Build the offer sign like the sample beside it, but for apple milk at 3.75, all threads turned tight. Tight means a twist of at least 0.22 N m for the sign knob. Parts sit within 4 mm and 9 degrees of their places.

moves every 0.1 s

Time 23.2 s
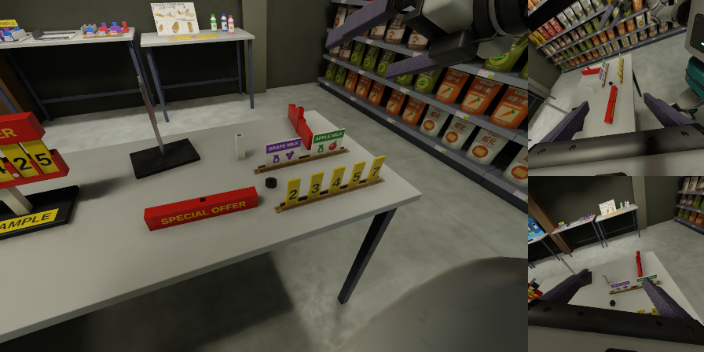C540 R542524362461546580590540520128e617551302 L435531294562555556550528418128e376541200 E466540

hold
R500498500 L500498500
R500493500e500493500 L500493500e500493500
R500486500e500486500 L500486500e500485500
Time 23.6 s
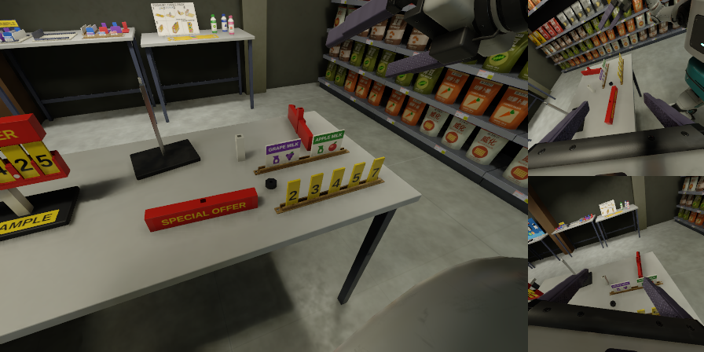C540 R542524362461546580590540520128e617551302 L435531294562555556550528418128e376542200 E466540

R500480500e500480500 L500480500e500480500
R500476500e500475501 L500475500e500478502
R500477500e500477501 L500477500e500479502
R500480500e500480500 L500480500e500481501
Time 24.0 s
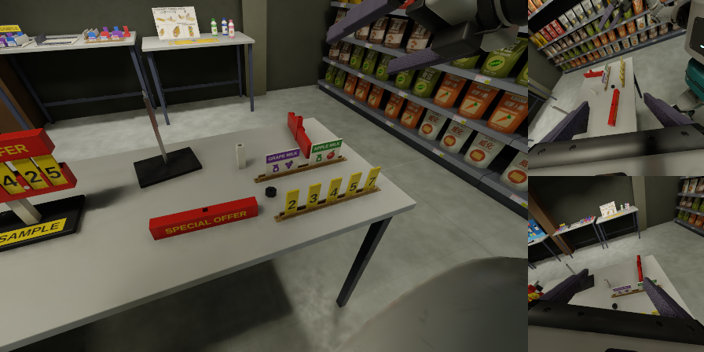C540 R542523362461546580589540520128e617550302 L435529294562556556550528418128e376541201 E466540

R500479500e500479500 L500479500e500480500
R500479500e500479500 L500479500e500479500
R500481500e500481500 L500481500e500480499
R500482500e500482500 L500482500e500481499
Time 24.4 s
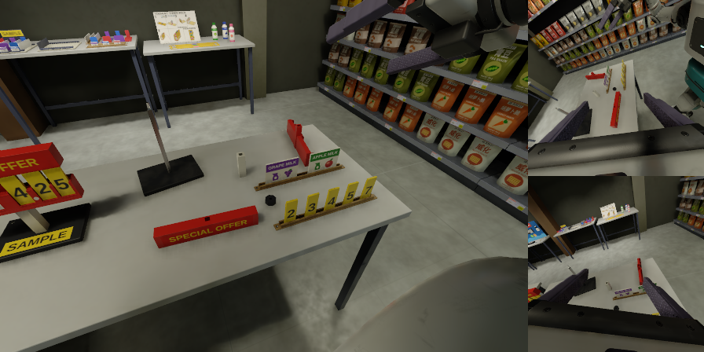C540 R542523362461546580590540520128e617549302 L435529294562556556550528418128e376541201 E466540

R500483500e500483500 L500483500e500483499
R500483500e500483500 L500483500e500483500
R500483500e500484500 L500484500e500484500
R500482500e500482500 L500482500e500482500
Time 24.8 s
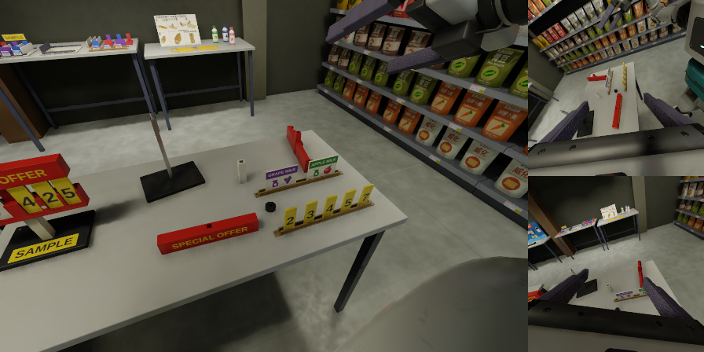C540 R542522362461546580589540520128e617550302 L435529294562555556550528418128e376541201 E466540

R500483500e500483500 L500483500e500483500
R500485500e500485499 L500485500e500484499
R500490500e500490498 L500490500e500486497
R500496500
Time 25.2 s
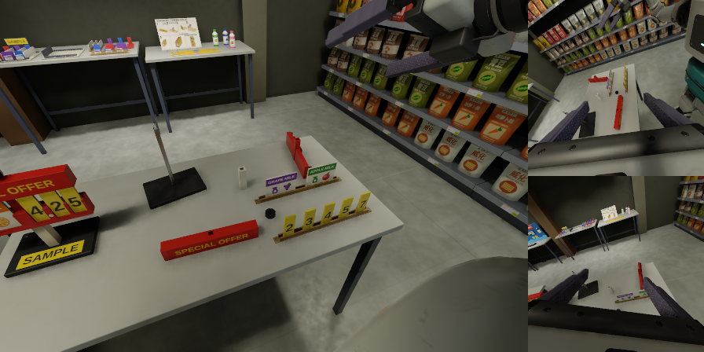C540 R542524362461546580590540520128e617550302 L435531294562556556550528418128e376541200 E466540

L500499500
hold
hold
hold
B500500498
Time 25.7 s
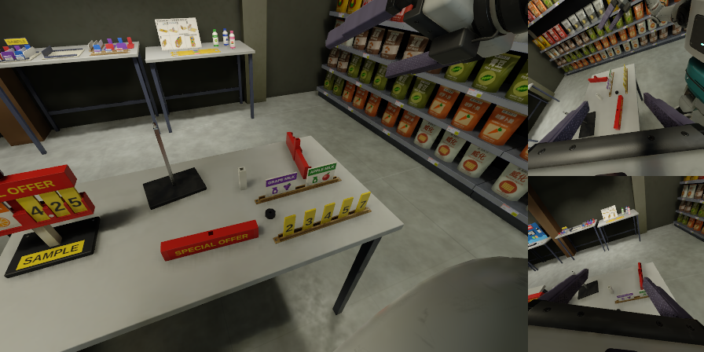C540 R542524362461546580590540520128e617550302 L435531294562555556550528418128e376540200 E466540

B500500489
B500500474
R501500500 L501500501 B500500457
R502500500 B500500444
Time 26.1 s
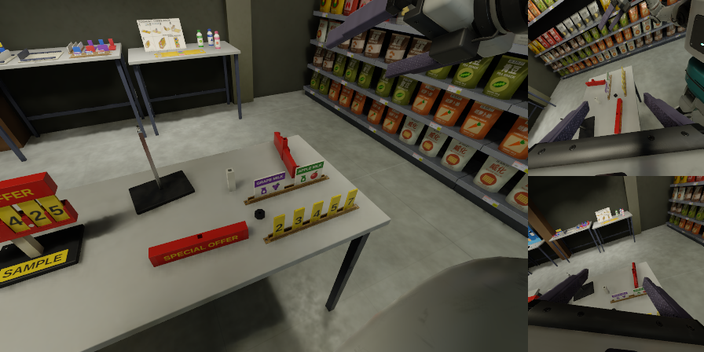C540 R543524362461546580590539520128e617550302 L436531294562555556550528418128e376540200 E466540

R502500500 L501500501 B500500436
B500500434
B500500438
B500500447
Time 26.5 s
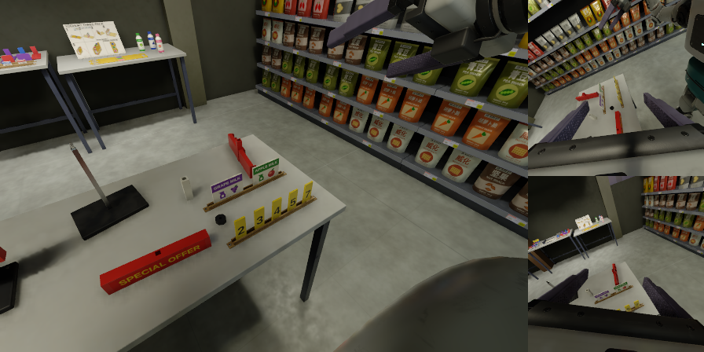C540 R543524362461546580589540521128e617551301 L436531294562556556550528418128e376540200 E466540

B500500459
B500500476
R499500500 L499500499 B502500493
R498500500 B509500506
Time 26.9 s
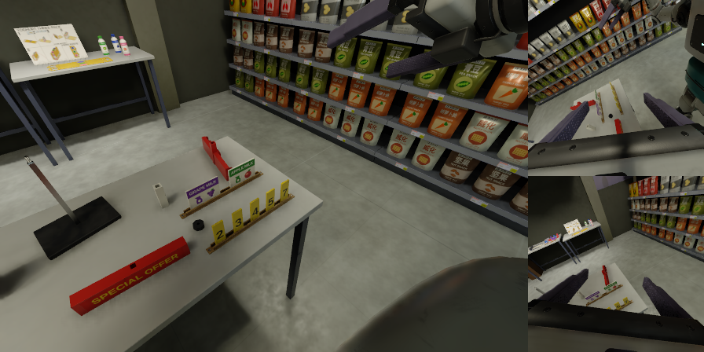C540 R543524362461546580589540521128e617551302 L436531294561556556550528418128e376540200 E466540

B521500515
B534501522
R497501503 L498501502 B545501528
L498501501 B553501533
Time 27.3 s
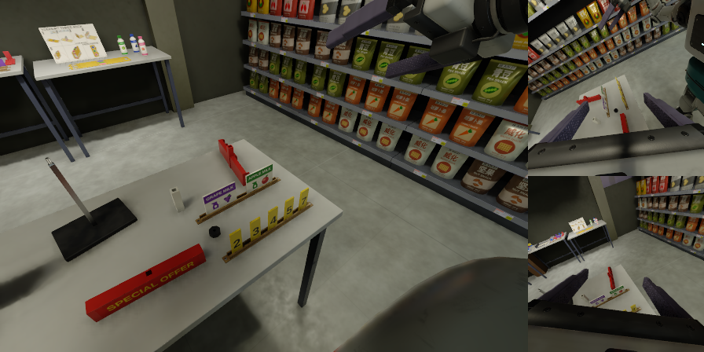C540 R542524362461546580589540521128e617550302 L435531294561556556550528418128e376540200 E466540

B559502537
B562503539
B564503540
R499500500 B562502539
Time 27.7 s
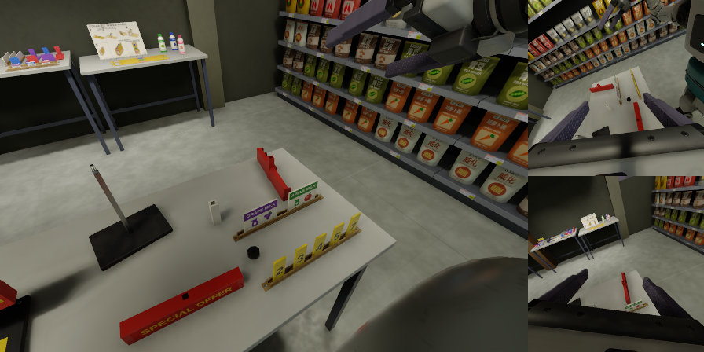C540 R542524362461546580590540520128e617550302 L435531293561555556550528418128e376540200 E466540

B558502537
B551501533
B542501527
B531501520
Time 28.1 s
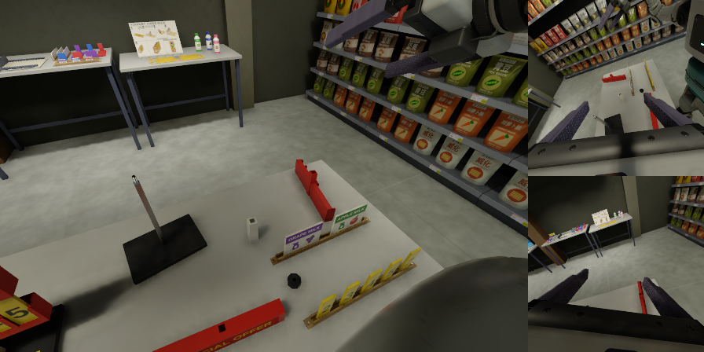C540 R542524362462546580590539520128e617550301 L435531293562555556550528418128e376540199 E466540

R502499498 B520501513
hold
R502499498
hold
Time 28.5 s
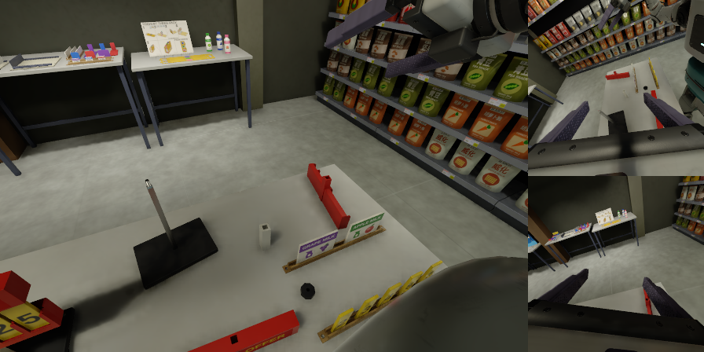C540 R542524362461546580590540520128e617550301 L435531293562555556550528418128e376540200 E466540

hold
hold
hold
hold
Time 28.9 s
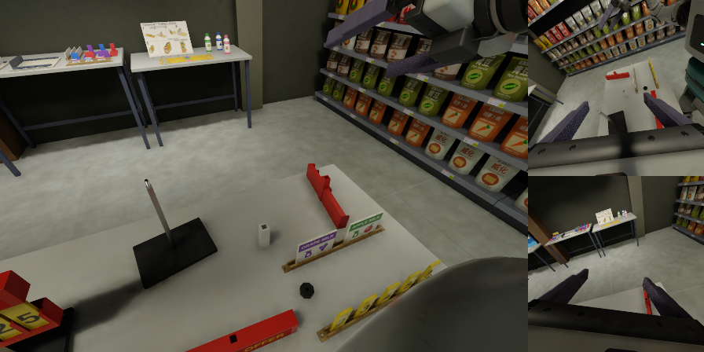C540 R542524362461546580590540520128e617550301 L435531293562555556550528418128e376540200 E466540

R496509499500495499460
R490519499500489497460
R487526498499486495460
R485529497499484495500
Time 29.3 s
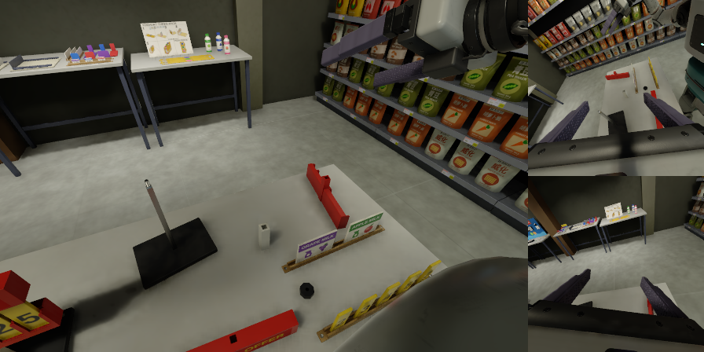C540 R539531361453548574588536532107e616557300 L435531293562555556550528418128e376540200 E466540

R484531497500482495473
R485532497500482495500
R486531497500483495500
R486531496501483495500
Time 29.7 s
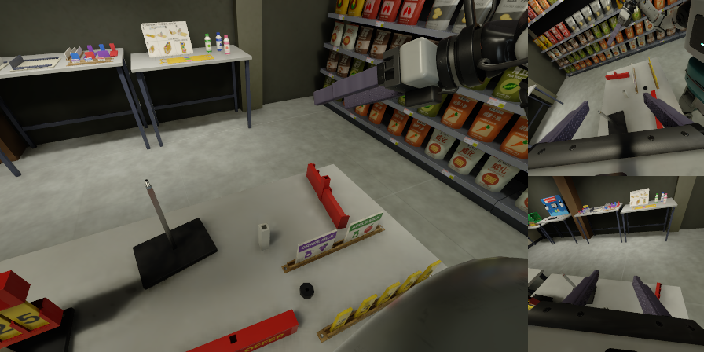C540 R532545360439552560579530554080e615567296 L435531293562555556550528418128e376540200 E466540

R486531496501482495500
R486531497501482495500e500508493
R486530497502483495500
R486530496502483495500
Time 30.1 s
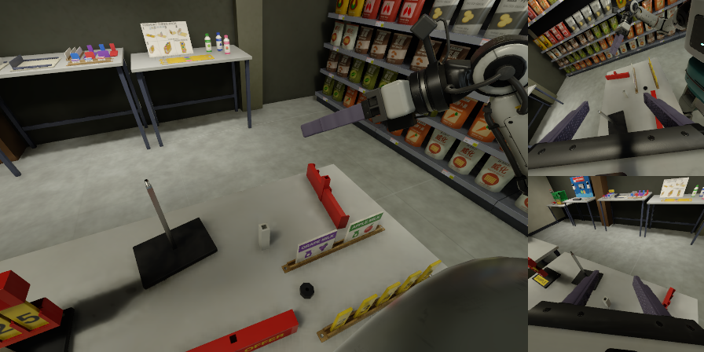C540 R526558358429556543563523574080e614572293 L435531293562555556550528418128e376540200 E466540

R486530496502482496500
R487531496502482496500
R488531496502483496500
R488530496503483495500
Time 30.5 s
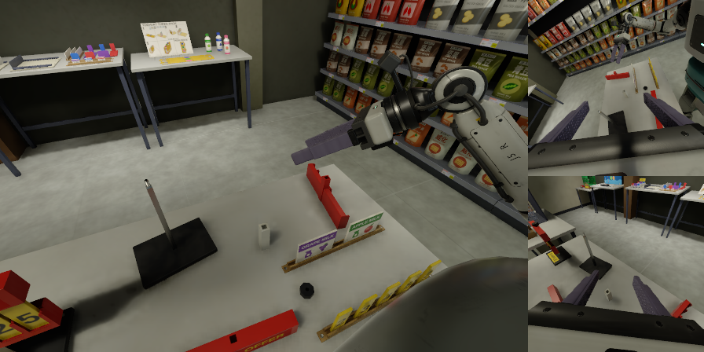C540 R520572357424560525543517589080e613573293 L435531293562555556550528418128e376540200 E466540

R488530496503482496500
R488529497503482496500
R488530497503483496500
R488530496504483497500
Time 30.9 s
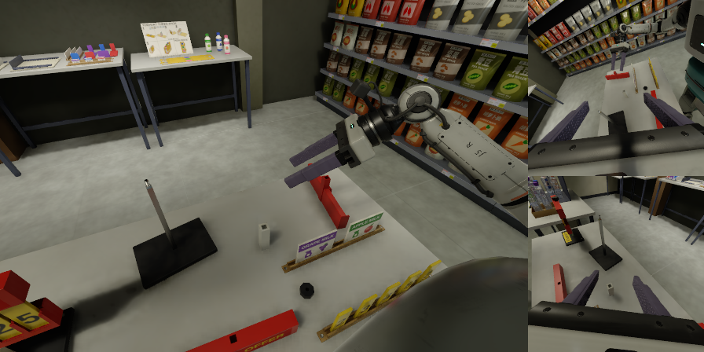C540 R515585355423564507518511598080e612569298 L435531293561556556550528418128e376540200 E466540

R489530496504483497500
R489529497504483497500
R489529497504482497500
R489530497504482497500
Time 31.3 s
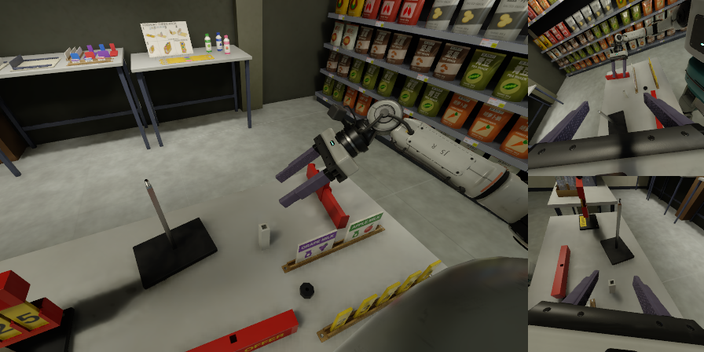C540 R510598354427567490492505600080e607569305 L435531293561556556550528418128e376540200 E466540

R488531497504483498500
R487532496504484498500
R486533495503487498500
R485532494502492499500
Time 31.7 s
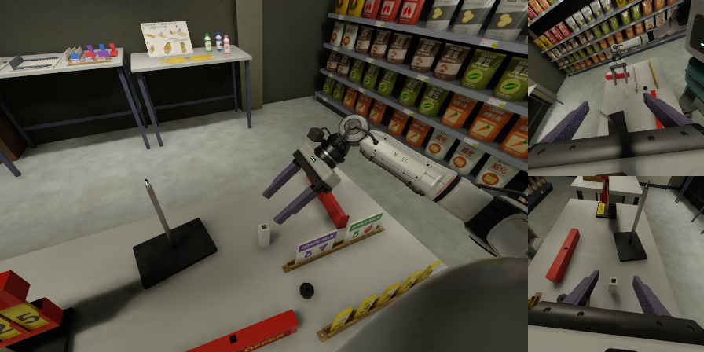C540 R504612352432570477468501595080e597576310 L435531293561556556550528418128e376540200 E466540

R486528494501496499500
R488522496
R493512498
R498504499
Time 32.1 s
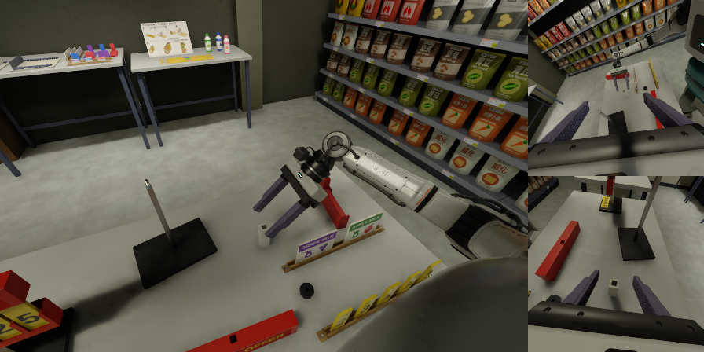C540 R499621350434571475465500594080e593580310 L435531293562555556550528418128e376540200 E466540

hold
hold
hold
hold
R500502500
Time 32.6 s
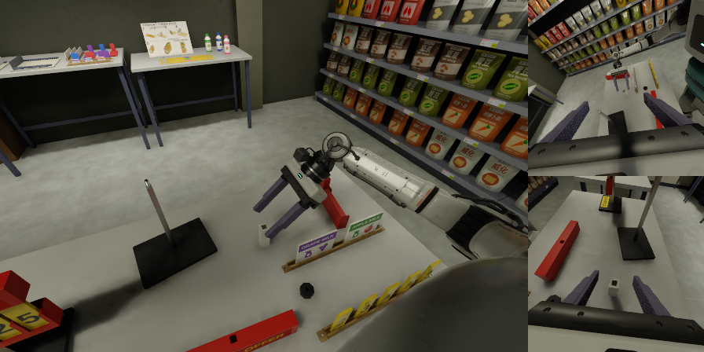C540 R499621350434571475465500594080e593580310 L435531293562555556550528418128e376540200 E466540

R500504500500501500500
R500505500
R500504499
R499505499
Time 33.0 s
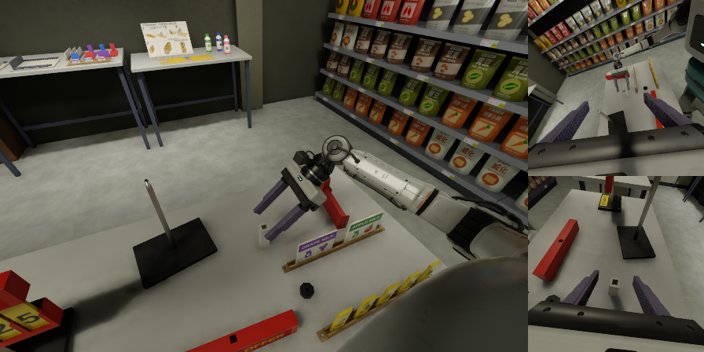C540 R499623350434571476466500594080e593581309 L435531293562555556550528418128e376540200 E466540

R499505500500501501500
R500505500
R500504499
hold
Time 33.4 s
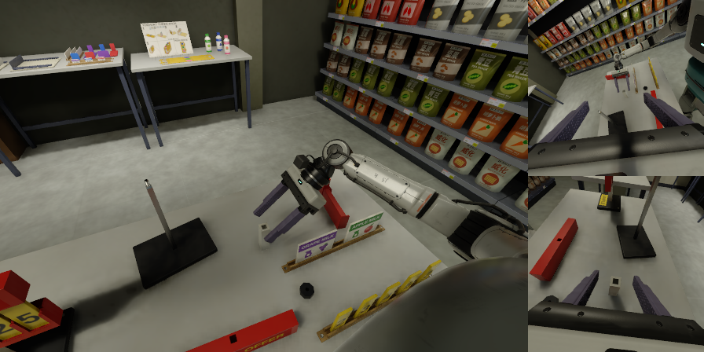C540 R499625349433570476467500594080e593582309 L435531293562555556550528418128e376540200 E466540

R500501500
hold
hold
R499508499500500500470
R498516499
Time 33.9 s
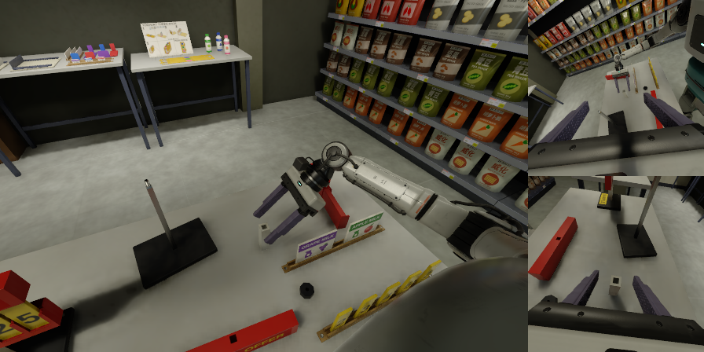C540 R499628349433570476467500594080e593582308 L435531293562555556550528418128e376540200 E466540

R498516499
R498510500
R499505500
hold
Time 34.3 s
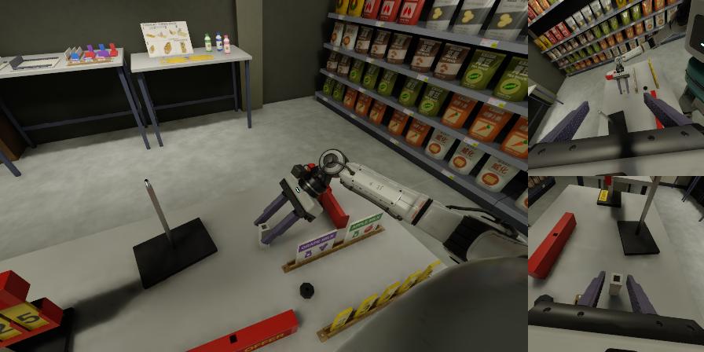C540 R498632349433570476467500594050e592584308 L435531293562555556550528418128e376540200 E466540

hold
R500500500500500500460
R500500500500500500460
R500500500500500500471
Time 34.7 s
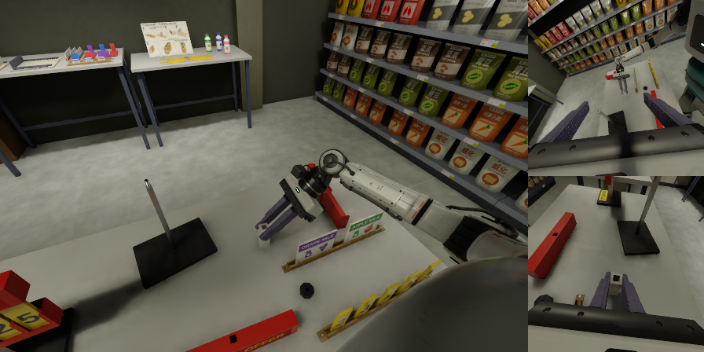C540 R498632349433570476467500594025e592584308 L435531293562555556550528418128e376540200 E466540

hold
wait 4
R499487500
R495473500e499495505
R485463499500498500500
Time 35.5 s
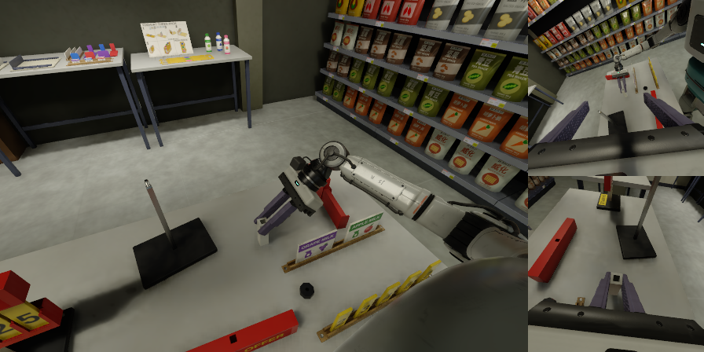C540 R496624349433570476467500594025e592583309 L435531294562555556550528418128e376540200 E466540

R474461498500497500500
R467461498500496500500
R464461497500496500500
R464460497500496501500
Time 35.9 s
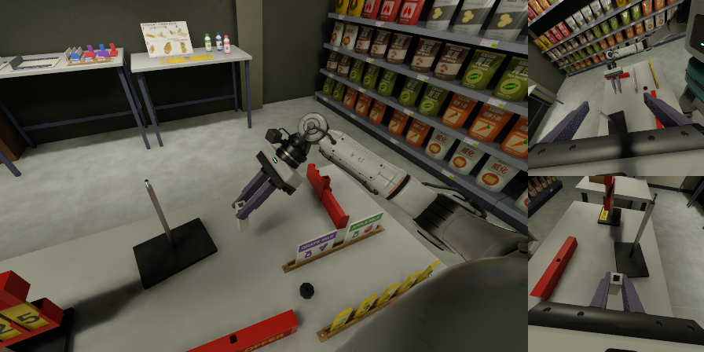C540 R482607348435571472461500592025e581580317 L435531293562556556550528418128e376540200 E466540

R464461498500496501500
R464461498500496501500
R464461497500497500500
R464461497500497500500
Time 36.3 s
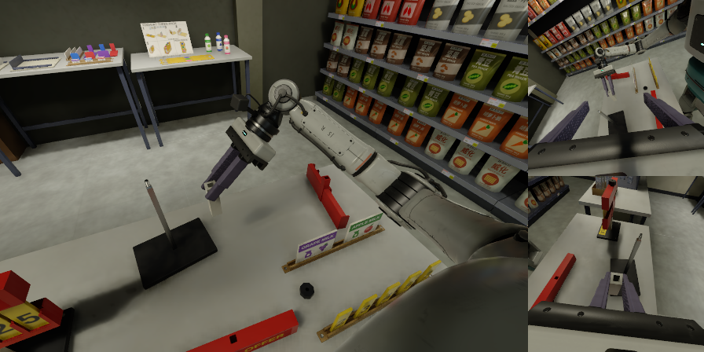C540 R466590347436570468456500590025e566575326 L435531293561556556550528418128e376540200 E466540

R464461497500496501500
R464461498500496501500
R464462498500496501500e456476509
R464462497500497500500
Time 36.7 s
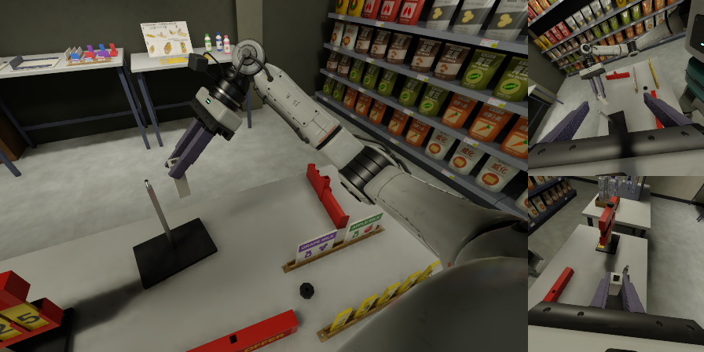C540 R451573346438570464450500586025e547565331 L435531293561556556550528418128e376540200 E466540

R464461497501497500500
R465463498501497501500
R468470498500497501500
R479489499500498501500
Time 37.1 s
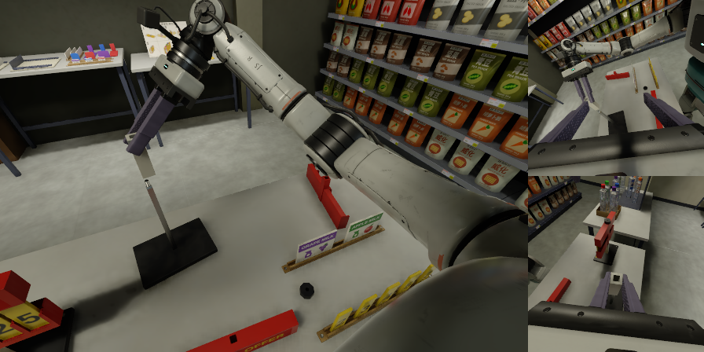C540 R436559344440570461445500584025e530550332 L435531293561556556550528418128e376540200 E466540

R491506500
R498510501
R500504500500500500500
hold
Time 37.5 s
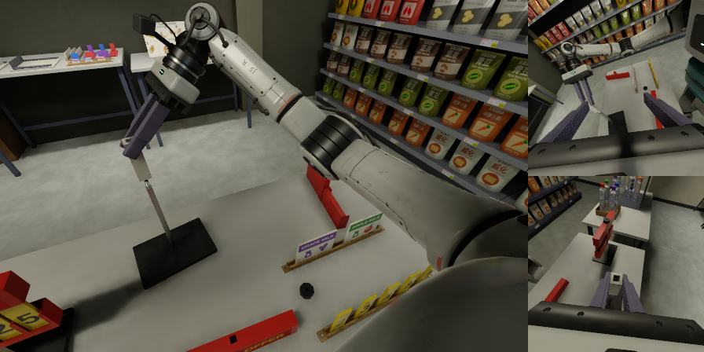C540 R435562345440570461445500584025e528551331 L435531293562555556550528418128e376540200 E466540

hold
hold
hold
R500501501
R500503501500499499500
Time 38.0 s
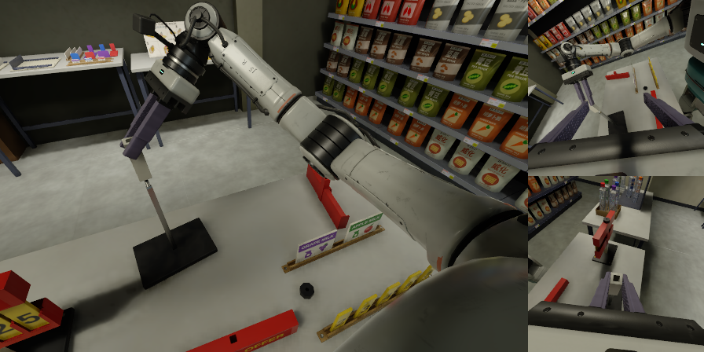C540 R435562345440570461445500584025e528551331 L435531293562555556550528418128e376541200 E466540

R500505501
R499506500
R500506500
R500506500
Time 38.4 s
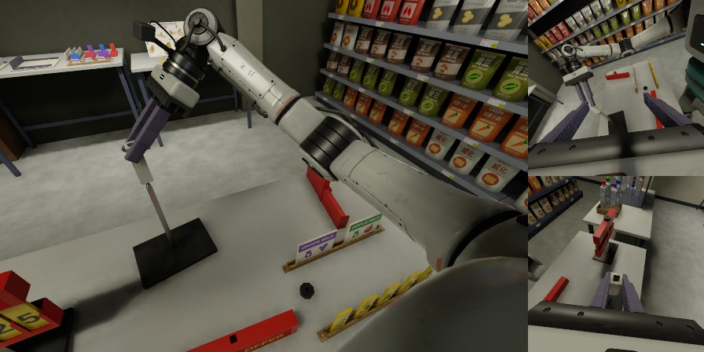C540 R435565345441570461445500583025e528551331 L435531293562555556550528418128e376540200 E466540

R500506500
R500506500
R500505500
R500505500
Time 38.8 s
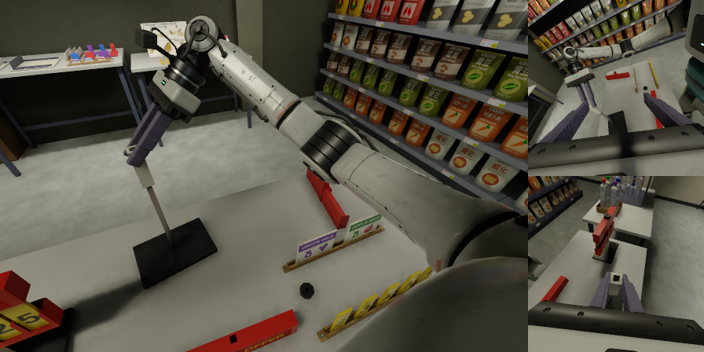C540 R435567345441570460445500583025e528553331 L435531293562555556550528418128e376540200 E466540

R500506500
R500506501
R500505501
R500505500
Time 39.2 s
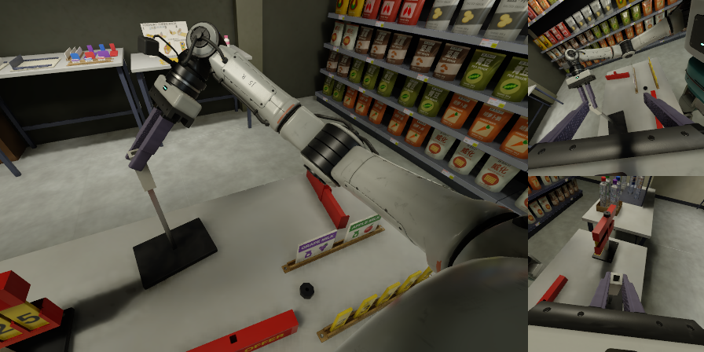C540 R435570345441570460445500583025e529554331 L435531293562555556550528418128e376540200 E466540

R500505499
R500503500
hold
hold
hold
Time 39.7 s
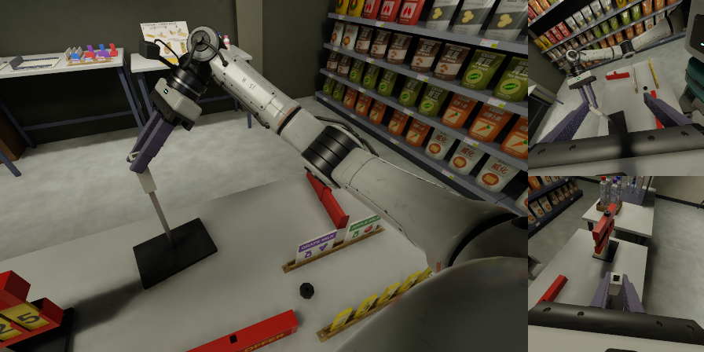C540 R435571345441570460445501583025e529555330 L435531293562555556550528418128e376540200 E466540

R500513501
R500528501
R500539501
R500543501
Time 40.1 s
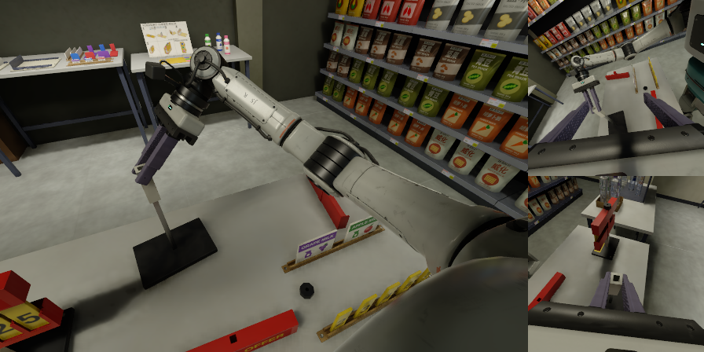C540 R435581345441570460445500583025e531560330 L435531293562555556550528418128e376541200 E466540

R500546501e503524492
R500546501
R500546501
R500545501
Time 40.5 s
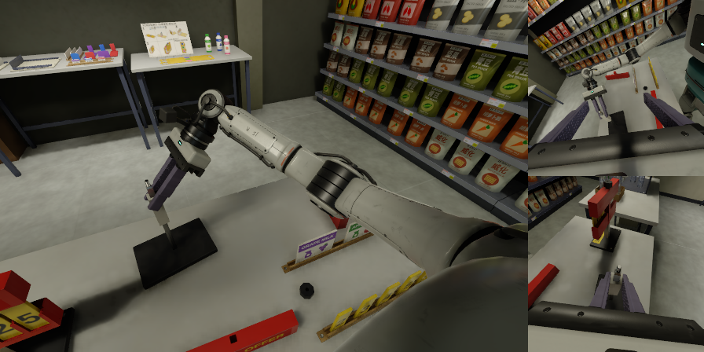C540 R435601345441570460445500583025e532570326 L435531294562555556550528418128e376541200 E466540

R500545501
R500545501
R500542501
R500536501
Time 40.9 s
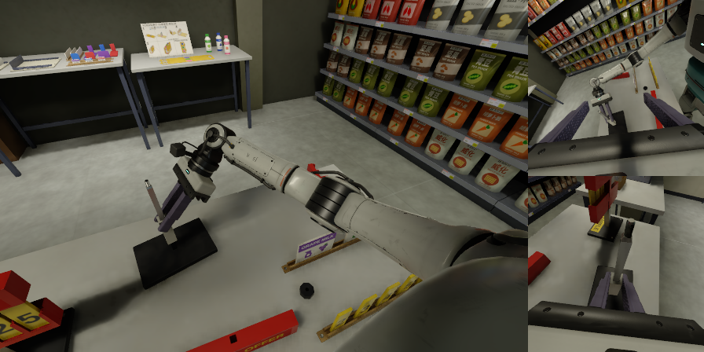C540 R435620345441570460445500583025e532576323 L435531293562555556550528418128e376541200 E466540

R500524501
R500514501
R500506501
hold
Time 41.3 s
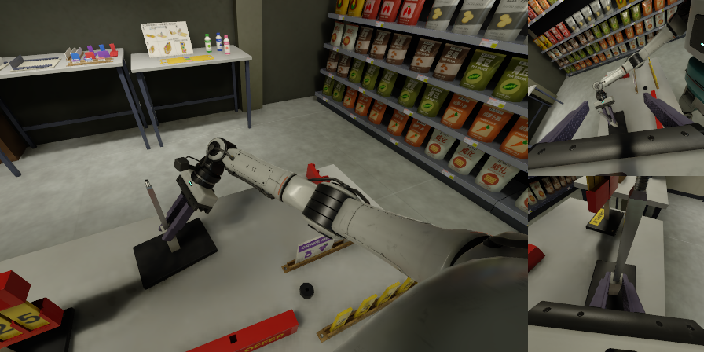C540 R435627345441570460445500583025e531577322 L435531293562555556550528418128e376541200 E466540

hold
R500500500
hold
hold
hold
R500500500500500500526
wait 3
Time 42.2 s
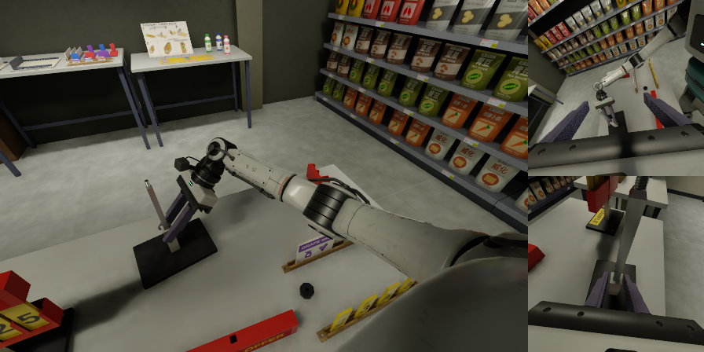C540 R435627345441570460445500583046e531577321 L435531293562555556550528418128e376541200 E466540

hold
hold
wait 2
R507491505
R516482511
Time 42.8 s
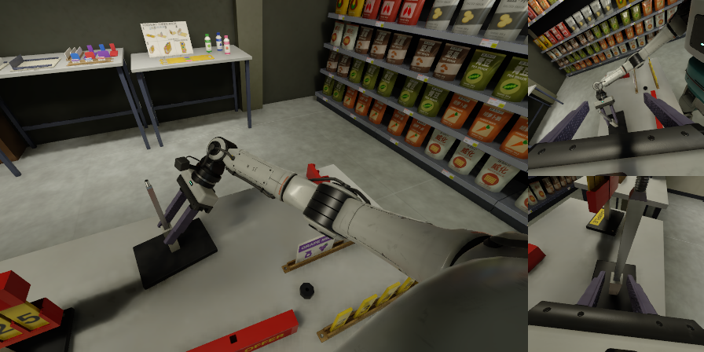C540 R436626345441570460445500583051e532577322 L435531293562555556550528418128e376541200 E466540

R524476515
R528475516500500499510
R534480519501502498500
R541486520502503497500
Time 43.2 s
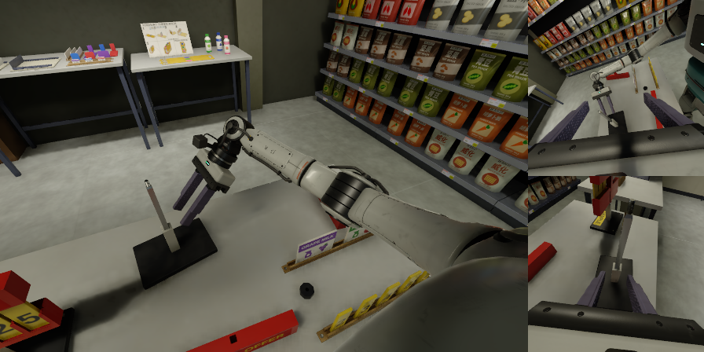C540 R448616353441571462446500584051e541574326 L435531293562555556550528418128e376541200 E466540

R546493521502503496500
R547496521502504495500
R547498521502505495500
R548498521503504495500
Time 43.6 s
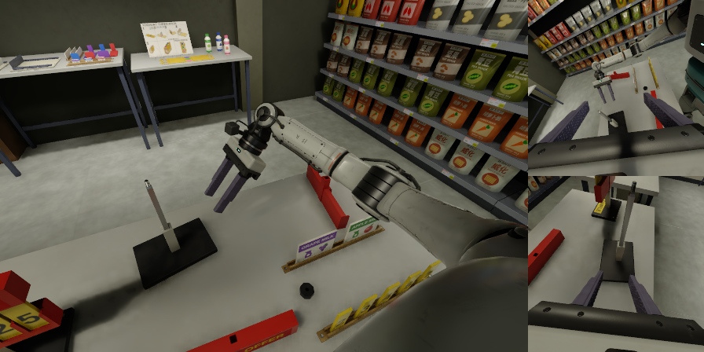C540 R469614362444577469451500587061e556573328 L435531293562555556550528418128e376541200 E466540

R548498521503504495500e527495500
R548497521502504495500e525494499
R548497521502504494500e524492499
R548498521502505494500
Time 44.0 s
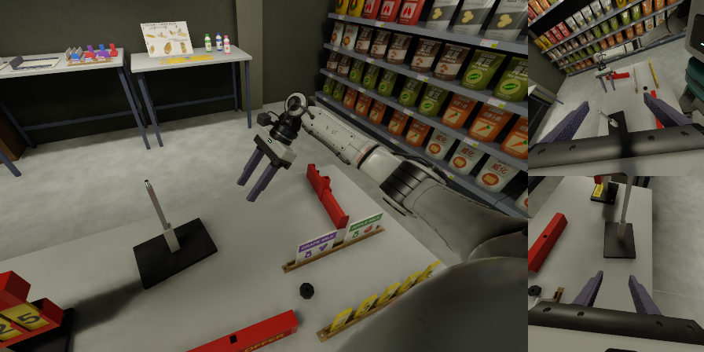C540 R490613371448582475457500590061e568570328 L435531293562555556550528418128e376541200 E466540

R548498521502505495500
R548497521502504495500
R548497521502504494500
R548497521502505494500
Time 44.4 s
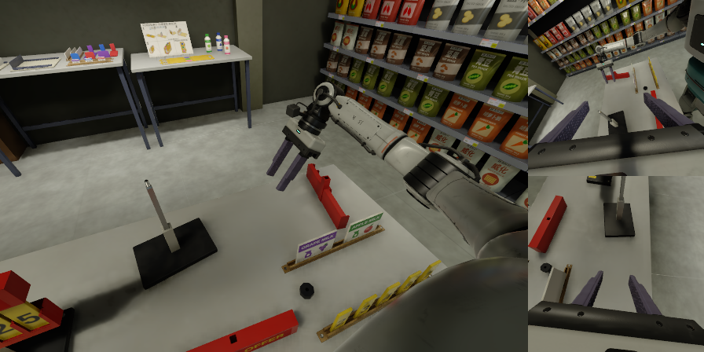C540 R511611380453586481464501593061e577565327 L435531293562555556550528418128e376541200 E466540

R549497521502505494500
R548497521502504495500
R548497521502504495500
R548497521502504494500
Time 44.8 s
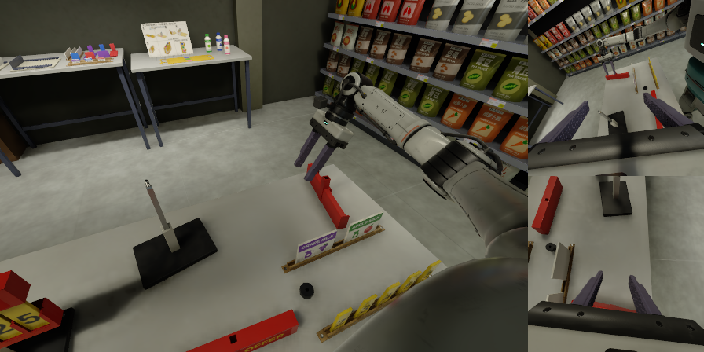C540 R532610390459590487470500595061e582559328 L435531293562555556550528418128e376541200 E466540

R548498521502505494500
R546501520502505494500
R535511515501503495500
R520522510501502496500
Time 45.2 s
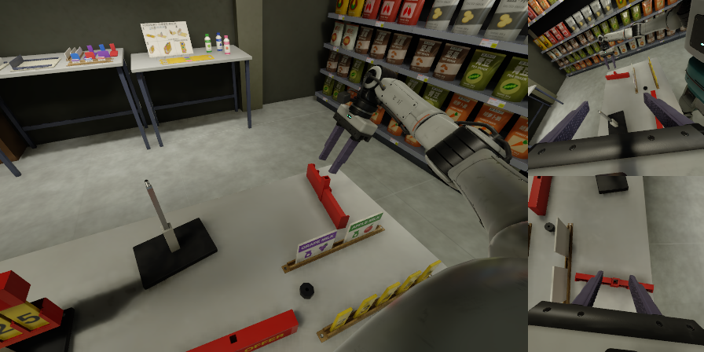C540 R551611398465593491476501597061e581554329 L435531293562555556550528418128e376541200 E466540

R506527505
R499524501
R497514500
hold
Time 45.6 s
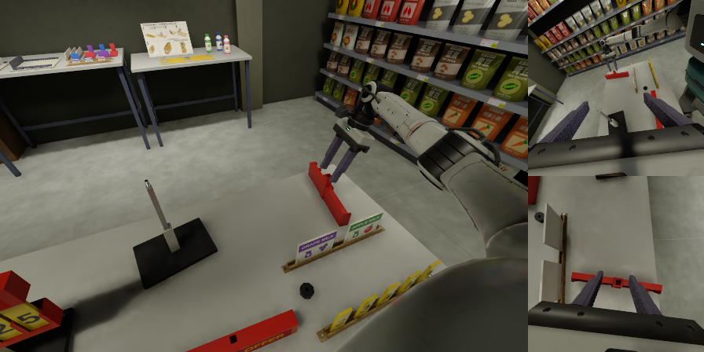C540 R552620399467594492477500597061e580557329 L435531293562555556550528418128e376541200 E466540

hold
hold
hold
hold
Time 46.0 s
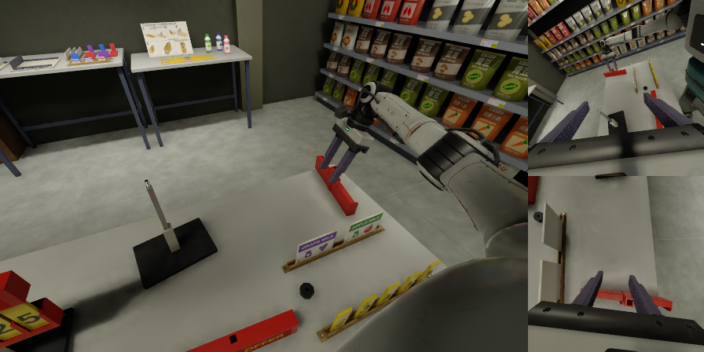C540 R552621399467594492477500597061e580557329 L435531293562555556550528418128e376541200 E466540

hold
R499493492499500502500
R499484483499500504500
R500476474499500506500
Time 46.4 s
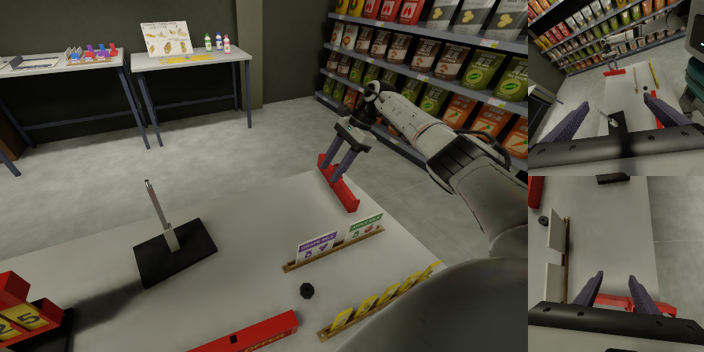C540 R552617395464593491477500597061e585558327 L435531293562555556550528418128e376540200 E466540

R499471469498500507500
R498468467497500508500e535496478
R498469468497500508500
R499475474498500506500
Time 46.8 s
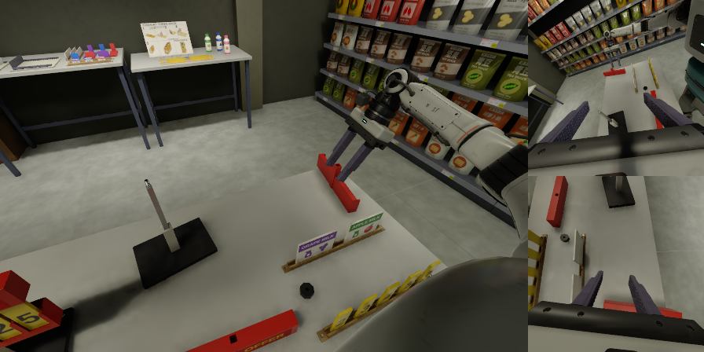C540 R551604382455589489477500597061e601555317 L435531293562555556550528418128e376540200 E466540

R499483482499500505500
R499491490
hold
hold
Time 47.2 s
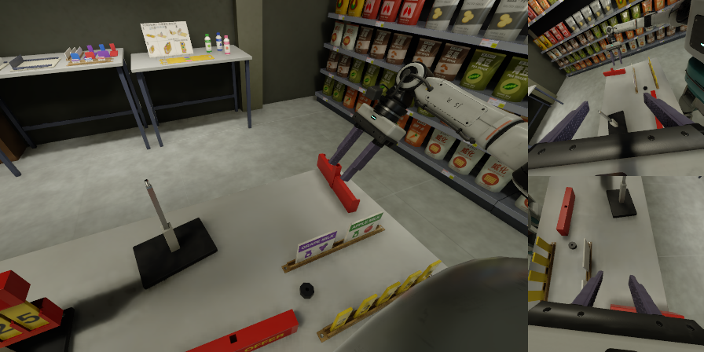C540 R551600377452587489478500597061e607552314 L435531293562555556550528418128e376540200 E466540

hold
B497500503
B490500512
B479500525
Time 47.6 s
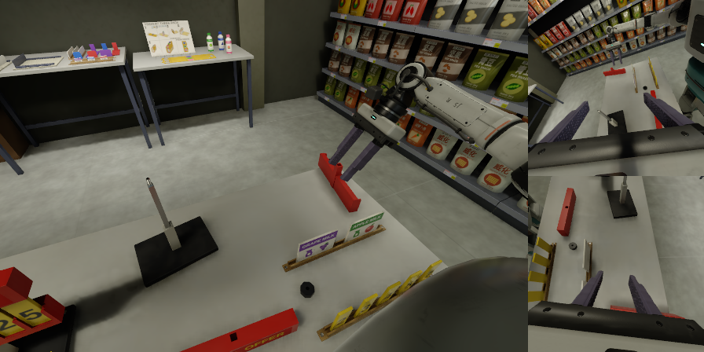C540 R551600377451587488477500597061e606552313 L435531293562556556550528418128e376540199 E466540

R499499499 B467499539
R499499499500500500500 L500499497 B457498550
R500499499 B449497559
R500499500 B443496567
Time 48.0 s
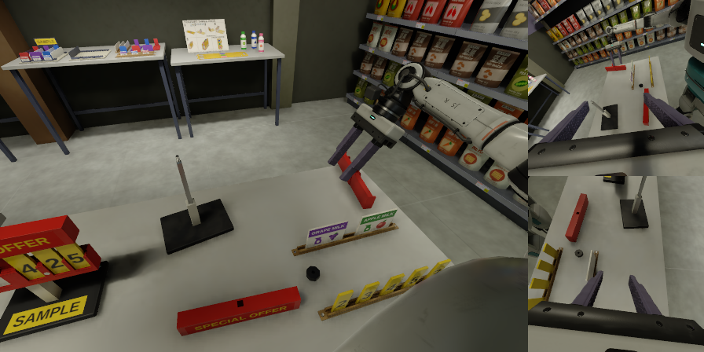C540 R551600377451587488477501597061e606552314 L435531293562555556550528418128e376540200 E466540

B439496572
B437496575
R500500500 L500500499 B437496575
B439496572
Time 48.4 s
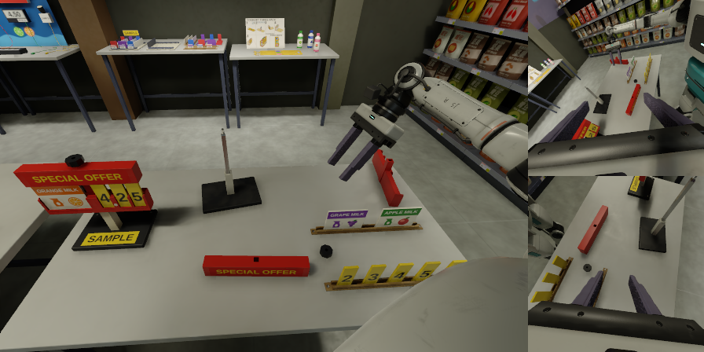C540 R550600377452587488477501597061e606553314 L435531293562555556550528418128e376541200 E466540

B443496567
B450497560
B458497551
R501501501 B467498539
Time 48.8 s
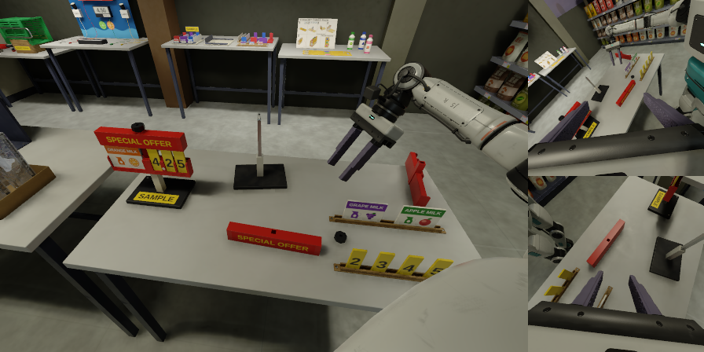C540 R550599377452587488477501597061e605553315 L435531293562555556550528418128e376541200 E466540

L501501503 B477499527
R501501501 B489500514
R501501501 B498500501
B501500489
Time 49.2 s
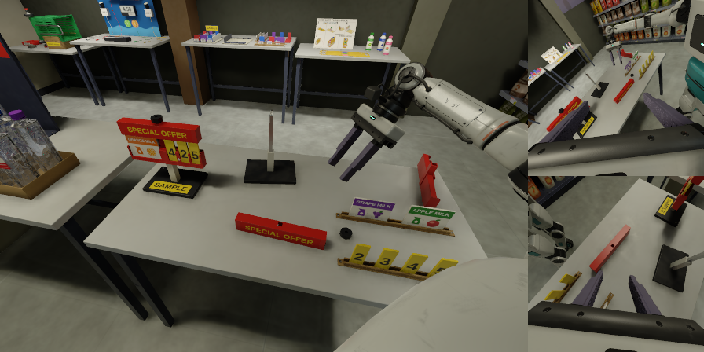C540 R551600377451587488477501597061e606552314 L435531293561555556550528418128e376541200 E466540

B501501479
B500501470
R501499499 L501499500 B499500460
R501500500 B499500452
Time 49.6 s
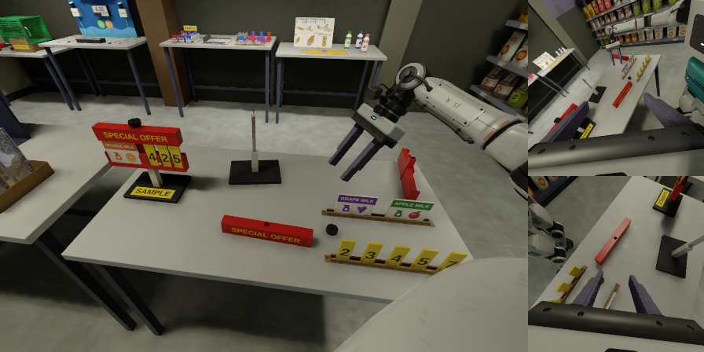C540 R551599377452587488477501597061e607552314 L436531294562555556550528418128e376540200 E466540

B500500444
B500500437
R500500500 B500500431
L501500501 B500500426
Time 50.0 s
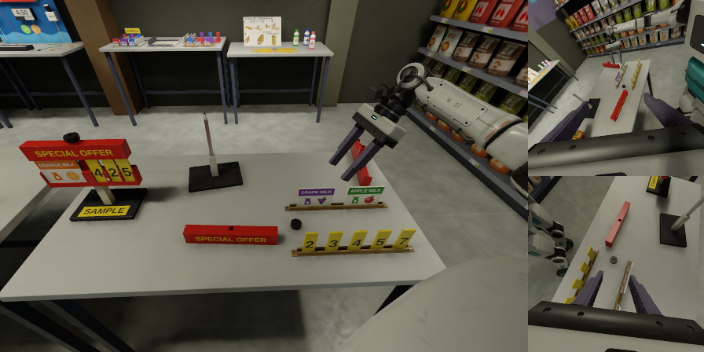C540 R551600377451587488477501597061e606552314 L436531294562555556550528418128e376540200 E466540

R501500499 B500500423
B500500421
B500500420
R500500500 B500500420
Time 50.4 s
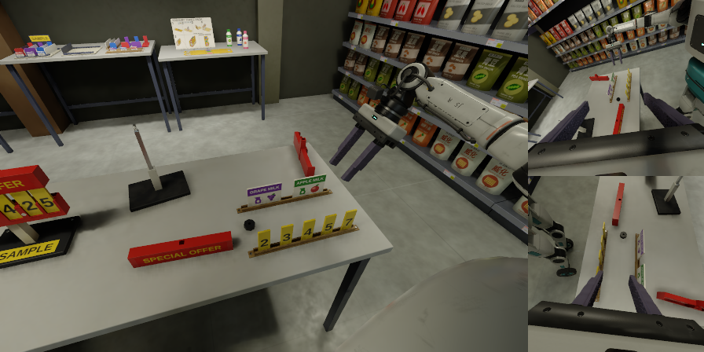C540 R551600377451587488477500597061e607552313 L436531294562556556550528418128e376540200 E466540

B500500422
B500500425
B500500430
B500500436
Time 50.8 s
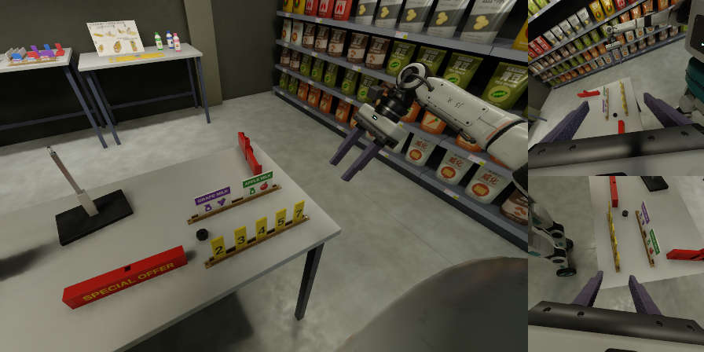C540 R551600377451586488477500597061e607552313 L436531294562556556550528418128e376540200 E466540

B500500442
R499500500 B500500449
L500500499 B500500458
L499500499 B500500467
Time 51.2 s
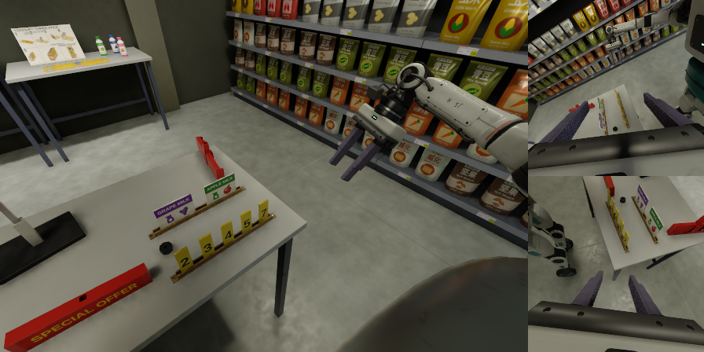C540 R551600377451586488477500597061e606552314 L436531294562556556550528418128e376540200 E466540

R499500500 B500500476
B500500487
R498500500 L499500499 B502499498
R499500500 B509500511
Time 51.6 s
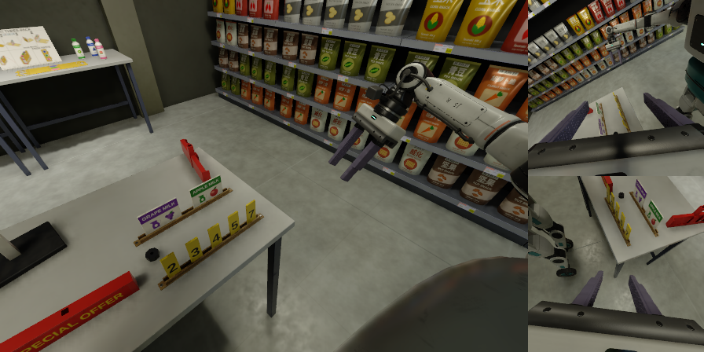C540 R551600377451586488477500597061e606552314 L435531294562556556550528418128e376540200 E466540

B520500525
R498501501 B533501540
B543502552
R497501501 L498501501 B551503561
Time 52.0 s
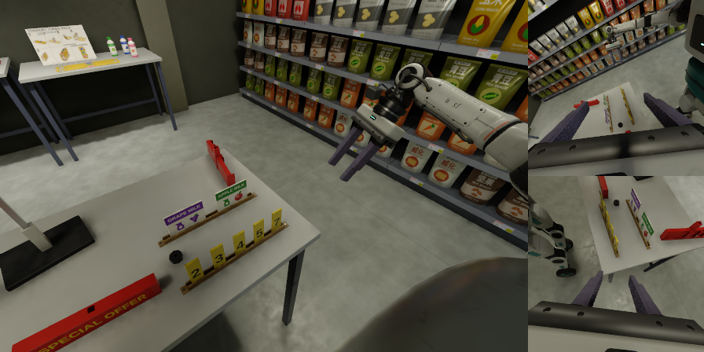C540 R550600377451586488477500597061e606552314 L435531293561556556550528418128e375540200 E466540

B556503568
B559504572
B559504572
B556504568
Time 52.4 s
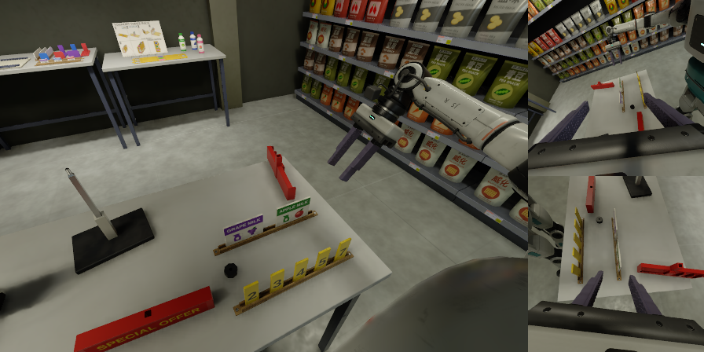C540 R550600377451587488477501597061e606552314 L435531293561556556550528418128e376540199 E466540

R500499500 B551503562
B544503554
B534502542
B523501528
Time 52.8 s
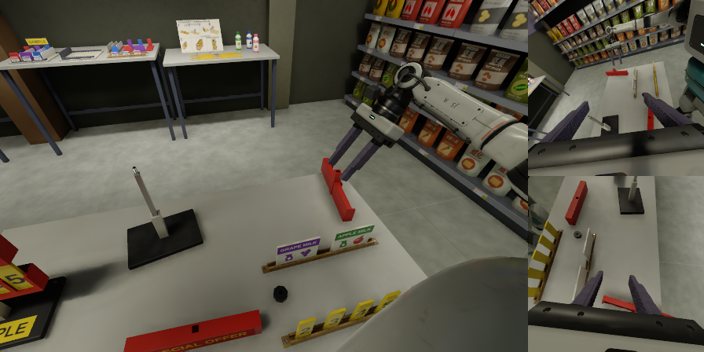C540 R550600377452587488477501597061e606552314 L435531293562555556550528418128e376540199 E466540

R503499498 B511500514
L503499499
hold
hold
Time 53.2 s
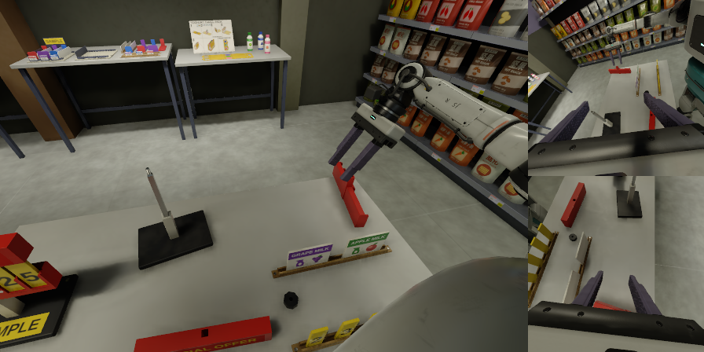C540 R551600377451587488477501597061e606552314 L435531293562555556550528418128e376541200 E466540

R500500501
hold
hold
R508503508501502498500
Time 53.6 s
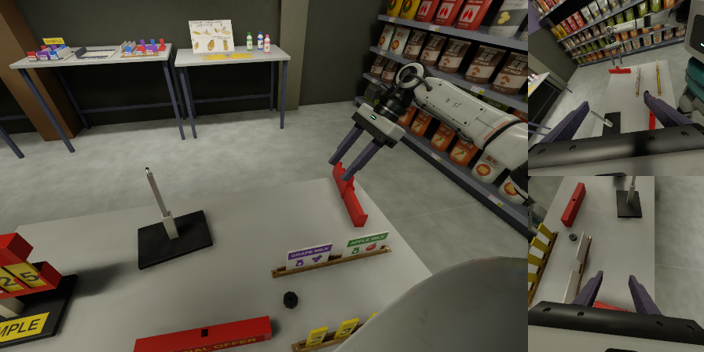C540 R551600377451587488477501597061e606552314 L436531293562555556550528418128e376540200 E466540

R516508517501505496500
R524512526501507494500
R529514531501508492500
R529517533502508492500
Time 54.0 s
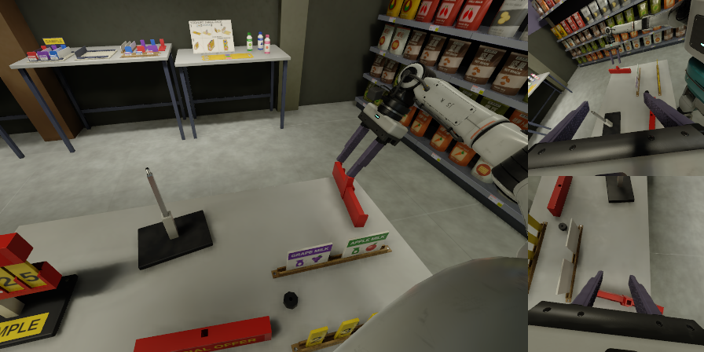C540 R561604387458590494487501599061e601554318 L435531293562555556550528418128e376540200 E466540

R526521530502508492500
R517525521501506494500
R507527512501503496500
R499526505
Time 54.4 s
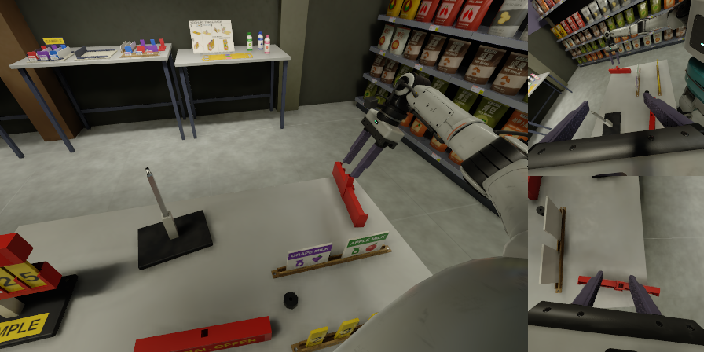C540 R568614396465594498495500600061e594556323 L435531293562555556550528418128e376540200 E466540

R496522501
R498512500
hold
hold
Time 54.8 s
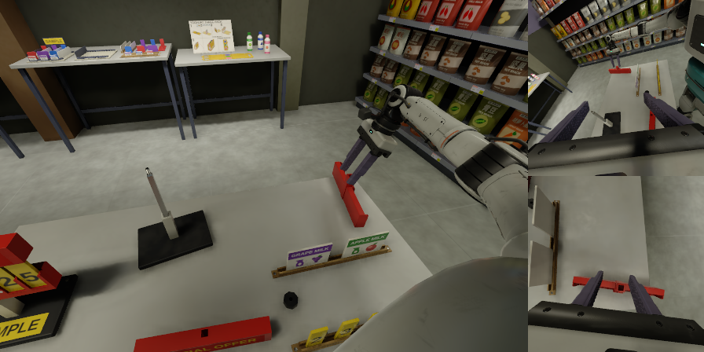C540 R567620396466594498495500600061e593558322 L435531293562555556550528418128e376540200 E466540

hold
hold
R505500506500501500500
R511500510
R512501511
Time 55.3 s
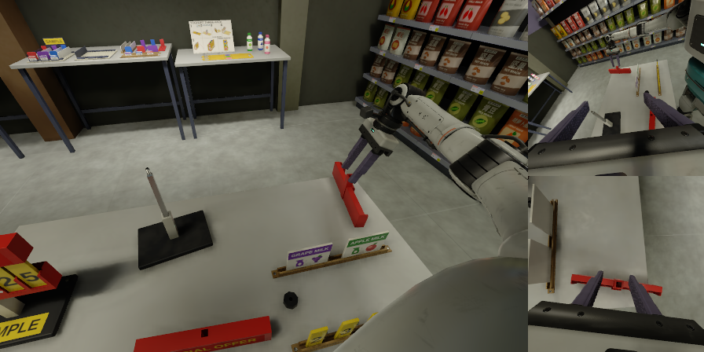C540 R569620399465594499496500600061e590557324 L435531293562555556550528418128e376540200 E466540

R511501509500501499500
R506500505
R502500502500500499500
hold
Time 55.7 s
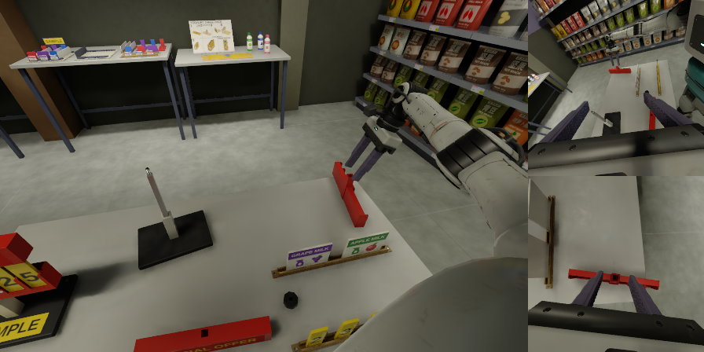C540 R572620401466594499497500600061e585554327 L436531293562555556550528418128e376540200 E466540

hold
hold
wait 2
R501500500
hold
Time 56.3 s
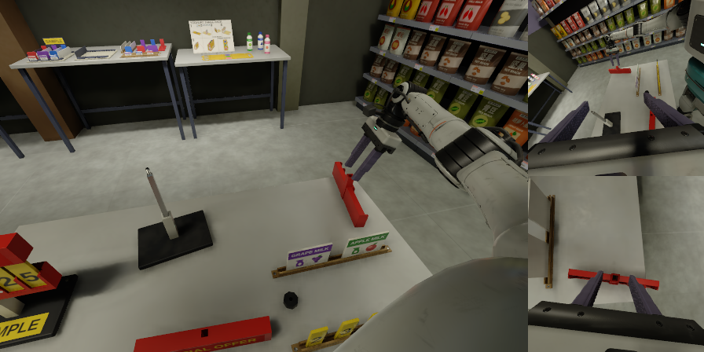C540 R572620401466594499497500600061e585554328 L435531293562555556550528418128e376540200 E466540

hold
hold
R500501500
R500503500
R499505499
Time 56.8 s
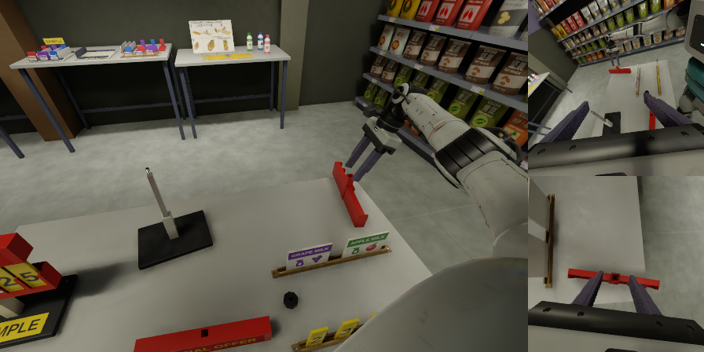C540 R572621401466594499497500600061e585554328 L435531293562555556550528418128e376540200 E466540

R499506499
R500506500500499501500
R500506500
R499504500
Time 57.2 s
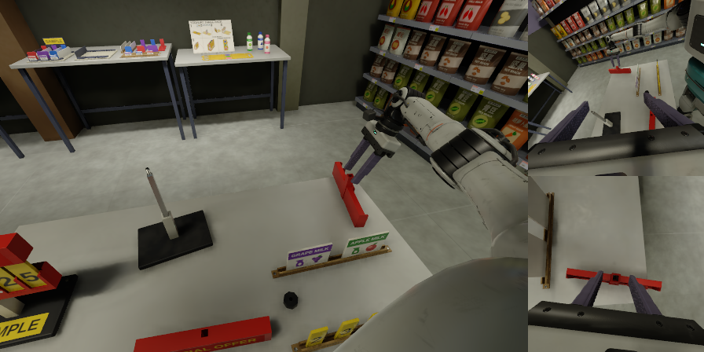C540 R572624401465594498496500600061e584555328 L436531293562555556550528418128e376540200 E466540

hold
hold
hold
R499509500500500500480
R499517500
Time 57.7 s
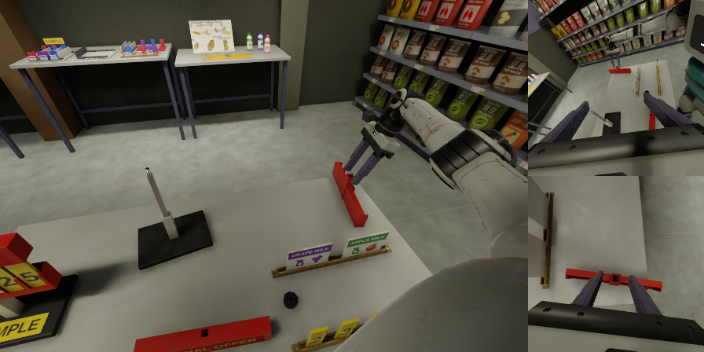C540 R572625401465594498496500600061e583556328 L435531293562555556550528418128e376540200 E466540

R499516500
R500509500
R500504500
hold
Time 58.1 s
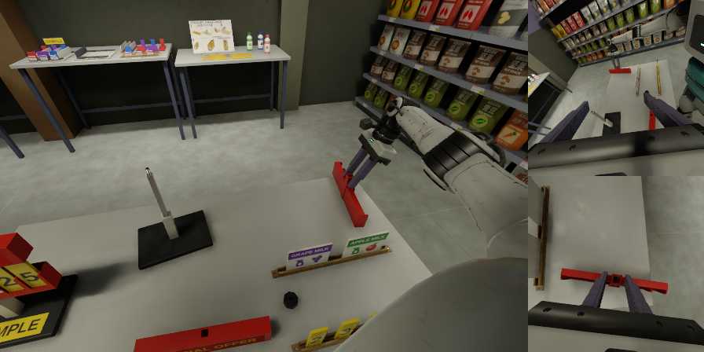C540 R572630401465594498496500600041e581556329 L435531293562555556550528418128e376540200 E466540

hold
R500500500500500500460
hold
hold
hold
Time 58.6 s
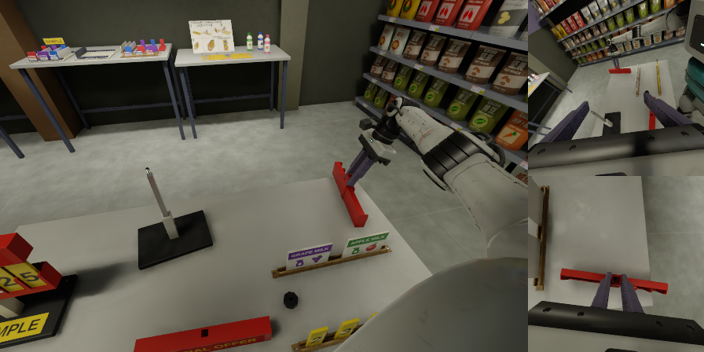C540 R572630401465594498496500600022e581557329 L435531293562555556550528418128e376540200 E466540

hold
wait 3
R499487500500501500500
R496474498
R487470494500504500500
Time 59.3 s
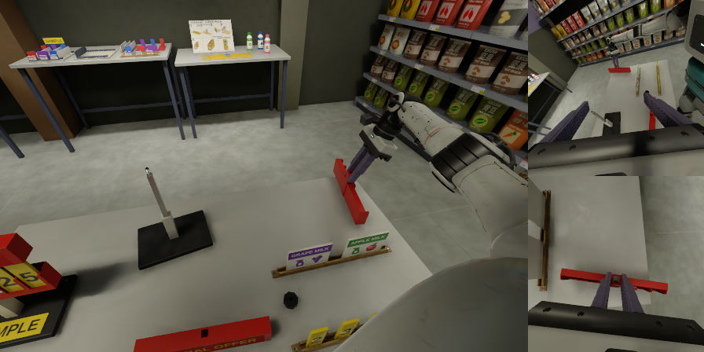C540 R571625400466594499497500600022e585556327 L435531293562556556550528418128e376540200 E466540

R479474488500506500500
R474475485500507501500
R468473483500509501500
R462470480500510501500
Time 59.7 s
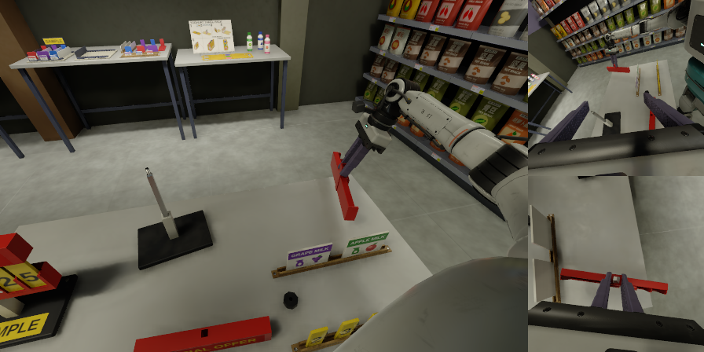C540 R560614395466594503508500600022e598557319 L435531293562555556550528418128e376540200 E466540

R459470477500510501500e515495490
R459469478500511501500
R460469478499511501500
R461469479500511501500
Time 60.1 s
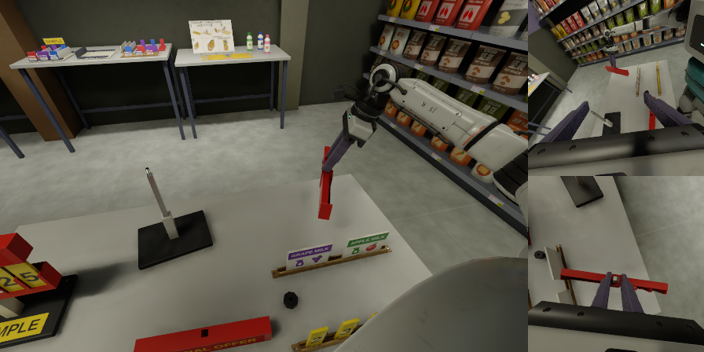C540 R543601385468594508525500597022e603554316 L436531293562555556550528418128e376540200 E466540

R460469479500511501500
R460470478500511501500
R460470479500511501500
R460470479500511501500
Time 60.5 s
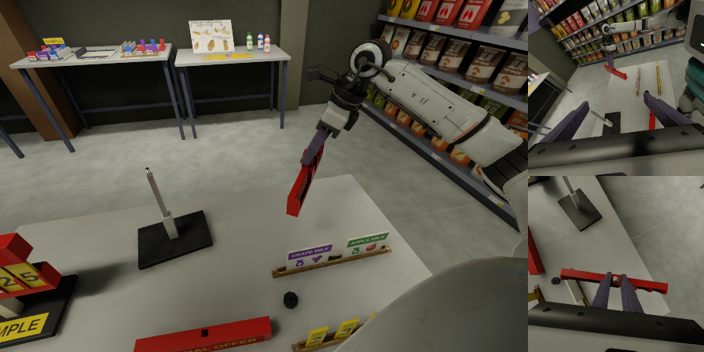C540 R526588375469594514541499591022e598554320 L436531293562556556550528418128e376540200 E466540

R459471480499511501500
R458473481499512501500
R456475483500512501500e466493519
R454476485500511501500e466480519
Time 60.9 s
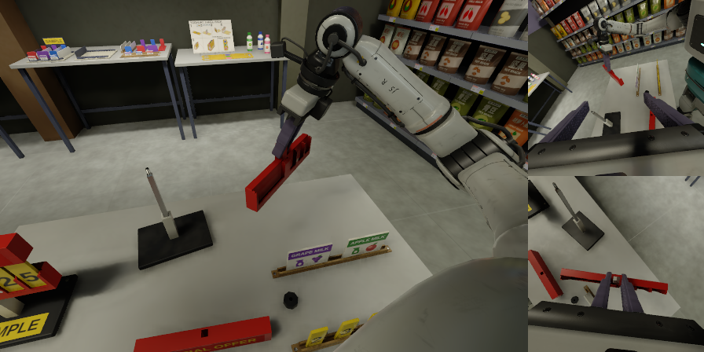C540 R507576367472594519556500583022e584554328 L436531293561556556550528418128e376540200 E466540

R453479488500511500500e464474518
R451481490500512501500e464472515
R450483492500512501500e461471512
R449485494500511501500e457472509
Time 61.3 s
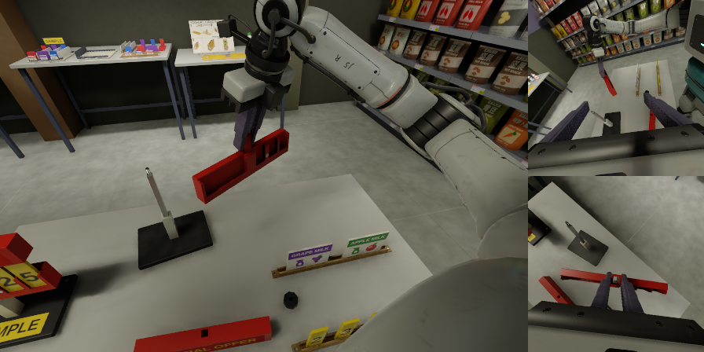C540 R486568363476594524570500571022e567542335 L436531293561556556550528418128e376540200 E466540

R448486495501511501500e453475505 Le500499500
R449486495501511501500
R449486495500511501500
R448486495500511501500e448475492
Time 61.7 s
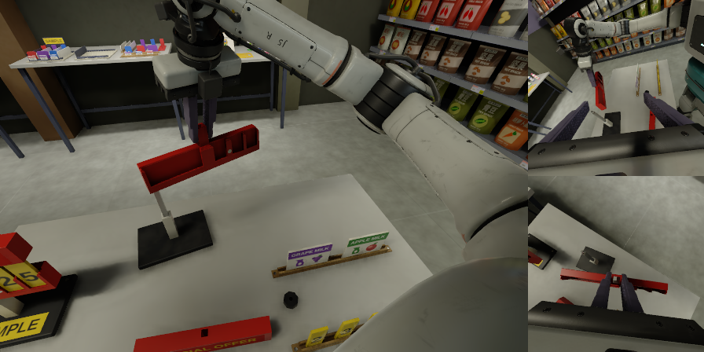C540 R464562361480594528581500559022e545532336 L435531293561556556550528418128e376540200 E466540

R448486495501511500500e448472486
R449486495501511501500
R450489495500510501500
R455492496501509501500
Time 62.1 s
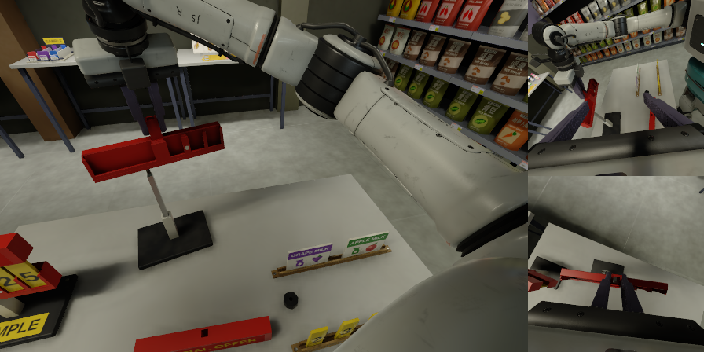C540 R442557359485594530590500544022e521522327 L436531293562556556550528418128e376540200 E466540

R471504497501506501500
R488513499
R498512501
hold
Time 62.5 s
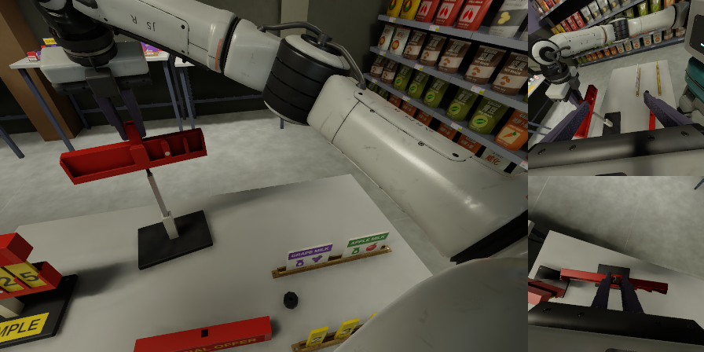C540 R434560358486594532592500539022e513522323 L435531293562556556550528418128e376540199 E466540

hold
hold
hold
hold
R500501500500501500500
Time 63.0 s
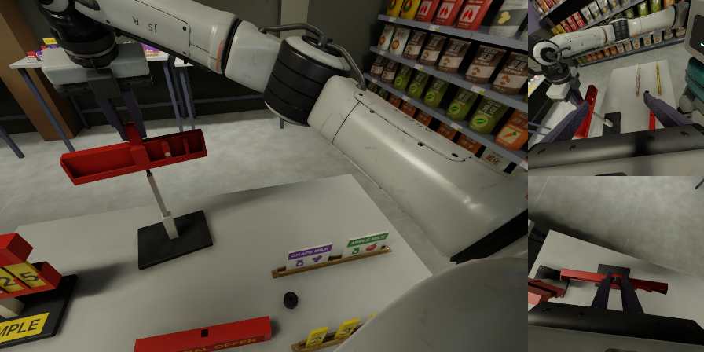C540 R434560358486594532592500539022e513522323 L435531293562555556550528418128e376540200 E466540

R500503500500501499500
R500505500
R501505500
R501505500
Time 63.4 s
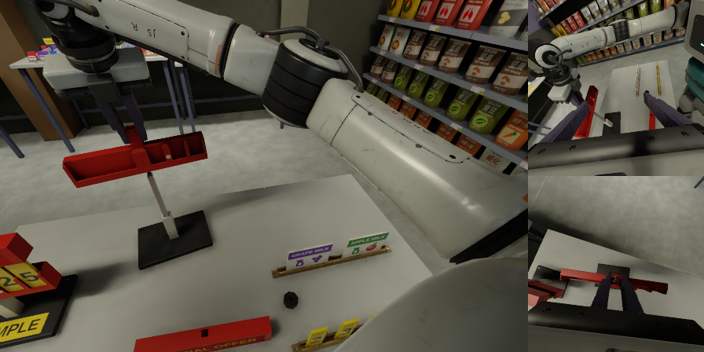C540 R434562358487594532592500538022e513523323 L436531293562555556550528418128e376540200 E466540

R500505500
R500505500
R500505500
R500505500
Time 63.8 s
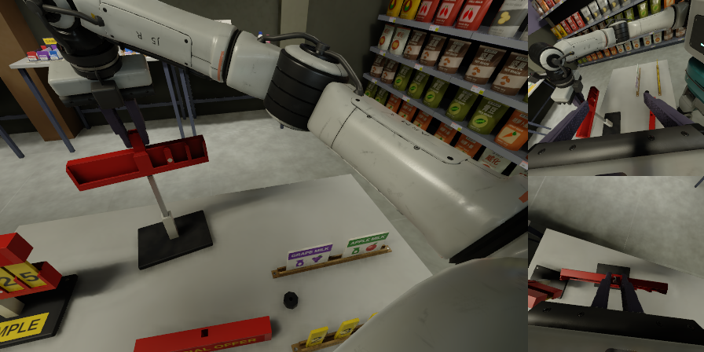C540 R434565358487594532592500538022e513525324 L435531293562555556550528418128e376540200 E466540

R500505499
R500505499
R500505500
R500505500
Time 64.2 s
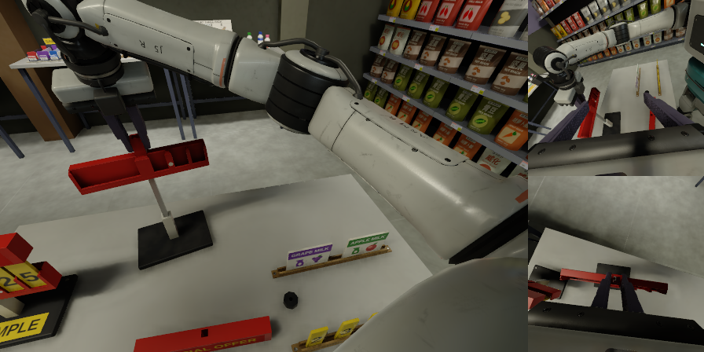C540 R434567358487594532592500538022e513526324 L435531293562555556550528418128e376540200 E466540

R500504500
R500503500
hold
hold
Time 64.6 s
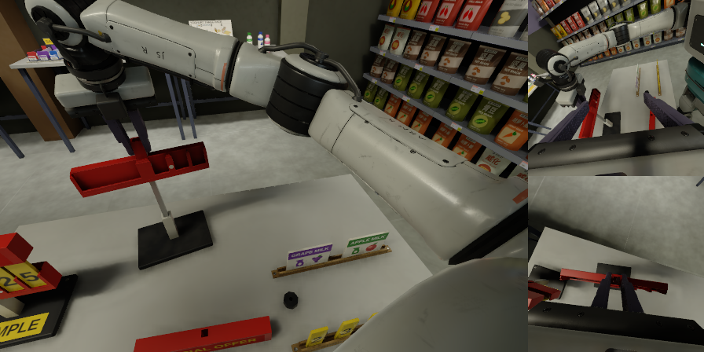C540 R434569358487594532592500539022e514527325 L436531293562555556550528418128e376540200 E466540

R501499500
hold
hold
R501507500
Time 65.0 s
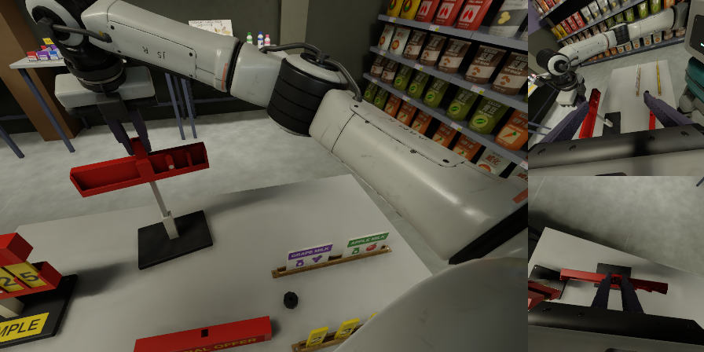C540 R434569358487594532592500539022e514527325 L436531293562555556550528418128e376540200 E466540

R501519500
R501532501
R501539500
R501542500
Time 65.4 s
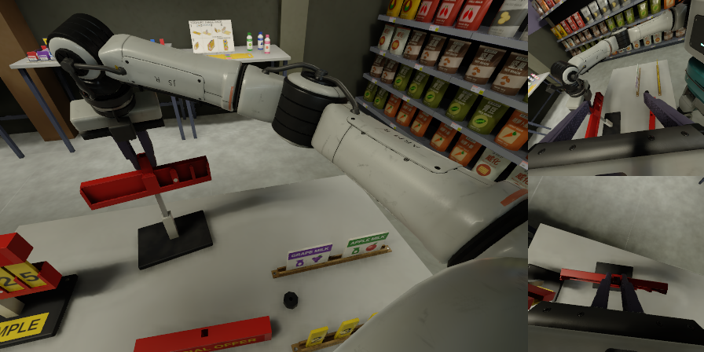C540 R434581358486594532592500539022e516534327 L436531293562555556550528418128e376540200 E466540

R501542500
R501540500
R501535501
R501526501
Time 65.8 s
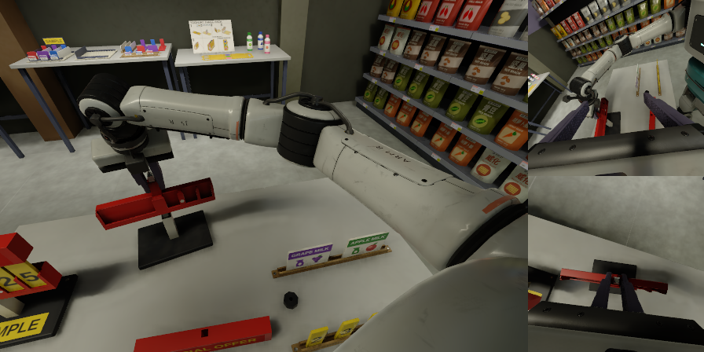C540 R434598358487594532592500539022e517542327 L436531293562555556550528418128e376540200 E466540

R501516500
R501508500
hold
hold
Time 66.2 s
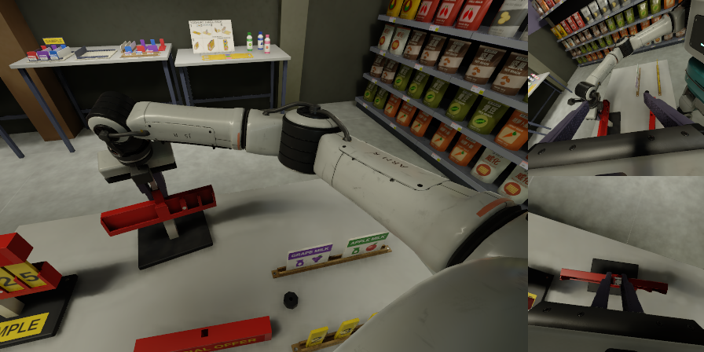C540 R434603358487594532592500539022e517545327 L436531293562555556550528418128e376540200 E466540

R501499501500500499521
R501500501500500500500
hold
hold
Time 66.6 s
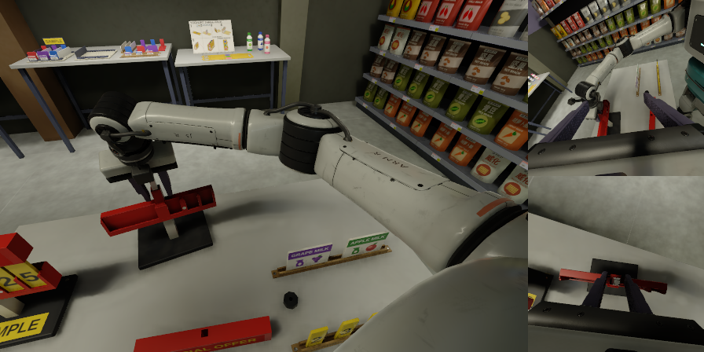C540 R434603358486594532592500539043e518545327 L435531293562555556550528418128e376540200 E466540

hold
R499499499
hold
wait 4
R499500500
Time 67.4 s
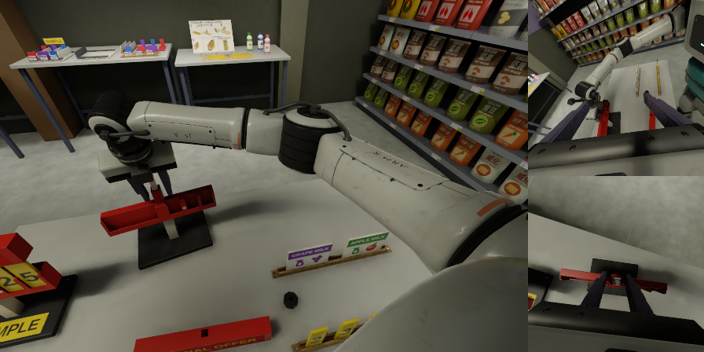C540 R434603358487594532592500539043e517545327 L435531293562555556550528418128e376540200 E466540

hold
hold
R500498499
R502487496
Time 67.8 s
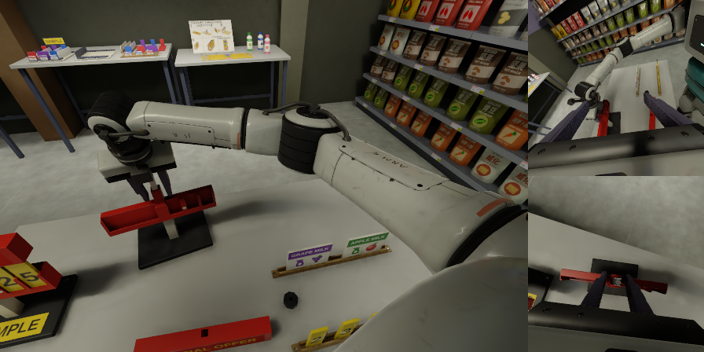C540 R434603358487594532592500539043e517545327 L435531293562555556550528418128e376540200 E466540

R504475492
R505466487
R507465482500499500500
R513474473502497500500
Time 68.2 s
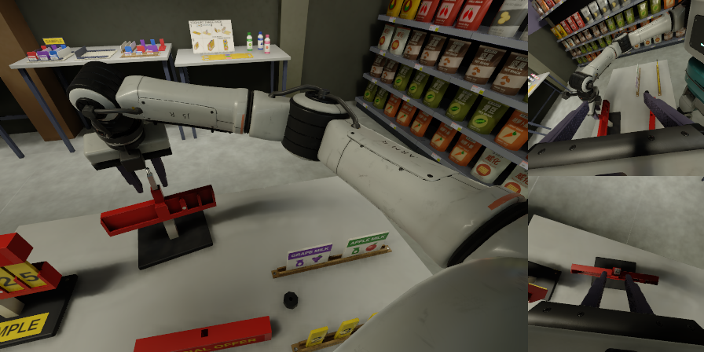C540 R436590352486594532592500539043e519539329 L436531293562555556550528418128e376540200 E466540

R521484468504494501500
R534489481504493502500
R545489497504493502500
R551489505504493502500
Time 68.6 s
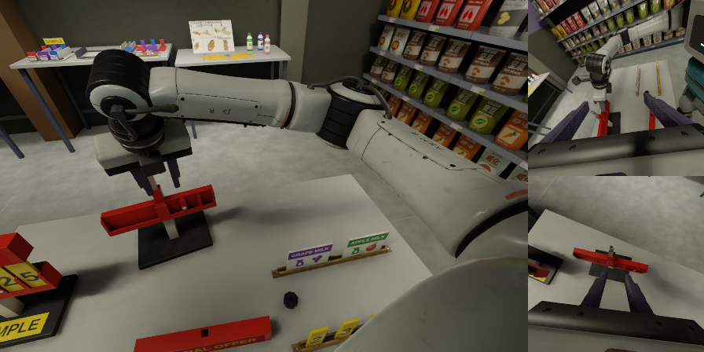C540 R449583344480591537588500548043e535538334 L435531293562555556550528418128e376540200 E466540

R551489506504493502500
R550488506503493502500
R550488506503493502500
R551488506504493502500
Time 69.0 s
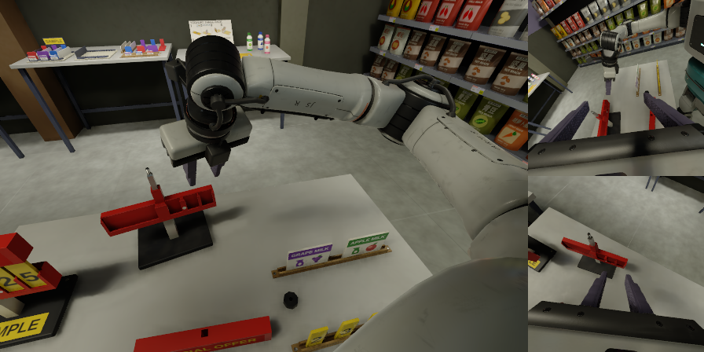C540 R471578346472587540582500557043e561538336 L435531293562555556550528418128e376540200 E466540

R551488506504493502500
R550488506503493502500
R548488506503493502500
R539490504503494502500
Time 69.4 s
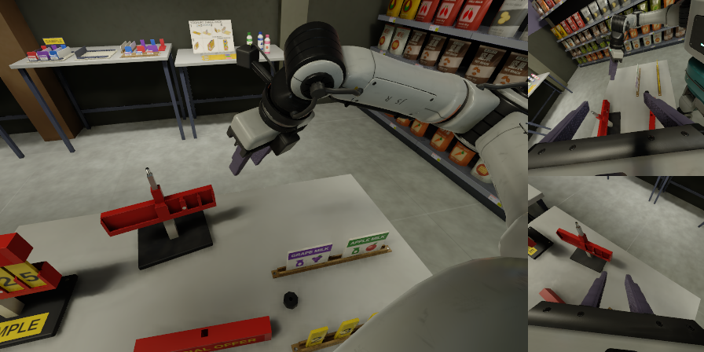C540 R493572349464583542575500566043e589538328 L435531293562555556550528418128e376540200 E466540

R528493503502496502500
R515497502
hold
R500500500500500499500
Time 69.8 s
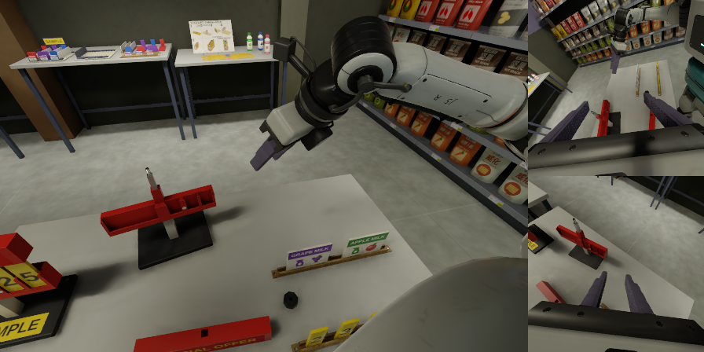C540 R501570349460582542573500568043e599538322 L435531293562555556550528418128e376540200 E466540

hold
hold
hold
hold
B501500496
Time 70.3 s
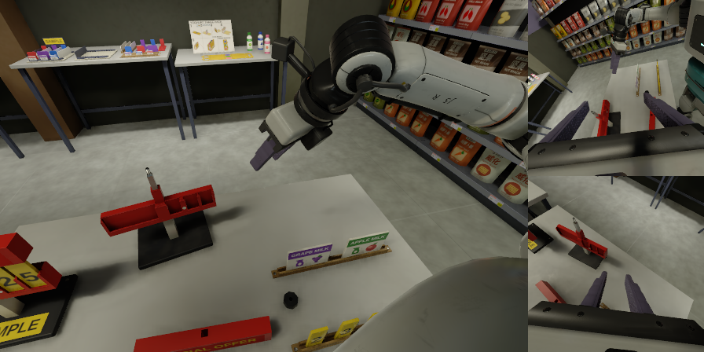C540 R501570349461582542573500568043e599537322 L436531293562555556550528418128e376540200 E466540

B504500484
B509500467
L501501502 B513499451
R501501502 B517499440
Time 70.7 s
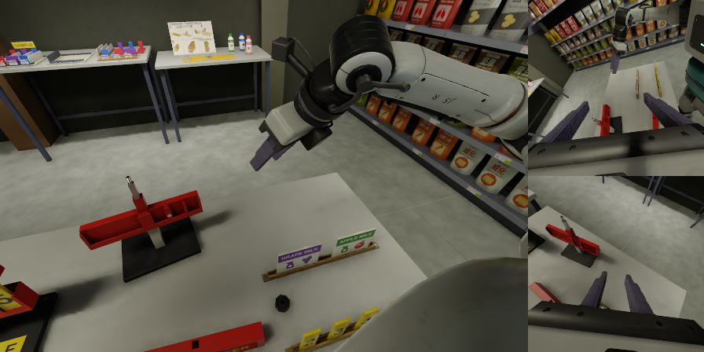C540 R501570350461582542573499568043e599538322 L436531293562555556550528418128e376540200 E466540

B518499434
R501500500 B518499434
L500499500 B517499439
B514499449
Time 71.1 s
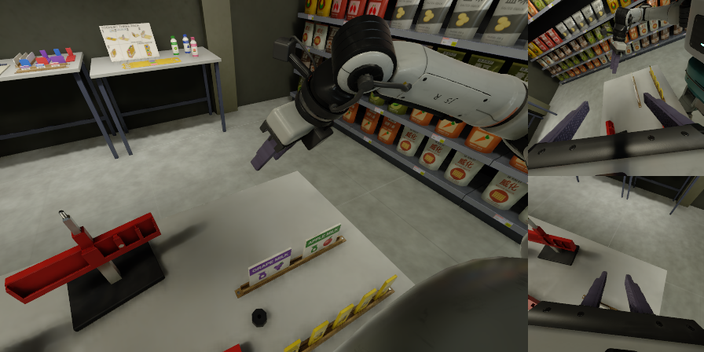C540 R501570350461582542573500568043e599537322 L436531294562556556550528418128e376540200 E466540

B510500463
R499500499 B505500480
L499500498
R499500499 L499500498
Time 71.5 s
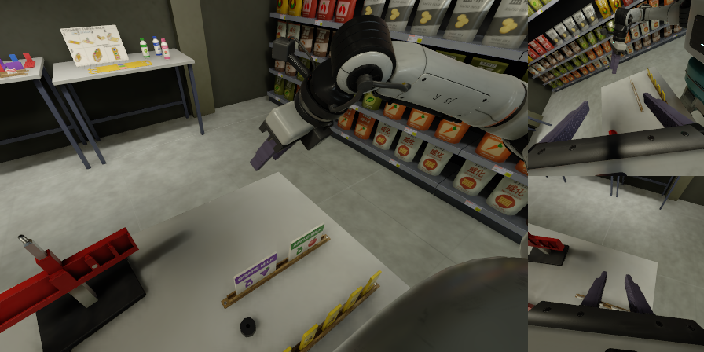C540 R501570349461582542573500569043e599537322 L436531294562556556550528418128e376540200 E466540

hold
hold
hold
E508503
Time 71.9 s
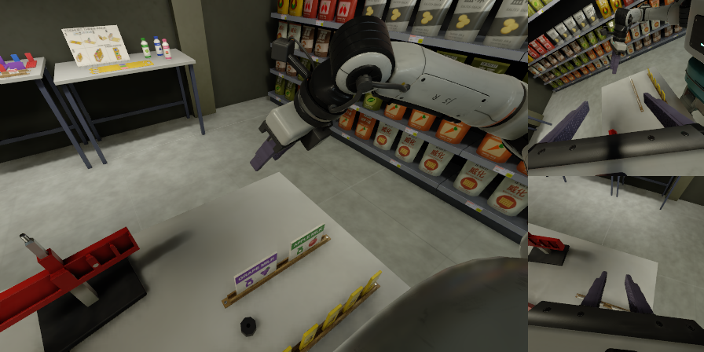C540 R501570349461582542573500568043e599538322 L436531294562555556550528418128e376540200 E466540

E532512
E565524
E596535
E613541
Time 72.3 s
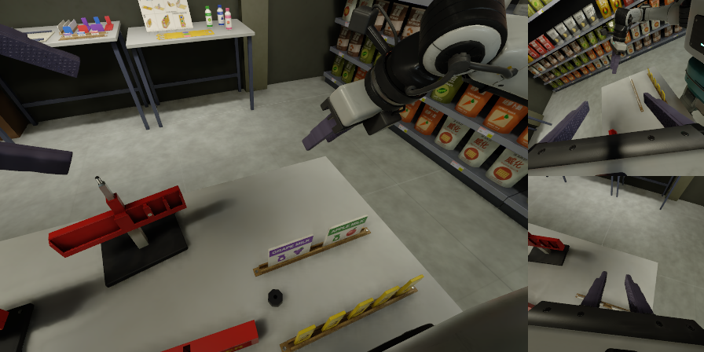C546 R534568346474582551589500545043e621535292 L456529310575555536525528407128e372538237 E483546

E611541
E591534
E557521
hold
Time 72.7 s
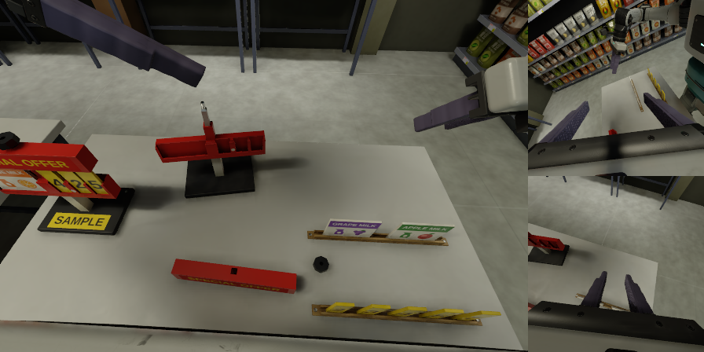C554 R573566328495582557599500510043e635533247 L488526323583555507490528405128e383536285 E504554

hold
hold
hold
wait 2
R498505493500495500494
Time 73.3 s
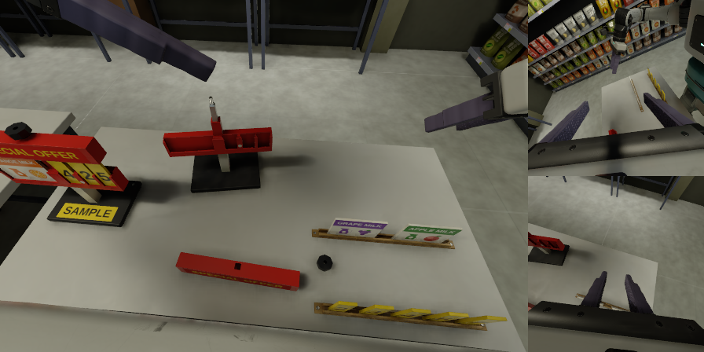C554 R575566327496582557600500508043e635533244 L490526323583555505488528405128e384535287 E505554

R496510485501490500500
R495514479501486500500
R493517475501483501500
R492518474501481501500
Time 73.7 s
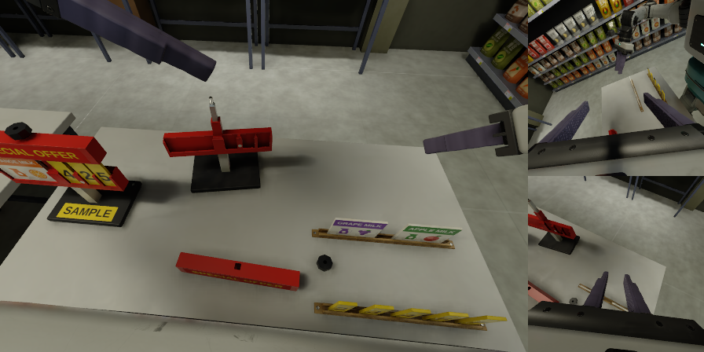C554 R573571318484581556596500527037e637533230 L490526323583555505488528405128e384536287 E505554

R493518473501481501500
R493518473501482501500
R493519473500482501500
R493519473500481500500
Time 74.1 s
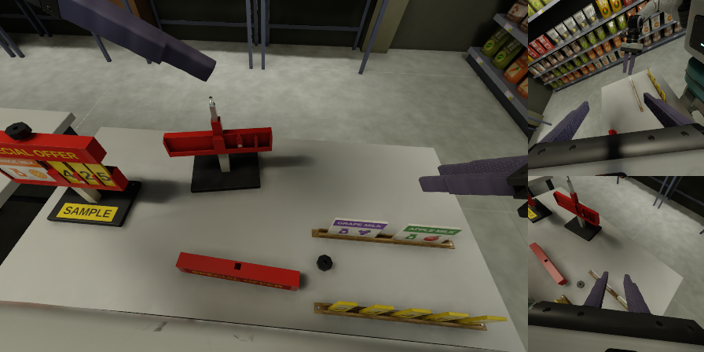C554 R570579307468580551585500553037e637530213 L490526323583555505488528405128e384536287 E505554

R493518472501481500500
R493518472501481501500
R493518472500481501500
R494518472500481501500e496498483
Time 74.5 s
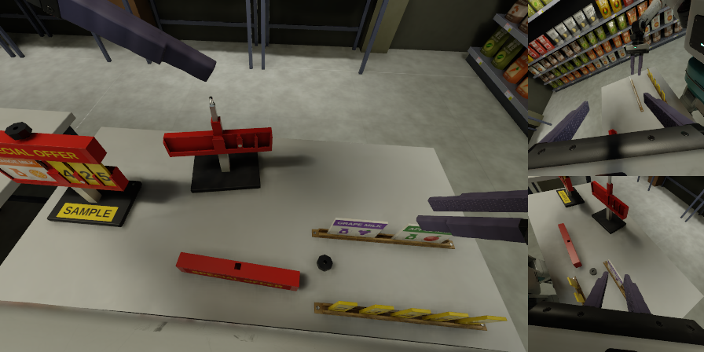C554 R567587294455579541567500574037e635526202 L490526323583555505488528405128e384536287 E505554

R494519472501481501500
R494518472501481501500
R494519471500482501500
R494519471500482501500
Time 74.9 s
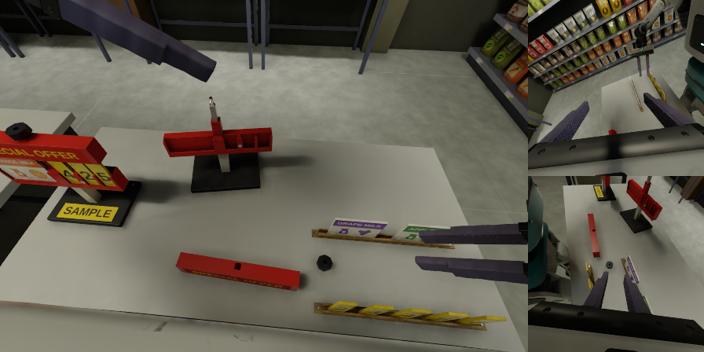C554 R564596282443578528544500590037e633525197 L490526323583555505488528405128e384536287 E505554

R495519471500481500500
R495519471500481500500
R493520472500482501500
R490525478500486501500
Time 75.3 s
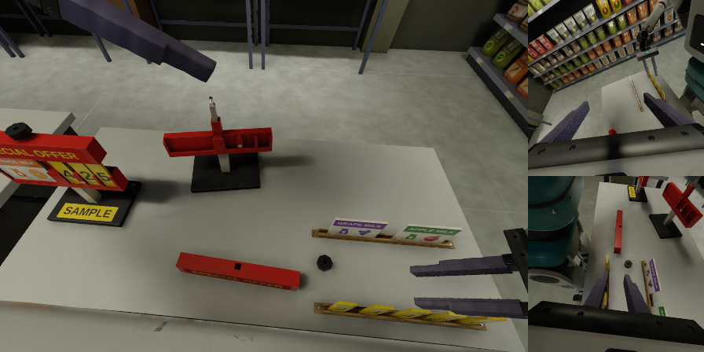C554 R562604270437577512518500598037e633525198 L490526323583555505488528405128e384536287 E505554

R488528486500490500500
R487527493500495500500
R488523498500498500500
R493513500
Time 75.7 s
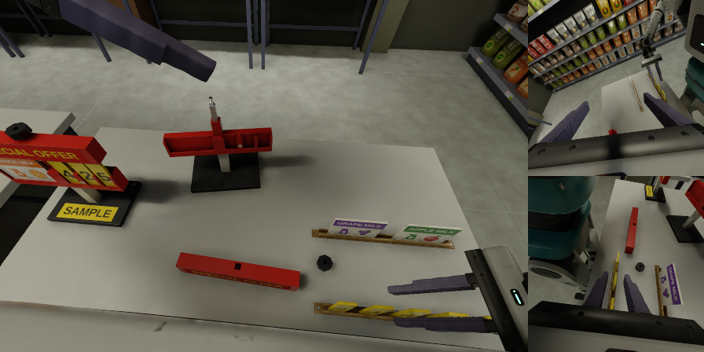C554 R556616265435576505508500600037e636528206 L490526323583556505488528405128e384536287 E505554

hold
hold
hold
hold
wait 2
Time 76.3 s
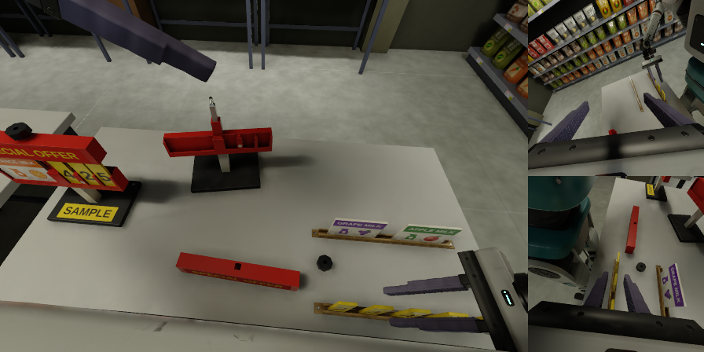C554 R556616266436576505509500600037e636529207 L490526323583555505488528405128e384536287 E505554

R501500501
hold
hold
hold
R499509501500500500490
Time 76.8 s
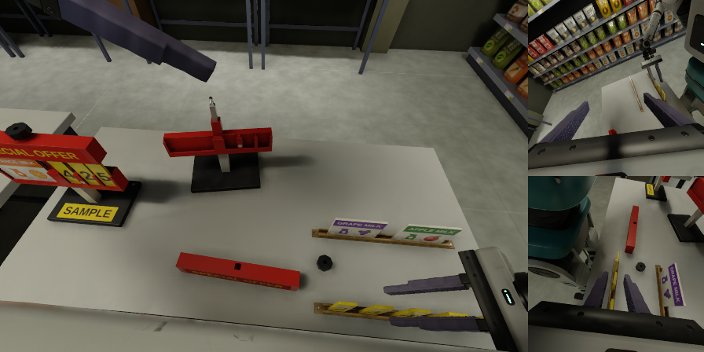C554 R556616266436576506509500600037e636529207 L490526323583555505488528405128e384536287 E505554

R498517501
R497520500
R497519500500501500500
R498515500
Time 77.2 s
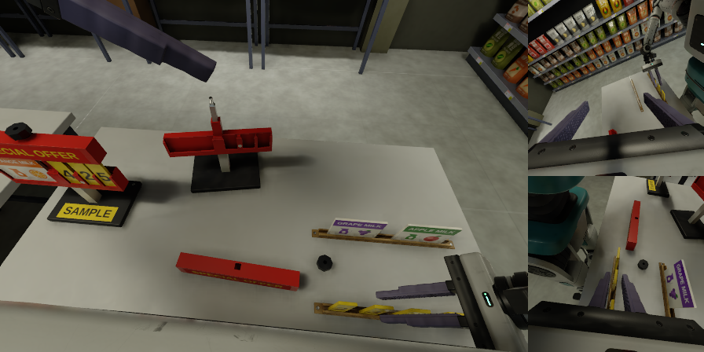C554 R555624266436576506509500600027e637532213 L490526323583555505488528405128e384536287 E505554

R499509500
R500504500
hold
hold
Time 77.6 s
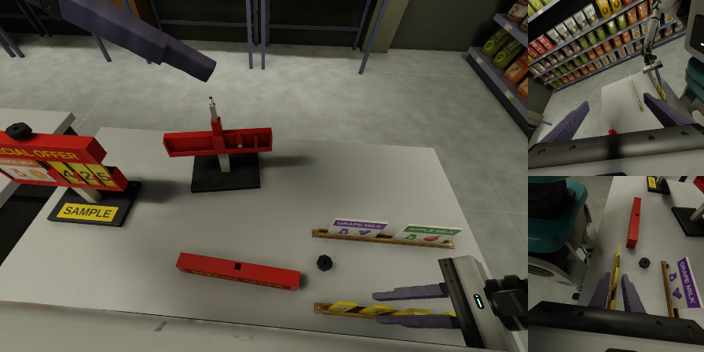C554 R554627266436576506509500600027e637533214 L490526323583555505488528405128e384536287 E505554

R500500500500500499474
hold
hold
hold
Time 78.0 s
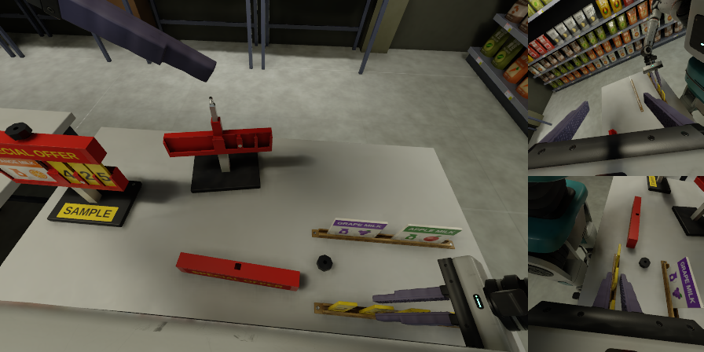C554 R554627266436577506509500600008e637533214 L490526323583555505488528405128e384536287 E505554

hold
hold
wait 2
R500487501
R498473503
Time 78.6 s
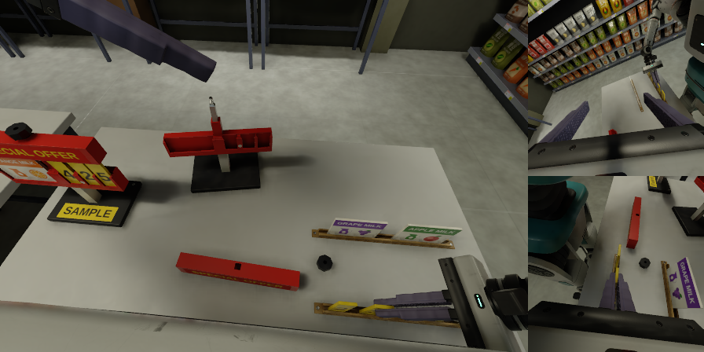C554 R554625266436577505509501600005e637532213 L490526323583555505488528405128e384536287 E505554

R491467511501500501500
R483467518500499502500
R475473528500498502500
R469480535500498502500
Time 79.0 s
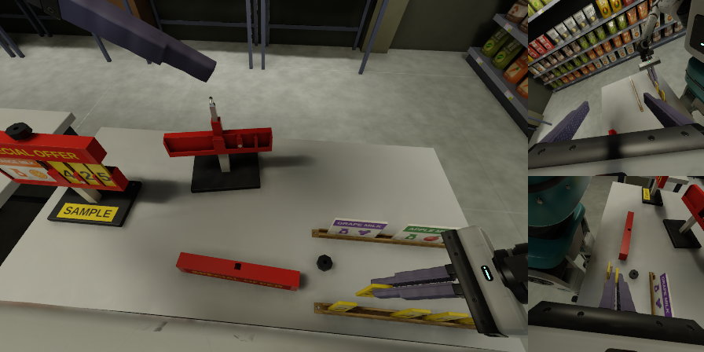C554 R548611274435576505508500600005e638533217 L490526323583555505488528405128e384536287 E505554

R467484537500498502500
R467484538500498501500e495514555
R467484538501498501500
R467484538501498502500
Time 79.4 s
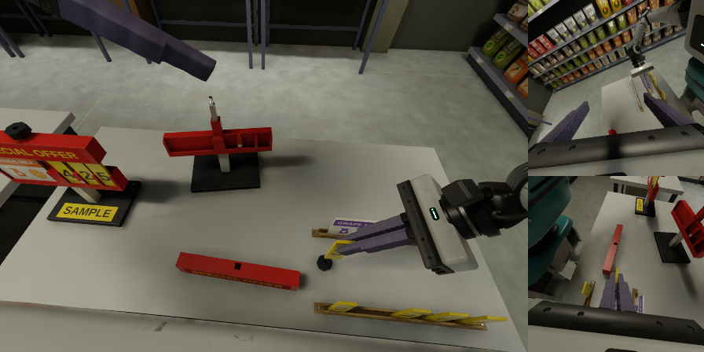C554 R533604290434575502504501600005e635540241 L490526323583556505488528405128e384535287 E505554

R467484537500498502500
R467484537500498502500
R467484538501498502500
R467484538501499502500
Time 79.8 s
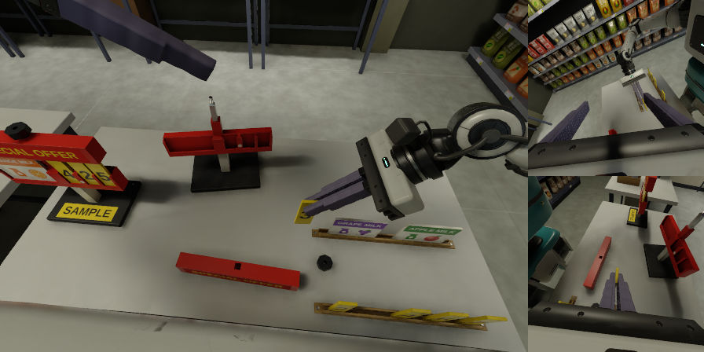C554 R519597306432573499500501600005e626543263 L490526323583556505488528405128e384535287 E505554

R467484537501499502500
R467485537501498502500e468497538
R468484538
R468484538500499501500
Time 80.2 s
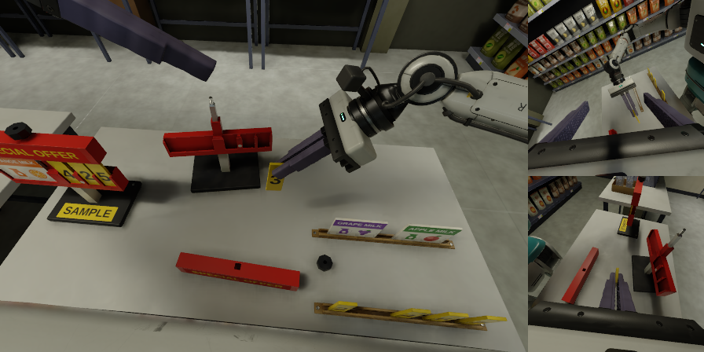C554 R504590323430572498497501600005e612542280 L490526323583556505488528405128e384535287 E505554

R467484537500498502500
R467485537501498502500
R467484538501498502500
R468485538
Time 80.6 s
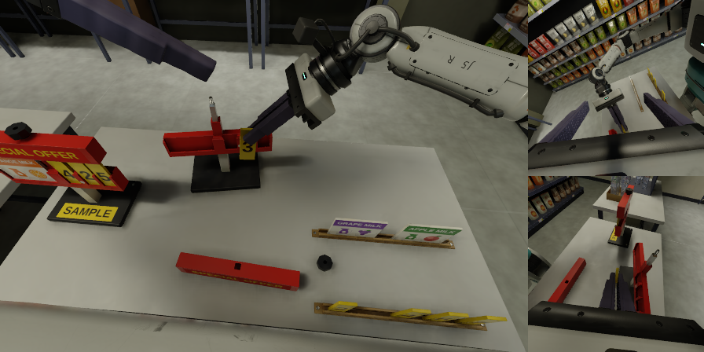C554 R490583339429570494493501600005e594541292 L490526323583556505488528405128e384535287 E505554

R472490538501499501500
R477496536501499501500
R486505529
R494510522
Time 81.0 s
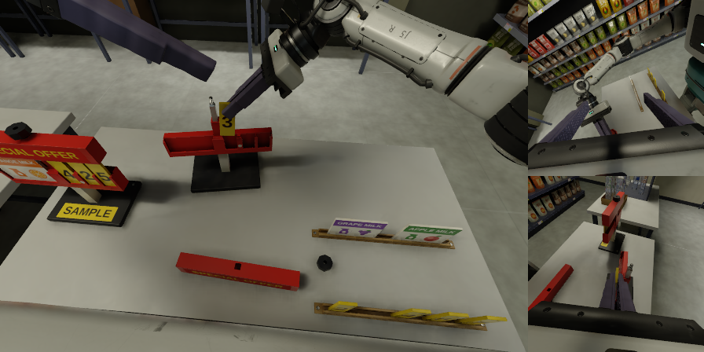C554 R480581353428569493491501600005e574540299 L490526323583556505488528405128e384535287 E505554

R500509513
hold
hold
hold
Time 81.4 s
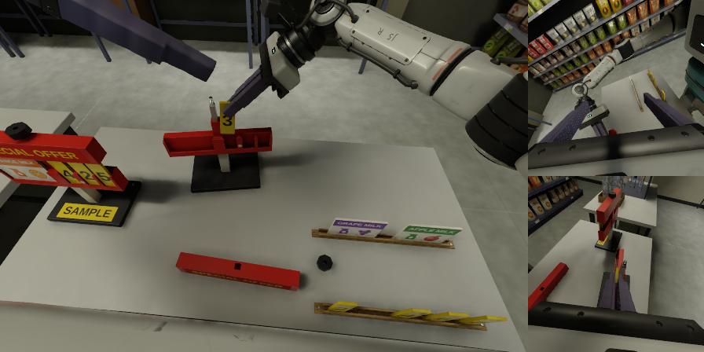C554 R479584357428569494492500600005e571541299 L490526323583555505488528405128e384535287 E505554

hold
R501501501500500501500
R501503501
R501505501500501501500
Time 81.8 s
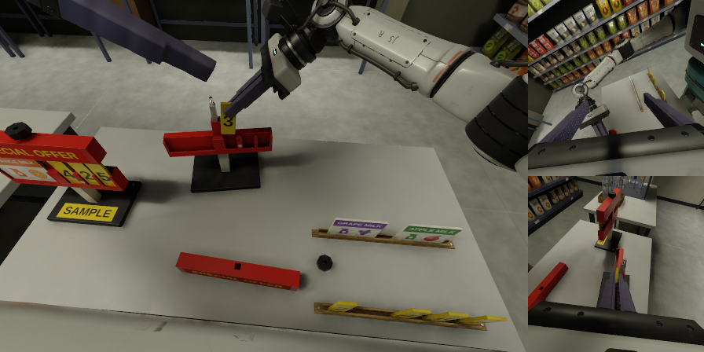C554 R480584357427568494492500600005e571541299 L490526323583555505488528405128e384536287 E505554

R500506500
R500505500
R501503502
hold
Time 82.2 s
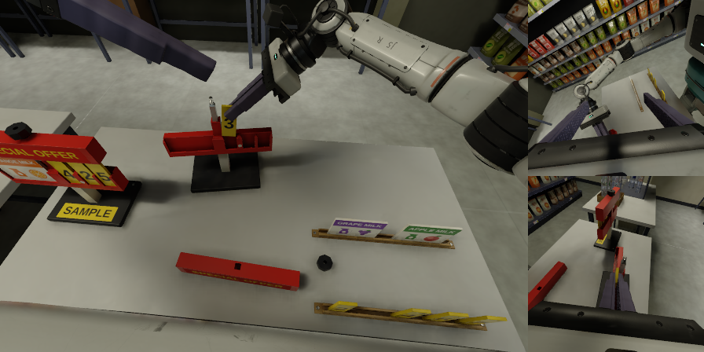C554 R480586357427568494492500600005e572543299 L490526323583555505488528405128e384536287 E505554

R502500502
R503500501
R502501501500500499500
R500503500500500497500
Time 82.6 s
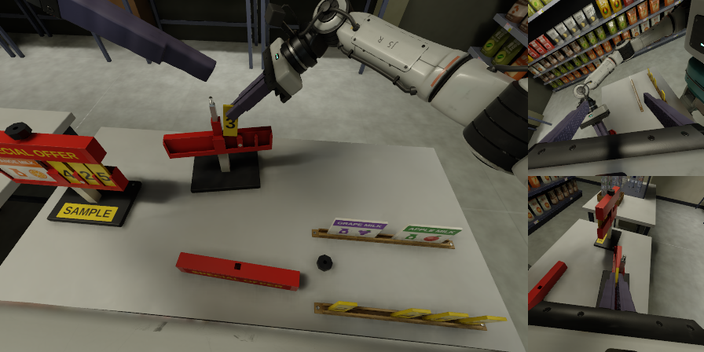C554 R481587358427568494492501600005e571542299 L490526323583555505488528405128e384535287 E505554

R498504500501500495500
R497504500501500494500
R497504501501501494500
R496504500501501494500
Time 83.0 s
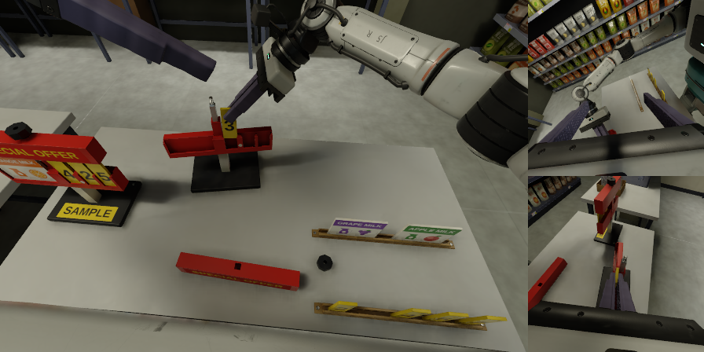C554 R479588357434575495493500600005e568540300 L490526323583555505488528405128e384535287 E505554

R497502500500500495500
hold
hold
hold
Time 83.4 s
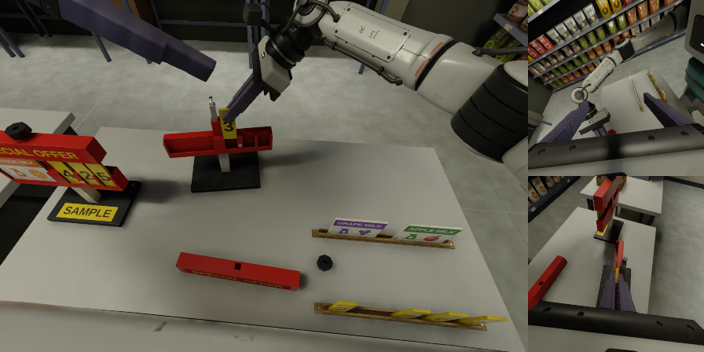C554 R479589357436577495492501600005e566538300 L490526323583555505488528405128e384535287 E505554

R500508500
R500516500
R500520500
R500518500
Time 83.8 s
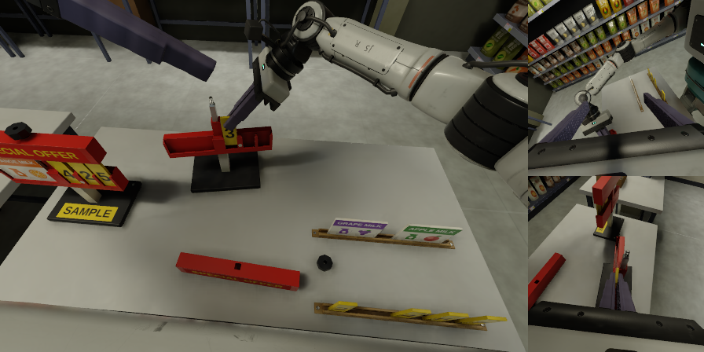C554 R479595357436577495492501600005e565541300 L490526323583555505488528405128e384535287 E505554

R499514500
R499510500500499500500
R500505500
hold
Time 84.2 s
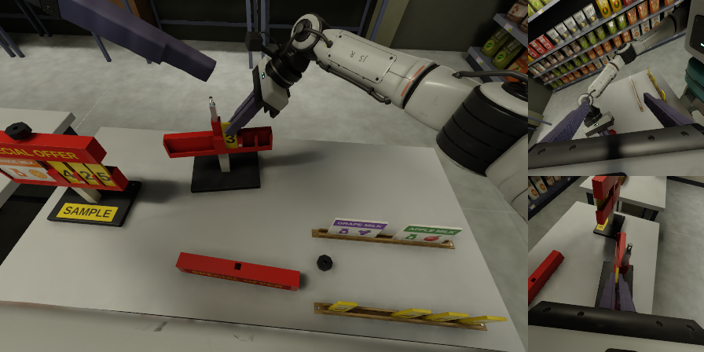C554 R479599357436577494492501600005e564544299 L490526323583555505488528405128e384535287 E505554

hold
hold
R500500500500500500517
hold
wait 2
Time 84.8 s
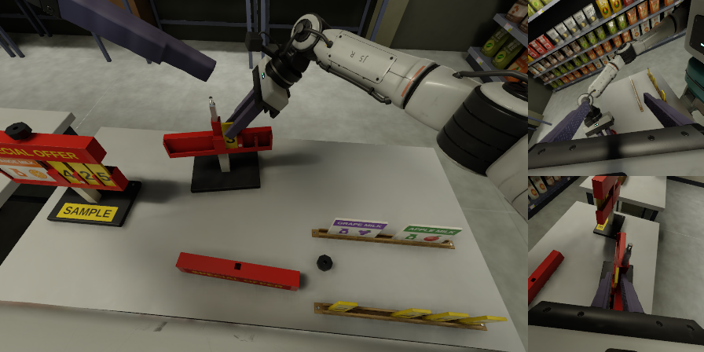C554 R479599357436577494492501600022e564544299 L490526323583555505488528405128e384535287 E505554

hold
hold
hold
hold
hold
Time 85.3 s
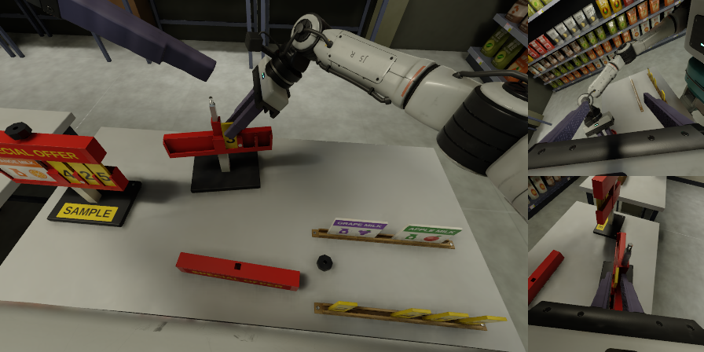C554 R479599357436577494492501600022e564544299 L490526323583555505488528405128e384535287 E505554

R508490501
R517479501
R526473500
R531474495500500500514
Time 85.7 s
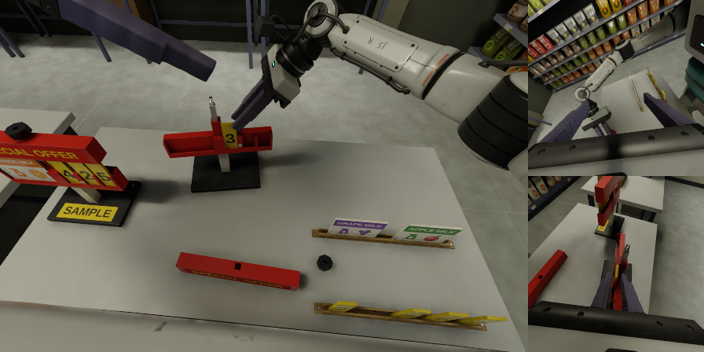C554 R485591358436577494492500600022e571540299 L490526323583555505488528405128e384536287 E505554

R536483486500501500500
R540493477e554496484
R542502470500501500500
R541506467499501500500
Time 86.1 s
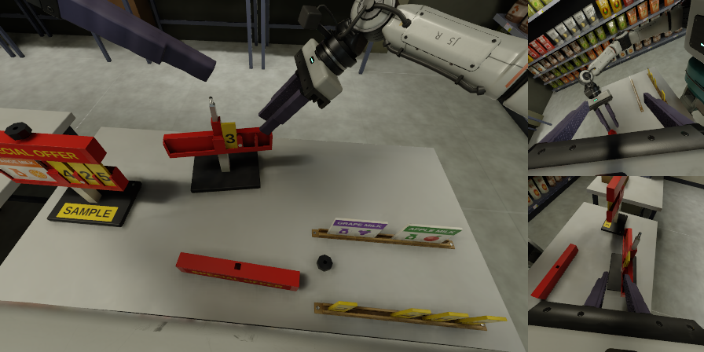C554 R502587349436577496494499600036e593538293 L490526323583555505488528405128e384536287 E505554

R540508466499501500500
R540507467499501500500
R541507467499501500500
R540508467499501501500
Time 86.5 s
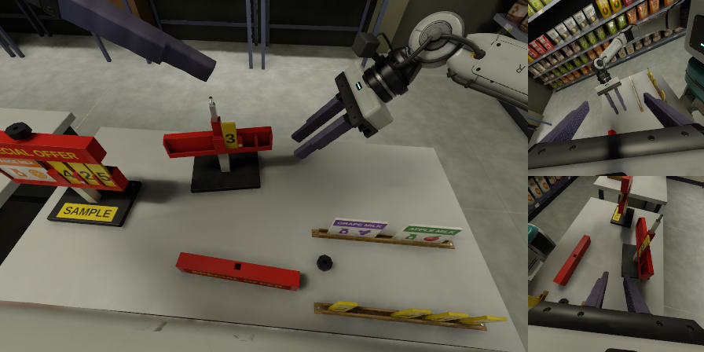C554 R520590334436577498496500600036e613540279 L490526323583555505488528405128e384536287 E505554

R540508467499501501500
R540507467499501500500
R540507467499501499500
R540508467500501500500e525495456
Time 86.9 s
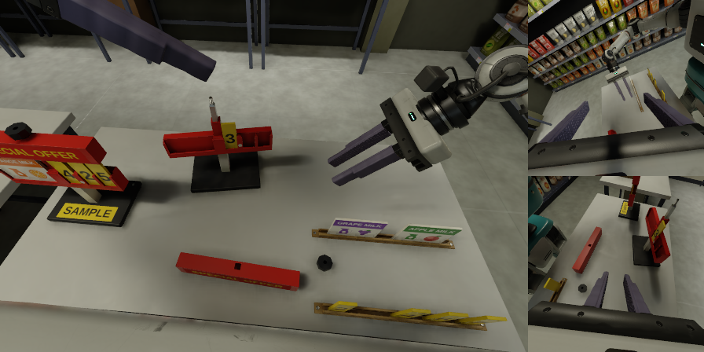C554 R537593320436577499499500600036e627541261 L490526323583555505488528405128e384536287 E505554

R541508468500501500500
R541507468499501500500
R540507467499501500500
R540507467499501500500
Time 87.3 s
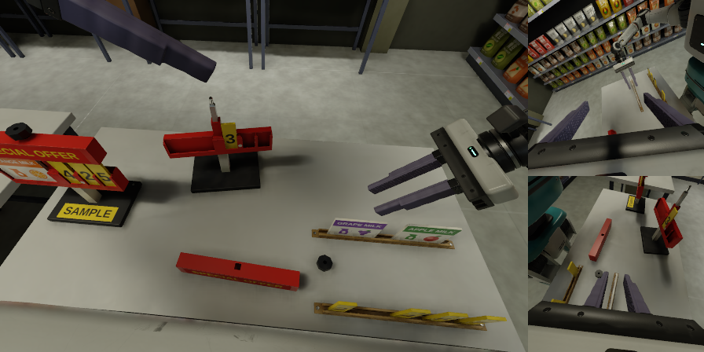C554 R555597306435576501501500600036e636538240 L490526323583555505488528405128e384536287 E505554

R540507467499501500500
R540507467500501500500
R540507467500502500500
R540507468
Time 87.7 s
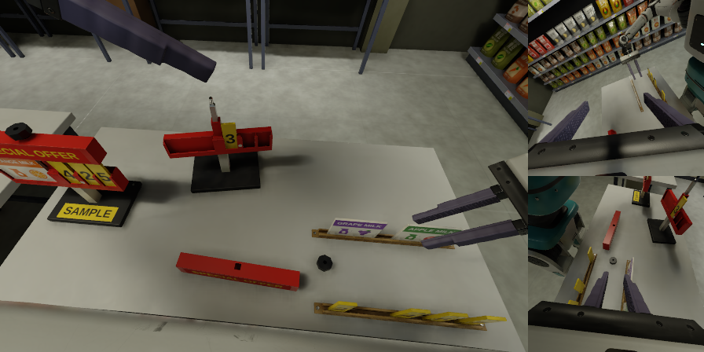C554 R573600291435576503504499600036e638533219 L490526323583555505488528405128e384536287 E505554

R540508468499501499500
R541508468499501499500e494490464
R541507467499501500500e493493467
R540507467500501500500
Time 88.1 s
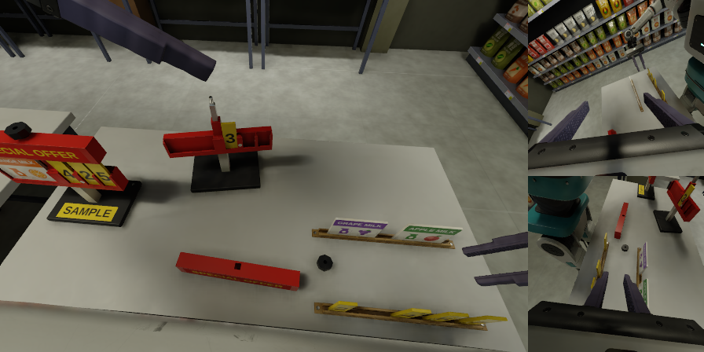C554 R590603277435576504506500600036e635528203 L490526323583555505488528405128e384536287 E505554

R540507467500502500500
R538510468
R526517475499501500500
R513525482
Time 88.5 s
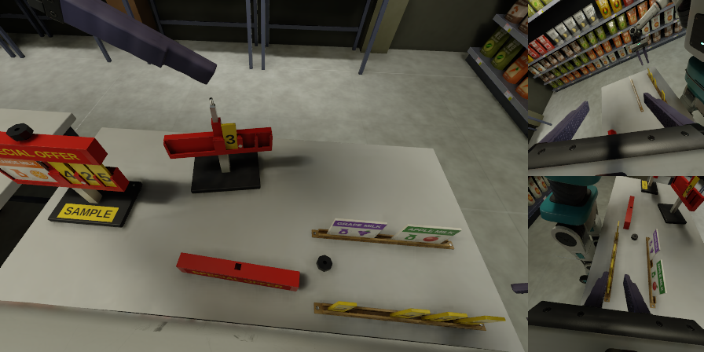C554 R605608264435576506509500600036e632526194 L490527323583555505488528405128e384536287 E505554

R500526491
R493522498
R493513500500500499500
hold
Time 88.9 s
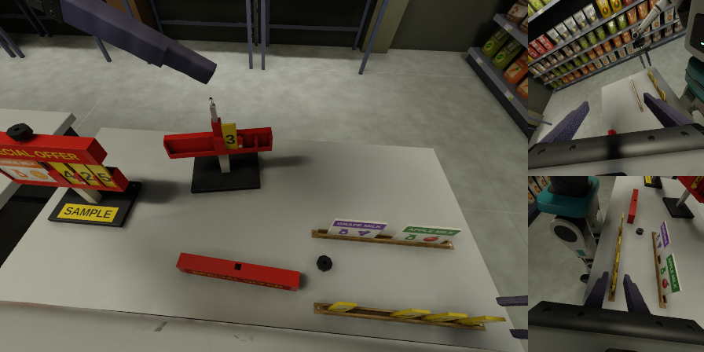C554 R604617261435576505509500600036e633526196 L490527323583555505488528405128e384536287 E505554

hold
hold
hold
R499508501500500500490
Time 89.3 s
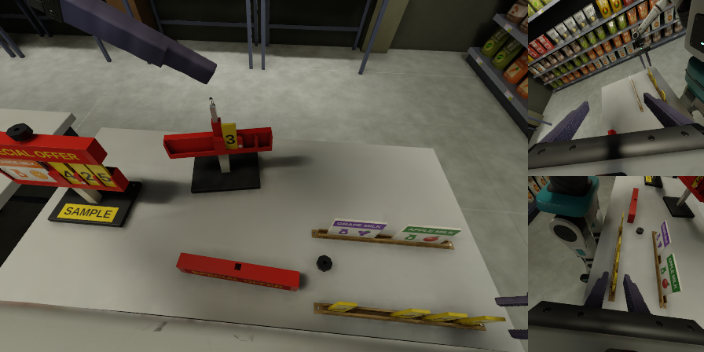C554 R604617262436576506509500600036e633526196 L490527323583555505488528405128e384536287 E505554

R498517501
R498520500
R498519500
R498514500500500499500
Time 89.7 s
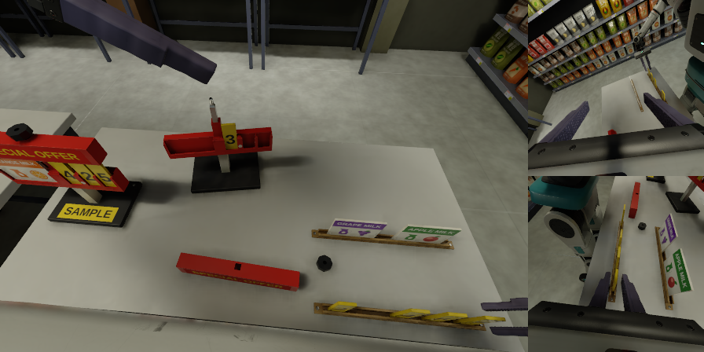C554 R603626262435576505509500600026e634528200 L490527323583555505488528405128e384536287 E505554

R499509500
R500504500
hold
hold
R500500500500501500474
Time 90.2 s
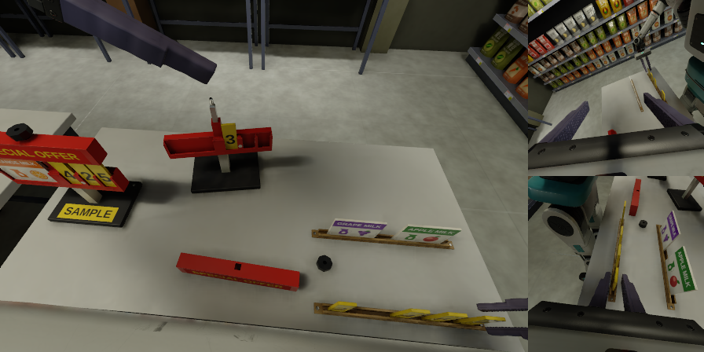C554 R603627262436577505509500600026e635528201 L490527323583555505488528405128e384536287 E505554

hold
R500500500500500500500
hold
hold
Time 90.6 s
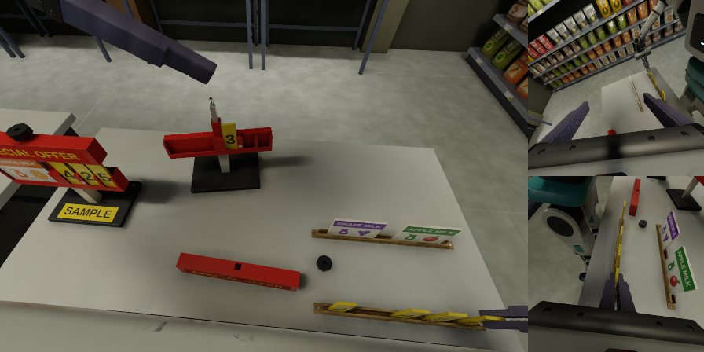C554 R603627262436577506509500600005e635528201 L490527323583555505488528405128e384536287 E505554

hold
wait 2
R499486501
R497472503e495498486
R488466510
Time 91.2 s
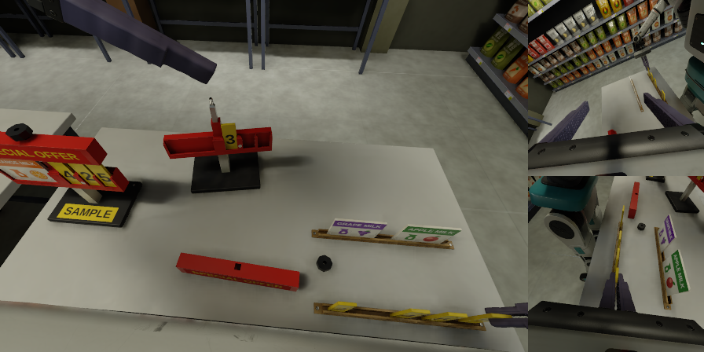C554 R603621262436577506509500600005e633527198 L490527323583556505488528405128e384536287 E505554

R478468517500499501500
R468475525500498502500
R461483532500498502500
R459487534500498502500
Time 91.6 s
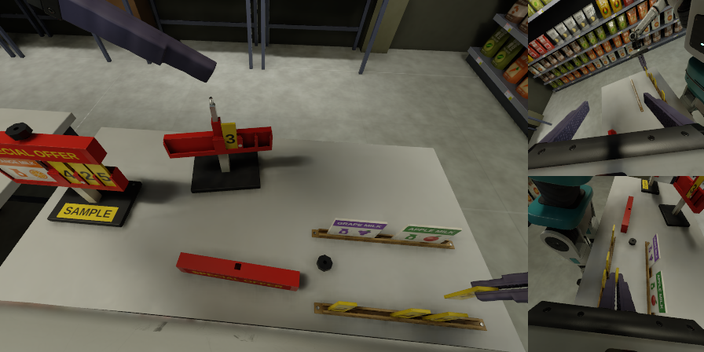C554 R590610273435576504507500600005e635528201 L490526323583555505488528405128e384536287 E505554

R459487533500498502500
R459487533501499502500
R459487533501499502500
R459487533500498502500
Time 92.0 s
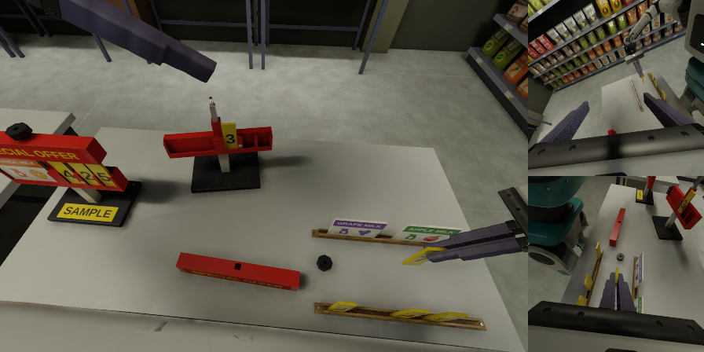C554 R572604287433575502504500600005e638533216 L490526323583556505488528405128e384536287 E505554

R459487534
R459487534501499501500
R459486533501498502500
R459486533
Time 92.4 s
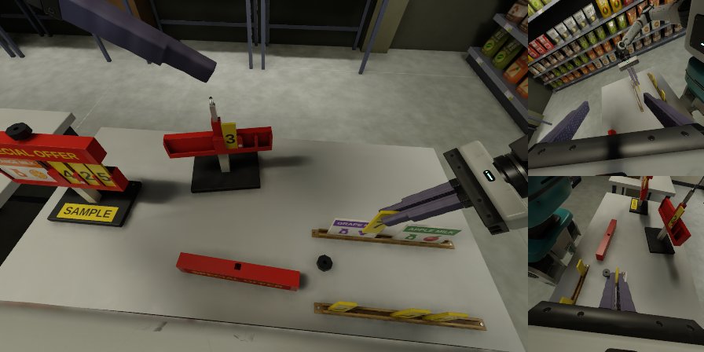C554 R554599302432573500501501600005e636538237 L490526323583556506488528405128e384536287 E505554

R459487534500499502500e487504548
R460487533501499502500
R460487533501498501500
R459487533501498501500
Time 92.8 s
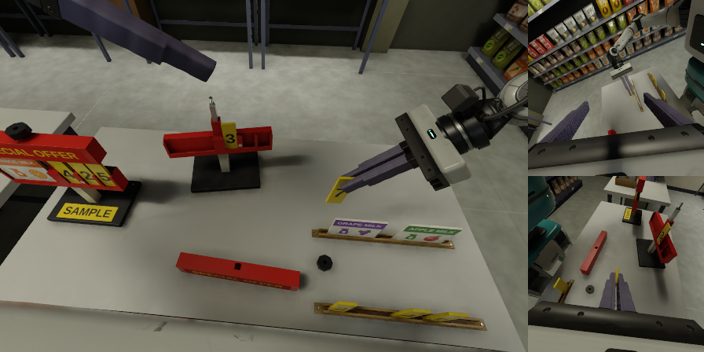C554 R536593316430572498498501600005e629540258 L490526323583556505488528405128e384536287 E505554

R459487534500499501500
R460487534500499502500
R460487533501499502500
R459487533501499502500
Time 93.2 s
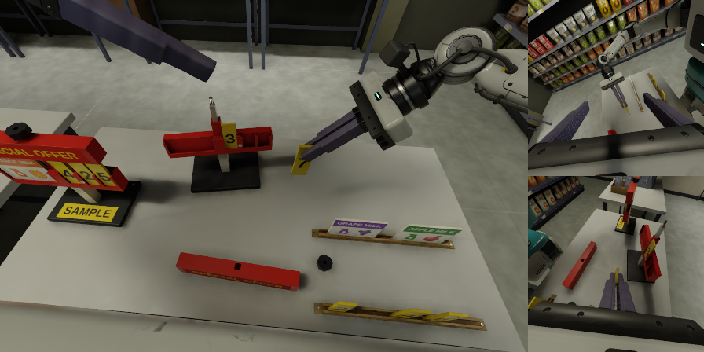C554 R518587331429570496495501600005e615540277 L490526323583556505488528405128e384535287 E505554

R459486533501499501500e461492535
R459487533500499501500
R461488534501499501500
R465492534501499502500
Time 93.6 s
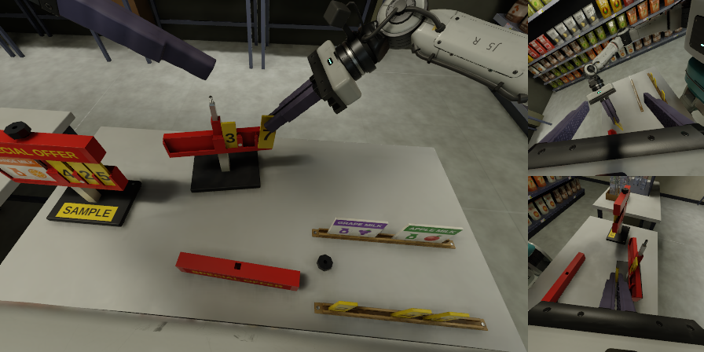C554 R500581345428569494493501600005e596538291 L490526323583556505488528405128e385535287 E505554

R470496533501499501500
R481505528
R492511522
R499509513
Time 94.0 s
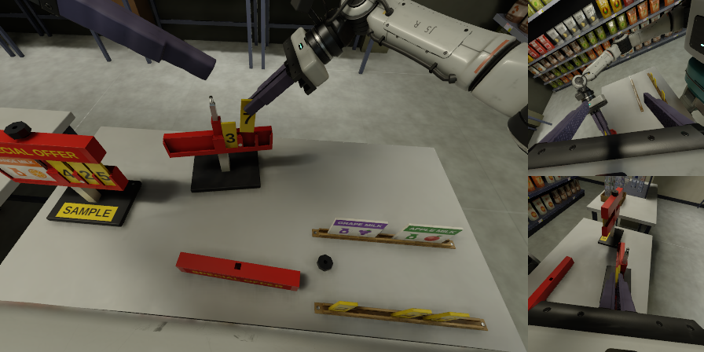C554 R491582357428569493491501600005e580538298 L490526323583556505488528405128e385535287 E505554

hold
hold
hold
hold
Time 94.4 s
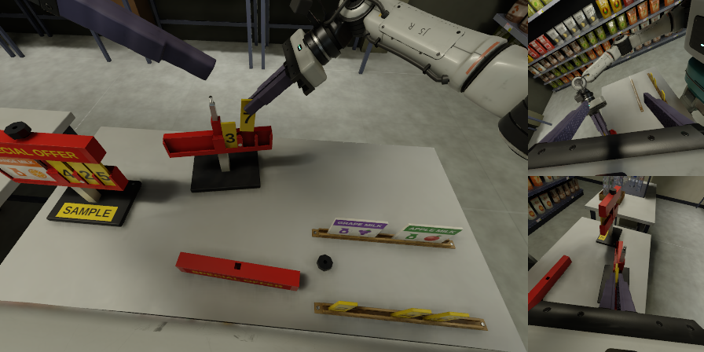C554 R491583358428569494492500600005e579539298 L490526323583555505488528405128e384535287 E505554

R501502500500500501500
R501504500500499501500
R500505500499498501500
R499505500
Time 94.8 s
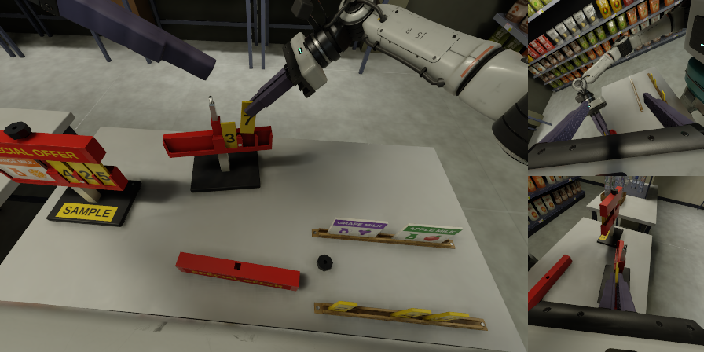C554 R491585358427568492490501599005e578540298 L490526323583555505488528405128e384535287 E505554

R500505500
R501503501
R502501503
R502501502
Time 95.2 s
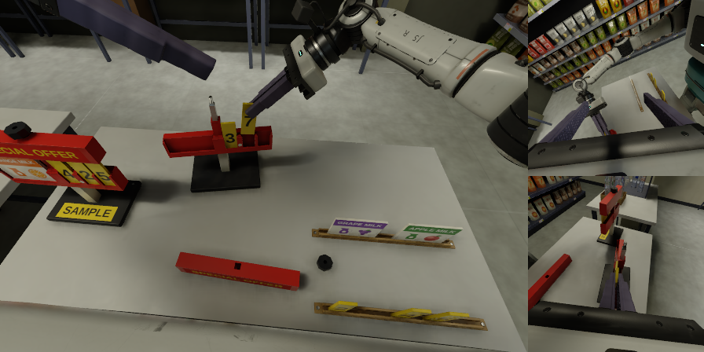C554 R492586359427568492490501599005e577540298 L490526323583555505488528405128e384535287 E505554

R502501501
R502501500501500499500
R500502500501500498500
R498503500500500496500
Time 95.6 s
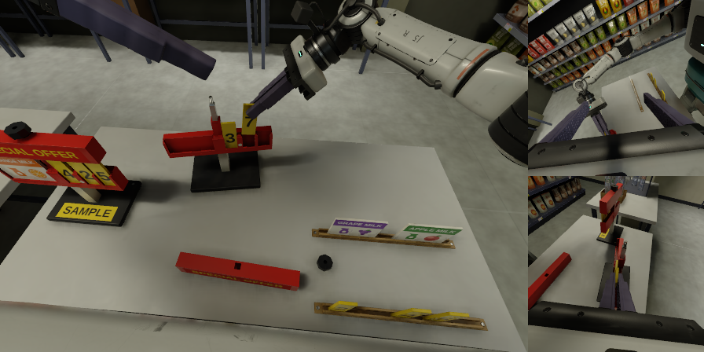C554 R492587359428569492490500599005e577540298 L490526323583555505488528405128e384535287 E505554

R498504500500500494500
R497504499501500493500
R497504499501500494500
R497503500500500495500
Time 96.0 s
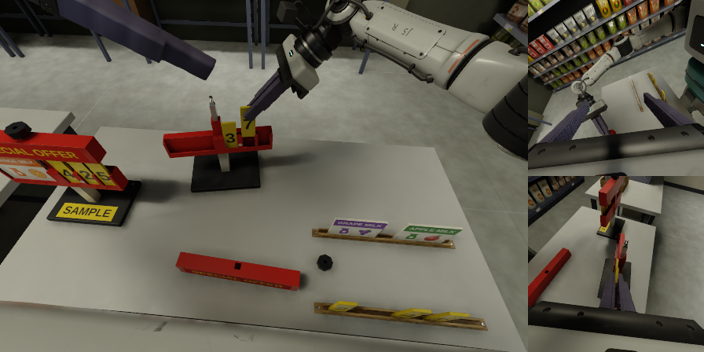C554 R490588359435575493490501599005e574538299 L490526323583555505488528405128e384535287 E505554

hold
hold
hold
hold
hold
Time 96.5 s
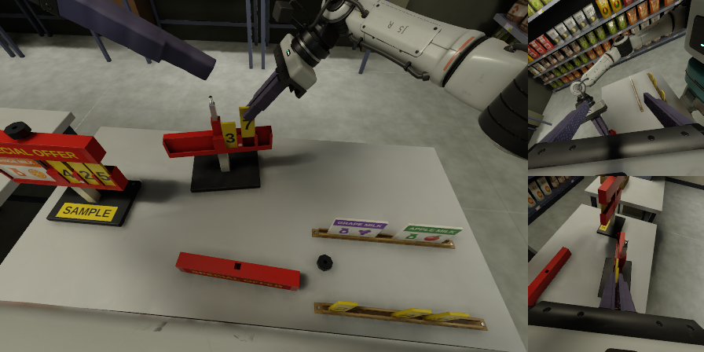C554 R490588359436576493490501599005e572537299 L490526323583555505488528405128e385535287 E505554

hold
R499500499
hold
hold
R500508500
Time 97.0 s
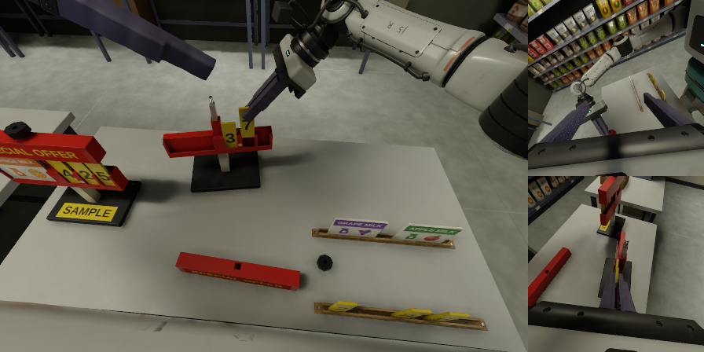C554 R490589359436576493490501599005e572537299 L490526323583555505488528405128e384535287 E505554

R500516499500501500500
R500519499
R500517499500501500500
R500514499500501500500
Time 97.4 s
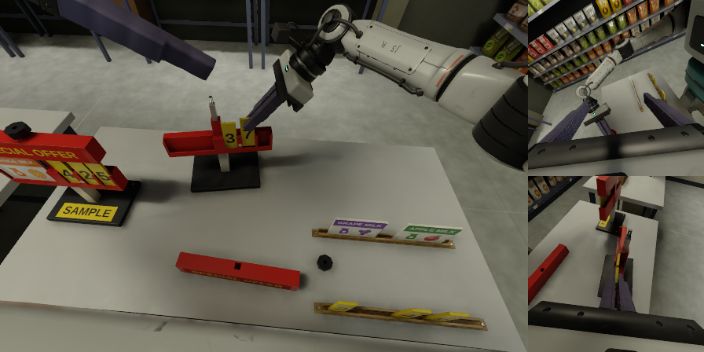C554 R490596358436576494491501600005e573541299 L490526323583555505488528405128e384535287 E505554

R500510500
hold
R500502500
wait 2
R500500500500500500517
hold
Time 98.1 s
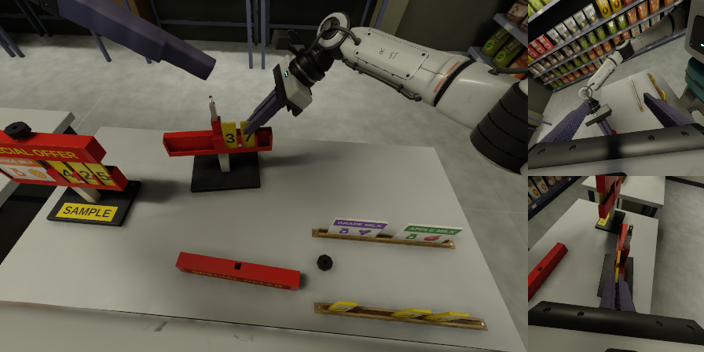C554 R490598358436576494492501600005e573542299 L490526323583555505488528405128e384535287 E505554

hold
hold
hold
hold
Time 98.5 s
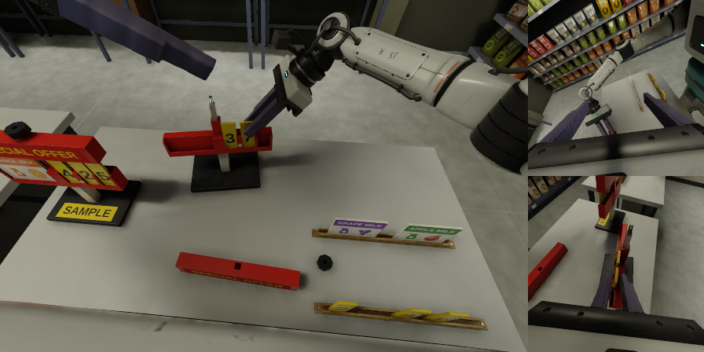C554 R490598358436576494492501600022e573542299 L490526323583555505488528405128e384535287 E505554

hold
hold
hold
R508490501
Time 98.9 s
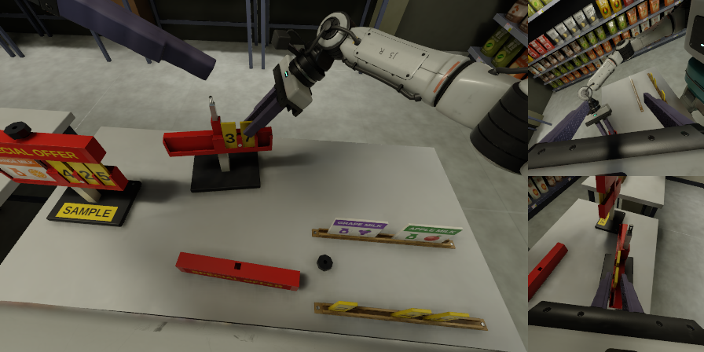C554 R490598358436576494492501600022e573542299 L490526323583555505488528405128e385535287 E505554

R518479501
R527473499
R531474493500500500514
R535483482500501500500
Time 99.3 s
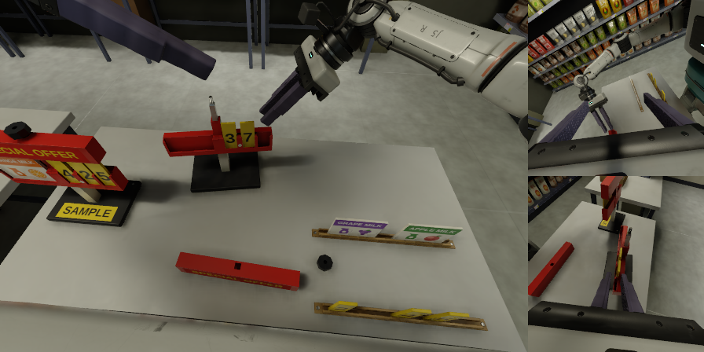C554 R502587356436576495492500600022e583537297 L490526323583555505488528405128e385535287 E505554

R537495471e552496478
R538504464500501500500e553500473
R537508462499502500500e550501469
R536509462499502500500
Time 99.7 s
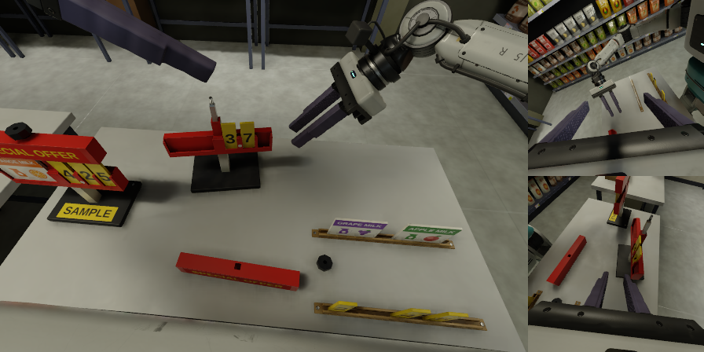C554 R518589341436577497496500600036e606537286 L490526323583555505488528405128e384536287 E505554

R536508462
R537509461499501500500
R537508462499502500500
R536508462
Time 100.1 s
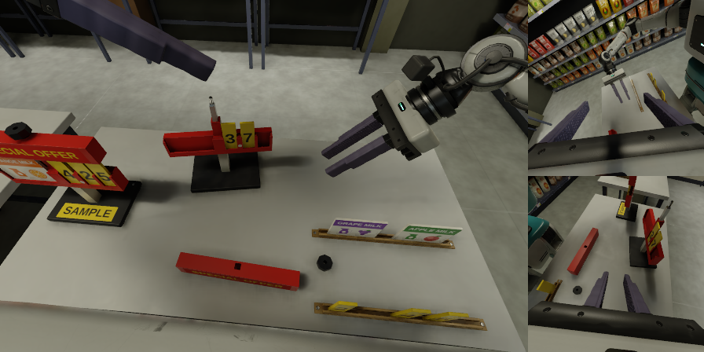C554 R534592324436576499499500600036e623538268 L490526323583555505488528405128e384536287 E505554

R536509462499501500500
R536509462499501500500
R536508462500501500500
R536509461500501500500
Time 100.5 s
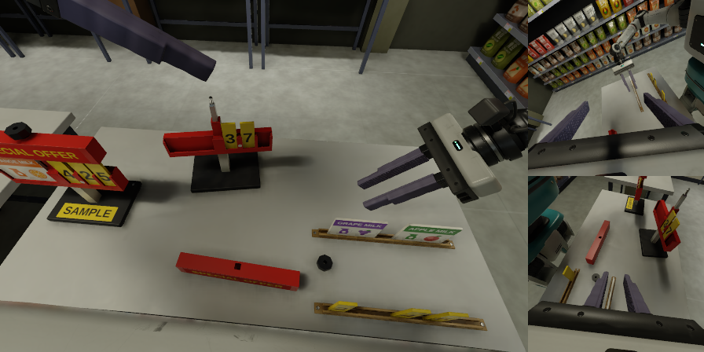C554 R550596308435576501501499600036e634538247 L490526323583555505488528405128e384536287 E505554

R537509462499502500500
R537508462
R536508462499501500500
R536509462499502500500
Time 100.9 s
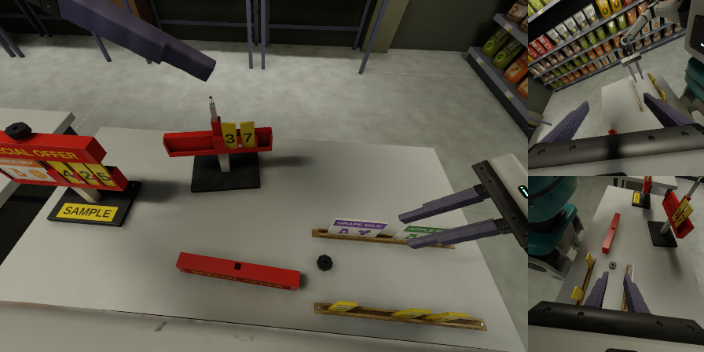C554 R566600291435576503504500600036e638534224 L490526323583555505488528405128e384536287 E505554

R536509462
R536508462500501500500e494488453
R536508462500502500500e490491456
R536508462e489491460
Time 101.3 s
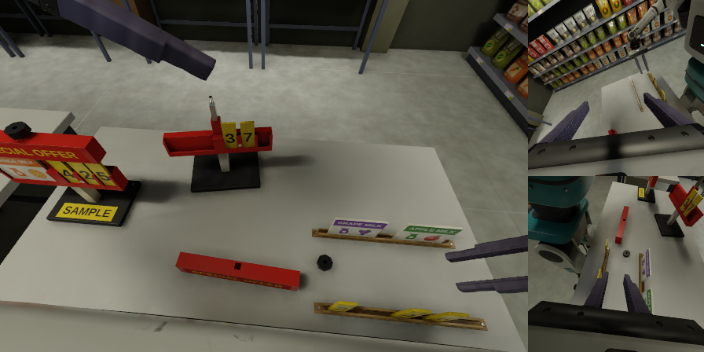C554 R582603274435576505507500600036e635529202 L490526323583555505488528405128e384535287 E505554

R535510463499501499500e488491466
R524518471
R511526479499501500500
R499526490
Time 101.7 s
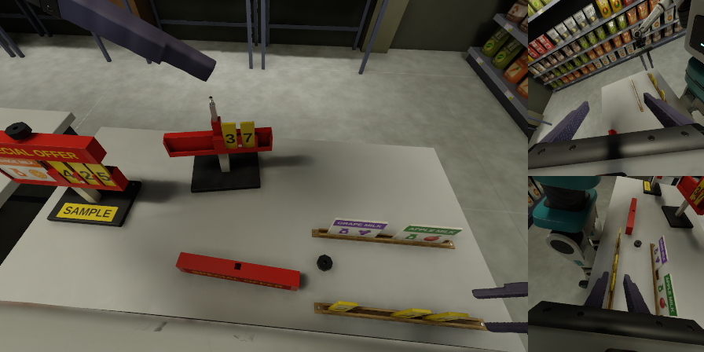C554 R590612263435576506509500600036e631526192 L490526323583555505488528405128e384535287 E505554

R493522497
R493513500
hold
hold
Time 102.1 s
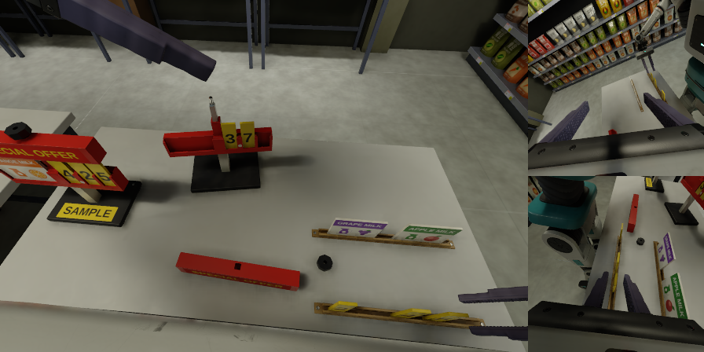C554 R588616263435576505509500600036e632527195 L490526323583555505488528405128e384535287 E505554

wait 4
R501500501
hold
hold
hold
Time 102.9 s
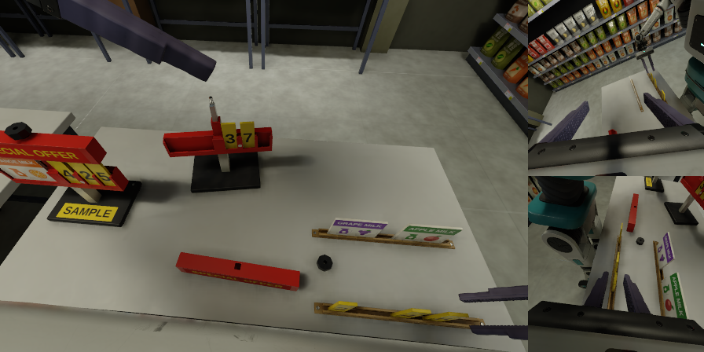C554 R588616263435576505509500600036e632527195 L490526323583555505488528405128e384535287 E505554

R499509500500500500490
R498517501500500499500
R497520501
R497519501
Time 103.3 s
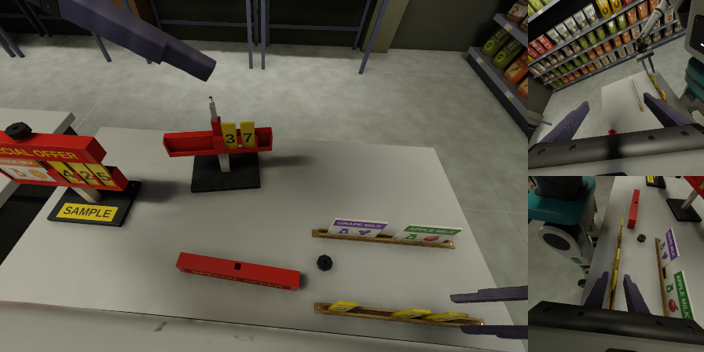C554 R587622263436577505509500600036e634528198 L490526323583555505488528405128e384535287 E505554

R498515500
R500509500
R500504500
hold
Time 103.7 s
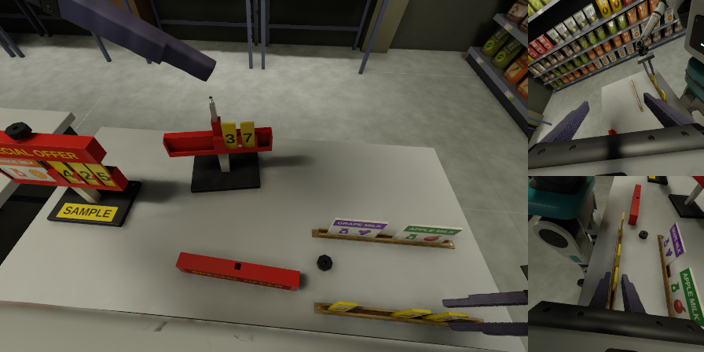C554 R587627263436577505509500600026e635529201 L490526323583555505488528405128e384535287 E505554

hold
R500500500501501500474
hold
R500500500500500500500
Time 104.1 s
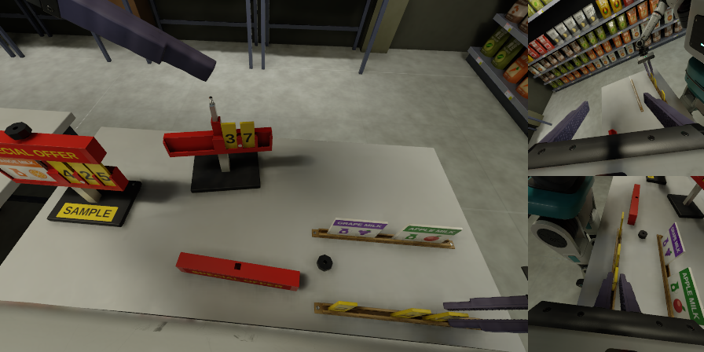C554 R587627263436576506509500600007e634528200 L490526323583555505488528405128e384535287 E505554

hold
R500500501
hold
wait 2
R500487501
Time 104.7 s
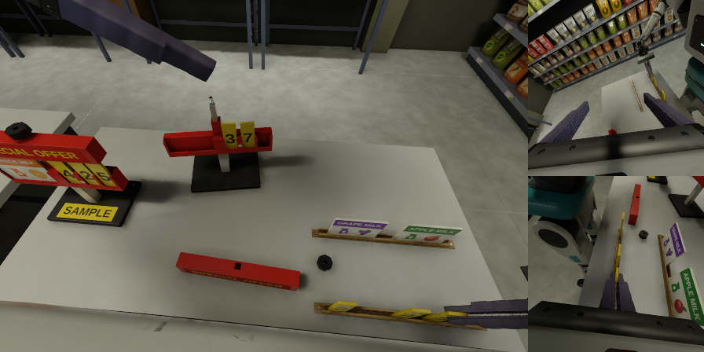C554 R587627263436577506509500600005e634528201 L490526323583555505488528405128e384535287 E505554

R498473503
R491467511e496500488
R482467518500499501500e500505499
R474474527500498502500e506508518
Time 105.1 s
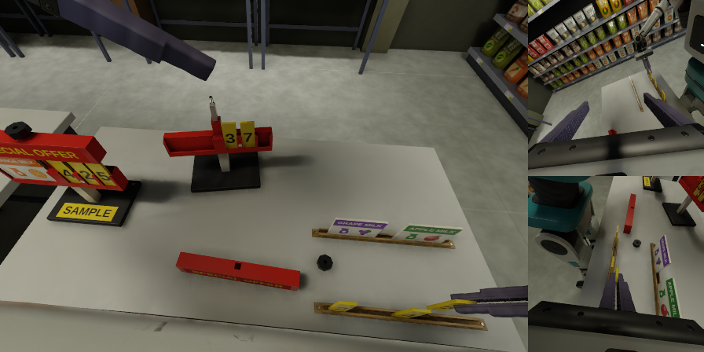C554 R583613268436577506509500600005e633528197 L490526323583555505488528405128e385535288 E505554

R468481533500498502500e510509531
R465485536500498502500
R465486536500498502500
R465486536501498502500
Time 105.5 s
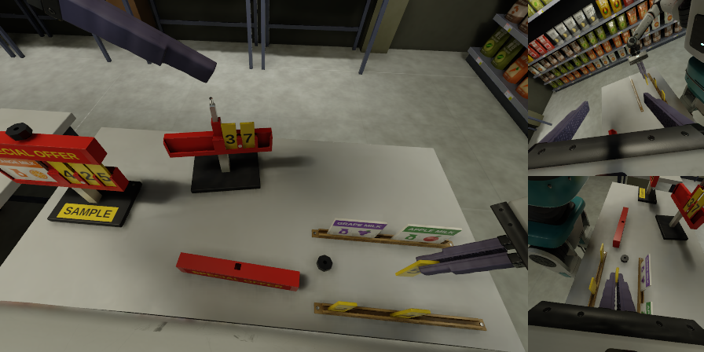C554 R569607282434575503505501600005e637533213 L490527323583555505488528405128e384536287 E505554

R465485536
R465485536501499502500
R466485537500498502500
R466486537500498502500
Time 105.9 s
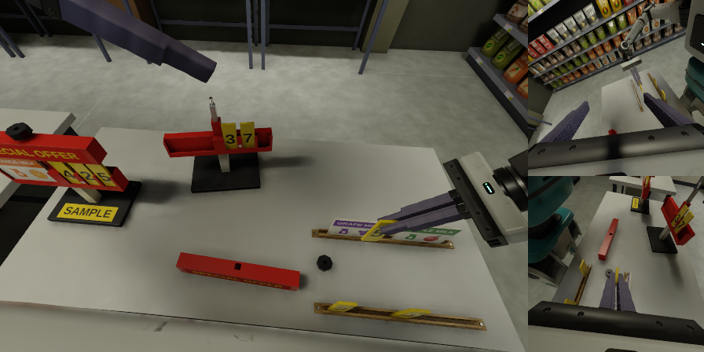C554 R553601298432574501502500600005e637536234 L490526323583556506488528405128e384536287 E505554

R465486536
R465486535501499501500
R466485536501498502500
R466485536500498502500
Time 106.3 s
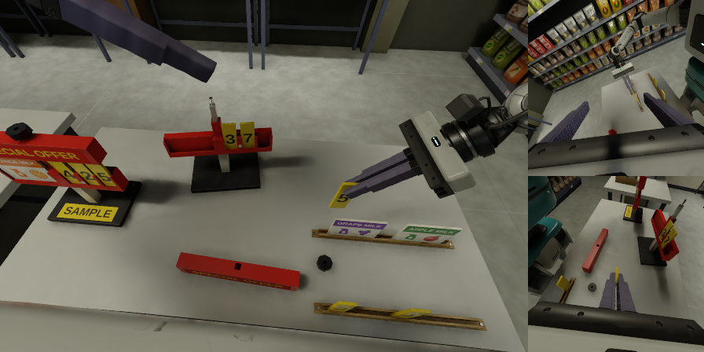C554 R538594314431572499499500600005e630538255 L490526323583556506488528405128e384536287 E505554

R466486536500498502500
R465486536e474496540
R465485536501499501500e471496538
R466485536501498501500e468497536
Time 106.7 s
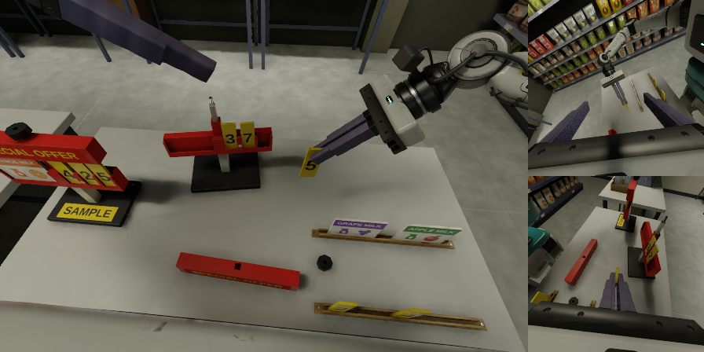C554 R523588330429571497496501600005e618538274 L490526323583556505488528405128e384536287 E505554

R466486536501498502500e465498534
R466486537501499502500e463496531
R466487536500499502500
R470491535500499501500
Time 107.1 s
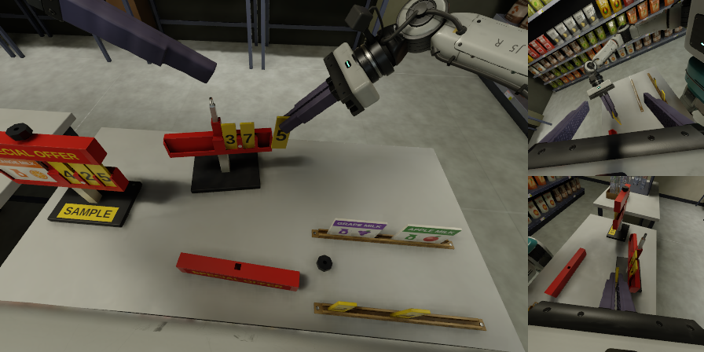C554 R508582345428569494493501600005e601537289 L490527323583556505488528405128e384536287 E505554

R476497534501499501500
R485505529
R494511522
R499509512
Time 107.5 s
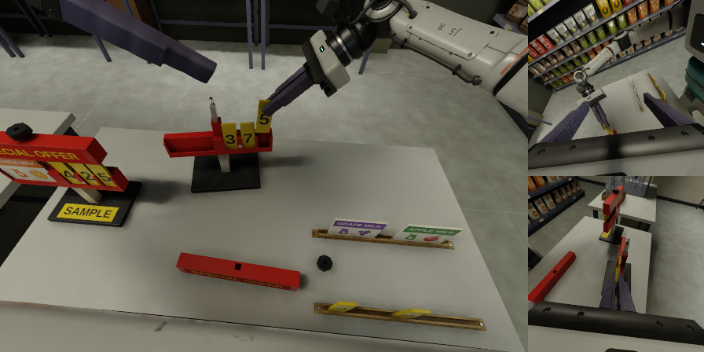C554 R501583358427568493491500600005e585538296 L490527323583556505488528405128e384536287 E505554

hold
hold
hold
hold
hold
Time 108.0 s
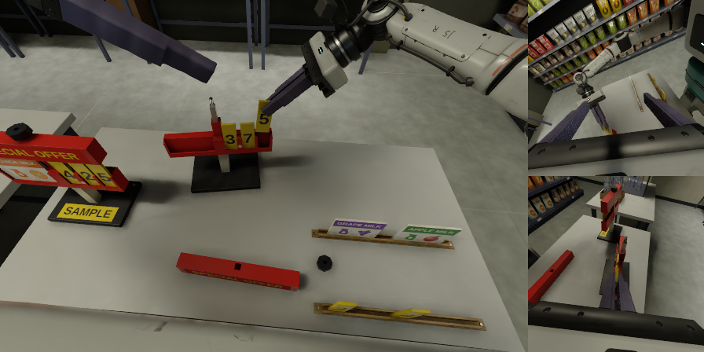C554 R501584359427568494492500600005e585538296 L490527323583555505488528405128e384536287 E505554

R501502501
R501504501
R501506500499500500500
R500506500
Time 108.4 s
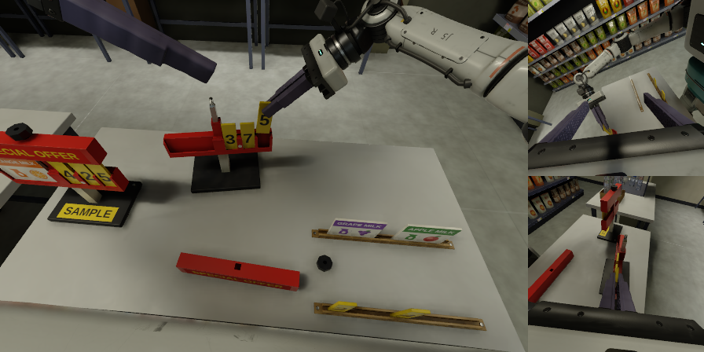C554 R501586359427568494492500600005e584539296 L490527323583555505488528405128e384536287 E505554

R500504501
R501501503
R502500502
R503501501
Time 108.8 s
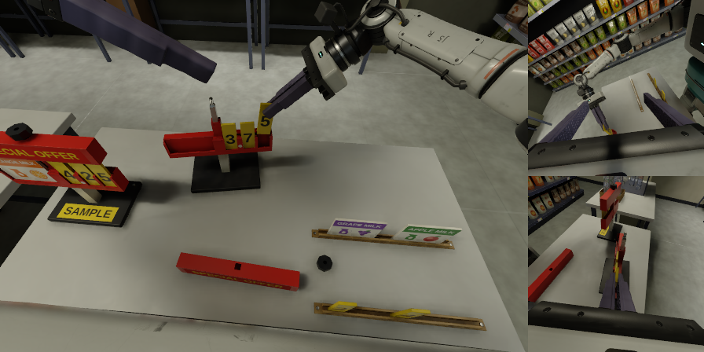C554 R501587360427568493492501600005e583539296 L490527323583555505488528405128e384536287 E505554

hold
R500502500500500499500
R498503500501500496500
R497504500501500493500
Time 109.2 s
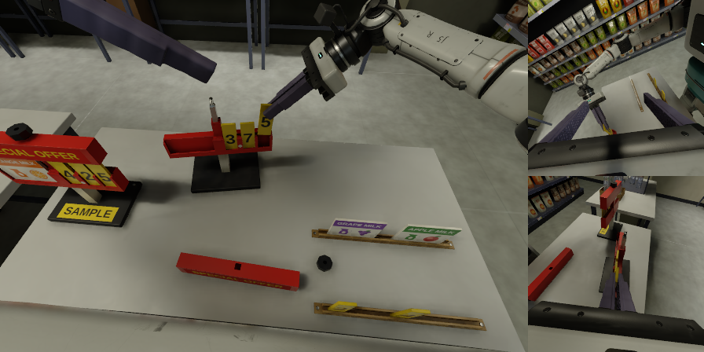C554 R501588360429570494492500600005e583539297 L490527323583555505488528405128e384536287 E505554

R497504500501500493500
R497504499500500494500
R497503499500500495500
hold
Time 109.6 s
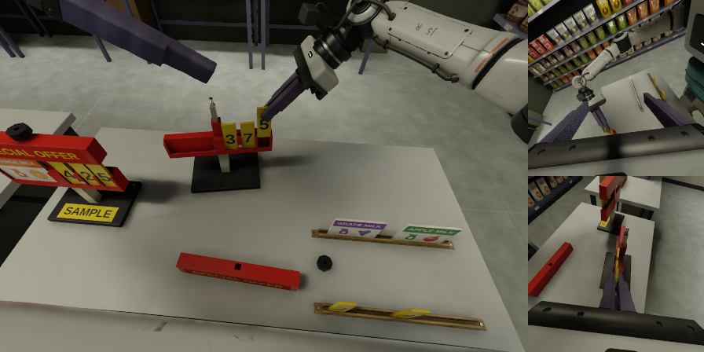C554 R500589359436576494492501600005e580536298 L490527323583555505488528405128e384536287 E505554

hold
hold
hold
R500508500
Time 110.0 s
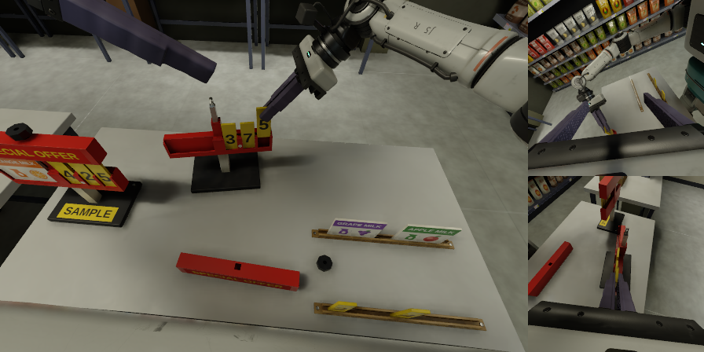C554 R500589359436577494492501600005e580536298 L490527323583555505488528405128e384536287 E505554

R500516500
R500519500
R500518500
R499514500
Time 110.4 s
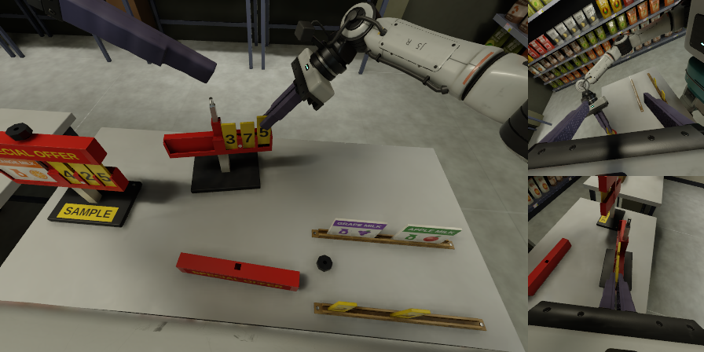C554 R500596359436576494492501600005e579540298 L490527323583555505488528405128e384536287 E505554

R499510500
R500505500
hold
hold
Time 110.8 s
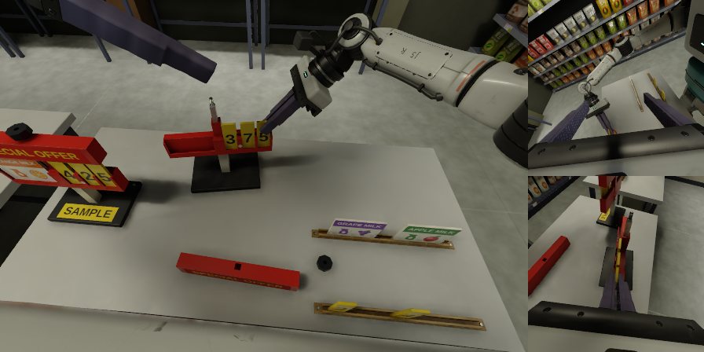C554 R500599359436577494492501600005e579541298 L490527323583555505488528405128e384536287 E505554

hold
hold
R500500500500500500517
hold
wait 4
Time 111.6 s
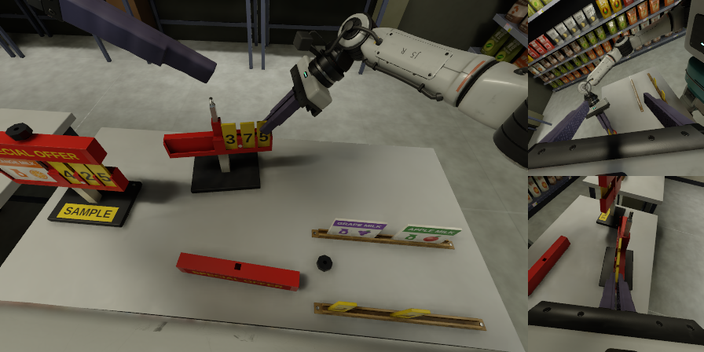C554 R500599359436577494492501600005e579541298 L490527323583555505488528405128e384536287 E505554

hold
hold
hold
hold
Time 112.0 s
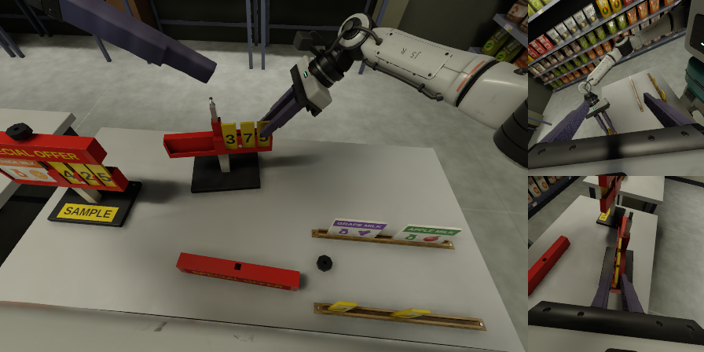C554 R500599359436577494492501600022e579541298 L490527323583555505488528405128e384536287 E505554

hold
hold
hold
hold
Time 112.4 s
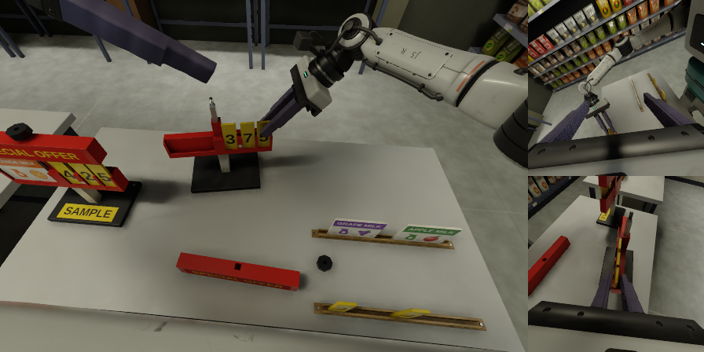C554 R500599359436577494492501600022e579541298 L490527323583555505488528405128e384536287 E505554

hold
R508490501
R518479501
R526472500500501500500
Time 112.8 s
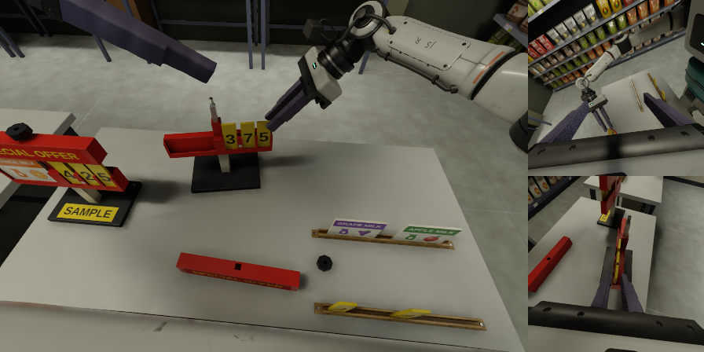C554 R505593360436577495492500600022e582539297 L490527323583555505488528405128e384536287 E505554

R529471498500503500500
R535473491500507500500
R539478484500510500500e552484475 Le499500500
R542482479500513500500
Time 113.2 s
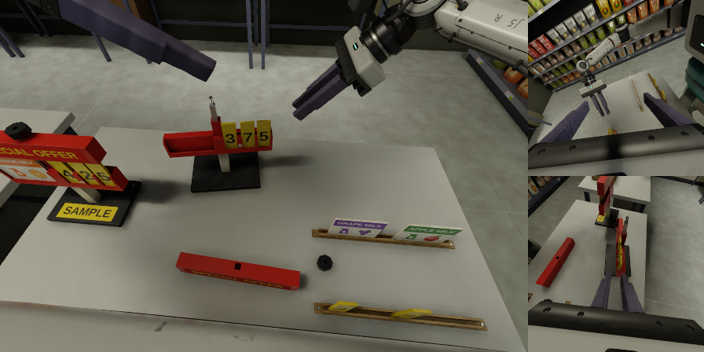C554 R520582355436577503504500600022e599532290 L490526323583555505488528405128e384535287 E505554

R542485476499515500500
R542485475499515500500
R543486474500515500500
R543486474500515500500
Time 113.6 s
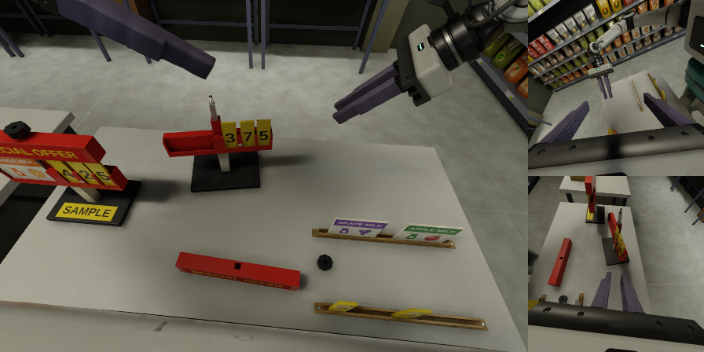C554 R539575344438577519528499596022e620527272 L490526323583555505488528405128e384535287 E505554

R543486475499515501500
R543486475499515500500
R543487475499516500500
R543486475499516500500
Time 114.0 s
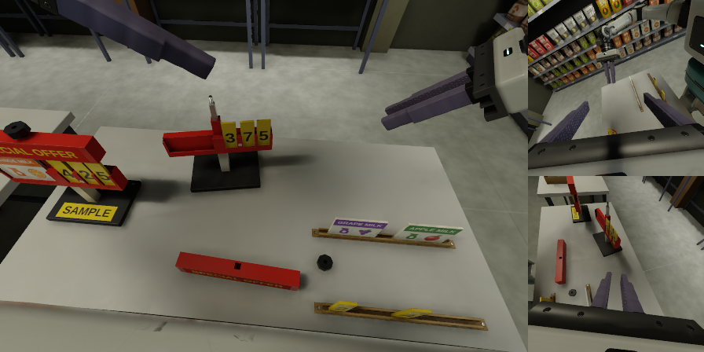C554 R558569333444576533551500586022e633527250 L490526323583555505488528405128e384535287 E505554

R542486476499514500500
R534489480500511500500
R524493486500509500500
R513497493
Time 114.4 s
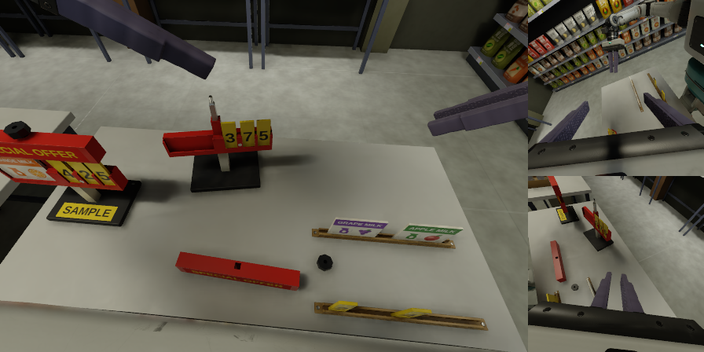C554 R571565325450576542564500577022e637529232 L490526323583555505488528405128e384535287 E505554

R504499498499501499500
hold
hold
B499500500
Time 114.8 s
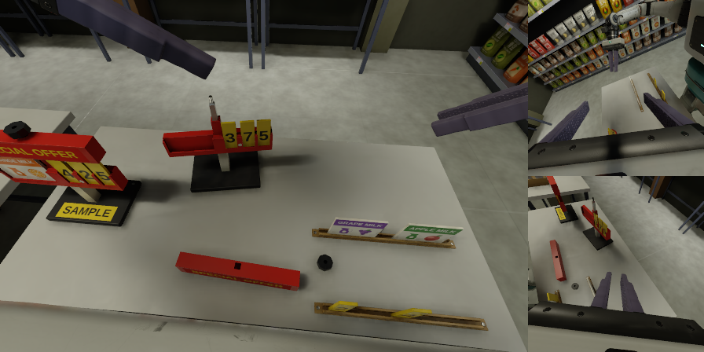C554 R572564325451577541564500577022e637529231 L490526323583555505488528405128e384535287 E505554

B490500500
B475500500
B461500499
B454500499
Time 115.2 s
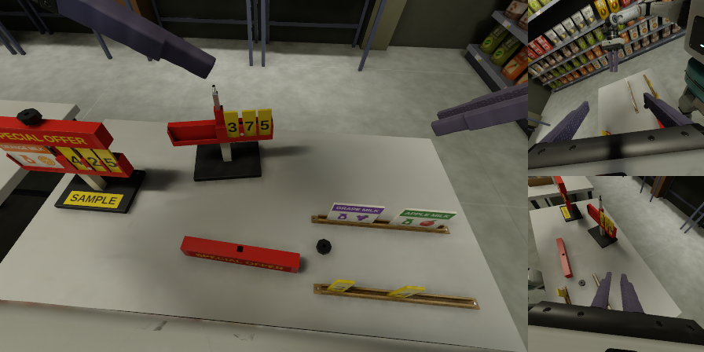C554 R572565325451577541564500577022e637529234 L490526323583555505487528405128e384535290 E505554

B455500499
B465500499
B482500499
B497500493
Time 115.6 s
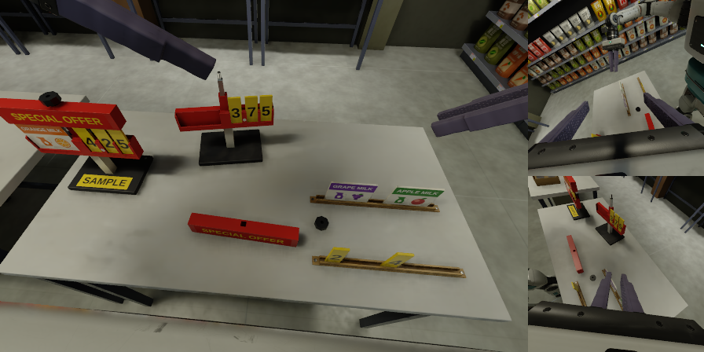C554 R572564325451577542564500577022e637529233 L490525323583555506488528405128e384535288 E505554

B503500479
R501501502 B502500461
R502499498 L502499498 B500500447
B500500441
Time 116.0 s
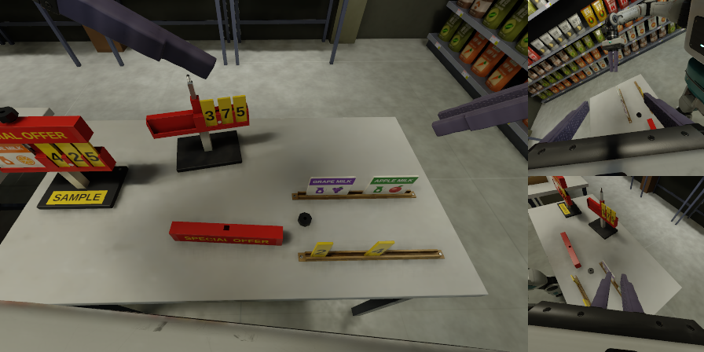C554 R572564325451577541564500577022e637529235 L490525323583555505487528405128e383535285 E505554

B500500443
B500500452
B499500467
B499500486
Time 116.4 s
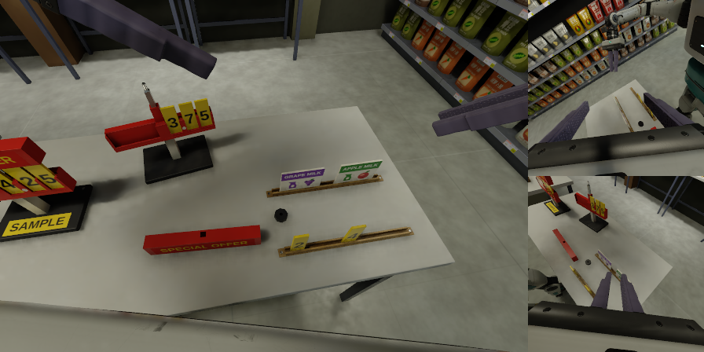C554 R572564325451577541564500577022e637529232 L490525323583556505487528405128e384534287 E505554

R498500501 L498500500
hold
hold
hold
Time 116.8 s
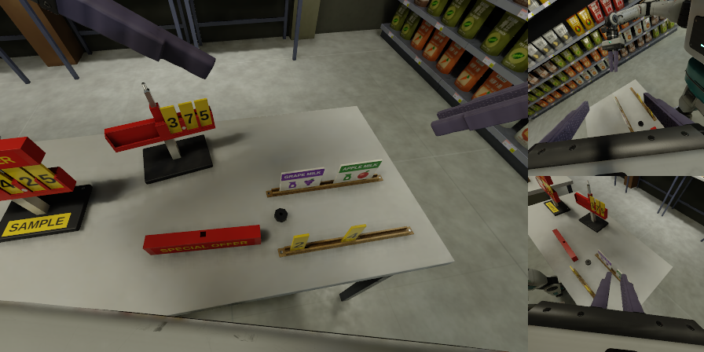C554 R572564325451577541564500577022e637529232 L489525323583555505488528405128e384535287 E505554

hold
hold
L508510503499499501460
L518520507498498501460
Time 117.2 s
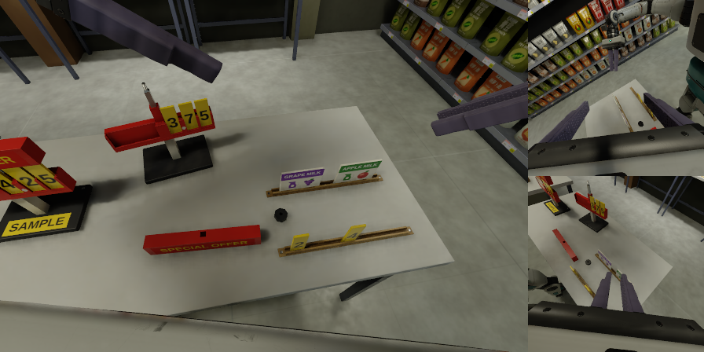C554 R572564325451577541564500577022e637529232 L492528324582556506488527404128e385535288 E505554

L527530510497497502460
L531535511496496502500
L532537512496496502460
L532538513496495502460
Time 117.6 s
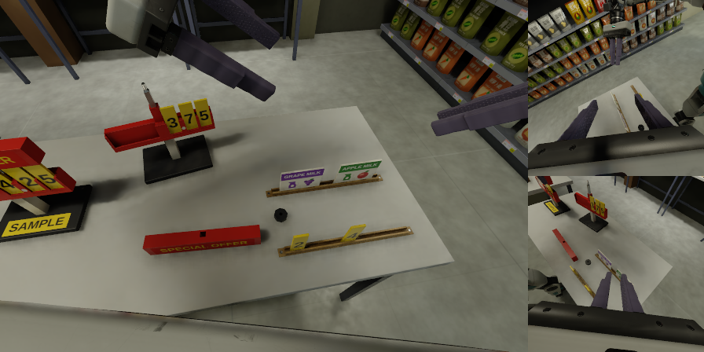C554 R572564325451577541564500577022e637529232 L505544329580559506493521402076e391539293 E505554

L533538513497495502460
L533537512497496502470
L533537512496496502500
L533538513496495502500
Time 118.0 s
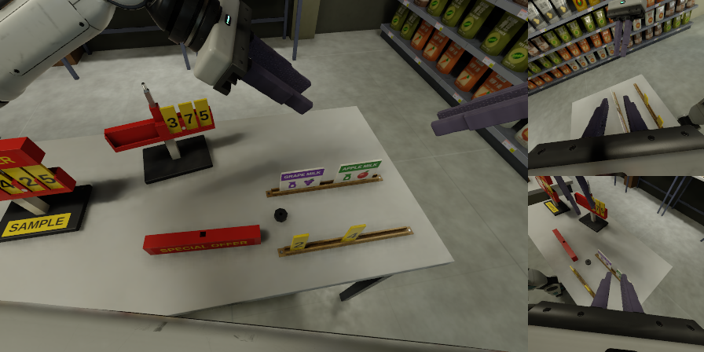C554 R572564325451577541564500577022e637529232 L520560334578562508498514401036e402544300 E505554

L532538513497495503500
L532537513497495503500e527508511
L533537512496495502500e529508510
L533537512496495502500
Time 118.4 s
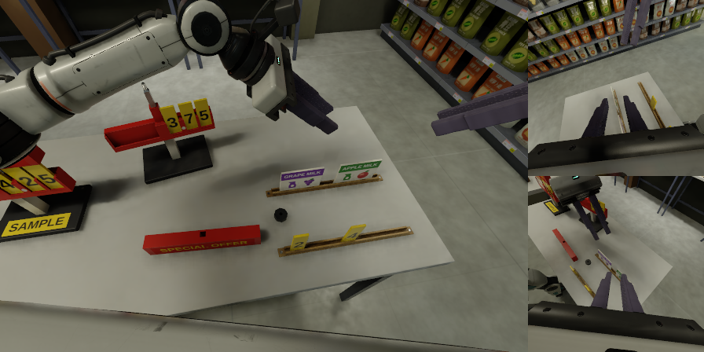C554 R572564325451577541564500577022e637529232 L534576340575566509504509400036e414548305 E505554

L532538512497495502500
L532538513497495502500
L532538513496495502500
L533537513497495502500
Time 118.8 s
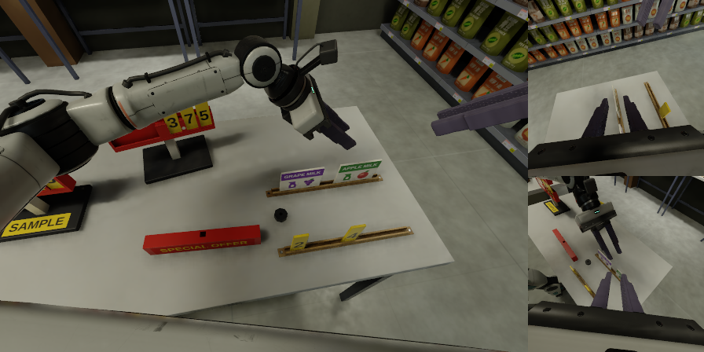C554 R572564325451577541564500577022e637529232 L549593345572569510511503401036e430554307 E505554

L532537512497495502500
L530536511497495501500
L526533509498496501500e533508496
L521529507e529506496
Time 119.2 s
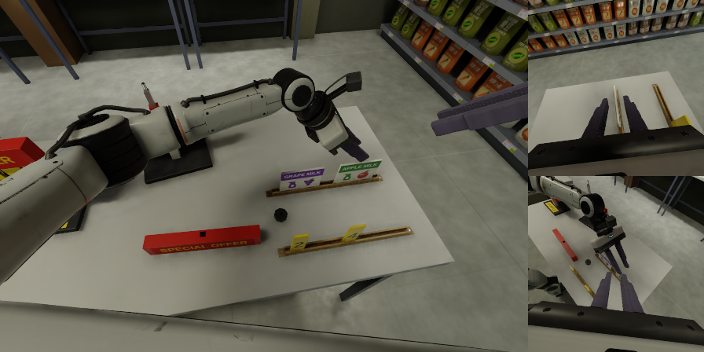C554 R572564325451577541564500577022e637529232 L561608349570571511516500401036e446559306 E505554

L516524505
L512521503
L507512502
hold
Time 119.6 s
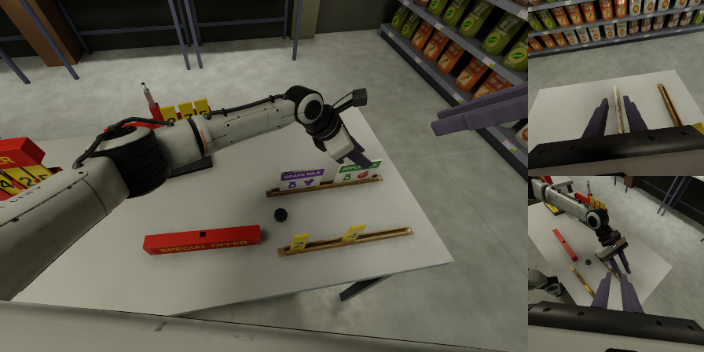C554 R572564325451577541564500577022e637529232 L566616350570571512517500401036e454562304 E505554

hold
hold
hold
L501508501500500500490
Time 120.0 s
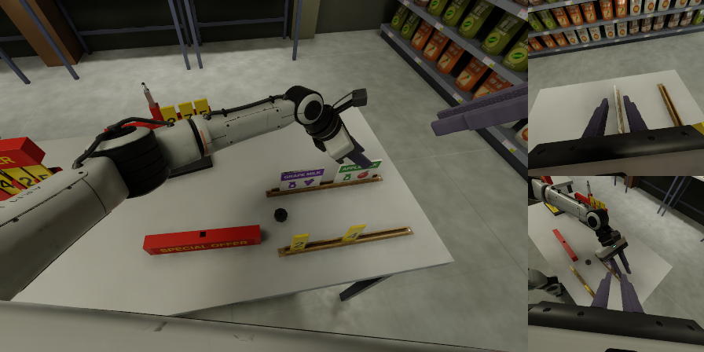C554 R572564325451577541564500577022e637529232 L565616350570571512517500401036e454562304 E505554

L502516501
L503520500
L503518500
L502514500500499500500
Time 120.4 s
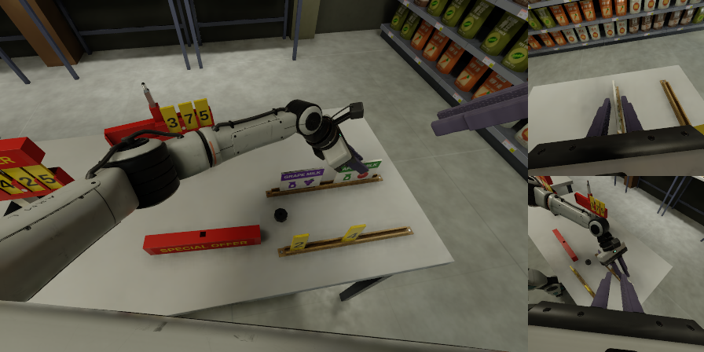C554 R572564325451577541564500577022e637529232 L567624350570571512517500401026e457566301 E505554

L501509501
L501505500
hold
hold
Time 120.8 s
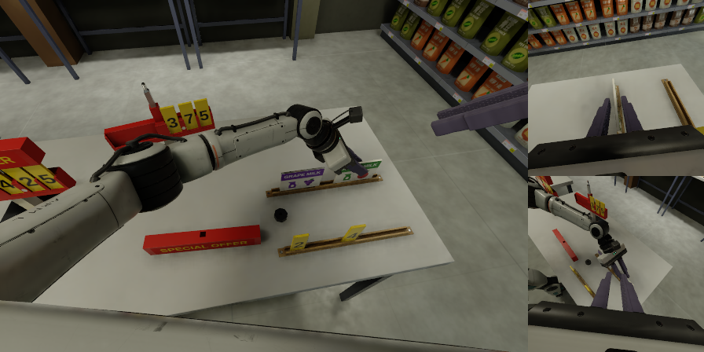C554 R572564325451577541564500577022e637529232 L567626351570570512517500402026e458567300 E505554

L500500500500500501474
hold
hold
hold
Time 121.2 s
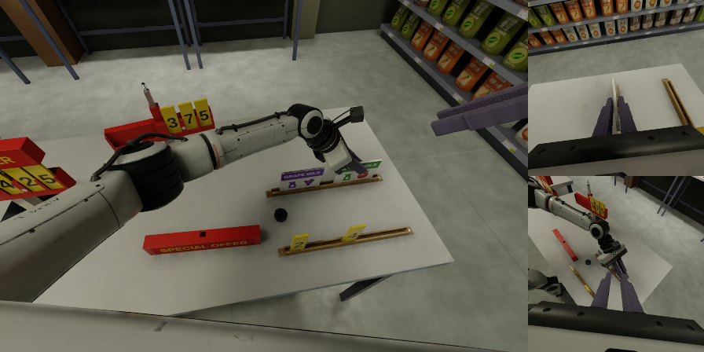C554 R572564325451577541564500577022e637529232 L567626351569571512517500402006e459566301 E505554

hold
hold
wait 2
L500486500
L500472500
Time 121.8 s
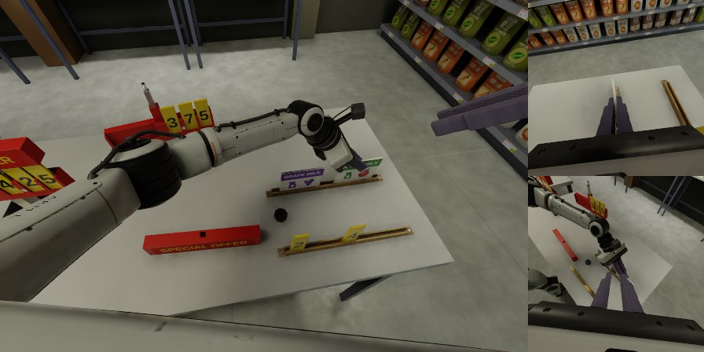C554 R572564325451577541564500577022e637529232 L567622351569571512517500402005e458566301 E505554

L500460500e491480511
L499455500e491476512
L497450500
L492450500
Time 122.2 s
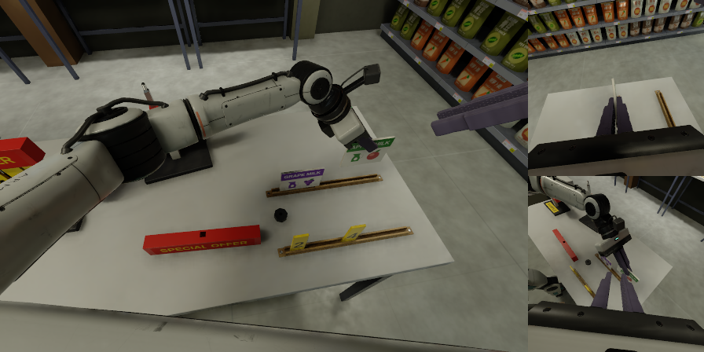C554 R572564325451577541564500577022e637529232 L566602351569571512518500402005e454556306 E505554

L479456501500500499500
L466466502500499499500
L455479503e456493504
L449489502500499500500e451496500
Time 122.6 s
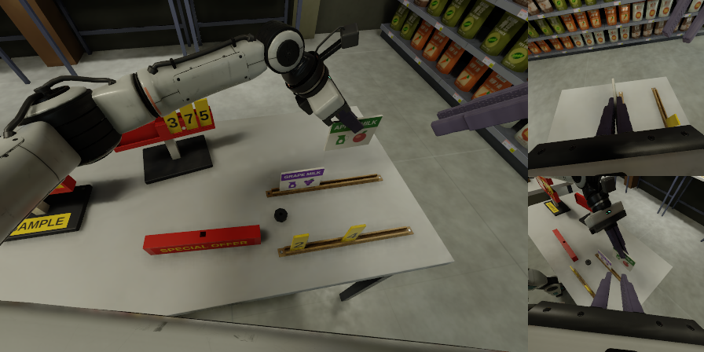C554 R572564325451577541564500577022e637529232 L550589352569571514519501402005e439551309 E505554

L447495502499498500500e450501495
L447496502499498499500e452504491
L446497503e455502489
L446497503500499500500e456501486
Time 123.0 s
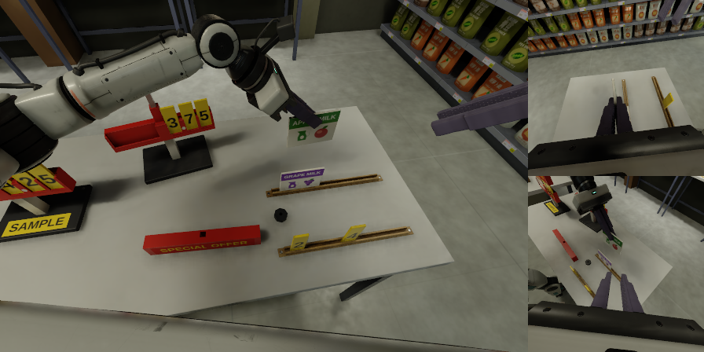C554 R572564325451577541564500577022e637529232 L527587353570570516522500402005e418551305 E505554

L447497502e458499484
L447496502500498500500
L447495503
L447496503499499500500
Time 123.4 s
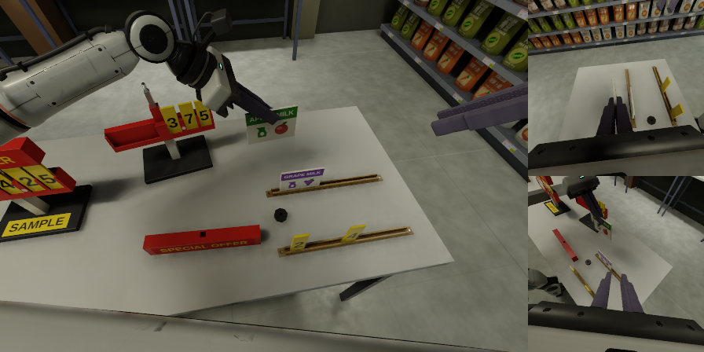C554 R572564325451577541564500577022e637529232 L504585354569570518524500403005e400551297 E505554

L448496503499498500500
L448496502500498500500
L447495502
L447495503500499500500e473493475
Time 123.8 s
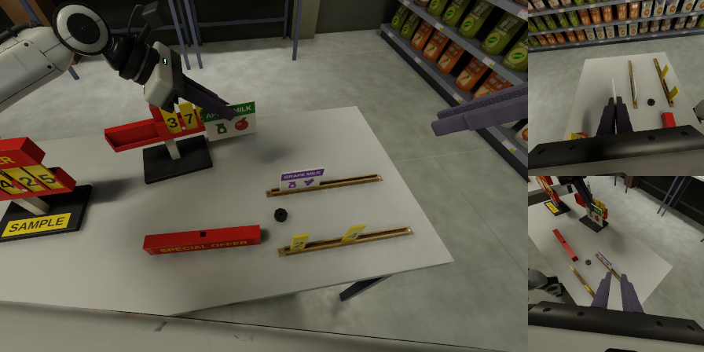C554 R572564325451577541564500577022e637529232 L480583355569570519527500404005e387550287 E505554

L447496503500498499500e476492476
L447495503500498500500e479492477
L447495502499498500500e483493480
L448495503500498500500e485492481
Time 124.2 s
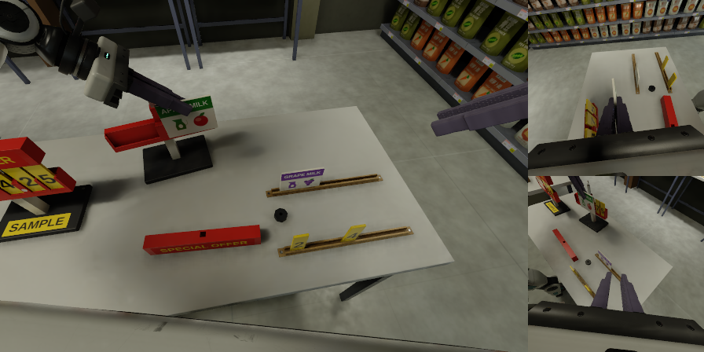C554 R572564325451577541564500577022e637529232 L457580356569569521530500405005e377546277 E505554

L448496503500498500500
L447495503500498500500
L447496502
L448497503500499500500
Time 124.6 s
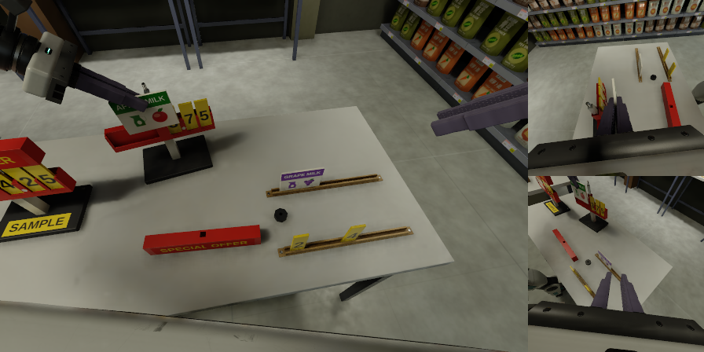C554 R572564325451577541564500577022e637529232 L434579357569569523532500405005e372544269 E505554

L452499506500498500500
L459503510500498500500
L473509514
L487512516
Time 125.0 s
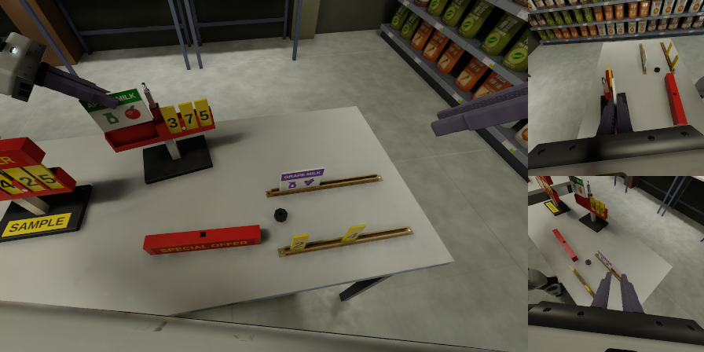C554 R572564325451577541564500577022e637529232 L419581362569568524533500406005e373544270 E505554

L496509511
hold
hold
hold
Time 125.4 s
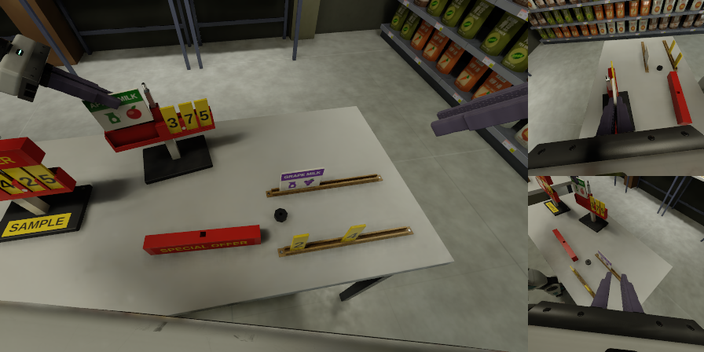C554 R572564325451577541564500577022e637529232 L418582363568569524534500406005e374545272 E505554

hold
L500501500
L499502499
L499504499500499500500
L499505500
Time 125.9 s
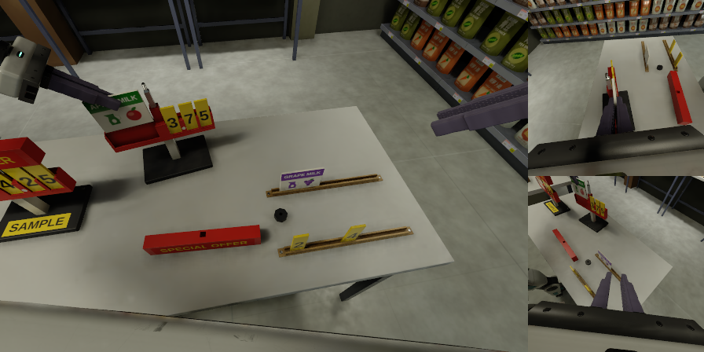C554 R572565325451577541564500577022e637529232 L418583363568569525534500406005e374545272 E505554

L500505500
L500504501
L499502501
L498501501
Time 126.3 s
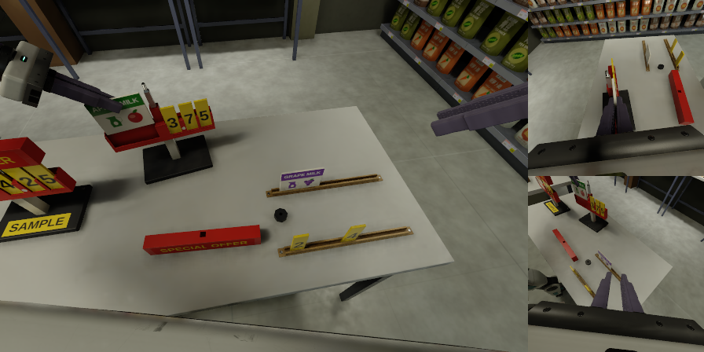C554 R572565325451577541564500577022e637529232 L418585363568569525534500406005e374546272 E505554

L497500500
L497501500
L498502500
L499503500
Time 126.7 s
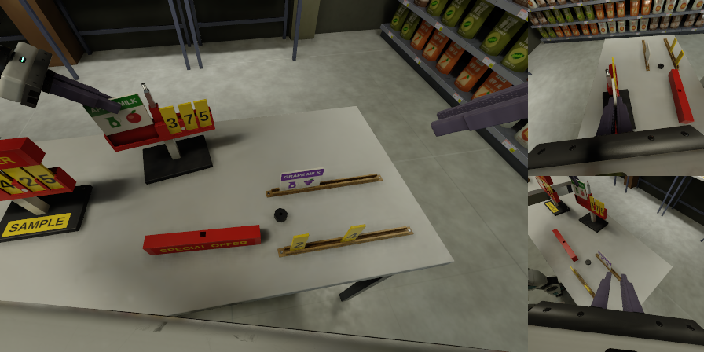C554 R572565325451577541564500577022e637529232 L417586363568569525534500406005e374546272 E505554

L500503500499500501500
L501504500499500502500
L502505500499500503500
hold
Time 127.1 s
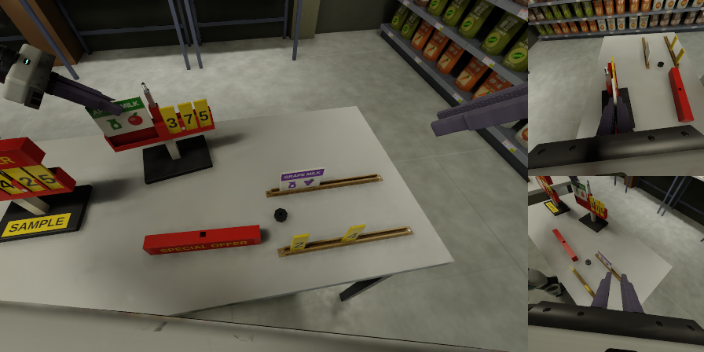C554 R572565325451577541564500577022e637529232 L417587363567571524534499406005e374546272 E505554

L501501500
hold
L500500500
hold
hold
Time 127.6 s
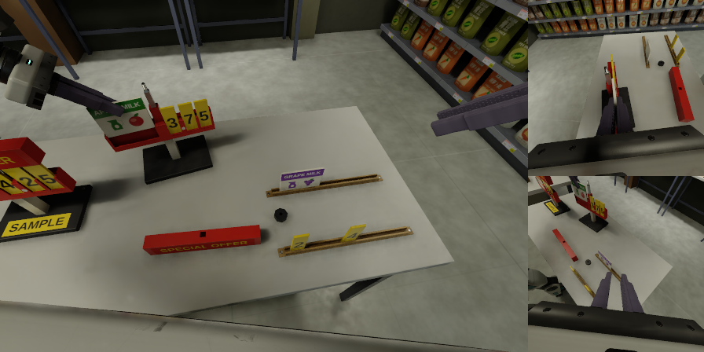C554 R572565325451577541564500577022e637529232 L417588363566571524534499406005e374546273 E505554

L500508500
L500516501
L500519501
L500517500
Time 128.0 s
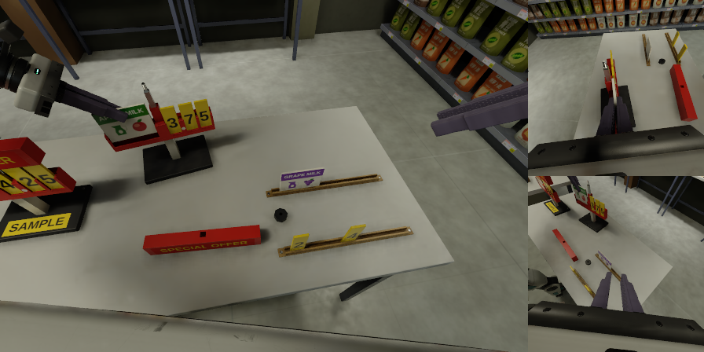C554 R572565325451577541564500577022e637529232 L418593364567571523534499406005e375548273 E505554

L500514500
L500509500
L500505500
hold
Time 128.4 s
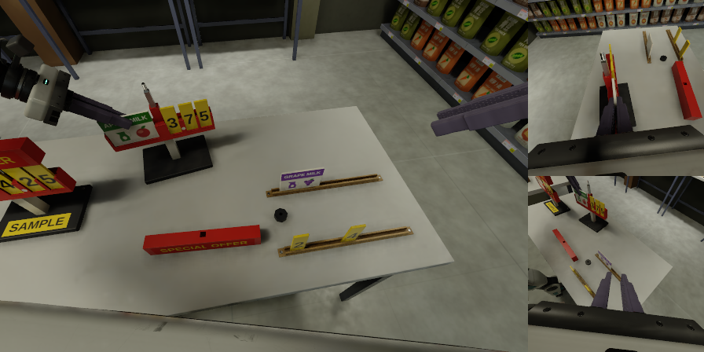C554 R572565325451577541564500577022e637529232 L418598364566571524534499406005e375549272 E505554

hold
L500500500500501500517
hold
hold
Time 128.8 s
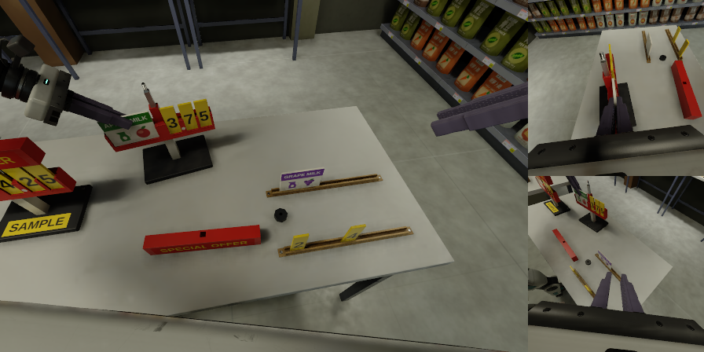C554 R572565325451577541564500577022e637529232 L418598364567571523533500406011e375549273 E505554

hold
hold
hold
hold
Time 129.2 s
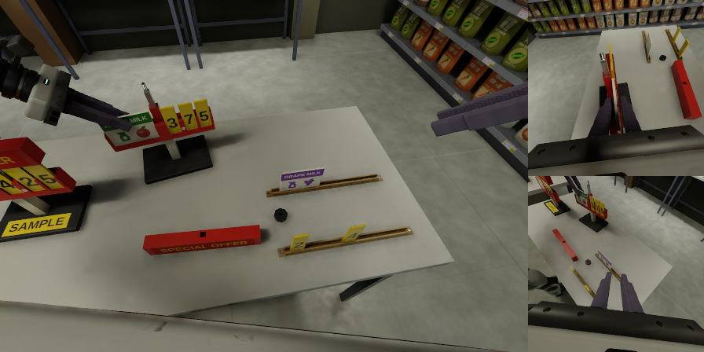C554 R572565325451577541564500577022e637529232 L418598364567571523533499406022e375549273 E505554

hold
hold
hold
L490490497
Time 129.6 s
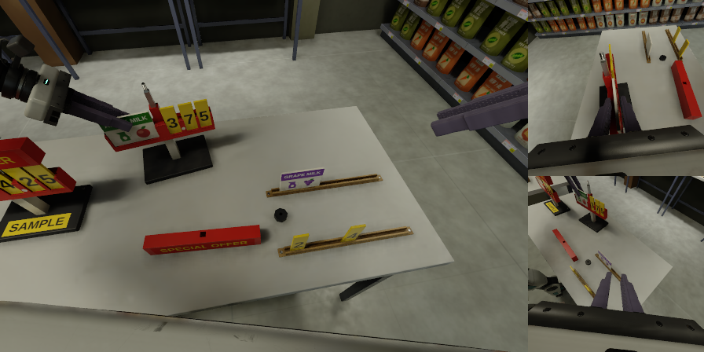C554 R572565325451577541564500577022e637529232 L417597363567571523533499406022e375549273 E505554

L481479493
L480471486e489484487
L487470479500501501540
L505476471500503501540
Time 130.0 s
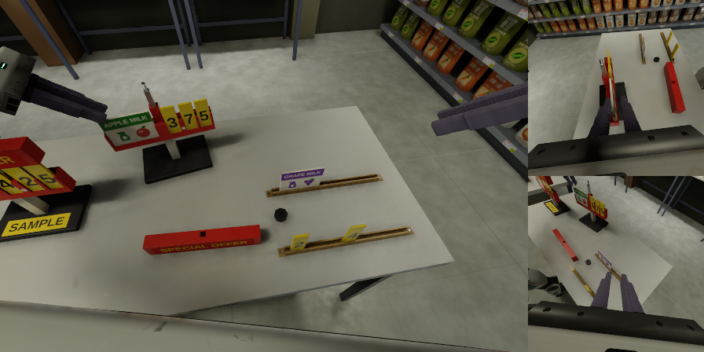C554 R572564325451577541564500577022e637529232 L410585356566571523533500406022e371544267 E505554

L525484463499504501540
L535491460499504501540
L538495460499505501531
L539503460499505501500
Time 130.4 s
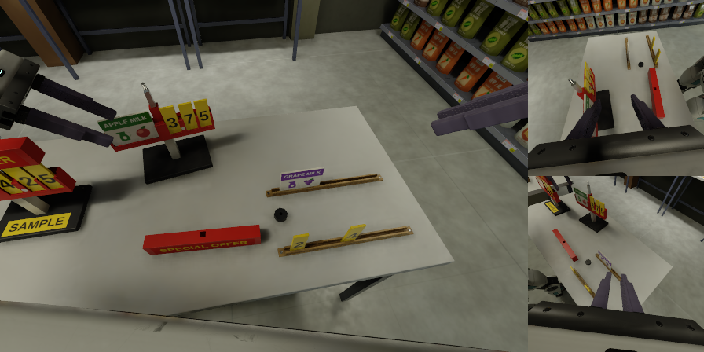C554 R572564325451577541564500577022e637529232 L425582339566573518527500404070e366538255 E505554

L538510461500505501500
L536517463500505500500
L534524465499505500500
L532531467499505501500
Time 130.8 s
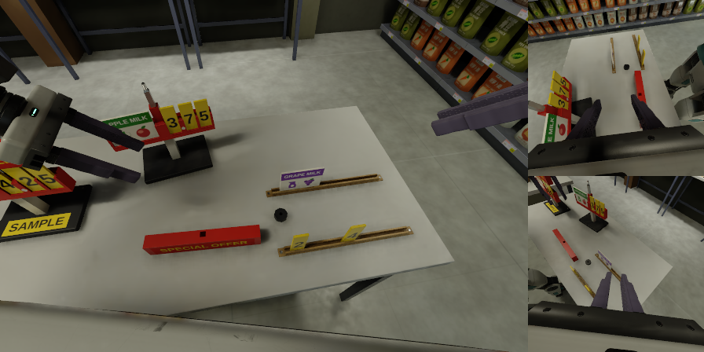C554 R572564325451577541564500577022e637529232 L441590323565574513520500402070e364535247 E505554

L529536470499504501500
L528538471500504501500
L527538471500505501500
L527539472500504501500
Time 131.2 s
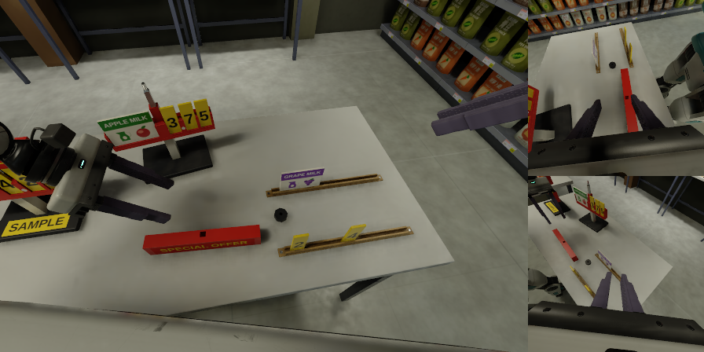C554 R572564325451577541564500577022e637529232 L453607311565576509514500401070e364537247 E505554

L526539475500503501500
L524536482499503501500
L520532490
L516528497
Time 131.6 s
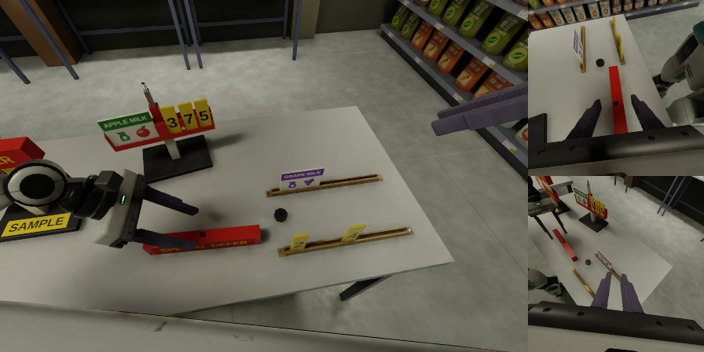C554 R572564325451577541564500577022e637529232 L463622304564576506510499401070e366545252 E505554

L512523500
L507513500
hold
hold
L499500500
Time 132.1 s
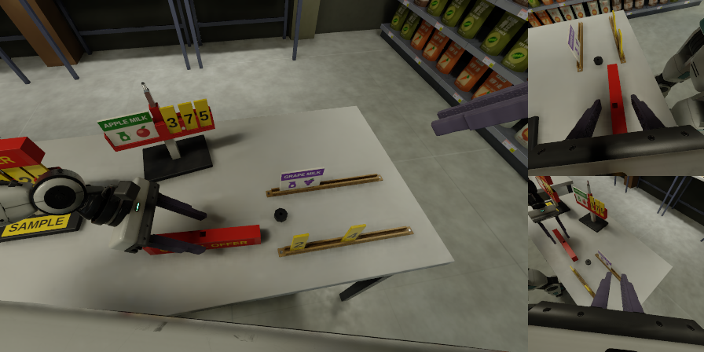C554 R572564325451577541564500577022e637529232 L466627304564576506510499401070e367550255 E505554

Le500496502
hold
hold
hold
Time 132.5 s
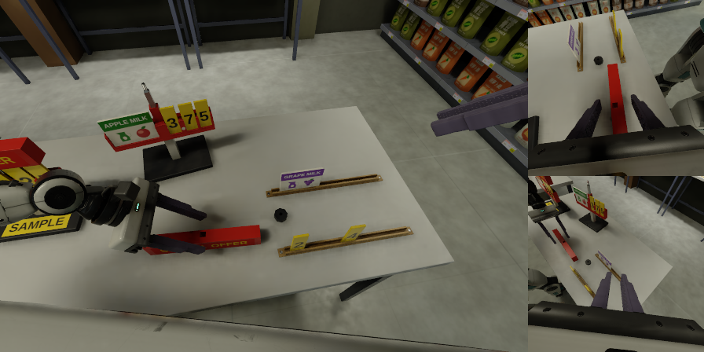C554 R572565325451577541564500577022e637529232 L465627304564576506511499401070e367549256 E505554

hold
L500502500
L501504500
L501505500
L501504500501501500500
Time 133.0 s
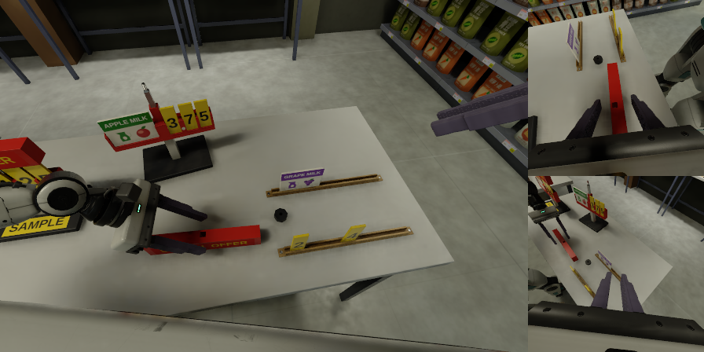C554 R572565325451577541564500577022e637529232 L466629304564576506511499401070e368549256 E505554

L501504501
L501504501
L501505500
L500504500500500501500
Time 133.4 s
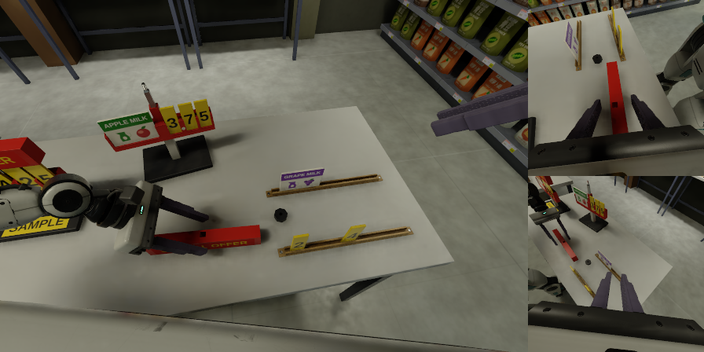C554 R572565325451577541564500577022e637529232 L466630304564576506510500400070e368551257 E505554

L500502500
hold
hold
hold
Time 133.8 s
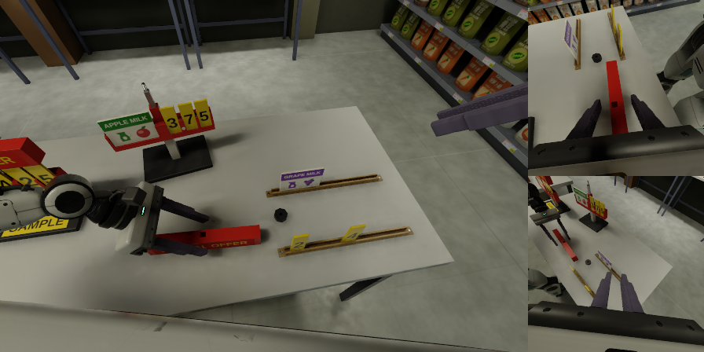C554 R572565325451577541564500577022e637529232 L466631304564577506510500400070e368551257 E505554

L501509501500500500482
L502517501
L502516500
L501511500
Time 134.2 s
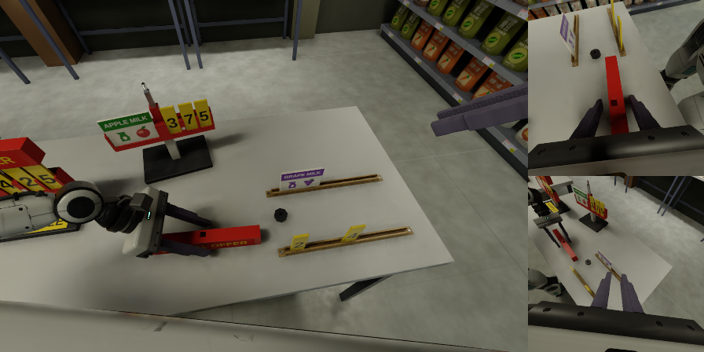C554 R572565325451577541564500577022e637529232 L467637304564577506509500400052e370554258 E505554

hold
hold
hold
L500500500500500500460
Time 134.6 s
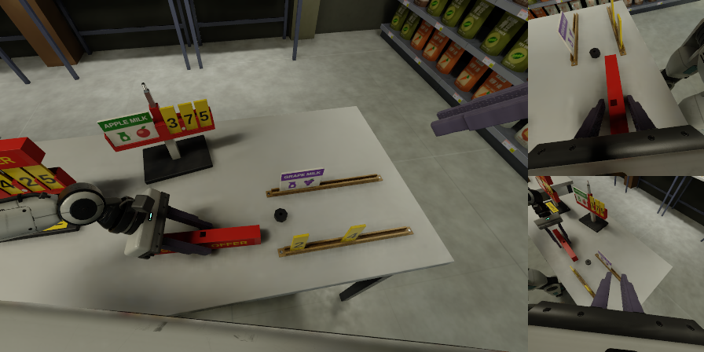C554 R572565325451577541564500577022e637529232 L467637304564577506510500400042e370555258 E505554

L500500500500500500460
L500500500500500500468
hold
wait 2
L499488501
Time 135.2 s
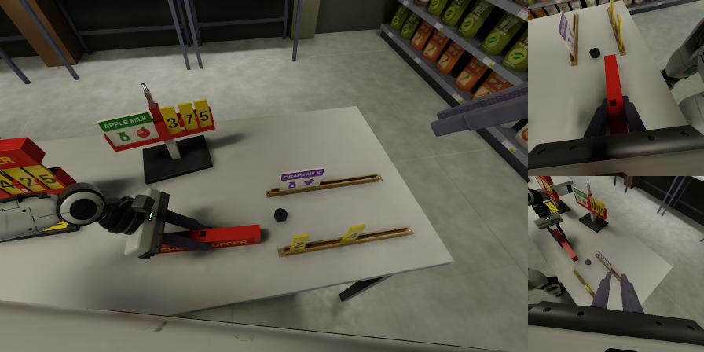C554 R572565325451577541564500577022e637529232 L467637304564577506509500400032e370555258 E505554

L498475504500499500500
L494466514500498500500
L488463525500498500500
L485463532500497499500
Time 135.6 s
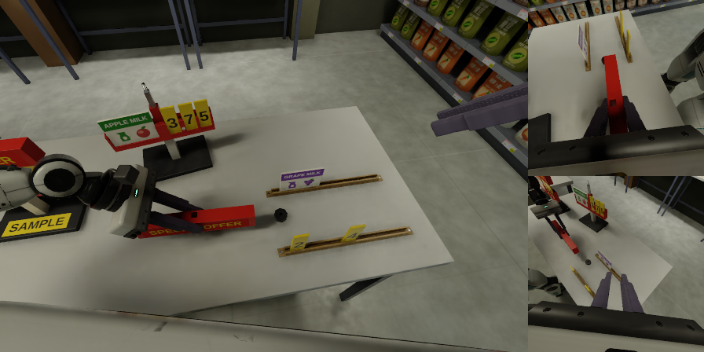C554 R572565325451577541564500577022e637529232 L463622312563577508512500401032e368549257 E505554

L484465534500497499500
L484465534500496500500
L484465535501496500500
L484465535501496500500
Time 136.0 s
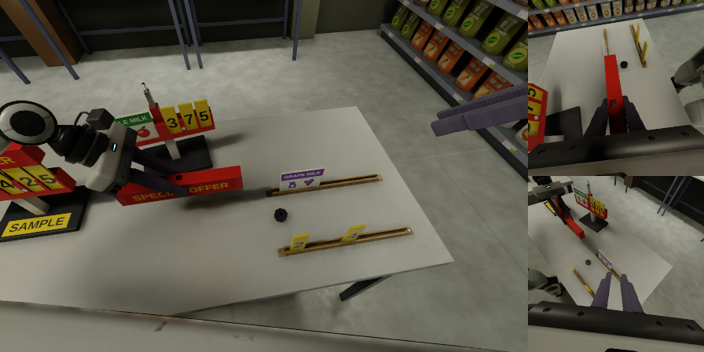C554 R572565325451577541564500577022e637529232 L456607327563577512518500402032e368546259 E505554

L484466535500497500500
L484466535500497500500
L484465535500496500500
L483465535501496500500
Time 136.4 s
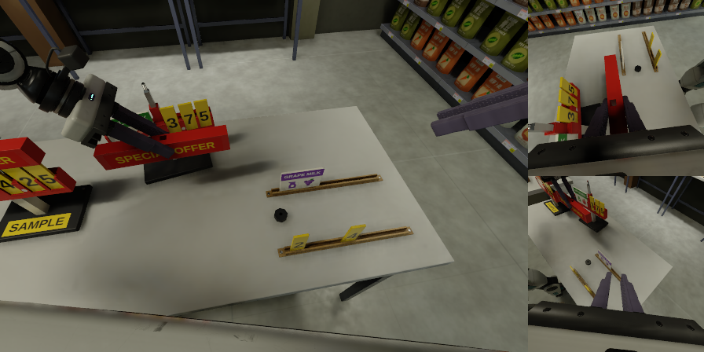C554 R572565325451577541564500577022e637529232 L449592342562577514523500403032e371546265 E505554

L484466534501496500500
L484466534500496501500e510492521
L484465535500496501500
L484465535501496500500
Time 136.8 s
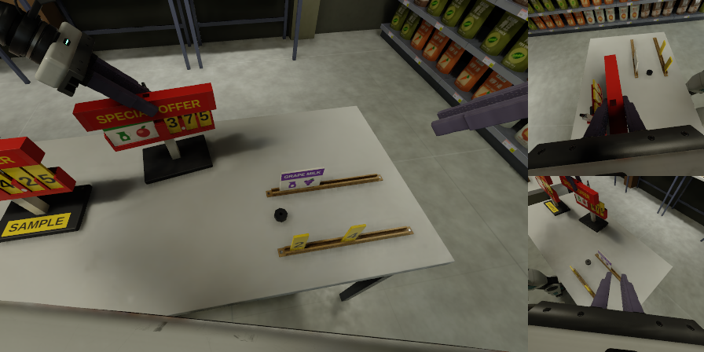C554 R572564325451577541564500577022e637529232 L442577357561577518528500404032e375543275 E505554

L483466534501496500500
L484468533501496500500
L486474530500497500500
L491492520500498501500
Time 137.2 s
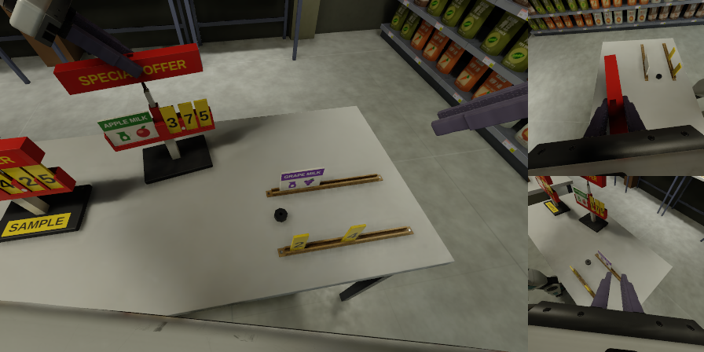C554 R572564325451577541564500577022e637529232 L435564370561577520532500405032e383538285 E505554

L496508509
L498511503501499500500
hold
hold
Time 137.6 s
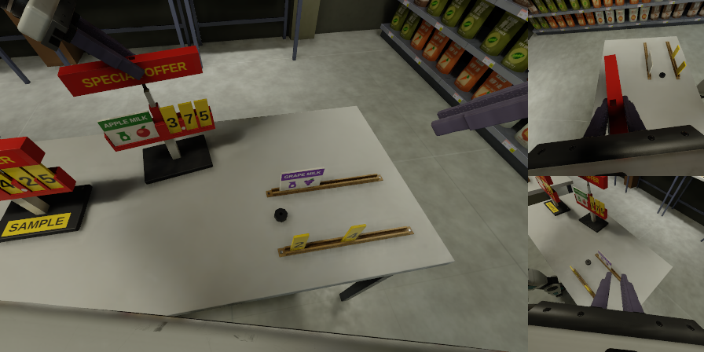C554 R572564325451577541564500577022e637529232 L435568372560577522533501406032e384539286 E505554

hold
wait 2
L500501499
L500503499
L500504500
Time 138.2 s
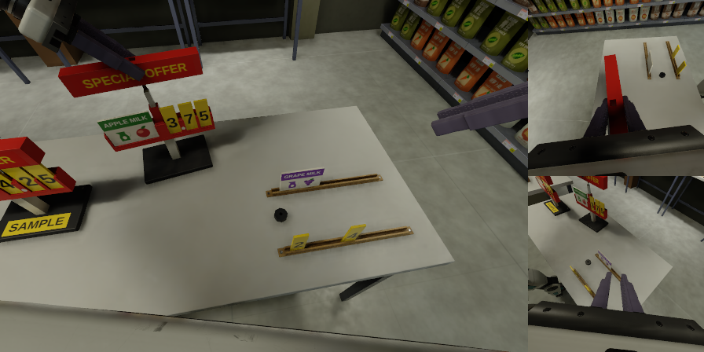C554 R572564325451577541564500577022e637529232 L435568371560577522533501406032e384539286 E505554

L500505500
L500505500
L500505500
L500505500
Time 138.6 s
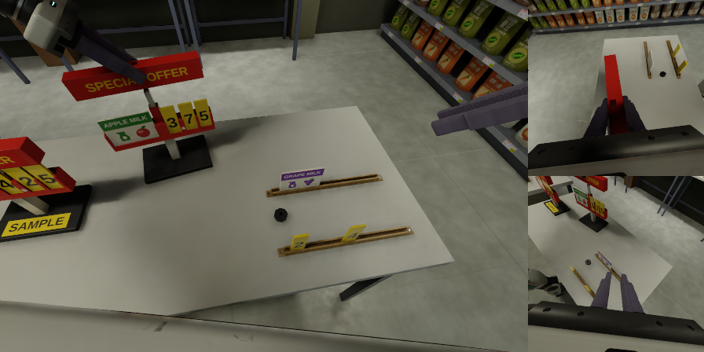C554 R572564325451577541564500577022e637529232 L435571372560577522533501406032e383540286 E505554

L500505500
L500505500
L500505500
L500505499
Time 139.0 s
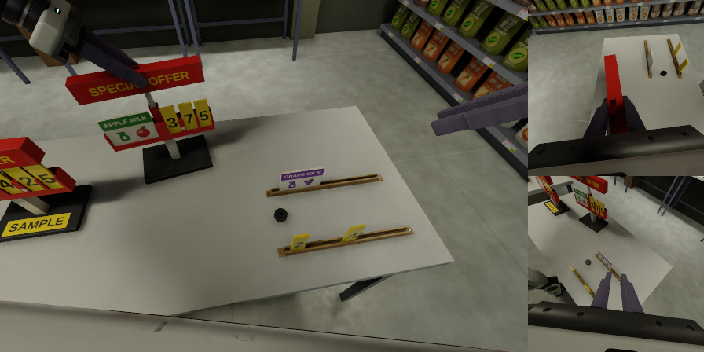C554 R572564325451577541564500577022e637529232 L435573372560577522533501406032e383541285 E505554

L500505499
L500505500
L499505500
L500504500
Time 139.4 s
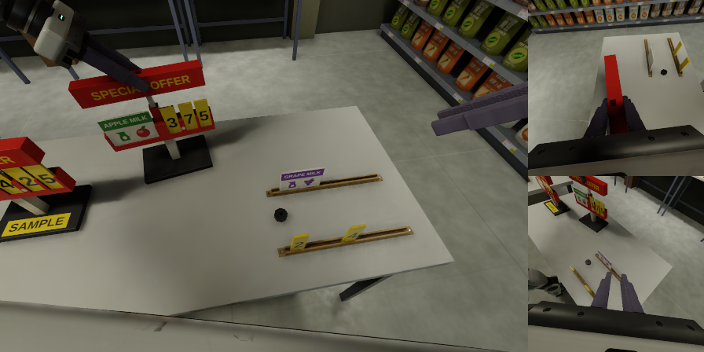C554 R572564325451577541564500577022e637529232 L435575371560577522533501406032e383542285 E505554

hold
hold
hold
L500508500
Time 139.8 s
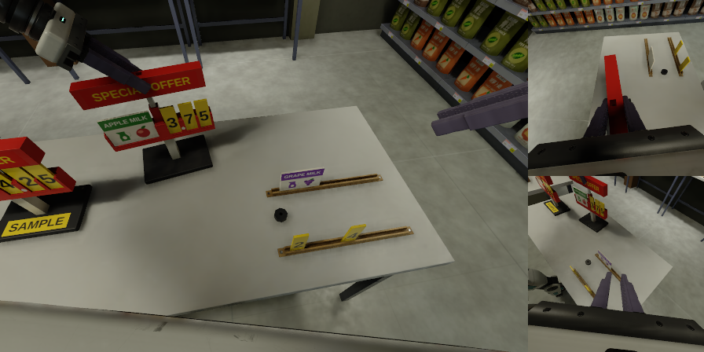C554 R572564325451577541564500577022e637529232 L435576372560577522533501406032e383542285 E505554

L500516500
L500518500
L499515500
L500511499
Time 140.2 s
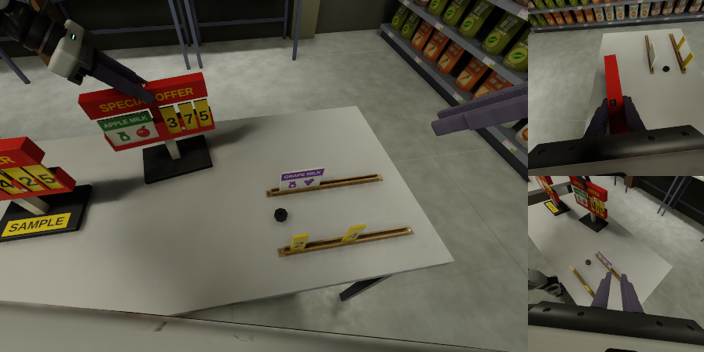C554 R572564325451577541564500577022e637529232 L435584371560577521533501406032e383545284 E505554

L500508500
hold
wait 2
L500500500500500500523
hold
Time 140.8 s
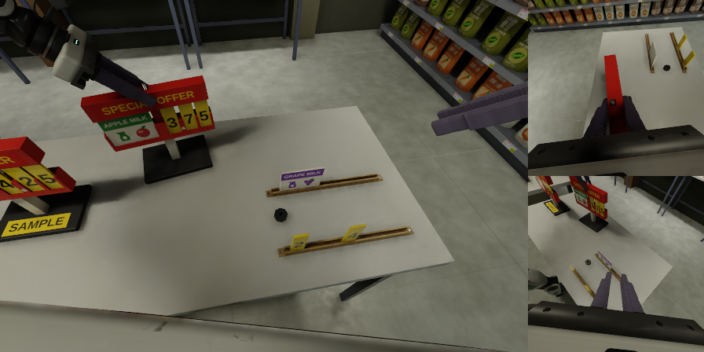C554 R572564325451577541564500577022e637529232 L435585372560577522533501406032e383546284 E505554

hold
hold
hold
hold
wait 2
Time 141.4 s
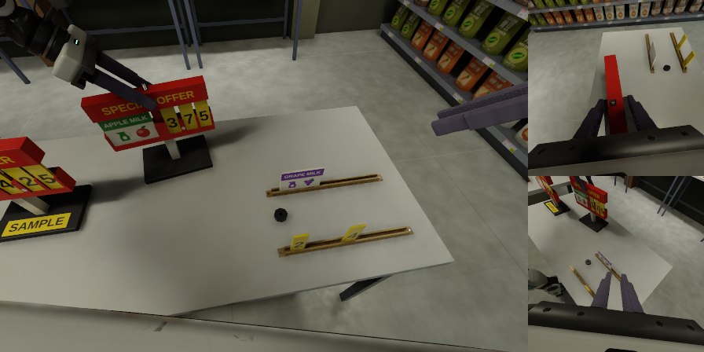C554 R572564325451577541564500577022e637529232 L435585372560577522533501406055e383546284 E505554

L492489496
L484478493e493489495
L483470488499501501500e492484494
L491469484499502502515
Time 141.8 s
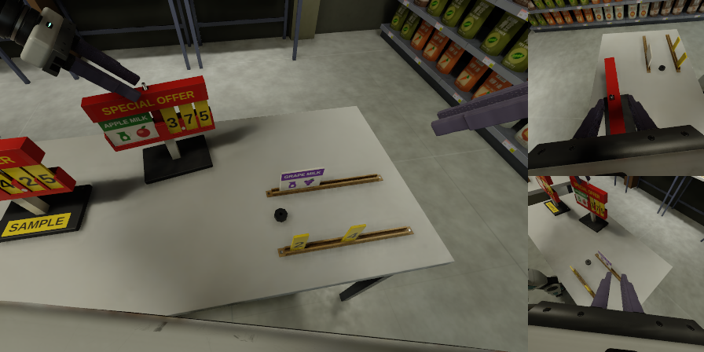C554 R572564325451577541564500577022e637529232 L429575368560578521532500405055e380542282 E505554

L513476479498505505500
L534486476498507507500
L546493475498508508500
L547495475497508508500
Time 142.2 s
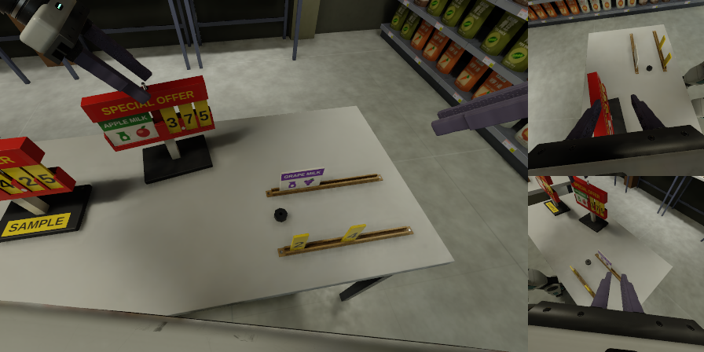C554 R572564325451577541564500577022e637529232 L444569357553584513523501403070e380539283 E505554

L547496475497509508500
L547499475498509509500
L547505475499509509500e519494519
L545512476499509509500
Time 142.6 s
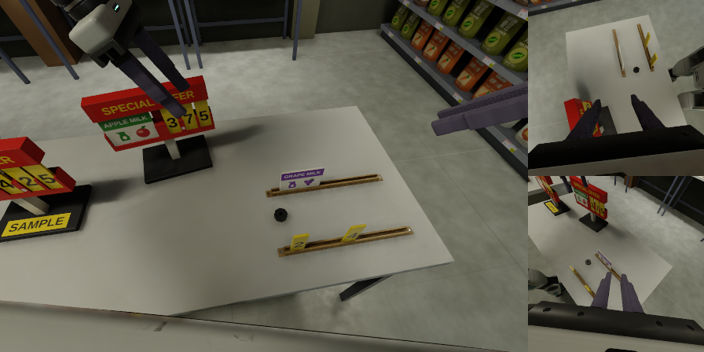C554 R572564325451577541564500577022e637529232 L464570347541591504510500400070e388537291 E505554

L543520478499509509500
L540527479499509509500
L537533480499508508500
L534537482500508508500
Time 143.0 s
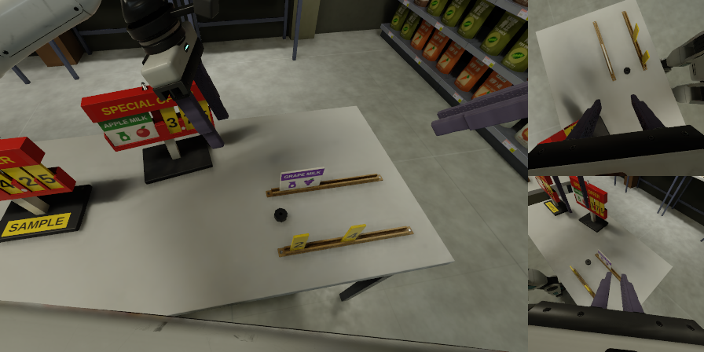C554 R572564325451577541564500577022e637529232 L481583338529596499497500400070e399538299 E505554

L531540483501508508500
L531540484501508508500
L531540484501508508500e533510513
L530540484501508508500e534511511
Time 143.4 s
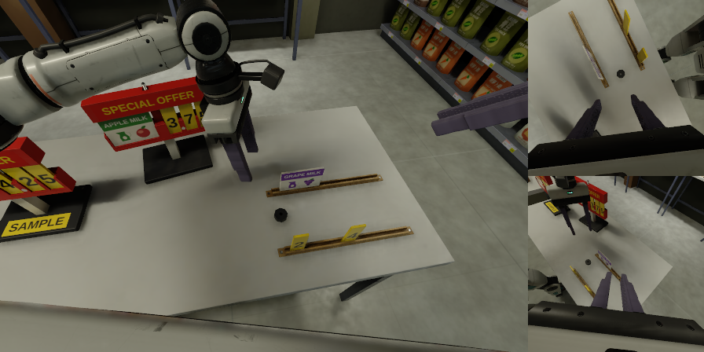C554 R572564325451577541564500577022e637529232 L494601330516599497484500401070e412544305 E505554

L530540484501508508500e536513509
L530541485502508508500e538514507
L529541486503508507500e539514505
L527541487502507507500e538514502
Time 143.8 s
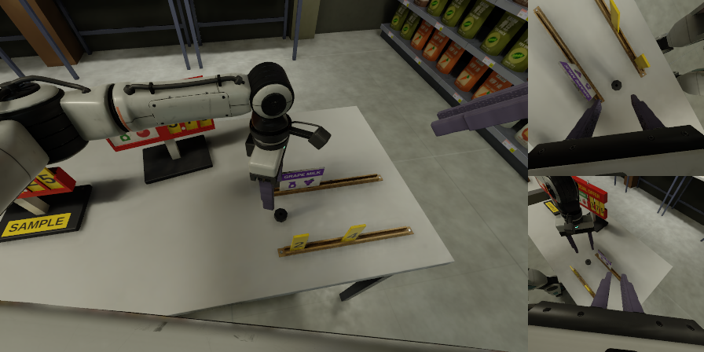C554 R572564325451577541564500577022e637529232 L507619324504600499473500404070e429549308 E505554

L519538491501505505500
L511535494501503502500
L504531497
L501526499
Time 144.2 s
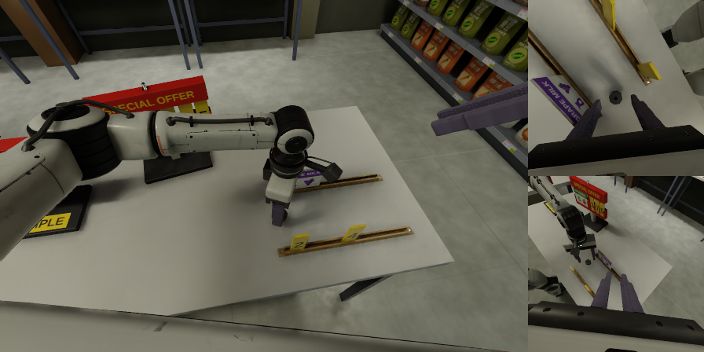C554 R572564325451577541564500577022e637529232 L512634322500600500469499405070e439556307 E505554

L501515501
hold
L500500500
hold
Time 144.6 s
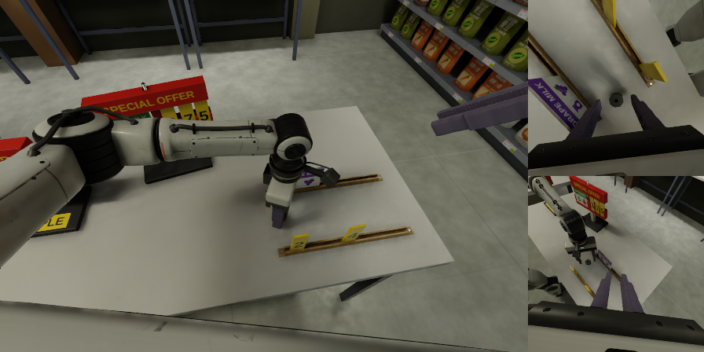C554 R572564325451577541564500577022e637529232 L512636322500600500469500405070e439558306 E505554

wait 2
L500501500
L499503500500499501500
L499505500500497501500
L500506500500497500500
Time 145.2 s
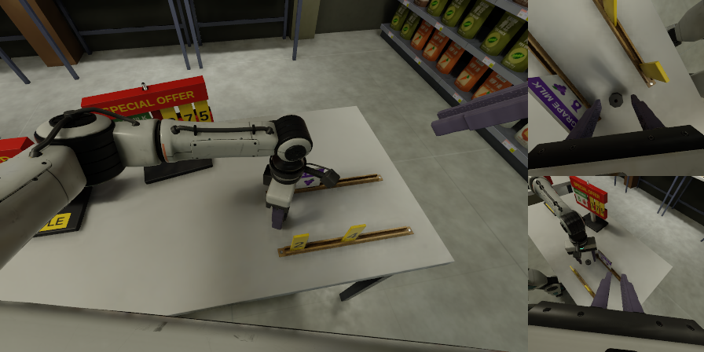C554 R572564325451577541564500577022e637529232 L512637322499600500471500404070e439559306 E505554

L500506500500498500500
L499505500501498500500
L500504500501498500500
hold
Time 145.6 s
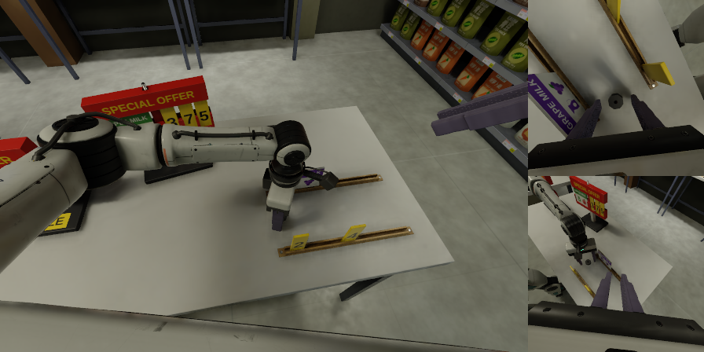C554 R572564325451577541564500577022e637529232 L511640322500600500474500403070e439560306 E505554

hold
hold
L500503500500500500480
L500505500500500500460
L500504500500500500460
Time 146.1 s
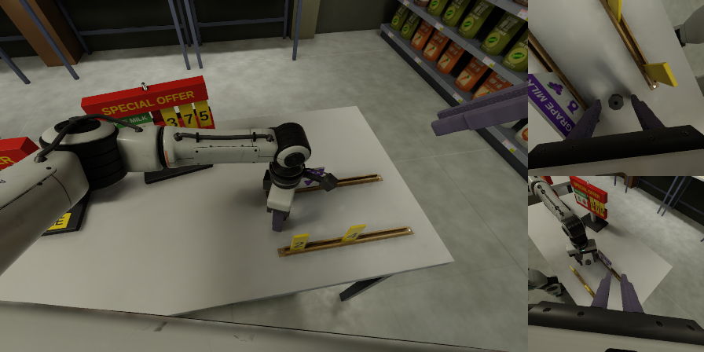C554 R572564325451577541564500577022e637529232 L511641322499600500474500403064e439561305 E505554

L500501500500500500460
L500500500500500500460
L500500500500500500490
L500500500500500500490
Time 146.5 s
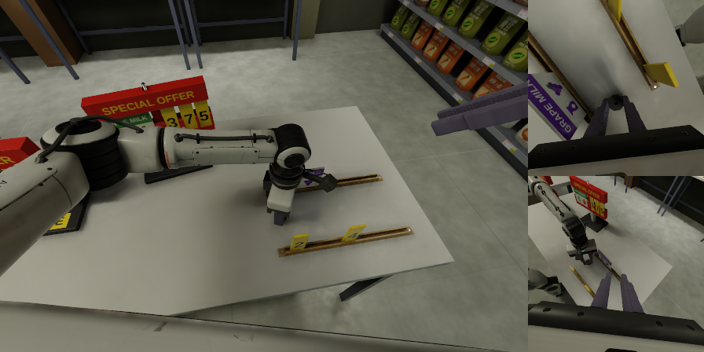C554 R572564325451577541564500577022e637529232 L511641322499600500474500403032e439561305 E505554

L500500500500500500490
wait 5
L498487501500499500500
L494473503500498500500e492485505
L483466509499494500500e482480506
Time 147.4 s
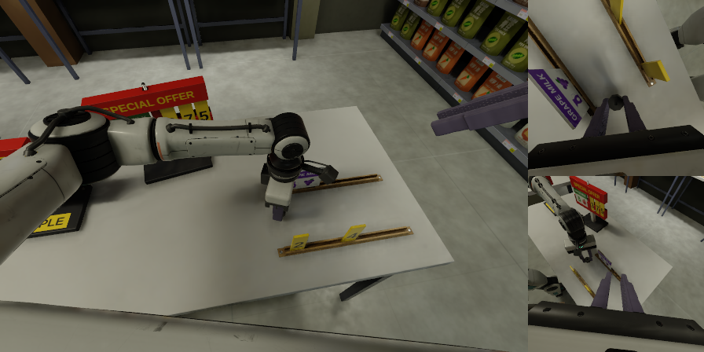C554 R572564325451577541564500577022e637529232 L510634323500600501477501403032e438558306 E505554

L471465514499490500500
L465465518500488500500
L462466520500487500500
L462467520499486500500
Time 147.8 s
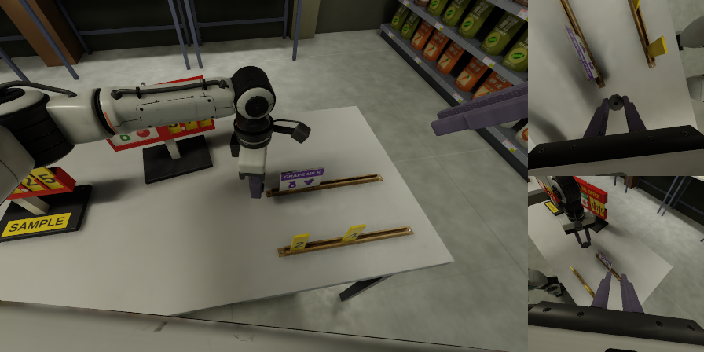C554 R572564325451577541564500577022e637529232 L494618331500600500495500400032e424551307 E505554

L462467520499486501500
L462467519500487501500
L462467519500487501500e476480495
L462467520500486500500
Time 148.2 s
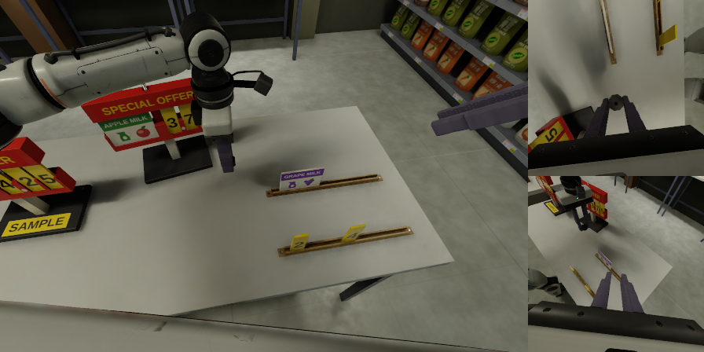C554 R572564325451577541564500577022e637529232 L478604339500600500516500401032e412543305 E505554

L462467521500486500500
L462467520500487501500
L462467520500487501500
L462467520500486500500
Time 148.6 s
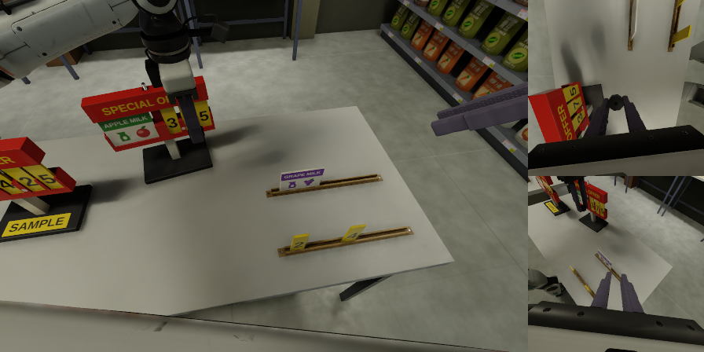C554 R572564325451577541564500577022e637529232 L461589348500600500536500407032e404536302 E505554

L461467519500486500500
L462467519500487501500
L462467520500487501500e495480496
Re499500501 L462467521500486501500e497478497
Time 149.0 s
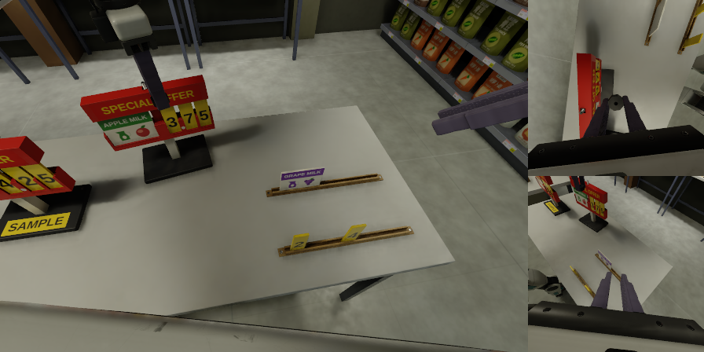C554 R572564325451577541564500577022e637528232 L444574357500600499554499416032e400528300 E505554

L463469522500486500500e501476499
L471478531501486500500e513478505
L479490538501487501500
L489504529501492502500
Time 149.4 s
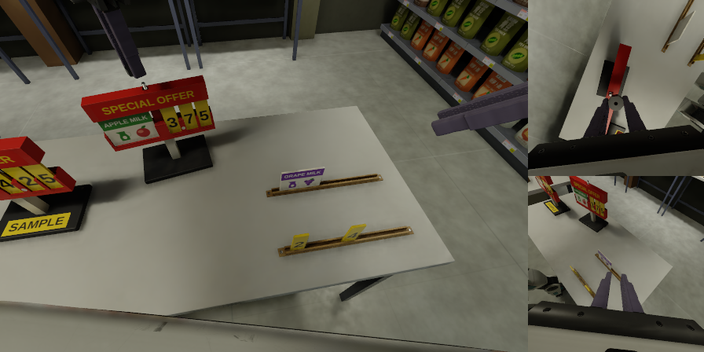C554 R572564325451577541564500577022e637529232 L432567370501600499570499429032e406520302 E505554

L496515514501497502500
L499514505501499501500
L500506501
hold
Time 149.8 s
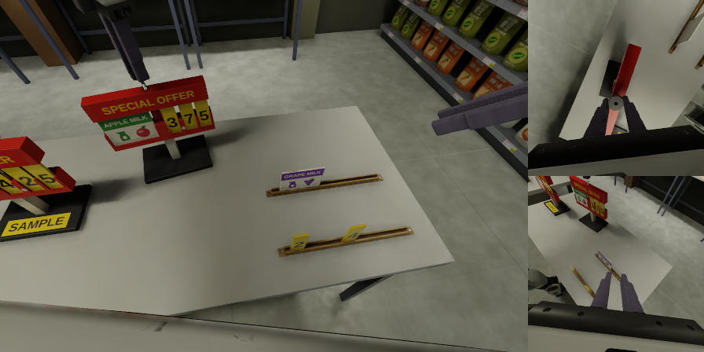C554 R572564325451577541564500577022e637529232 L432571372499600500571500430032e409522303 E505554

hold
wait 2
L501502500500500499500
L501504500
L500506500
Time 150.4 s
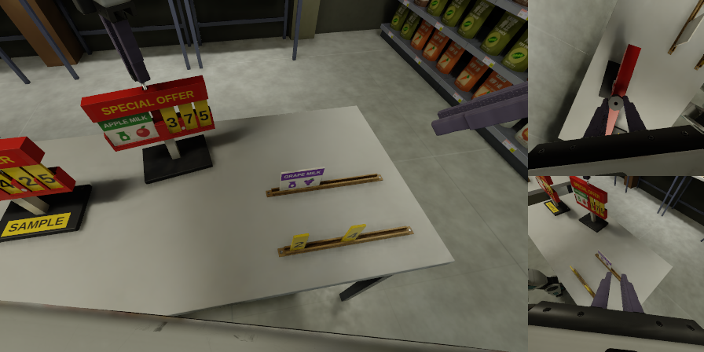C554 R572564325451577541564500577022e637529232 L432572372500600500571500430032e408523303 E505554

L500506500
L500505500
L500505500
L500506500
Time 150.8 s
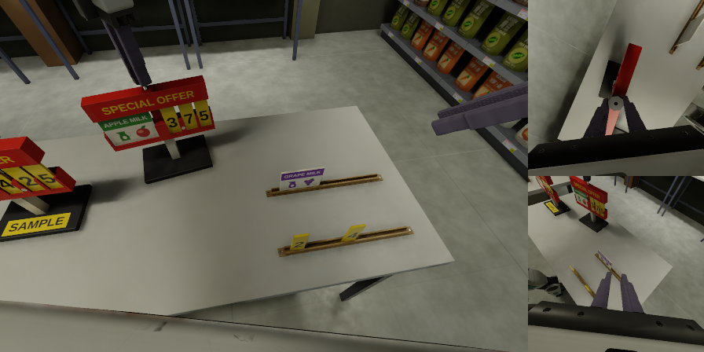C554 R572564325451577541564500577022e637529232 L432574372500600500571500430032e408524303 E505554

L500507501
hold
L501500500
hold
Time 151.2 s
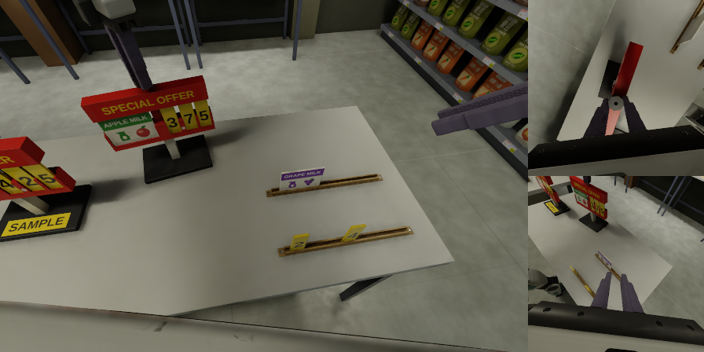C554 R572564325451577541564500577022e637529232 L432576372500600500571500430032e407525303 E505554

hold
L501500501500503499500
L501501501500520499500
L501502501500537499500
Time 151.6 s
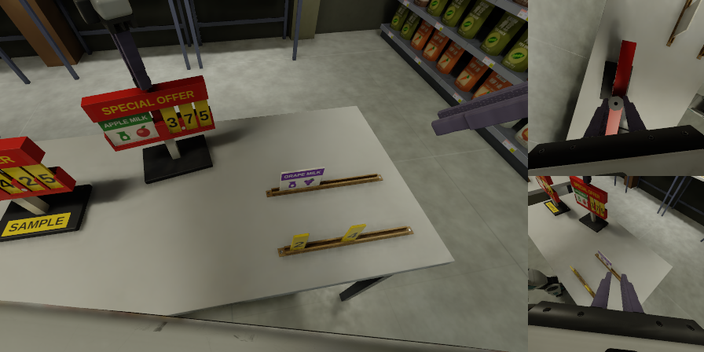C554 R572564325451577541564500577022e637529232 L432576372500600500556500417032e407525303 E505554

L501503500500545499500
L501502500500547499500
L501502500500548499500
L501502500500548499500
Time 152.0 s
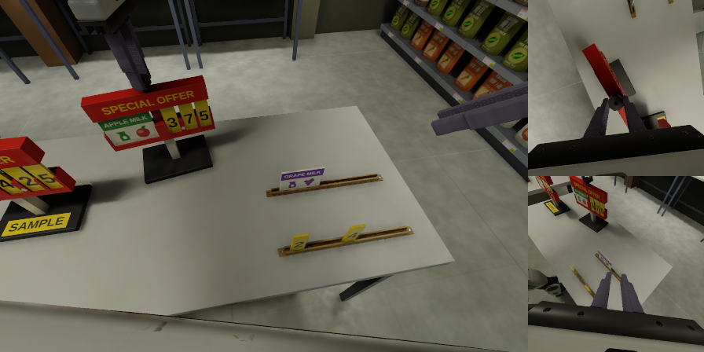C554 R572564325451577541564500577022e637529232 L432576372500600500490500401032e407525303 E505554

L501503500500548499500
L501502500500548499500
L501502500499547500500
L501502500499547500500
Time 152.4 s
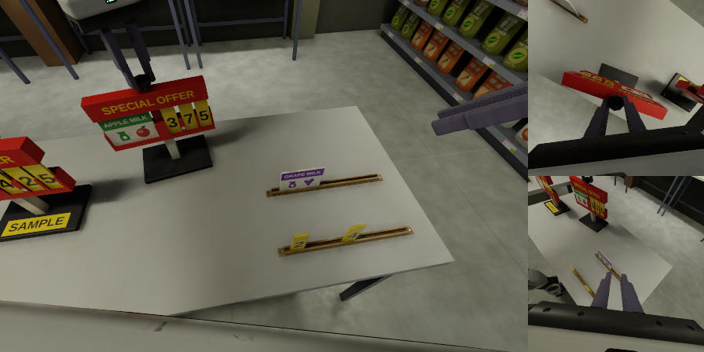C554 R572564325451577541564500577022e637529232 L432576372500600500428500431032e408526304 E505554

L501502500499548499500
L501502500499548500500
L501502499499548500500
L501502499499547500500
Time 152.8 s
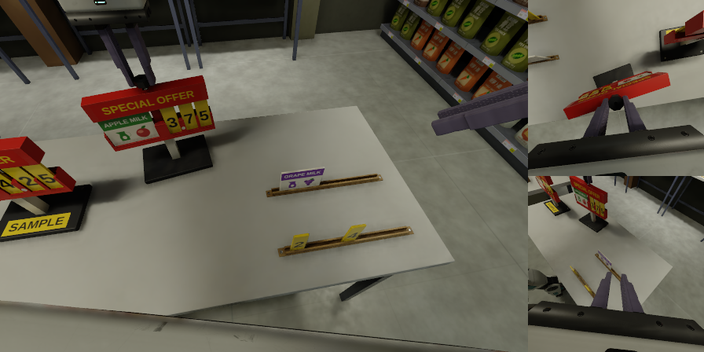C554 R572564325451577541564500577022e637529232 L432576372500600500400500494032e408526303 E505554

L501503499499547500500
L500503500499548500500
L500503500499548500500
L500503500500547500500
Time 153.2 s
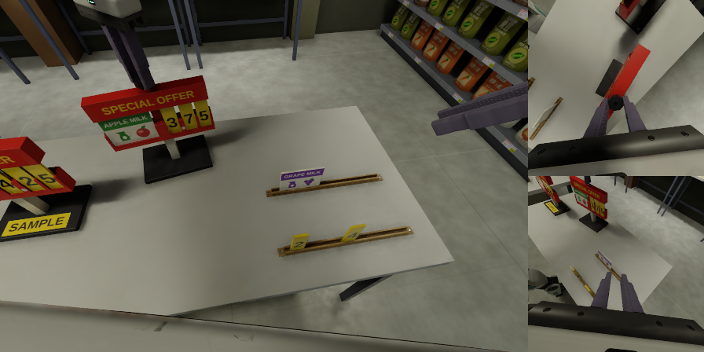C554 R572564325451577541564500577022e637529232 L432576372500600500420500560032e408527304 E505554

L500503500500547500500
L500504500500548501500
L500504500500548501500
L500504500500547501500
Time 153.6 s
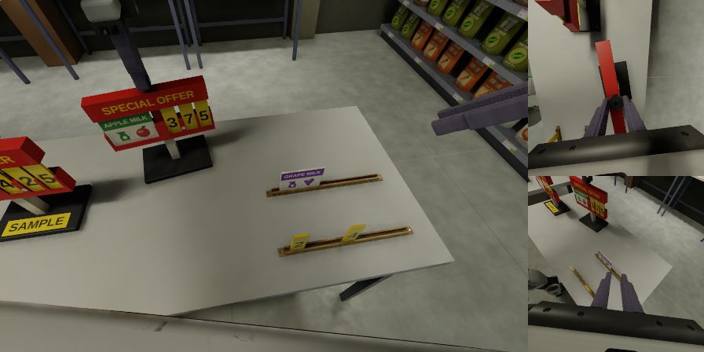C554 R572564325451577541564500577022e637529232 L432576372500600500478500598032e407527304 E505554

L500504500500547501500
L500504500500548501500
L500505500500548500500
L500504500500548500500
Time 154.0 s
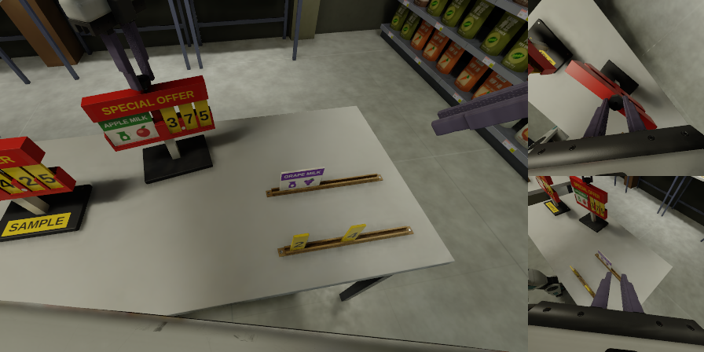C554 R572564325451577541564500577022e637529232 L432576372500600500547500588032e407527304 E505554

L500504501500548500500
L500504501500547500500
L500503501501547500500
L500503501501548500500
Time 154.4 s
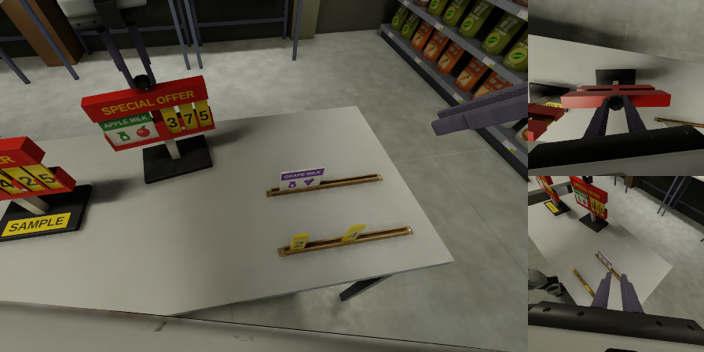C554 R572564325451577541564500577022e637529232 L432576372500600500593500537032e407528304 E505554

L500503501500548500500
L501503501500546500500
L501503501501532500500
hold
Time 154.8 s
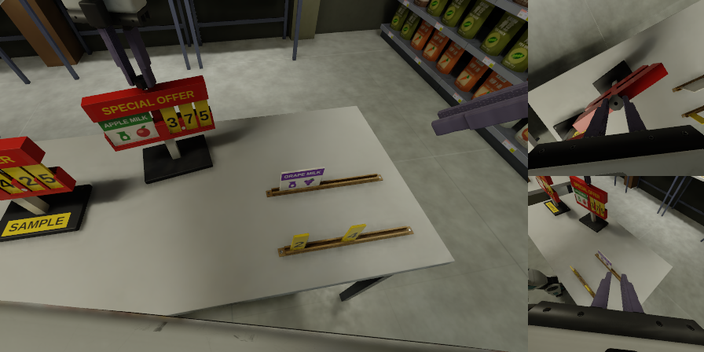C554 R572564325451577541564500577022e637529232 L432576372500600500599500484032e408528304 E505554

hold
hold
L500500500500500500500
hold
hold
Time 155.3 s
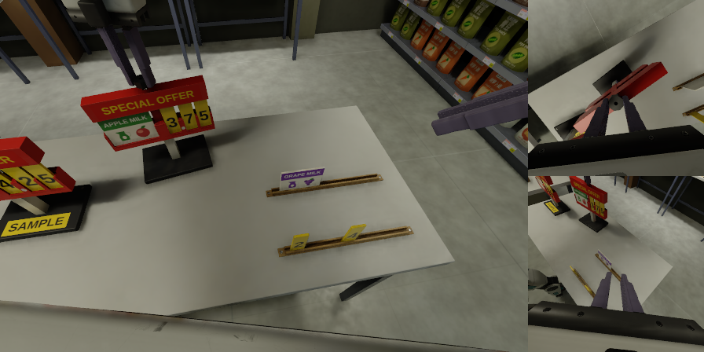C554 R572564325451577541564500577022e637529232 L432576372500600500599500484032e407528303 E505554

hold
L500500500500500500516
hold
hold
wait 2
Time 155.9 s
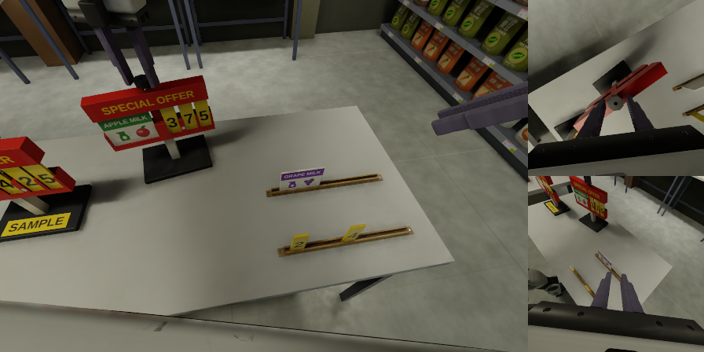C554 R572564325451577541564500577022e637529232 L432576372500600500599500484048e407528303 E505554

hold
L500501501500495500500
L500502501500477500500
L501502500500458500500
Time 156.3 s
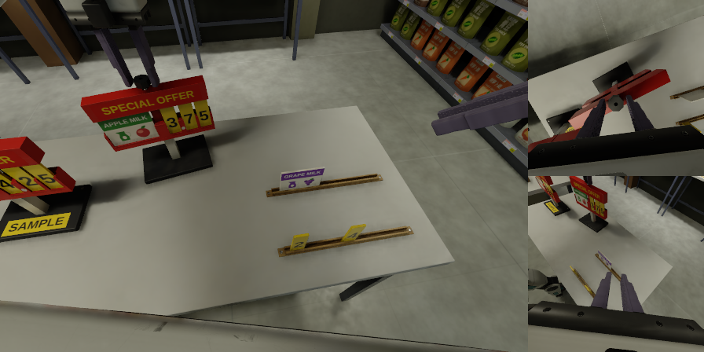C554 R572564325451577541564500577022e637529232 L432576372500600500600500507048e408528304 E505554

L500501500500449500500
L500501500501448500500
L500501500500448500500e498500498
L500500500500448500500
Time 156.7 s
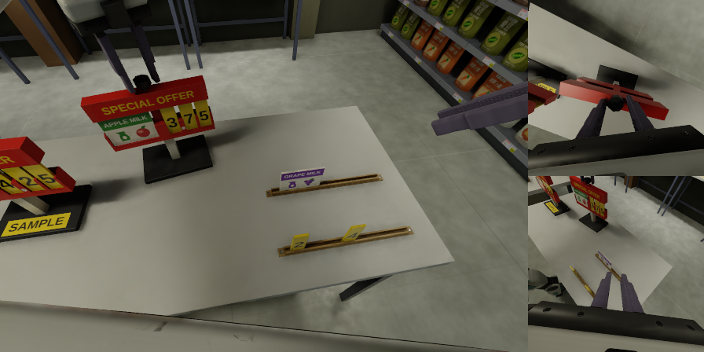C554 R572564325451577541564500577022e637529232 L432577372500600501566499575048e407529303 E505554

L500499500500447500500
L500500500500448500500
L500500500500448500500
L500500500500448500500
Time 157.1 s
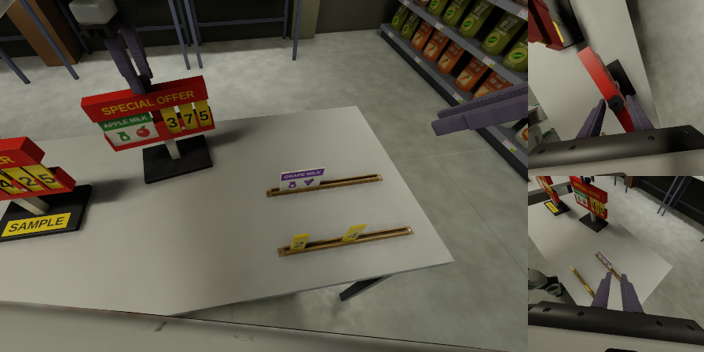C554 R572564325451577541564500577022e637529232 L432577372500600501493499600048e408530304 E505554

L500500500500448500500e502499502
L500501500499447500500
L500500500500447500500
L500500500500448500500
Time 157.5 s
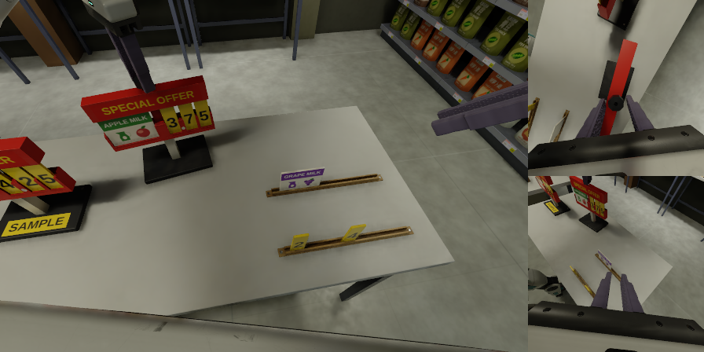C554 R572564325451577541564500577022e637529232 L432577372499600500424499565048e408531304 E505554

L500500499500448500500
L500500500500448500500e501501500
L500500500500448500500
L500500500500448500500
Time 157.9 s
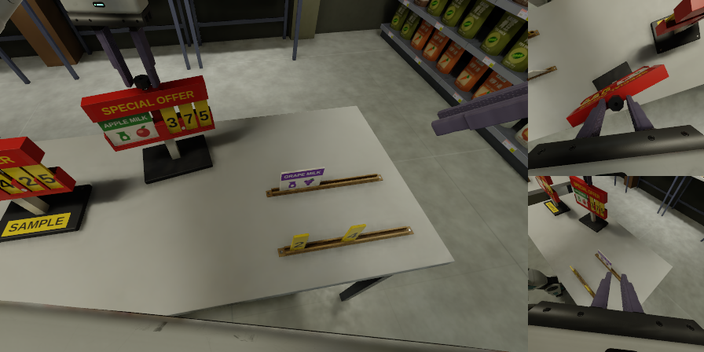C554 R572564325451577541564500577022e637529232 L432577372499600500400499493048e409532304 E505554

L500500500500448500500
L500500500500448500500e500501500
L500500500500448499500
L500500500500448500500
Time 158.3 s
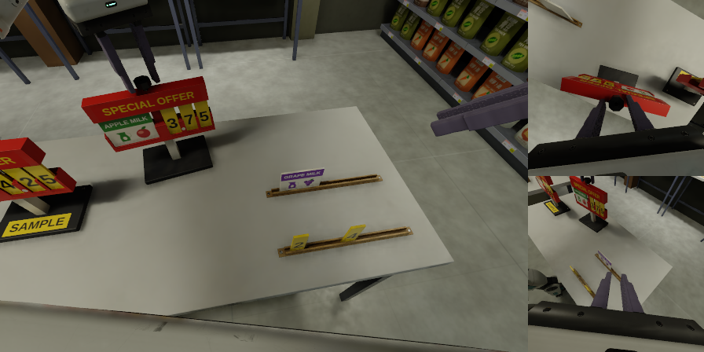C554 R572565325451577541564500577022e637529232 L432577372500600500434500425048e409533305 E505554

L500501500500447500500
L501500500500447500500e500502500
L500500500500448500500
L500500500500448500500
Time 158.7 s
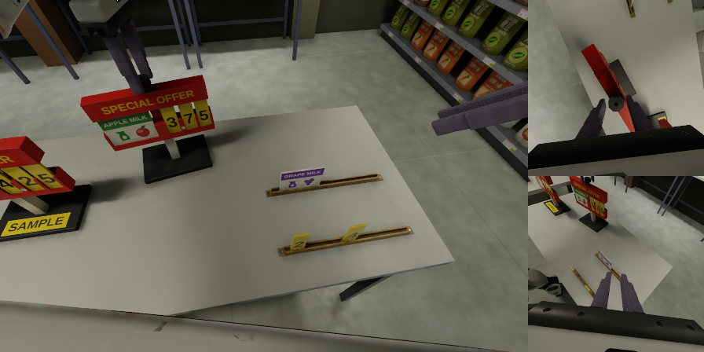C554 R572564325451577541564500577022e637529232 L432576372500600500507500400048e410533305 E505554

L500500500500448500500
L500500500500453500500
L500500500500472500500e498498499
L500500500500490500500
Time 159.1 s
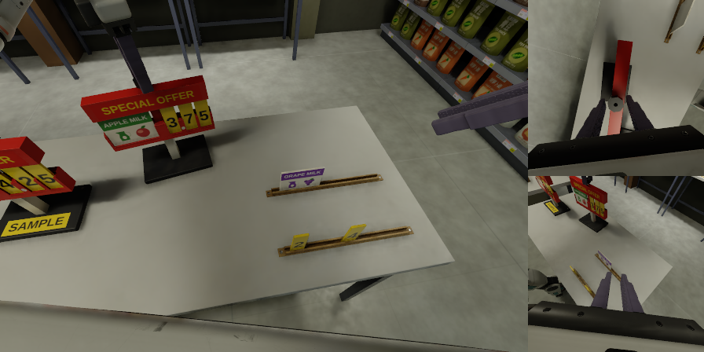C554 R572564325451577541564500577022e637529232 L432577372500600500558500418048e410535305 E505554

hold
L500500500500501500460
L500500500500501500460
L500500500500500500460
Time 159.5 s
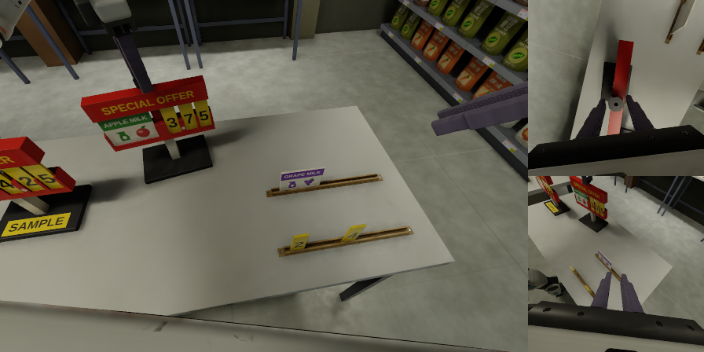C554 R572564325451577541564500577022e637529232 L432577372500600500558500418048e410534305 E505554

hold
L500500500500500500460
L500500500500500500467
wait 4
L500500500500522500500
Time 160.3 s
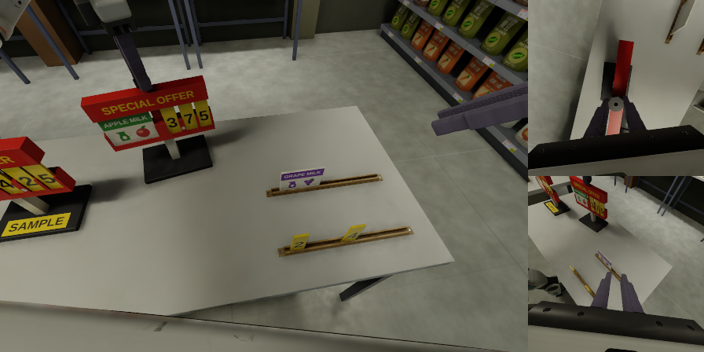C554 R572564325451577541564500577022e637529232 L432577372500600500558500418032e410534305 E505554

L500500500500543500500
L500500500500551500500
L500500500500552500500
L500500500500552500500
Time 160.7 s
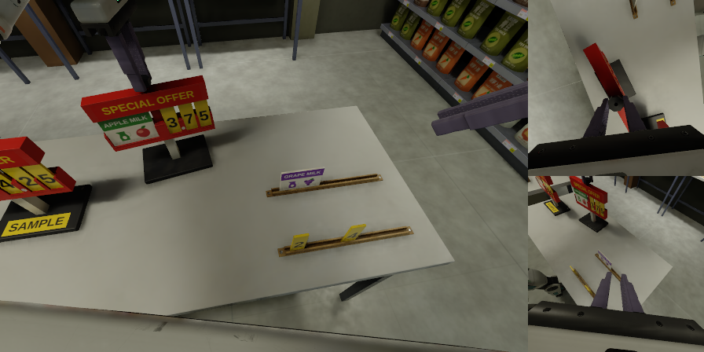C554 R572564325451577541564500577022e637529232 L432577372500600500491500400032e410534305 E505554

L500500500500552500500
L500500500500552500500
Re500500500 L500500500500552500500e498495499
L500500500500552500500
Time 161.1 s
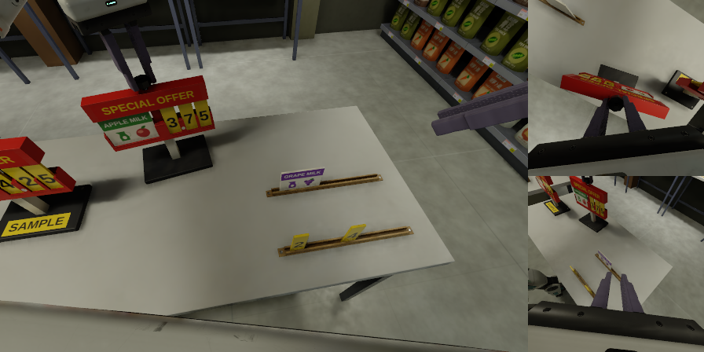C554 R572564325451577541564500577022e637529232 L432577372500600500424500435032e409532304 E505554

L500500500500552500500
L500500500500552500500
L500500500500552500500
L500500500500552500500
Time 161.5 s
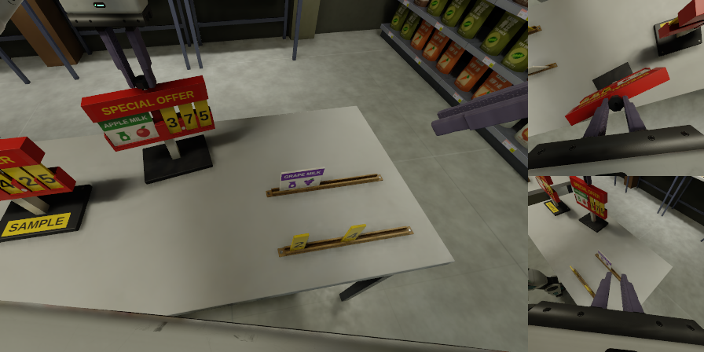C554 R572564325451577541564500577022e637529232 L432577372500600500400500508032e409532304 E505554

L500500500500552500500e499496500
L501500500500552500500
L501500500500552500500
L501500500500553500500
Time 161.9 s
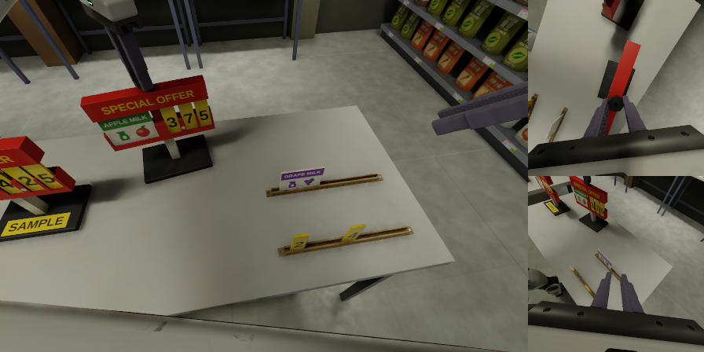C554 R572564325451577541564500577022e637529232 L432576372500600500434499575032e408531304 E505554

L501500500500552500500
L501500500500552500500e498494499
L501500500500552500500
L501500500500552500500
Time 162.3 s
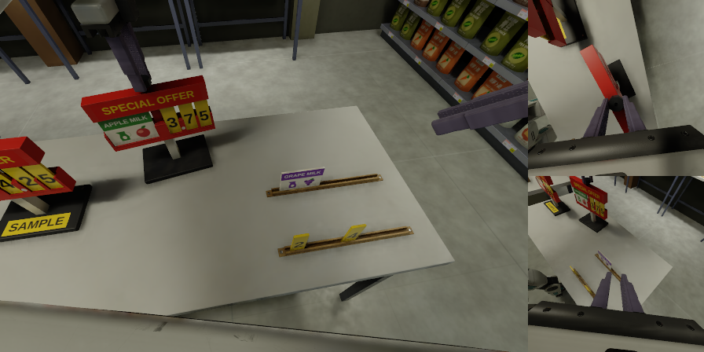C554 R572564325451577541564500577022e637529232 L432577372500600501507499600032e407529304 E505554

L501500500500552500500
L501500500500552500500
L501500500500550500500
L501500500500538500500
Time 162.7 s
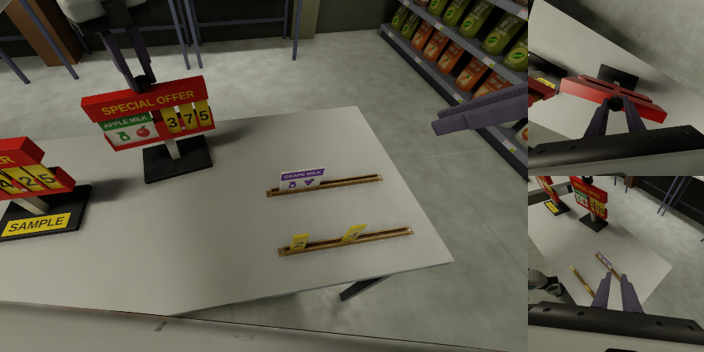C554 R572564325451577541564500577022e637529232 L432577372500600500574500567032e407529304 E505554

L501500500500525500500
L501499500500518500500
L501499500500517500500
L501499500500517500500
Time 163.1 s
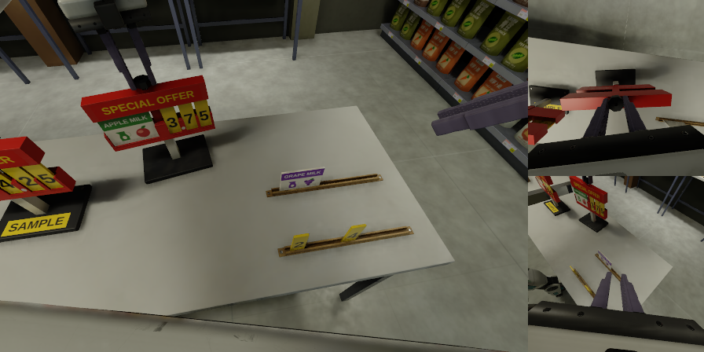C554 R572564325451577541564500577022e637529232 L432577372500600500592500540032e408529304 E505554

L501499500500520500500
L501499500500532500500e500496500
L501499500500541500500
L501499500500529500500
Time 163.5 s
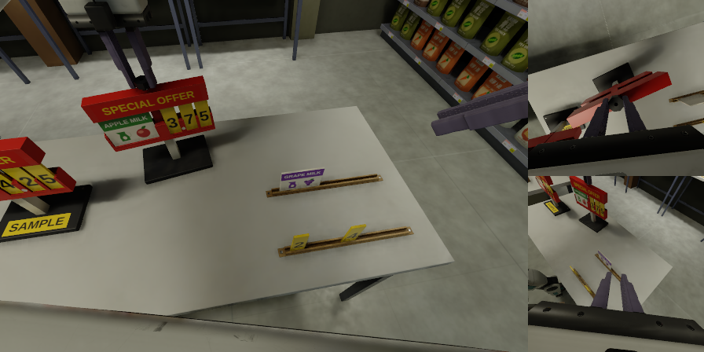C554 R572564325451577541564500577022e637529232 L432577372500600500600500496032e408529303 E505554

hold
hold
hold
L501499500500500500516
hold
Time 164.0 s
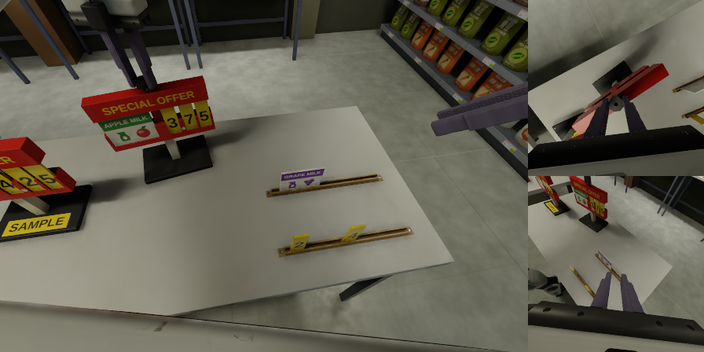C554 R572564325451577541564500577022e637529232 L432577372500600500599500486032e408529304 E505554

hold
hold
hold
hold
L499501500500488500500
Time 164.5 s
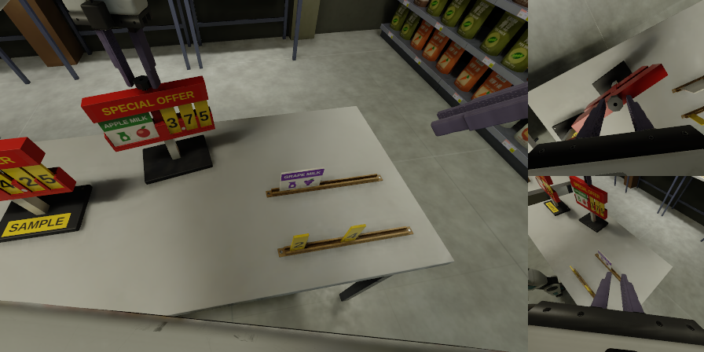C554 R572564325451577541564500577022e637529232 L432577372500600500599500486048e408529304 E505554

L499501500500467500500
L499500500500453500500
L500500500500449500500e499499499
L500500500500449500500
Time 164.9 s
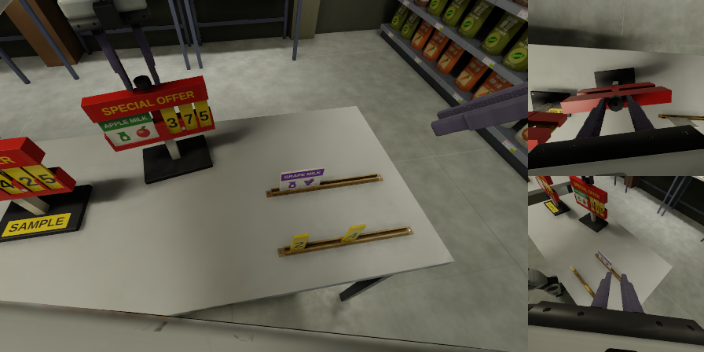C554 R572564325451577541564500577022e637529232 L432577372500600500589499545048e407529303 E505554

L500499500500449500500
L500500500500448500500
L500501499500448500500
L500500500500449500500
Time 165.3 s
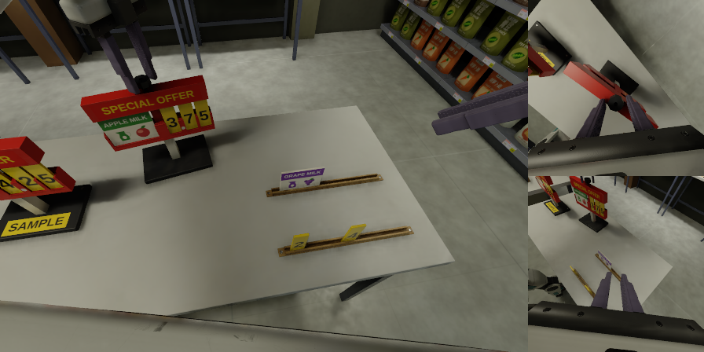C554 R572564325451577541564500577022e637529232 L432577372500600501532499595048e407530304 E505554

L499500500500449500500e501500501
L500500500499448500500
L500500500500448500500
L501500500500449500500
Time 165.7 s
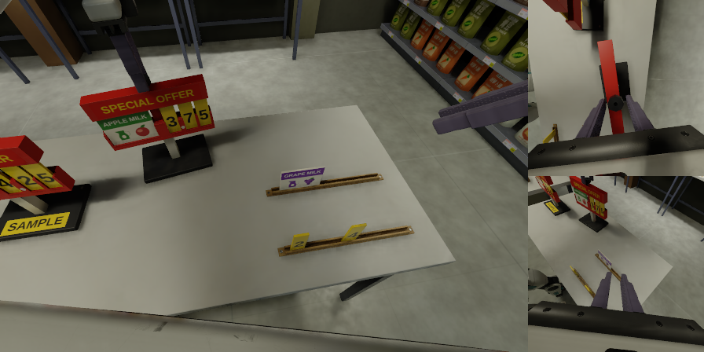C554 R572563325451577541564500577022e637529232 L432576372500600500457499590048e408530304 E505554

L500500499500449500500e500501500
L500500500500448500500
L500500500500448500500
L500501500499448500500
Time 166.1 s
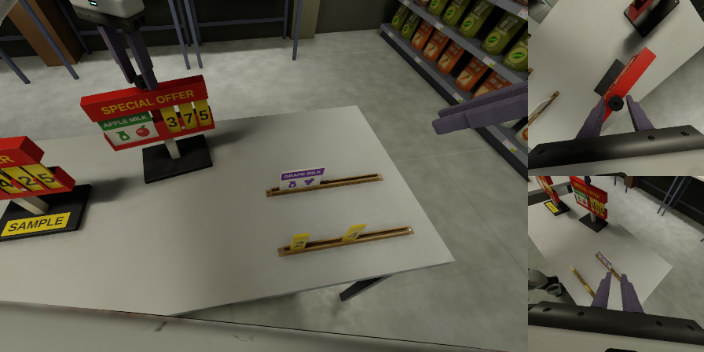C554 R572564325451577541564500577022e637529232 L432576372499600500406499534048e409531304 E505554

L500500500500449500500e502500502
L500500500500449500500
L500500499500448500500
L500500500500448500500
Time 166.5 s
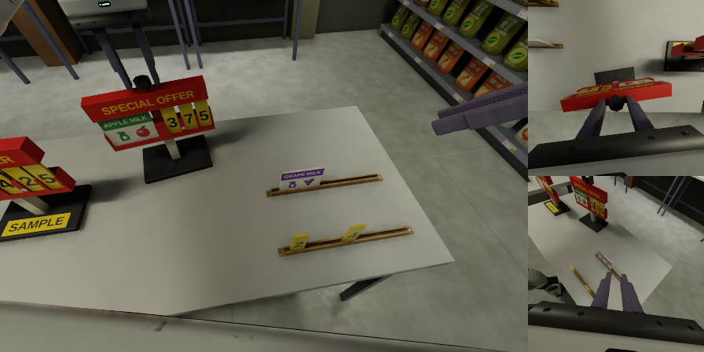C554 R572564325451577541564500577022e637529232 L432577372500600499409499458048e409532305 E505554

L500500500500449500500e500501501
L500500500500449500500
L500500500500448500500
L500500500500448500500
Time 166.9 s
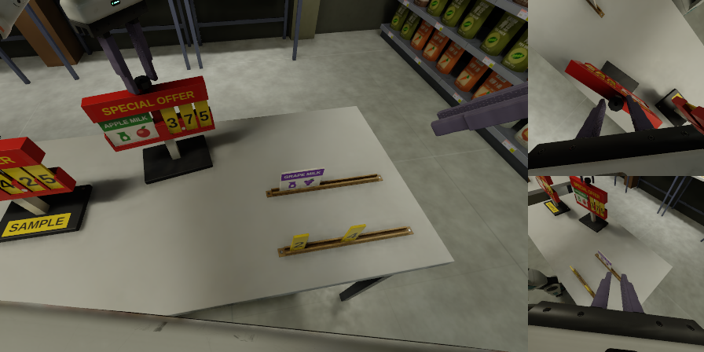C554 R572564325451577541564500577022e637529232 L432577372500600499464499407048e410533305 E505554

L500500500500449500500e499500500
L500500500500449500500
L500500500501448500500
L501500500500458500500
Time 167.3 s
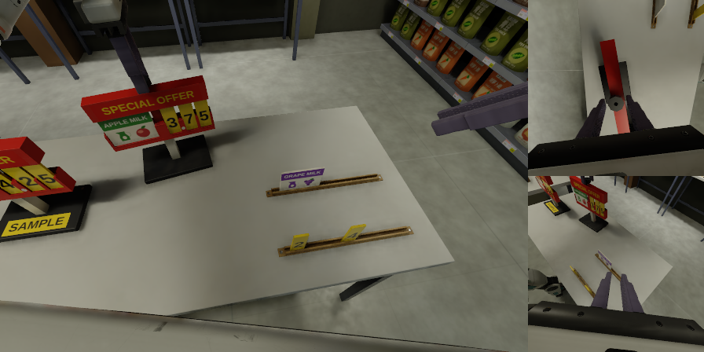C554 R572564325451577541564500577022e637529232 L432577372501600500540500408048e410534305 E505554

L500501500500475500500
L501501500500489500500
L500501500500496500500
hold
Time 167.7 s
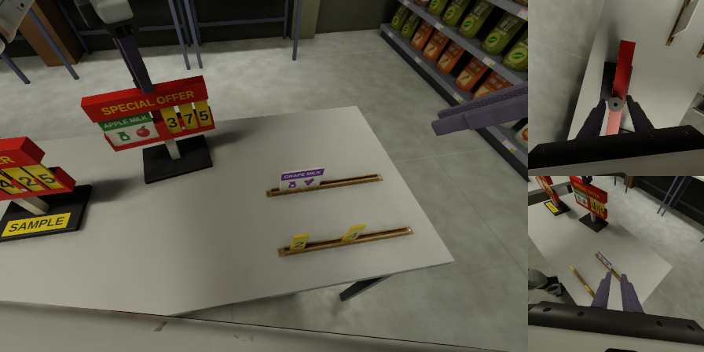C554 R572564325451577541564500577022e637529232 L432577372501600500561499421048e410535305 E505554

hold
L500500500500501500460
L500500500500500500460
L500500500500500500460
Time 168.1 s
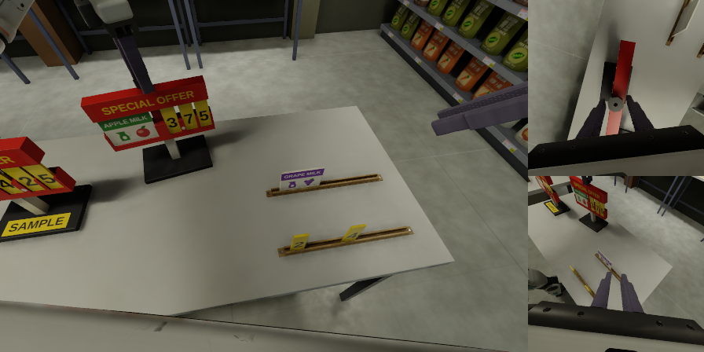C554 R572564325451577541564500577022e637529232 L432577372501600500561499420048e410535305 E505554

hold
hold
L500500500500500500467
hold
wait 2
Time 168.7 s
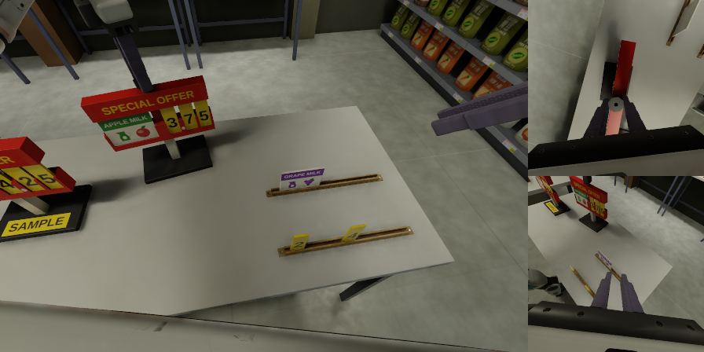C554 R572564325451577541564500577022e637529232 L432577372501600500561500420032e410535305 E505554

hold
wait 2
L500500500500522500500
L500500500500544500500
L500500500500552500500
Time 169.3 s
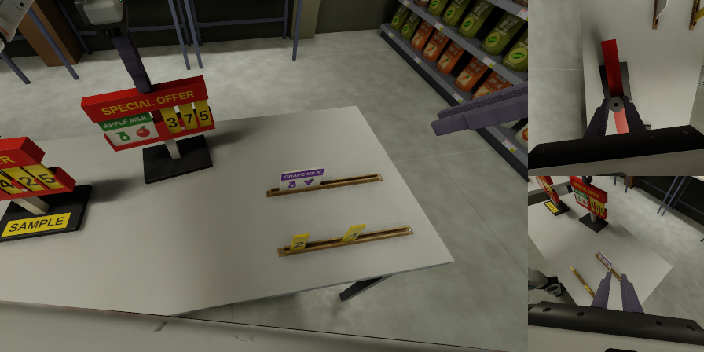C554 R572564325451577541564500577022e637529232 L432577372500600500523499403032e410535305 E505554

L500500500500552500500e497494499
L500500500500552500500
L500499500500552500500
L500499500500552500500
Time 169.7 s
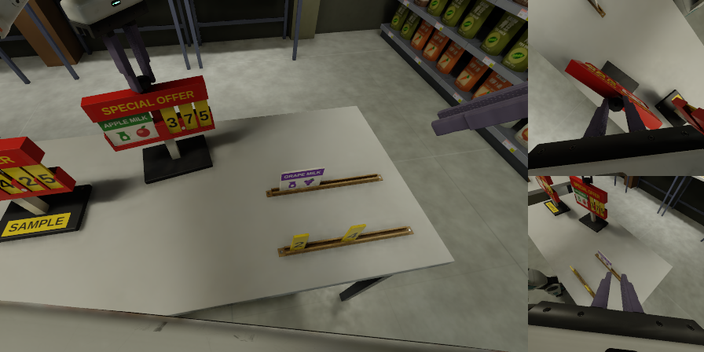C554 R572564325451577541564500577022e637529232 L432577372500600499448499415032e410533305 E505554

L500499500500552500500
L500499500500552500500
L500499501500553500500
L500499501500553500500
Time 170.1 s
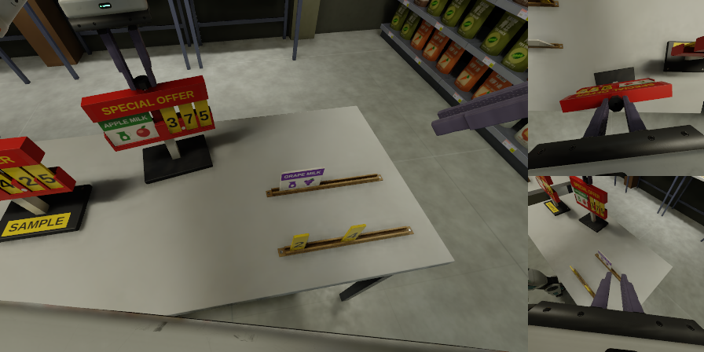C554 R572564325451577541564500577022e637529232 L432577372500600500403499477032e409532305 E505554

Re500501500 L500499501500552500500e498495499
L500499501500552500500
L500499501500552500500
L501499501500552500500
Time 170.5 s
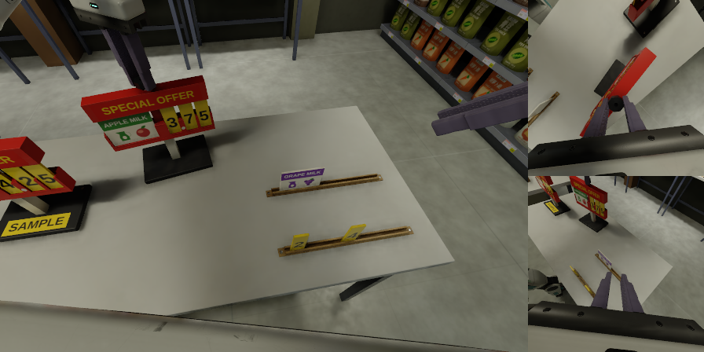C554 R572564325451577541564500577022e637529232 L432577372499600500414499552032e408531304 E505554

L501499501500553500500
L501499501500553500500
L501499501500552500500e499496499
L501499501500552500500
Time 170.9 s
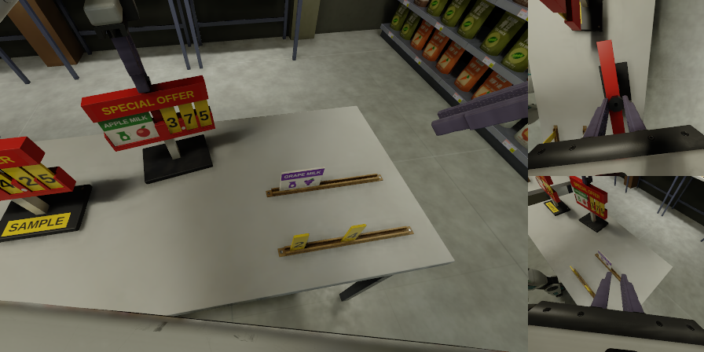C554 R572564325451577541564500577022e637529232 L432577372500600500476499597032e408531304 E505554

L501499500500553500500
L501499500500553500500
L501499500500552500500
L501499500500552500500e499495499
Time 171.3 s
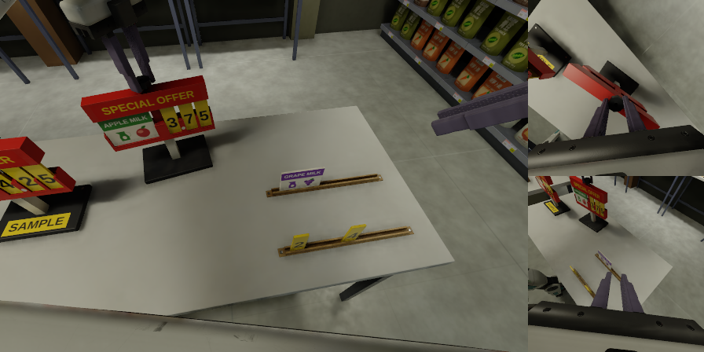C554 R572564325451577541564500577022e637529232 L432577372500600501552499585032e407530303 E505554

L501499500500552500500
L501499500500553500500
L501499500500553500500
L501499500500552500500
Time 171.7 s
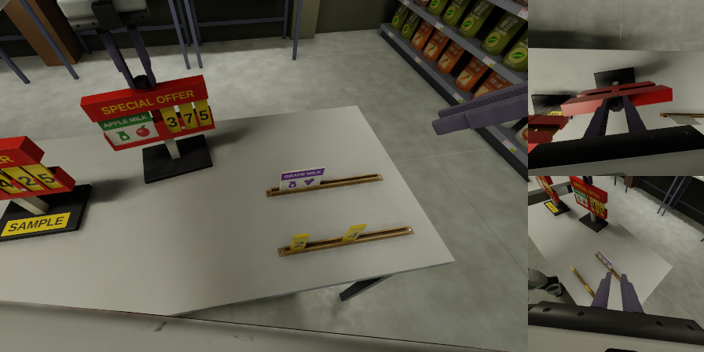C554 R572564325451577541564500577022e637529232 L432577372500600500597499523032e407529303 E505554

L501499499500549500500
L501499499500531500500
hold
hold
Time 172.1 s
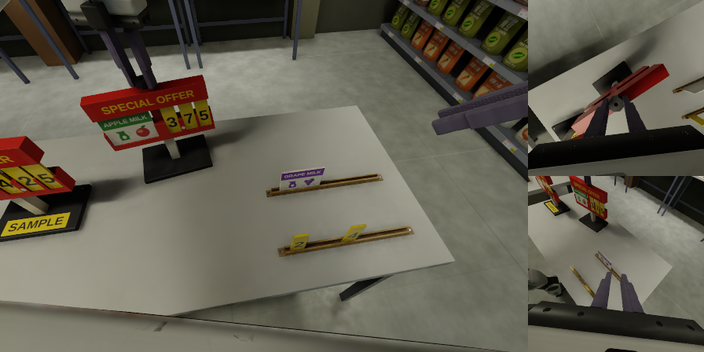C554 R572564325451577541564500577022e637529232 L432577372501600500599499486032e407529303 E505554

L501499499500500500500
L501499499500500500516
hold
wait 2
L499500500
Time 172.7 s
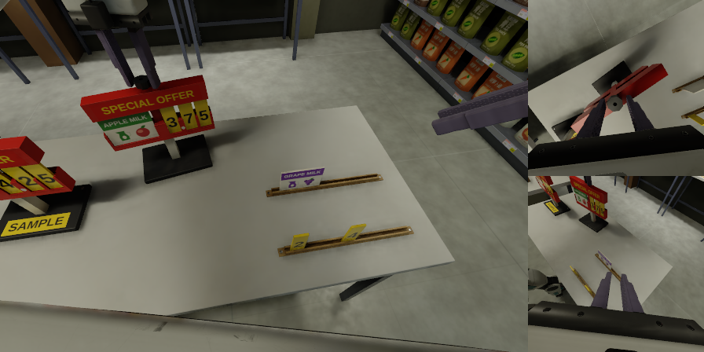C554 R572564325451577541564500577022e637529232 L432577372501600500599499486048e407529304 E505554

hold
L499500500500496500500
L500500500500478500500e500497501
L500500500500459500500
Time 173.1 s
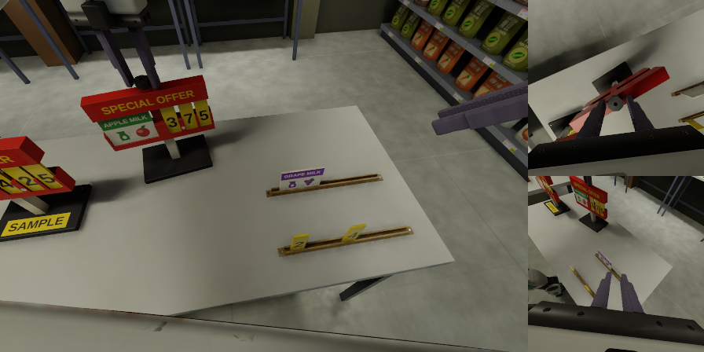C554 R572564325451577541564500577022e637529232 L432577372501600500600499500048e407529303 E505554

L499500500500450500500
L499501500500449500500
L500500500500449500500
L501499500500448500500e500499499
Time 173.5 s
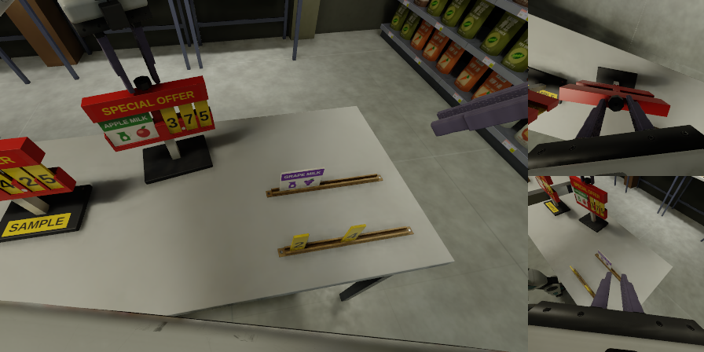C554 R572564325451577541564500577022e637529232 L432577372500600501573499569048e407530303 E505554

L500500500500448500500
L500500500500448500500
L500500500499449500500
L500500500499449500500
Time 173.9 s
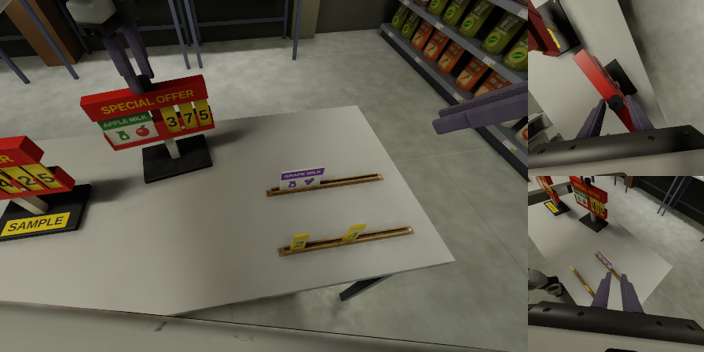C554 R572564325451577541564500577022e637529232 L432576372500600500504500600048e408529304 E505554

L500500500500448500500
L500500500500448500500e500499500
L500500500500449500500
L500500500500449500500
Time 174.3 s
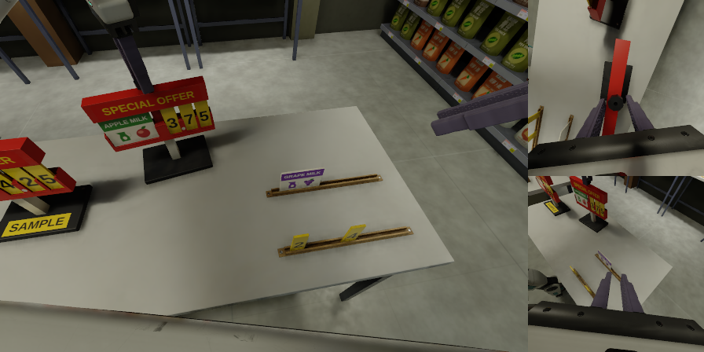C554 R572565326451577541564500577022e637529232 L432577372500600500433500574048e408531304 E505554

L500501499500449500500
L500500500500448500500
L500500500500448500500
Re499500500 L501500500500449500500e501499501
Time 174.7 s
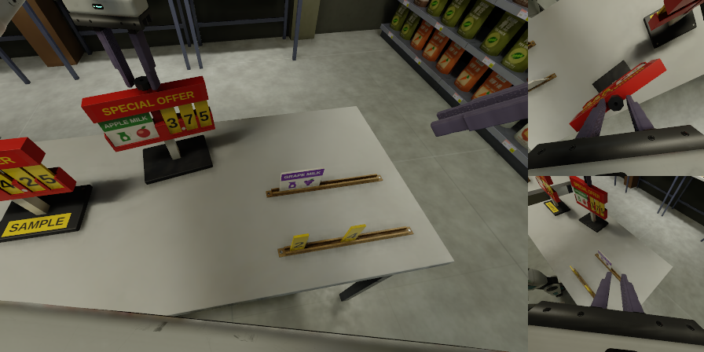C554 R572565325451577541564500577022e637529232 L432577372500600500400500505048e409532304 E505554

L500500500500449500500
L500499500500448500500
L500500500500448500500
L500501500500448500500
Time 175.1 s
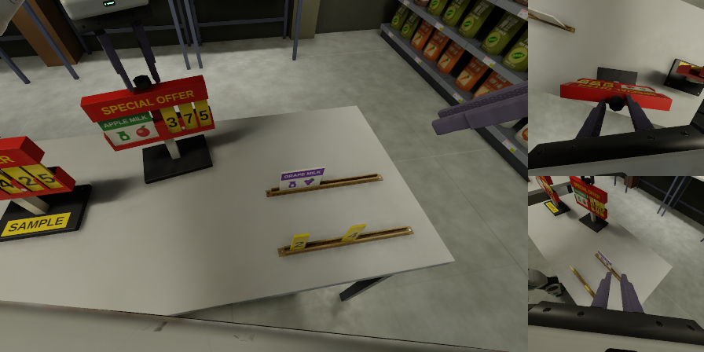C554 R572564325451577541564500577022e637529232 L432577372500600500425499434048e409532305 E505554

L500500500500448500500
L500500500500449500500e500501500
L500500500500449499500
L500500500500449500500
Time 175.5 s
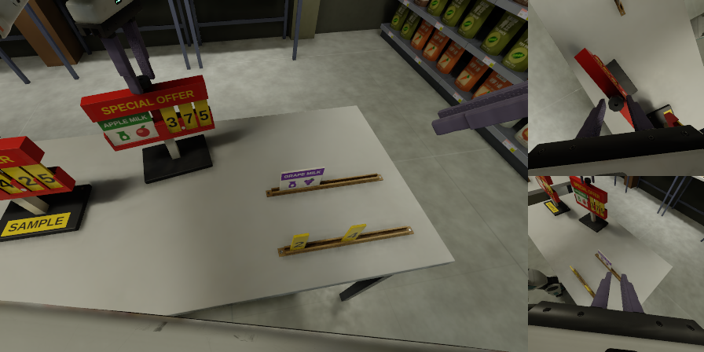C554 R572564325451577541564500577022e637529232 L432577372500600499492500400048e410533305 E505554

L500500500500448500500
L501500500500451500500
L500501500500466500500
L500501500500483500500e499499500
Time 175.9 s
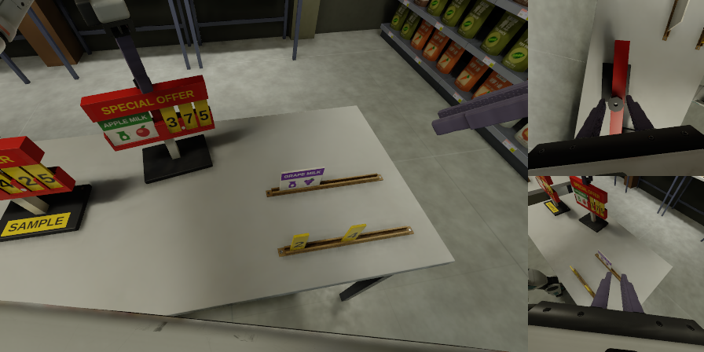C554 R572564325451577541564500577022e637529232 L432577372501600500556499417048e411535305 E505554

L500500500500494500500
hold
L500500500500500500500
L500500500500500500460
L500500500500500500460
L500500500500500500460
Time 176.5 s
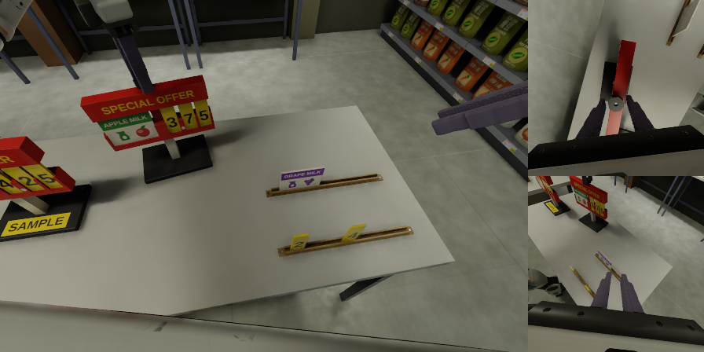C554 R572564325451577541564500577022e637529232 L432577372500600500561499420048e410534305 E505554

hold
L500500500500500500464
hold
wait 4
L500500500500522500500
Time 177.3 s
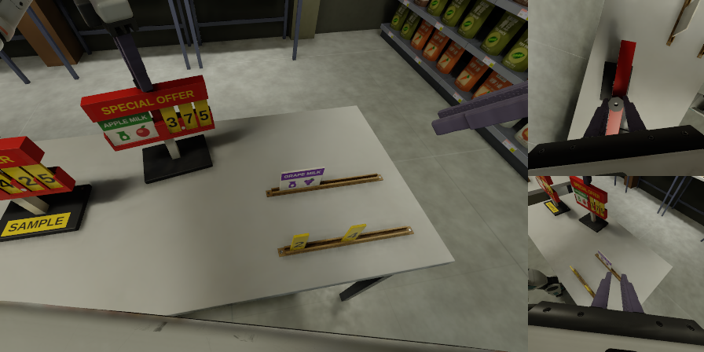C554 R572564325451577541564500577022e637529232 L432577372500600500561499421032e410534305 E505554

L500500500500544500500
L500500500500552500500
L500500500500552500500
L500500500500552500500e497495499
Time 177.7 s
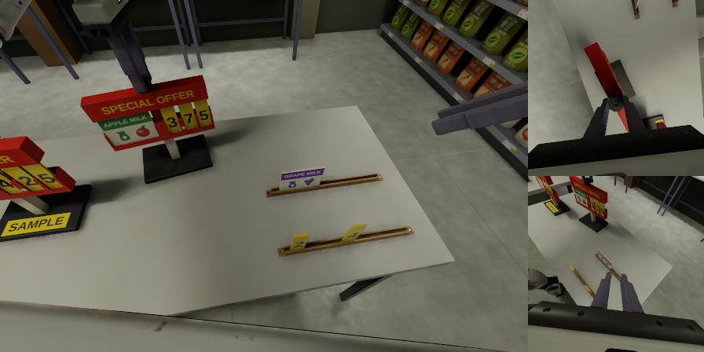C554 R572564325451577541564500577022e637529232 L432577372500600499494499400032e410534305 E505554

L500500500500552500500
L500500500500552500500
L500500500500552500500
L500500500500552500500
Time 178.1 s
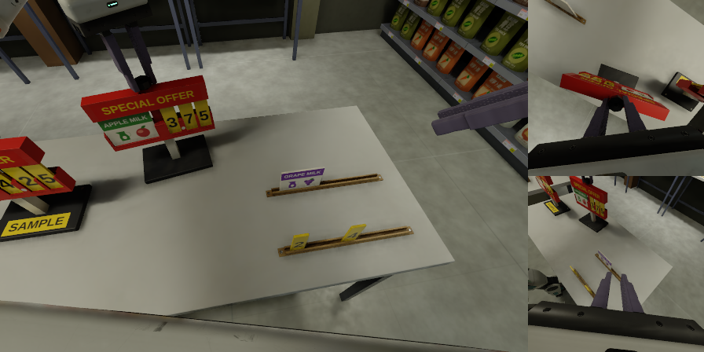C554 R572564325451577541564500577022e637529232 L432577372500600500426499433032e409533304 E505554

L500500500500553500500
Re500500500 L500500501500553500500e498495499
L500500501500552500500
L500500501500552500500
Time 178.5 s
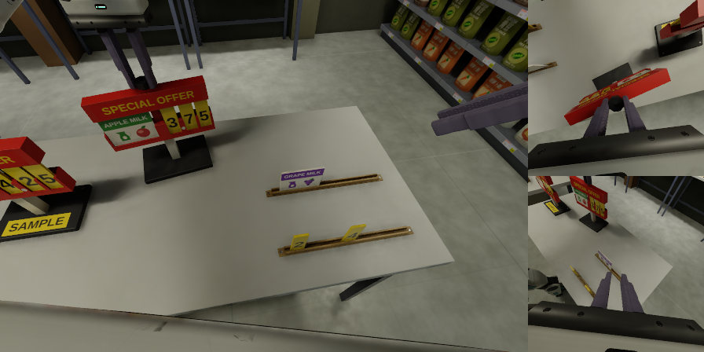C554 R572564325451577541564500577022e637529232 L432577372499600500400499506032e408531304 E505554

L500500501500552500500
L501500501500552500500
L501500501500553500500
L501500501500553500500
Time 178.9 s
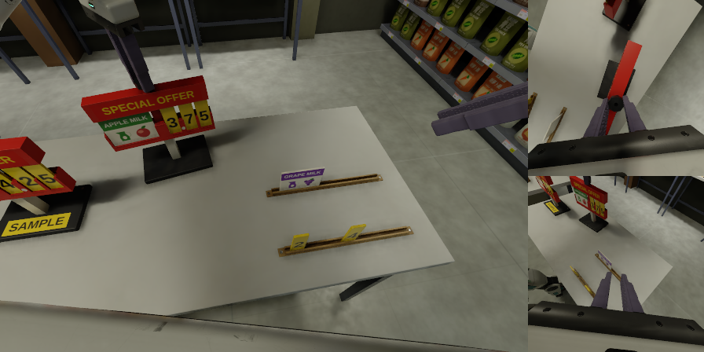C554 R572564325451577541564500577022e637529232 L432577372500600500433499575032e408531304 E505554

L501500501500552500500e498495498
L501500500500552500500
L501500500500553500500
L501500500500553500500
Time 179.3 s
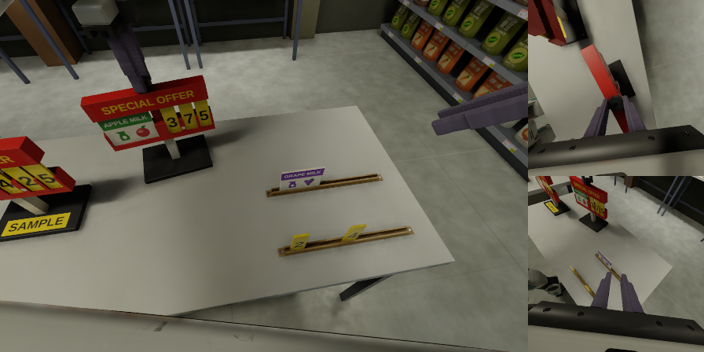C554 R572564325451577541564500577022e637529232 L432577372500600501506499600032e407530303 E505554

L501500500500552500500
L501500500500552500500
L501499500500552500500
L501499500500553500500e500496500
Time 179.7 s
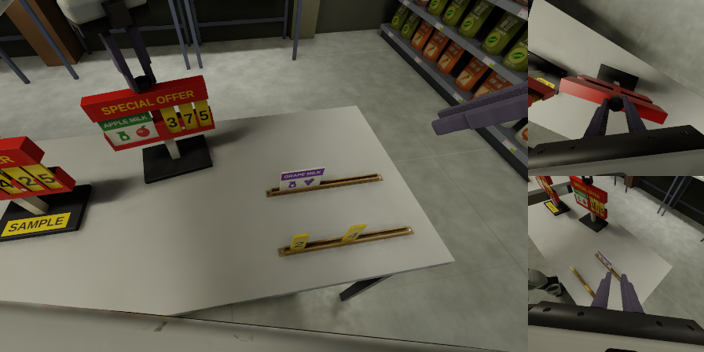C554 R572564325451577541564500577022e637529232 L432577372500600501574499567032e407530303 E505554

L501499500500553500500
L501499500500552500500
L501499499500548500500
L501499499500531500500
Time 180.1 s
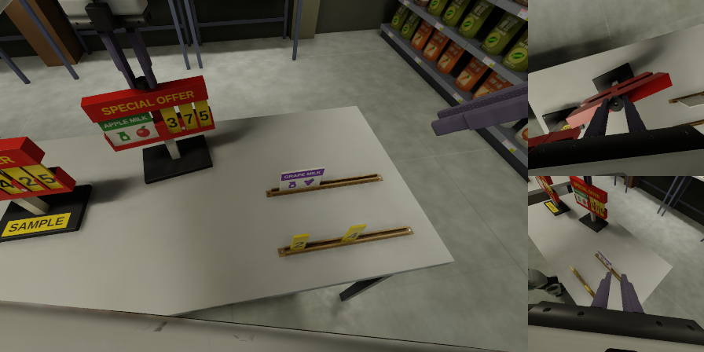C554 R572564325451577541564500577022e637529232 L432577372501600500600499497032e407529303 E505554

hold
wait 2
L501499500500500500516
hold
hold
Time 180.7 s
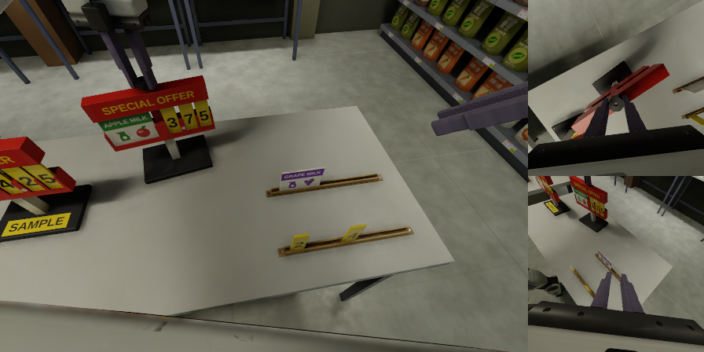C554 R572564325451577541564500577022e637529232 L432578372501600500599499486032e408529304 E505554

hold
hold
hold
L499501499500488500500
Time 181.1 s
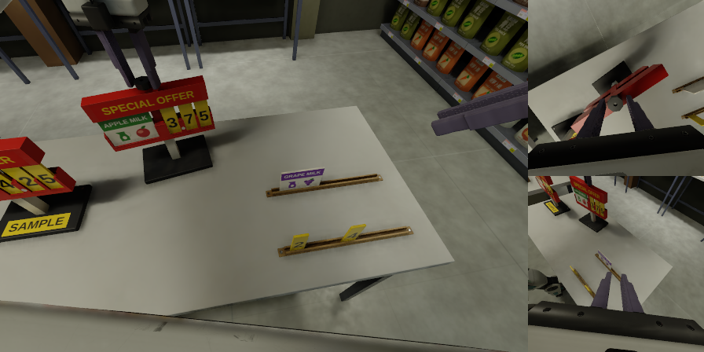C554 R572564325451577541564500577022e637529232 L432577372501600500599499489048e408529304 E505554

L499501499500468500500e497499498
L499500500500454500500
L499499501500449500500
L500500500500448500500
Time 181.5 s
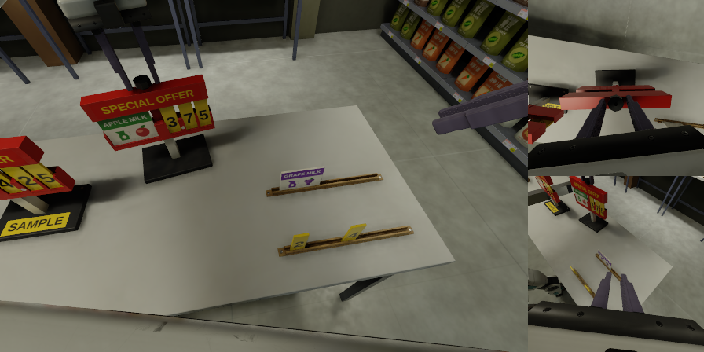C554 R572564325451577541564500577022e637529232 L432577372500600501584499554048e407528303 E505554

L500501500500449500500
L500500500500449500500
L500500500500448500500e501500501
L500500500500448500500
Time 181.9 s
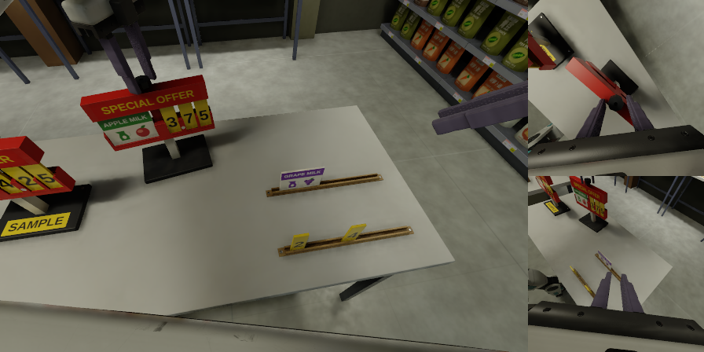C554 R572564325451577541564500577022e637529232 L432577372500600501523499597048e407530304 E505554

L500500500500449500500
L500500500499449500500
L500500500499449500500e502498500
L500500500500449500500
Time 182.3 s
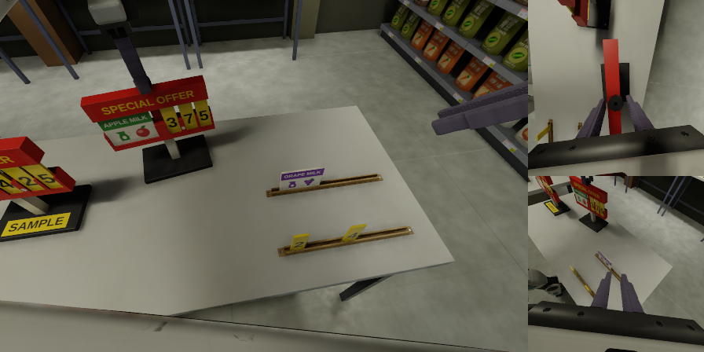C554 R572564325451577541564500577022e637529232 L432577372499600500449500586048e408530304 E505554

L500500500500449500500
L500501499500449500500
L500500500500449500500
L500500500500448500500
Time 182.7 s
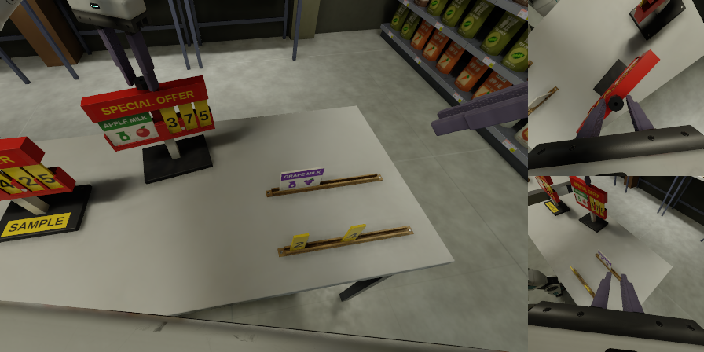C554 R572564325451577541564500577022e637529232 L432577372500600500403500526048e408531304 E505554

L501500500500448500500
L501500500500449500500e501500500
L500500500500449500500
L499500500500458500500
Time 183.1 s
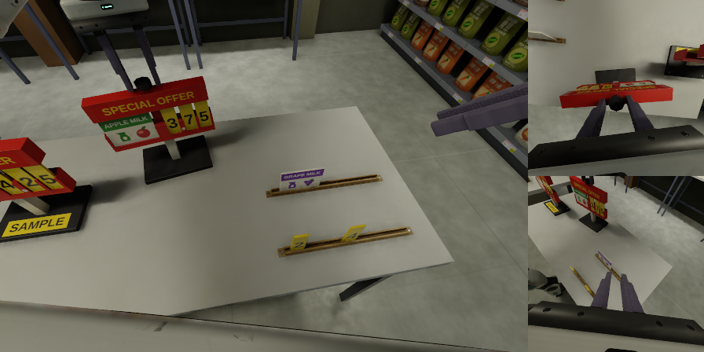C554 R572565325451577541564500577022e637529232 L432578372500600500412500453048e409532304 E505554

L500501499500475500500
L500501500500489500500
hold
L500500500
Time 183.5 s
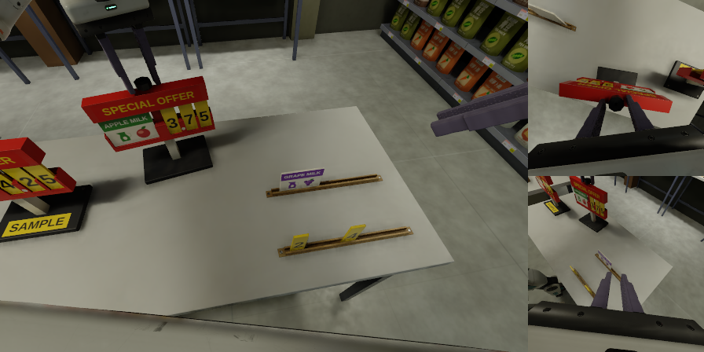C554 R572565325451577541564500577022e637529232 L432578372500600500421500439048e409533304 E505554

L500500500500500500460
L500500500500500500460
L500500500500500500460
L500500500500500500462
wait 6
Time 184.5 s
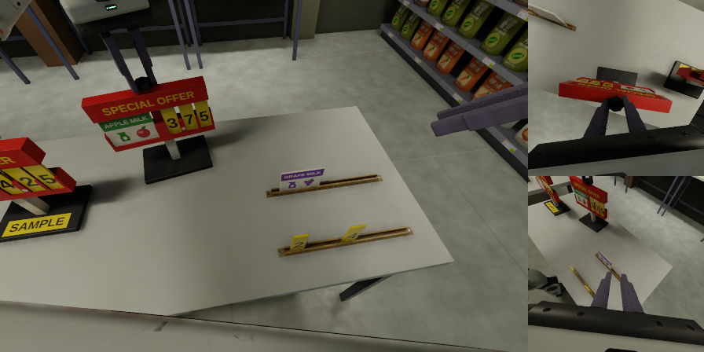C554 R572565325451577541564500577022e637529232 L432578372500600500421499439032e409533304 E505554

L500500500500521500500
L500500500500541500500
L500500500500548500500
Re500501500 L500500500500548500500e498495499
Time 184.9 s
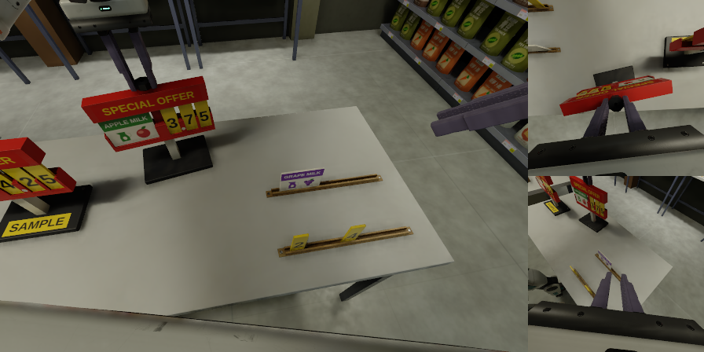C554 R572565325451577541564500577022e637529232 L432578372499600500402499483032e409533304 E505554

L500500500500549500500
L500500500500549500500
L500500500500549500500
L501499500500549500500
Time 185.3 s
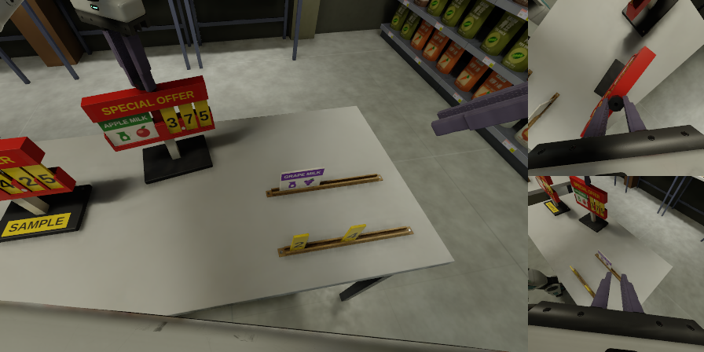C554 R572564325451577541564500577022e637529232 L432578372499600500415499553032e408532304 E505554

L501499500500549500500
L501499500500549500500
L500499500500549500500e499495500
L500499500500549500500
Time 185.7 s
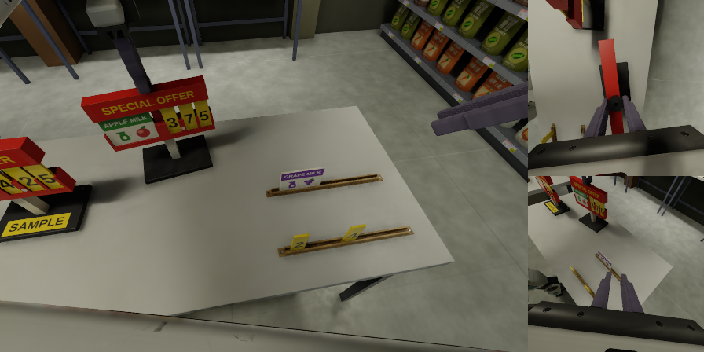C554 R572564325451577541564500577022e637529232 L432578372500600501473499596032e408531304 E505554

L500499500500549500500
L501499500500546500500
L501499500500535500500
L501499500500523500500
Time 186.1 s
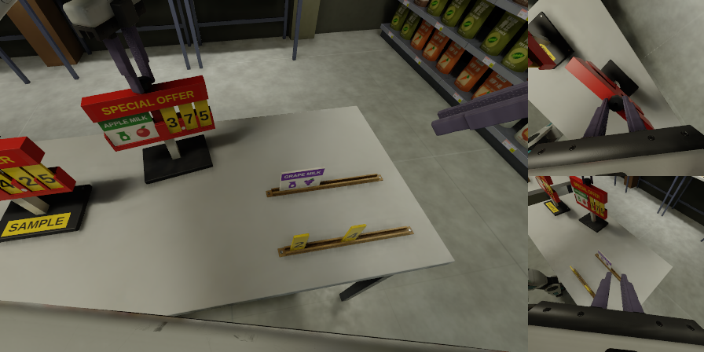C554 R572564325451577541564500577022e637529232 L432578372500600501536499593032e407530303 E505554

L501499500500517500500
L501499500500516500500
L501499500500516500500
L501499500500516500500
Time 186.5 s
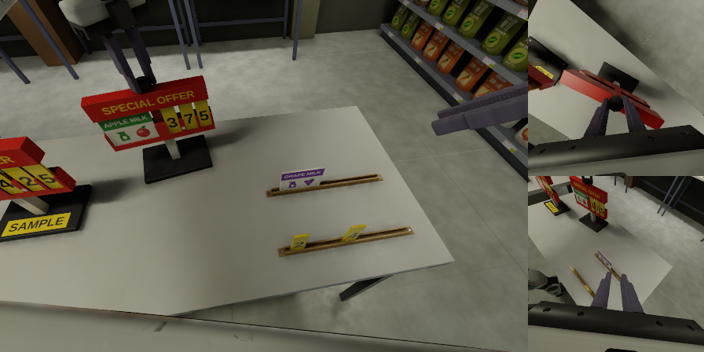C554 R572564325451577541564500577022e637529232 L432578372500600501558499581032e407530303 E505554

L501499500500512500500
L501499500500508500500
L501499500500506500500
L501499500500505500500
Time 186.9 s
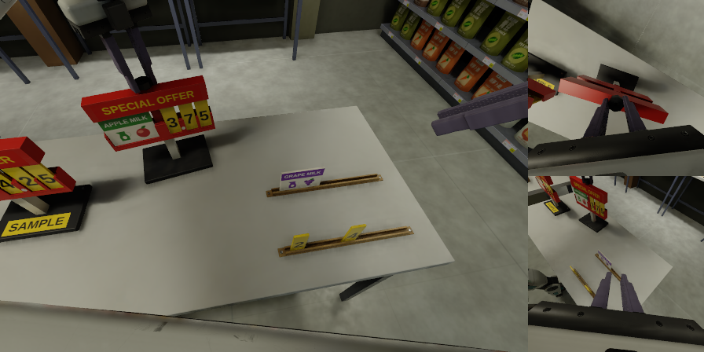C554 R572564325451577541564500577022e637529232 L432578372500600501569499572032e407530303 E505554

L501499500500505500500e500497500
L501499500500506500500e500497500
L501499500500506500500
L501499500500506500500
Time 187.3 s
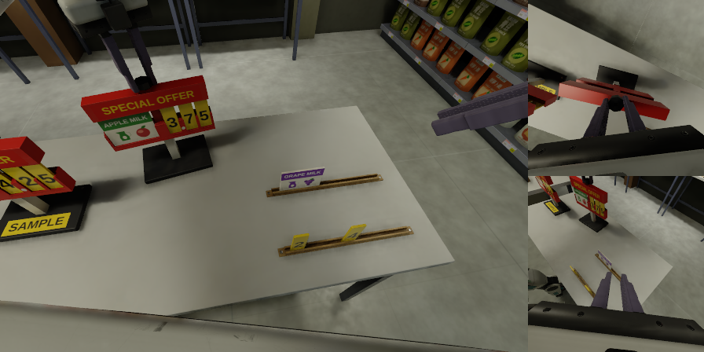C554 R572564325451577541564500577022e637529232 L432578372500600501575499567032e407530303 E505554

L501499500500506500500
L501499500500505500500
L501499500500505500500
L501499500500506500500
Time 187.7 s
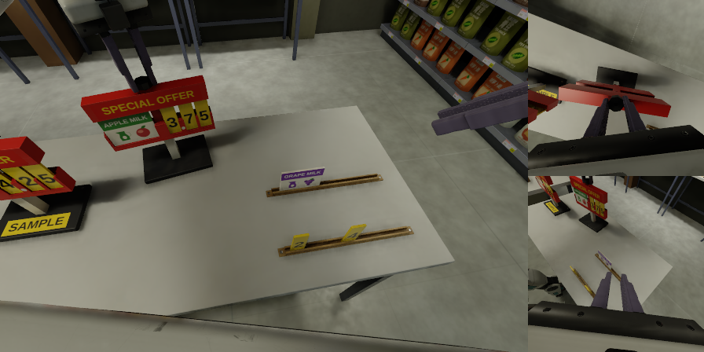C554 R572564325451577541564500577022e637529232 L432578372500600500579500561032e407529303 E505554

L501499500500507500500
L501499500500506500500
L501499500500506500500
L501499500501506500500
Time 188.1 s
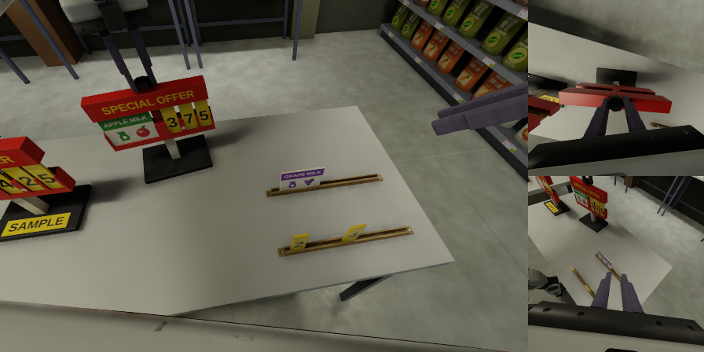C554 R572564325451577541564500577022e637529232 L432578372500600500584500554032e408529304 E505554

L501499500501506500500
L501499500500507500500
L501499500500507500500
L501499500500507500500
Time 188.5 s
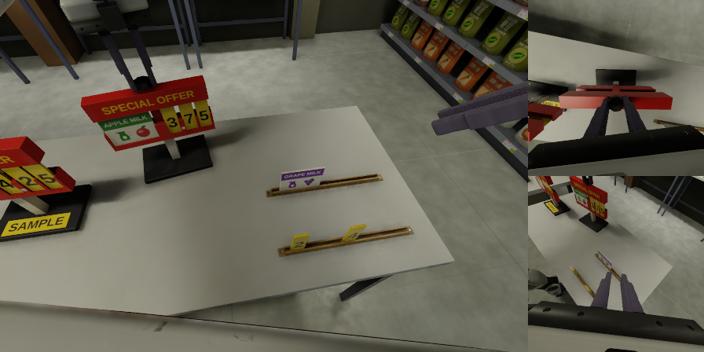C554 R572564325451577541564500577022e637529232 L432578372500600500588500547032e408529304 E505554

L501499500501507500500
L501499500501507500500
L501499500500507500500
L501499500500507500500
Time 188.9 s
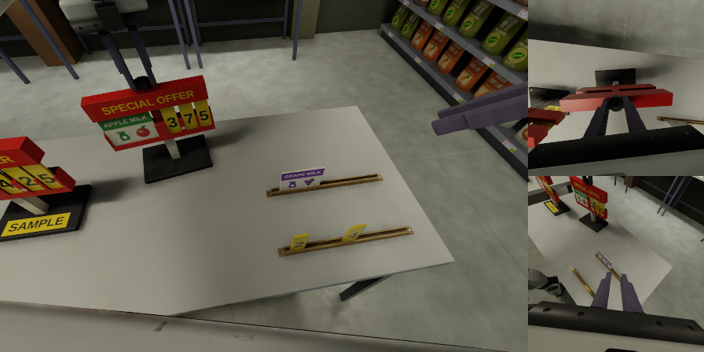C554 R572564325451577541564500577022e637529232 L432578372500600500592500540032e408529304 E505554

L500500500500499500500
hold
hold
hold
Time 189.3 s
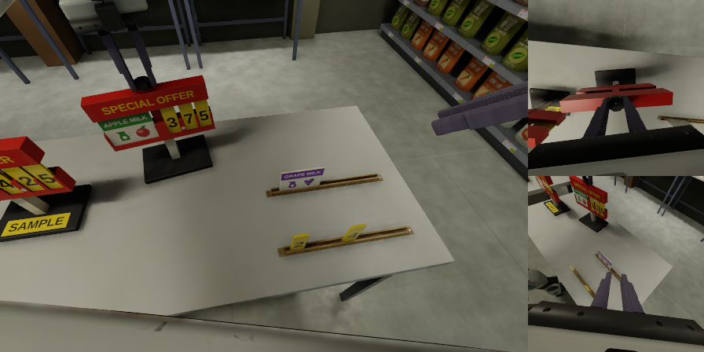C554 R572564325451577541564500577022e637529232 L432578372500600500592500540032e408529304 E505554

hold
L500500500500503500500
L500500500500507500500
L500500500500511500500
L500500500500512500500
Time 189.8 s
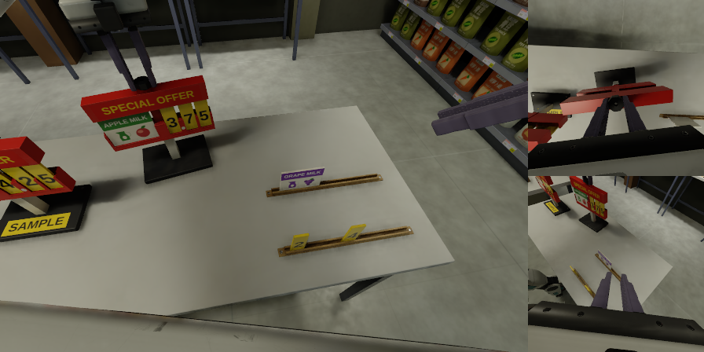C554 R572564325451577541564500577022e637529232 L432578372500600500594500533032e408529304 E505554

L500500500500509500500
hold
hold
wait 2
L500500500500502500528
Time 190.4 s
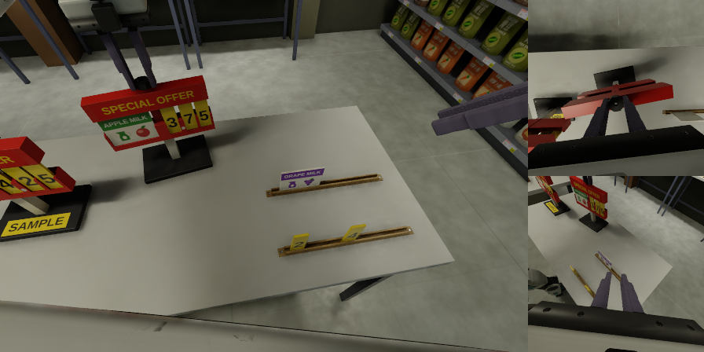C554 R572564325451577541564500577022e637529232 L432578372500600500596500527032e408529304 E505554

hold
hold
hold
hold
hold
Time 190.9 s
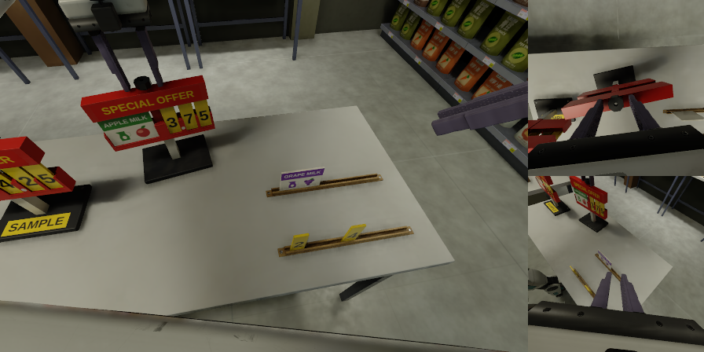C554 R572564325451577541564500577022e637529232 L432578372500600500597500526060e408529304 E505554

hold
hold
Re500495499 L500488500
L501475498500499500500
L502468492501497500500
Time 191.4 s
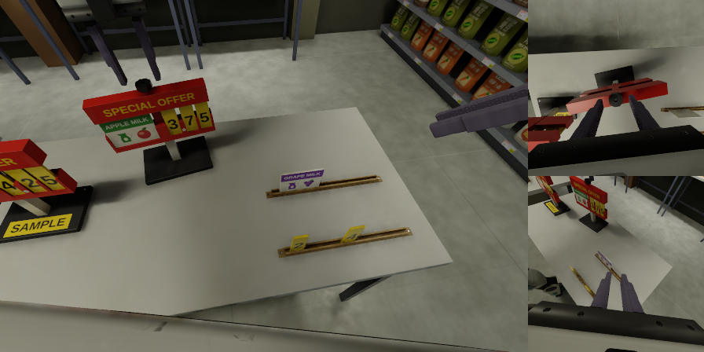C554 R572566325451577541564500577022e637529232 L432572371500600500596500527060e408528304 E505554

L503468483500494500500e491485495
L505474471500489500500e477484486
L506484459500485500500e467484479
L507491453499484500500e467484476
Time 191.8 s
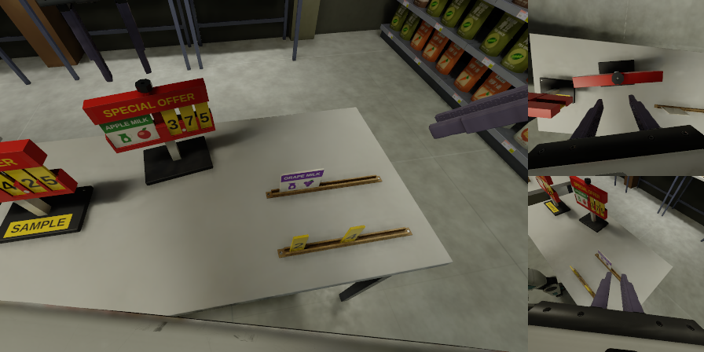C554 R572566325451577541564500577022e637529231 L434563357499600501590500543060e399521298 E505554

L508493453499484499500e471483475
L507495462499487499500e479484479
L505497473499490499500
L503498486
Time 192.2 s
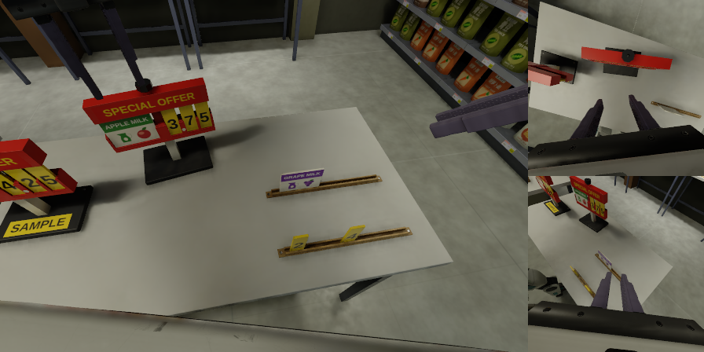C554 R572565325451577541564500577022e637529232 L437560343500600501581499558060e389515289 E505554

L501500495
L500500500499500500500
hold
L500500500
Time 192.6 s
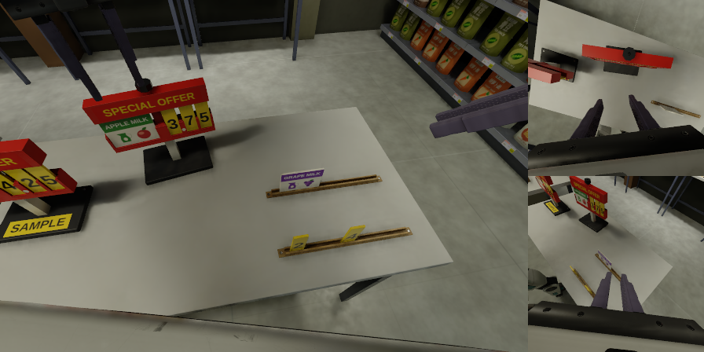C554 R572565325451577541564500577022e637529231 L437560342500600500581500559060e389515289 E505554

hold
hold
hold
hold
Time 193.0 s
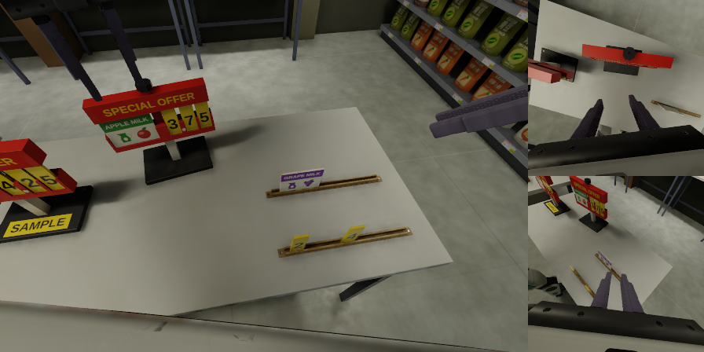C554 R572565325451577541564500577022e637529231 L437560342500600500581500559060e389515289 E505554

hold
hold
hold
hold
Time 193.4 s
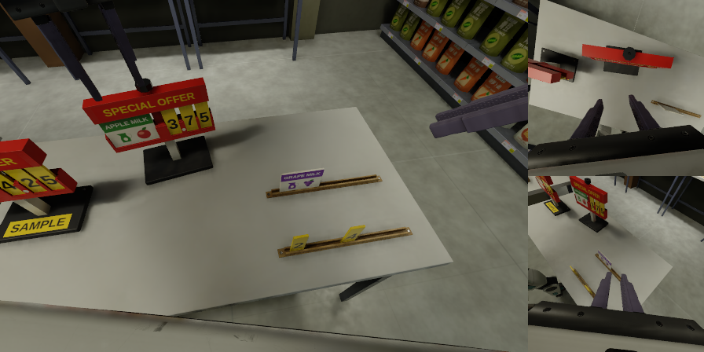C554 R572565325451577541564500577022e637529231 L437560342500600500581500559060e389515289 E505554

done
